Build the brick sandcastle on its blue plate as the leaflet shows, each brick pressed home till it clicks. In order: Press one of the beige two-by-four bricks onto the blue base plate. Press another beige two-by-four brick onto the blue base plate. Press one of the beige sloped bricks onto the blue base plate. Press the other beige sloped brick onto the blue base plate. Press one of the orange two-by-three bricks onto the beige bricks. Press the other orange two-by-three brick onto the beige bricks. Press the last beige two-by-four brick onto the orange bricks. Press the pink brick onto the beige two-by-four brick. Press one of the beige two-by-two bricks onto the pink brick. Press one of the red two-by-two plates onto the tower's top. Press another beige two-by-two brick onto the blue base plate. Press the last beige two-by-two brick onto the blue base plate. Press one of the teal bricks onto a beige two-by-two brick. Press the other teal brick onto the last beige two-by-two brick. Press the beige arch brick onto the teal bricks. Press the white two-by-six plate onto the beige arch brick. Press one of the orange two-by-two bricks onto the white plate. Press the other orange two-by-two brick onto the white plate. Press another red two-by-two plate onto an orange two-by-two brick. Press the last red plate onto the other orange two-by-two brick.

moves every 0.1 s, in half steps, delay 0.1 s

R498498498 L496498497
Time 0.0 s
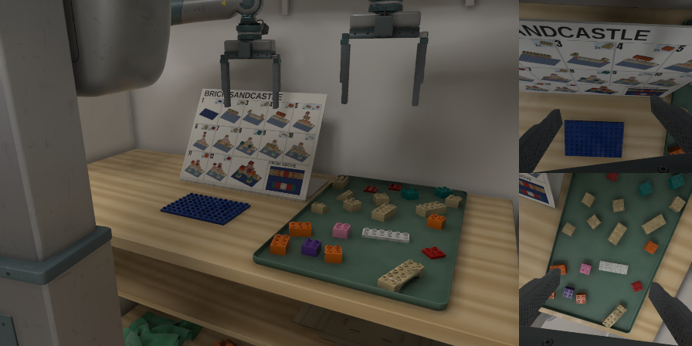C518 R559534466500600500595500470128e584427395 L492546537500600500595500470128e406482538

hold
R501498494 B499500502
R504498491500502500500 L498498500 B498501505
R509496486500504500500 B497501508
R512496482500506500500 B496501510
R519496479500506498500 B496502512
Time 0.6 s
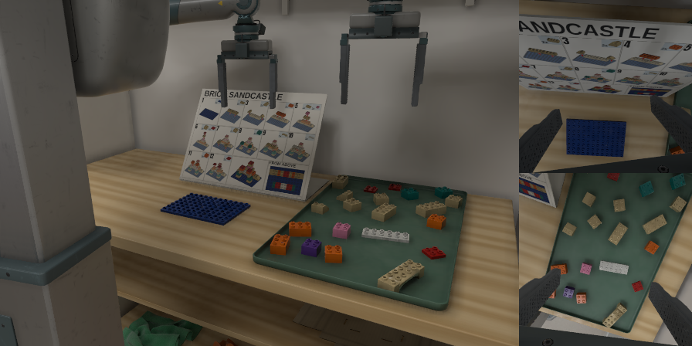C518 R559534467499600500595500470128e584428395 L489546537500600500596500471128e404482537

R524498474500508498500 B495502514
R526498473500508498500 B494502515
R527498469500508500500 B493502517
R532498466500510500500 B493503519
R534496462500510500500 B492503521
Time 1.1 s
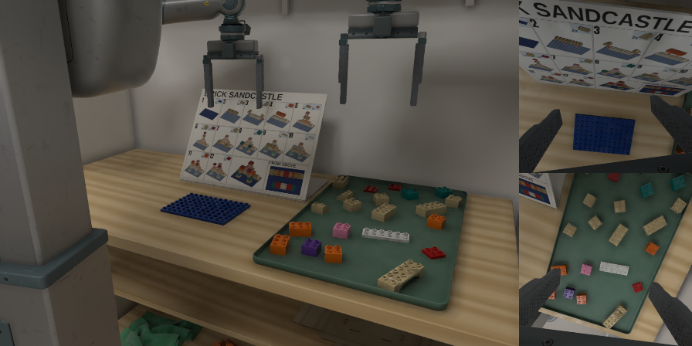C518 R558534467500600500596500471128e583431393 L479546538500600500597500477128e395482533

R537498461498512500500 B492503522
R537496459498512500500 B491503522
R539498457498512498500 B491503523
R542498455500512498500 B491503524
R542498455500514498500 B491503524
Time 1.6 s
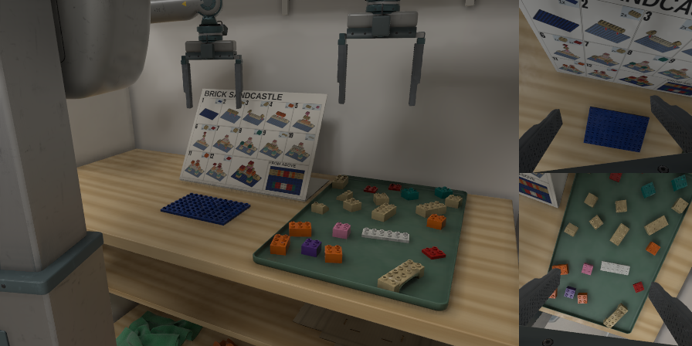C518 R558534467500600500596500471128e580431393 L464546539500600500599500485128e382482526

R541498457500514500500 B491503523
R541496457500514500500 B491503523
R541496457500512500500 B492503522
R539496459500512500500 B492503522
R539498461500512498500 B492502521
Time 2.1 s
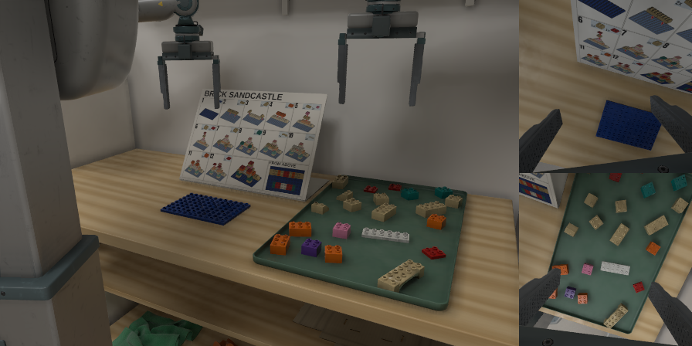C518 R558534467499600500596501470128e574424394 L449546538500600500600500494128e368482518

R534498462500510498500 B493502519
R534498464498510498500 B494502517
R529498469498508500500 B494502516
R526498473498508500500 B494502514
R522496474500508500500 B495502512
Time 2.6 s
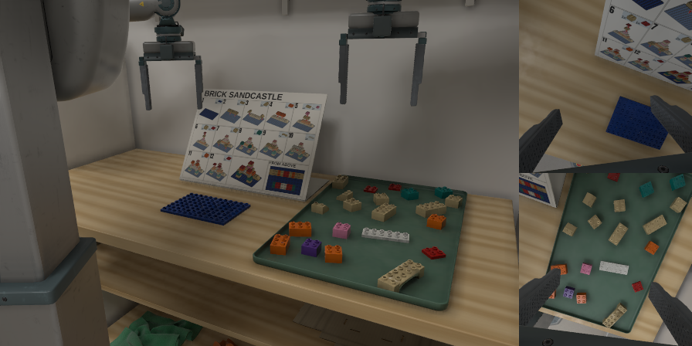C518 R558534467500600500596500470128e570420396 L438546536500600500600500501128e358482511

R519496479 B496502510
R514498482500504500500 B497501508
R511498488 B498500505
R508498491500502500500
R503498495
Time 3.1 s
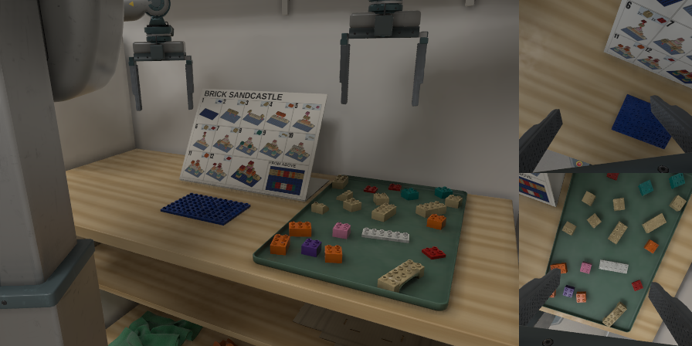C518 R559534466500600500595500470128e568418396 L433546535500600500600500504128e353482507

hold
hold
hold
hold
hold
hold
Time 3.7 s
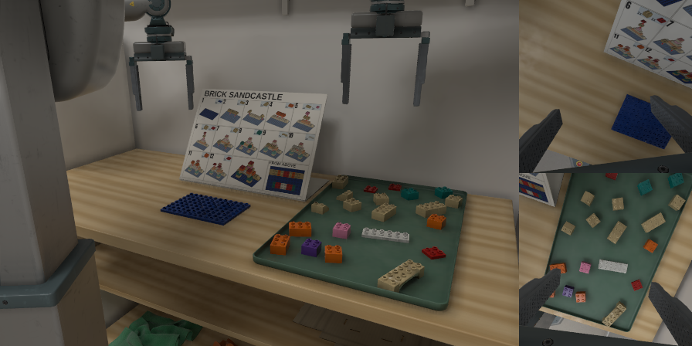C518 R560534465500600500595500470128e567417396 L433546535500600500600500504128e353482507

R498500498 L498494498
Re506498509 L498484498e504488501
Re511494515 L498474498e504476499
Re514488519 L498464498e504464499
Re516486522 L498458498e504458499
Re516484522 L496452497e504456499
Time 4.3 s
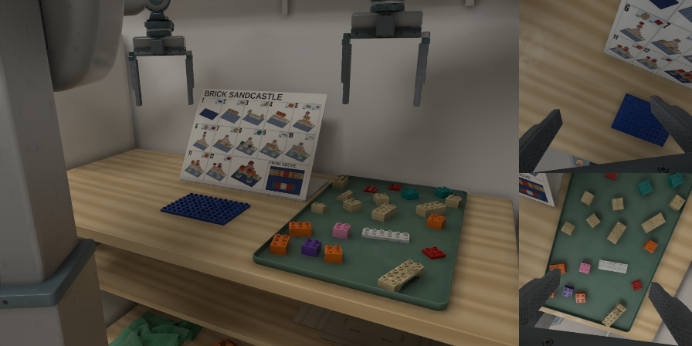C518 R560534465499600500595500469128e568416397 L433542535500600500600500504128e353479507

Re516486522 L496450497e504454499
Re516486520 L496452497e504456499
R496496497e515488517 L498458498e506460499
Re511492515 L498466498e506468499
L498476498e508476502
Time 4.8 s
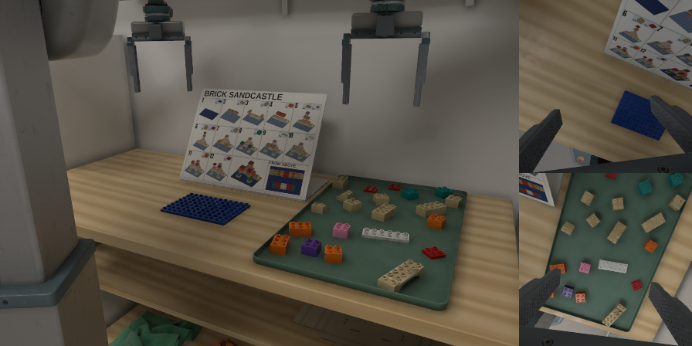C518 R560534465499600500595500470128e571412400 L433533535500600500600500504128e353470507

Le506488501
hold
hold
hold
hold
R505510507500504500460 L486498497500492500500
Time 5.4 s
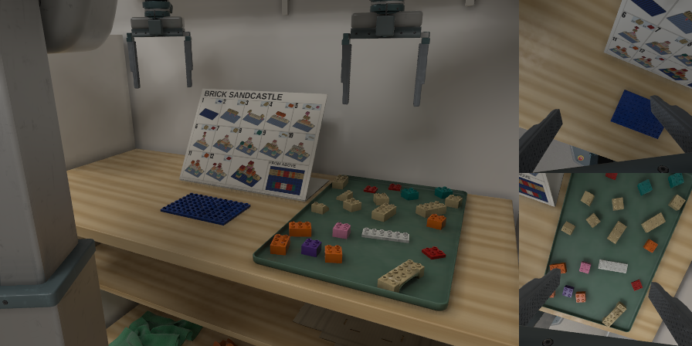C518 R559534465500600500595500470128e572411401 L433531535500600500600500504128e353467507

R514526519500512498460 L474498499500484498500
R527550536500532498460 L449498500500466498500
R537568548500552498460 L428498502500452498500
R544586556500562500469 L412498502500442500500
R544600556502562500500 L405498503500436500500
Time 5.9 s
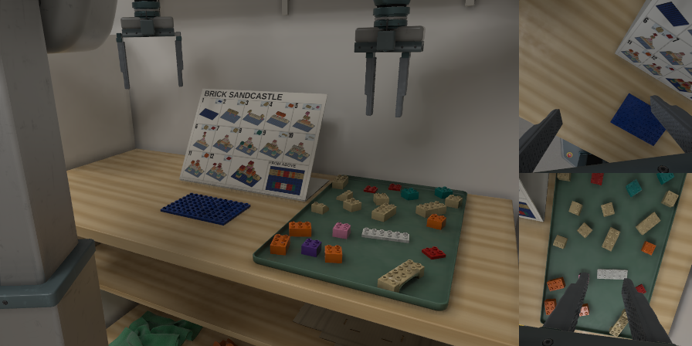C518 R564543471500600500588500453043e575419405 L425531535501600500597499523128e346468506

R534622544502544498500 L403498503500434500500
R525638530 L404498501500436500500
R513650517500510498500 L408498500498440500500
R506654509 L418498500498446500500
R501646504 L436498501498458500500
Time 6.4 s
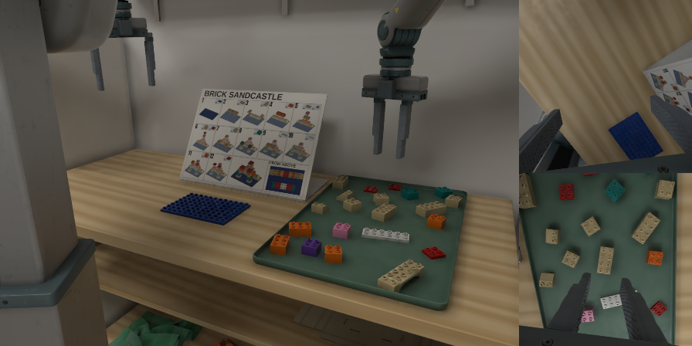C518 R570569479499600500574500433043e580445413 L407531536501600500579499562128e329469504

R500630500 L457498499500472500500
R500600498 L474498499500484502500
R498568498
R498536498
R498516498
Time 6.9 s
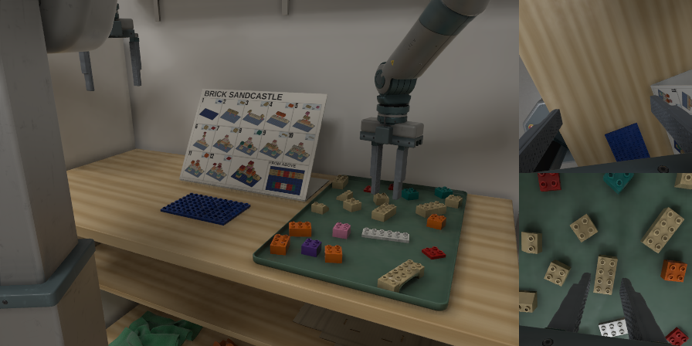C518 R571591480500600500574500433043e579467415 L400531537500600500567500574128e322470502

hold
hold
hold
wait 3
R496494497 L497496495
R497494495
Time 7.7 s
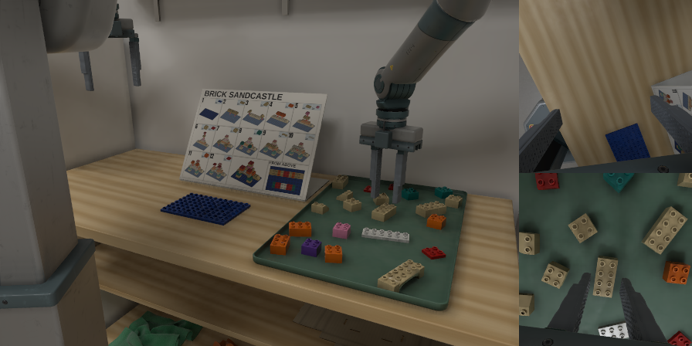C518 R571593480500600500574500433043e579469415 L400531537500600500567500574128e322470502

hold
hold
hold
hold
R498506500
R498516500
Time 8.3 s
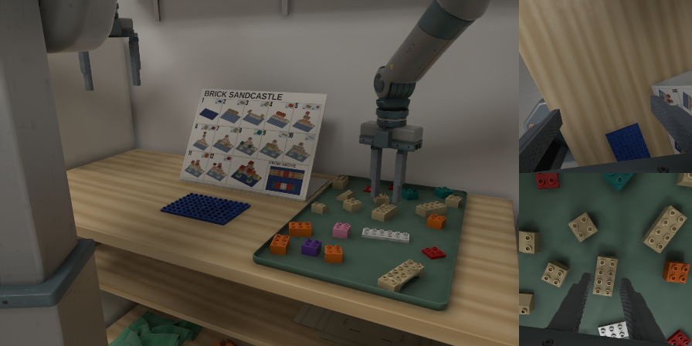C518 R571592479500600500574500433043e579469415 L399530537500600500567500574128e322470502

R496532499
R498542498
R498540498
R498530498
R498516500
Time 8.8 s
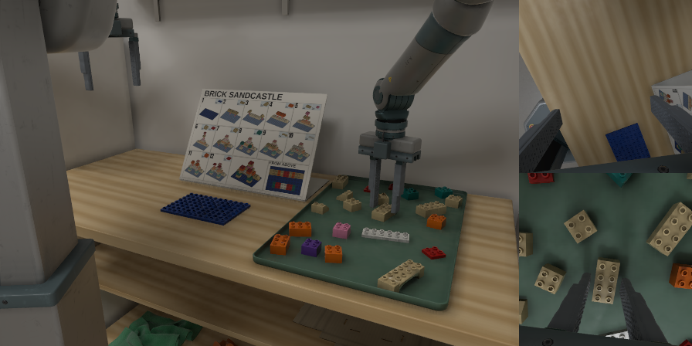C518 R570599480500600500574500433043e578474416 L399531537500600500567500574128e322470502

hold
hold
hold
R500498498500500500460
R500498498500500500460
R498496498500500500465
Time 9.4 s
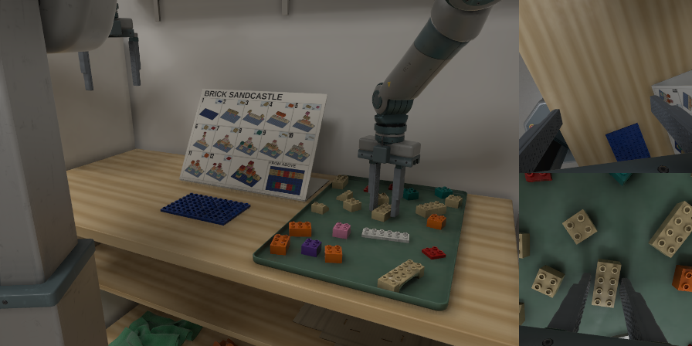C518 R570601480500600500574500433035e577477416 L399530537500600500567500574128e322470502

hold
R498494498
R498478498
R494458499500502500500
R466432505500510500500
R430418512500520500500
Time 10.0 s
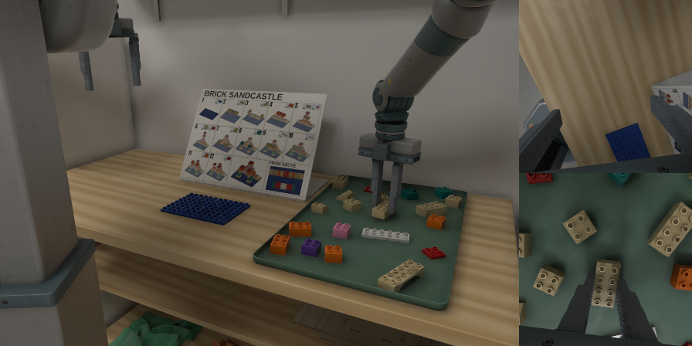C518 R570598480500600500574500433031e578474416 L399531537500600500567500574128e322470502

R390428520500534500500
R360452526500548500500
R343476529500558500500
R338488534502566500500
R336494534502572500500
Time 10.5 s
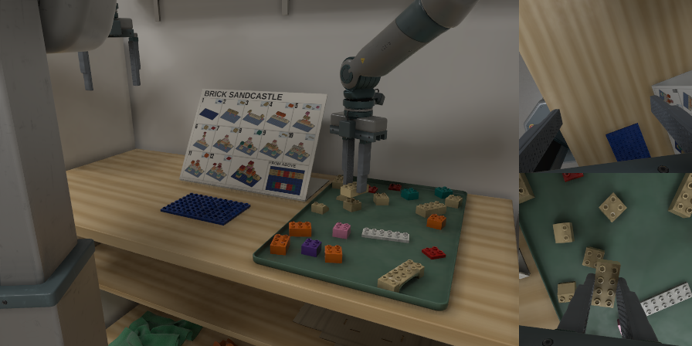C518 R550587484500600500556500417031e577474418 L399530537500600500567500574128e322470502

R334494533502574500500
R334494533500576500500
R332496533500576500500
R332496533500576500500
R332496533502574500500
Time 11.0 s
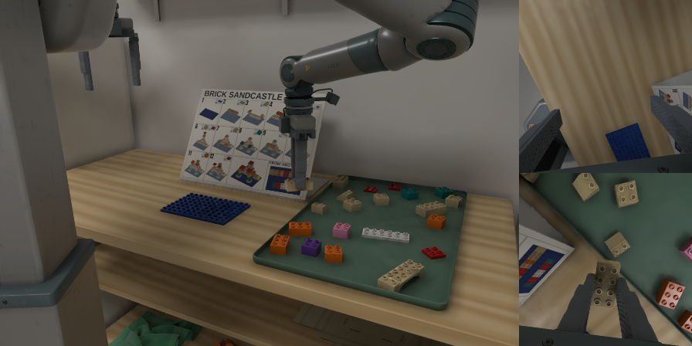C518 R517586491500600500509500400031e568498427 L399530537500600500567500574128e322469502

R334498533502570500500
R336504532502564500500
R351518529500552500500
R372532525500540500500
R411538516500526500500
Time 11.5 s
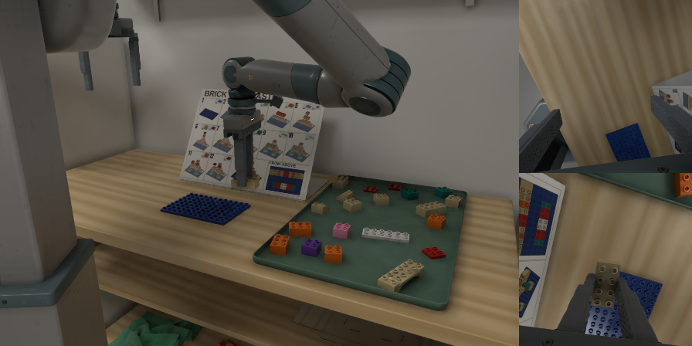C518 R485588498500600500463500407031e547522441 L399531537500600500567500574128e322469502

R447538508
R477526501
hold
L498498498
R498500498
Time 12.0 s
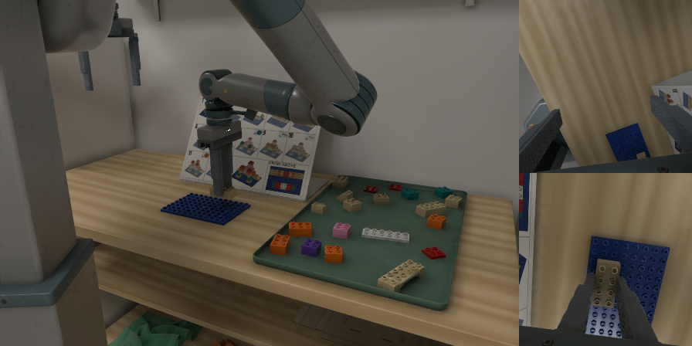C518 R473594501500600500452500412031e536530444 L399530537500600500567500574128e322469502

hold
hold
R498502500
R498508502
R498516502
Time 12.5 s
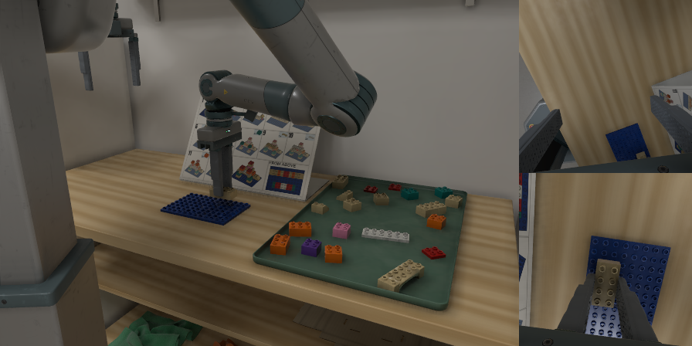C518 R473595501500600500452500412031e536530444 L399531537500600500567500574128e322469502

R498522502
R496520501
R496516499
R498510500
R498508498
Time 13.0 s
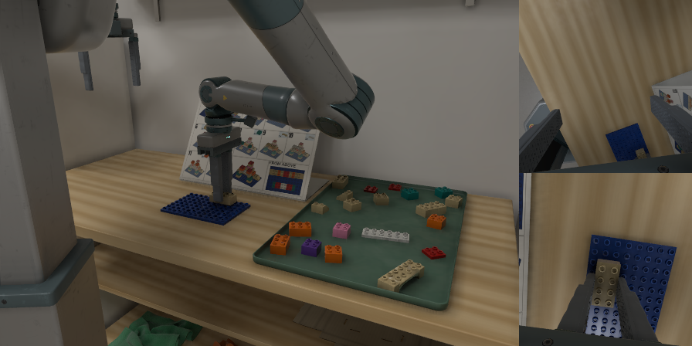C518 R473599502500600500452500412031e535531444 L399531537500600500567500574128e322469502

R496504497
R495502497
R495500495
R497500493
R499500494
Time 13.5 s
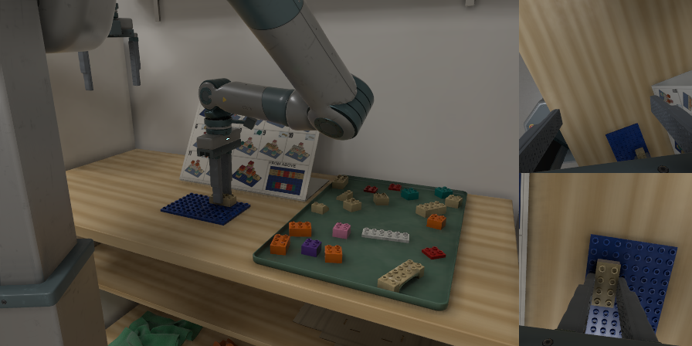C518 R472599501500600500452500412031e535532444 L399530537500600500567500574128e322469502

R503500496
R502500498
R502500502
R500504502
R498508500
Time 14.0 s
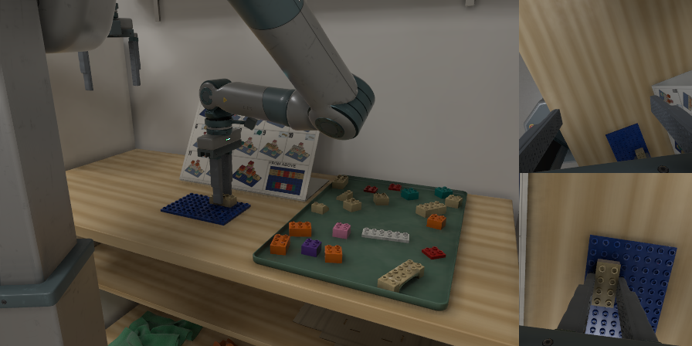C518 R473599501500600500452500412031e535531443 L399530537500600500567500574128e322469502

R496516497
R496522497
R496524497
R498520498
R498510498
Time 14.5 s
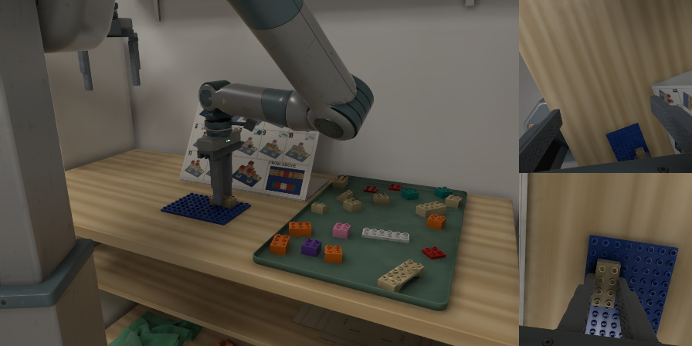C518 R473600501500600500452500412031e535532444 L399530536500600500567500574128e322469502

R498502498
R498500498
hold
hold
hold
R498498498500500500500
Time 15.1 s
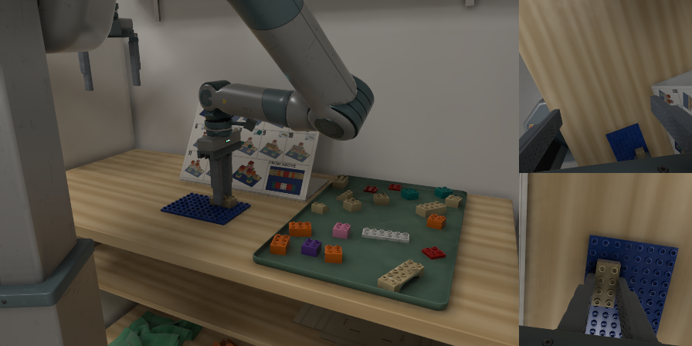C518 R473600501500600500452500412031e535532444 L399531537500600500567500574128e322470502

hold
hold
hold
R498498498500500500512
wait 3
R498490498
R498474498
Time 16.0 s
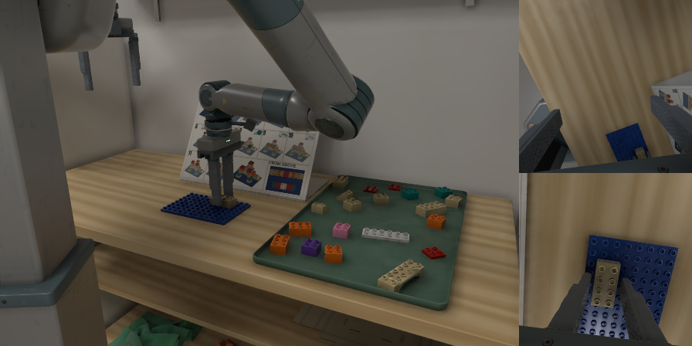C518 R473600501500600500452500412043e535532443 L399530537500600500567500574128e322469502

R513454497500498500500
R551436492500492500500
R593432486500486500500
R629446479500480500500
R650464476500474500500
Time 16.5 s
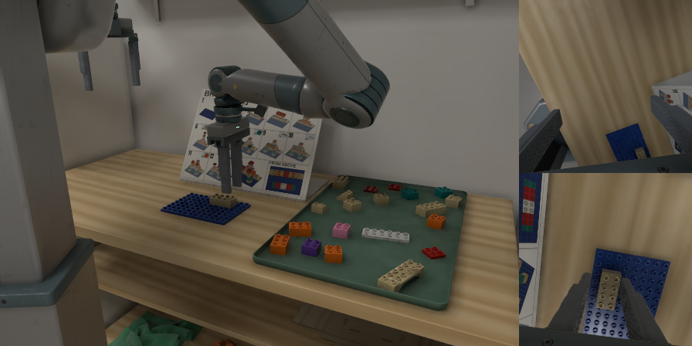C518 R481591500500600500456500410043e542526443 L399531537500600500567500574128e322469502

R661480474500470500500
R664486474500466500500
R664490474500464500500
R666490475500462500500
R666490475500462500500
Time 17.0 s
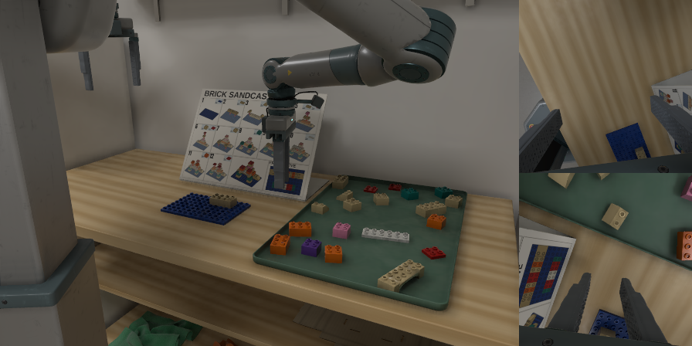C518 R514587495500600500477500403043e563505430 L399530537500600500567500574128e322469502

R666490477500462498500
R666490477500462498500
R664490474500462498500
R666490475500462500500
R666490475500462500500
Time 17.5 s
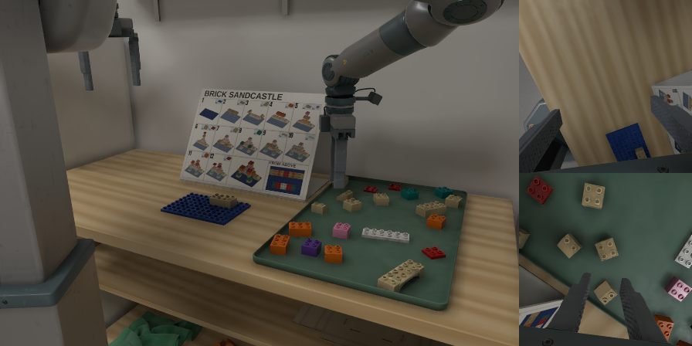C518 R547586490500600500504500400043e575482420 L399530537500600500567500574128e322470502

R666490475500464500500
R666492475500464498500
R666494475500466498500
R660502476500470498500
R643516478500476498500
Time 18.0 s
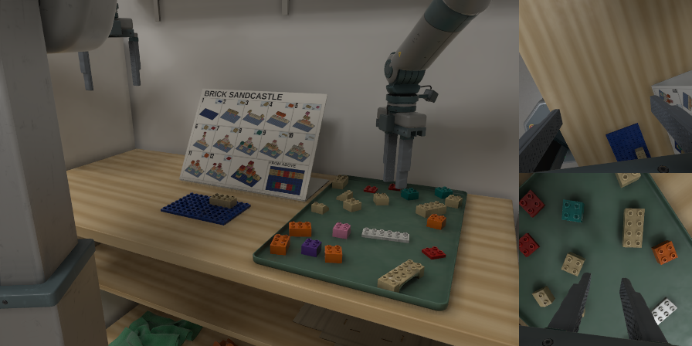C518 R581585485499600500528500404043e579468416 L399530537500600500567500574128e322470501

R616530481500482498500
R574538487
R538534492500494498500
R513522495
hold
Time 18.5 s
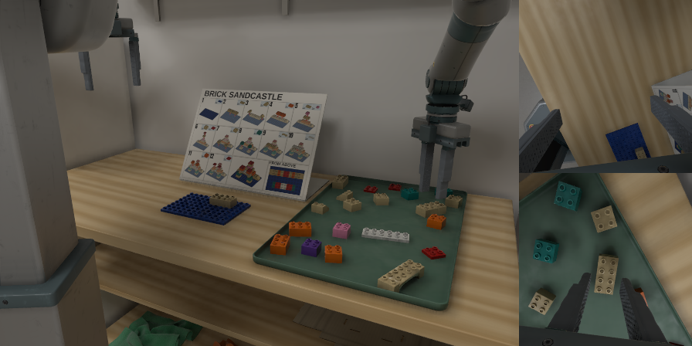C518 R599592482499600500537500407043e578473416 L399531537500600500567500574128e322470501

hold
hold
hold
R496506499
R496516499
R496532499
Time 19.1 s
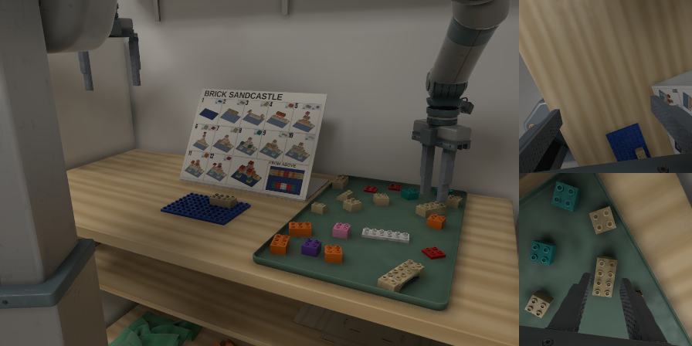C518 R600593482500600500538500407043e577475417 L399531537500600500567500574128e322470501

R496540499
R496538497
R496530497
hold
R498506498
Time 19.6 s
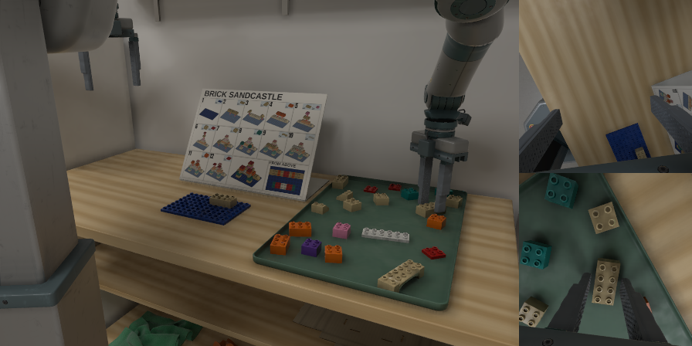C518 R599600482500600500538500407043e576481418 L399531537500600500567500574128e322470501

hold
hold
hold
R498496498500500500460
R498496498500500500460
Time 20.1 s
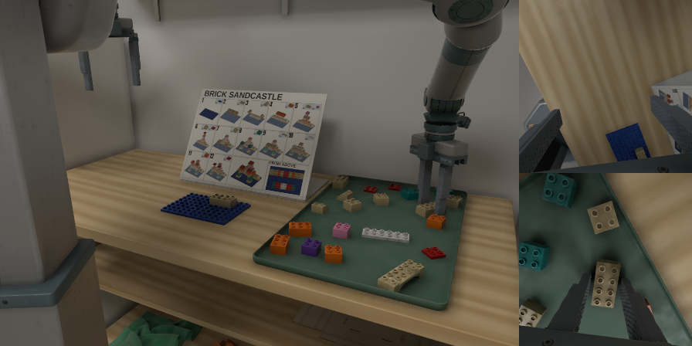C518 R599601482500600500538500407040e575482418 L399531537500600500567500574128e322470501

R498496498500500500469
hold
R498488500
R498470500
R484446501502502500500
R456422505502504500500
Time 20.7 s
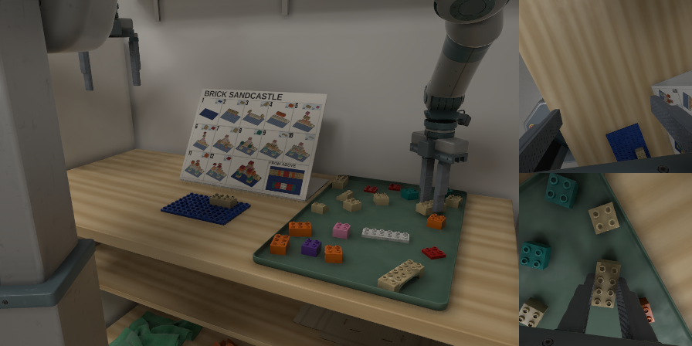C518 R599599483500600500537500407031e576481418 L399531537500600500567500574128e322470501

R418420512500510500500
R384436517500516500500
R359460522500522502500
R348478524500524502500
R344488525500526502500
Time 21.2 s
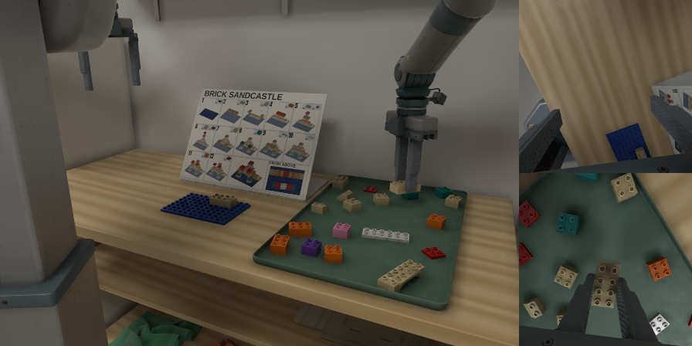C518 R580587486501600500529500404031e578469416 L399531537500600500567500574128e322470501

R344492525500528500500
R341494527502530500500
R341494527502532500500
R341494527500532500500
R341494527500532502500
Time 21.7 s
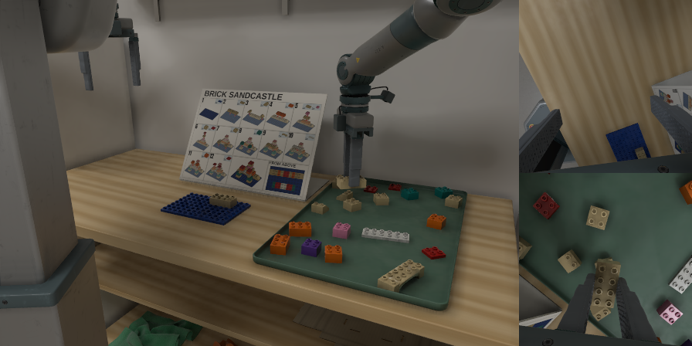C518 R549586492500600500509500400031e576479419 L399531537500600500567500574128e322470502

R343492527500532502500
R343492527500534500500
R343494527500534500500e435610556
R342494525500532500500e426612562
R341494527502532500500
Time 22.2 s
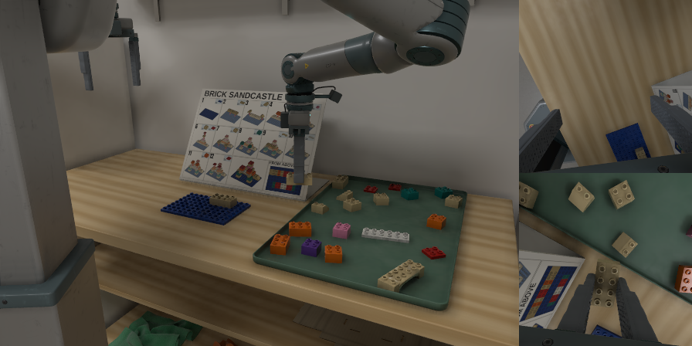C518 R518585498500600500486500401031e568498429 L399530537500600500567500574128e322469502

R343494527502530500500
R343494527502530500500
R343494527500530500500
R342496525500528500500
R342498525500526500500
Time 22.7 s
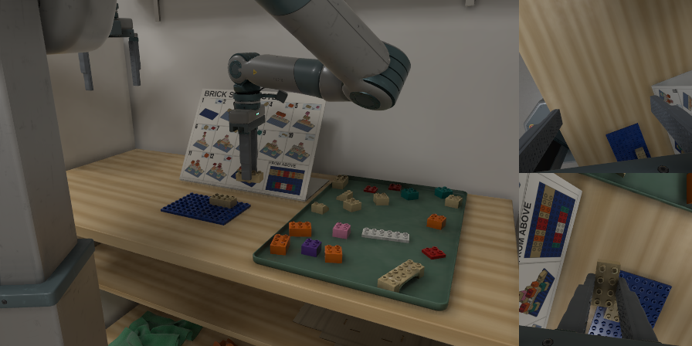C518 R487585504500600500465500406031e550518442 L399531537500600500567500574128e322470502

R350508524500522500500e386552577
R367524522502518500500e397538567
R399534516502512500500
R437538510
R469530504
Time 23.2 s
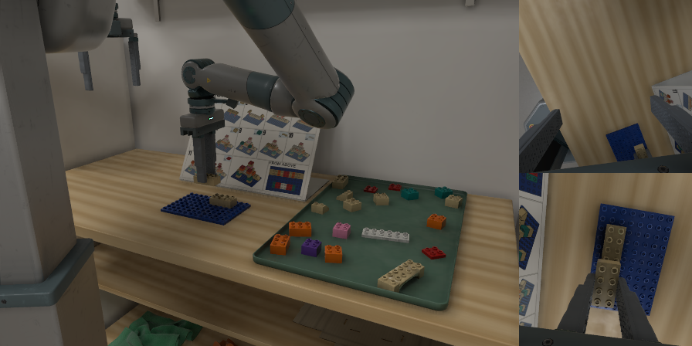C518 R461589509500600500453500412031e529529456 L399531537500600500567500574128e322469502

R488520500500502500500
hold
hold
hold
hold
R498502498
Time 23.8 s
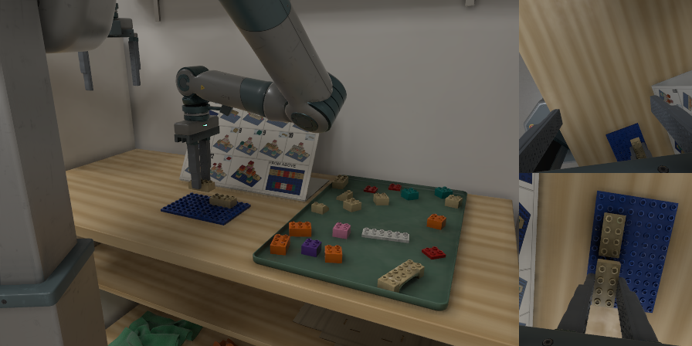C518 R458592509500600500452500412031e525531457 L399531537500600500567500574128e322469502

R498506498
R498516498
R498524500
R498528500
R500526498
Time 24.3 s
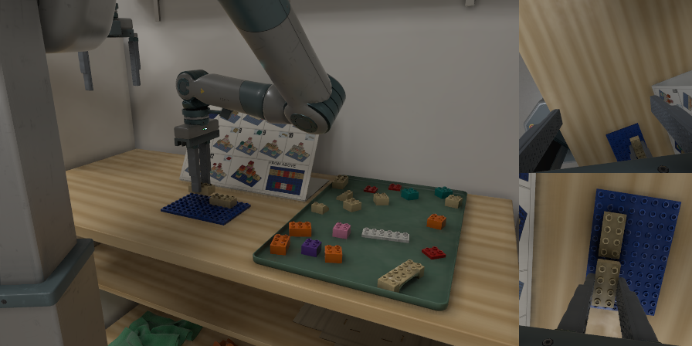C518 R458595509500600500452500412031e525531457 L399531537500600500567500574128e322469502

R500520498
R500514498
R500510498
R499508496
hold
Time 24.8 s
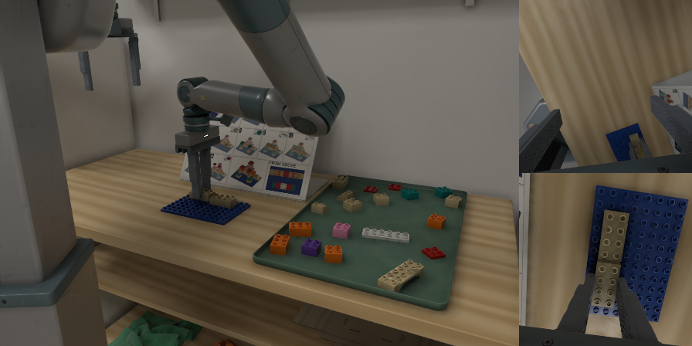C518 R458599509500600500452500412031e524532456 L399531537500600500567500574128e322469502

R501502494
R503500495
R505500497
R504500499
R502500502
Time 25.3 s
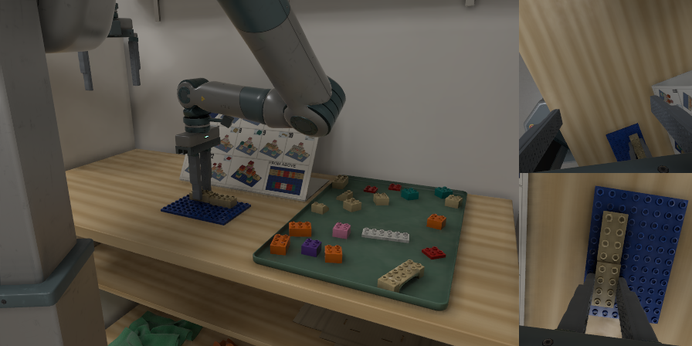C518 R458599509500600500452500412031e524533455 L399531537500600500567500574128e322469502

R498500502
R496500501
R496502499
R498508498
R499516496
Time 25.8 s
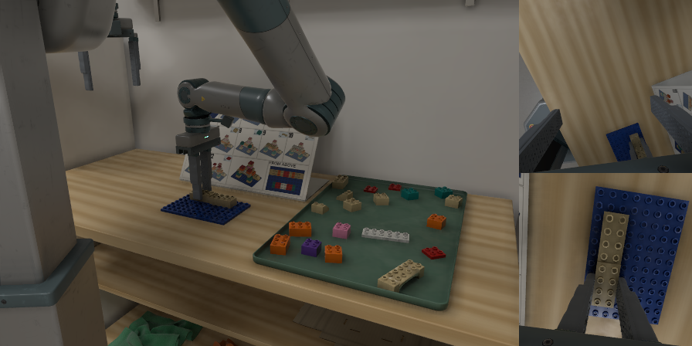C518 R459600509500600500452500412031e524532456 L399530537500600500567500574128e322469502

R499522496
R499524496
R499522496
R499510496
R499502496
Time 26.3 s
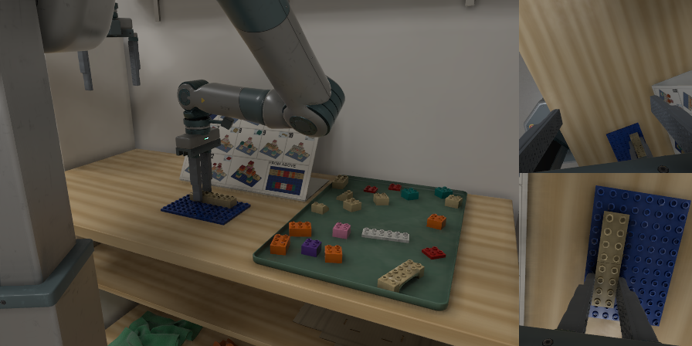C518 R459601509500600500452501412031e524533455 L399530536500600500567500574128e322469502

R499500496
hold
hold
hold
R498498498500500500500
hold
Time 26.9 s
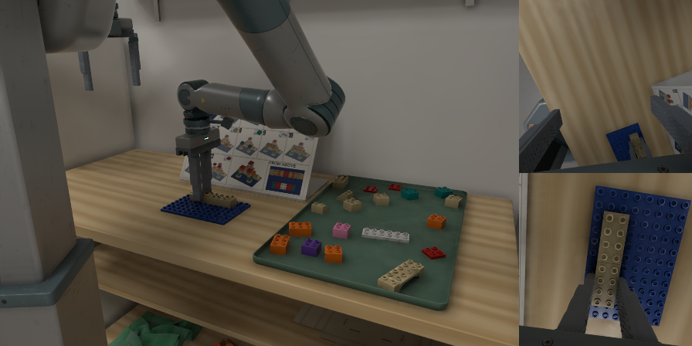C518 R458601509500600500452500412031e524533455 L399530537500600500567500574128e322469502

hold
hold
R500498498500500500512
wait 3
R498492498
R498476498
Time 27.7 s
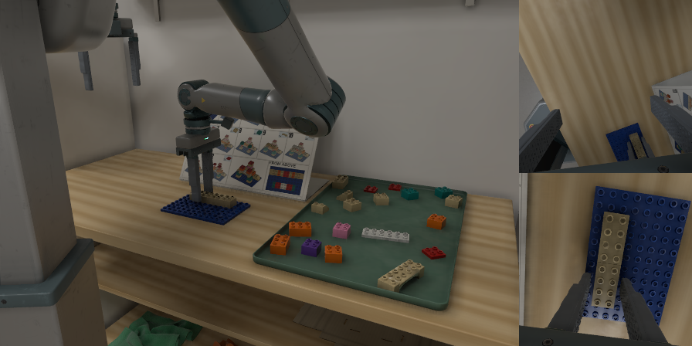C518 R459601509500600500452500412043e524533455 L399530537500600500567500574128e322469502

R509456494500494500500
R539434488500484500500
R574428478500470500500
R602440472500454500500
R619460467500440500500
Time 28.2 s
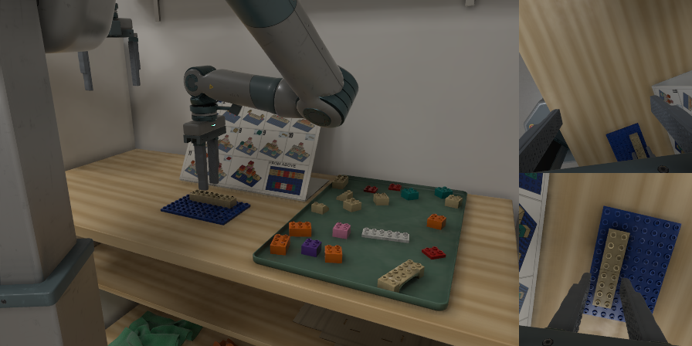C518 R465591507500600501461501408043e531528455 L399531537500600500567500574128e322469502

R623478466498432500500
R621486466498428500500
R617490467498428500500
R613492468500426500500
R612492470500426500500
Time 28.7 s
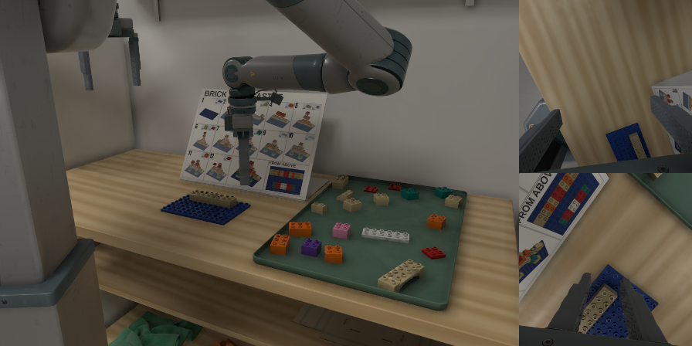C518 R490587501500600500507500400043e552512447 L399531537500600500567500574128e322469502

R613492468500426500500
R615490468500428500500
R619492467500428500500
R625494466500428498500
R626502464500432498500
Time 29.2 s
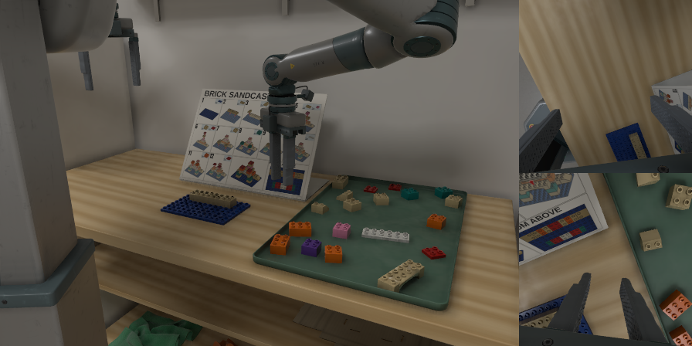C518 R513586495499600501555501417043e567495435 L399530537500600500567500574128e322469502

R617518469500444498500
R597530475500458500500
R563538482
R533532488
R511522494
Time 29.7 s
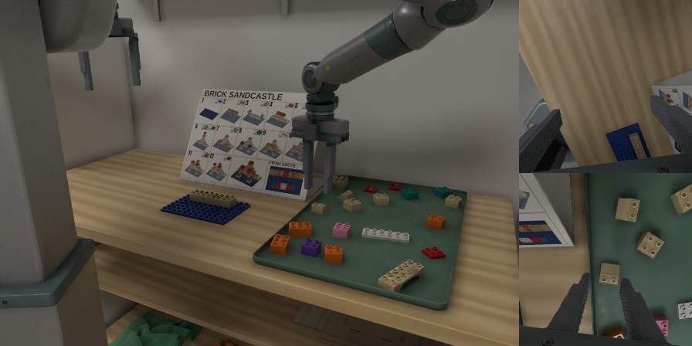C518 R533591489499600500579501438043e574482426 L399530537500600500567500574128e322470502

hold
R500502498500500498500
hold
hold
R498504498
R498512498500502500500
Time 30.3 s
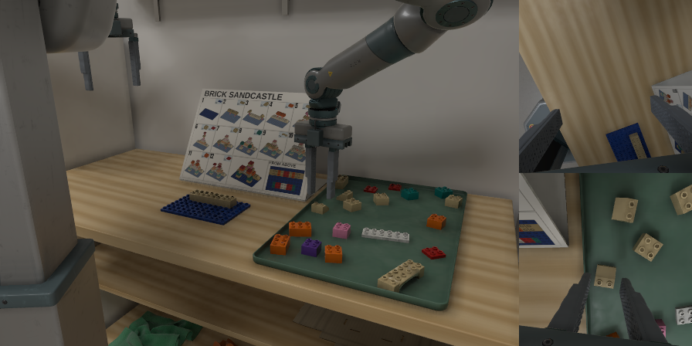C518 R534593489500600500579500439043e574483426 L399531537500600500567500574128e322470502

R498524498
R498532500
R496530499500502500500
R496524499
hold
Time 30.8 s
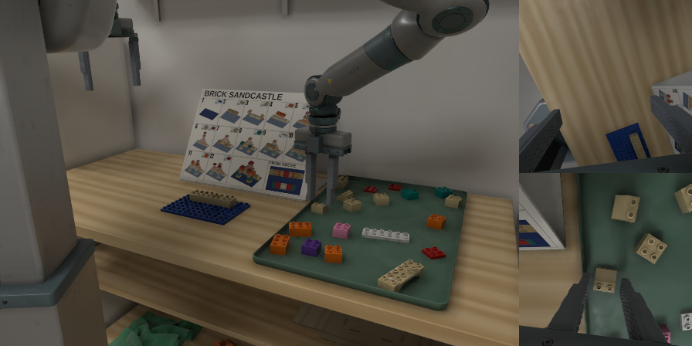C518 R534598489500600500579500438043e573486427 L399531537500600500567500574128e322470502

hold
R499500496
hold
hold
hold
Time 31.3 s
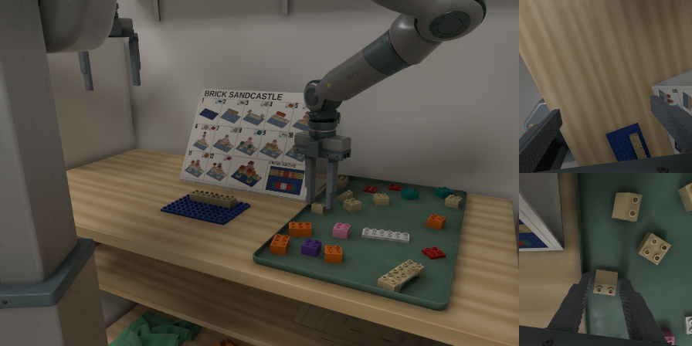C518 R534600489500600500578500438043e572487427 L399531537500600500567500574128e322469502

R498498500500500500460
R498498500500500500460
R498498500500500500469
hold
R498488498
R498472498
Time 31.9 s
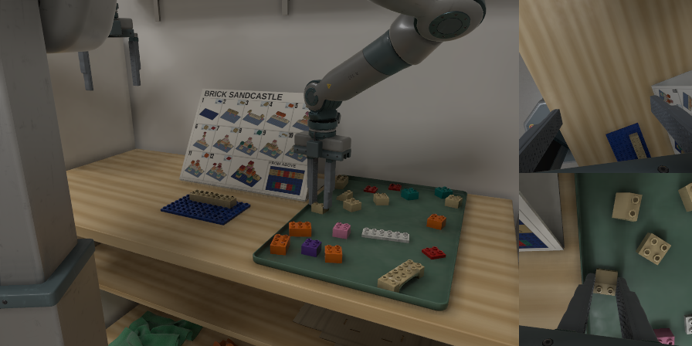C518 R534600489500600500578500438031e572488427 L399531537500600500567500574128e322469502

R488446500500506498500
R469420502500514500500
R448416504500530500500
R429434508500548500500
R419460508500562500500
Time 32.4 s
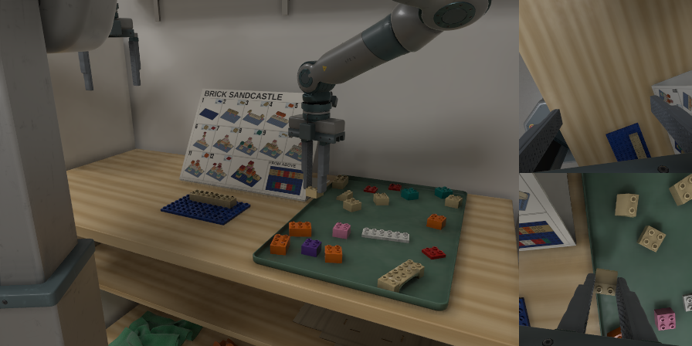C518 R529588490500600500572500430031e574483427 L399530537500600500567500574128e322469502

R417478507500568500500
R419488508500570500500
R423492507500572500500
R423492507500572500500
R425492507500574500500
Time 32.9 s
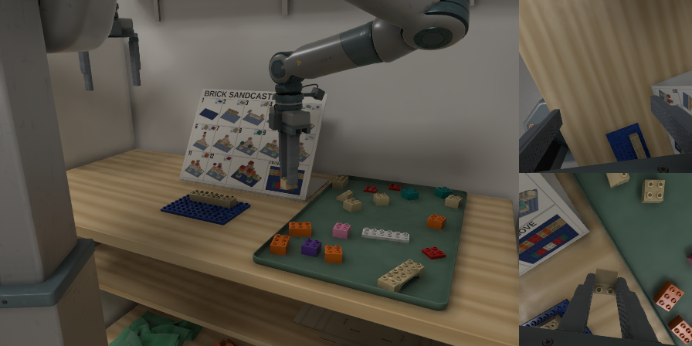C518 R513584492500600500532500405031e569491432 L399531537500600500567500574128e322470502

R423494507500572500500
R423494507502572500500
R419494508502572500500
R417496507500574500500
R414506509500568500500
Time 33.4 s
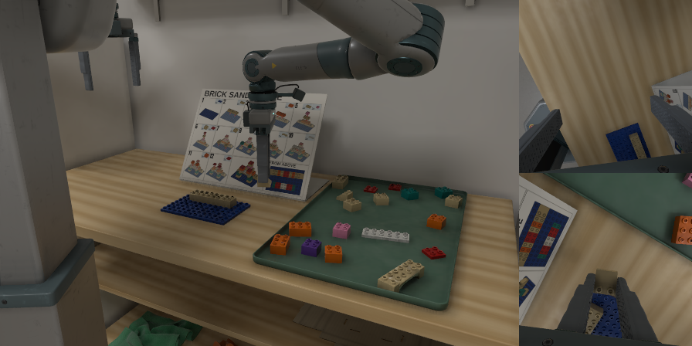C518 R498583494500600500482500402031e562503437 L399531537500600500567500574128e322469502

R417522507500554500500
R431536506500538500500
R454540503
R478532500
R490518498
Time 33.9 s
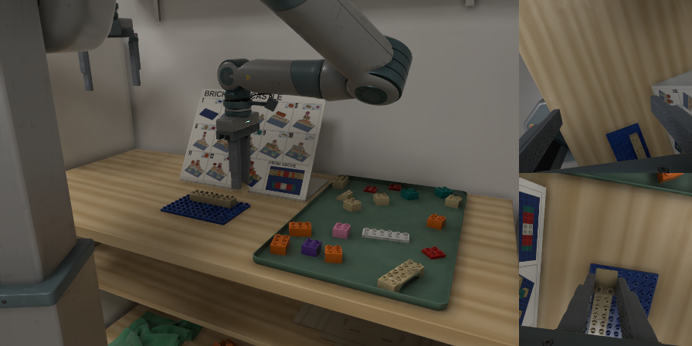C518 R484589496500600500453500412031e551516443 L399531537500600500567500574128e322469502

R496508497
hold
hold
hold
R498502500
R498506500
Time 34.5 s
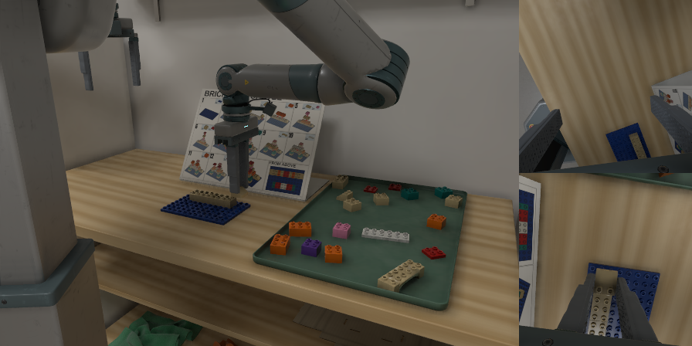C518 R484591495500600500453500412031e550517443 L399531537500600500567500574128e322469502

R498516498
R498524498
R496528497
R496526499
R498520500
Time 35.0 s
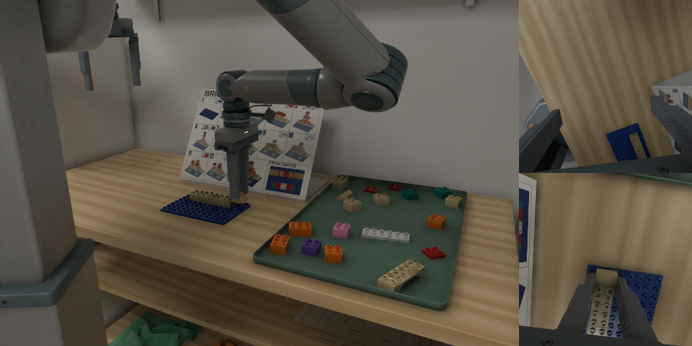C518 R484595495500600500453500412031e549519442 L399531537500600500567500574128e322469502

R498514500
R498510498
R498506498
R498504500
R498500502
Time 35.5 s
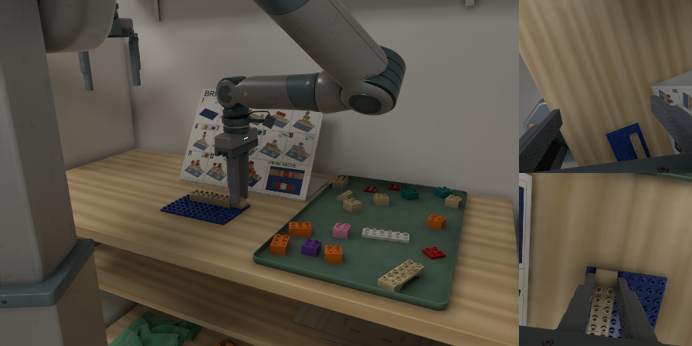C518 R484598496500600500453500412031e548520442 L399531537500600500567500574128e322469502

R496500501
R494500501
R495500497
R495500495
R499500494
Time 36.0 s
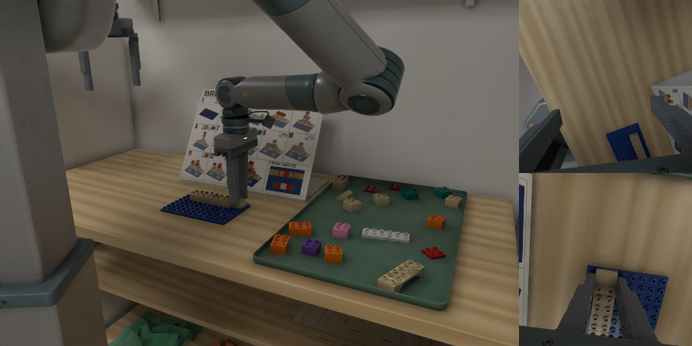C518 R483598496500600500453500412031e548520442 L399531537500600500567500574128e322469502

R501502494
R501504496500502500500
R498506500
R498512500
R498516500
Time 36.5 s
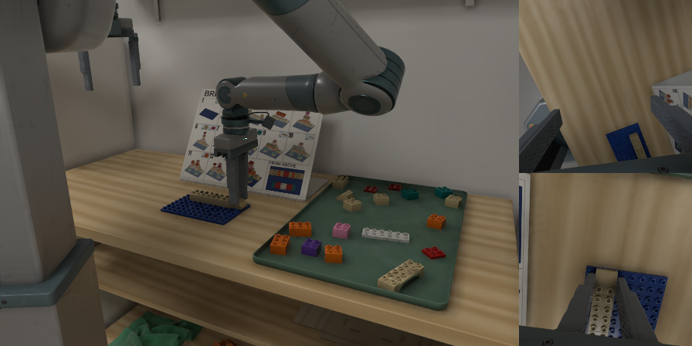C518 R483598496500600500452500412031e548520442 L399530537500600500567500574128e322469502

R498516500
hold
R498506500
R498500500
hold
hold
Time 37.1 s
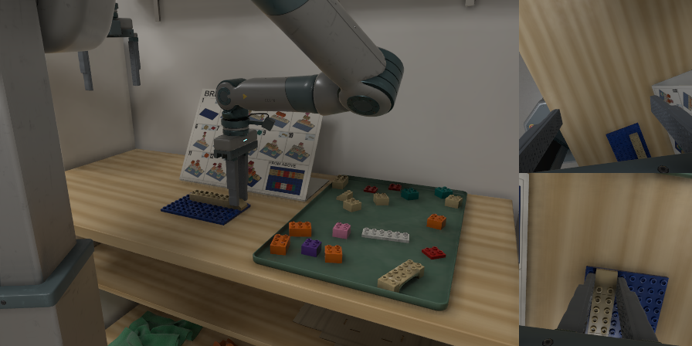C518 R483599496500600500452500412031e548521442 L399531537500600500567500574128e322470502

hold
R498500498
hold
hold
R498500498500500500512
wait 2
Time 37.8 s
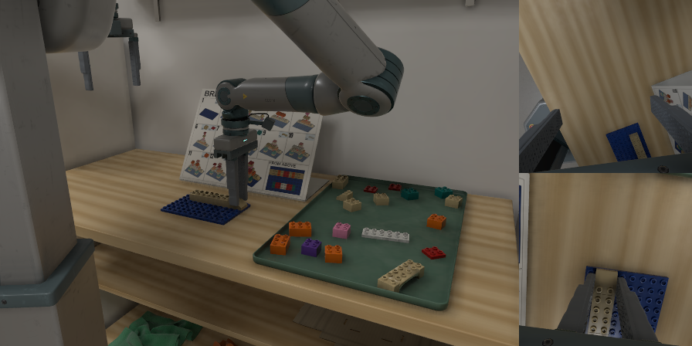C518 R483599496500600500452500412041e548521442 L399530537500600500567500574128e322469502

hold
R498488498
R498472498
R513446498
R535420501
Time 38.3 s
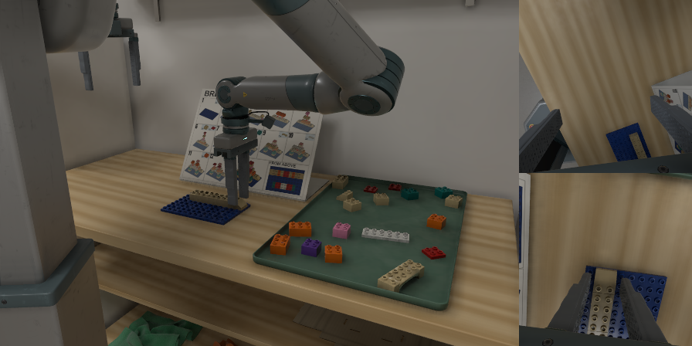C518 R483597496500600500452500412043e548520442 L399530537500600500567500574128e322469502

R569412502502504498500
R599426504500508500500
R624452503500510500500
R638476504500512500500
R644490505500512500500
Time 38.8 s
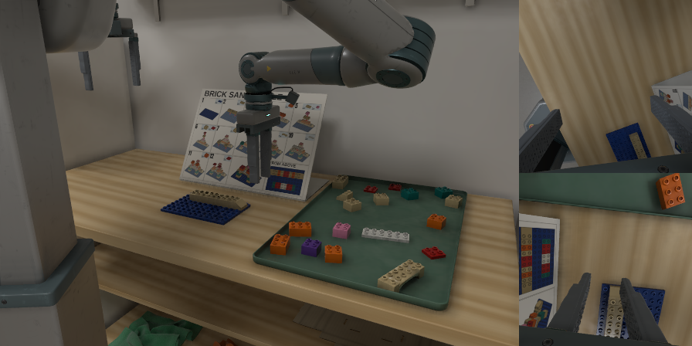C518 R500584496500600500449500414043e559508438 L399530537500600500567500574128e322469502

R645498507500514500500
R647500512500514500500
R645500518500514498500
R643500527500514498500
R639502541500512498500
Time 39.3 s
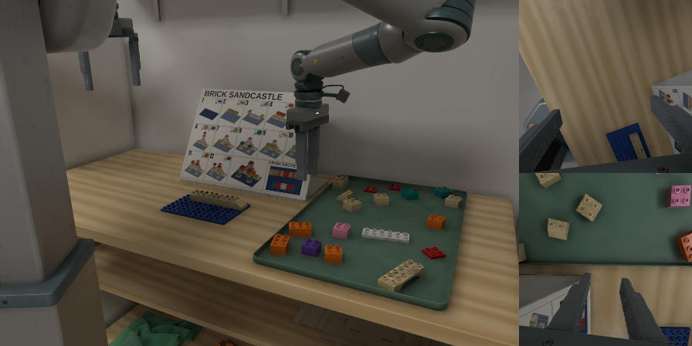C518 R529584499500600500441500419043e570492429 L399530537500600500567500574128e322469502

R625512548500510498500
R602530549502508498500
R572542537
R540546523
R517536508
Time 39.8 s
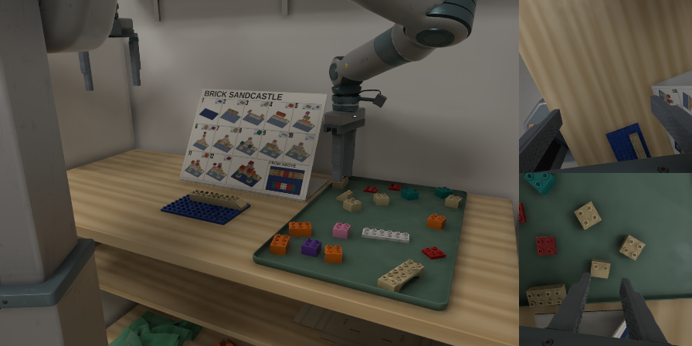C518 R551589507500600500436500423043e570491429 L399531537500600500567500574128e322470502

hold
hold
hold
hold
R498506500500500500500
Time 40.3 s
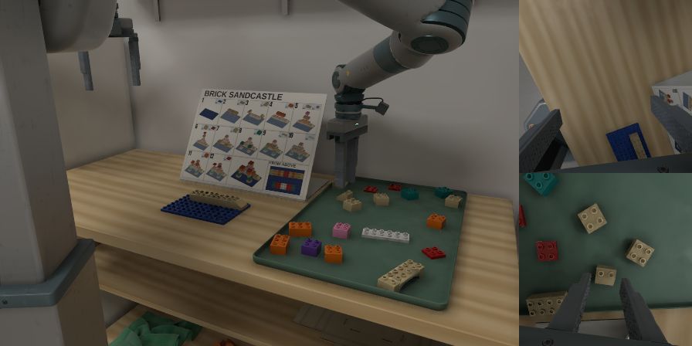C518 R553593508500600500436500423043e569493430 L399530537500600500567500574128e322469502

R498516500
R498532500
R498540500500498500500
R498538498
R498528498
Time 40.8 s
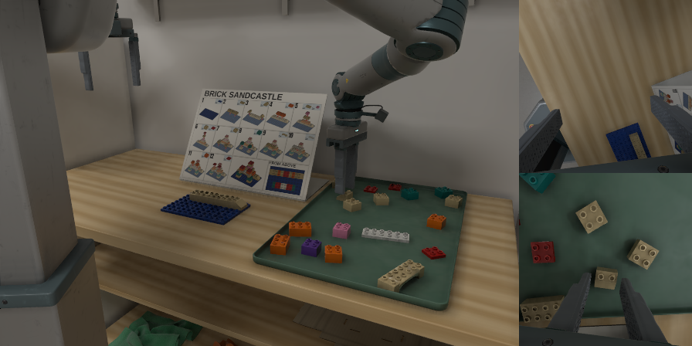C518 R552598508500600500436500423043e568496431 L399531537500600500567500574128e322469502

R498516498
hold
hold
hold
hold
R498496498500500500460
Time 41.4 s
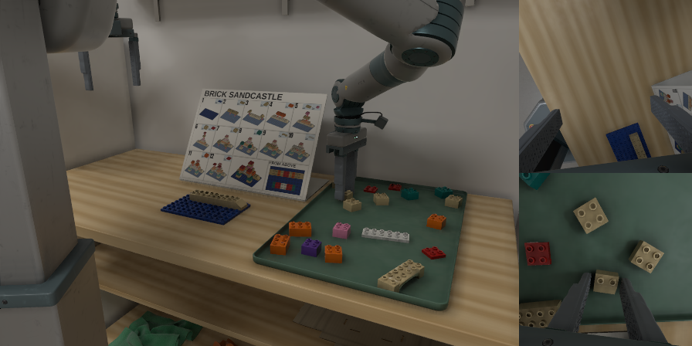C518 R552601508500600500436500423043e567498431 L399531537500600500567500574128e322469502

R498496498500500500460
R498496498500500500460
hold
R498486500
R498468500
R491436494
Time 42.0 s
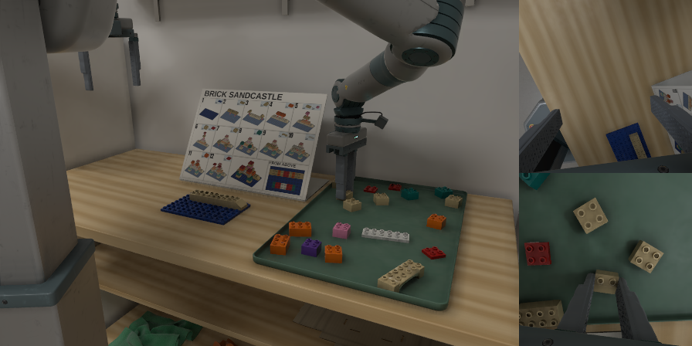C518 R552601508500600500436500423031e567498431 L399531537500600500567500574128e322469502

R478398487
R448388473500498500500
R409408455500496500500
R374444446498494500500
R351474451498492500500
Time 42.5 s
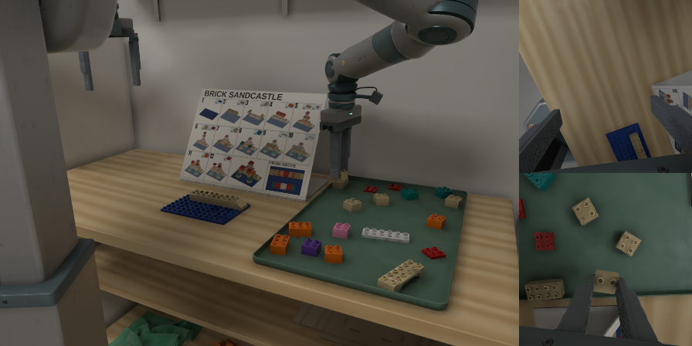C518 R546585505500600501437501422031e571489428 L399530537500600500567500574128e322469501

R339492467498492502500
R333500488500492502500
R330502502500490502500
R329502516500490500500
R330502524500490500500
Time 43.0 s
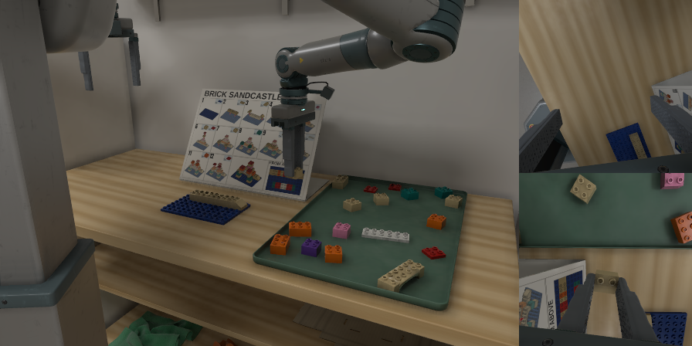C518 R515582500500600500442500419031e566499434 L399531537500600500567500574128e322470502

R330502531500490500500
R332502535502490500500
R333502537502490500500
R333504537502490500500
R333506539500490500500
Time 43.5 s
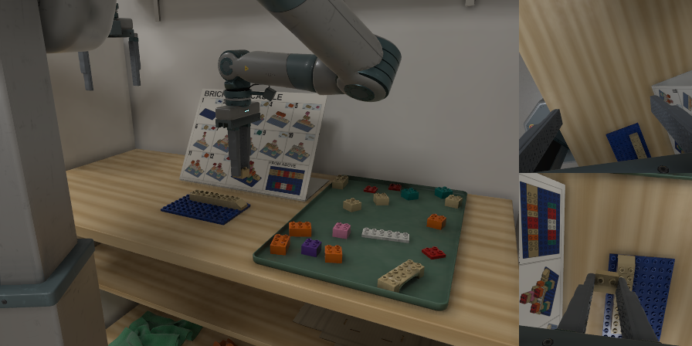C518 R481583507500600500447500415031e546517451 L399531537500600500567500574128e322469502

R341516537500492500500e364554576
R359528532500494500500
R393538525
R432542515
R466534505502498500500
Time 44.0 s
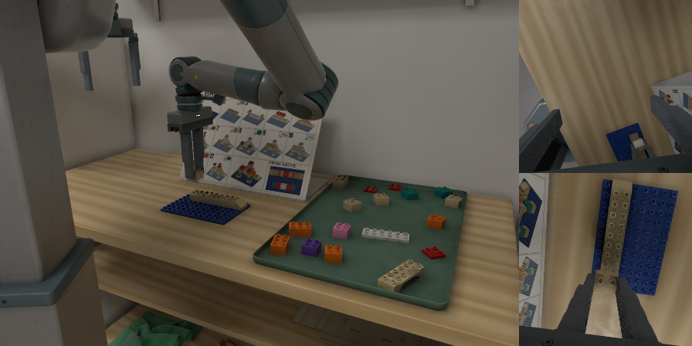C518 R452588514500600499452499412031e521527466 L399531537500600500567500574128e322469502

R486520499
R496508499
hold
hold
hold
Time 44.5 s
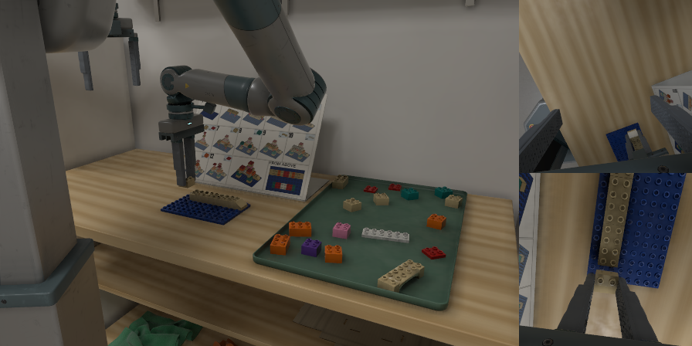C518 R447592515500600500453500412031e517529467 L399530537500600500567500574128e322469502

R500502498
R500508498
R500518498
R501526496
R499528496
R498526498
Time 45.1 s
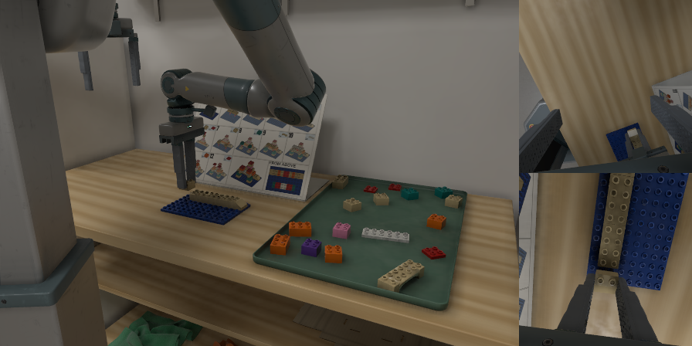C518 R447595515500600500452500412031e517529466 L399531537500600500567500574128e322469502

R498520498
R500514498
R500510498
R500506498
R501504496
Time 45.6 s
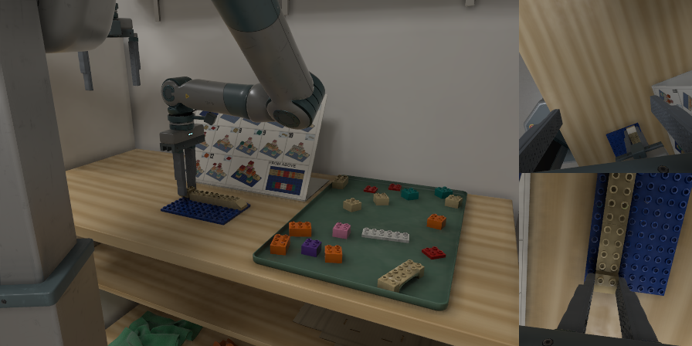C518 R447599515500600500452500412031e516531465 L399531537500600500567500574128e322469502

hold
R503500495
R505500497
R504500499
R502500502
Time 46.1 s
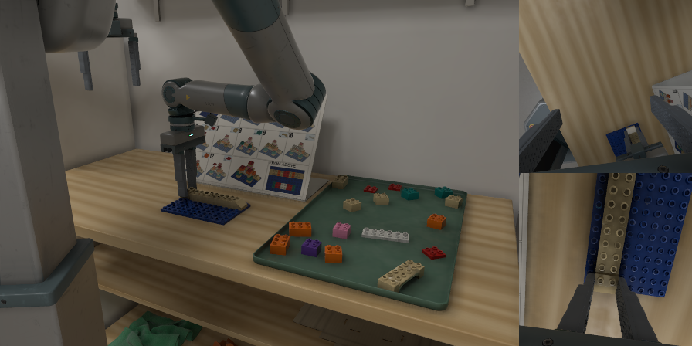C518 R448600515500600500452500412031e516531465 L399531537500600500567500574128e322469502

R498500502
R496500501
R496504497
R499506496
R499512496
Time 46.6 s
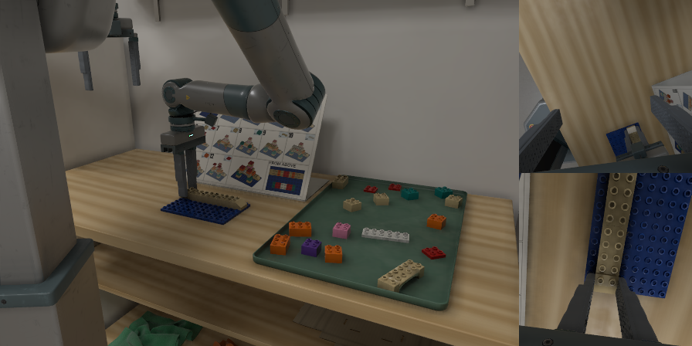C518 R448600515500600500452500412031e516531465 L399530537500600500567500574128e322469502

R499518496
hold
hold
R499506496
R499502496
R499500496
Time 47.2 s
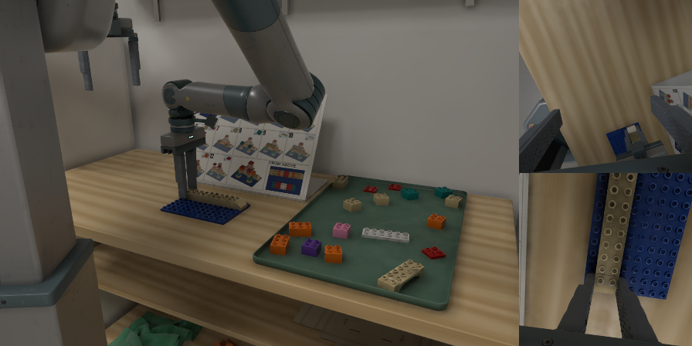C518 R448601515500600500452500412031e516531465 L399530536500600500567500574128e322469502

hold
hold
R499500496500500500512
hold
hold
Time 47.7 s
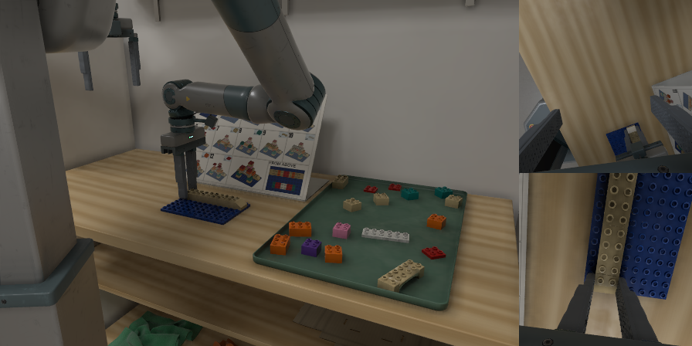C518 R448601515500600500452500412032e516531465 L399531537500600500567500574128e322469502

hold
R500496498
R500480498
R503462495
R525440479500498500500
R552428457500494500500
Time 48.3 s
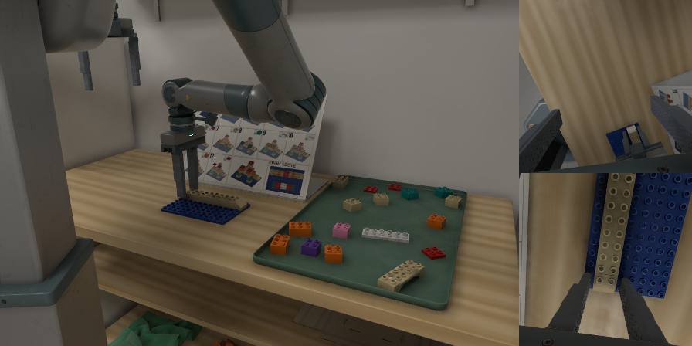C518 R448599515500600500452500412043e517530465 L399530537500600500567500574128e322469502

R583436435500488500500e592470460
R600454418500484500500
R615474409498480500500
R618484404498478500500
R620490404498476500500
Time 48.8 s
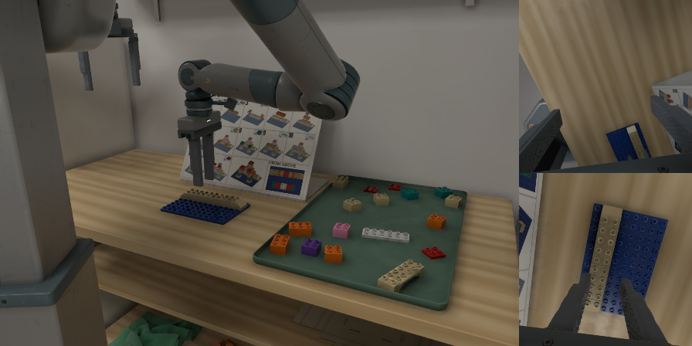C518 R463588503500600501460501409043e534524456 L399530537500600500567500574128e322469502

R618490404498476500500
R618490404498474500500
R618490402500474500500
R618492402500476500500
R618492402500476500500
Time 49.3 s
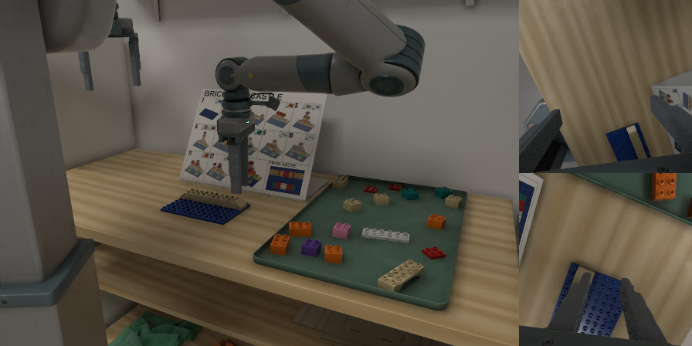C518 R487586484500600500476500403043e558509438 L399531537500600500567500574128e322469502

R618494404498478500500
R617500406498478500500
R605514415498482500500
R589528426500488500500
R559536449500492500500
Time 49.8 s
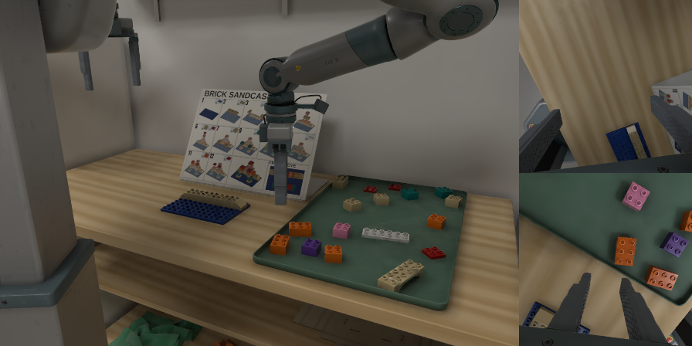C518 R511587465500600500491500400043e574485420 L399530537500600500567500574128e322470502

R535534470
R513524486
hold
R501504496
hold
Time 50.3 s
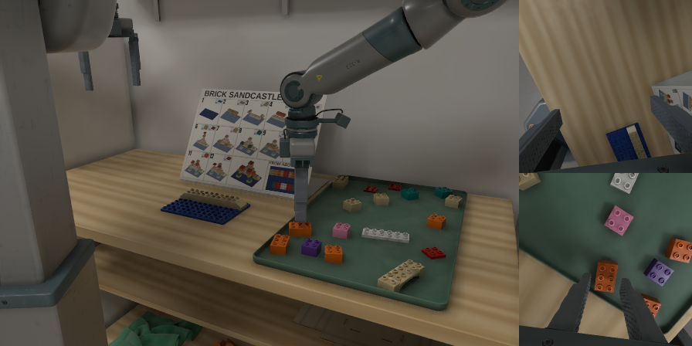C518 R519593459500600500495500400043e576479416 L399531537500600500567500574128e322470502

hold
hold
R496506497
R496516499
R496532499
R498540500
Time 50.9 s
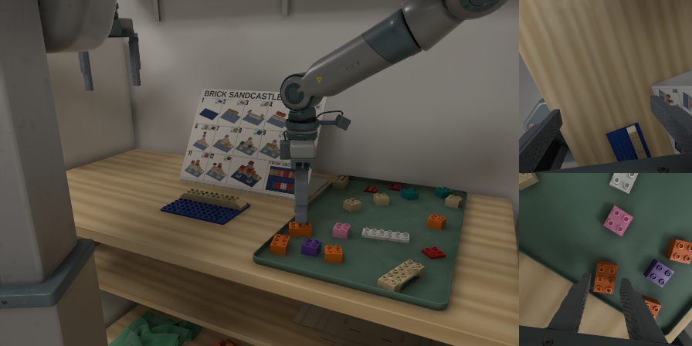C518 R519594458500600500495500400043e576480416 L399531537500600500567500574128e322470502

R498538498
R498528498
R498516498
hold
hold
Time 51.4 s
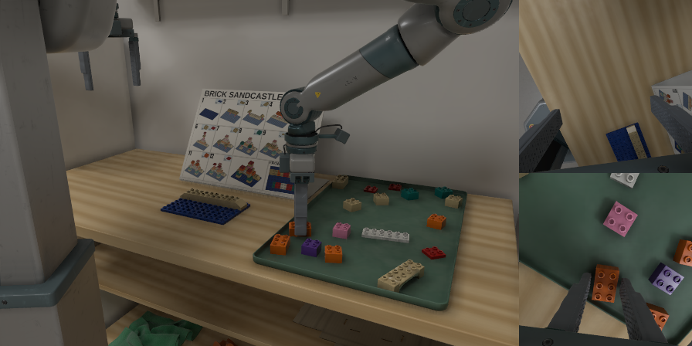C518 R518601458500600500494500400043e575485417 L399531537500600500567500574128e322470502

hold
hold
R498498500500500498460
R498498500500500498460
R498498500500500500466
hold
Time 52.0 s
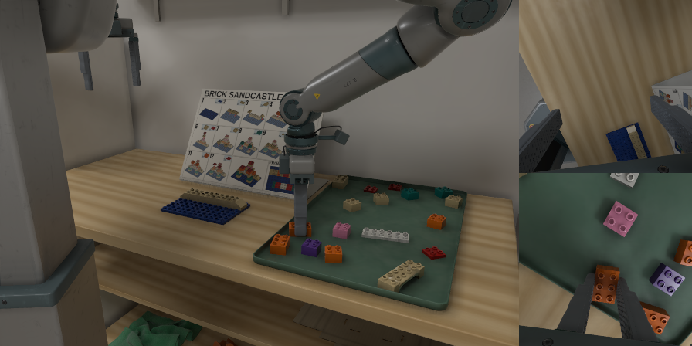C518 R518601458500600500495500400031e575486417 L399531537500600500567500574128e322470502

R498488498
R498472498
R489446506
R471418523500504500500
R445414548500512500500
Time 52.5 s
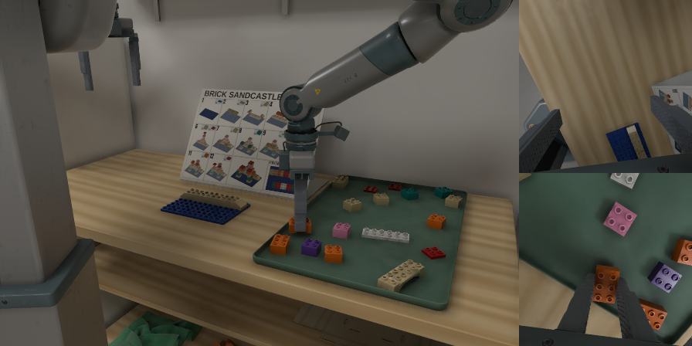C518 R518598459500600500495500400031e575483417 L399531537500600500567500574128e322470502

R418432571500520500500
R398456589500526500500
R388472600500532498500
R385480603500534498500
R383482603500536498500
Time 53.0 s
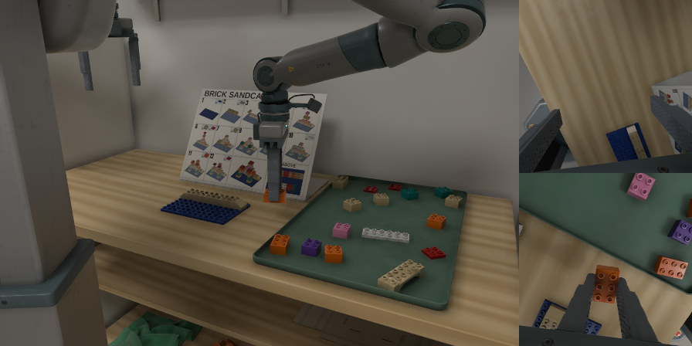C518 R503586473500600500481500402031e570495426 L399531537500600500567500574128e322470502

R383484603500536500500e399600606
R381486602502534500500
R388498598502530500500
R401516586502524500500
R426530564
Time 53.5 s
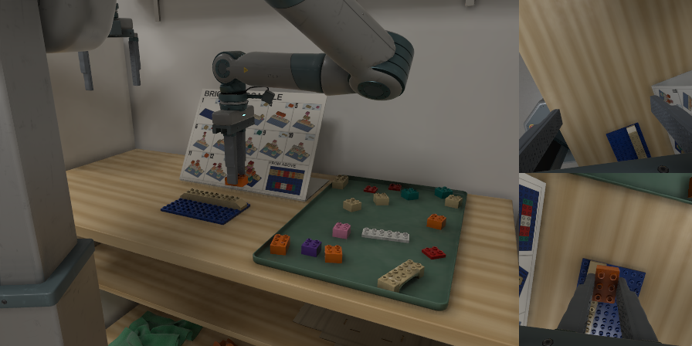C518 R480584494500600500458500409031e550515446 L399531537500600500567500574128e322469502

R453538539502508500500
R478532518
R491520504
hold
hold
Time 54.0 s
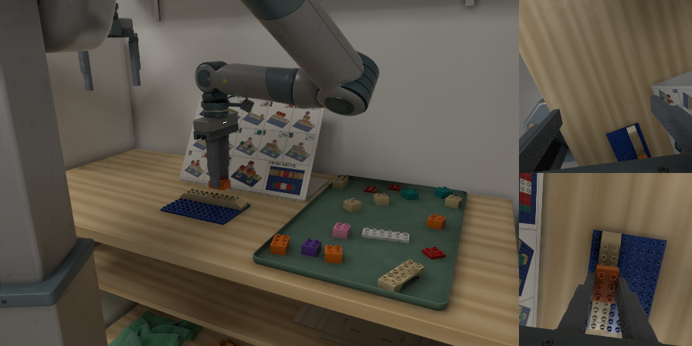C518 R471590503500600500452500412031e540522453 L399531537500600500567500574128e322469502

hold
hold
R500502500
R500506500
R500514500
R500520500
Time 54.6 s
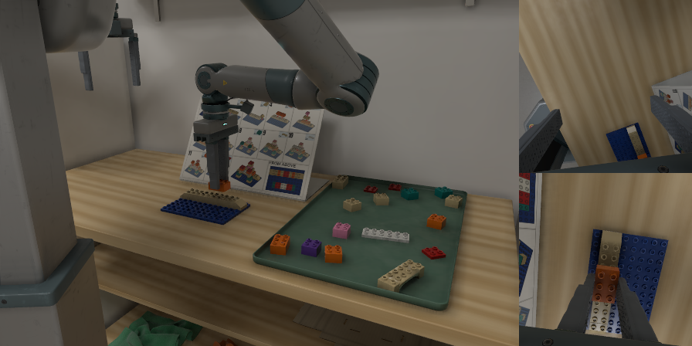C518 R471591503500600500452500412031e539522452 L399531537500600500567500574128e322469502

R500520500
R500516500
R500510500
R498506498
R496502497
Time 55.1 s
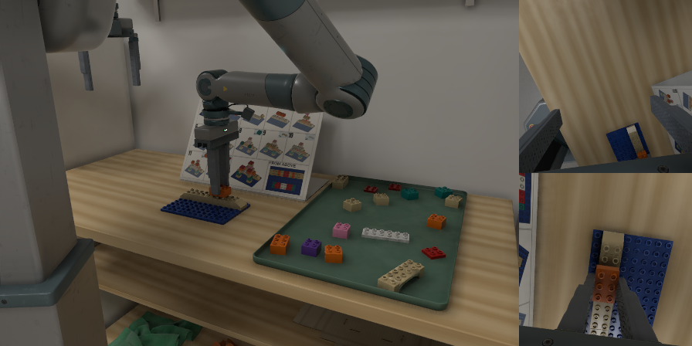C518 R471594503500600500452500412031e539523452 L399531537500600500567500574128e322469502

R495500495
R495500493
hold
R501500494
R503502496
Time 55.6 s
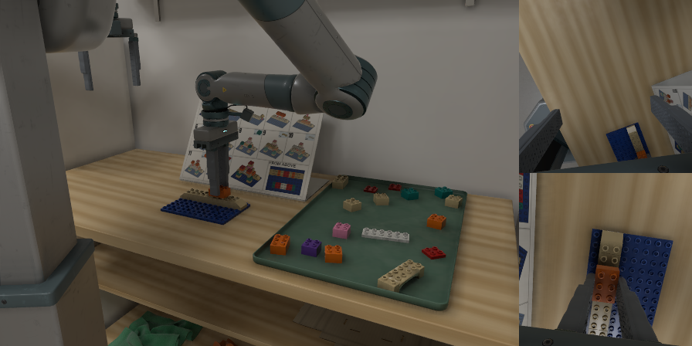C518 R471595503500600500452500412031e539524452 L399531537500600500567500574128e322469502

R502502498
R502502500
R500506500
R498508498
R498516498
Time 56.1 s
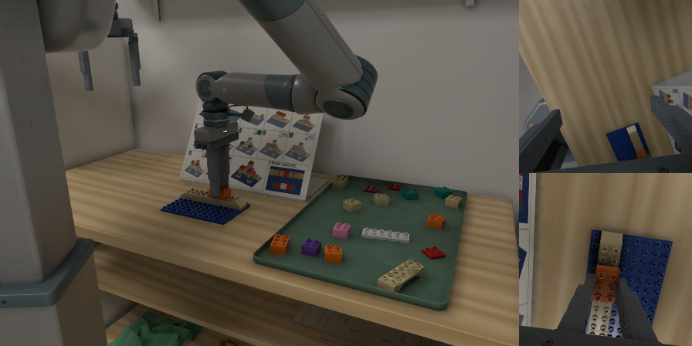C518 R471595503500600500452500412031e539524452 L399530537500600500567500574128e322469502

R498522498
R498524498
R498516498
R498510498
R498502498
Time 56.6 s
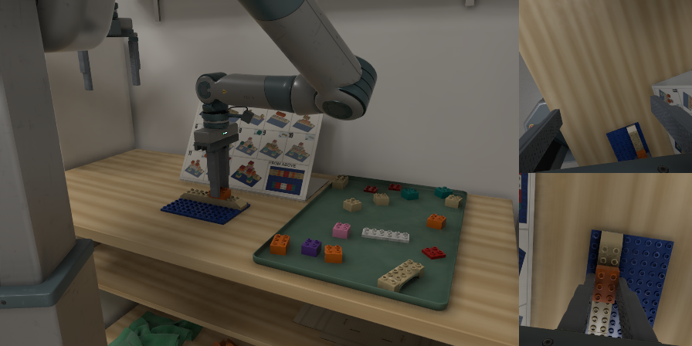C518 R471596503500600500452500412031e538524451 L399530536500600500567500574128e322469502

hold
R498500498
hold
hold
R498498498
hold
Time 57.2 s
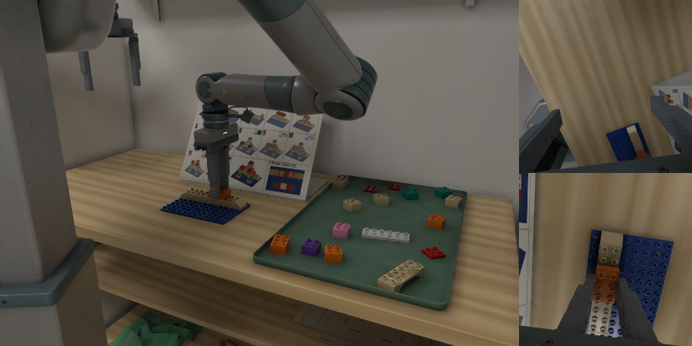C518 R471596503500600500452500412031e539524451 L399531537500600500567500574128e322469502

hold
hold
R498498498500500500512
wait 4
R498484498
R501466496
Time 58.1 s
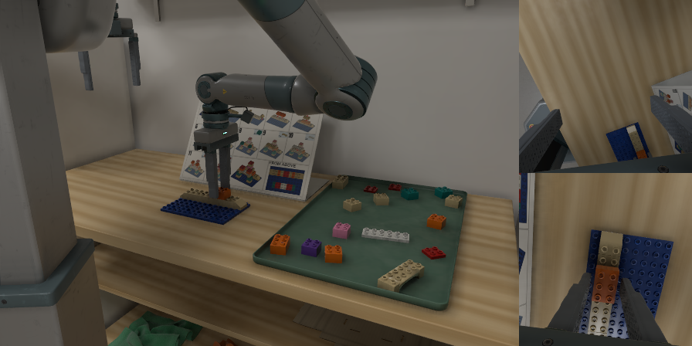C518 R471596503500600500452500412043e539524451 L399530537500600500567500574128e322469502

R519444477500512500500
R545430450500526500500
R569438422500546500500
R585460403500560500500
R587480395498572500500
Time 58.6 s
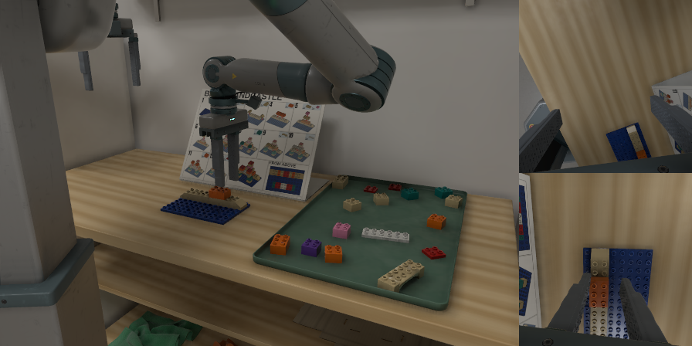C518 R478585495500600501439500421043e546520447 L399531537500600500567500574128e322469502

R583494394498576500500
R575498395498578500500
R566500395500578498500
R561498390500578498500
R556498385500578498500
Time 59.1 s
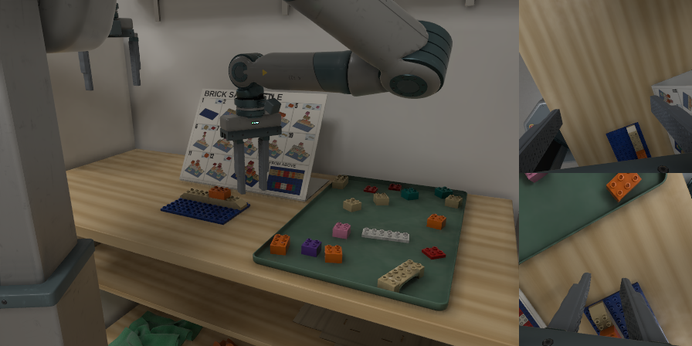C518 R494584474500600500407500463043e561510426 L399531537500600500567500574128e322469502

R552500378500578500500
R549504371500578500500
R544518374498568500500
R538532385498554500500
R525542415498534500500
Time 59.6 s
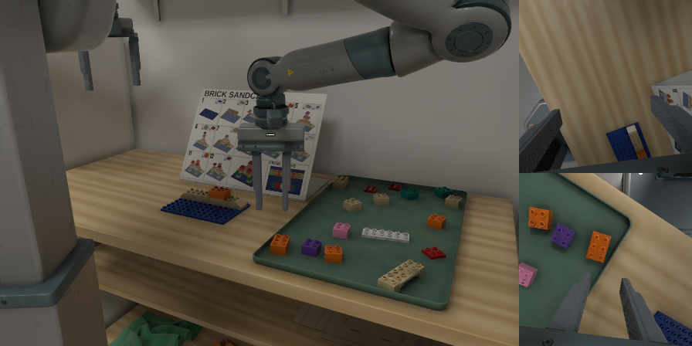C518 R504586450500600500401500514043e572495408 L399530537500600500567500574128e322469502

R515542448500518500500
R505530475
hold
hold
hold
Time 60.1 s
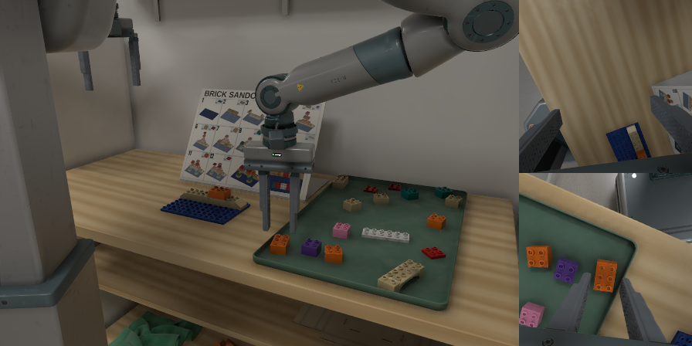C518 R507593441500600500403500525043e573491402 L399531537500600500567500574128e322470502

R498500498
hold
R498502498
R498508498
R498516498
R498528498
R500532498
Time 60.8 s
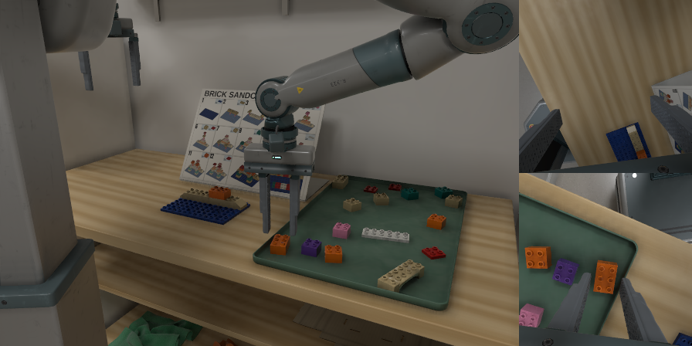C518 R507594441500600500403500525043e573492401 L399531537500600500567500574128e322470502

R500530498
R500520498
hold
hold
hold
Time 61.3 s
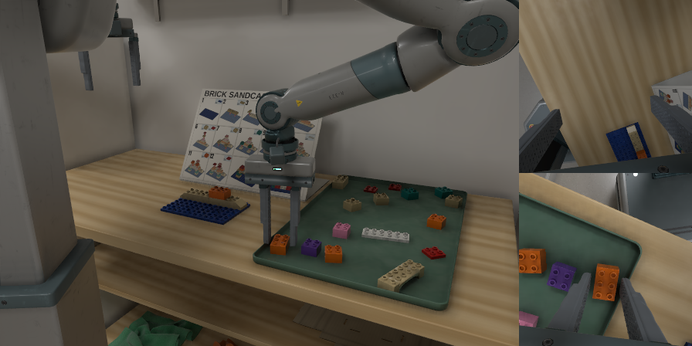C518 R507600441500600500403500525043e572496400 L399531537500600500567500574128e322469502

hold
R498498500500500500460
R498498500500500500460
R498498500500500500490
R498498498500500500490
R498492498500500500490
R498476498
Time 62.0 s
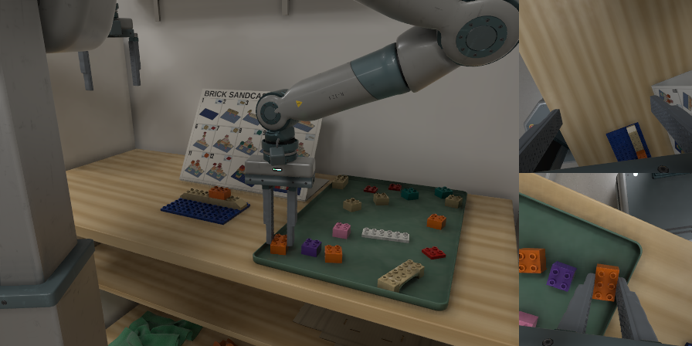C518 R507600441500600500403500525031e571496400 L399531537500600500567500574128e322470502

R494454507500498500500
R484426527500490500500
R470416555500480500500
R457426589500462500500
R447446612500448500500
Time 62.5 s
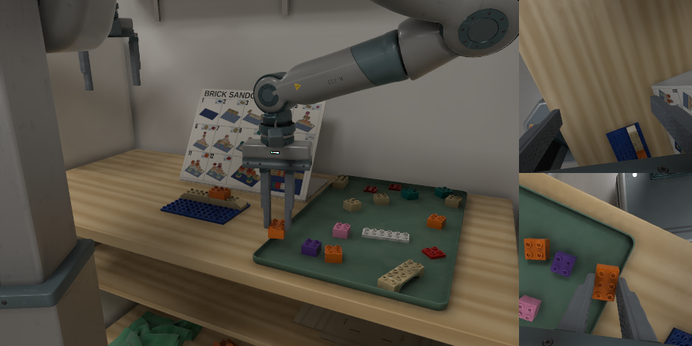C518 R505590445500600500402500521031e573493404 L399530537500600500567500574128e322469502

R438466624500436500500
R434476625500430500500
R430482620500428500500
R425482615502428500500
R422484611502428500500
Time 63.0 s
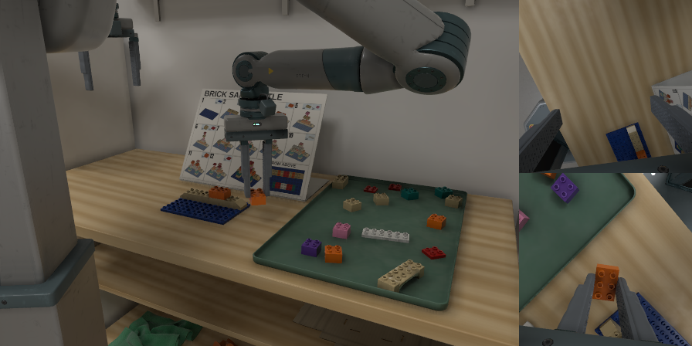C518 R494583469500600499402500479031e563509420 L399531537500600500567500574128e322469502

R417484606502428500500
R412484602502428500500
R405484603502428500500
R399486604502430500500
R398494600502434500500
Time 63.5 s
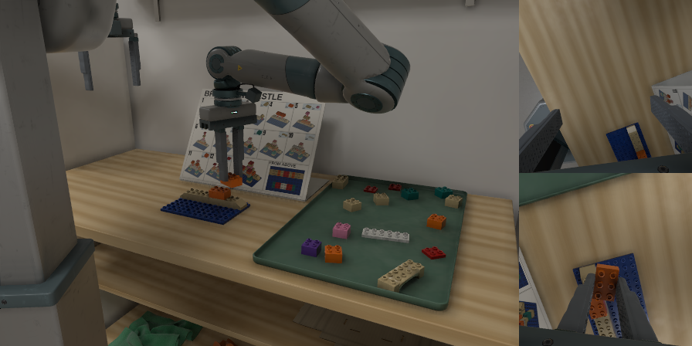C518 R478580491500600500424500435031e548520443 L399531537500600500567500574128e322469502

R404512589500448500500
R422526572502462498500
R450534545500478498500
R473530523502490500500
R490520508
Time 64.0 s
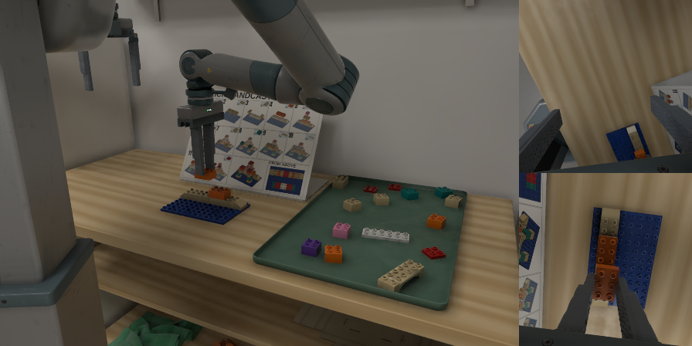C518 R461583508501600500451500413031e531523461 L399531537500600500567500574128e322469502

hold
hold
hold
hold
R498502498
R498508498
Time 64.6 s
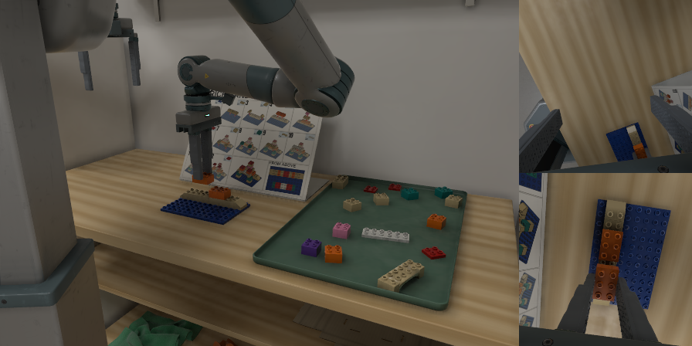C518 R460586509500600500452500412031e530524461 L399531537500600500567500574128e322469502

R499516496
R501524496
R501528496
R500528498
R498522498
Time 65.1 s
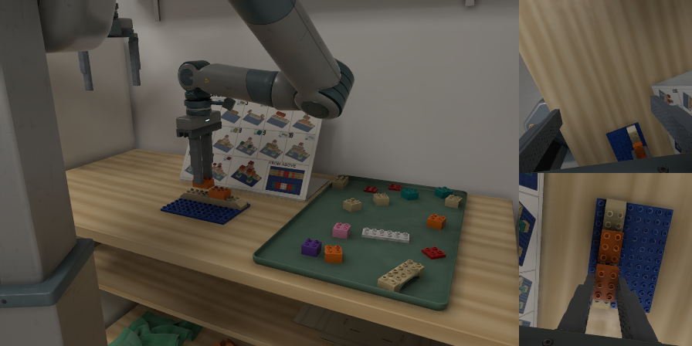C518 R460590509500600500452500412031e530525460 L399531537500600500567500574128e322469502

R500514498
R500508498
R498506498
R499504496
R499502494
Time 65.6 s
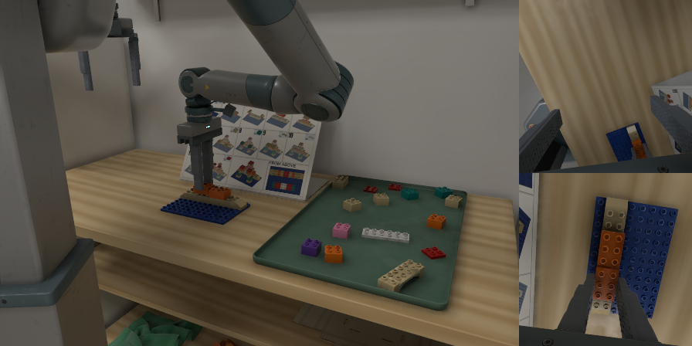C518 R460593509500600500452500412031e529526460 L399531537500600500567500574128e322469502

R501500494
R505500497
R504502499
R502502502
R498500502
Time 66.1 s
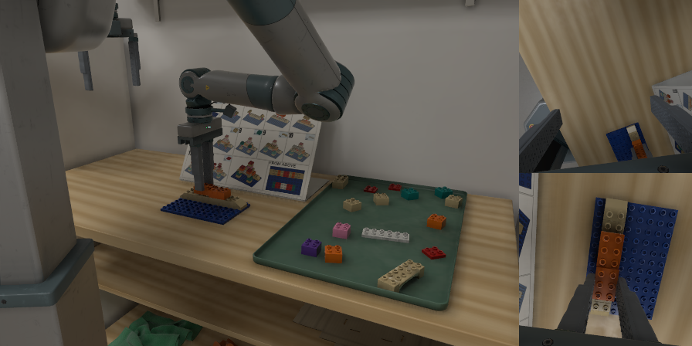C518 R460593508500600500452500412031e530526459 L399531537500600500567500574128e322469502

R496500501
R496504499
R496508497
R498516498
R498522498
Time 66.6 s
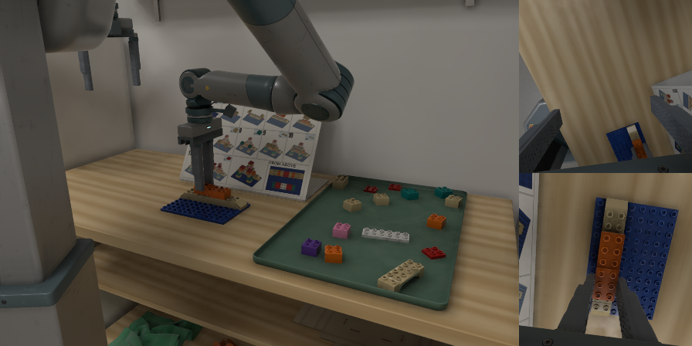C518 R460594509500600500452500412031e529526459 L399530537500600500567500574128e322469502

R498522498
hold
R498510498
R498502498
hold
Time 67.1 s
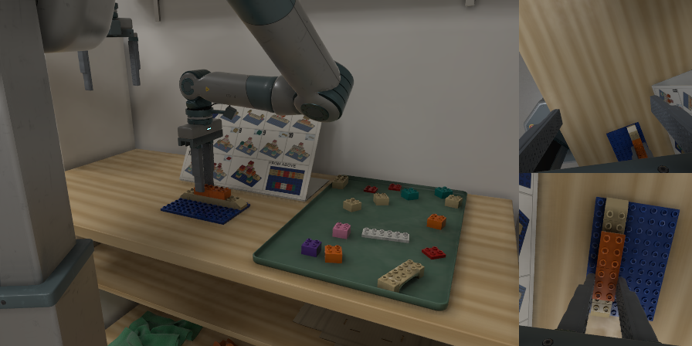C518 R460594509500600500452500412031e529526459 L399530536500600500567500574128e322469502

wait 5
R498498498
hold
hold
hold
R500498498500500500512
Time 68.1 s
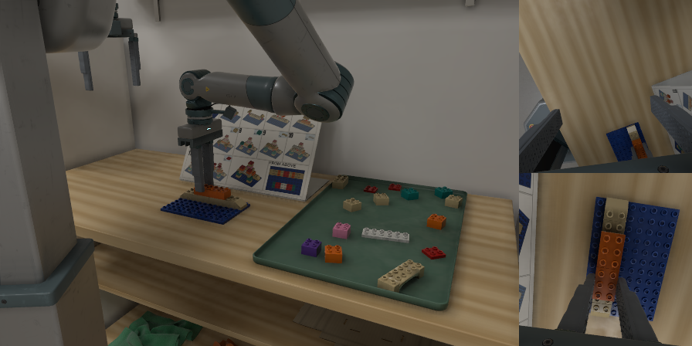C518 R460594509500600500452500412031e529526459 L399531537500600500567500574128e322469502

hold
hold
hold
R498492498
R498476498
R516458493500496500500
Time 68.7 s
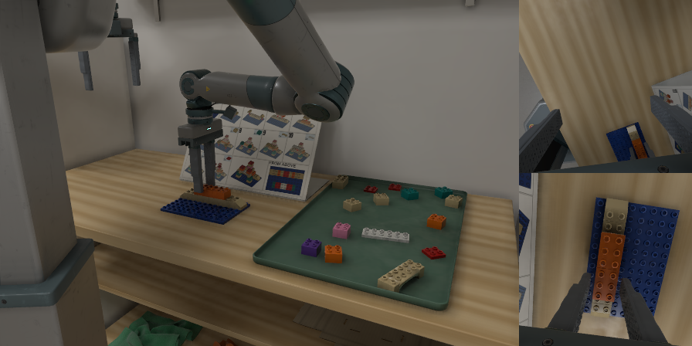C518 R460594509500600500452500412043e530526459 L399530537500600500567500574128e322469502

R554444485500486500500
R597444475500474500500
R630458465500462500500
R649476461500454500500
R655488460498448500500
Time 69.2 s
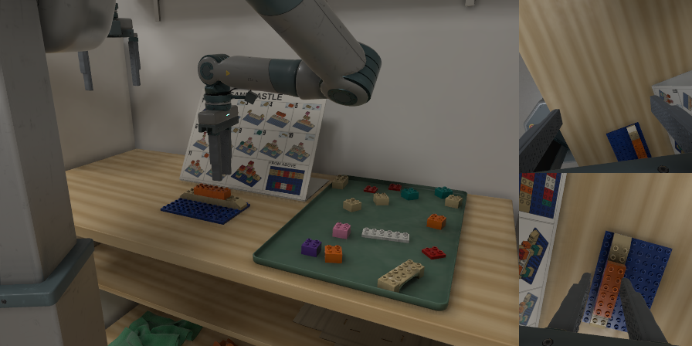C518 R475585505500600501466501406043e542518456 L399531537500600500567500574128e322469502

R657494461498442500500
R657498461498440500500
R659500463500438500500
R660500467500436500500
R661498474502434500500
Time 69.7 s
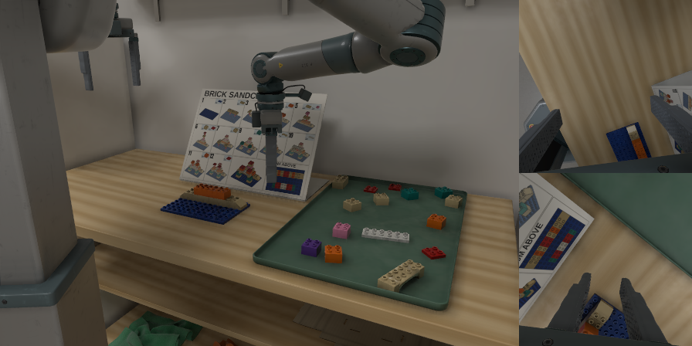C518 R507585497500600500505500400043e563499440 L399531537500600500567500574128e322469502

R656498485504434503500
R653498503507434506500
R642498525510436510500
R630496551514436513500
R611494586519438516500
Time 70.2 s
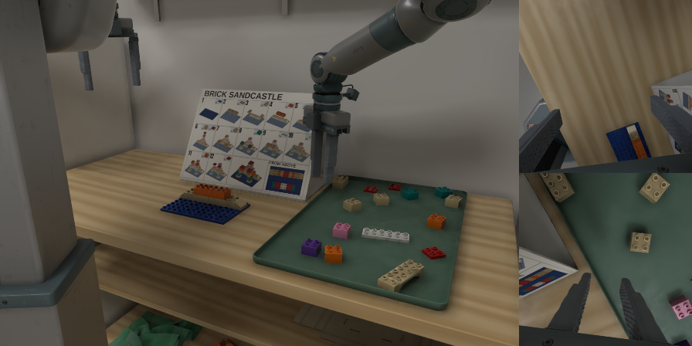C518 R538585497495600503548505413043e574480427 L399530537500600500567500574128e322469502

R591492615523440519500
R567494640527444520500
R550500647527452518500
R535514640527462518500
R521526615522472515500
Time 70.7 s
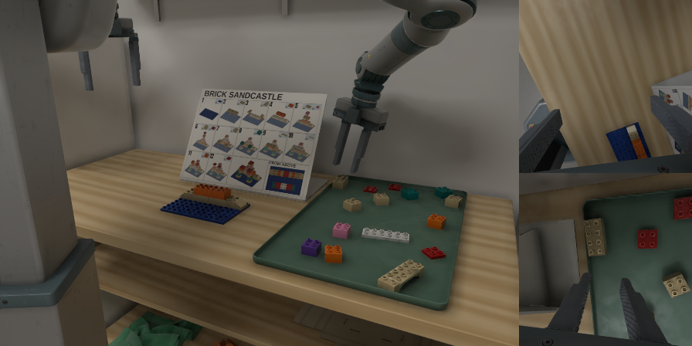C518 R555585521479597513575525439043e572484432 L399531537500600500567500574128e322469501

R509534575516484511500
R498530540511492508500
R495520515
hold
hold
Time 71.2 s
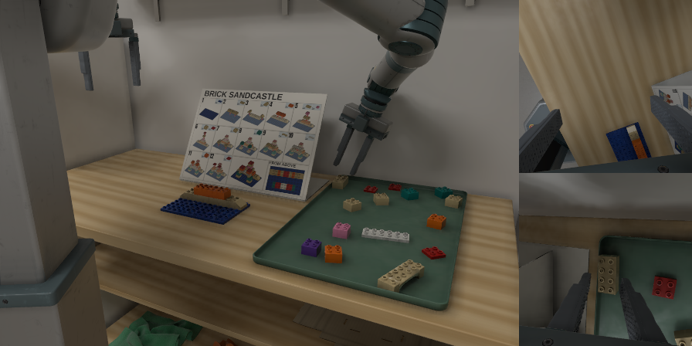C518 R557591534470593519578536449043e564494443 L399531537500600500567500574128e322469502

hold
hold
hold
R498498498500500500464
hold
hold
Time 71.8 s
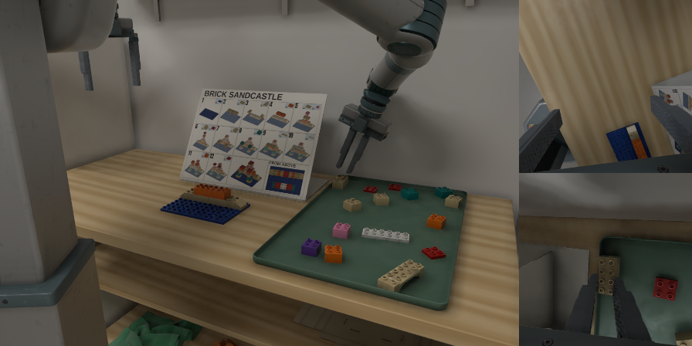C518 R557591534470593519578536449007e564495443 L399531537500600500567500574128e322469501

hold
hold
R489506502
R480518508
R475528511
R477528512
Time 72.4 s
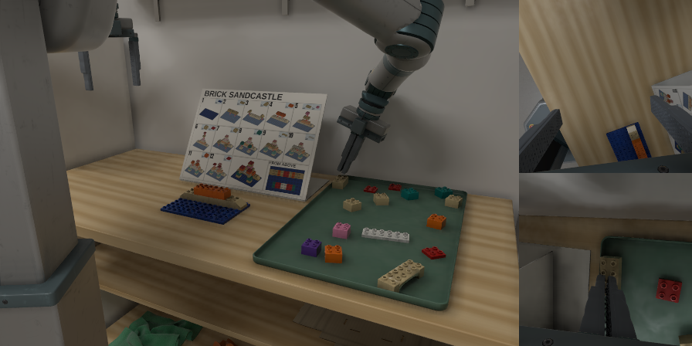C518 R555593535470593519578536449003e563496444 L399530537500600500567500574128e322469501

R484522509
R491516502
R497508495
R498506489
R500506478
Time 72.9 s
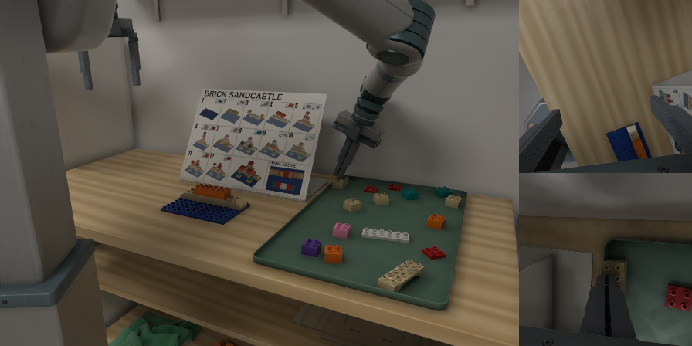C518 R553596537470593520578536449003e561499446 L399530536500600500567500574128e322469502

R502506468
R505506458
R504506452
R504506452
R504506452
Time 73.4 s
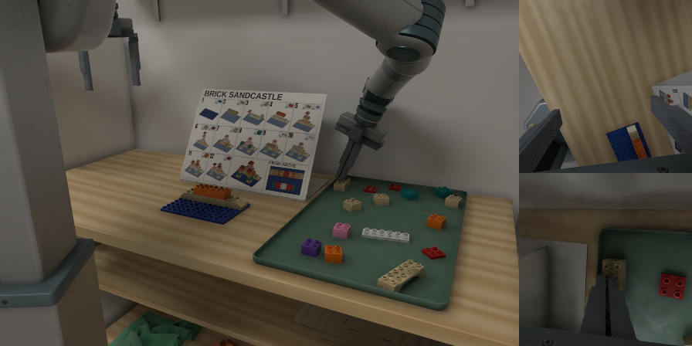C518 R554596531470593520578536449002e563497442 L399531537500600500567500574128e322469502

R506506452
R506508450
R506508450
R504508450
R503508454
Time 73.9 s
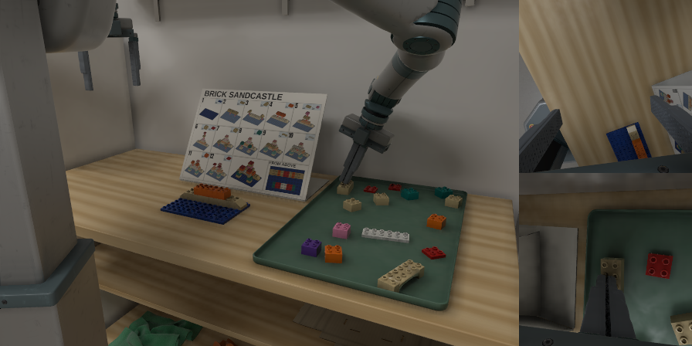C518 R555596523470593520578536449002e567494435 L399531537500600500567500574128e322469502

R503506458
R501506465
R500506471
R500506480
R501504486
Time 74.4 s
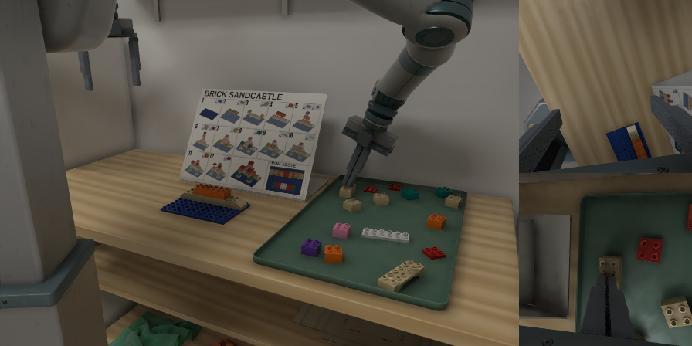C518 R556596518470593520578536449002e570491430 L399531537500600500567500574128e322470502

R500496490
R498488491
R497486493
R497486495
hold
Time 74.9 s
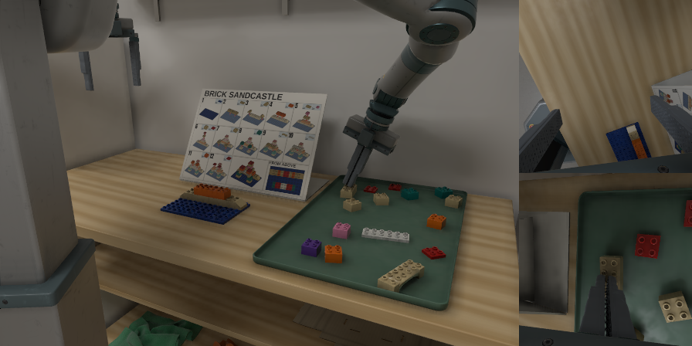C518 R556595516470593519578536449003e571490429 L400531537500600500567500574128e322470502

hold
hold
hold
R500492498496496489540
R500486500492492480500
R502482500483484466500
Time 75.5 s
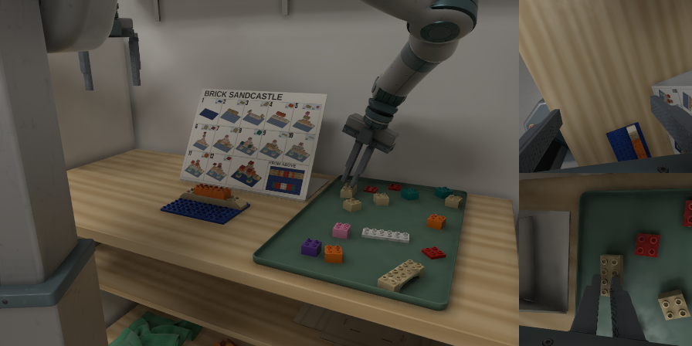C518 R556594516472594518580533449030e571489429 L399530537500600500567500574128e322469501

R504484503478480457500
R505490503476482456500
R505496503479484461500
R505498503487490473500
hold
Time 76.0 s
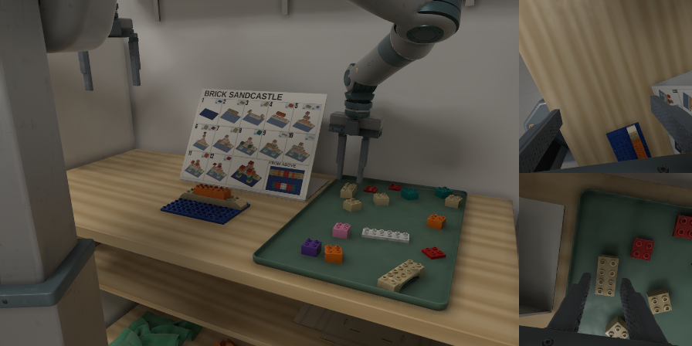C518 R557593517496600502590505457043e569489437 L399531537500600500567500574128e322469501

hold
hold
R496498497500500500500
hold
hold
R498506500500498500500
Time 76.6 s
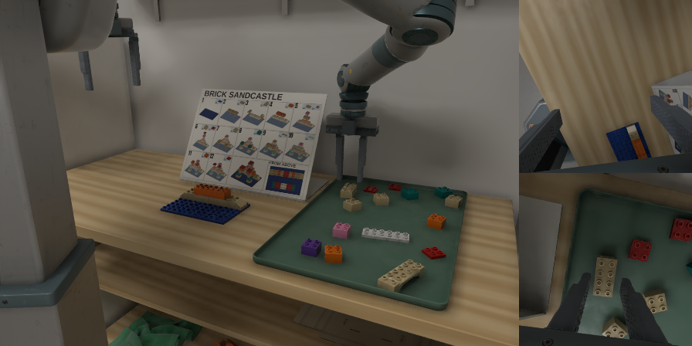C518 R557593517500600500591500458043e567490439 L399530537500600500567500574128e322469502

R496514499
R496530499
R496540497500498500500
R498538498
R498528498
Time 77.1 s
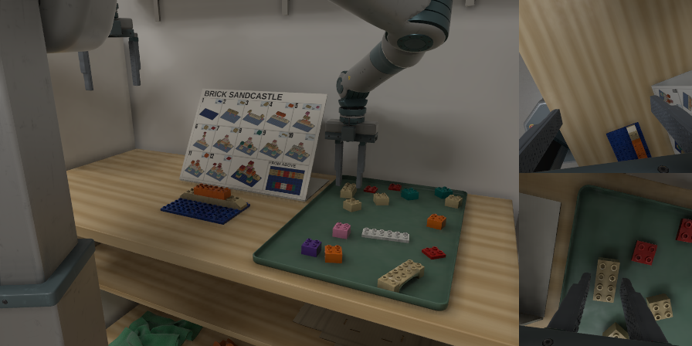C518 R557598517500600500591500459043e566493440 L399531537500600500567500574128e322469501

R498516498
hold
hold
hold
hold
R498496498500500500460
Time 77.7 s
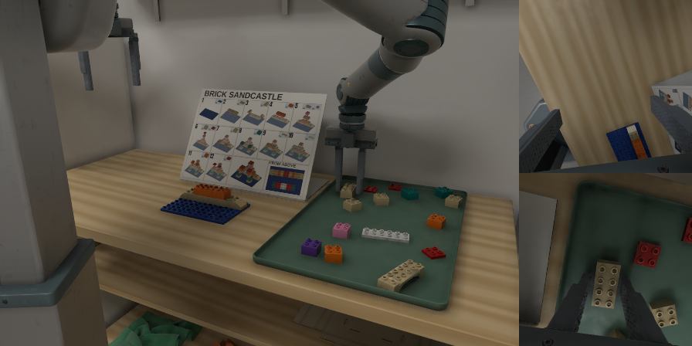C518 R557601517500600500591500459043e565495441 L399530537500600500567500574128e322469502

R498496498500500500460
R498496498500500500462
hold
R498486498
R498468498
R496434497
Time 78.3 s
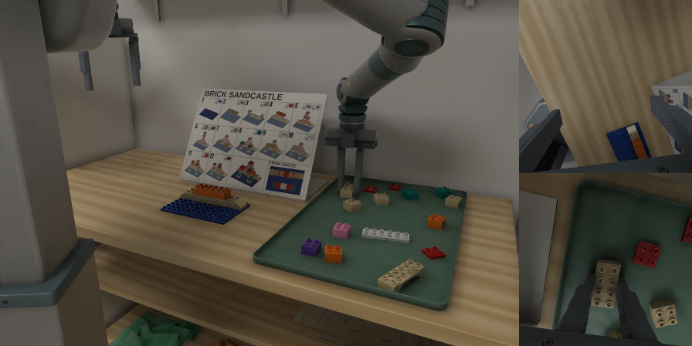C518 R557601517500600500591500459031e565495441 L399531537500600500567500574128e322469502

R495394497
R486362489500502500500
R476346479500508500500
R450366457500522500500
R419404435500542500500
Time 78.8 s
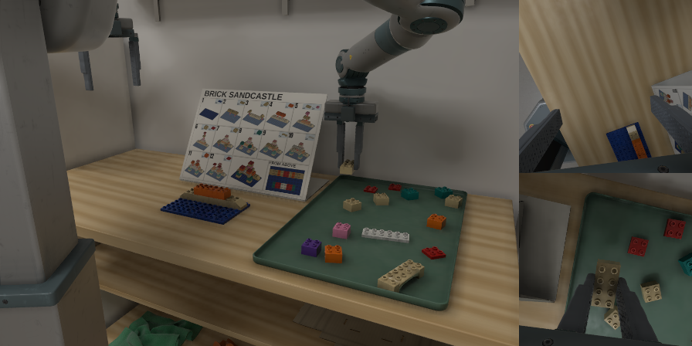C518 R556581516500600501591500458031e571484437 L399531537500600500567500574128e322469502

R393446425500558502500
R374480429498570502500
R362500447498576502500
R358512465500578502500
R359514479500578502500
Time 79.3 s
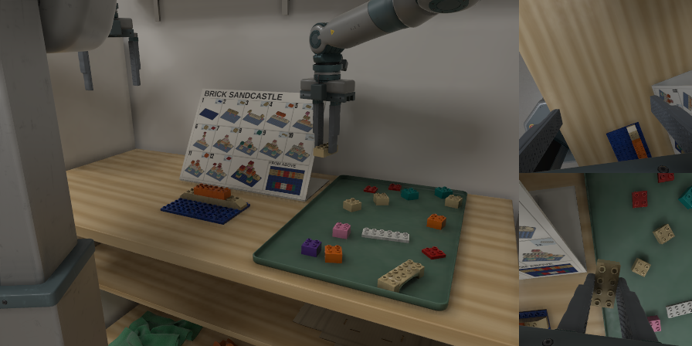C518 R536569504501600500569500427031e574478432 L399530537500600500567500574128e322469501

R362514488500580502500
R362512496500580502500
R361512500500580500500
R360512504500580500500
R358512508502580500500
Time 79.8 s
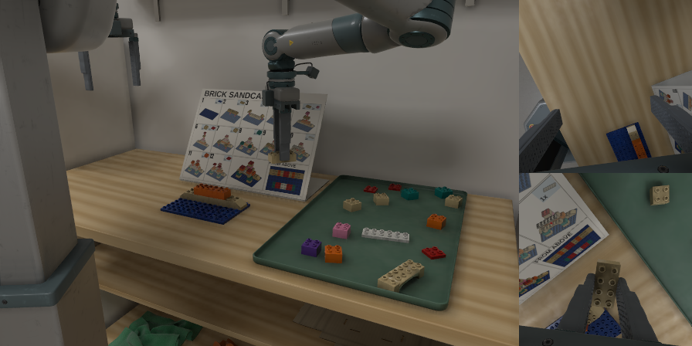C518 R508573502500600500521500402031e566493441 L399531537500600500567500574128e322469502

R353514511502578500500
R347518511502578500500
R351528510500570500500
R365542509500556500500
R397548505500538500500
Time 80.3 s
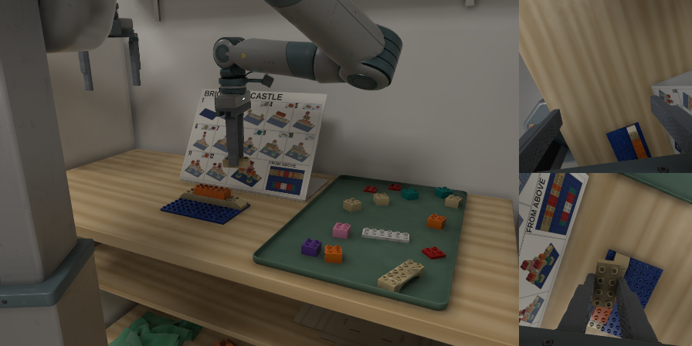C518 R479577505500600500468500405031e547512454 L399531537500600500567500574128e322469502

R434546503502522500500
R465536499
hold
hold
hold
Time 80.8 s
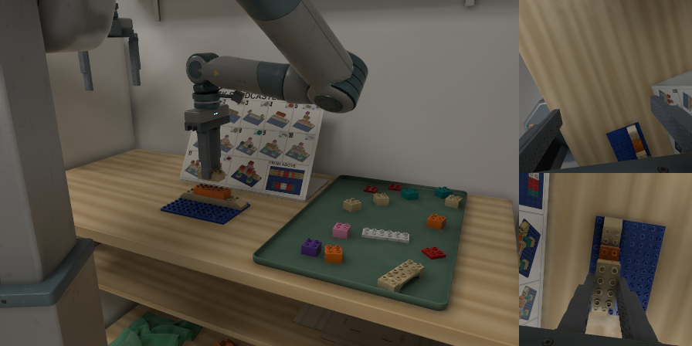C518 R465585506500600500452500412031e536522458 L399531537500600500567500574128e322469502

hold
hold
R500502500
R500508500
R502516500
R500522500
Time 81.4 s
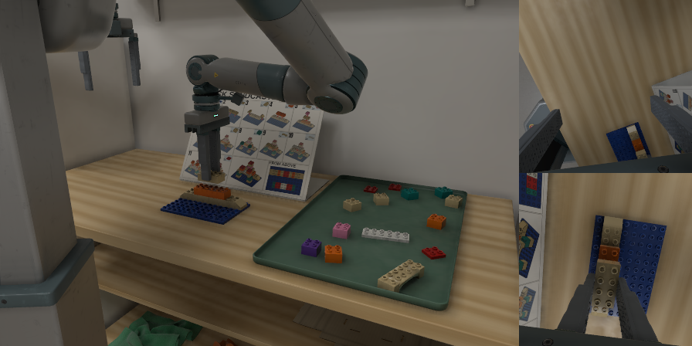C518 R465586506500600500452500412031e536522458 L399531537500600500567500574128e322469502

R500520500
R500516500
R498510500
R498506498
R496502497
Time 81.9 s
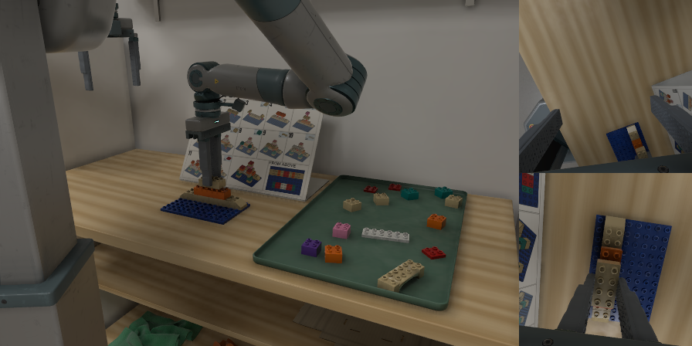C518 R466590507500600500452500412031e535523457 L399531537500600500567500574128e322469502

R495502495
hold
R496502491
R499502494
R503502495
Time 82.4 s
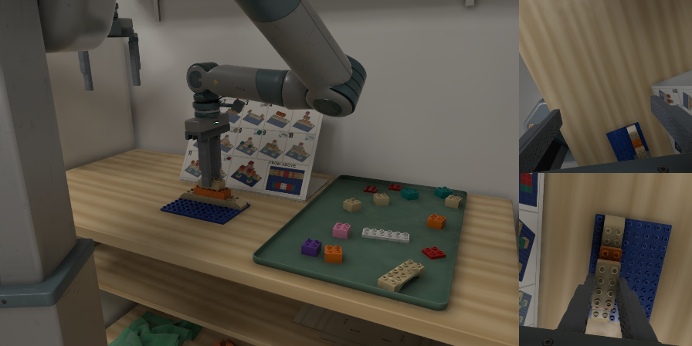C518 R465590506500600500452500412031e535523457 L399530537500600500567500574128e322469502

R502500500
hold
R500504500
R498508500
R498516498
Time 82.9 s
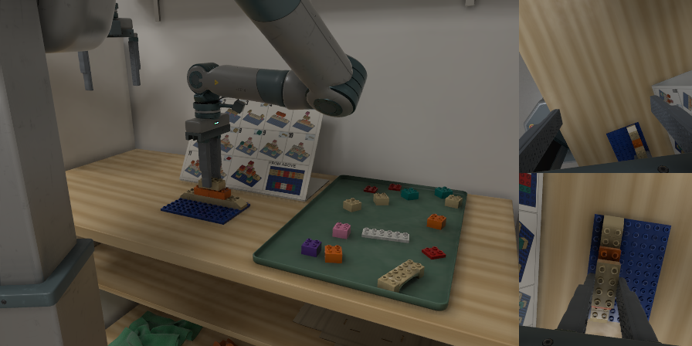C518 R465590506500600500452500412031e535523457 L399530537500600500567500574128e322469502

R498522498
R498524498
hold
R498510498
R498502498
hold
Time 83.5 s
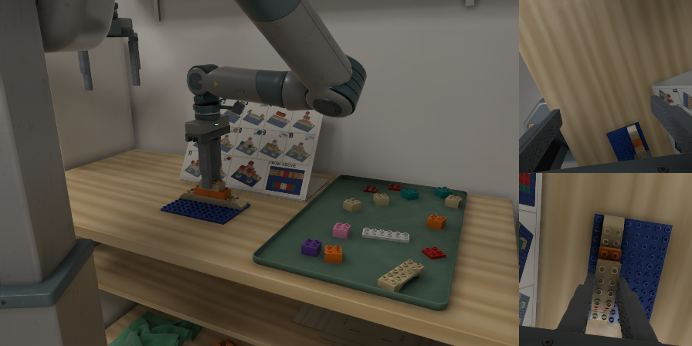C518 R465591506500600501452500412031e535524457 L399530536500600500567500574128e322470502

R498500498
hold
hold
R498500498500500500512
hold
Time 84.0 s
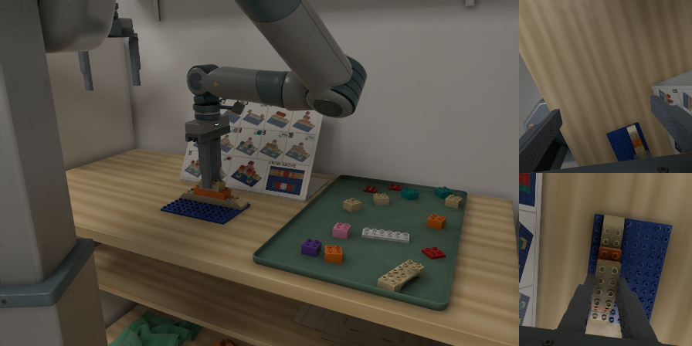C518 R465591506500600500452500412031e535524457 L399531537500600500567500574128e322469502

hold
hold
R498496498
R498480498
R503462495
R526442481
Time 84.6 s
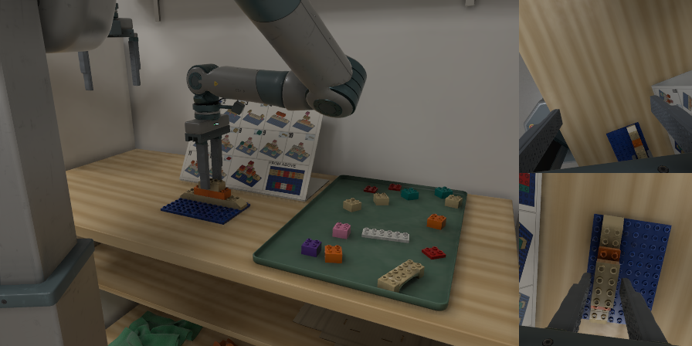C518 R465590506500600500452500412043e535524457 L399530537500600500567500574128e322469502

R557434461
R590446441498498500500
R609466426
R621488417498496500500
R626500415
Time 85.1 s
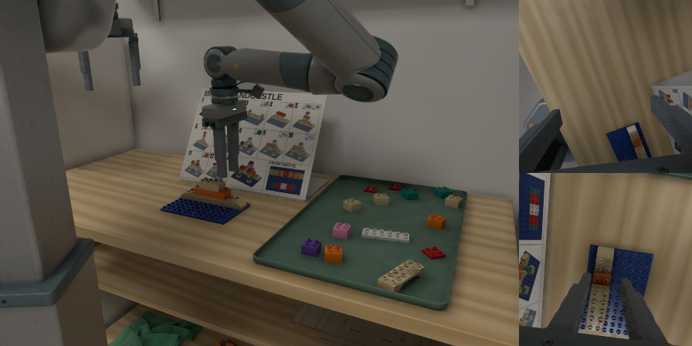C518 R479581497500600500453500412043e547515450 L399530537500600500567500574128e322469502

R626504413
R626506413500498500500
R626506413500496500500
R626506413
R628506414
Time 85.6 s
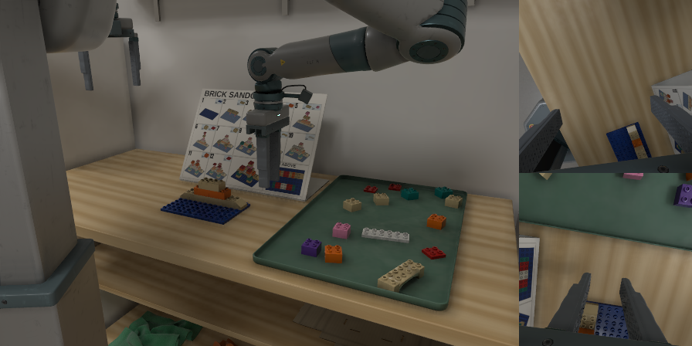C518 R505582480500600500455500411043e568497430 L399530537500600500567500574128e322469502

R626506415500496500500
R626510415
R623516417
R611528425500498498500
R595540436
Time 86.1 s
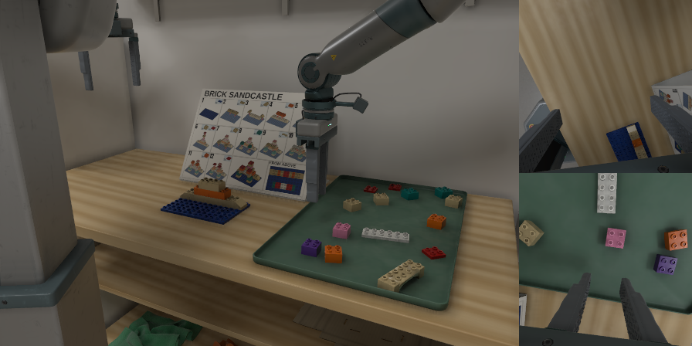C518 R530585463500600500456500410043e579469415 L399530537500600500567500574128e322469502

R562544456
R534540474
R515526489
hold
hold
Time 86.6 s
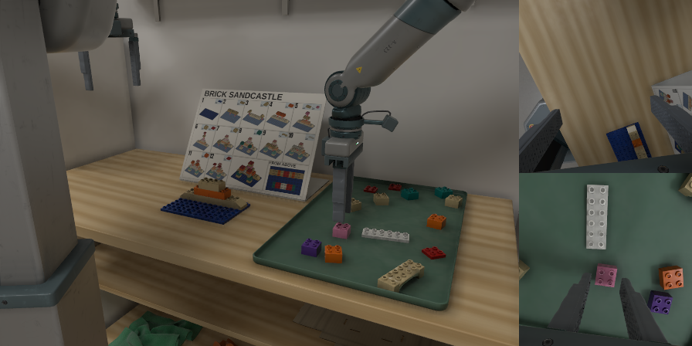C518 R541593456500600500457500410043e580462413 L399531537500600500567500574128e322470501

hold
hold
R498506498
R496516497500498500500
R496530497
R498540498
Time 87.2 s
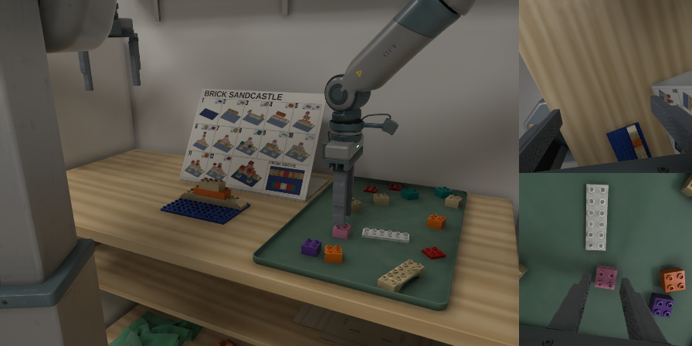C518 R541595456500600500457500410043e579464413 L399531537500600500567500574128e322470502

R498538498
R498528498
R498516498
hold
hold
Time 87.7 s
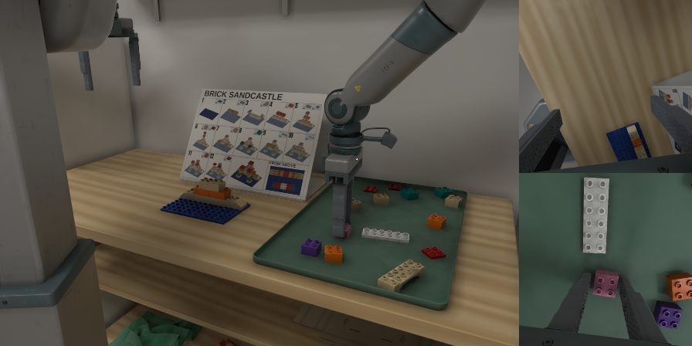C518 R541601456500600500458500409043e579470413 L399531537500600500567500574128e322469502

hold
hold
R498498500500500500460
R498498498500500500460
R498498500500500500469
hold
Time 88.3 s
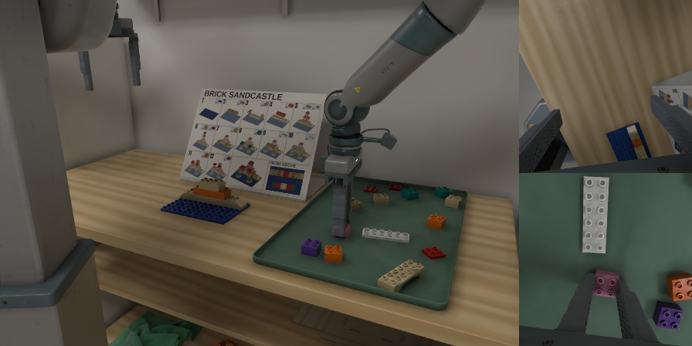C518 R541601456500600500458500409031e579471413 L399531537500600500567500574128e322469502

R498488498
R498470498
R489444506
R465418519
R437410538500502500500
R407422556
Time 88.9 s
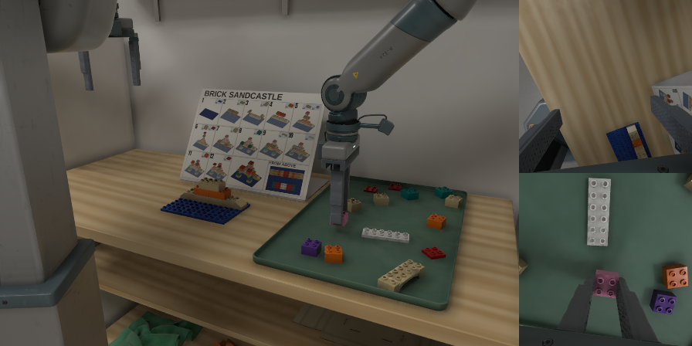C518 R538592458500600500458500409031e579466413 L399530537500600500567500574128e322469502

R388442571500502500500
R376458579500502500500e472614549
R371468582500502500500
R369470583500504500500
R369470583
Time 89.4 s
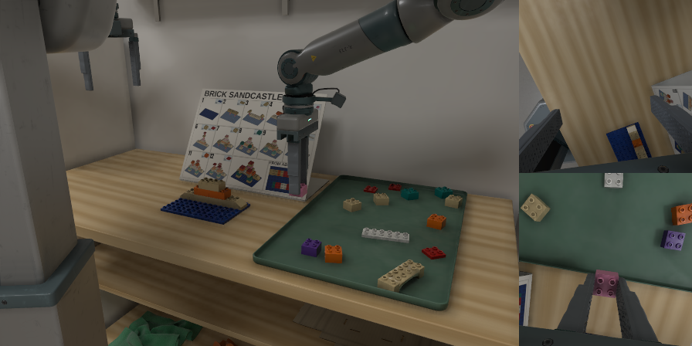C518 R516582473500600500456500410031e576480420 L399531537500600500567500574128e322470502

R369470583
R369472583500504500500
R367472583
R367474583
R367476583502502498500
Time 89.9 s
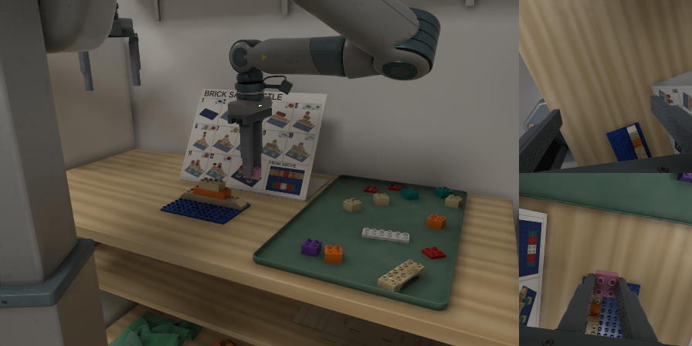C518 R490577490500600499454499411031e561504439 L399531537500600500567500574128e322470502

R374488578502502498500
R388504571
R413520554502502500500
R444528533
R470526516
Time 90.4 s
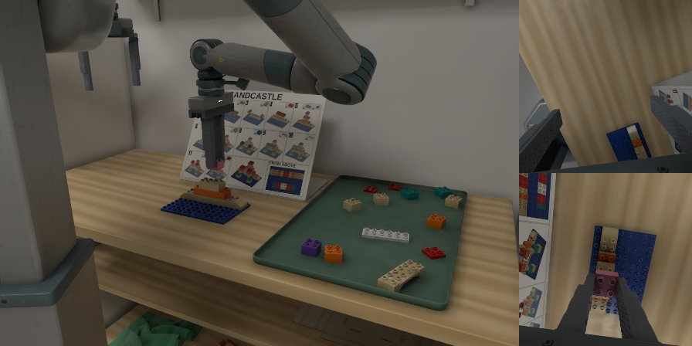C518 R468577505500600500453500412031e540518458 L399531537500600500567500574128e322469502

R489518504
R496508499500500500500
hold
hold
hold
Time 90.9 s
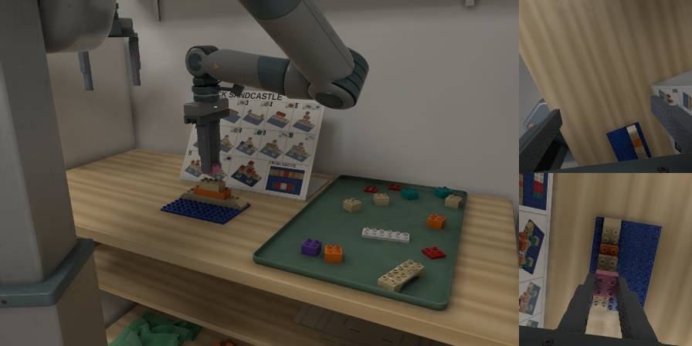C518 R465580506500600500452500412031e536520460 L399530537500600500567500574128e322469502

R498502498
R496508497
R497516495
R497520495
R498518498
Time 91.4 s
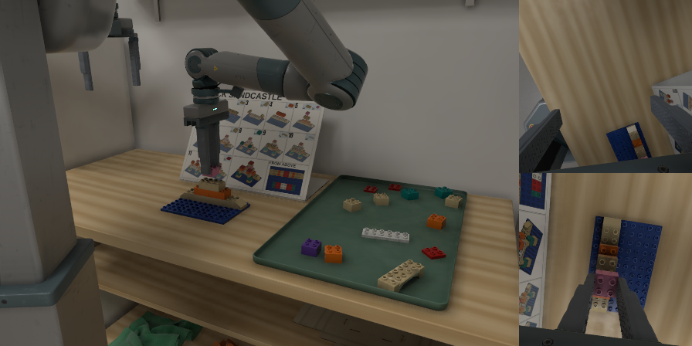C518 R465582506500600500452500412031e536521460 L399531537500600500567500574128e322469502

R498514498
R498510498
R498508498
R502504498
hold
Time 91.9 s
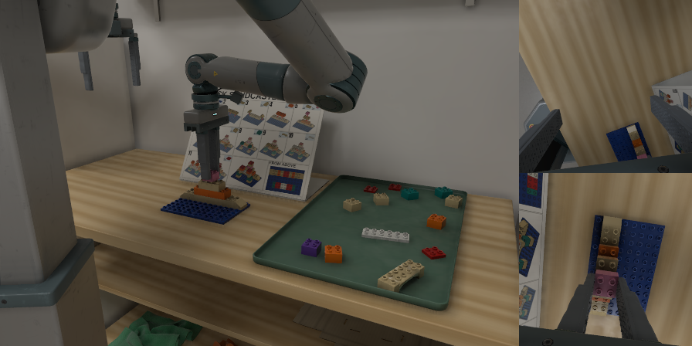C518 R465585506500600500452500412031e535522459 L399531537500600500567500574128e322469502

R504500501
R502500502
R498500502
R494498501
R495500497
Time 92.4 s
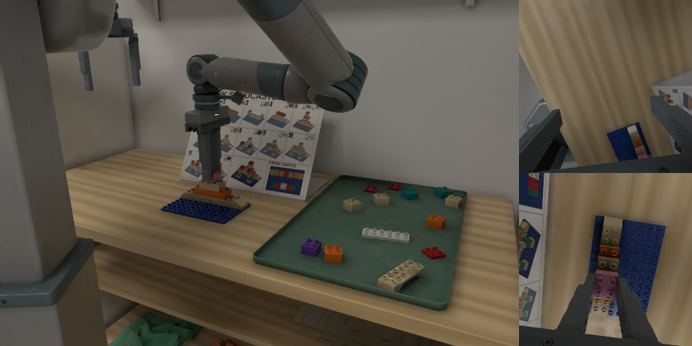C518 R466585506500600500452500412031e536521459 L399531537500600500567500574128e322469502

R495500495
R499502496
R501506496
R500512498
R500518498
hold
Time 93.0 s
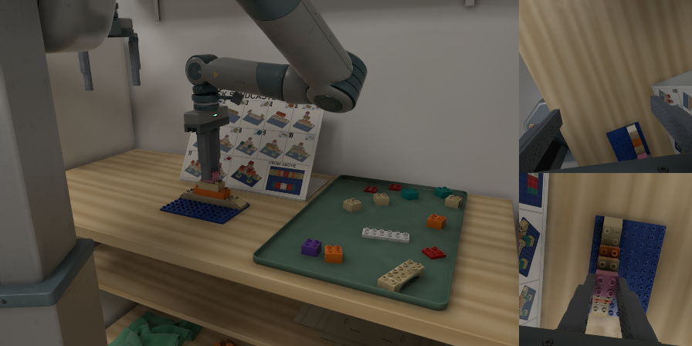C518 R465586506500600500452500412031e535522459 L399530537500600500567500574128e322469502

hold
R500506498
R500502498
R500500498
hold
hold
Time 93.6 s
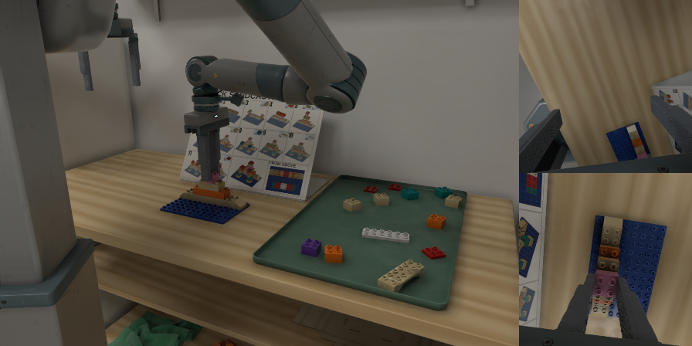C518 R465586506500600500452500412031e535522459 L399531537500600500567500574128e322470502

R498498498
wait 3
R498498498500500500512
hold
hold
R500484498
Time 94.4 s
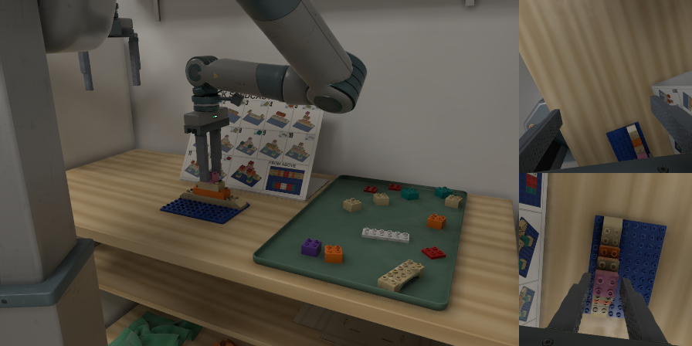C518 R465586506500600500452500412043e535522459 L399530537500600500567500574128e322469502

R504466499
R532448492500498500500
R568438485500494500500
R609448477500490500500
R636468473500486500500
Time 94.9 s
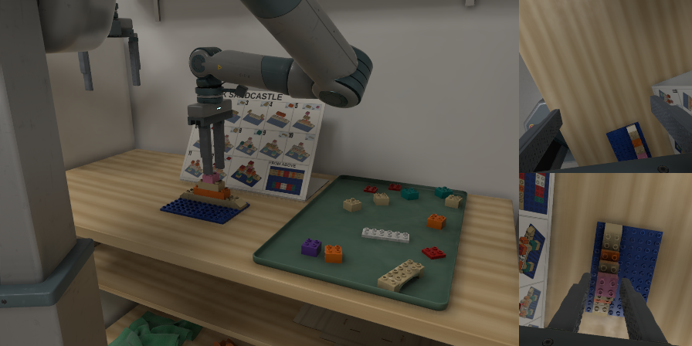C518 R469580505500600500453500412043e540518458 L399531537500600500567500574128e322469502

R651492470500482500500
R657504471500480500500
R659510473500478500500
R658512477500478500500
R659512483500476498500
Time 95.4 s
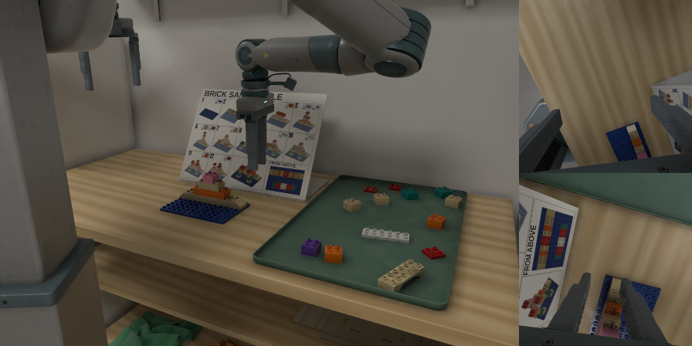C518 R498578500500600500464500407043e561502443 L399530537500600500567500574128e322469502

R660512488500476498500
R661512492500476498500
R662512496500476500500
R661512502500478500500
R660512506500478500500
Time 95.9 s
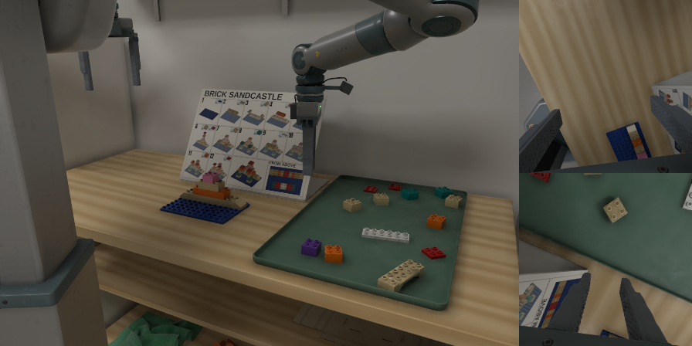C518 R531581498500600500480500402043e573485429 L399530537500600500567500574128e322470502

R659514510502480498500
R657518512502480498500
R645528511502484498500
R625542509500488498500
R587546505500492498500
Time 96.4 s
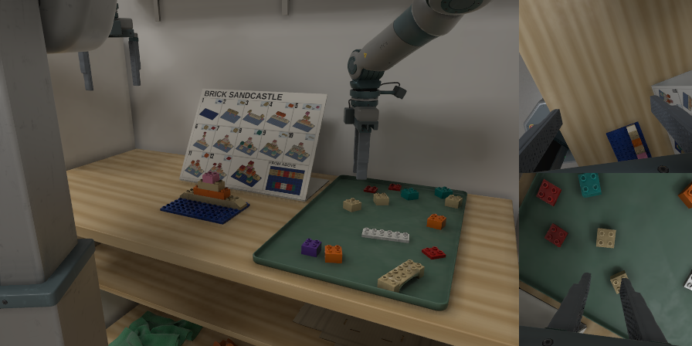C518 R562585500499600500494500400043e575478425 L399530537500600500567500574128e322470502

R551544502
R523530499
hold
hold
hold
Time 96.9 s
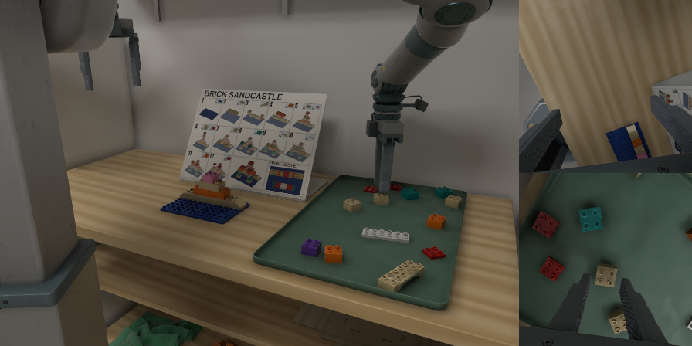C518 R574593501500600500498500400043e574482426 L399531537500600500567500574128e322470501

hold
R498506498
R498516498
R498530498
R498540498
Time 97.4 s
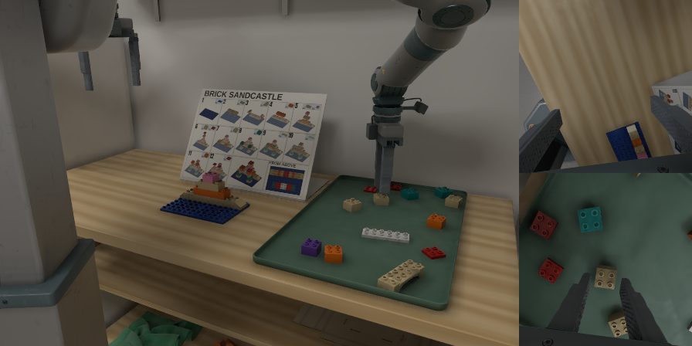C518 R574594500500600500498500400043e574483426 L399531537500600500567500574128e322470502

R498538500
R498530500
hold
hold
hold
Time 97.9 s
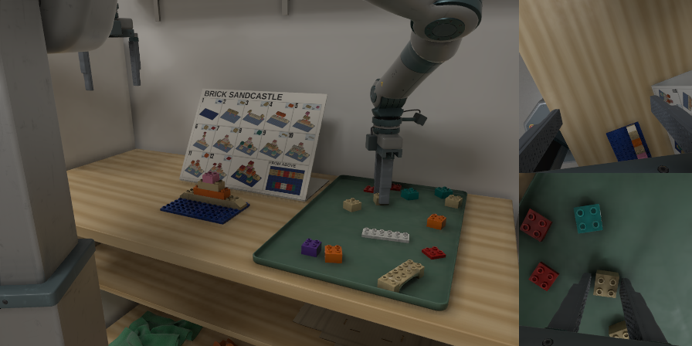C518 R574601501500600500498500400043e572488428 L399531537500600500567500574128e322470502

hold
R498498498500500500460
R498498498500500500460
R498498498500500500466
hold
R498494498
R498478498
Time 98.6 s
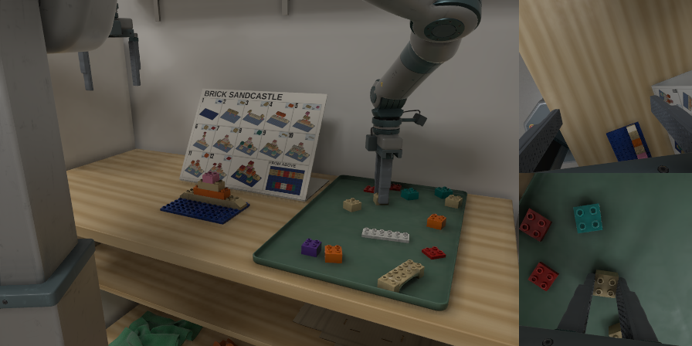C518 R574601501500600500498500400031e572488428 L399531537500600500567500574128e322470501

R493456496
R468428496500502500500
R436408493500506500500
R396412489500510500500
R368428485500514500500
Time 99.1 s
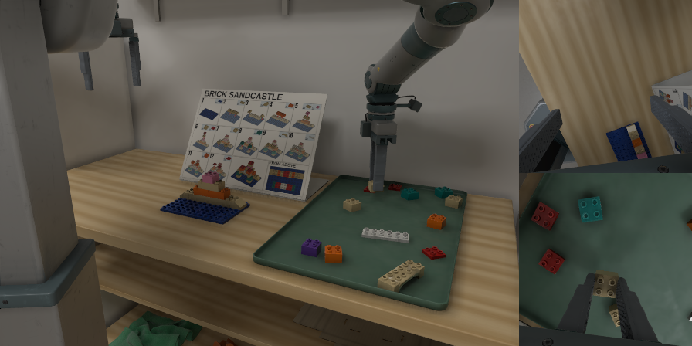C518 R569590500500600500496500400031e574482426 L399531537500600500567500574128e322470502

R348448483500518502500
R340460486500520502500
R335466487500522502500
R335466491500522500500
R334466495500522500500
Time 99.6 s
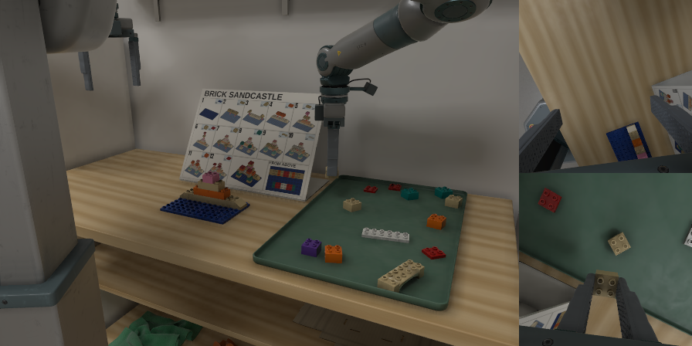C518 R539581498500600500483500401031e574481426 L399531537500600500567500574128e322470502

R334468501500524500500
R336468505500524502500
R336468511500524500500
R336468515500522500500
R334470521500522500500
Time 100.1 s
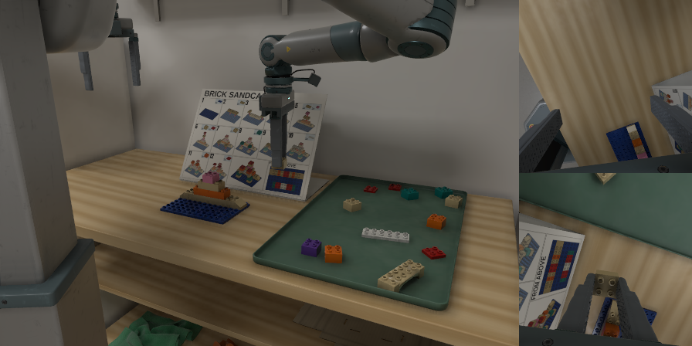C518 R506575499500600500467500405031e566495437 L399531537500600500567500574128e322470502

R336470526500522500500
R337476526500520500500
R350492524500516500500
R369508520502512500500
R407522514
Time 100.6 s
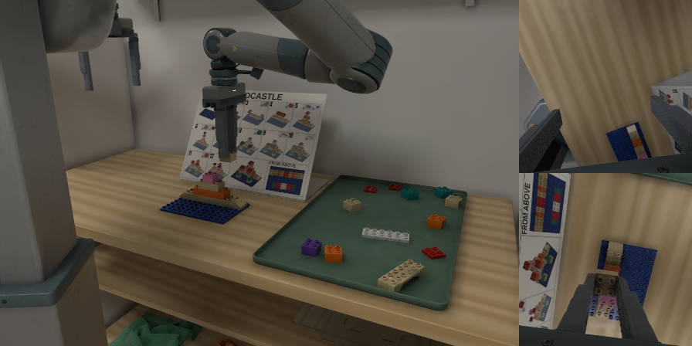C518 R474571505500600499455500411031e546512456 L399531537500600500567500574128e322469502

R447530508
R475524501
hold
R496504497500500500500
hold
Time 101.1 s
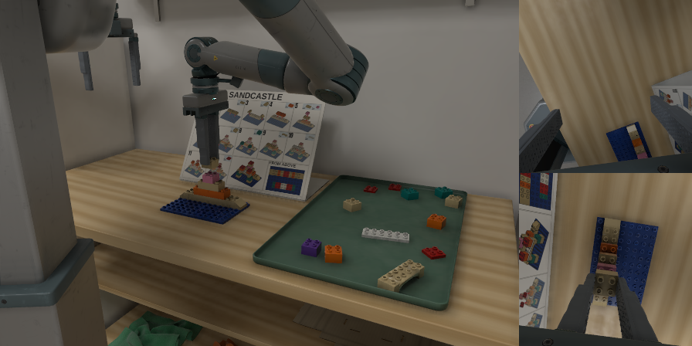C518 R465576506500600500453500412031e536518461 L399530537500600500567500574128e322469502

hold
hold
R500500500
R500506500
R500512500
R500516500
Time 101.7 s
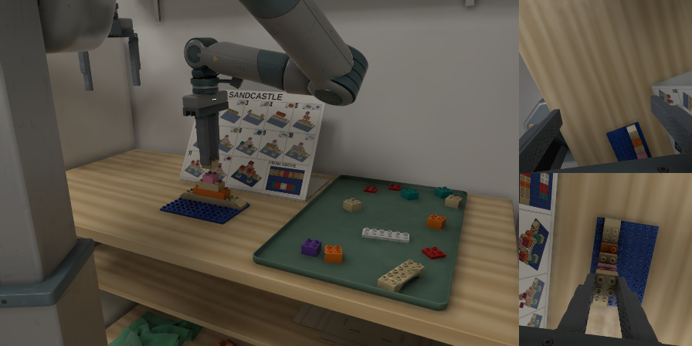C518 R465576507500600500453500412031e536519461 L399531537500600500567500574128e322469502

R500514500
R500512500
R500508498
R498506498
R496504497
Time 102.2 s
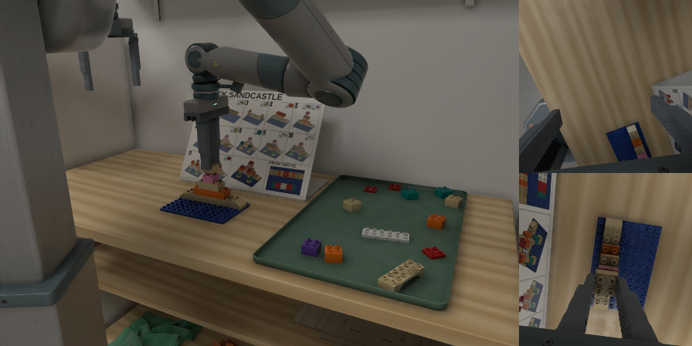C518 R465579507500600500453500412031e536519461 L399531537500600500567500574128e322469502

R495502495
hold
R498500491
hold
R503502495
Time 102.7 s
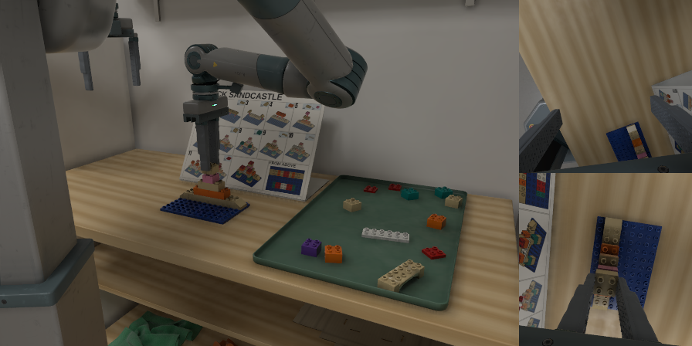C518 R465579507500600500453500412031e536520461 L399531537500600500567500574128e322469502

R502502498
R502500502
R500504502
R498508500
R498512498
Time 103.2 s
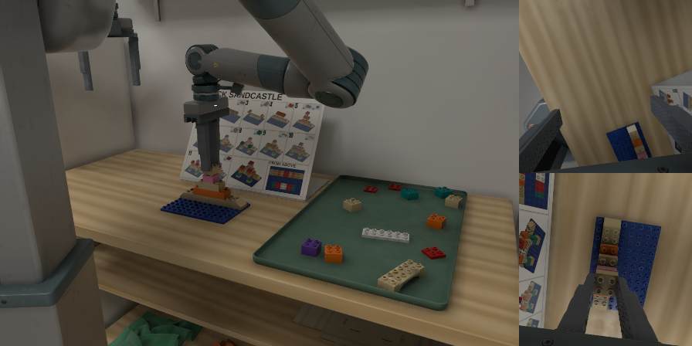C518 R465580506500600500453500412031e536520460 L399530537500600500567500574128e322469502

R498518498
R498518498
R498512498
R498508498
R498502498
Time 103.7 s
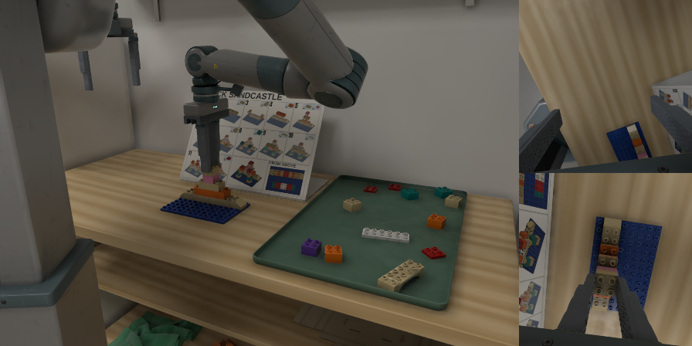C518 R465581506500600500453500412031e536520460 L399530536500600500567500574128e322469502

hold
hold
hold
R498498498
hold
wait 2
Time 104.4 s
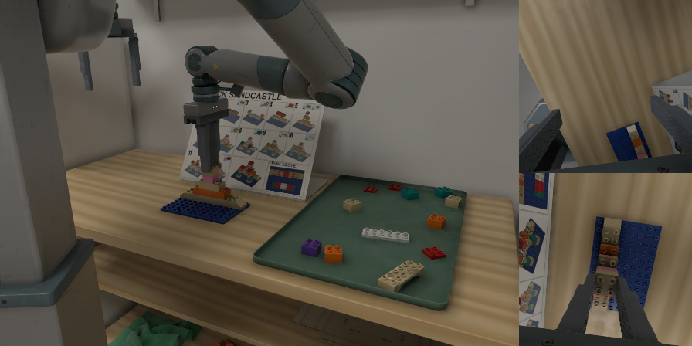C518 R465581506500600500453500412031e536520460 L399531537500600500567500574128e322470502

R498498498500500500512
hold
hold
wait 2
R498484498
R500468498
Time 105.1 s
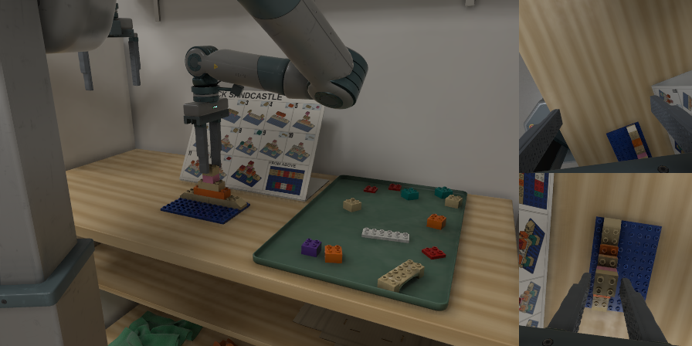C518 R465580506500600500453500412043e536520460 L399530537500600500567500574128e322469502

R532452494
R572446488500502500500
R611458484
R635480479
R648500477
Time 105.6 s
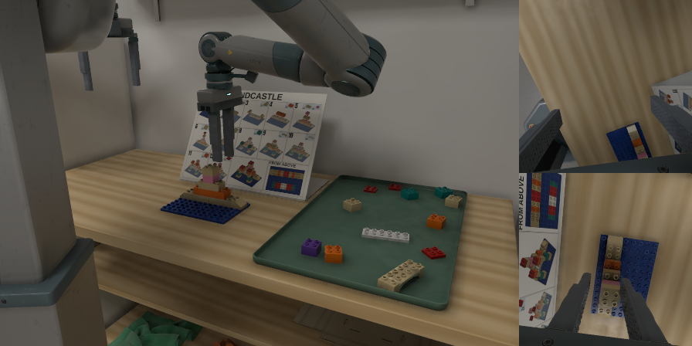C518 R477572505500600500452500412043e544514457 L399531537500600500567500574128e322469502

R652510476
R653514478
R653516478
R653518480
R653518482
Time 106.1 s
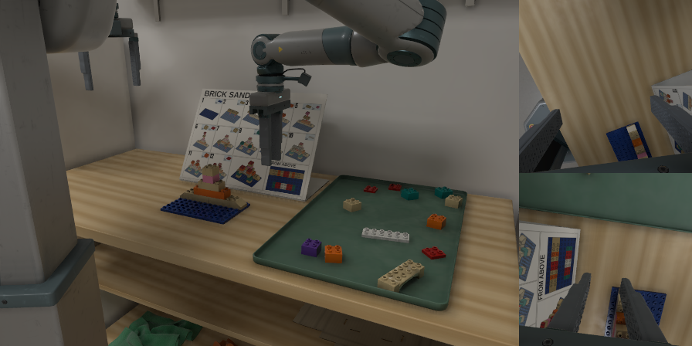C518 R507575500500600500452500412043e563499440 L399530537500600500567500574128e322469502

R653518489
R654518495500502500500
R654518505
R654518517
R648516536
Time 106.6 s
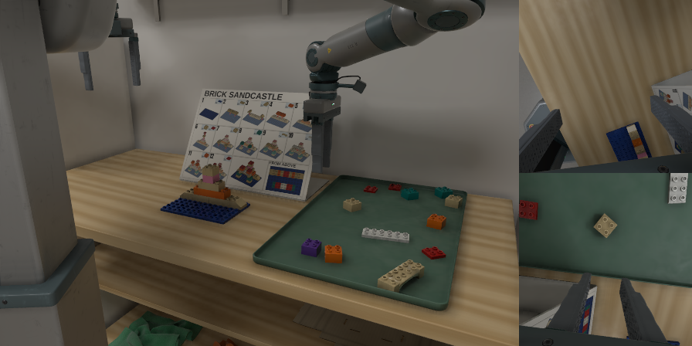C518 R538580499499600499452499413043e573484428 L399530537500600500567500574128e322470502

R640516555
R627518579
R613520595
R592532598
R574544589
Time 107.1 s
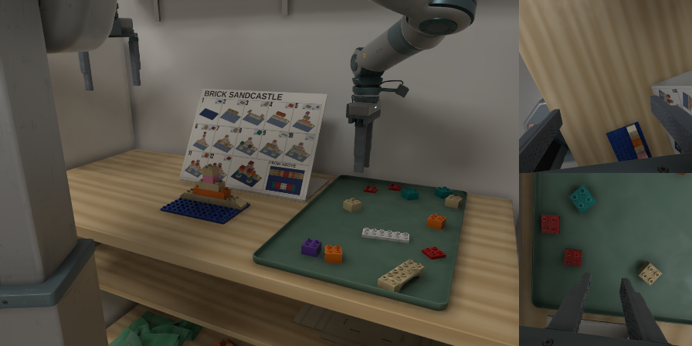C518 R565584513499600499451499413043e572486431 L399530537500600500567500574128e322470501

R546548563
R523544535
R507530514
hold
hold
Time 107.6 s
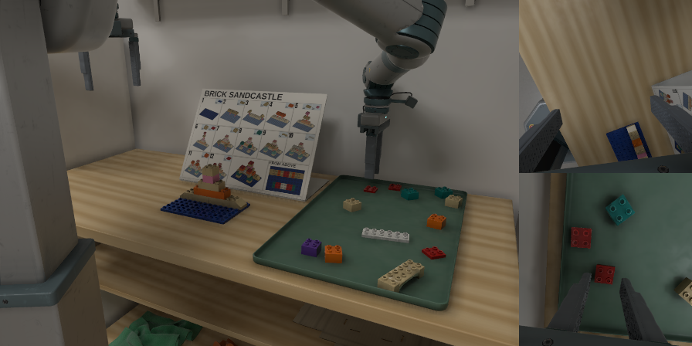C518 R574592523499600499451499413043e564496443 L399531537500600500567500574128e322470502

hold
hold
hold
R498502500
R498510500
R498524500
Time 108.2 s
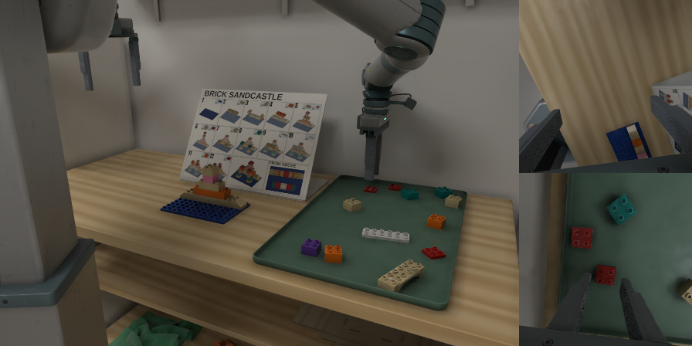C518 R574593523500600500451500413043e563496443 L399531537500600500567500574128e322470501

R496534497
R496540497
R496538497
R498528498
R498520498
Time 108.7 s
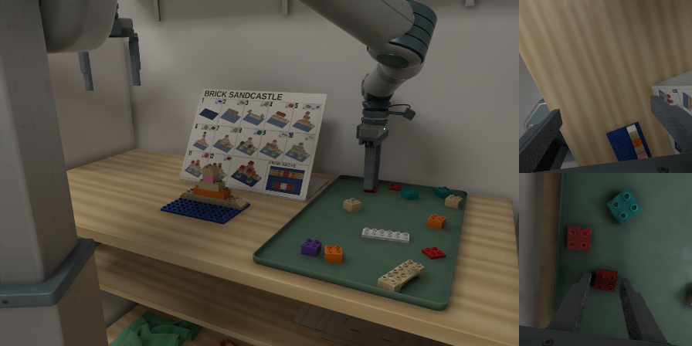C518 R574601523500600500451499413043e561500445 L399531537500600500567500574128e322470501

hold
hold
hold
hold
R498496498500500498460
R498496498500500498460
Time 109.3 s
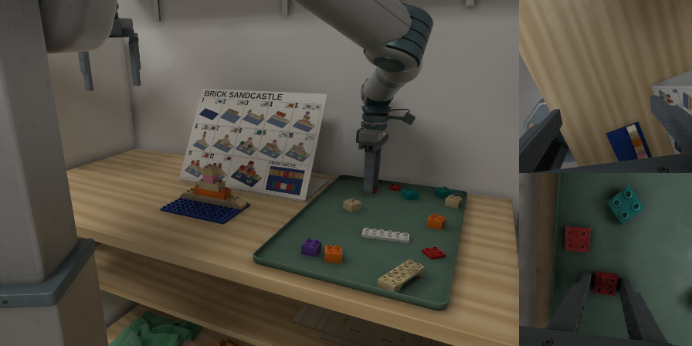C518 R574603523500600500451500413043e560501446 L399531537500600500567500574128e322470501

R498496498500500500466
hold
R498486498
R498468500
R496432497
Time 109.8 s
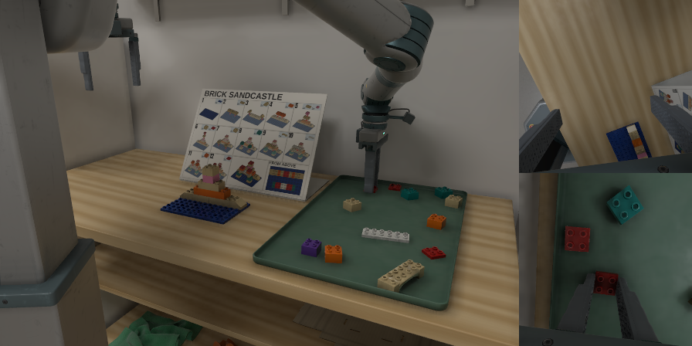C518 R574602523500600499451499413031e560501446 L399531537500600500567500574128e322470501

R491392496
R476362487
R453350478
R426364462500500500500
R396390448
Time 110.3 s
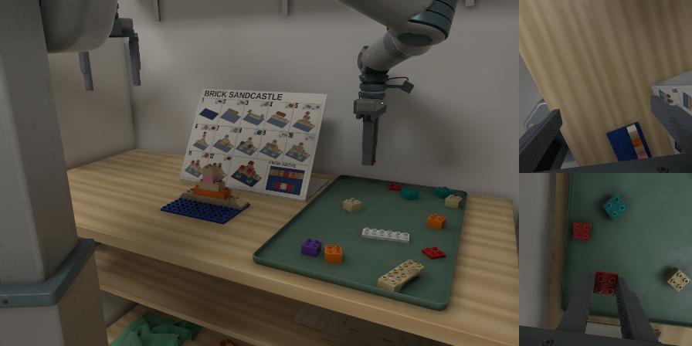C518 R570580522501600500451501413031e567490440 L399531537500600500567500574128e322470501

R372424437
R355454431
R345476431
R338488434
R334492444
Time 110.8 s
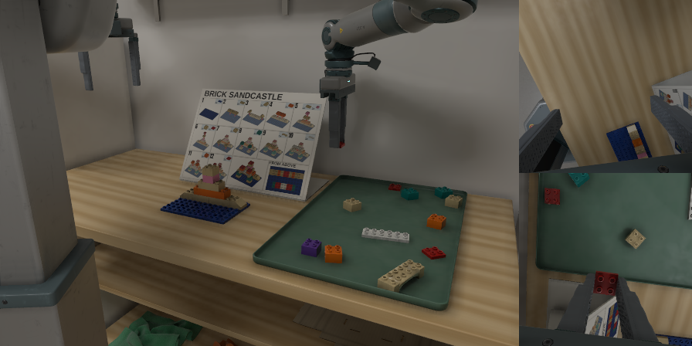C518 R544567510501600501451501413031e573482432 L399531537500600500567500574128e322470502

R330492453500498502500
R330492463
R329492475
R329492487
R329492498
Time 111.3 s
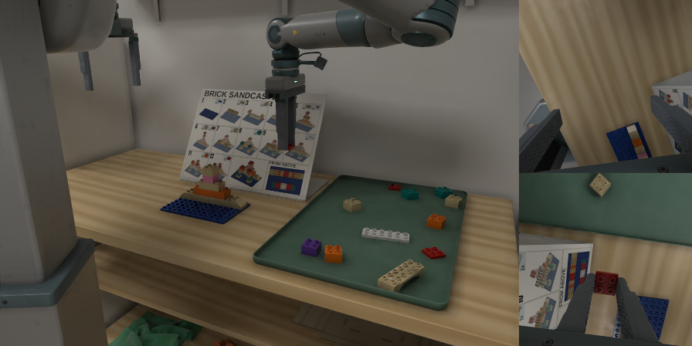C518 R510566503501600501452501412031e568491438 L399531537500600500567500574128e322470502

R327492505
R328494512500498500500
R338506514
R354520513
R388532510
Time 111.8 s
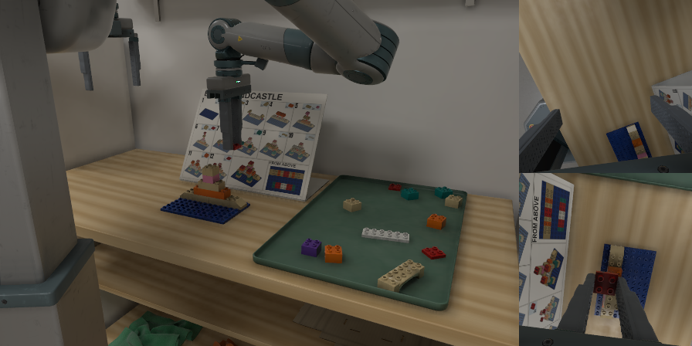C518 R477566505501600500453500412031e549508457 L399531537500600500567500574128e322469502

R427536506
R463532501
hold
hold
hold
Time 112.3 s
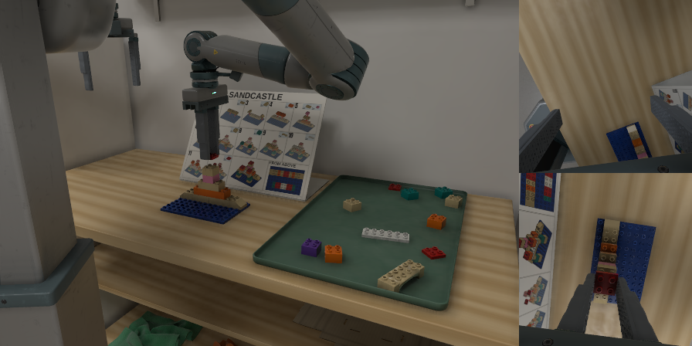C518 R465572506501600500453500412031e537516463 L399530537500600500567500574128e322469502

hold
hold
R496502497
R496508497
R497516495
R497520495
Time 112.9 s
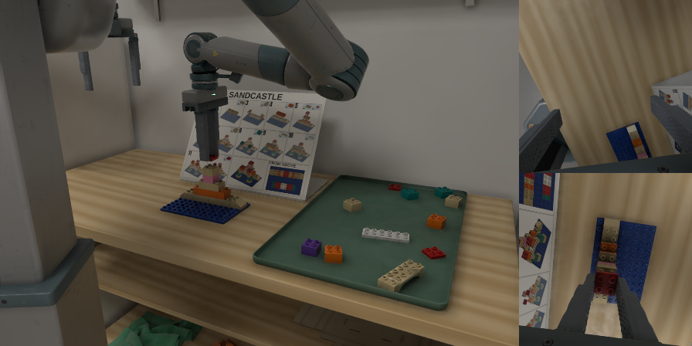C518 R465573506500600500453500412031e537516463 L399531537500600500567500574128e322469502

R497520495
R496514497
R498510498
R498506498
R500504498
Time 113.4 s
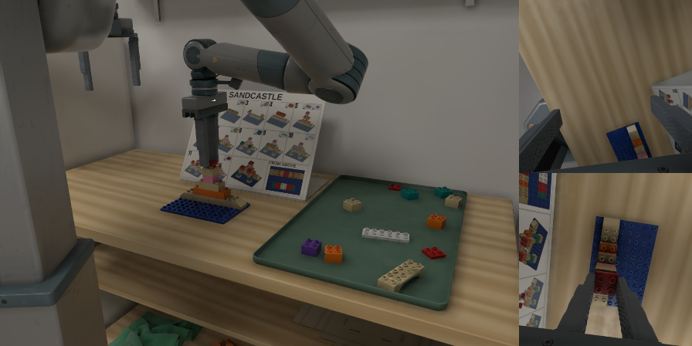C518 R465577506500600500453500412031e536518462 L399531537500600500567500574128e322469502

R502502500
R504500503
R501500504500500500500
hold
R494500499
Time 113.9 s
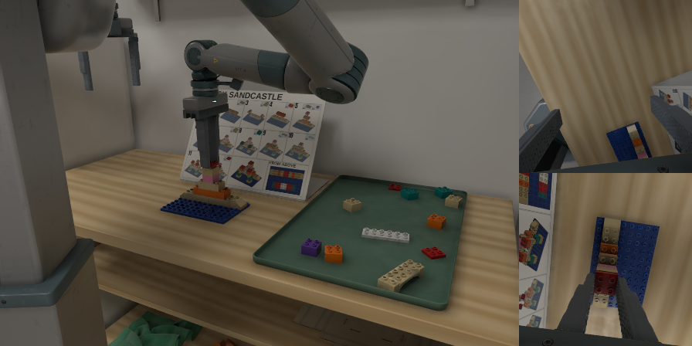C518 R465577507500600500453500412031e537518462 L399531537500600500567500574128e322469502

R495500495
R495500493
R499504494
R500506498
R500512498
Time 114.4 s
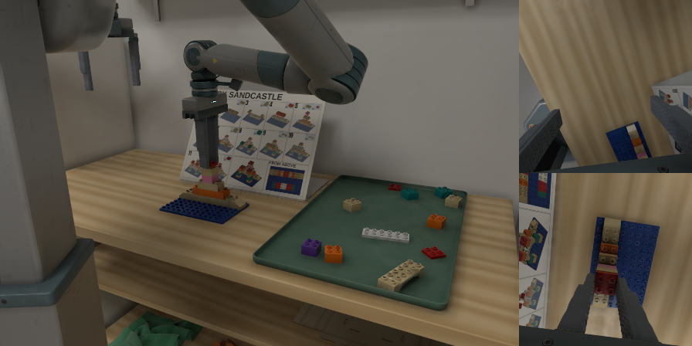C518 R465577507500600500453500412031e536518462 L399530537500600500567500574128e322469502

R500518498
hold
hold
R500506498
R500502498
R500500498
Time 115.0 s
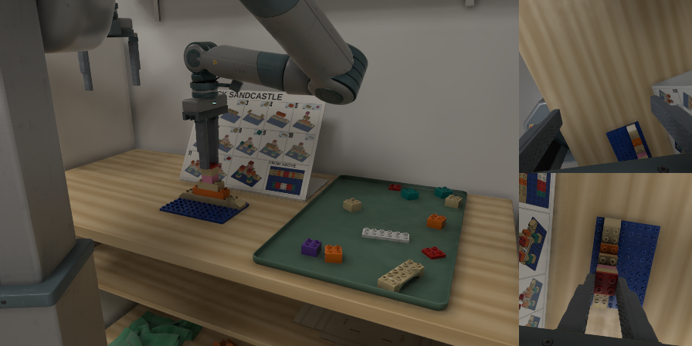C518 R465578507500600500453500412031e536518462 L399531537500600500567500574128e322470502

hold
hold
R498498498
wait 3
R498498498500500500512
hold
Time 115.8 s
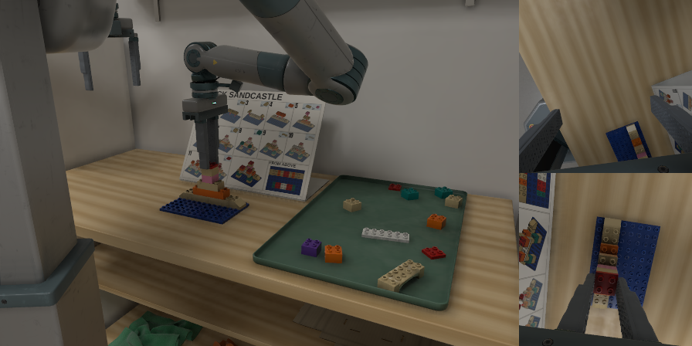C518 R465578507500600500453500412032e536518462 L399531537500600500567500574128e322469502

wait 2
R500496498
R500484498
R504470499
R534458495500504500500
R574454487500510500500
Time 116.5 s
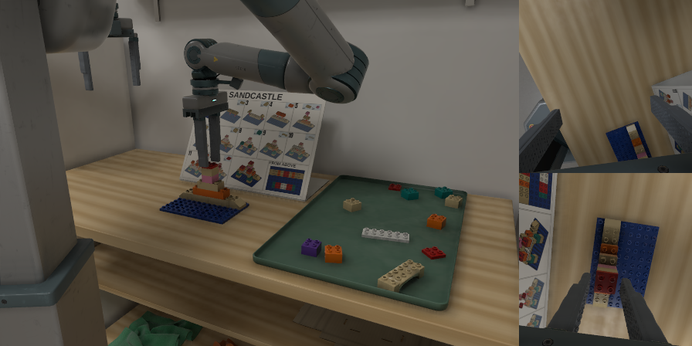C518 R465576507500600500453500412043e537518462 L399531537500600500567500574128e322469502

R612468480500518500500
R633490476500522500500
R644508474500526500500
R646518475500528500500
R646522475500530500500
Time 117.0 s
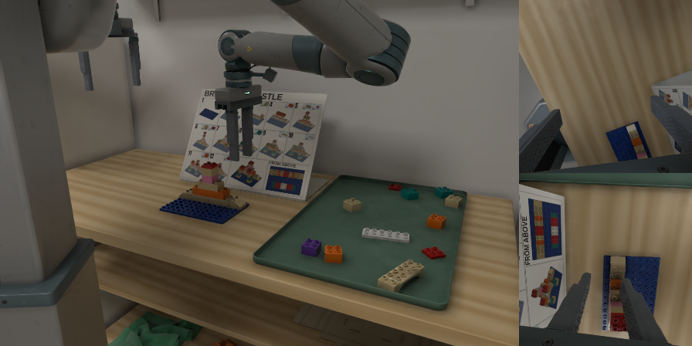C518 R488572503500600500441500419043e552508451 L399530537500600500567500574128e322469502

R646524475500532500500
R646526475500532498500
R646524475500532498500
R646526475500530498500
R648524475500530500500
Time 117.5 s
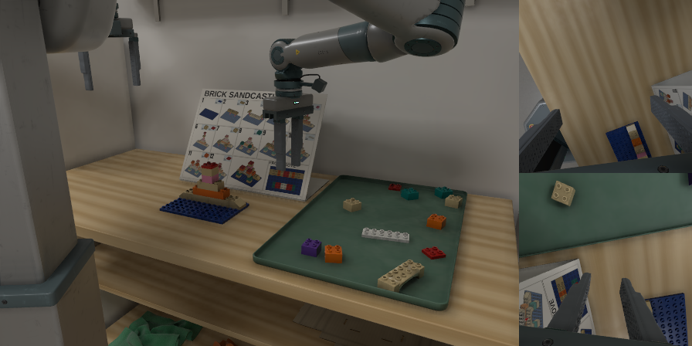C518 R518578498500600500425500434043e568494433 L399530537500600500567500574128e322470502

R646528475500528500500
R644532476502526498500
R629542477502522498500
R610550482502516498500
R577552485500510498500
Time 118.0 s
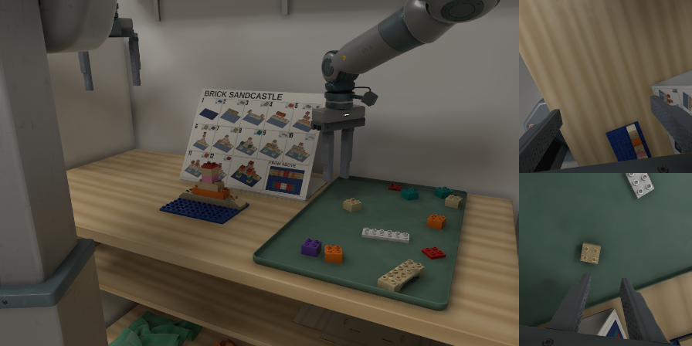C518 R546585493500600500414500448043e575481422 L399530537500600500567500574128e322470502

R545546491
R520530494
hold
R500504498
hold
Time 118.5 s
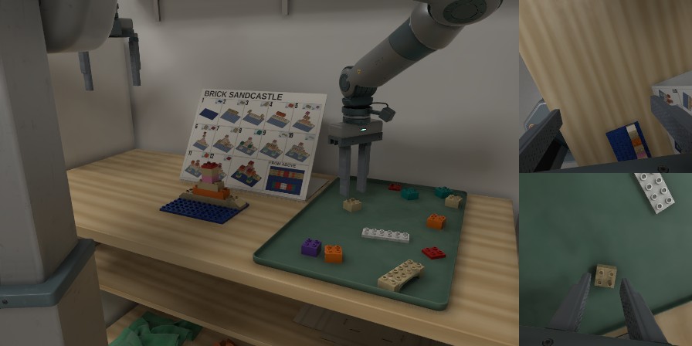C518 R554593492500600500413500451043e575482421 L399531537500600500567500574128e322470502

hold
hold
R498506498
R498514498
R498530498
R498540498
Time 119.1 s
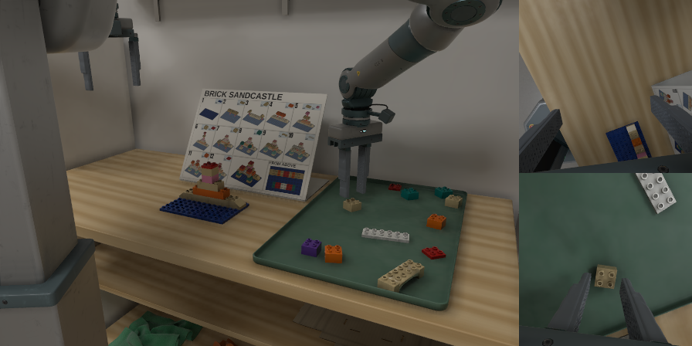C518 R554594492500600500413500451043e575483421 L399531537500600500567500574128e322470502

R498538498
R498528498
hold
hold
R498500498
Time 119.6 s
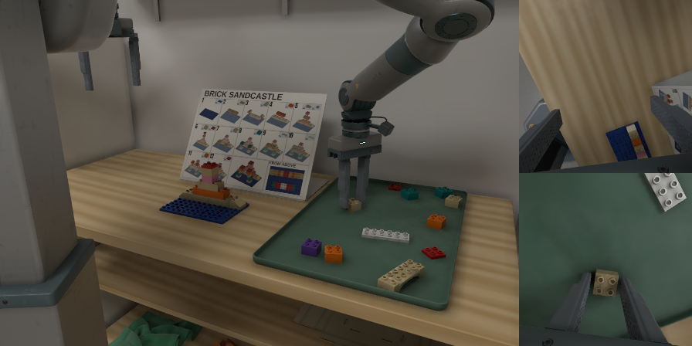C518 R554601492500600500413500451043e573488422 L399531537500600500567500574128e322470502

hold
hold
R500498500500500500460
R498498500500500500460
R498496500500500500469
hold
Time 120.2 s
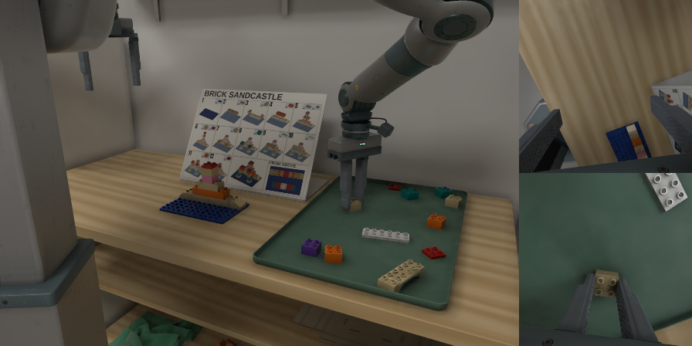C518 R554601492500600500413500451031e573488422 L399531537500600500567500574128e322470502

R498488498
R498472498
R486444497
R464416497500496500500
R432404494500490500500
R400410492500484500500
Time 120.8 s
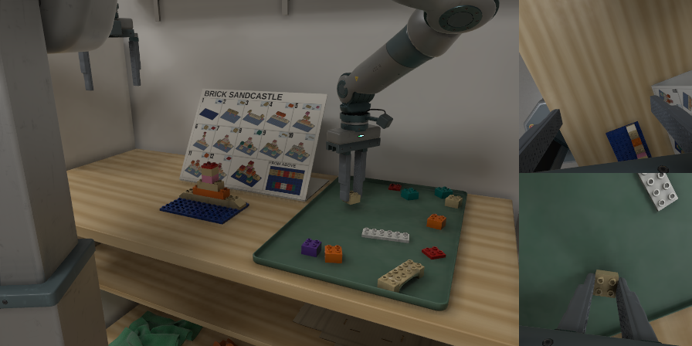C518 R552594492500600500413500451031e575484421 L399531537500600500567500574128e322470502

R374428488500478502500
R360442488500474502500
R353452488500472502500
R351456488500470500500
R351456488500468500500
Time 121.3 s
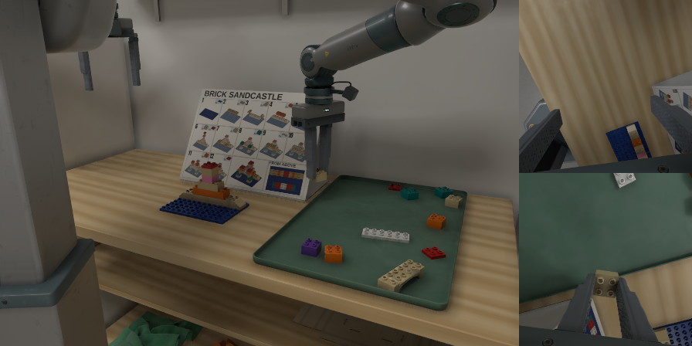C518 R529580490500600500421500438031e574484424 L399531537500600500567500574128e322470502

R351456488500466500500
R349456488498466500500
R349456488500468500500
R349458490500470500500
R351460488500470500500
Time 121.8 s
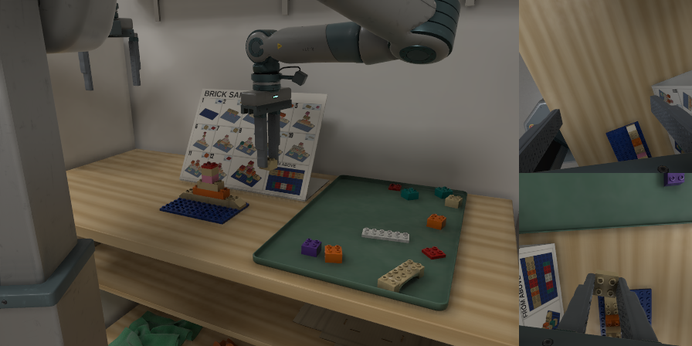C518 R499572489500600500437500422031e565499436 L399531537500600500567500574128e322470502

R357472489500474500500
R369490490500478500500e407564585
R398510491500486500500e427542569
R434524495e456518546
R466524495e481504523
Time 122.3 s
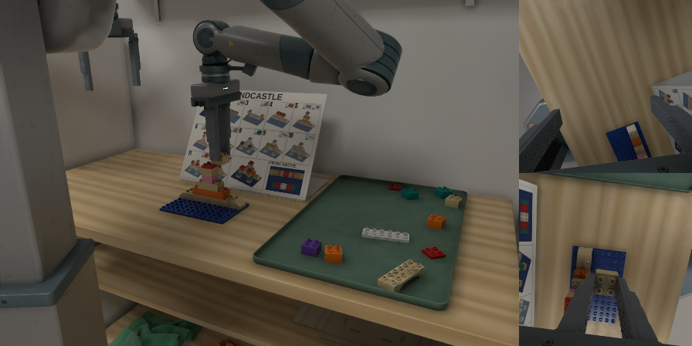C518 R472568487501600500451501413031e548514452 L399531537500600500567500574128e322470502

hold
R495506497
hold
hold
hold
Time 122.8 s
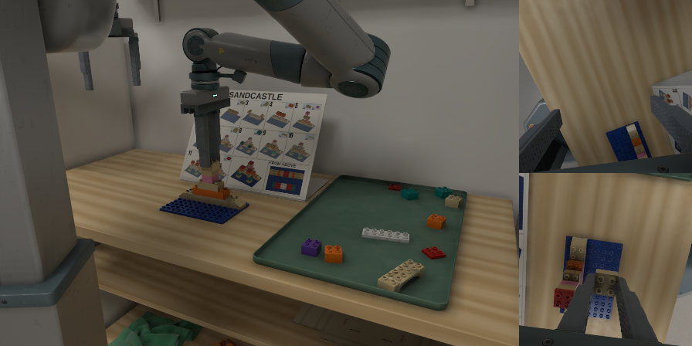C518 R468571487500600500452500412031e545514455 L399530537500600500567500574128e322469502

R498510498
R500524498
R500550500500498500500
R500572500
R500588500
R500594498
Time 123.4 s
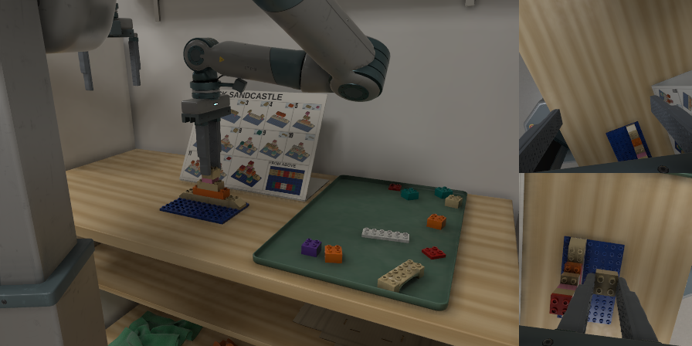C518 R468578487500600500453500412031e545516453 L399531537500600500567500574128e322469502

R498590498
R498580498
R498560498
R500542498
R498524498
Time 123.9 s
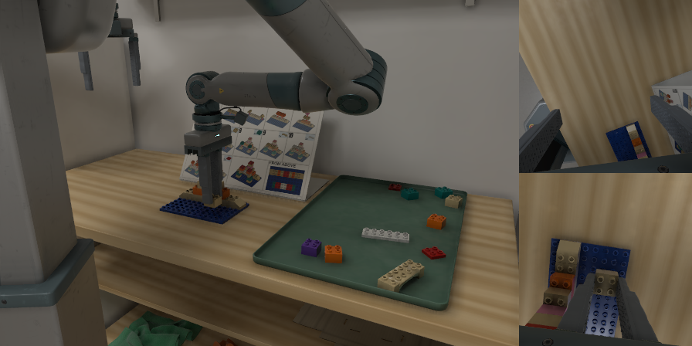C518 R468595487500600500453500412031e543521449 L399531537500600500567500574128e322469502

R498514498
R496506499
R495502497
R495500495
R495500493
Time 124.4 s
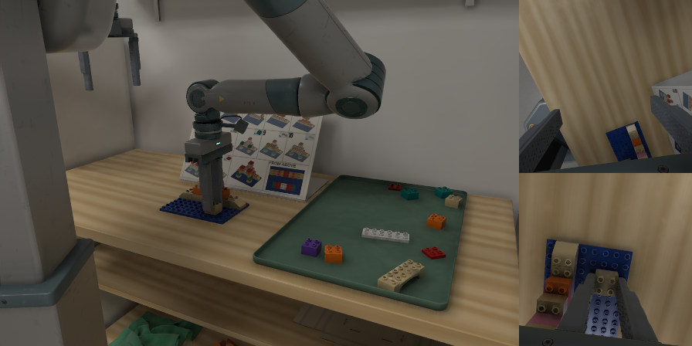C518 R468599487500600500453500412031e542523448 L399530537500600500567500574128e322469502

R499500494
R503500496
R502500498
R500500502
R498502502
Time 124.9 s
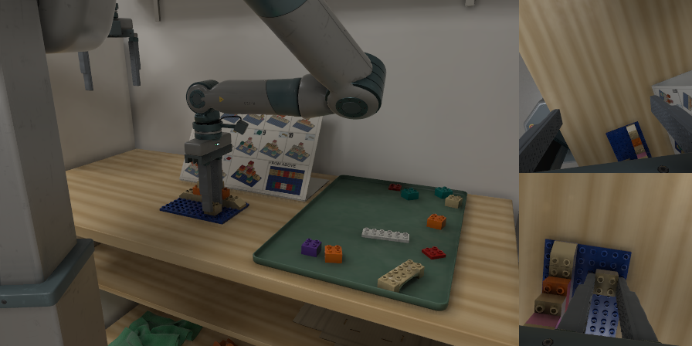C518 R468599487500600500453500412031e543523448 L399531537500600500567500574128e322470502

R498506500
R498512498
R498516498
R498516498
hold
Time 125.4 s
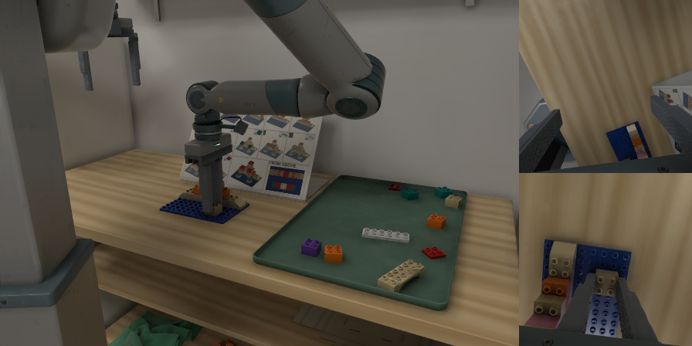C518 R468600487500600500453500412031e542523448 L399530537500600500567500574128e322469502

R498506498
R498500498
hold
hold
hold
R498498498
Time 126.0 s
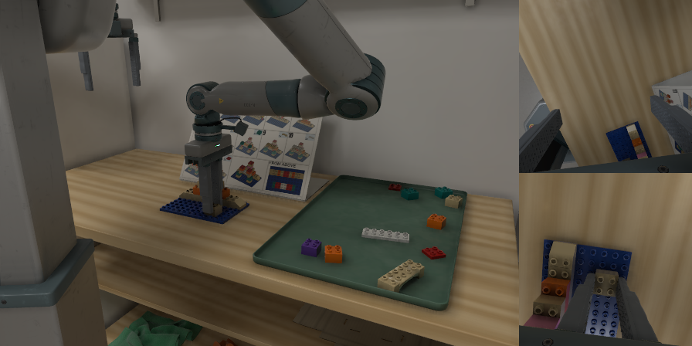C518 R468600487500600500453500412031e542523448 L399531537500600500567500574128e322470502

hold
hold
hold
R498498498500500500512
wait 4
R498484498
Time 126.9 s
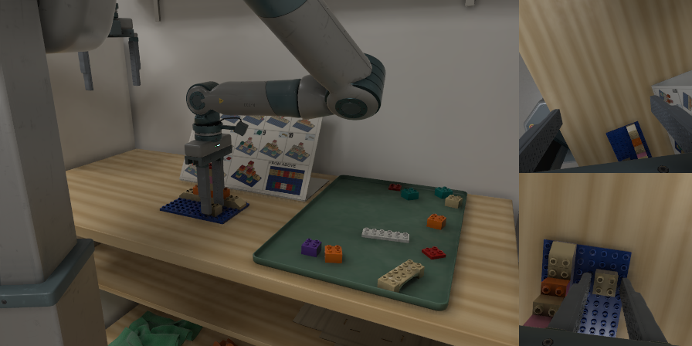C518 R468600487500600500453500412043e542523448 L399530537500600500567500574128e322469502

R502466498
R531440500500502500500
R567422503
R607422504500504500500
R636434505500504500500
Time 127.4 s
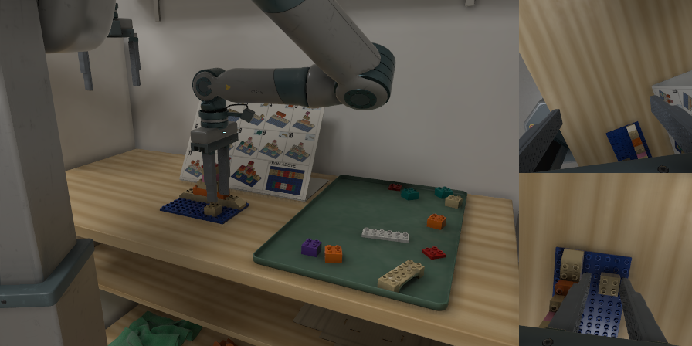C518 R474591487500600500452500412043e547519447 L399531537500600500567500574128e322469502

R650448506500506500500
R656456507500506500500
R658460508500508500500
R660462506500508500500
R660462508500508500500
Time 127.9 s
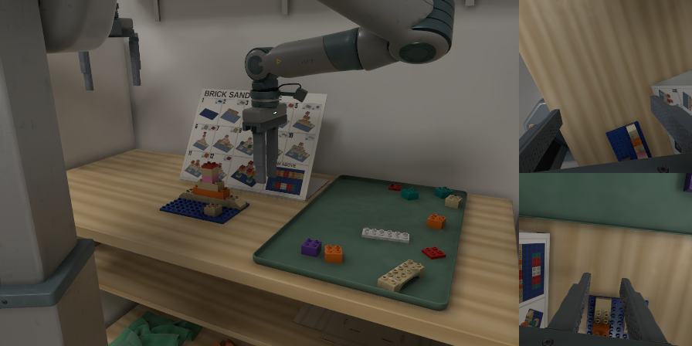C518 R504581489500600500449500414043e566497436 L399530537500600500567500574128e322470502

R662462509500508498500
R662462507500508498500
R660462508500508498500
R660462508500508500500
R660462506500508500500
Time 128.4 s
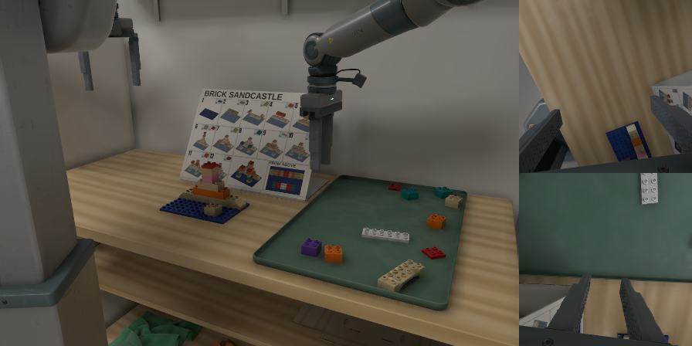C518 R536574490500600500444500417043e576475424 L399530537500600500567500574128e322470502

R660462506500508500500
R660460508502510498500
R660462508502510498500
R660462508500508498500
R660462506500508498500
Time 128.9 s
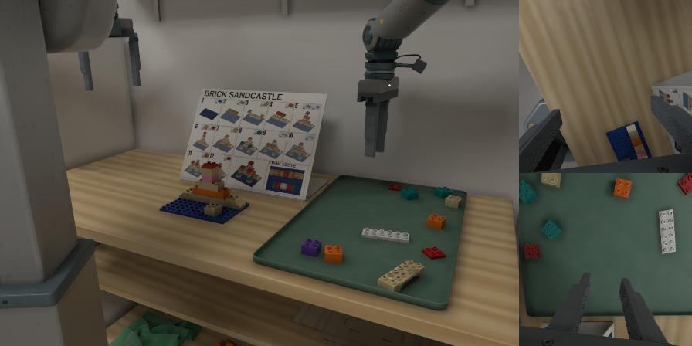C518 R569567492500600500439500421043e579461417 L399530537500600500567500574128e322470501

R660462506500506498500
R660464506500508498500
R660468506
R648480504500506498500
R634496505
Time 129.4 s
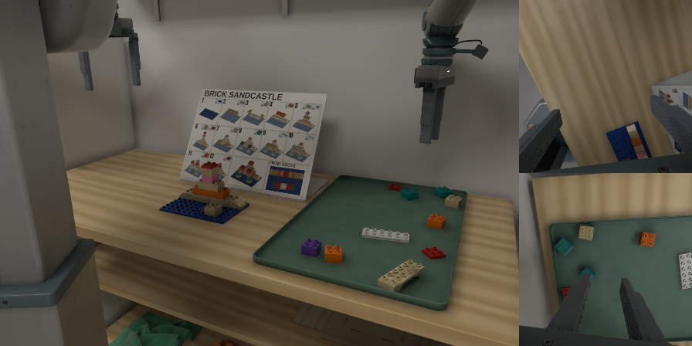C518 R602560493500600500435499424043e579459417 L399530537500600500567500574128e322470501

R598514502500504498500
R559526500
R527524497
hold
hold
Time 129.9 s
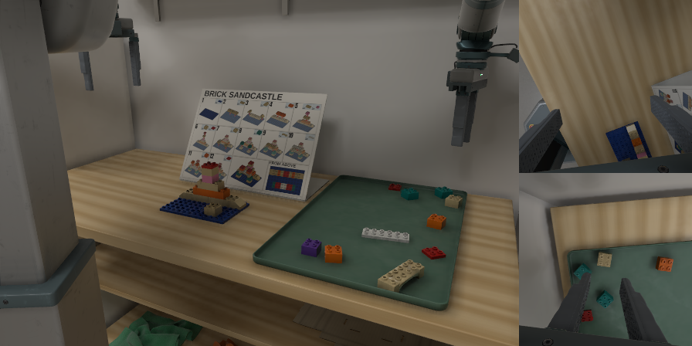C518 R618564494499600500434500425043e578469423 L399531537500600500567500574128e322470501

hold
R498498498
hold
R498500498 L498500498
R498508498e498514508 L498510498e504514501
R498522498e498530508 L498524498e504528501
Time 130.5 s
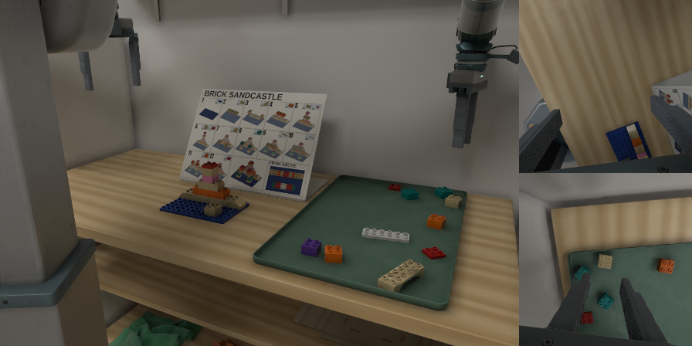C518 R618564494500600500434500425043e577469423 L399531537500600500567500574128e322470501

R498540498e498548508 L498544498e504546501
R498556498e496564507 L498558498e504558501
R498566498e496572509 L498568498e504566499
R498560500e496568509 L498562498e502562500
R496558497e496566507 L496558497e502560500
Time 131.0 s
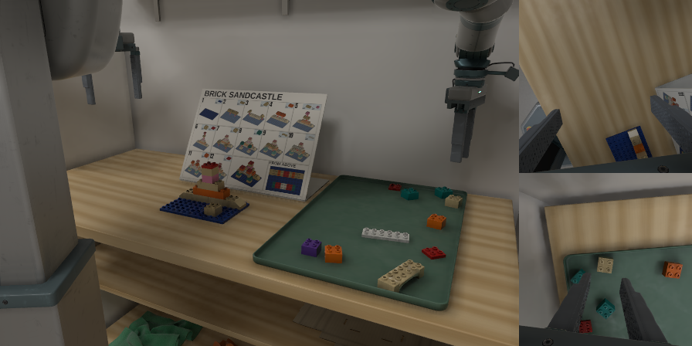C518 R618574494500600500434500425043e577477424 L399541537500600500567500574128e322478501

R496552497e499562506 L496554497e502556500
R496556497e497564505 L496556497e504558501
R498554498e497564505 L498554498e504558501
R498554498e497564505 L498554498e504558501
R498548498e499560506 L498550498e504556501
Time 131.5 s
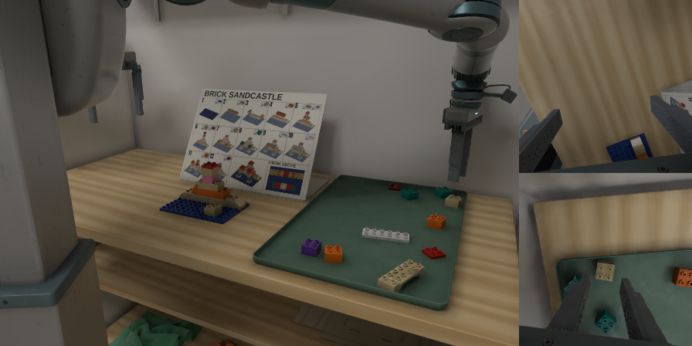C518 R618586494500600500434500425043e577489424 L399553537500600500567500574128e322490501

R496540497e500556502 L498542498e504550503
hold
hold
hold
R498498498
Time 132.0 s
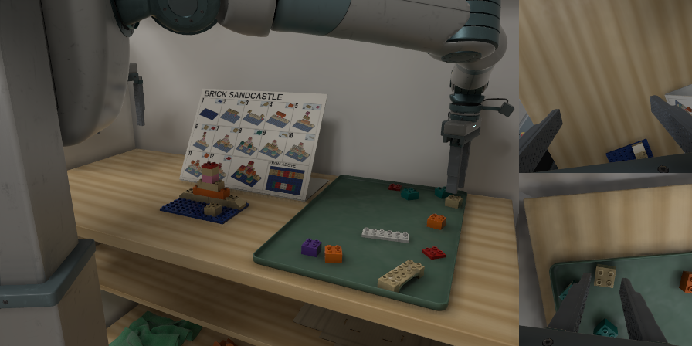C518 R618593494500600500434500425043e578497424 L399559537500600500567500574128e322498501

hold
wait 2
R498506498 L498500498
R498516498
R498532498
R498542500
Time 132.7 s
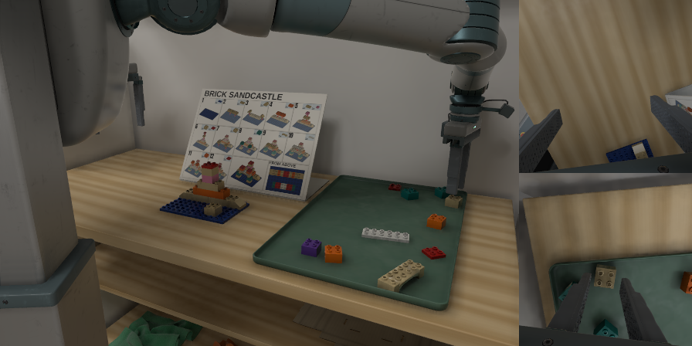C518 R618594494500600500434500425043e577498424 L399559537500600500567500574128e322498501

R496540499
R496530497
R498516498
R498506498
hold
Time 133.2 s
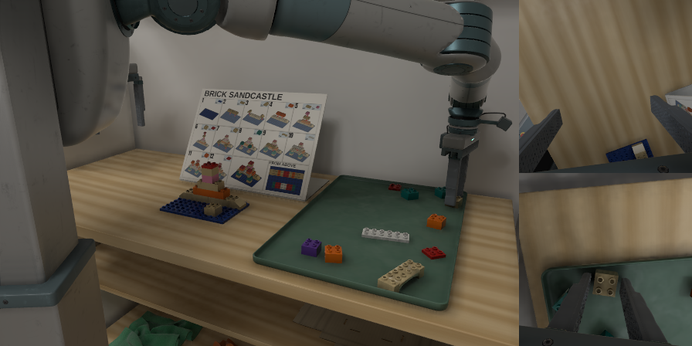C518 R618601494500600500434500425043e576502426 L399559537500600500567500574128e322498501

hold
hold
R498496498500500500460
R498496498500500500460
R498496498502500500462
hold
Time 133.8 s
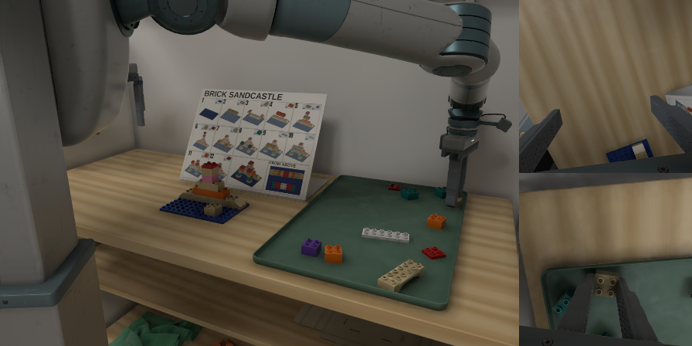C518 R618601494500600500434500425031e576503426 L399559537500600500567500574128e322498501

R498488498
R496470497500500500500
R482444498
R453418499500498500500
R419410498
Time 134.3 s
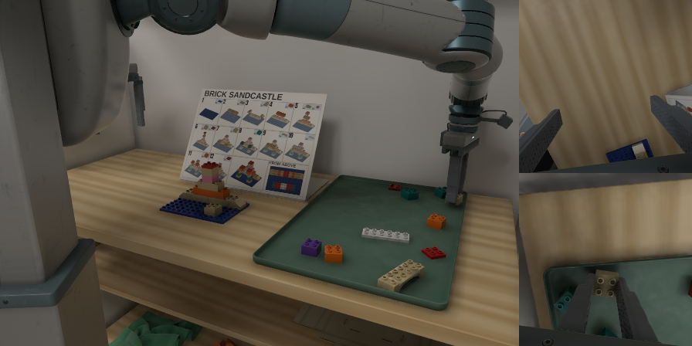C518 R618598494500600500434500425031e577500425 L399559537500600500567500574128e322498501

R382422496500496500500
R358442497500496502500
R343460499500494502500
R337470499500494502500
R335474499500494502500
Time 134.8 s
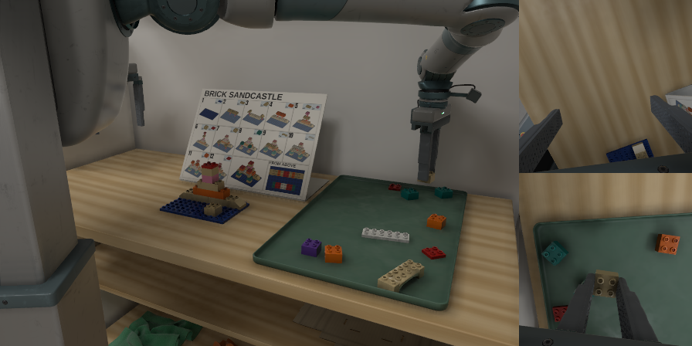C518 R596584495501600500436501423031e580486416 L399559537500600500567500574128e322498501

R335476499500494502500
R335476499500494502500
R335476499500492502500
R335476499500492502500
R337476499500492502500
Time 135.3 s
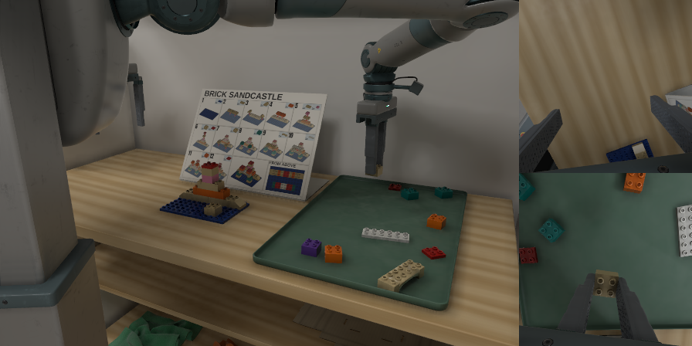C518 R564580495501600500439501421031e580485416 L399559537500600500567500574128e322498502

R337474499500494502500
R339474500500494502500
R338474502500492502500
R339476500500492502500e467586583
R339476500500492500500
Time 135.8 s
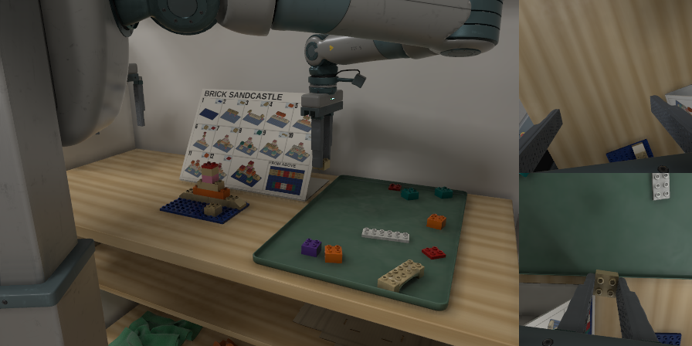C518 R531575496500600500443500418031e577497425 L399559537500600500567500574128e322498502

R339476500500492500500
R339474500500492500500
R336474501e419582626
R336474501500494500500e415548638
R336474501500494500500e413508646
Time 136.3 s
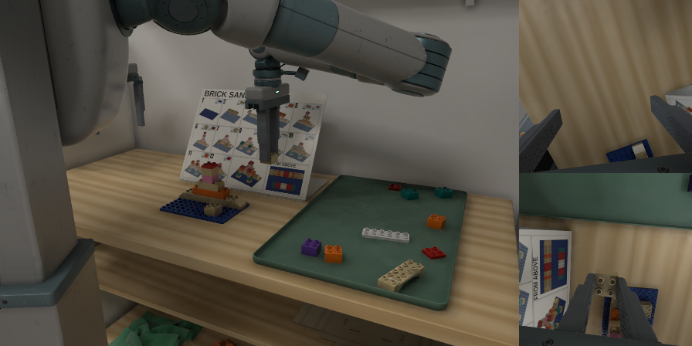C518 R499571497500600500447500415031e566515446 L399559537500600500567500574128e322498502

R339474500500492500500e407486646
R339476498e397472644
R339480498500494502500e386470638
R347492499500494502500e381470625
R362508498e387478603
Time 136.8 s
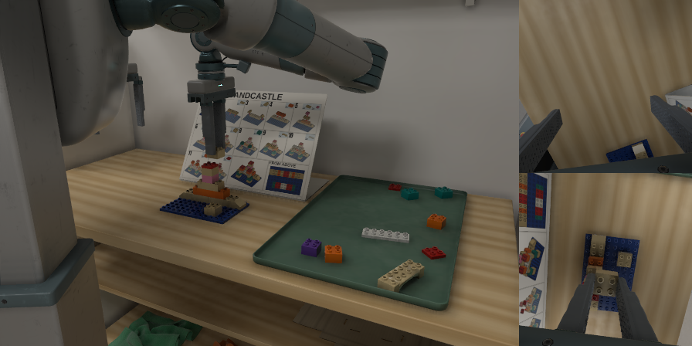C518 R467566498500600500451500413031e547514475 L399559537500600500567500574128e322498502

R392522498500496500500e407496573
R431530496
R464528497
R486518497
hold
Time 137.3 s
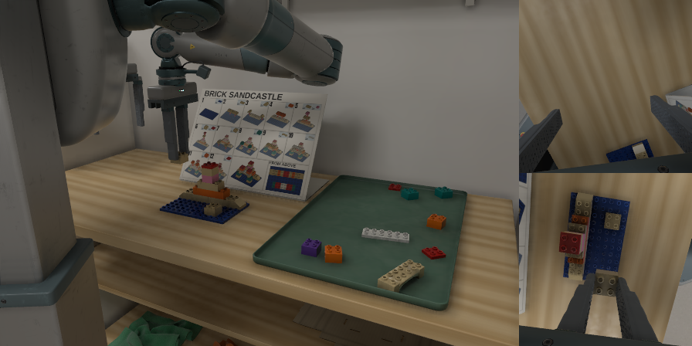C518 R447570498501600500453500412031e530513490 L399559537500600500567500574128e322498502

hold
hold
hold
R498510498
R498524498
R498550498
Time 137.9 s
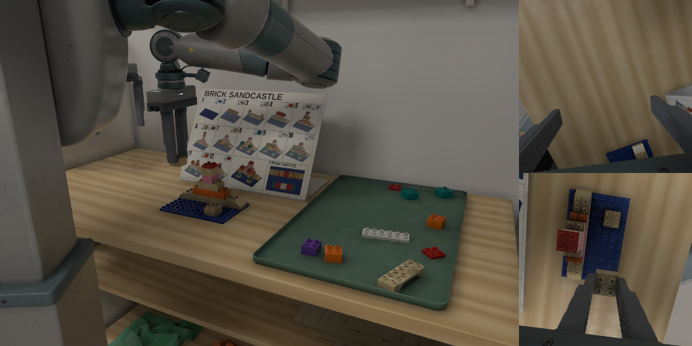C518 R446572498500600500453500412031e530514490 L399559537500600500567500574128e322498502

R498572500
R498588500
R498592500
R498588498
R498580498
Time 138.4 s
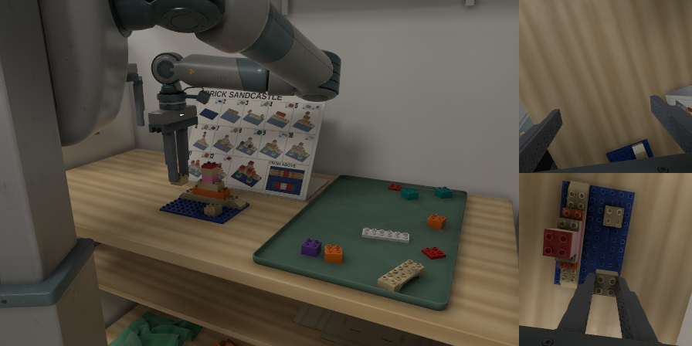C518 R446586498500600500453500412031e530522487 L399559537500600500567500574128e322498502

R500560498
R500542498
R500524498
R500514498
R500506498
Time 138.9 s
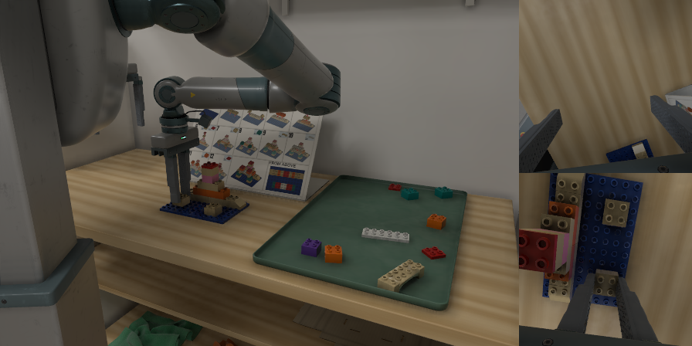C518 R446598498500600500453500412031e529528483 L399559537500600500567500574128e322498502

R502502498
R502500502
hold
R498498502
R494498499
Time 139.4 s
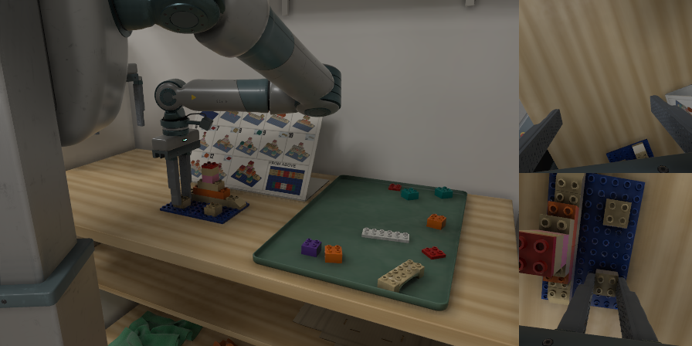C518 R447599498500600500453500412031e530528483 L399559537500600500567500574128e322498502

R495498497
R497500495
R499502496
R500506498
R502512498
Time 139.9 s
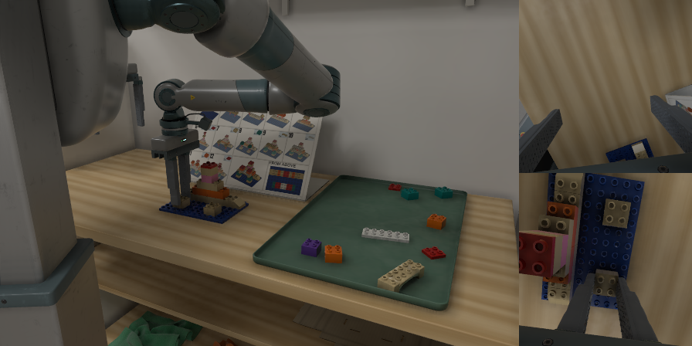C518 R446599498500600500453500412031e529529483 L399559537500600500567500574128e322498502

R502516498
R502518498
R502514498
R502506498
R500500498
hold
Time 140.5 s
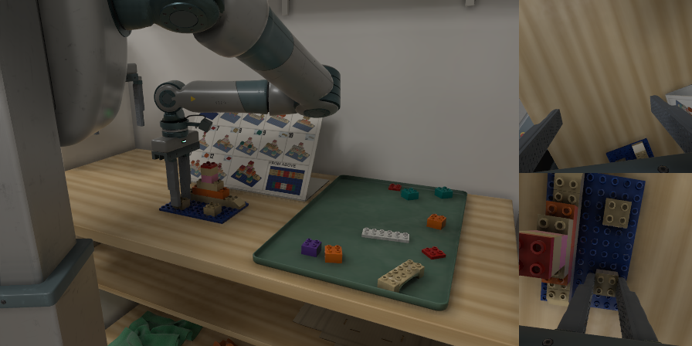C518 R446600498500600500453500411031e529529483 L399559536500600500567500574128e322498502

hold
hold
R500500498500502500512
hold
hold
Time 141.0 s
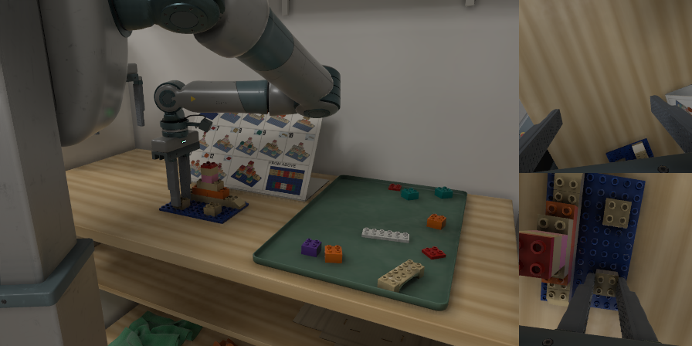C518 R446600498500600500453500412032e529529483 L399559537500600500567500574128e322498502

R500498498
R500494498
R500478498
R500456498
R505414497e508452520
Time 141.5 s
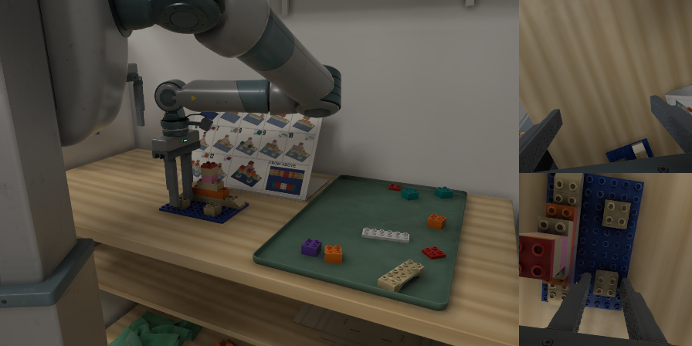C518 R447598498500600500453500412043e530529483 L399559537500600500567500574128e322498502

R514378493500498500500
R538360485500496500500
R568368475500492498500
R603404466500488498500
R631444459500484500500
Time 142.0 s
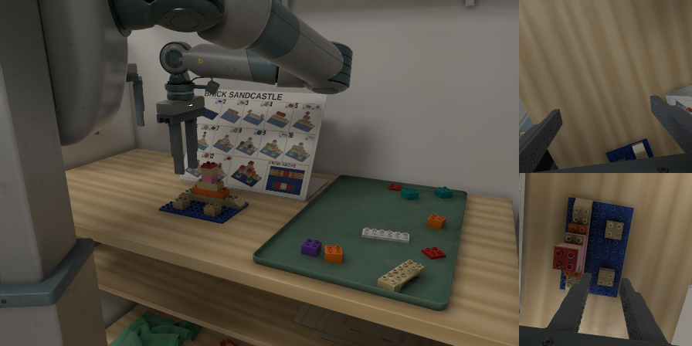C518 R453575496500600501455501411043e535517485 L399559537500600500567500574128e322498502

R651480461498480500500
R659500469498478500500
R663510482498476498500
R662514494500474498500
R662516505500474498500
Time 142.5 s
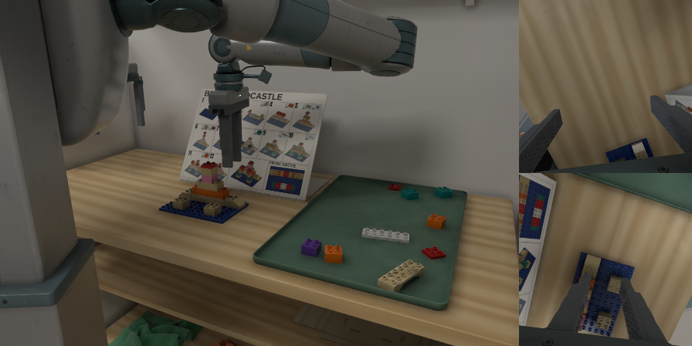C518 R484572490500600500468500405043e560506462 L399559537500600500567500574128e322498502

R665516511500474500500
R664516515500472500500
R665514522500472498500
R665514523500472498500
R664514527502472498500
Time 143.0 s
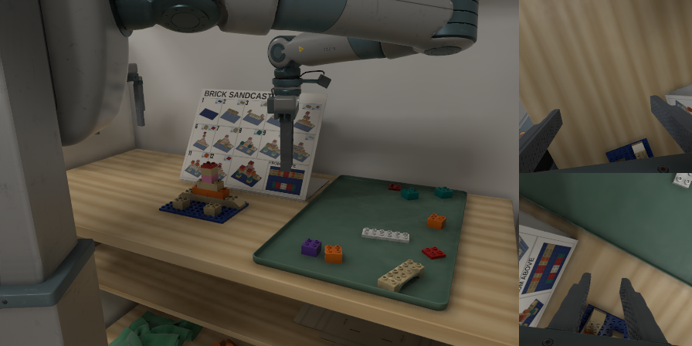C518 R517576493499600500486500401043e575495435 L399559537500600500567500574128e322498502

R663514529502472498500
R663514531502472498500
R661514531500472498500
R661514533500474498500
R661514531500474498500
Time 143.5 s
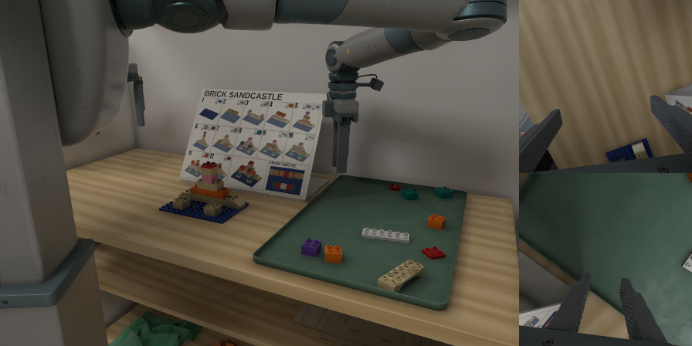C518 R549580499499600500506500400043e579489423 L399559537500600500567500574128e322498502

R661516533502476498500
R661518533502476498500
R657524532500478498500e492516537
R641536529500482498500
R618544524501486496500
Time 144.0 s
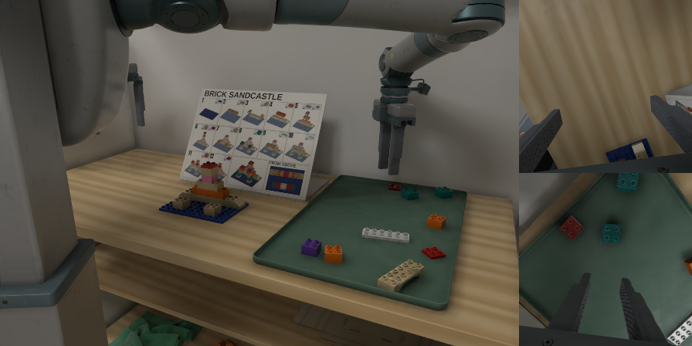C518 R582584506499600500521500402043e578490424 L399559537500600500567500574128e322498502

R580548516
R545542509
R518528504
hold
hold
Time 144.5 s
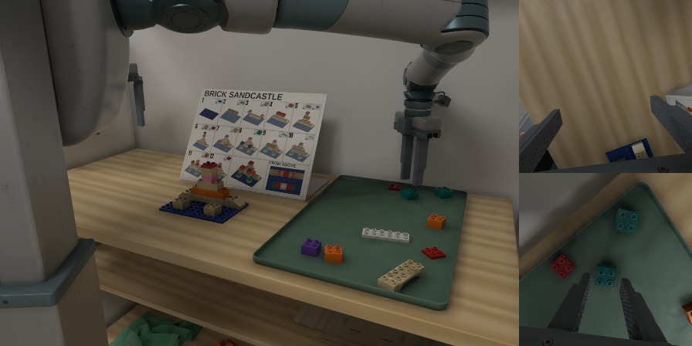C518 R596592509500600500526500403043e576494431 L399559537500600500567500574128e322498501

hold
hold
R498506498
R496516497
R496530497
R496540497
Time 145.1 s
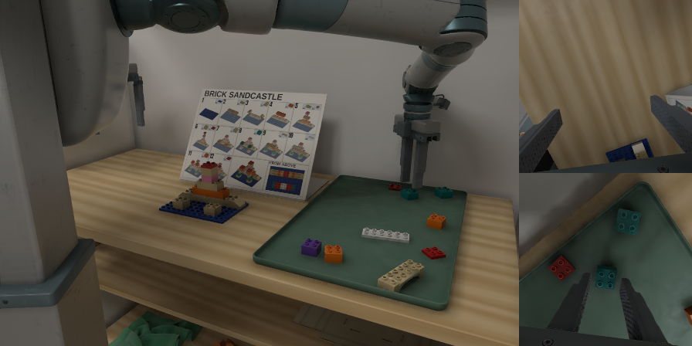C518 R596595509500600500526500403043e576495431 L399559537500600500567500574128e322498501

R498538498
R498530498
hold
hold
hold
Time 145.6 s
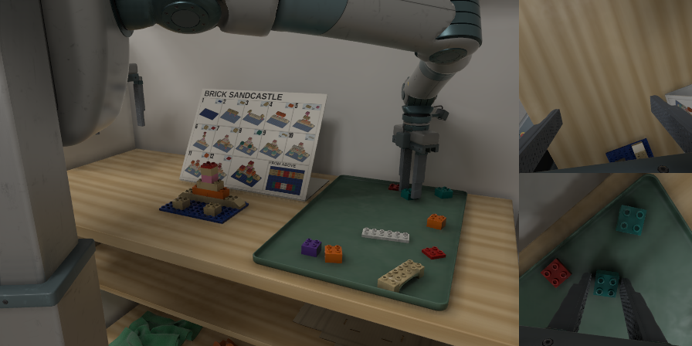C518 R596601509500600500526500403043e575497433 L399559537500600500567500574128e322498502

hold
R498498498500500500460
R498498498500500500460
R498498498500500500462
hold
R498494498
R498480498
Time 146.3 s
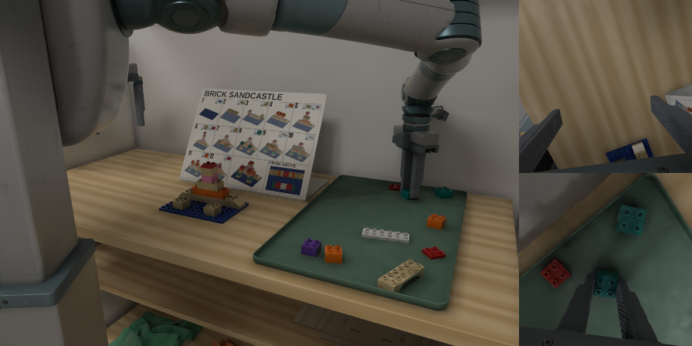C518 R596601509500600500526500403031e575498433 L399559537500600500567500574128e322498501

R495458497
R471428494500502500500
R441408488502506500500
R404410482500512502500
R377428475500518502500
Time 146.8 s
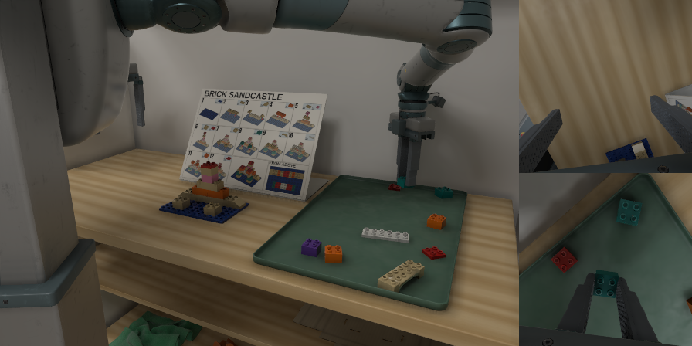C518 R591591508501600501524500403031e577493429 L399559537500600500567500574128e322498502

R357446473500522502500
R349460471500524502500
R342466472500526502500
R343468470500528502500
R341468469500528502500
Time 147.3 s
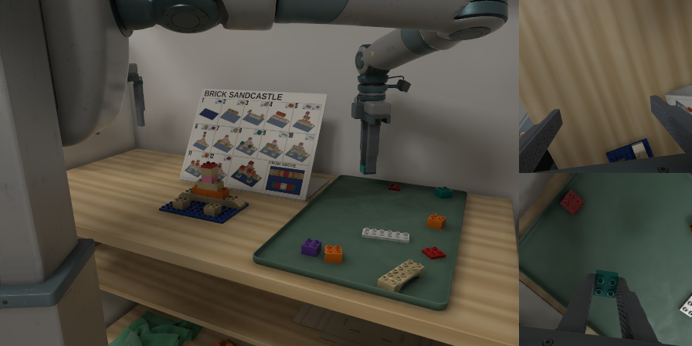C518 R562581503501600501509501400031e579488423 L399559537500600500567500574128e322498502

R343470470500530502500
R341470469500530502500
R343470470500530502500e488516551
R342470472500530502500
R343468470500530502500
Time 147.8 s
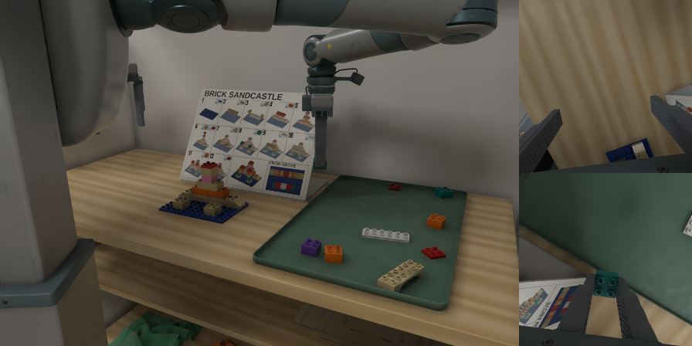C518 R531575498500600501489501401031e578490427 L399559537500600500567500574128e322498502

R343468470498530502500
R343468470498530502500
R345470470500530500500
R345470470500528500500e438536622
R343472470500526500500e426540630
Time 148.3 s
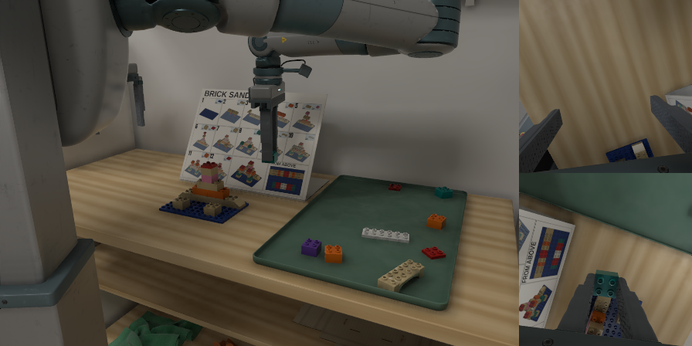C518 R500569493500600500468501405031e572496444 L399559537500600500567500574128e322498502

R345478470500524502500e412540633
R357494473500522502500
R376510477500516502500
R414524482500510500500
R449530488
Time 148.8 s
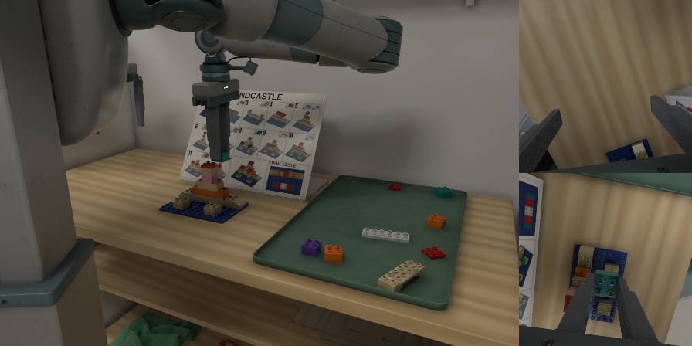C518 R472568488500600500455500411031e556505469 L399559537500600500567500574128e322498502

R477522493
hold
hold
hold
hold
R498508500
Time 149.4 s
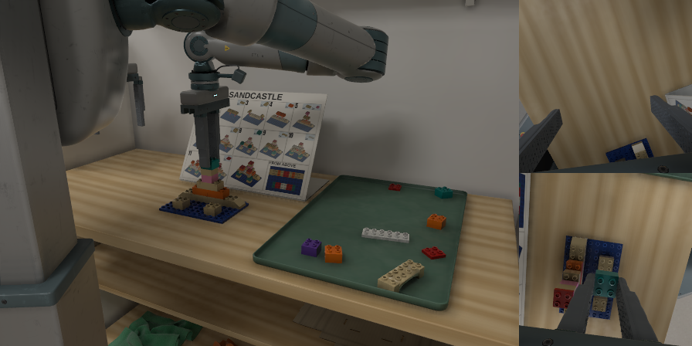C518 R467571487500600500454500411031e550510473 L399559537500600500567500574128e322498502

R498520500
R500542500
R500562500
R500576498
R500580498
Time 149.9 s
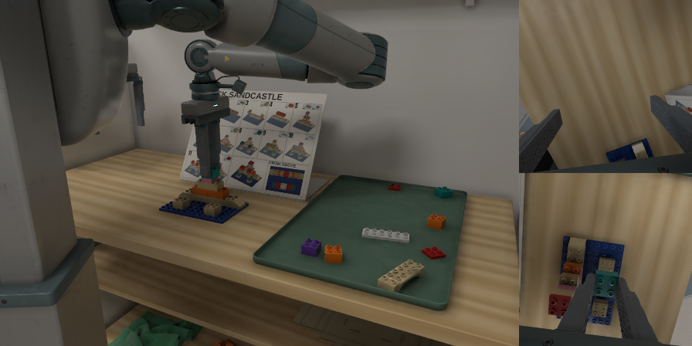C518 R467578488500600500454500411031e550513472 L399559537500600500567500574128e322498502

R498576498
R498568498
R498552500e497520493
R498536500
R498520498
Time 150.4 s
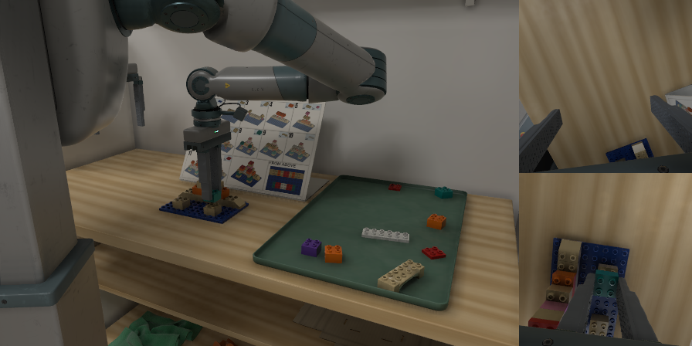C518 R467593488500600500454500411031e550520469 L399559537500600500567500574128e322498502

R498510498
R496504497
R495502497
R495500495
R497500493
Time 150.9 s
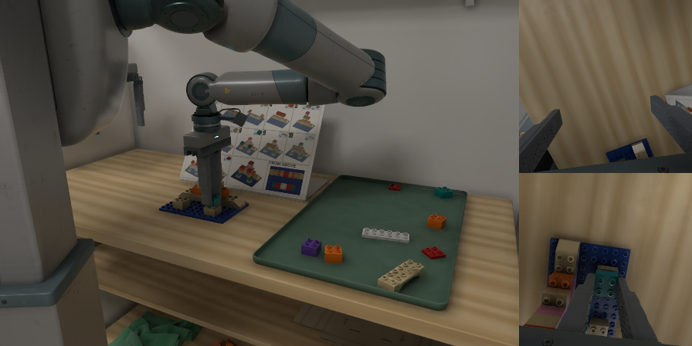C518 R467595488500600500454500411031e549521469 L399559537500600500567500574128e322498502

R501500494
R505500497
R504500499
R502502502
R498504502
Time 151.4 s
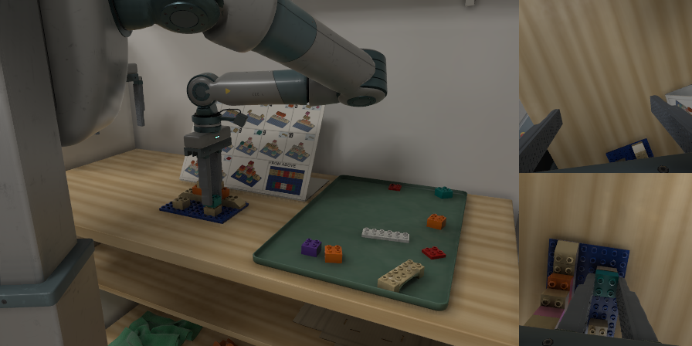C518 R468595487500600500454500411031e550521469 L399559537500600500567500574128e322498502

R496506499
R496512497
R496518497
hold
hold
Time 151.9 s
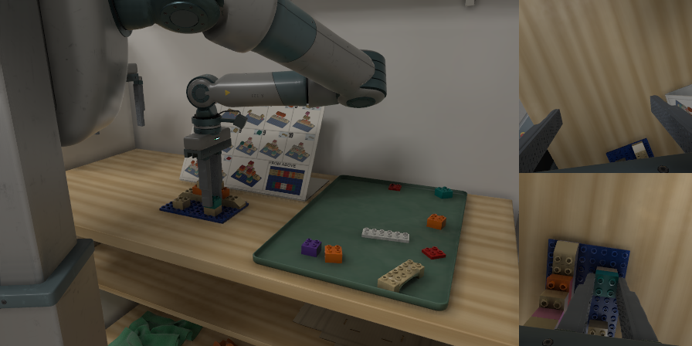C518 R468596487501600501454501411031e549522469 L399559537500600500567500574128e322498502

R496506497
R496502497
R496500497
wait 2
R498498498500500500500
hold
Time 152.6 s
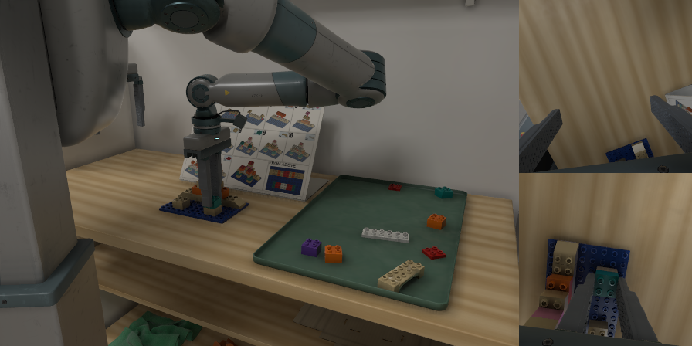C518 R467596487501600500454501411031e549522469 L399559537500600500567500574128e322498502

hold
hold
R498498498500500500512
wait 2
R498484498
R500466498
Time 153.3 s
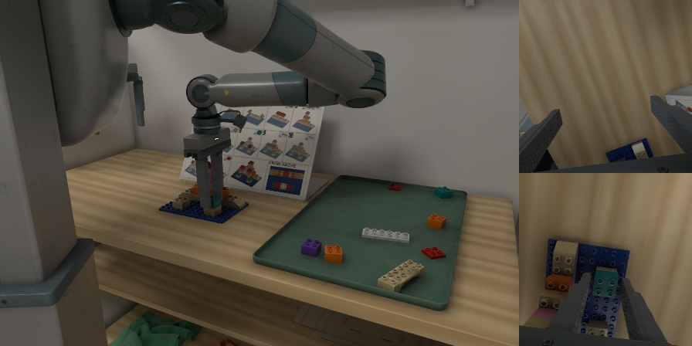C518 R467596487500600500454500411043e549522469 L399559537500600500567500574128e322498502

R530444504500498500500
R567430510500494500500
R609440516500490500500
R637458518500486500500
R651478521500482500500
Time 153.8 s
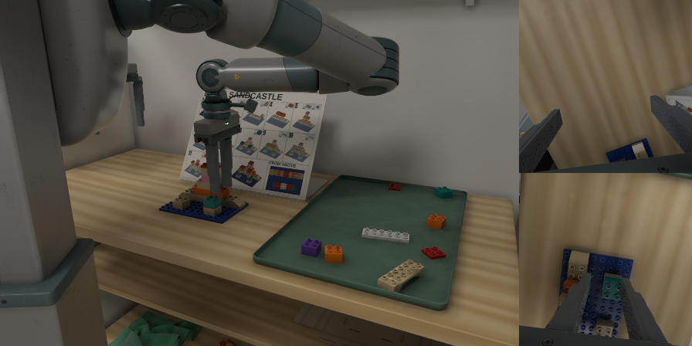C518 R476586489500600500456501410043e557514464 L399559537500600500567500574128e322498502

R659490522500480500500
R661496523500478500500
R661498523500476500500
R661498523500476500500
R663498523500474498500
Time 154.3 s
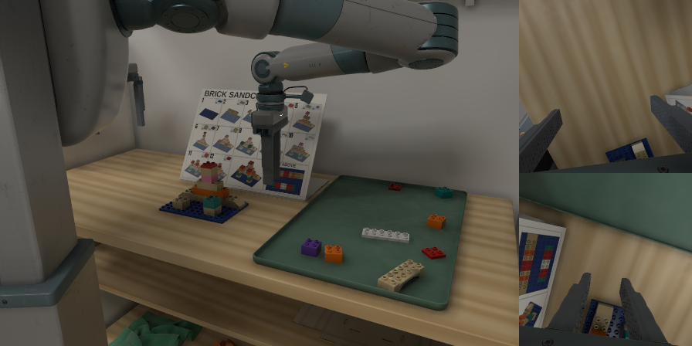C518 R507584493499600500469500405043e572500441 L399559537500600500567500574128e322498502

R663498523502474498500
R663498523502474498500
R663496523502474498500
R663498523500474498500
R661498521500474498500
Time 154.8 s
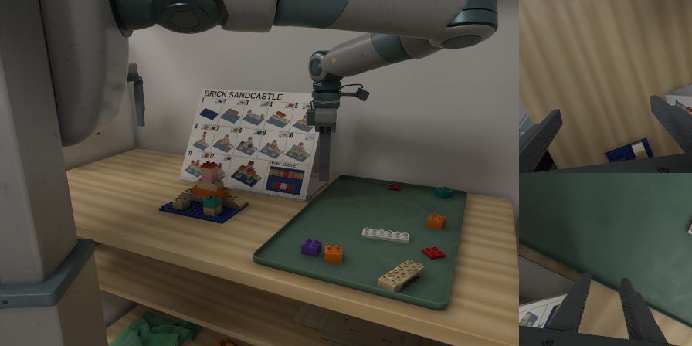C518 R540584498499600500486500401043e578491426 L399559537500600500567500574128e322498502

R661498523500474498500
R661496523500474498500
R661496523500476498500
R661498523502476498500
R661498523502476498500e494514531
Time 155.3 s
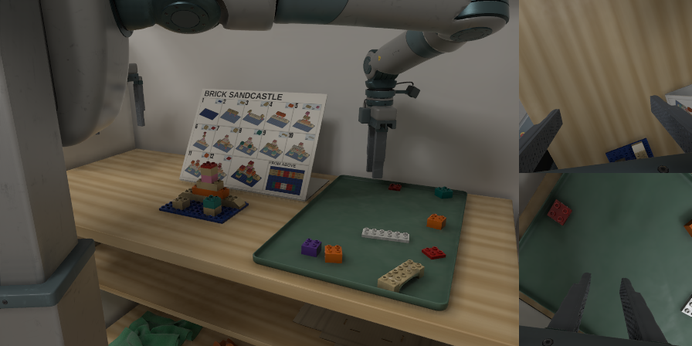C518 R573584503499600500503500400043e579489422 L399559537500600500567500574128e322498502

R661502523502478498500e489520545
R659504522500480498500e483526564
R645518519500482498500
R627530518501486496500
R589538512501490496500
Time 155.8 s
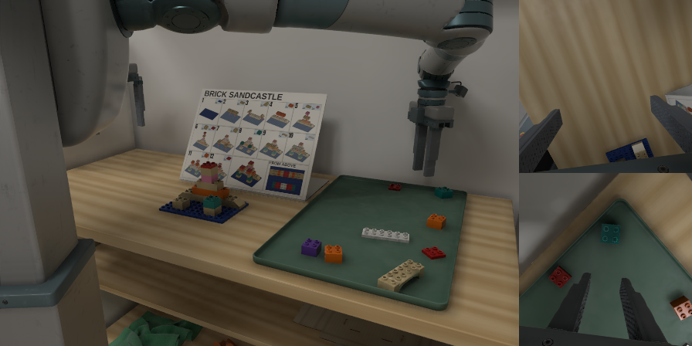C518 R605586507498600500518500402043e577493431 L399559537500600500567500574128e322498502

R551540508
R522528502
hold
R500504498
hold
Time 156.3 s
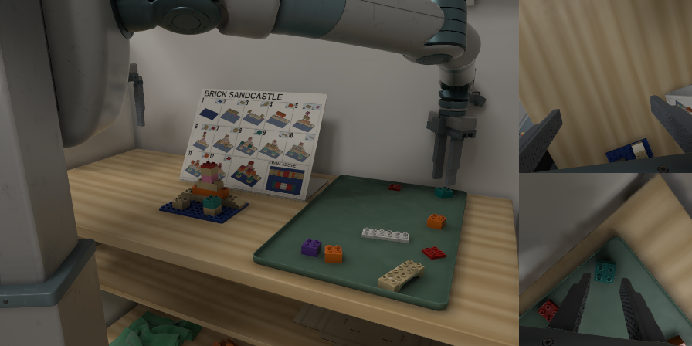C518 R617593509499600500522500402043e573499440 L399559537500600500567500574128e322498501

hold
hold
hold
R496506499
R496516499
R496530499
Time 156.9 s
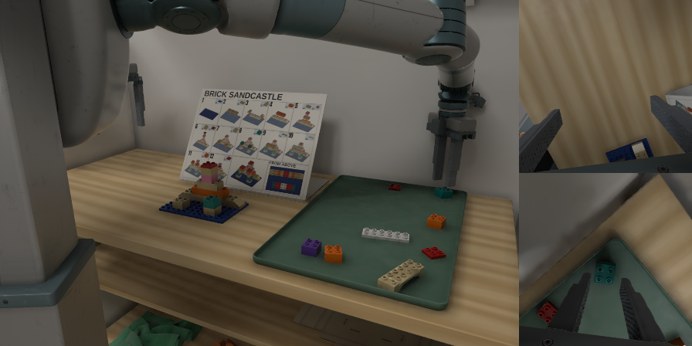C518 R617594509500600500522500402043e573499440 L399559537500600500567500574128e322498502

R498538500
R498538498
R498528498
R499514496
hold
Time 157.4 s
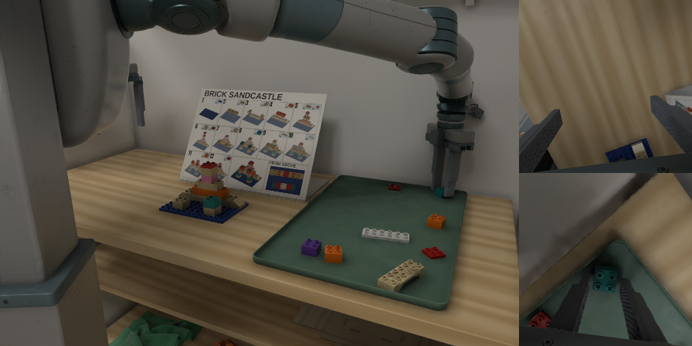C518 R617601509500600500522500402043e571503443 L399559537500600500567500574128e322498502

R496500497
hold
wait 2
R498496498500502500460
R498496498500502500460
R498496498500500500462
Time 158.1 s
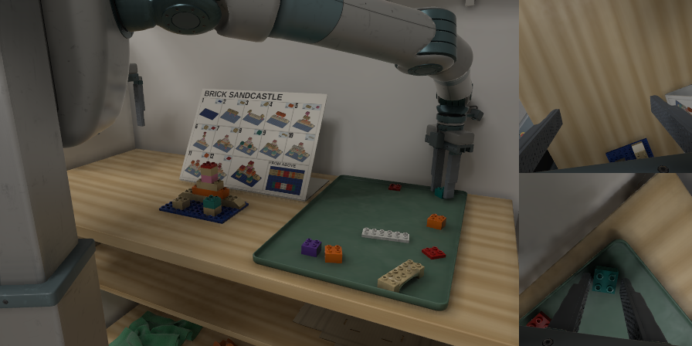C518 R617601509500600500522500402038e571503443 L399559537500600500567500574128e322498502

hold
hold
hold
R496492497
R496478497
R493458496
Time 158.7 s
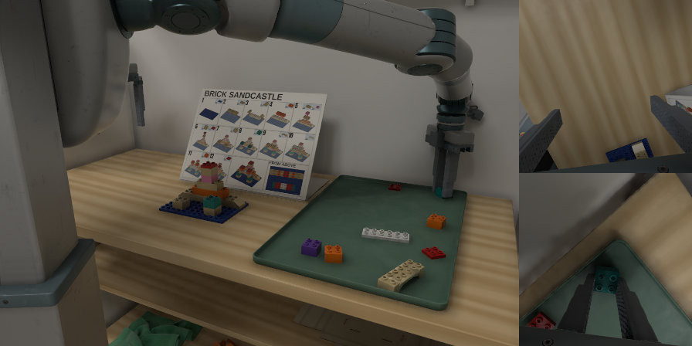C518 R617601509500600500522500402031e571503444 L399559537500600500567500574128e322498502

R469430494500502500500
R437410489500506500500
R400414482500510500500
R370432475500512500500
R350452473500514502500
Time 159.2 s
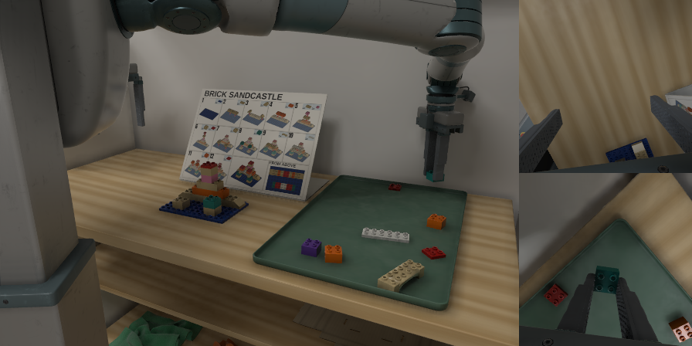C518 R607588508501600500519500402031e576495434 L399559537500600500567500574128e322498502

R340466473500516502500
R336472473500518502500
R334474472500520502500
R334476472500520502500
R334476474499520504500
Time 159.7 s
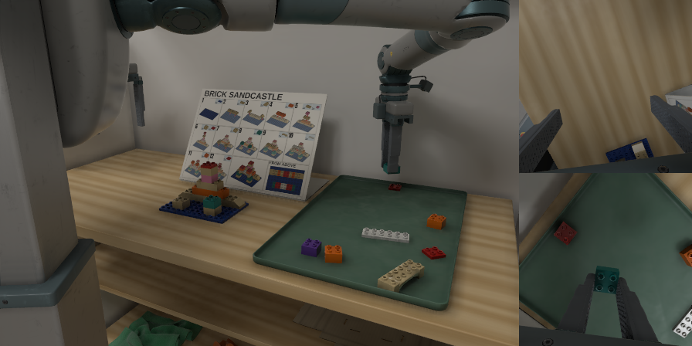C518 R576581503501600500507500400031e579488422 L399559537500600500567500574128e322498502

R335476477499520504500
R335476478500522502500
R335476480500522502500
R334476482500522502500e486518556
R336476485500522502500
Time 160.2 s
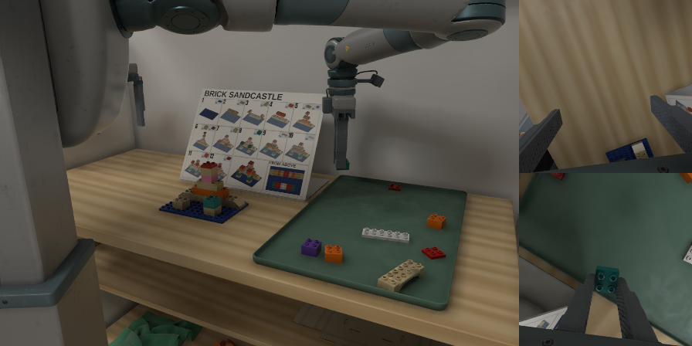C518 R543577500501600500492500400031e578489424 L399559537500600500567500574128e322498502

R337476487500522502500
R337476489500522502500
R336474491500522500500
R336474493500522500500
R338476495500522500500e437540626
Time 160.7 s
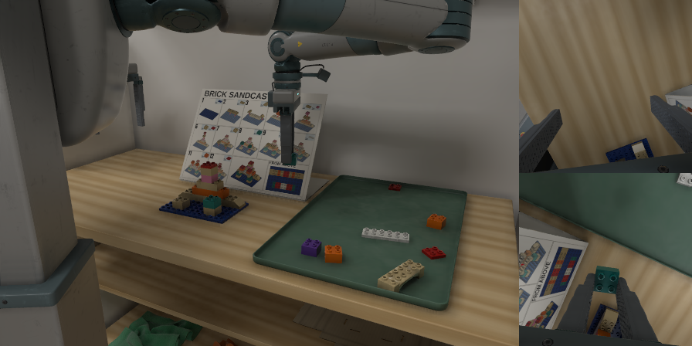C518 R511572498500600500477500403031e574494439 L399559537500600500567500574128e322498502

R337476497500520502500e426540630
R337476499500520502500e413536635
R337476499500520502500e396536638
R337476499500518500500e384534638
R337478499500518500500e371532633
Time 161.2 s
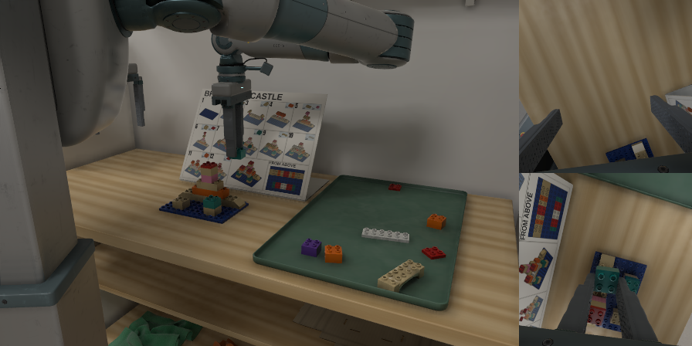C518 R479568499500600500464500407031e559502465 L399559537500600500567500574128e322498502

R339484500500516500500e365530623
R351500500500514500500
R371516500500512500500
R410526500
R447530497
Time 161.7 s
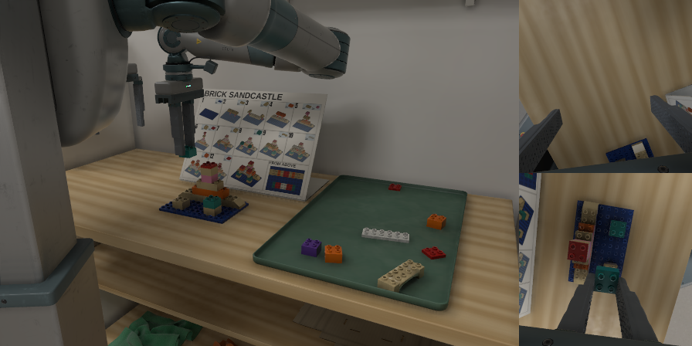C518 R449568499501600500454500411031e534509489 L399559537500600500567500574128e322498502

R476524497
R491514496502500502500
hold
hold
hold
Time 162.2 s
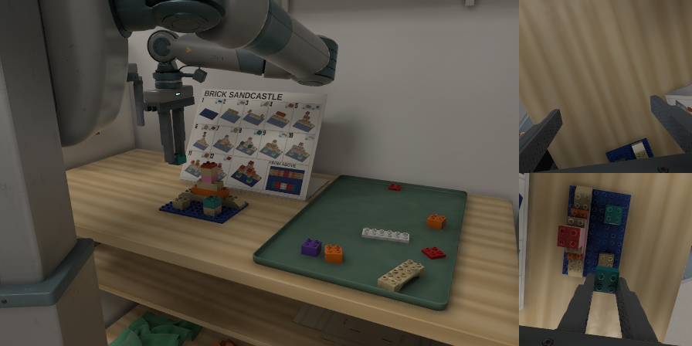C518 R445572499500600500454500411031e528513491 L399559537500600500567500574128e322498502

R500508498
R498520498
R499542496
R499560496
R499574496
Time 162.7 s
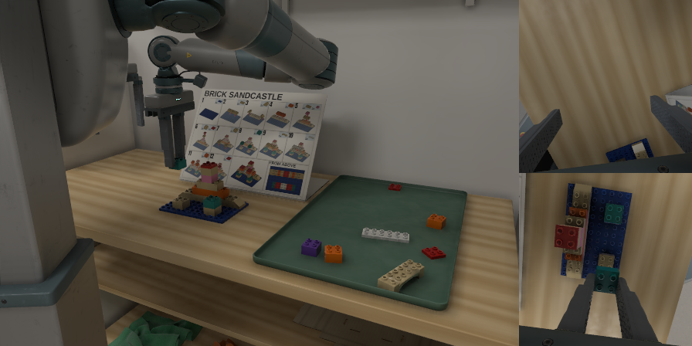C518 R444576499500600500454500411031e528515491 L399559537500600500567500574128e322498502

R498580498
R498576498
R500568498
R500552498
R500536498
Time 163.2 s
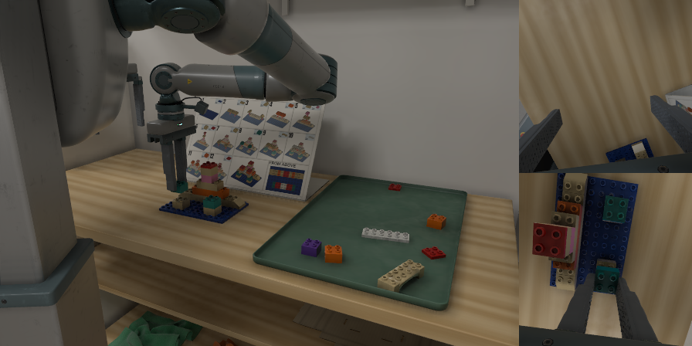C518 R444591499500600500454500411031e528523487 L399559537500600500567500574128e322498502

R498522498
R500512498
R502506498
R504502501
R504500503
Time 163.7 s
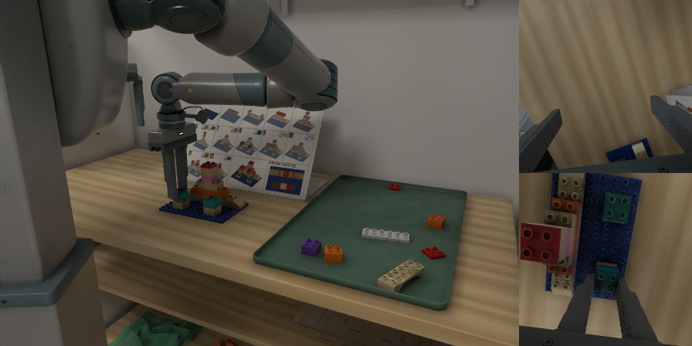C518 R445595499500600500454500411031e528526486 L399559537500600500567500574128e322498502

R499500504
hold
R494500499
R495500495
R497500493
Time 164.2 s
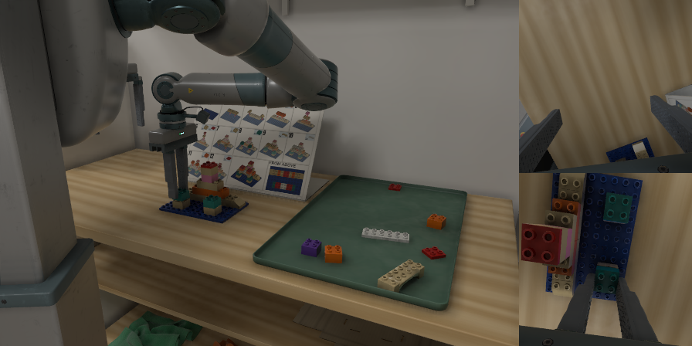C518 R445595500500600500454500411031e528526486 L399559537500600500567500574128e322498502

R499504494
R500508498
R500512498
R500518498
hold
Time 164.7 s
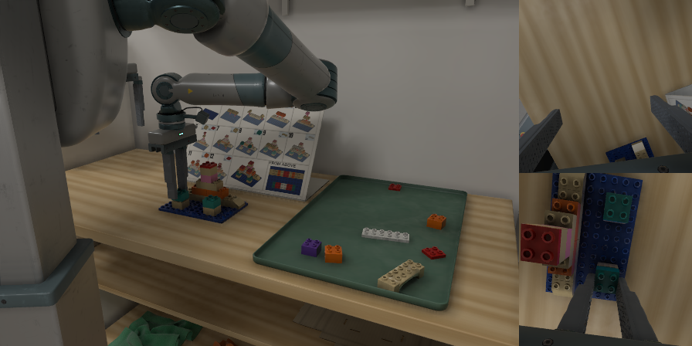C518 R444595499500600500454500411031e528526486 L399559536500600500567500574128e322498502

hold
R500506498
R500502498
R500500498
hold
hold
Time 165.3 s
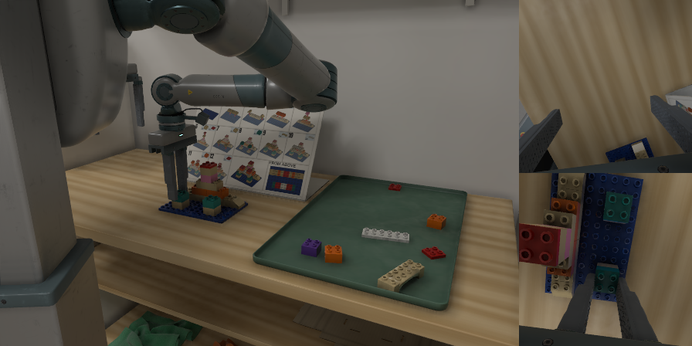C518 R444596499500600500454500411031e528526485 L399559537500600500567500574128e322498502

R500498498
hold
hold
hold
R498498498500500500512
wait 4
R500492498
R500484498
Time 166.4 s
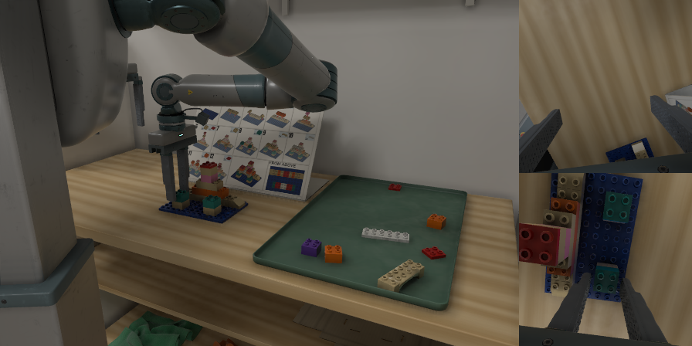C518 R444596499500600500454500411043e528526485 L399559537500600500567500574128e322498502

R500476498
R500472498
R500476498
hold
hold
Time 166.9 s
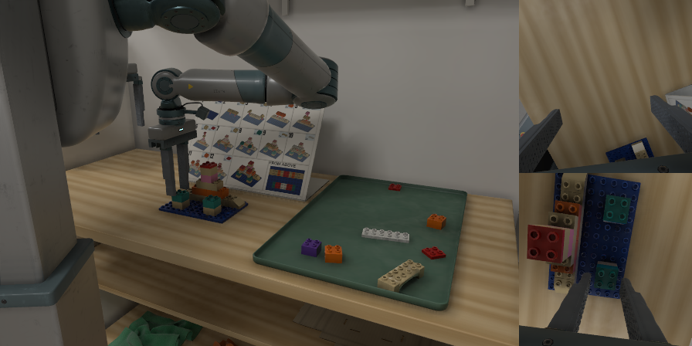C518 R445592499500600500454500411043e528524486 L399559537500600500567500574128e322498502

hold
hold
R498496498 L498496498
R498484498e498486502 L498484498e500488500
R498466500e498468502 L498466498e500470500
R498448500e497450504 L500446498e502452500
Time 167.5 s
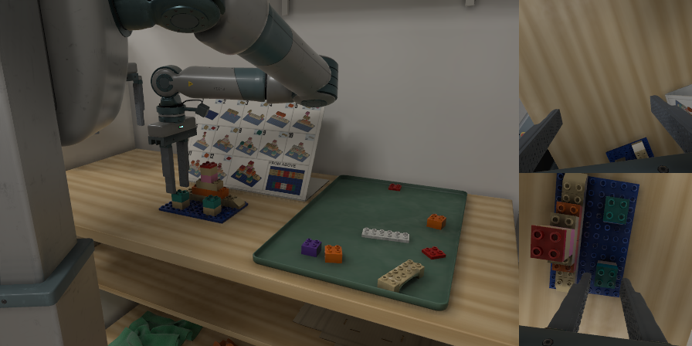C518 R445590499500600500454500411043e528524486 L399558537500600500567500574128e322498502

R500434498e497442504 L500434498e502442500
R500436498e497442504 L500434498e502444500
R500440498e498444502 L498440498e502446500
R500446498e498446502 L498446498e500448500
R498454498e498452500 L498456498e500454498
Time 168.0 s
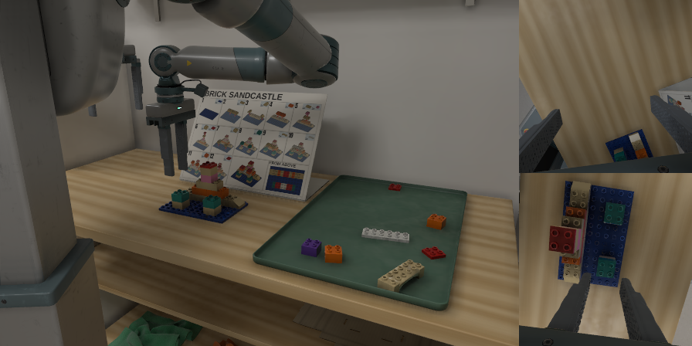C518 R445579499500600500454500411043e528513487 L399546537500600500567500574128e322487502

R498470498e496466497 L498470498e500468498
hold
hold
hold
hold
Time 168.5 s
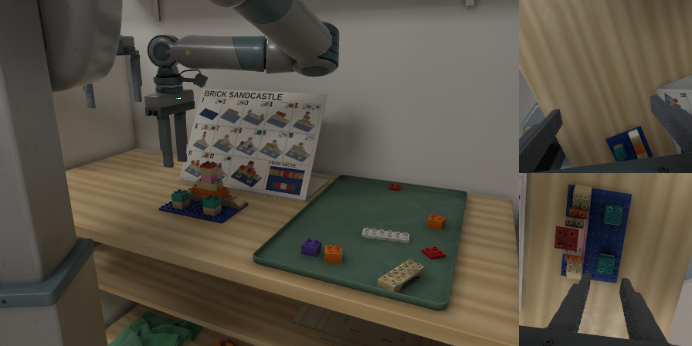C518 R445574499500600500454500411043e528507486 L399542537500600500567500574128e322481502

R507482495
R518466491500498498500
R555460479500490498500
R595466464500482500500
R630482453500474500500
R645496448500470500500
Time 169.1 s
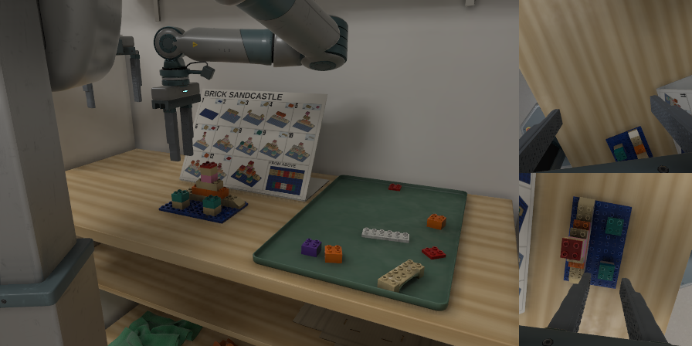C518 R451569497500600500457501409043e535503483 L399542537500600500567500574128e322481502

R648508445498468500500
R648514445498466500500
R647516442498462500500
R645516438500460498500
R643516431500460498500
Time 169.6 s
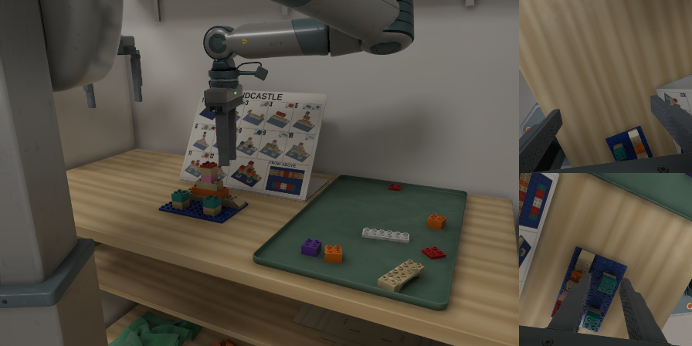C518 R481571487500600500479500402043e561493459 L399542537500600500567500574128e322481502

R640516425500460498500
R635516417500458500500
R631516410500458500500
R624518401500458500500
R620518394500458498500
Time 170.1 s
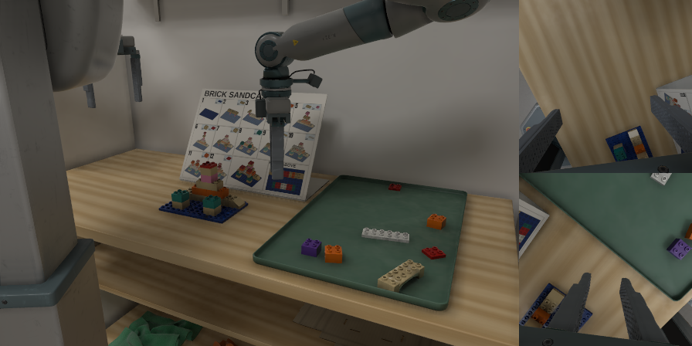C518 R509574472500600500507500400043e577479428 L399542537500600500567500574128e322481502

R613516388500458498500
R606516381498458498500e509410377
R599516375498460500500e499412384
R594516372500460500500
R588516367500462500500
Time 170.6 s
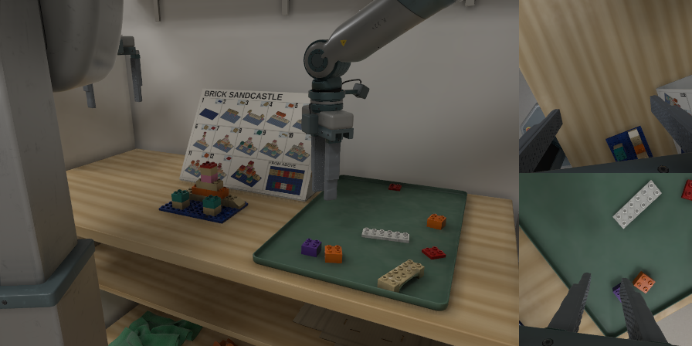C518 R532579449500600500536500407043e580460402 L399542537500600500567500574128e322481502

R585518364500464500500
R585520364500466498500
R582526368498468498500
R573536380498474500500e490468471
R562546398498480500500
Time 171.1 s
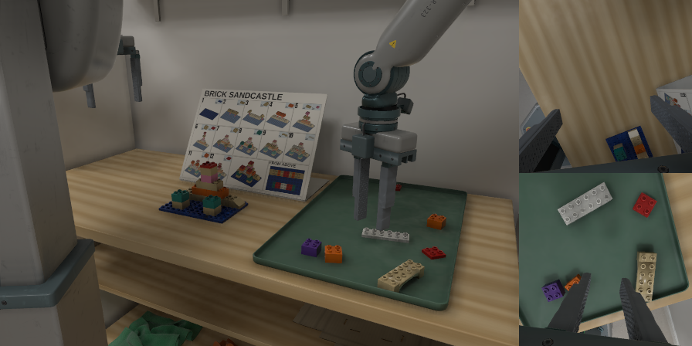C518 R549583423500600501558500418043e577444386 L399542537500600500567500574128e322481502

R543546431
R523542460
R508528481
hold
hold
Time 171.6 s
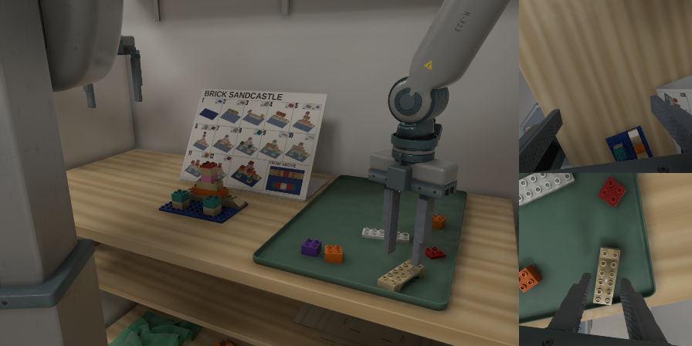C518 R558592409500600500565500424043e577445384 L399542537500600500567500574128e322481502

hold
hold
hold
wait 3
R496508497
R496518497
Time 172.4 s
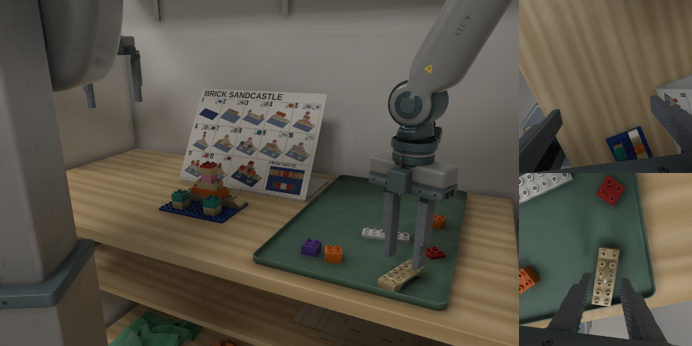C518 R558593409500600500565500424043e577446385 L399542537500600500567500574128e322481502

R496534497
R498542498
R498540500
R498530500
R498516498
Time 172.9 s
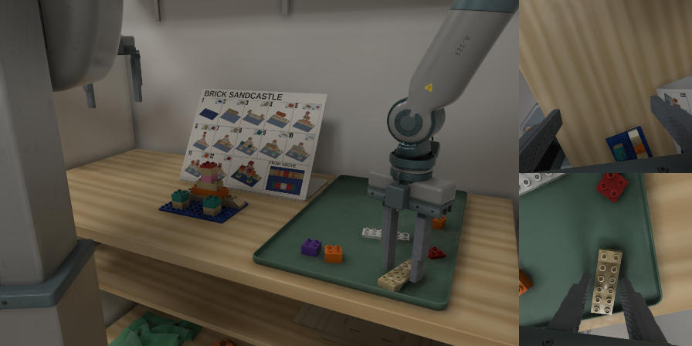C518 R558600409500600500564500424043e578452387 L399542537500600500567500574128e322481502

hold
hold
R498500498
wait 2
R498498498502500500460
R498498498502500500460
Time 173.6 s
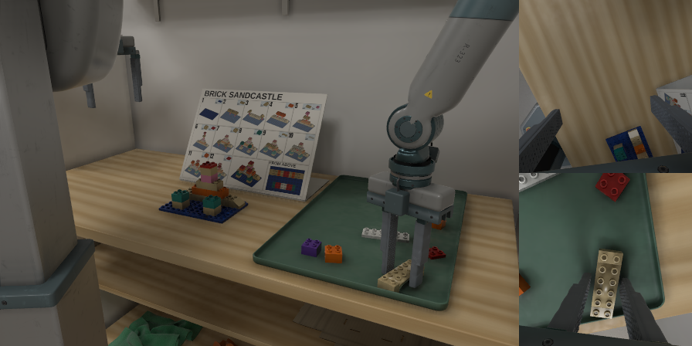C518 R558601409500600500565500424043e579454389 L399542537500600500567500574128e322481502

R498498498500500500490
R498498498500500500490
R498488498500500500490
R498470498
R489442512500502500500
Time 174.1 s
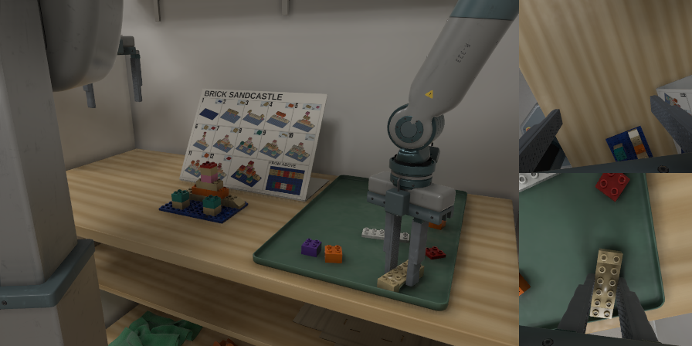C518 R558601409500600500565500424031e579454388 L399542537500600500567500574128e322481502

R474416538500508500500
R455410570500514500500
R438422602500522500500
R426442624500530500500e508526522
R417456636500536500500
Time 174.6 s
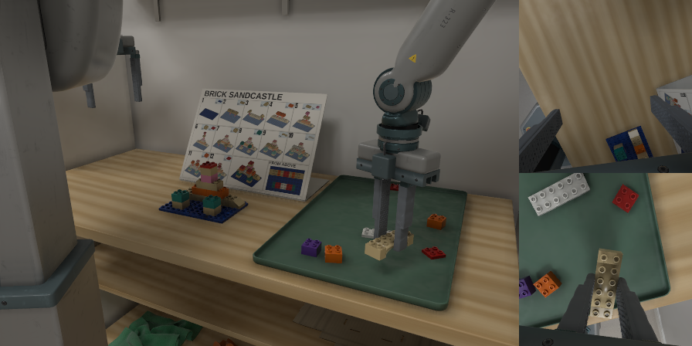C518 R553587418500600500559500419031e577445386 L399542536500600500567500574128e322481502

R414464640502540500500
R411466637502542500500
R405468634502544500500
R398468630502546500500
R391468625502546500500
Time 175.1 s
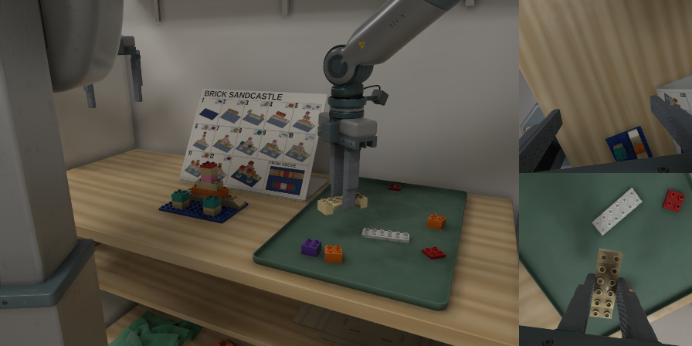C518 R536580446500600500535500406031e580458398 L399542537500600500567500574128e322481502

R382468617500546500500
R374468607500548500500
R366468597500548500500
R358468585502548500500e451580659
R352468576502546500500e438572665
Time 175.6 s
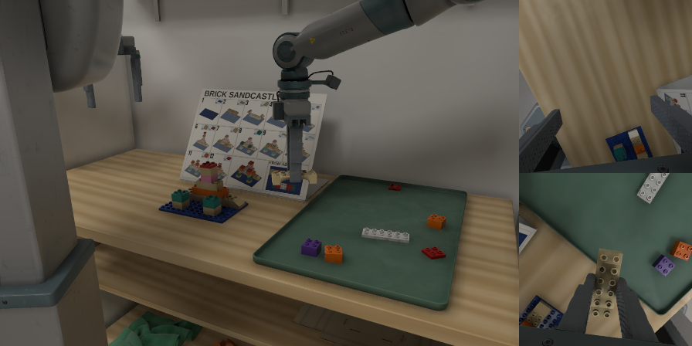C518 R513574470500600499503499400031e578476425 L399542537500600500567500574128e322481502

R348468565502546500500
R345468558500544500500
R342470553500542500500
R341472551500540500500
R347484548502536500500
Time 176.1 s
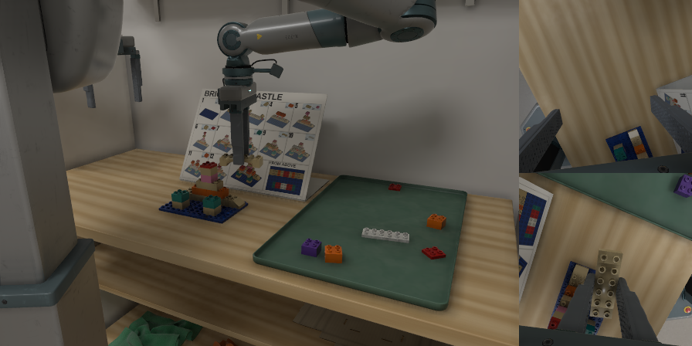C518 R483568484500600500472500404031e563490458 L399542537500600500567500574128e322481502

R361502543502528500500e378548616
R391518533502520500500
R431528519
R463528509
hold
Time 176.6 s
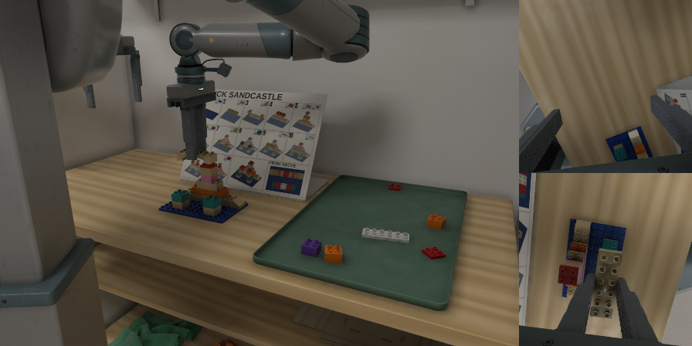C518 R458569493500600500455500411031e541500479 L399542537500600500567500574128e322481502

R494508499
hold
hold
hold
R500510498
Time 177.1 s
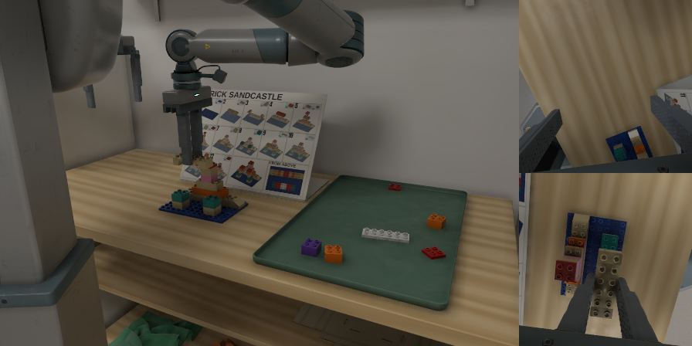C518 R456571493500600500454500411031e540502480 L399542537500600500567500574128e322481502

R502522500
R502548500
R502568500
R500578498
R500574498
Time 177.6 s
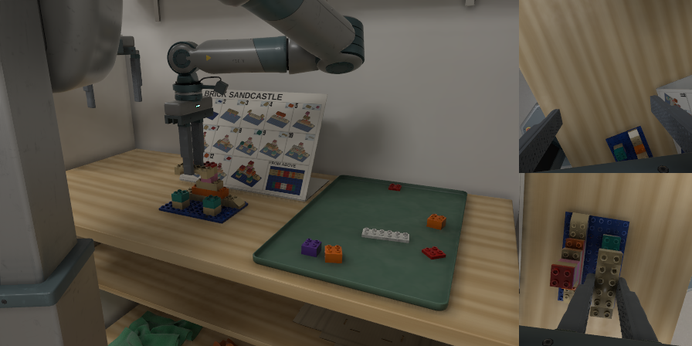C518 R457580494500600500454500411031e540505479 L399542537500600500567500574128e322481502

R500558498
R498540498
R498524498
R498512498
R496506497
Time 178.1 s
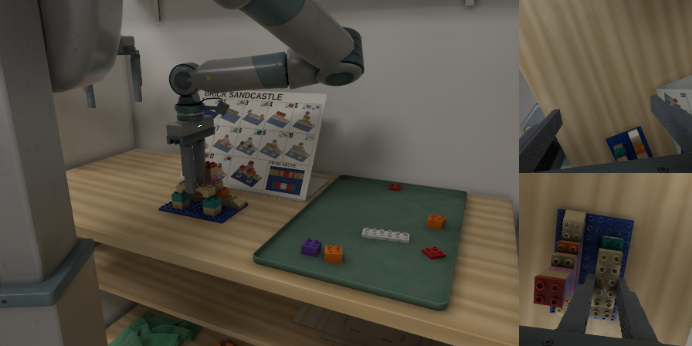C518 R457590494500600500454500411031e539510476 L399542537500600500567500574128e322481502

R495502497
R495500495
R497500493
R501500494
R503502496
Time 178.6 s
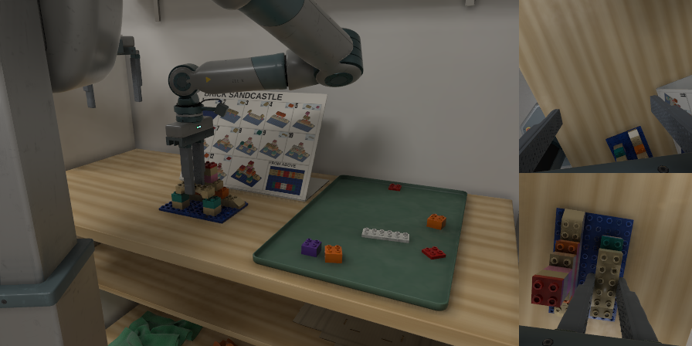C518 R456590493500600500454500411031e538511476 L399542537500600500567500574128e322481502

hold
R502500502
R500504500
R498508500
R498512498
R498518498
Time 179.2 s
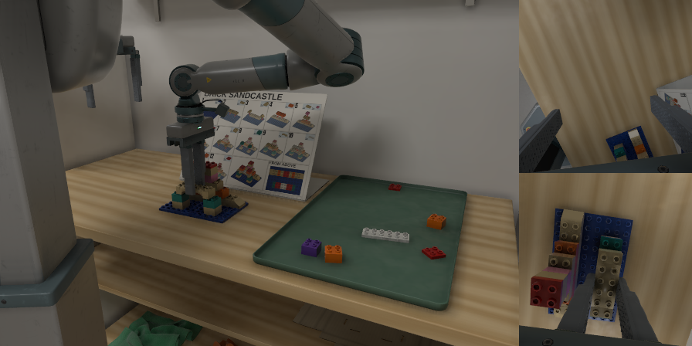C518 R457590493500600500454500411031e539511476 L399542537500600500567500574128e322481502

R498518498
hold
R498506498
R498502498
R498500498
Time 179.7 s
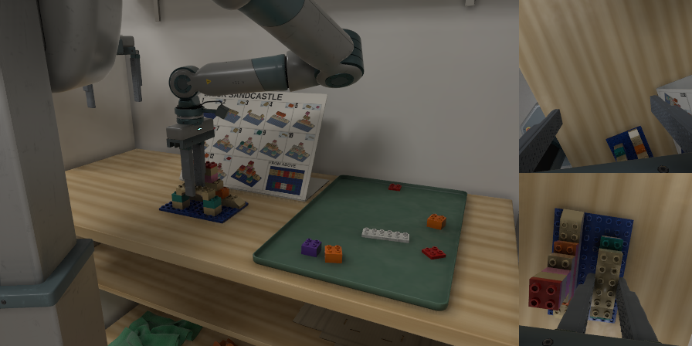C518 R457591493500600501454501411031e539512475 L399542536500600500567500574128e322481502

hold
hold
R498498498
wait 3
R498498498500500500512
hold
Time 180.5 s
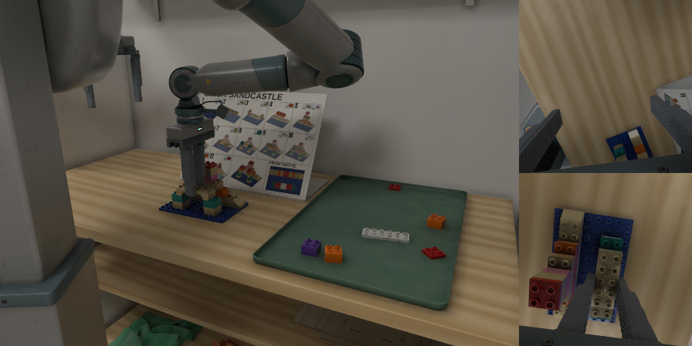C518 R457591493500600500454500411031e539512475 L399542537500600500567500574128e322481502

hold
R498484498
R500466498
R528446483
R564434464
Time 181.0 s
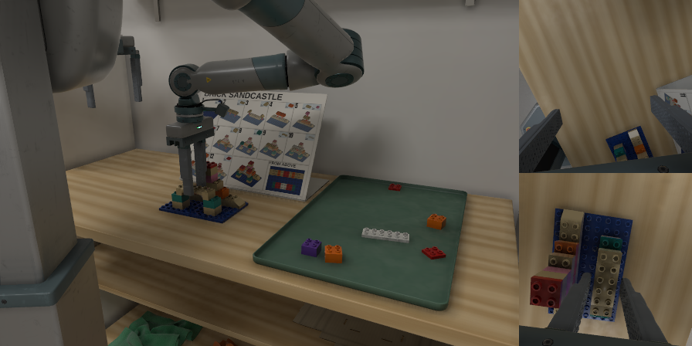C518 R457589493500600500454500411043e539511476 L399542537500600500567500574128e322481502

R603444444498498500500
R627464430500496500500 L501498496
R640486423498494500500
R647498420500494500500
R649504422500494500500
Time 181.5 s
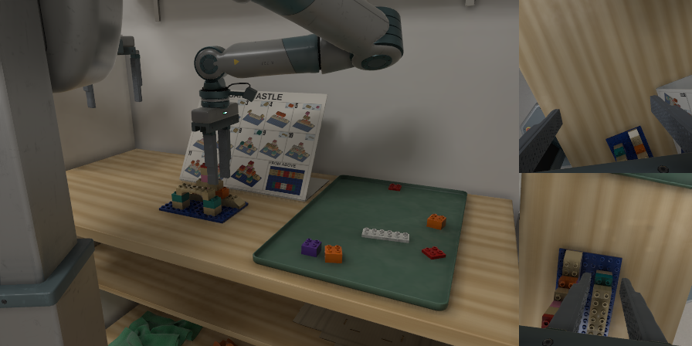C518 R476580483500600500456500410043e557501461 L399542537500600500567500574128e322481502

R650504425500494498500
R651506431498492498500
R654506436
R657506440500492500500
R661506443500494500500
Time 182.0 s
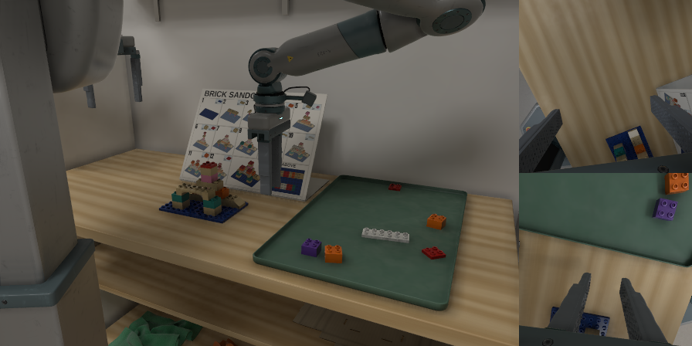C518 R506582469500600500460500408043e575484431 L399542537500600500567500574128e322481502

R661504449500494500500
R663504454500494498500
R662508458500494498500e507426406
R661512462500494498500e499442424
R648524465
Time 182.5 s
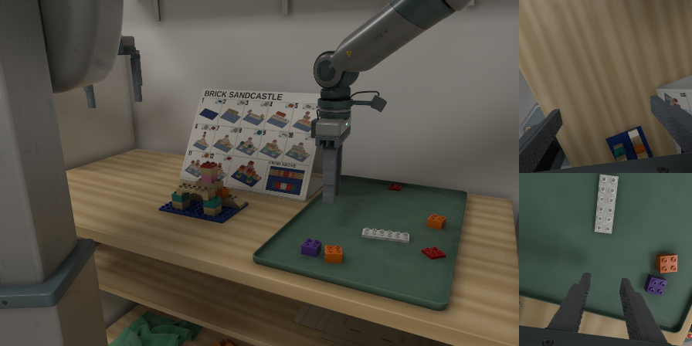C518 R538584458500600500464500407043e580464406 L399542537500600500567500574128e322481502

R629536467500496500500
R593542476
R556542485
R524530493
hold
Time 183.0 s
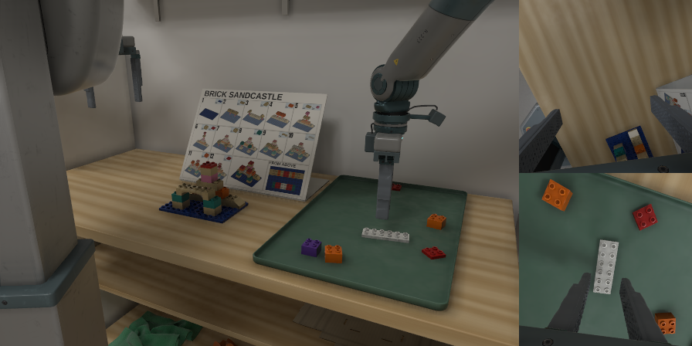C518 R562591453499600500466499406043e580459400 L399542537500600500567500574128e322481502

hold
hold
R498498498
hold
R498500498
R498506498
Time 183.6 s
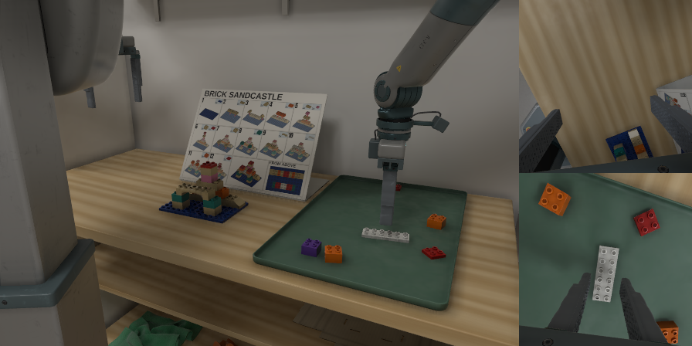C518 R563593452500600500467500406043e580460401 L399542537500600500567500574128e322481502

R498514498
R498528500
R498536500
R498540500
R498536498
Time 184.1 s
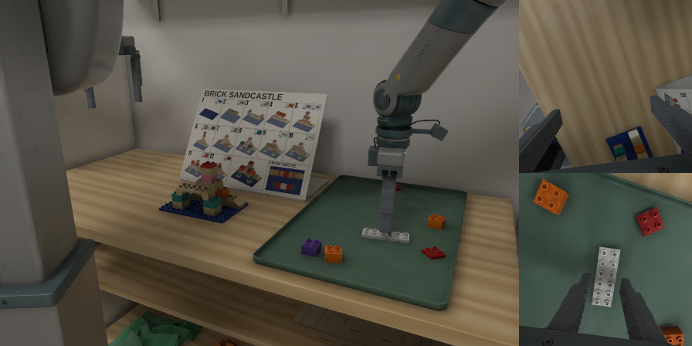C518 R563598453500600500467500406043e580462403 L399542537500600500567500574128e322481502

R498528498
R498516498
hold
R498502498
hold
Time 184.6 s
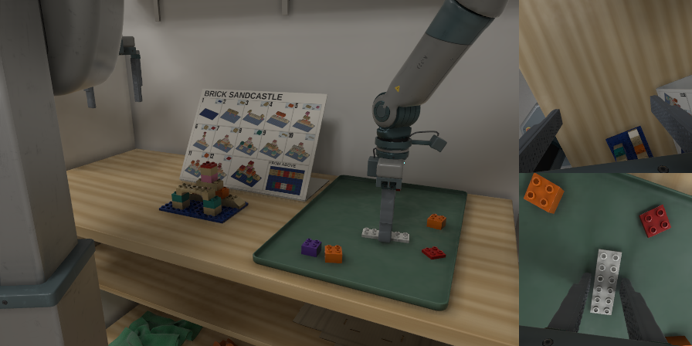C518 R563602452500600500467500406043e580465406 L399542537500600500567500574128e322481502

hold
hold
R498498500500500498460
R498498500500500498460
R498498500500500500466
hold
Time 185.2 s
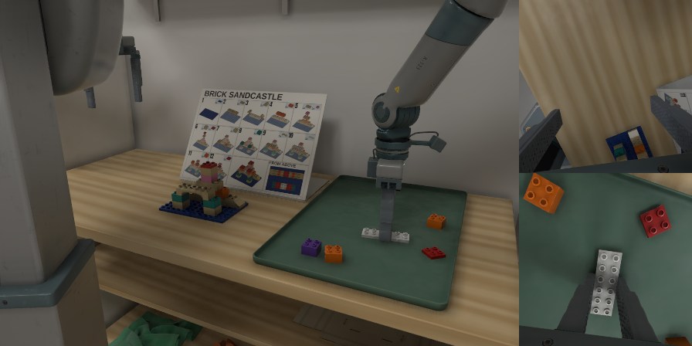C518 R563603453500600500467500406031e580466406 L399542537500600500567500574128e322481502

hold
hold
R498496498
R498482498
R496464497
R478436506
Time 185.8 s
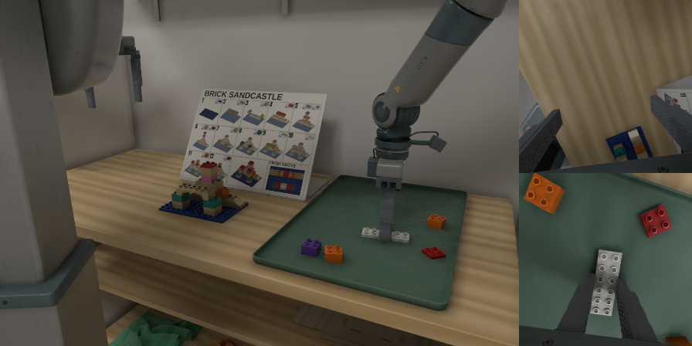C518 R563602453500600500467500406031e580465406 L399542537500600500567500574128e322481502

R454412513
R421410529
R390422537500502500500
R370442545500504500500
R359454549500506500500
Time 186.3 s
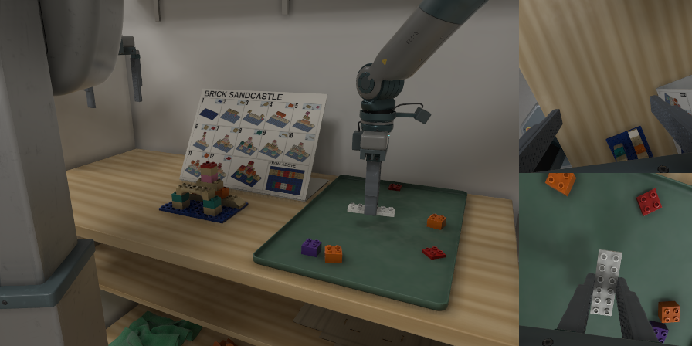C518 R553588456500600500466500406031e580460402 L399542536500600500567500574128e322481502

R357462552500506500500
R355464552502506500500
R355466552502506500500e485572601
R355466550502506500500e477572614
R355466552500506500500
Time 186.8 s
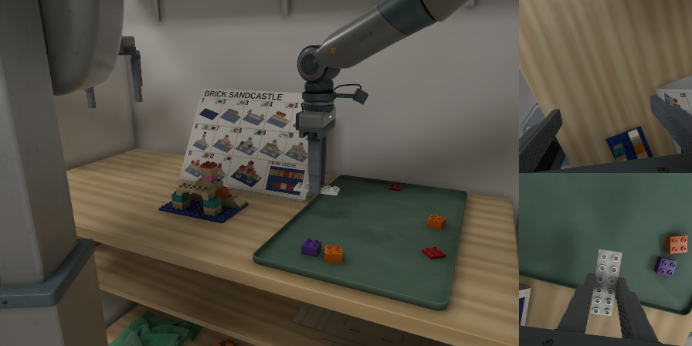C518 R525580467500600500462500407031e580472416 L399542537500600500567500574128e322481502

R357466550500506500500
R357466552500506500500
R355466552500506500500
R353466550500506500500e418564651
R353464550
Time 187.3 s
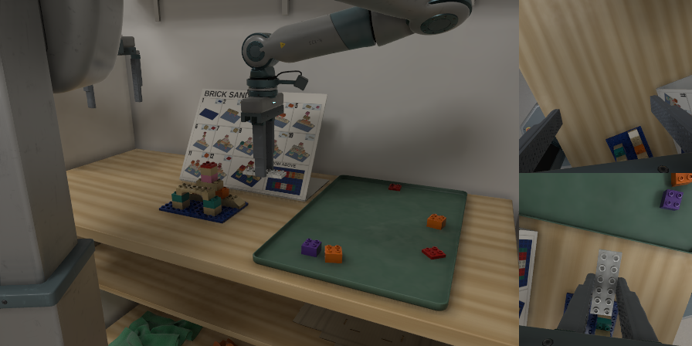C518 R497574478500600500458500409031e571487442 L399542537500600500567500574128e322481502

R355468550500504500500
R355472552500504500500
R364488548502504500500
R377504540502504500500
R410518529
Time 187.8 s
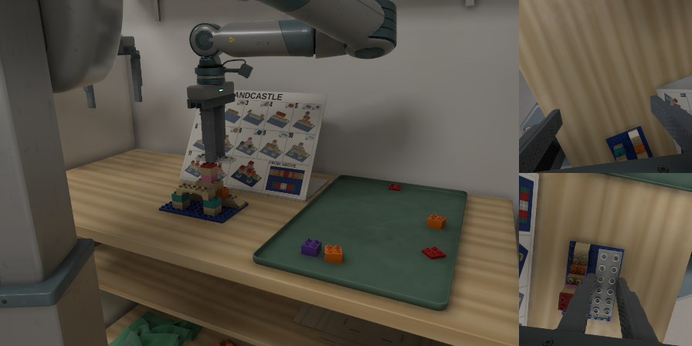C518 R468568489500600500455500410031e550498471 L399542537500600500567500574128e322481502

R446526515
R474524507
hold
hold
hold
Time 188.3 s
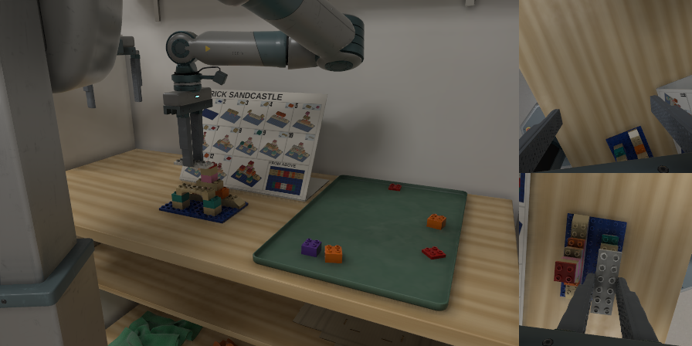C518 R457573493500600500454500411031e540504479 L399542537500600500567500574128e322481502

hold
R499506496e500496502
R501516496
R501534496
R499548496
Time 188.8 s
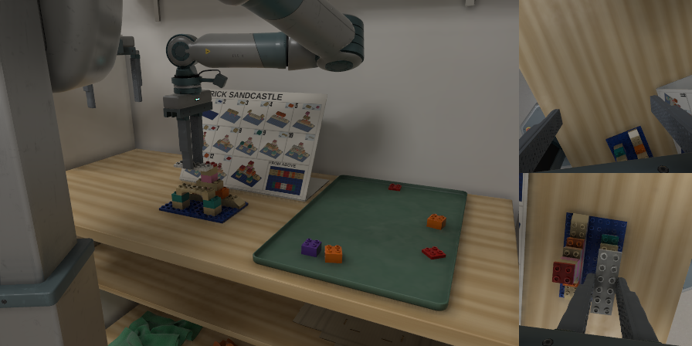C518 R457575493500600500454500411031e540504479 L399542537500600500567500574128e322481502

R499554496
R498552498
R499542496
R498530498
R500518498
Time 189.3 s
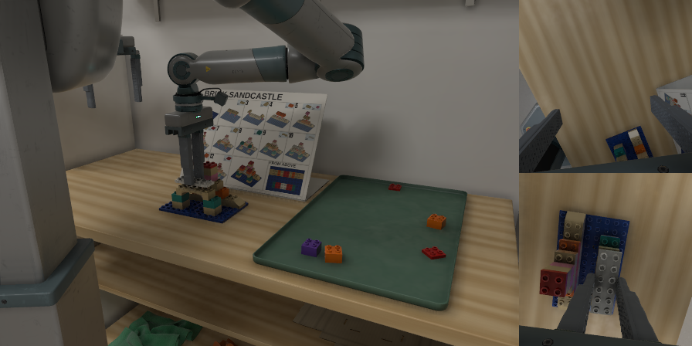C518 R457585493500600500454500411031e539508477 L399542537500600500567500574128e322481502

R500510498
R502504500
hold
R502500502
R501500504
R499500504
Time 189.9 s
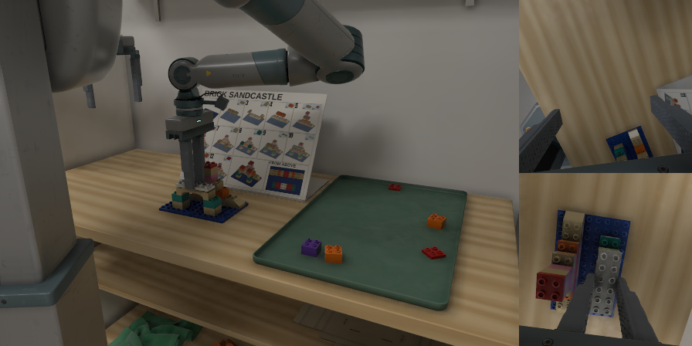C518 R457586493500600500455500411031e539510476 L399542537500600500567500574128e322481502

R496500501
R495500497
R497502495
R499504496
R501508496
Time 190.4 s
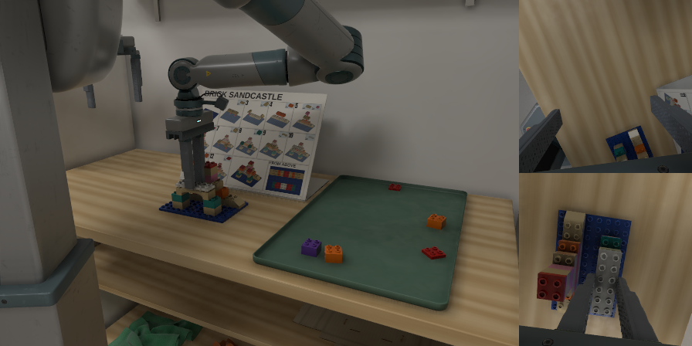C518 R457587493500600500454500411031e539510476 L399542537500600500567500574128e322481502

R501516496
R501524496
hold
hold
R501514496
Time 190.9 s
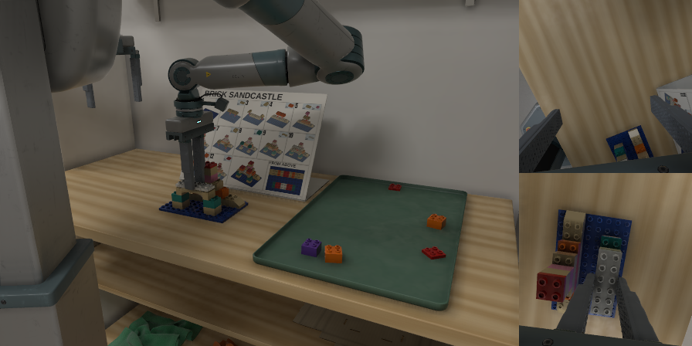C518 R457587493500600501454501411032e539510476 L399542536500600500567500574128e322481502

R501506496
R501504496
hold
hold
R498498498500500500500
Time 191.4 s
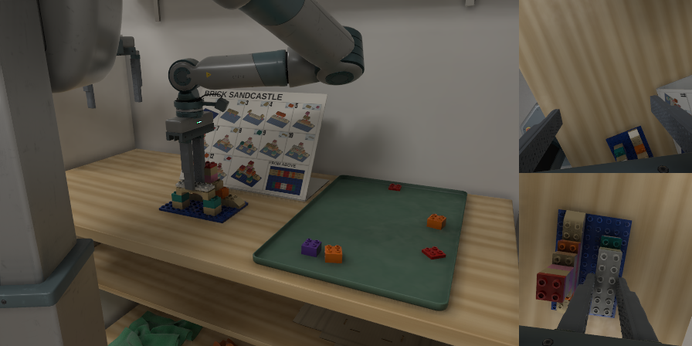C518 R457587493500600501454501411031e539510476 L399542537500600500567500574128e322481502

hold
hold
hold
R498498498500500500510
R498498498500500500509
hold
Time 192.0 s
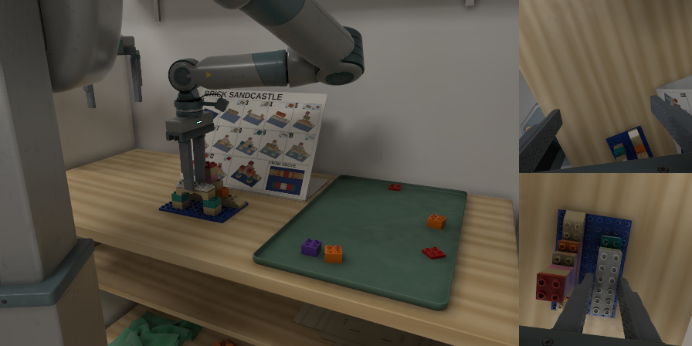C518 R457587493500600501454501411041e539510476 L399542537500600500567500574128e322481502

R500492498
R500484498
R500476498498500500500
R498474500
R498480500
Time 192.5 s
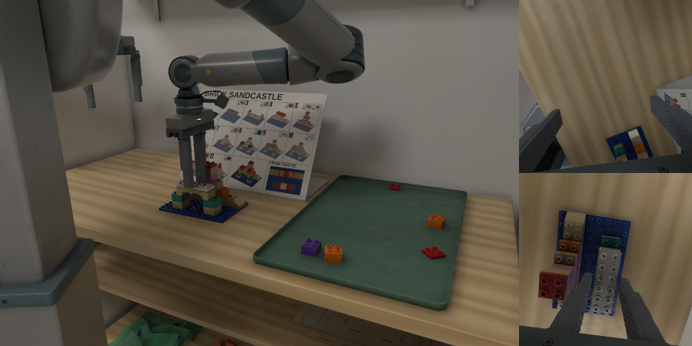C518 R457585493500600500454500411040e539509476 L399542537500600500567500574128e322481502

hold
R498494498
hold
hold
hold
R498498498500500500467
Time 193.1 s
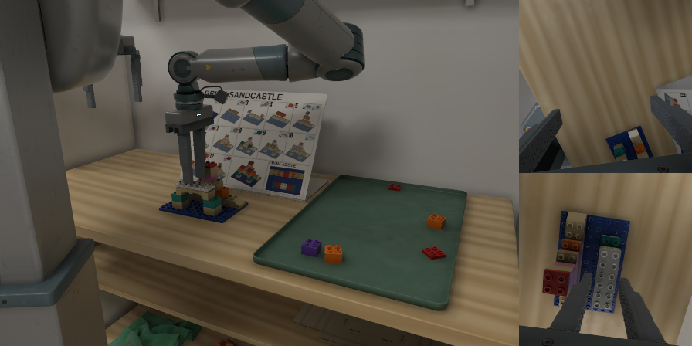C518 R457583494500600500454500411040e539508477 L399542537500600500567500574128e322481502

hold
hold
hold
R498502498
R498508498
R498516498
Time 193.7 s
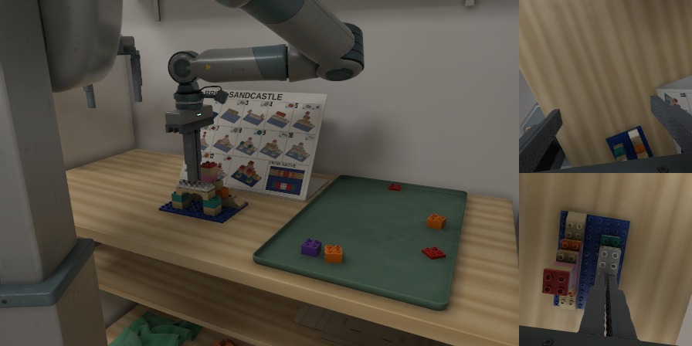C518 R457583494500600500454500411004e539508477 L399542537500600500567500574128e322481502

R498522498
R498526498
R498530498
R498538498
R498538498500500500500
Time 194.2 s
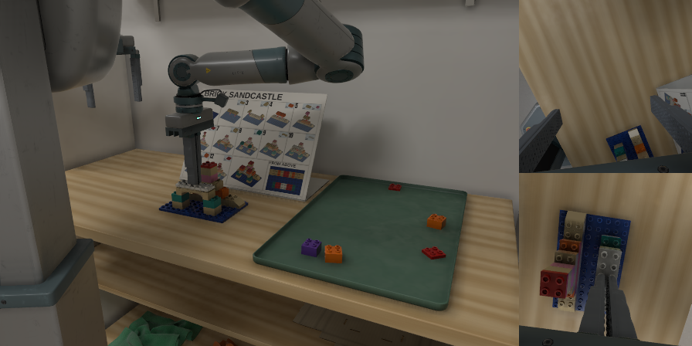C518 R457585494500600500454500411004e539509476 L399541536500600500567500574128e322481502

R500500502
hold
hold
hold
hold
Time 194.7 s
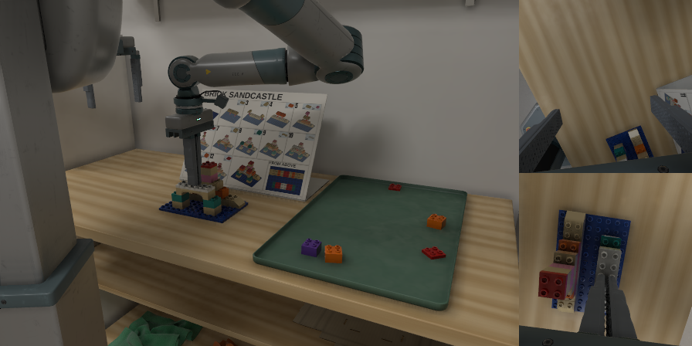C518 R457585494500600500455500411003e539510476 L399542537500600500567500574128e322481502

R500482498500500500540
R509462496
R538438485500498500500
R573428470500494500500
R607444457500490500500
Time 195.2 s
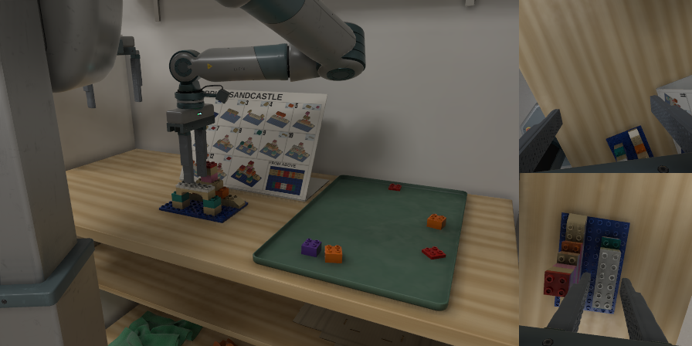C518 R458581493500600500455500411044e541507476 L399542537500600500567500574128e322481502

R629468447500488500500
R641494441500486500500
R645508440500486498500
R647516438500484498500e598428361
R645518438500484498500e586422360
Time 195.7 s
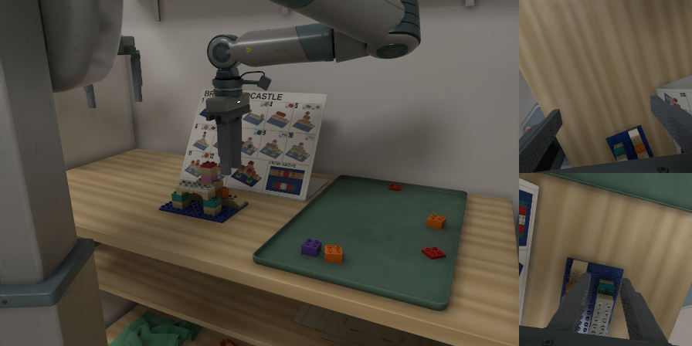C518 R483575484500600500462500408044e562495456 L399542537500600500567500574128e322481502

R644518434500484500500
R642518427500482500500
R637518418500482500500
R629520408500482498500
R613518395500484498500
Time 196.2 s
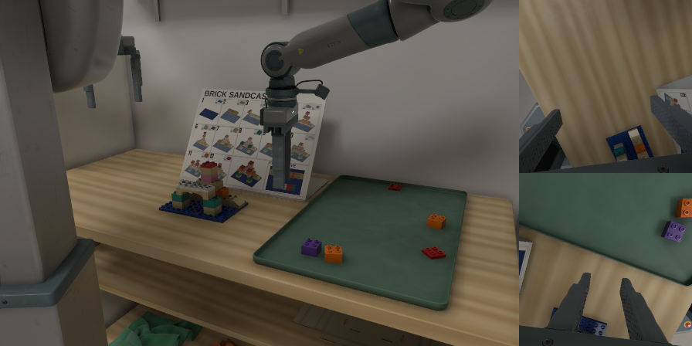C518 R512579470499600500473500404044e577479426 L399542537500600500567500574128e322481502

R596518379500484498500
R569518363500486500500
R542522353498486500500
R522534364498490500500
R512544384498492500500
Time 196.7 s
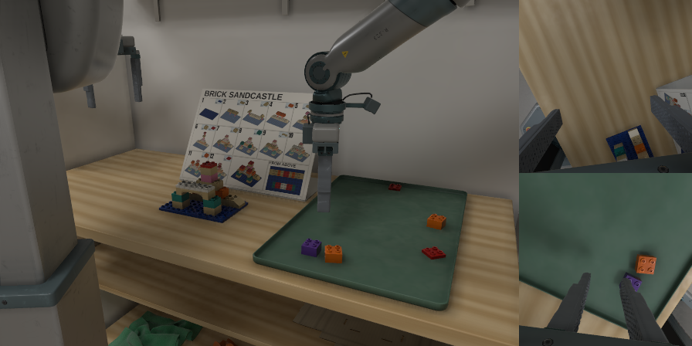C518 R530584446500600501484501401044e580462404 L399542537500600500567500574128e322481502

R506548422
R501544455500498500500
hold
R498514491
hold
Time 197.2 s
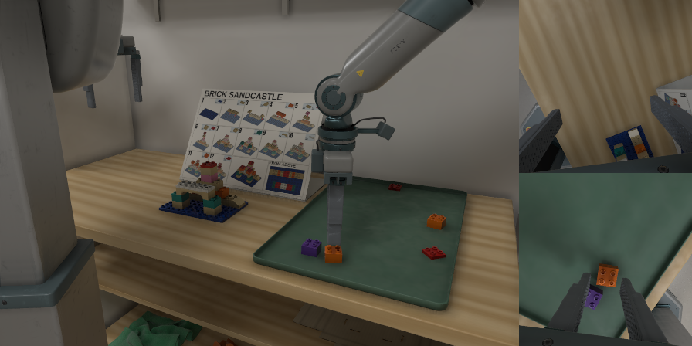C518 R532592431500600500487500401044e580461403 L399542537500600500567500574128e322481502

hold
hold
hold
R500508498
R498516498500498500500
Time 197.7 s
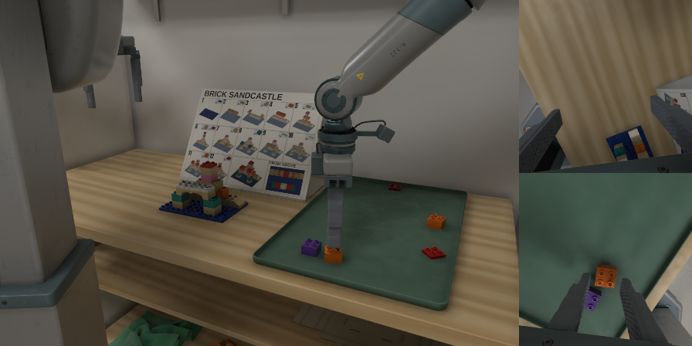C518 R532593430500600500487500401044e580462403 L399542537500600500567500574128e322481502

R498530498
R498540498
R500538498
R498528498
R500516498
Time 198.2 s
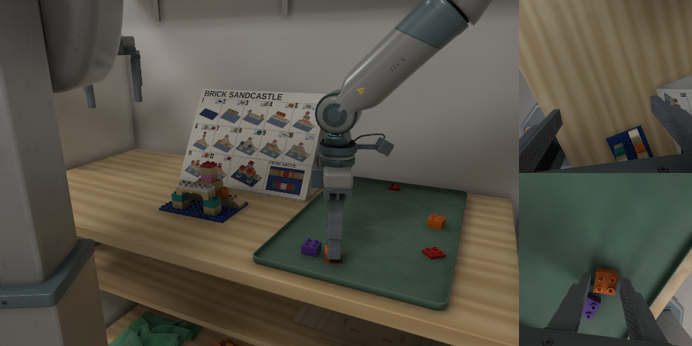C518 R532600430500600500488500401044e580466406 L399542537500600500567500574128e322481502

hold
hold
hold
hold
R498498498500500500460
R498498498500500500460
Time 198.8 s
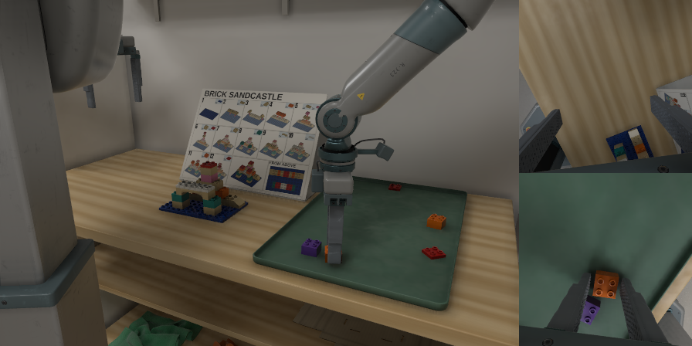C518 R532601430500600500488500401044e580468407 L399542537500600500567500574128e322481502

R498498498500500500460
R498498498500500500490
R498488498500500500490
R498472498500500498490
R492446511
R483418531500502500500
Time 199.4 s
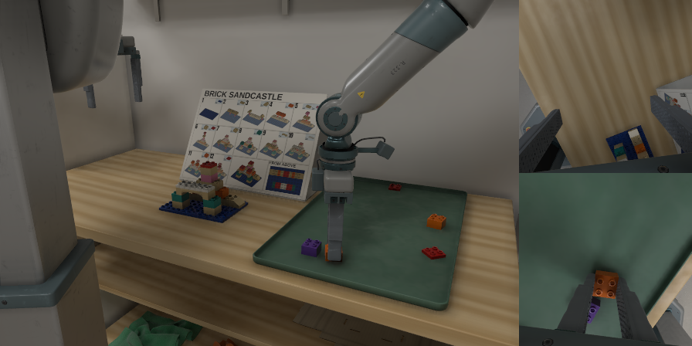C518 R532600430500600500488500401031e580467407 L399542537500600500567500574128e322481502

R475408564500506500500
R462416594500508500500
R454434617500512500500
R447448630500512500500
R442456633500516500500
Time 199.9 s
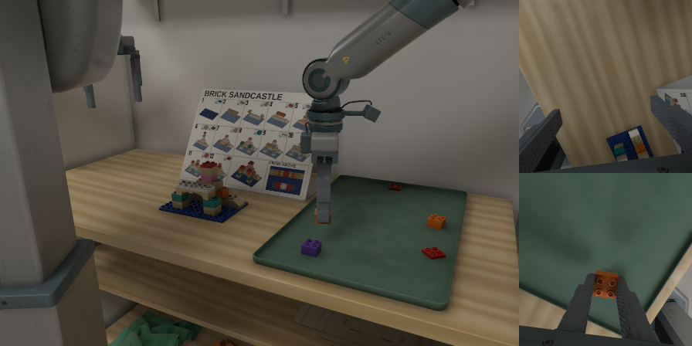C518 R527585444500600500484500401031e580463406 L399542536500600500567500574128e322481502

R434460631500516500500
R421460625502516500500e479566612
R407460614502518500500
R393458603502518498500
R380458588500518498500
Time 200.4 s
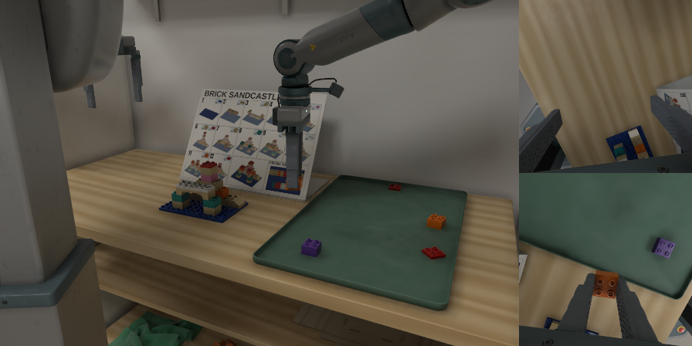C518 R514577470500600500473500404031e578477424 L399542537500600500567500574128e322481502

R369460571500516498500
R362462555500516500500
R357464542502516500500
R352468533502516500500e404552640
R357480528502514500500
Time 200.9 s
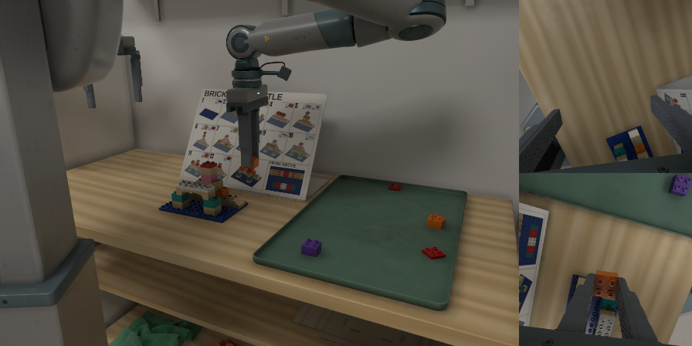C518 R489570485500600500462500408031e566489453 L399542537500600500567500574128e322481502

R370498525500512500500
R398514520
R434526511
R467524503
R486516499
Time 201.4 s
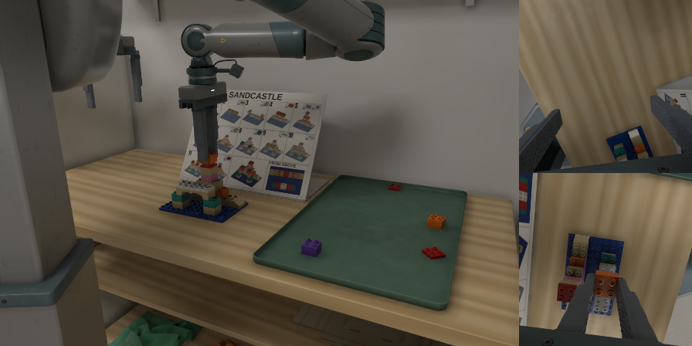C518 R465569490501600500455500411031e548499474 L399542537500600500567500574128e322481502

hold
hold
R498500498
hold
R498500498
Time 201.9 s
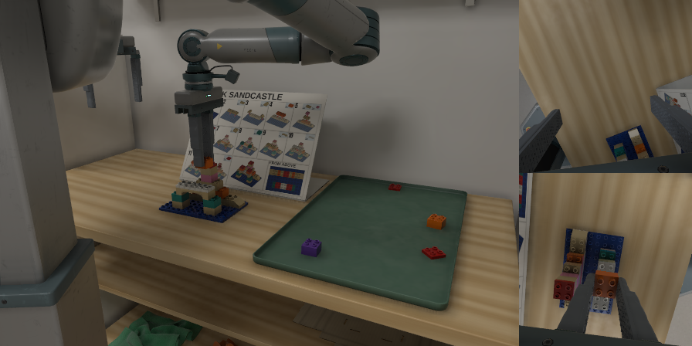C518 R464572490500600500455500411031e546501474 L399542537500600500567500574128e322481502

R500510498
R502524498
R502544498
R502558500
R500554500
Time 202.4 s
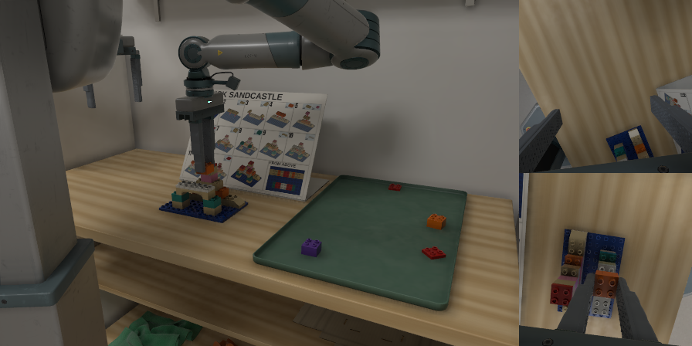C518 R464576490500600500455500411031e546502473 L399542537500600500567500574128e322481502

R498542500
R498526498
hold
R496506497
R495502497
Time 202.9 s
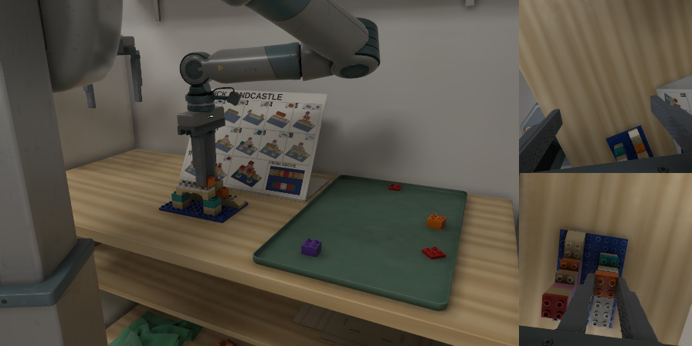C518 R464584490500600500455500411031e546506472 L399542537500600500567500574128e322481502

R495500495
R497500493
R499500494
R503500496
R502500500
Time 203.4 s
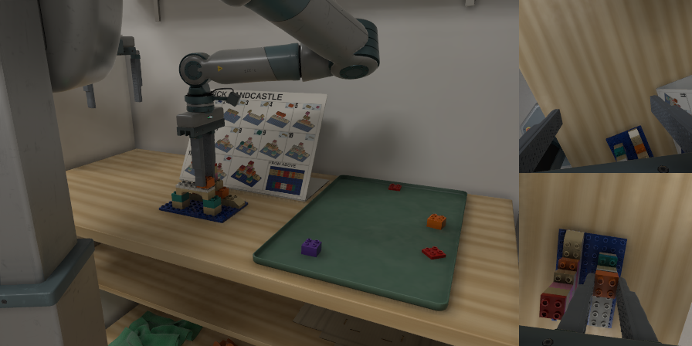C518 R464584490500600500455500411031e546507472 L399542537500600500567500574128e322481502

hold
R500504502
R498508500
R498512498
R498518498e496504501
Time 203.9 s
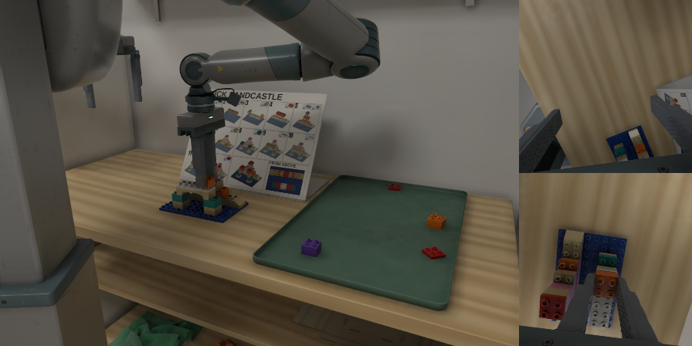C518 R464584490500600500455500411031e546507471 L399542536500600500567500574128e322481502

hold
hold
R498508498
R498502498
hold
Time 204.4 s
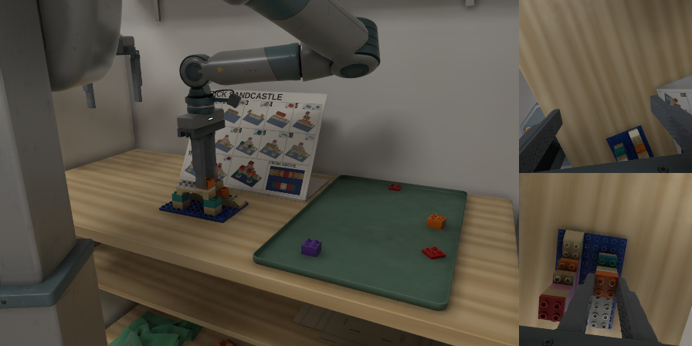C518 R464585490500600500455500411031e546506472 L399542536500600500567500574128e322481502

hold
hold
R498498498
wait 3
R498498498500500500512
hold
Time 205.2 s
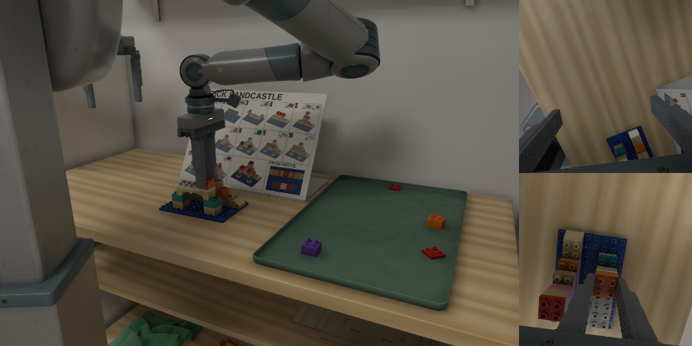C518 R464585490500600500455500411031e546506472 L399542537500600500567500574128e322481502

hold
hold
hold
R498484500
R500468498
R528448493500502500500
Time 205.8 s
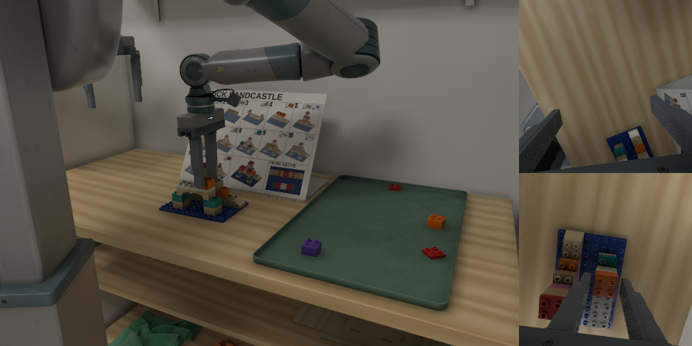C518 R464584490500600500455500411043e546506472 L399542537500600500567500574128e322481502

R564438485
R606448479500504500500
R634468472500506500500
R649490471500508500500
R654502468500508500500
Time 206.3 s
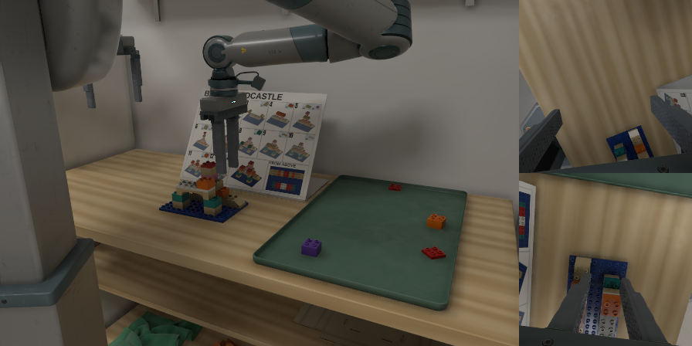C518 R481575487500600500453500412043e558497462 L399542537500600500567500574128e322481502

R655508469500508500500
R655510469500508498500
R655512469500508498500
R657512469500508498500
R657512469500510500500
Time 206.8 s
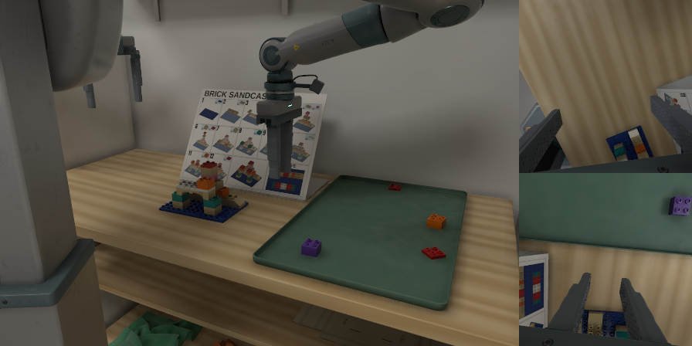C518 R512577481500600500448500415043e574483435 L399542537500600500567500574128e322481502

R657510469500510500500
R657510469500510498500
R657510469500510498500
R657512469500508498500
R657510471502508498500
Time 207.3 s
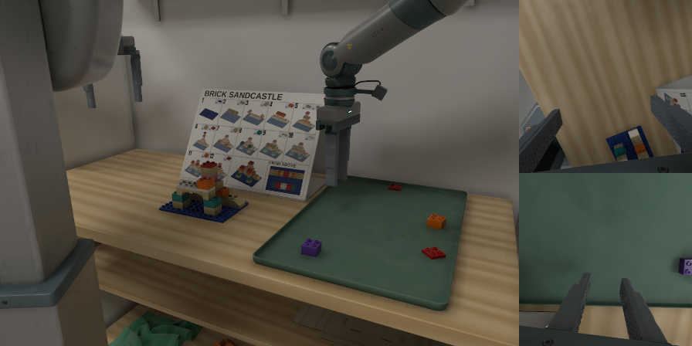C518 R544580475500600499442499419043e580469414 L399542537500600500567500574128e322481502

R655510469502508498500e502468449 Le502500500
R655510469502508498500
R655514470500508500500
R655520469500508500500
R641530472500506498500
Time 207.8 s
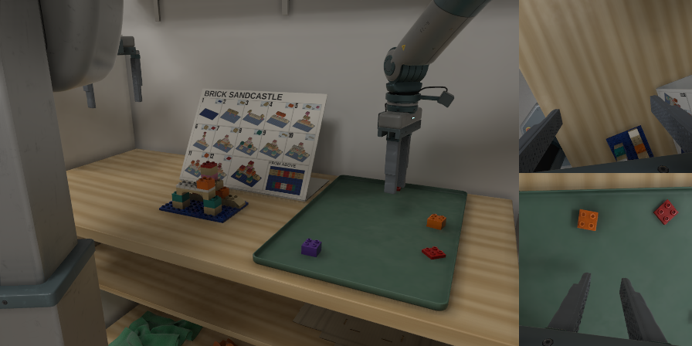C518 R575583469499600500438499422043e580461404 L399542536500600500567500574128e322481502

R621540476
R585544483500502498500
R551542490500502498500
R524530495
hold
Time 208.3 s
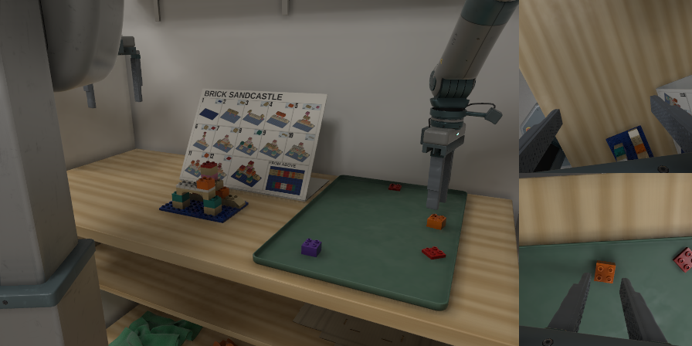C518 R595591465499600500436499423043e580463406 L399542537500600500567500574128e322481502

hold
hold
hold
R496506499
R496516499
R496532497
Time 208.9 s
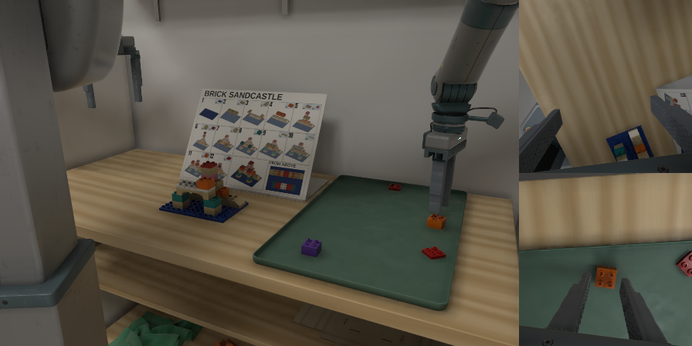C518 R596593465500600500435500424043e580464407 L399542537500600500567500574128e322481502

R498540498
R498538498
R498528498
R498516498
hold
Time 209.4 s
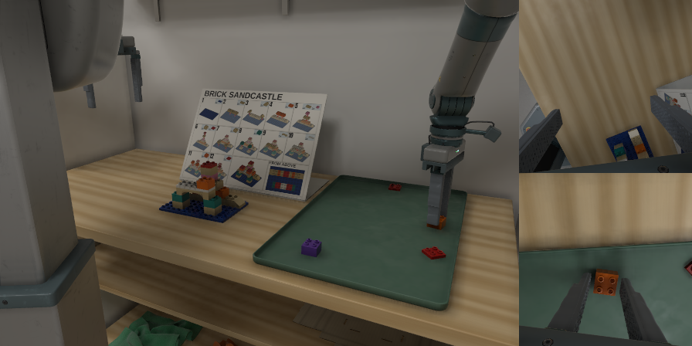C518 R596600465500600500435500424043e580468411 L399542537500600500567500574128e322481502

hold
hold
hold
R498496498500500500460
R498496498500500500460
R498496498500500500466
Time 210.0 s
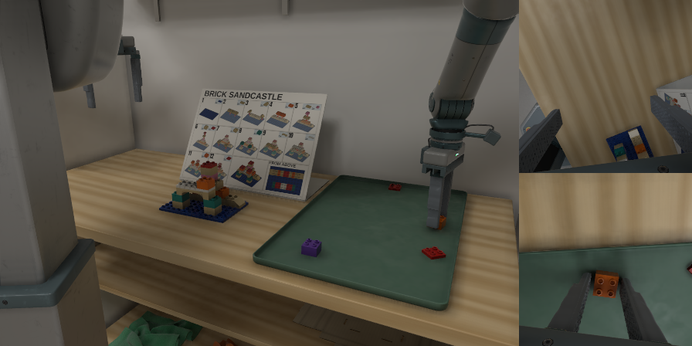C518 R596601465500600500435500424035e580469411 L399542537500600500567500574128e322481502

hold
R498488500
R498470500
R481442502
R454416507
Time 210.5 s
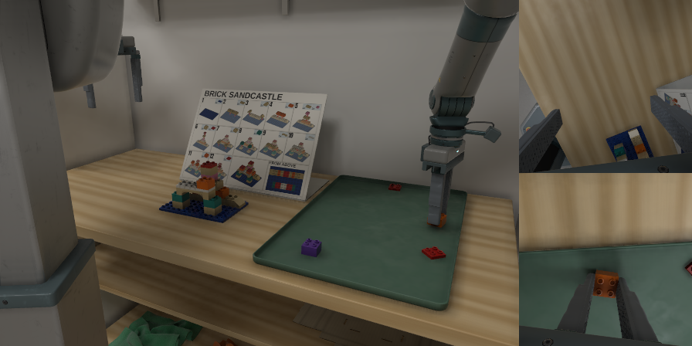C518 R596599465500600500435500424031e580468410 L399542537500600500567500574128e322481502

R415408515500498500500
R381422523500496500500
R357442528500494500500
R346458532500492500500
R342466533
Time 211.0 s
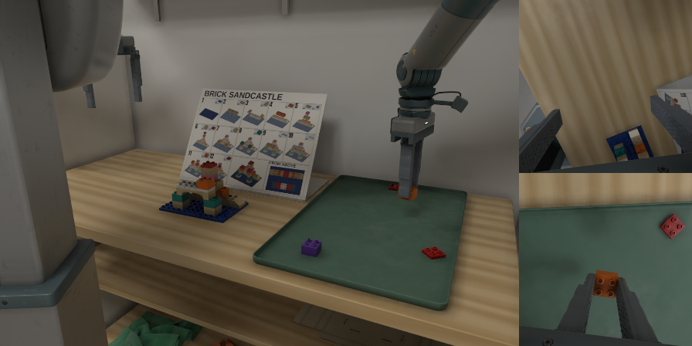C518 R576584469501600500437500422031e580461404 L399542536500600500567500574128e322481502

R338470532500492502500
R339470530500492502500
R336470532500492502500
R338472532502492500500
R338472532500492500500
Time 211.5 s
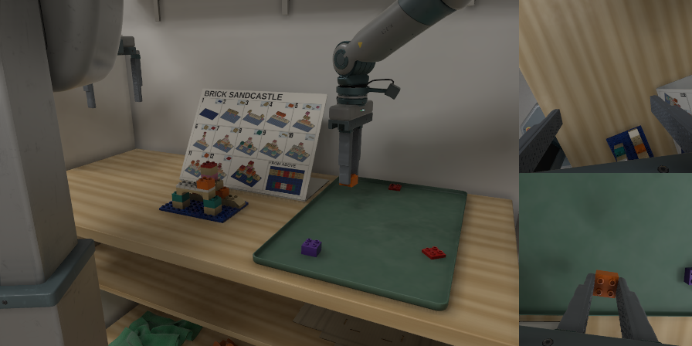C518 R544579476500600500441500419031e580466411 L399542537500600500567500574128e322481502

R338472532500492500500e480564600
R338472532500492500500e470564614
R338470532500490500500e462562625
R338470532500490500500
R339472530500490500500
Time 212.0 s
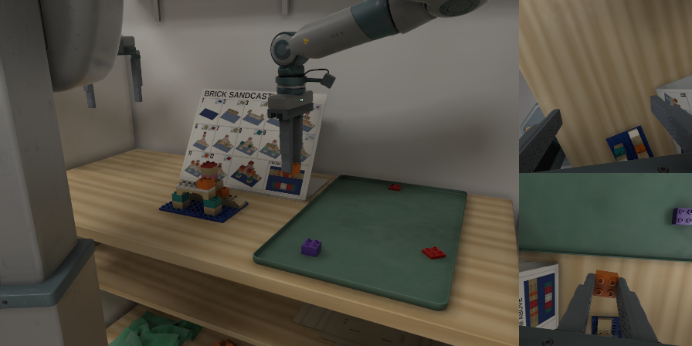C518 R512573484500600500446500416031e576479431 L399542537500600500567500574128e322481502

R339472530500492500500
R338472532500492500500
R336472532500492502500e397554646
R336472532502492502500e385546642
R336476532e374538638
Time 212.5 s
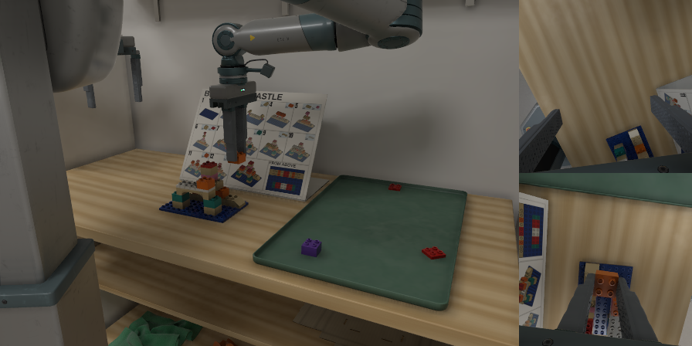C518 R480568491500600500451500413031e561492459 L399542537500600500567500574128e322481502

R345486530502494500500e371540623
R360504526
R390520520500496500500
R428530512
R462528505
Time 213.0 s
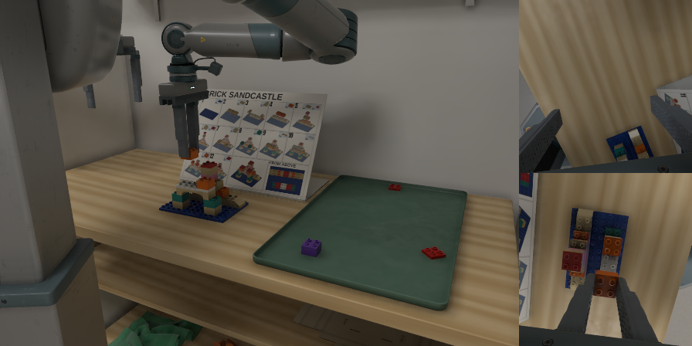C518 R452568497501600500454500411031e537500483 L399542537500600500567500574128e322481502

R486518499
hold
hold
hold
hold
R498510498
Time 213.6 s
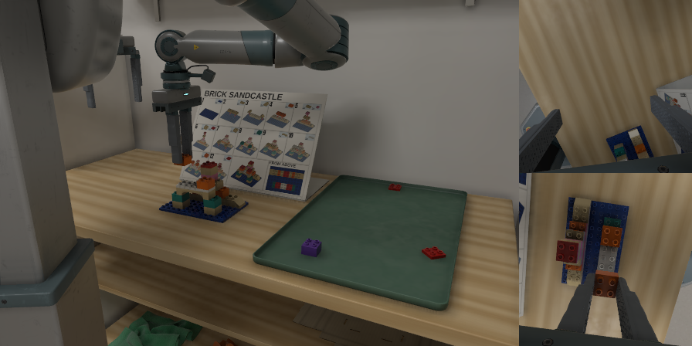C518 R449572497500600500455500411031e533503485 L399542537500600500567500574128e322481502

R499524496
R499546496
R499558496
R498556498
R498542498
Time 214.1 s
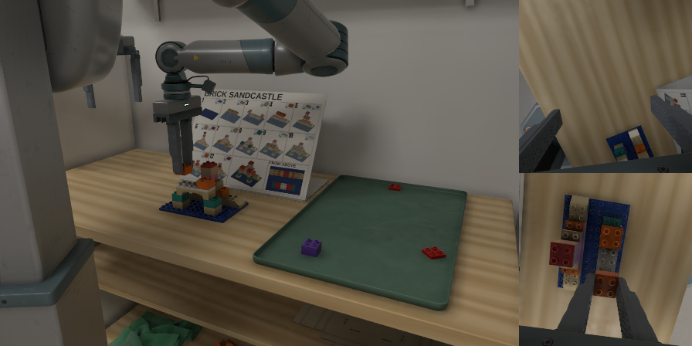C518 R449579497500600500455500411031e533506483 L399542537500600500567500574128e322481502

R498526498
R498514498
R500506498
R502502500
R502500502
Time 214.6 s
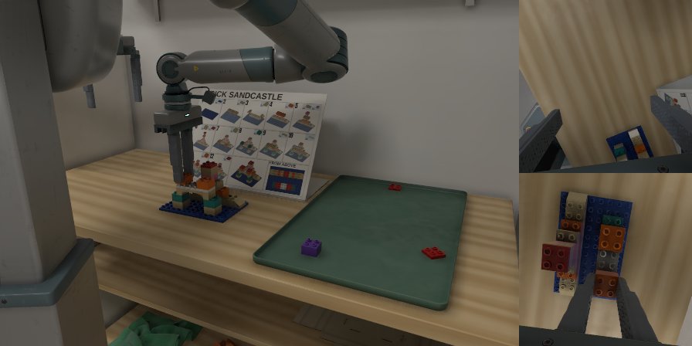C518 R449584497500600500455500411031e532510482 L399542537500600500567500574128e322481502

R501500504
R498500502
R496500499
R495500495
R497500493
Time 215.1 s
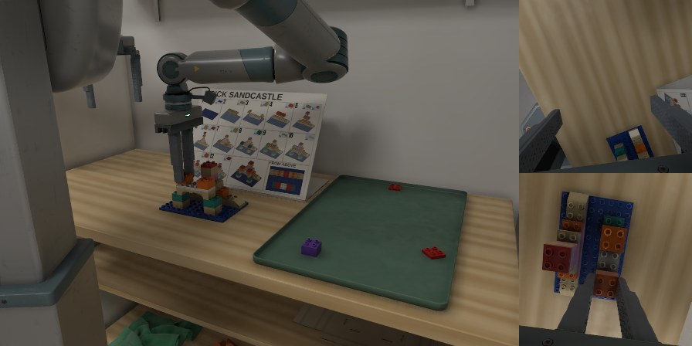C518 R450584498500600500455500411031e532510482 L399542537500600500567500574128e322481502

R499504496
R500508498
R500512498
R500518498
hold
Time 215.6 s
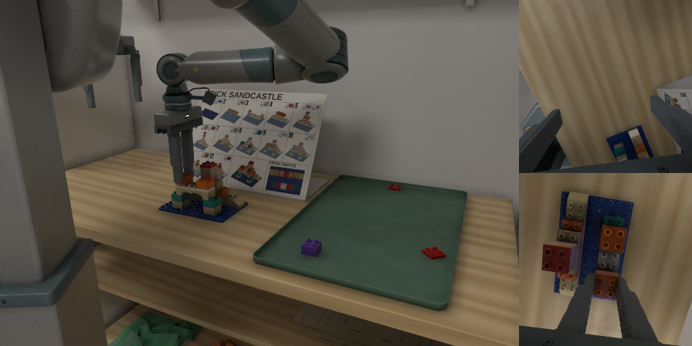C518 R449584497500600500455500411031e532510482 L399542536500600500567500574128e322481502

hold
R500508498
R500502498
hold
R500500498
hold
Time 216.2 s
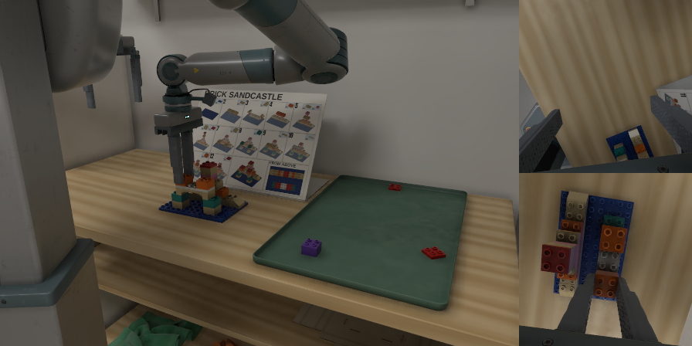C518 R449585497500600500455500411031e532510482 L399542537500600500567500574128e322481502

hold
R498498498
hold
hold
hold
R498498498500500500512
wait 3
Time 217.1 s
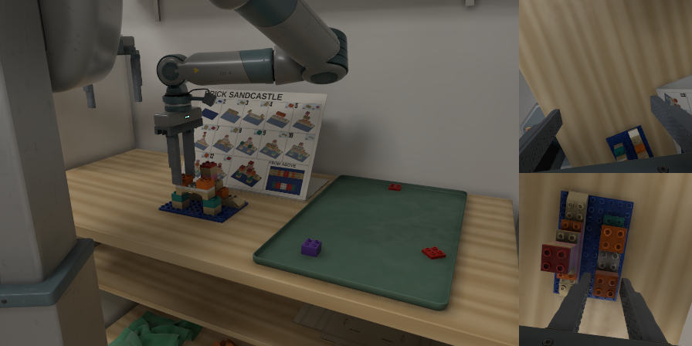C518 R449585497500600500455500411043e532510482 L399542537500600500567500574128e322481502

R500492498
R500476498
R509450494
R530420484500498500500
R561408470500494500500
R596426452500488500500
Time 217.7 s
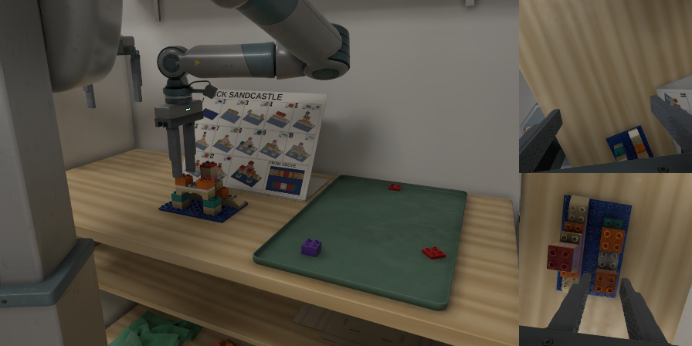C518 R451578497500600500455500411043e534507482 L399542537500600500567500574128e322481502

R623456437500484500500
R639486430500480498500
R645504428500478498500
R646514426498476498500
R644518425498476500500e608432351
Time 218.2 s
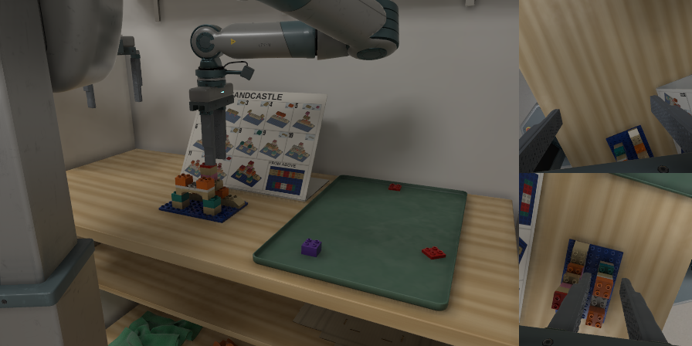C518 R474570486500600501465501406043e556496465 L399542537500600500567500574128e322481502

R643518427498476500500e594424348
R646518426500476500500e582416341
R646518426500474498500
R646518426500474498500
R645516428500474500500
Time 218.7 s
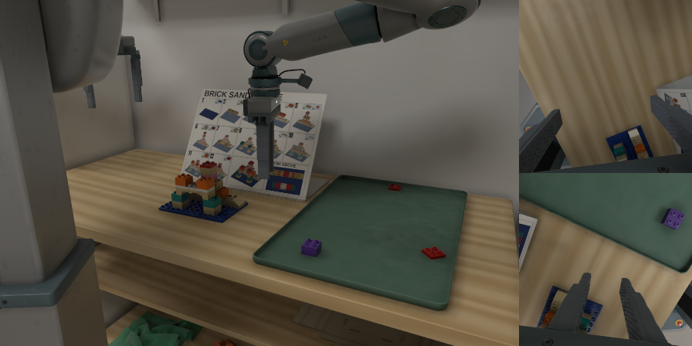C518 R503574471500600500481500402043e575481433 L399542537500600500567500574128e322481502

R645516428500474500500
R646518426500474500500
R646518426500474498500
R648518426500474498500
R647516428500474498500e492430411
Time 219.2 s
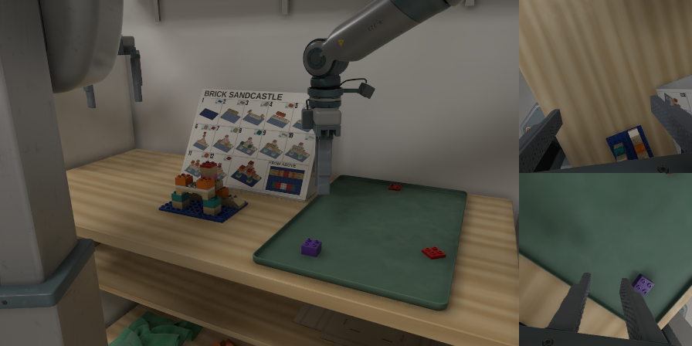C518 R533578457499600500499500400043e580463405 L399542537500600500567500574128e322481502

R647516428500474498500
R645518428500476498500
R646522426500478498500
R639528430500480498500
R625540438500484498500
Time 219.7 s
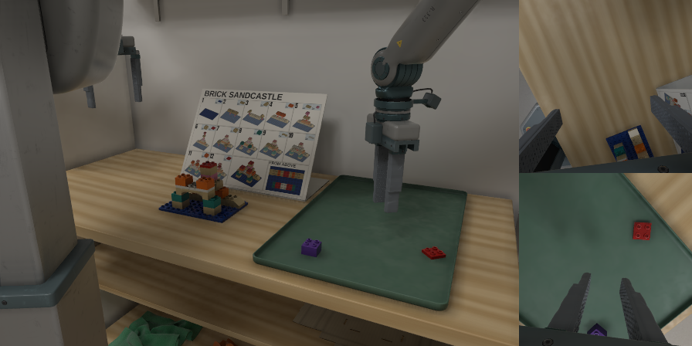C518 R562582442500600500516500401043e578449390 L399542537500600500567500574128e322481502

R600548451
R564548468500494498500
R534538483
R512522490
hold
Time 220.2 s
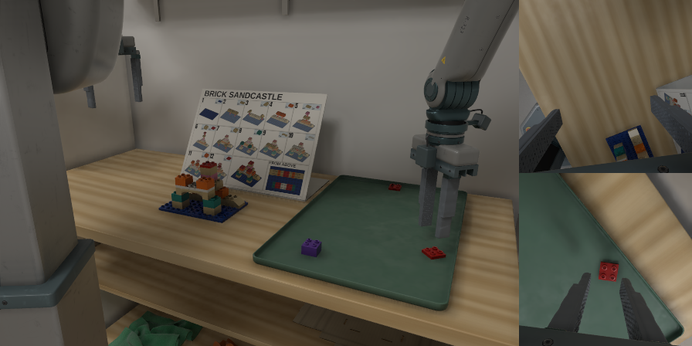C518 R581591433500600500524500403043e578449391 L399542537500600500567500574128e322481502

hold
hold
R498498500
hold
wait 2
R498498500
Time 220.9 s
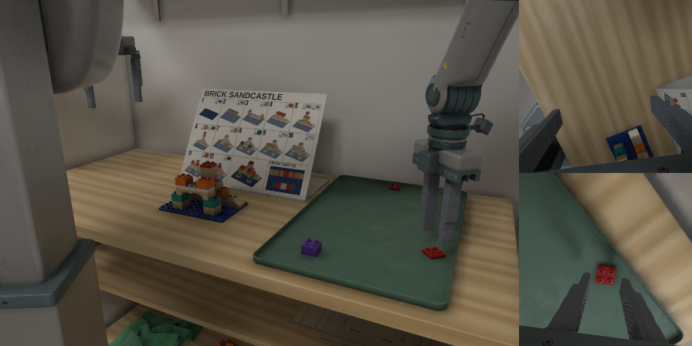C518 R581593433500600500524500403043e579450392 L399542537500600500567500574128e322481502

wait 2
R498502500
R498510498
R496524497500498500500
R497536495
R496540497
R498538498
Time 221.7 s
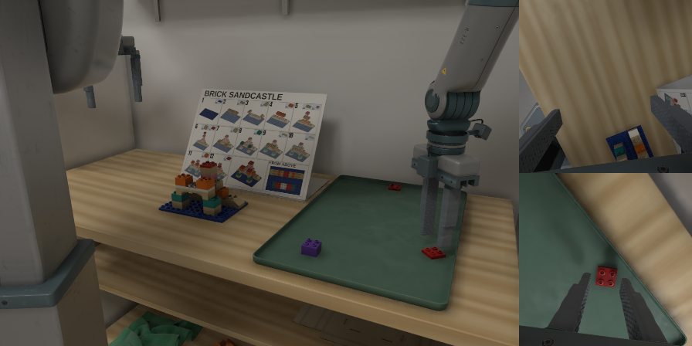C518 R581596433500600500524500403043e579452394 L399542537500600500567500574128e322481502

R498530498500500500500
R498520498
hold
hold
hold
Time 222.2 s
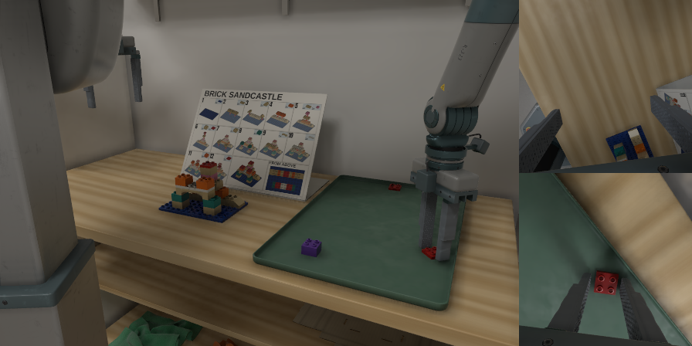C518 R581602433500600500524500403043e580457398 L399542537500600500567500574128e322481502

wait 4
R496498497
hold
hold
R498498498
hold
hold
R498498498500500500460
R498498498500500500460
R498498498500500500469
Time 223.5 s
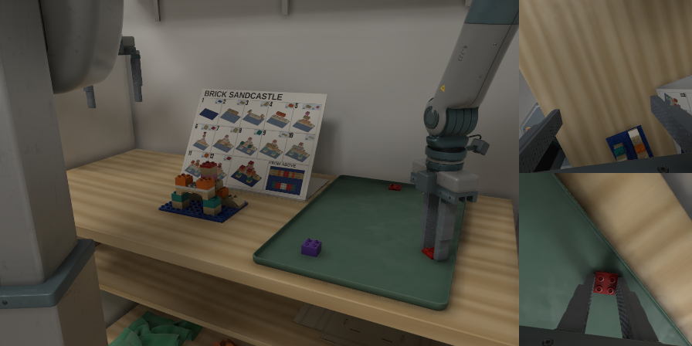C518 R581602432500600500524500403031e580457398 L399542537500600500567500574128e322481502

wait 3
R498488500
R498472500e498486479
R484444507500502500500
R463418519500504500500
R431410539500508500500
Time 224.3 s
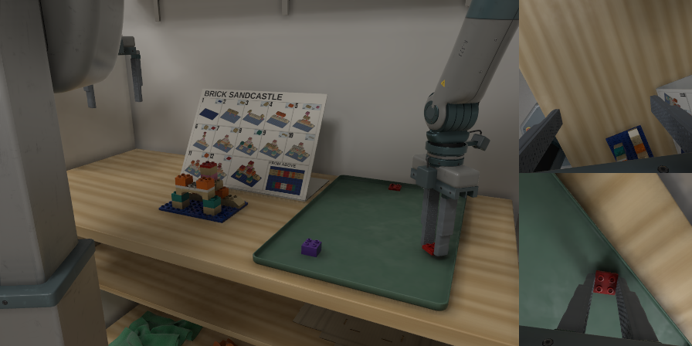C518 R581599433500600500524500403031e579455395 L399542537500600500567500574128e322481502

R402420558500514500500
R381438572500518500500
R371454580500522500500
R367464581500524500500
R365468581502526500500
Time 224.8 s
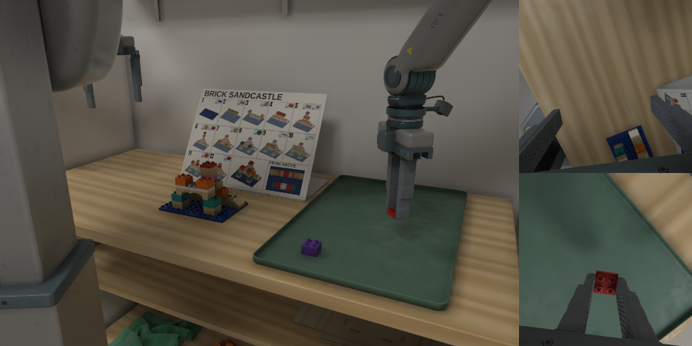C518 R562585444500600500515500401031e579452393 L399542537500600500567500574128e322481502

R362468578502528500500
R360468577502528500500
R358468575500528500500
R357470573500528500500
R357470569500530500500
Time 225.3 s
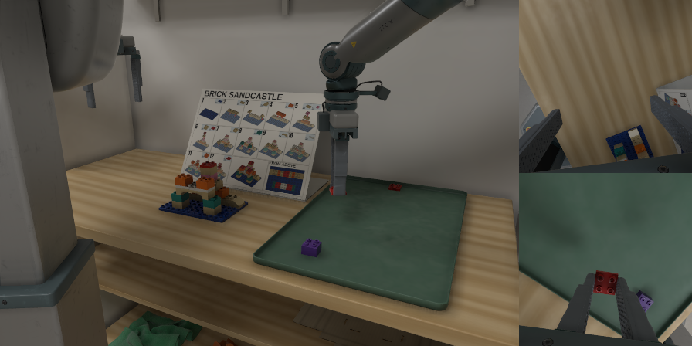C518 R535579461500600500496500400031e580464407 L399542537500600500567500574128e322481502

R356468564502530500500
R353468562502530500500e463582639
R351468557502528500500e451576649
R350468555500528500500
R350468553500526500500
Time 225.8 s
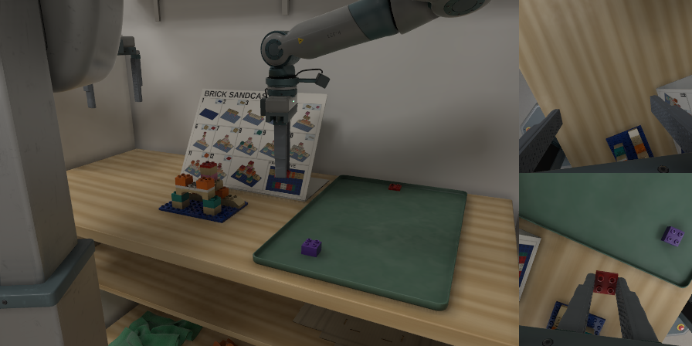C518 R507573474500600500476500403031e576480432 L399542537500600500567500574128e322481502

R349470551500526500500
R347474550500524500500
R353484548500522500500
R367502542502518500500
R396518532
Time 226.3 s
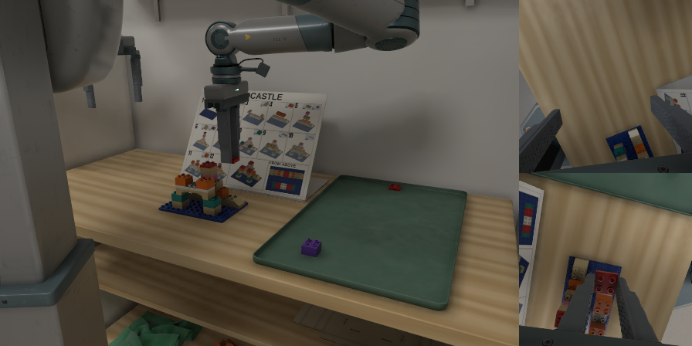C518 R477568486500600500459500409031e558494463 L399542537500600500567500574128e322481502

R433528519e443534550
R466528507
R487518502500502500500
hold
hold
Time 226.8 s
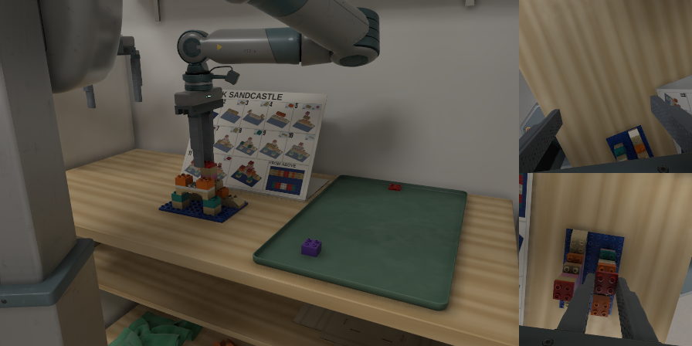C518 R464572490500600500455500411031e546501474 L399542537500600500567500574128e322481502

hold
hold
R498502500
R498508500
R500516500
R500524500
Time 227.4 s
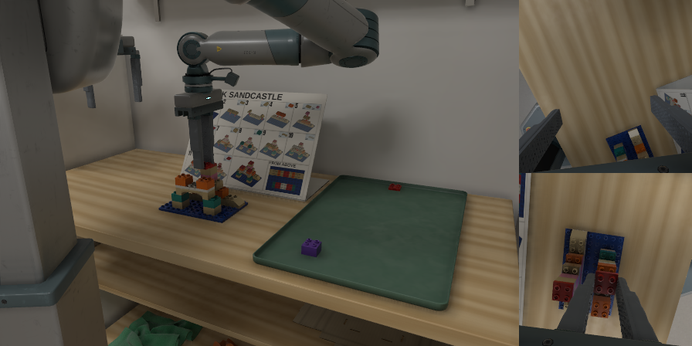C518 R463573490500600500454500411031e546501474 L399542537500600500567500574128e322481502

R500528500
R498526500
R498520498
R498514498
R498510498
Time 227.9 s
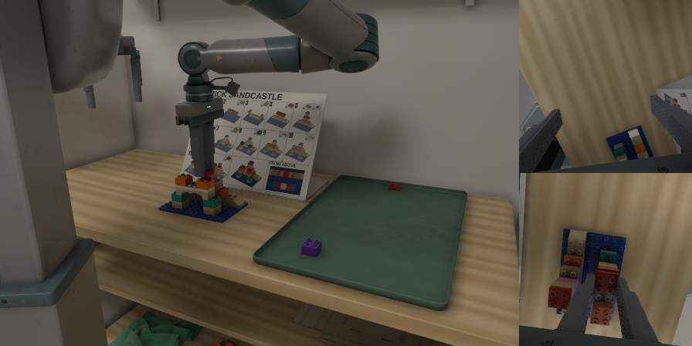C518 R464578491501600500455500411031e546504473 L399542537500600500567500574128e322481502

R498506498
R496504497
R495502497
R495500495
R497500493
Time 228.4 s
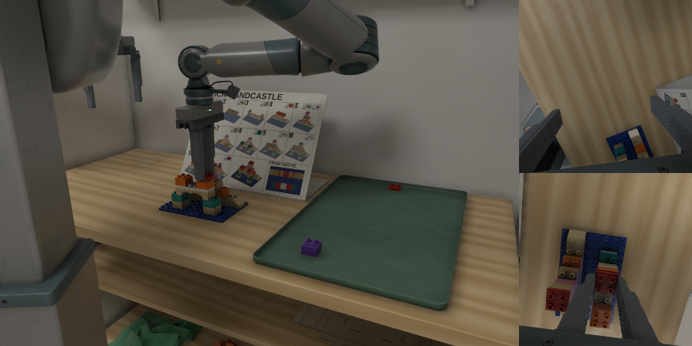C518 R463580491500600500454500411031e546505473 L399542537500600500567500574128e322481502

R499500494
R503500496
R502502498
R502502502
R500504500
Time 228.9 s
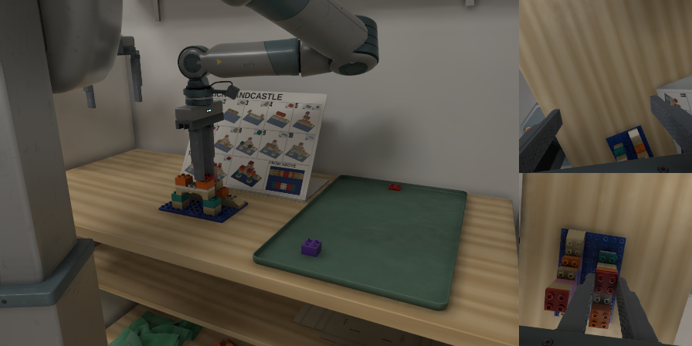C518 R463580490500600500455500411031e546505473 L399542537500600500567500574128e322481502

R498506500
R498512498
R498518498
hold
hold
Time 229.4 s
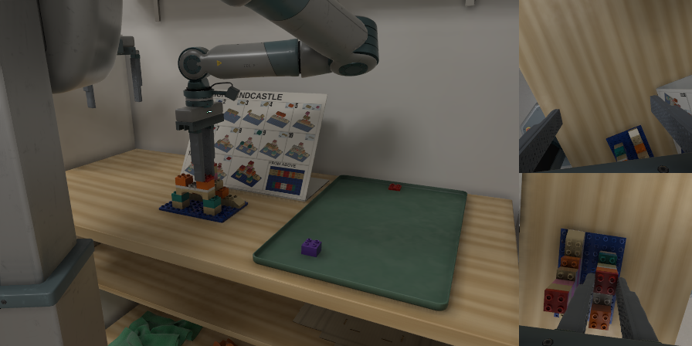C518 R463581490501600500454500411031e545506473 L399542537500600500567500574128e322481502

R498506498
R498502498
R498500498
hold
hold
R498498498
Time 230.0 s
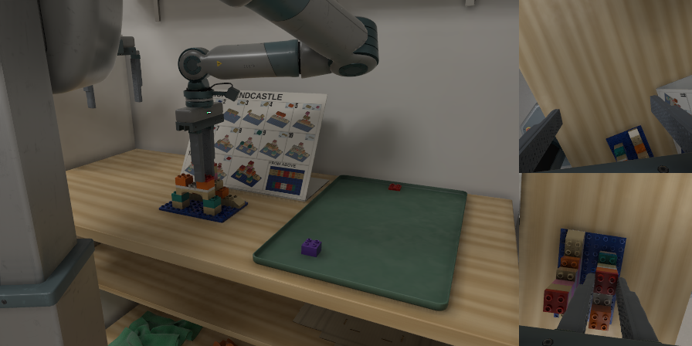C518 R463581490501600500454500411031e545506473 L399542537500600500567500574128e322481502

hold
hold
hold
R498498498500500500512
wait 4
R500484498
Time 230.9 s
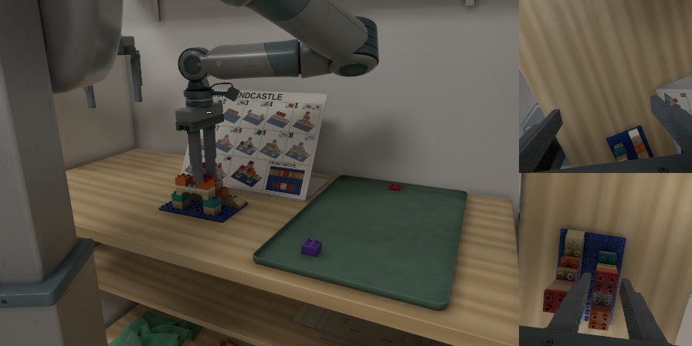C518 R463581490500600500454500411043e545506473 L399542537500600500567500574128e322481502

R502468498
R536454501502490500500
R579450504500480500500
R619462506500468500500
R642480505500460500500
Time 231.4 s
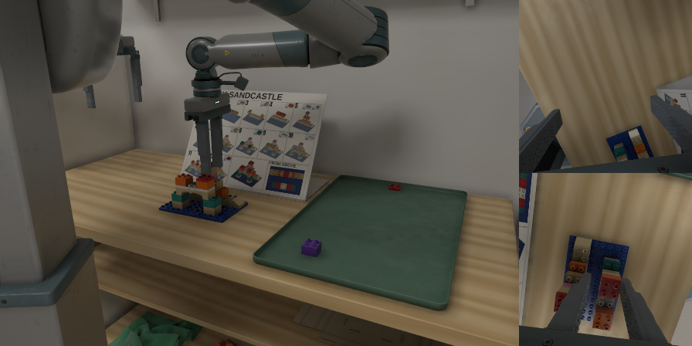C518 R471575491500600500460500408043e550501470 L399542537500600500567500574128e322481502

R654498507500454500500
R658508508500450500500
R657512510500446500500
R656512514500442500500
R655512520500440500500
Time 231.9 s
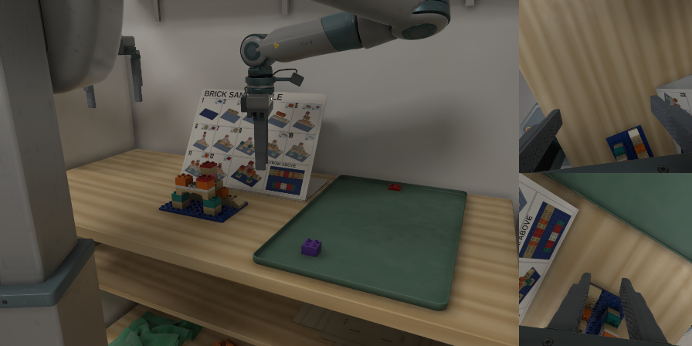C518 R501575493500600500492500400043e568488448 L399542537500600500567500574128e322481502

R656512524500440498500
R655514532500438498500
R654514538500438498500
R652514545502438500500
R649512551502438498500e504486491
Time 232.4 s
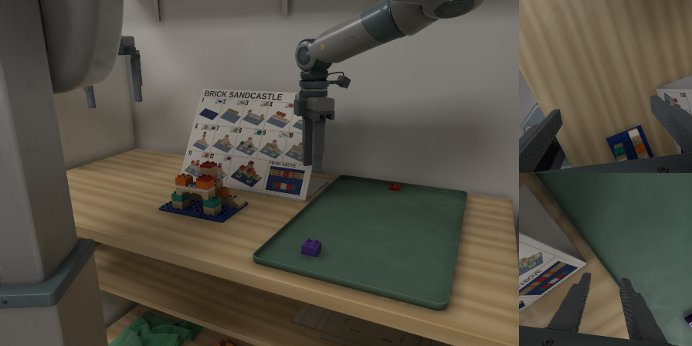C518 R533578499500600499534500406043e575479433 L399542537500600500567500574128e322481502

R646512556502438498500e498494508
R644512562502440498500e493504523
R641512568502442498500e488512536
R640514572500444498500
R638516573500446498500
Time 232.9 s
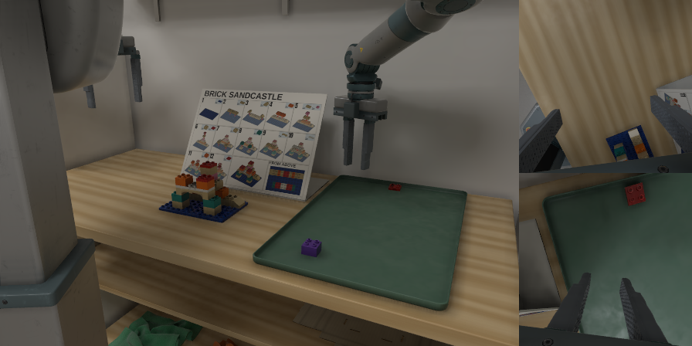C518 R562581510499600500568500427043e576478433 L399542537500600500567500574128e322481502

R636520575500450498500
R621530568502458498500
R604542558502468498500
R572546539503480496500
R542544523
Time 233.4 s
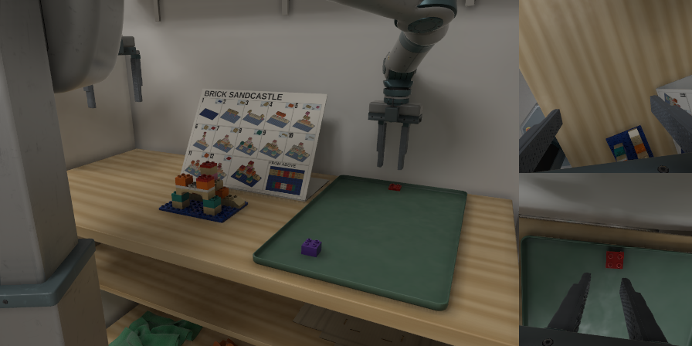C518 R588588524498600500587501450043e570485446 L399542537500600500567500574128e322481502

R516530509
R504516503500498498500
hold
hold
hold
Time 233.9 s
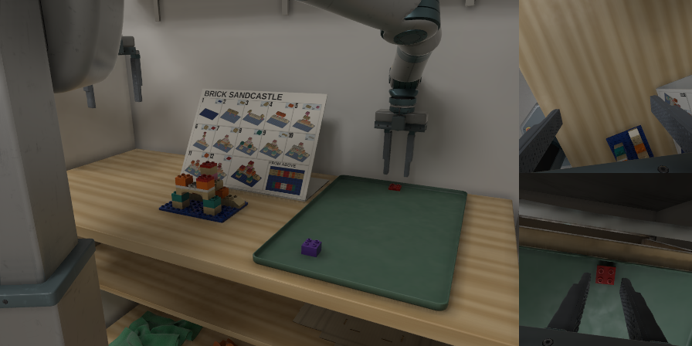C518 R592593526500600500588500453043e566490452 L399542537500600500567500574128e322481502

hold
R498502498
R498510498
R499522496
R499534496
R499540496
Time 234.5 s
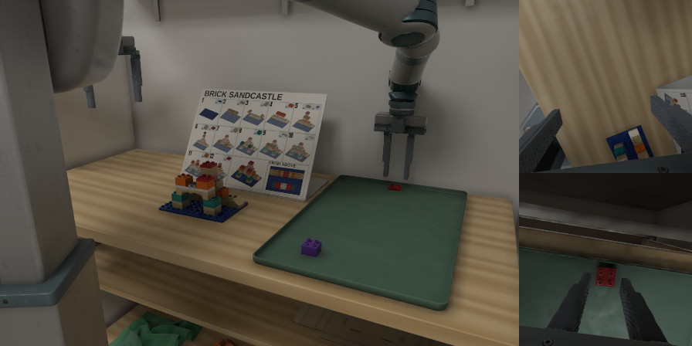C518 R592595526500600500588500453043e565491453 L399542537500600500567500574128e322481502

R496538497
R496528499
R498518498
hold
R498502498
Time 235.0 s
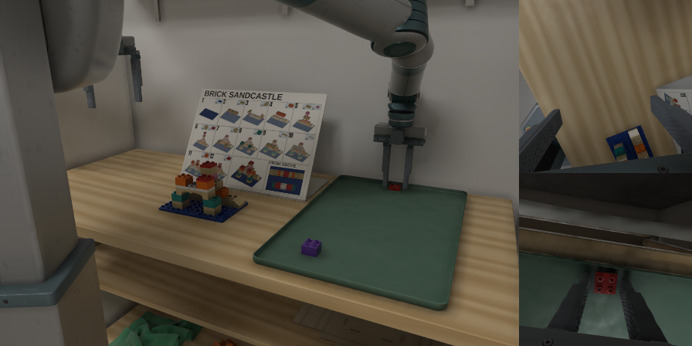C518 R592602526500600500588500453043e562495455 L399542537500600500567500574128e322481502

hold
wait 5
R496494497
hold
hold
hold
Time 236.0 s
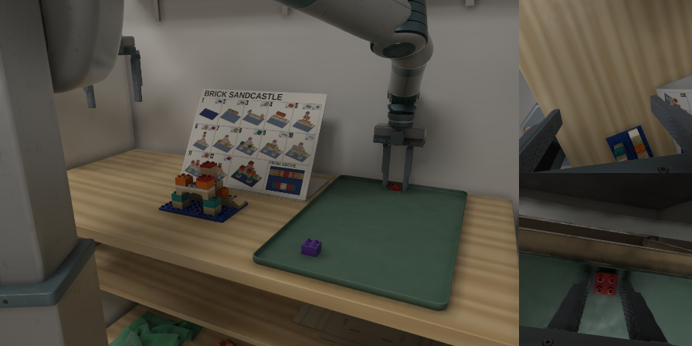C518 R591603526500600500588500453043e562496456 L399542537500600500567500574128e322481502

R498496498
hold
R498496498500502500460
R498496498500502500460
R498496498500500500465
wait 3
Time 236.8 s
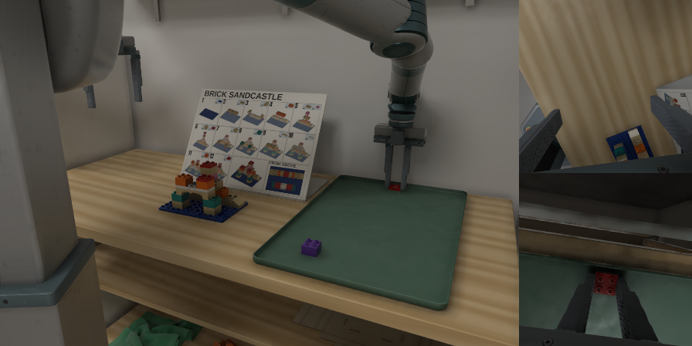C518 R592602526500600500588500453031e562496456 L399542537500600500567500574128e322481502

R496494497
R496478497
R495454495
R484416489500504500500
R466386477500508500500
R439388457500516500500
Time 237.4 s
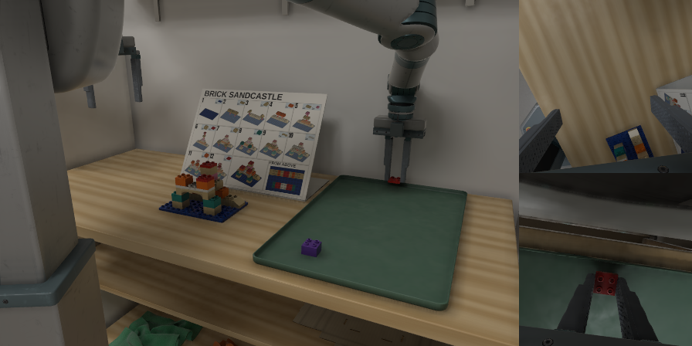C518 R591595526500600500588500452031e565492453 L399542537500600500567500574128e322481502

R413408437500524500500
R385436423500534502500
R367456420500540502500
R352470425500546502500
R342476435500550502500
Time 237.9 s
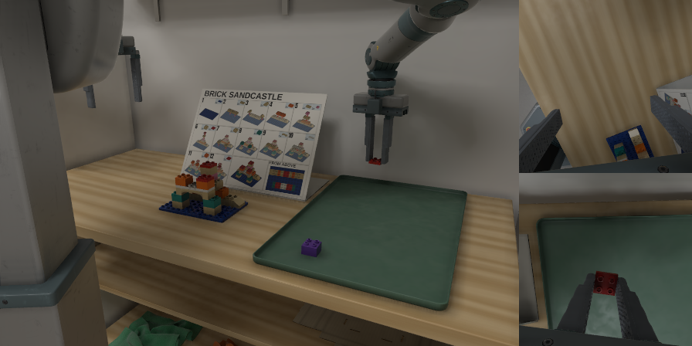C518 R571579514501600501577500436031e575479436 L399542537500600500567500574128e322481502

R336478446499554504500
R333478456499556504500e498498512
R332478462498558502500
R331478467498558502500
R330478471498558502500
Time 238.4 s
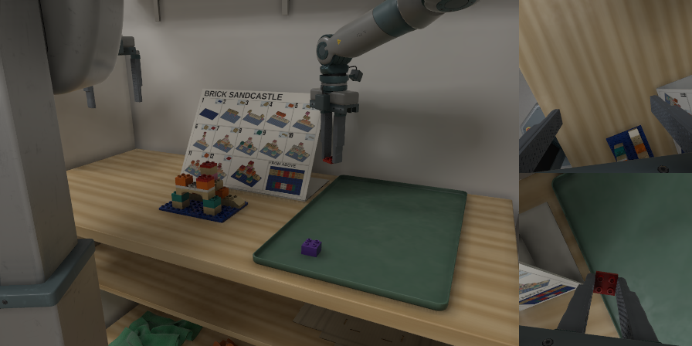C518 R539575505501600501548500412031e576477433 L399542537500600500567500574128e322481502

R329480477500560502500
R331478480500560502500
R332478482500560500500
R332478484500558500500
R330478484500558500500e432542611
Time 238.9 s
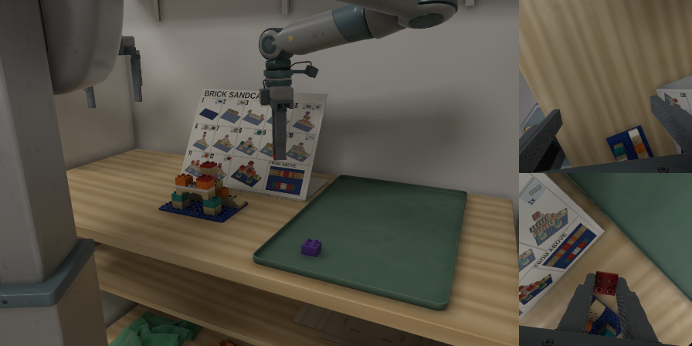C518 R506571501501600500509500400031e570483446 L399542537500600500567500574128e322481502

R331478486502556502500
R331478486502554502500
R331480486500550502500
R332484484500548500500
R344498486500540500500
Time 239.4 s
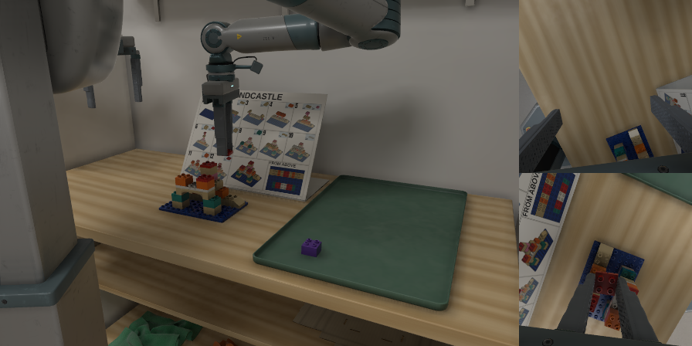C518 R472567499500600500472500404031e554492469 L399542537500600500567500574128e322481502

R360514488500532500500
R398526489500522500500
R438532491e445532530
R473526494
R490516498
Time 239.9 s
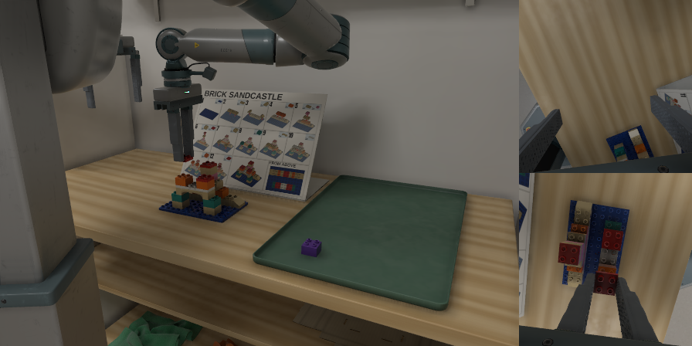C518 R450571498501600500455500411031e534503485 L399542537500600500567500574128e322481502

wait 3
R498498498
hold
hold
R500500498
hold
hold
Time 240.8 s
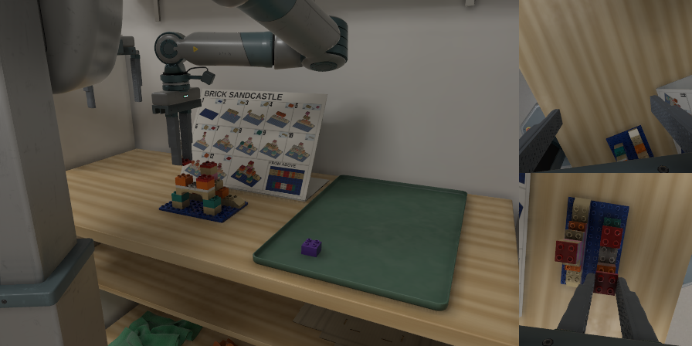C518 R449573497500600500455500411031e533504485 L399542537500600500567500574128e322481502

hold
R499502496
R499506496
R499516496
R499524496
R499528496
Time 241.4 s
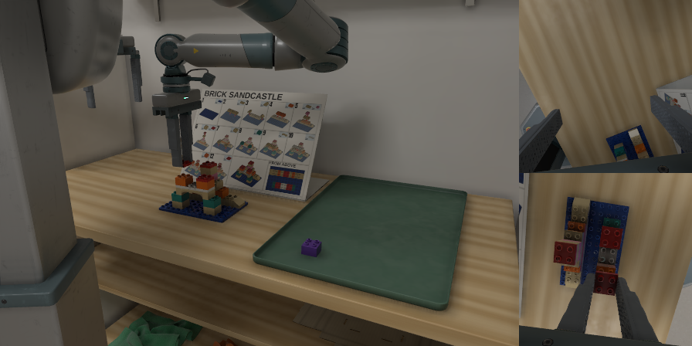C518 R449574497500600500455500411031e533505485 L399542537500600500567500574128e322481502

R498528498
R498522498
R498514500
R498510498
R498506498
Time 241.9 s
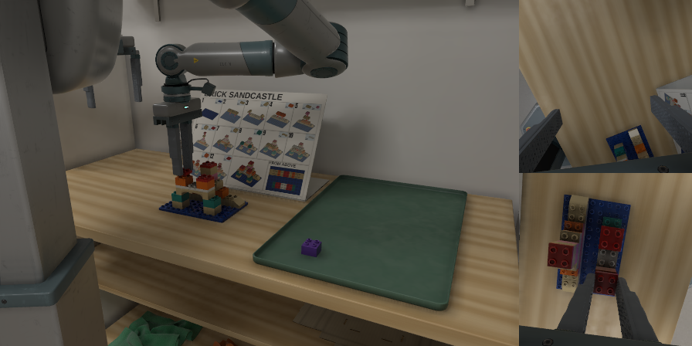C518 R449579497500600500455500411031e532507483 L399542537500600500567500574128e322481502

R500504498
R502500500
hold
R501500504
R500500502
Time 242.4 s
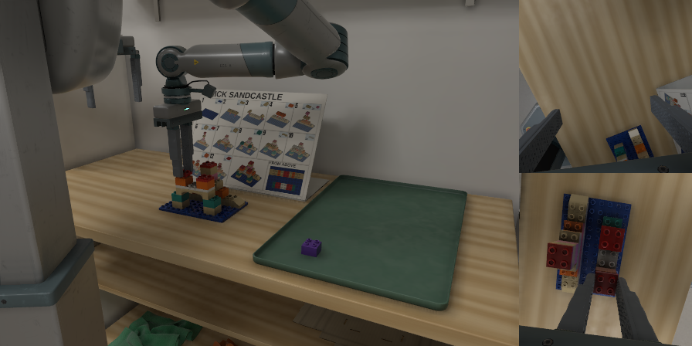C518 R449580497500600500455500411031e533508483 L399542537500600500567500574128e322481502

R496502501
R496500497
R497500493
R499504494
R501508496
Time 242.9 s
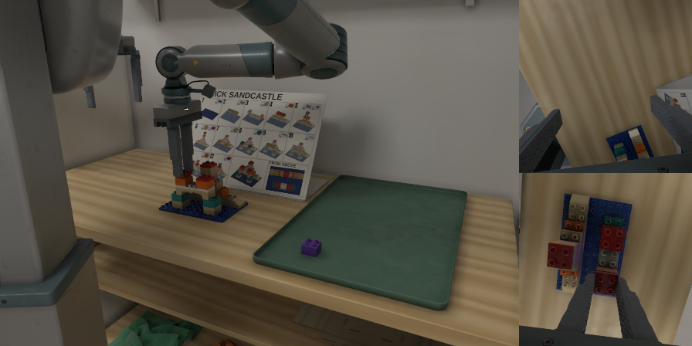C518 R449580498500600500455500411031e532508483 L399542537500600500567500574128e322481502

R500514498
R500518498
R500518498
R500512498
R500508498
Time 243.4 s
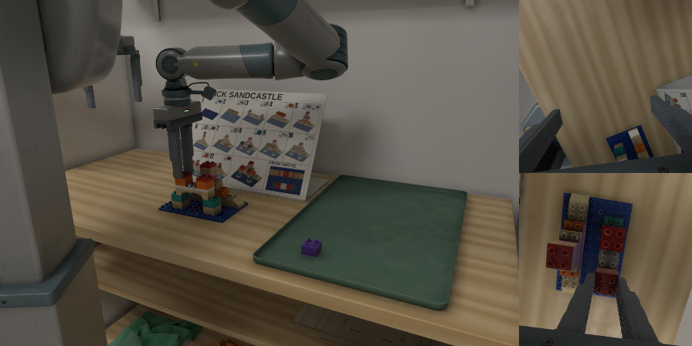C518 R449581497500600500455500411031e532508483 L399542536500600500567500574128e322481502

R500502498
hold
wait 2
R498498498
hold
hold
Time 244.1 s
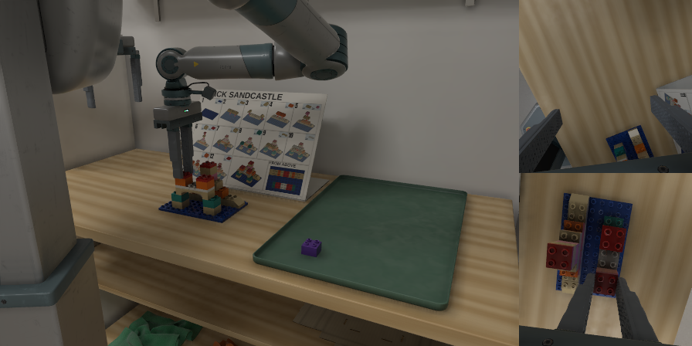C518 R449581497500600500455500411031e532508483 L399542537500600500567500574128e322481502

hold
R498498498500500500516
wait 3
R500498498
R500490498
R500480498
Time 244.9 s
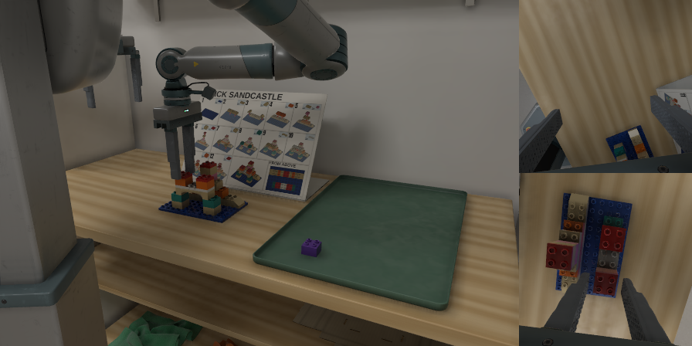C518 R449581497500600500455500411047e532508483 L399542537500600500567500574128e322481502

R500456498
R497432493
R493414486
R487410475
R480416459
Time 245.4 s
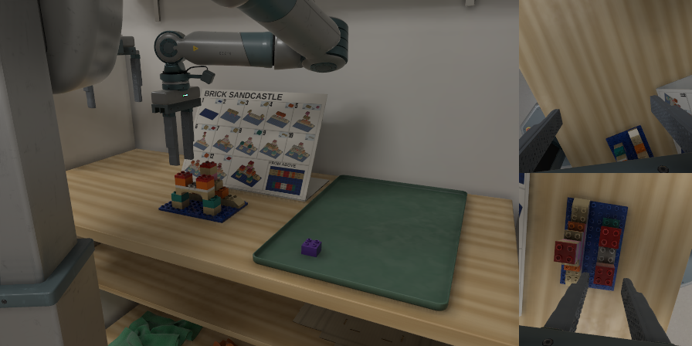C518 R449570497500600500455500411047e533504485 L399542537500600500567500574128e322481502

R473428443
R469444434
R469458434
R472470445
R480478459
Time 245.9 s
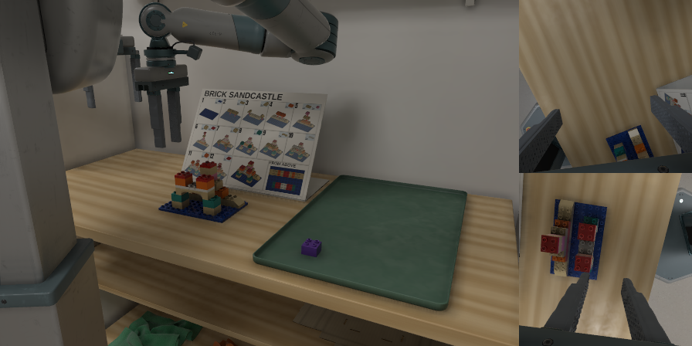C518 R443558486500600500455500411047e528501490 L399542537500600500567500574128e322481502

R487488475
hold
hold
R499498496
hold
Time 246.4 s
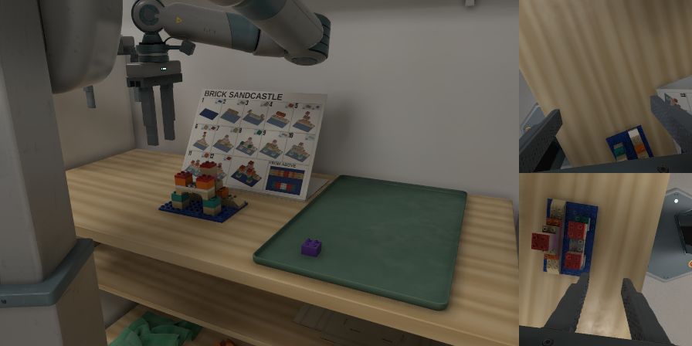C518 R441556482500600500455500411047e524501492 L399542537500600500567500574128e322481502

hold
hold
hold
hold
hold
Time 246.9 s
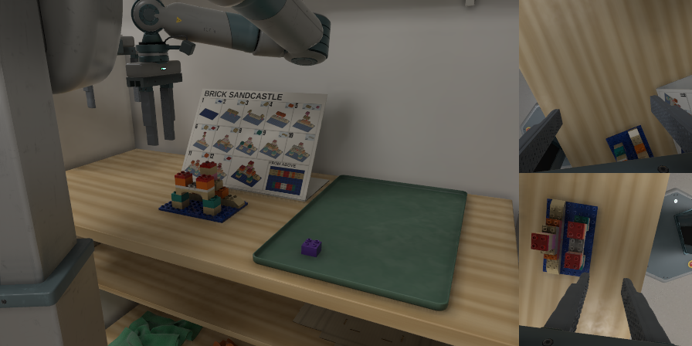C518 R441556482500600500455500411047e524501492 L399542537500600500567500574128e322481502

done
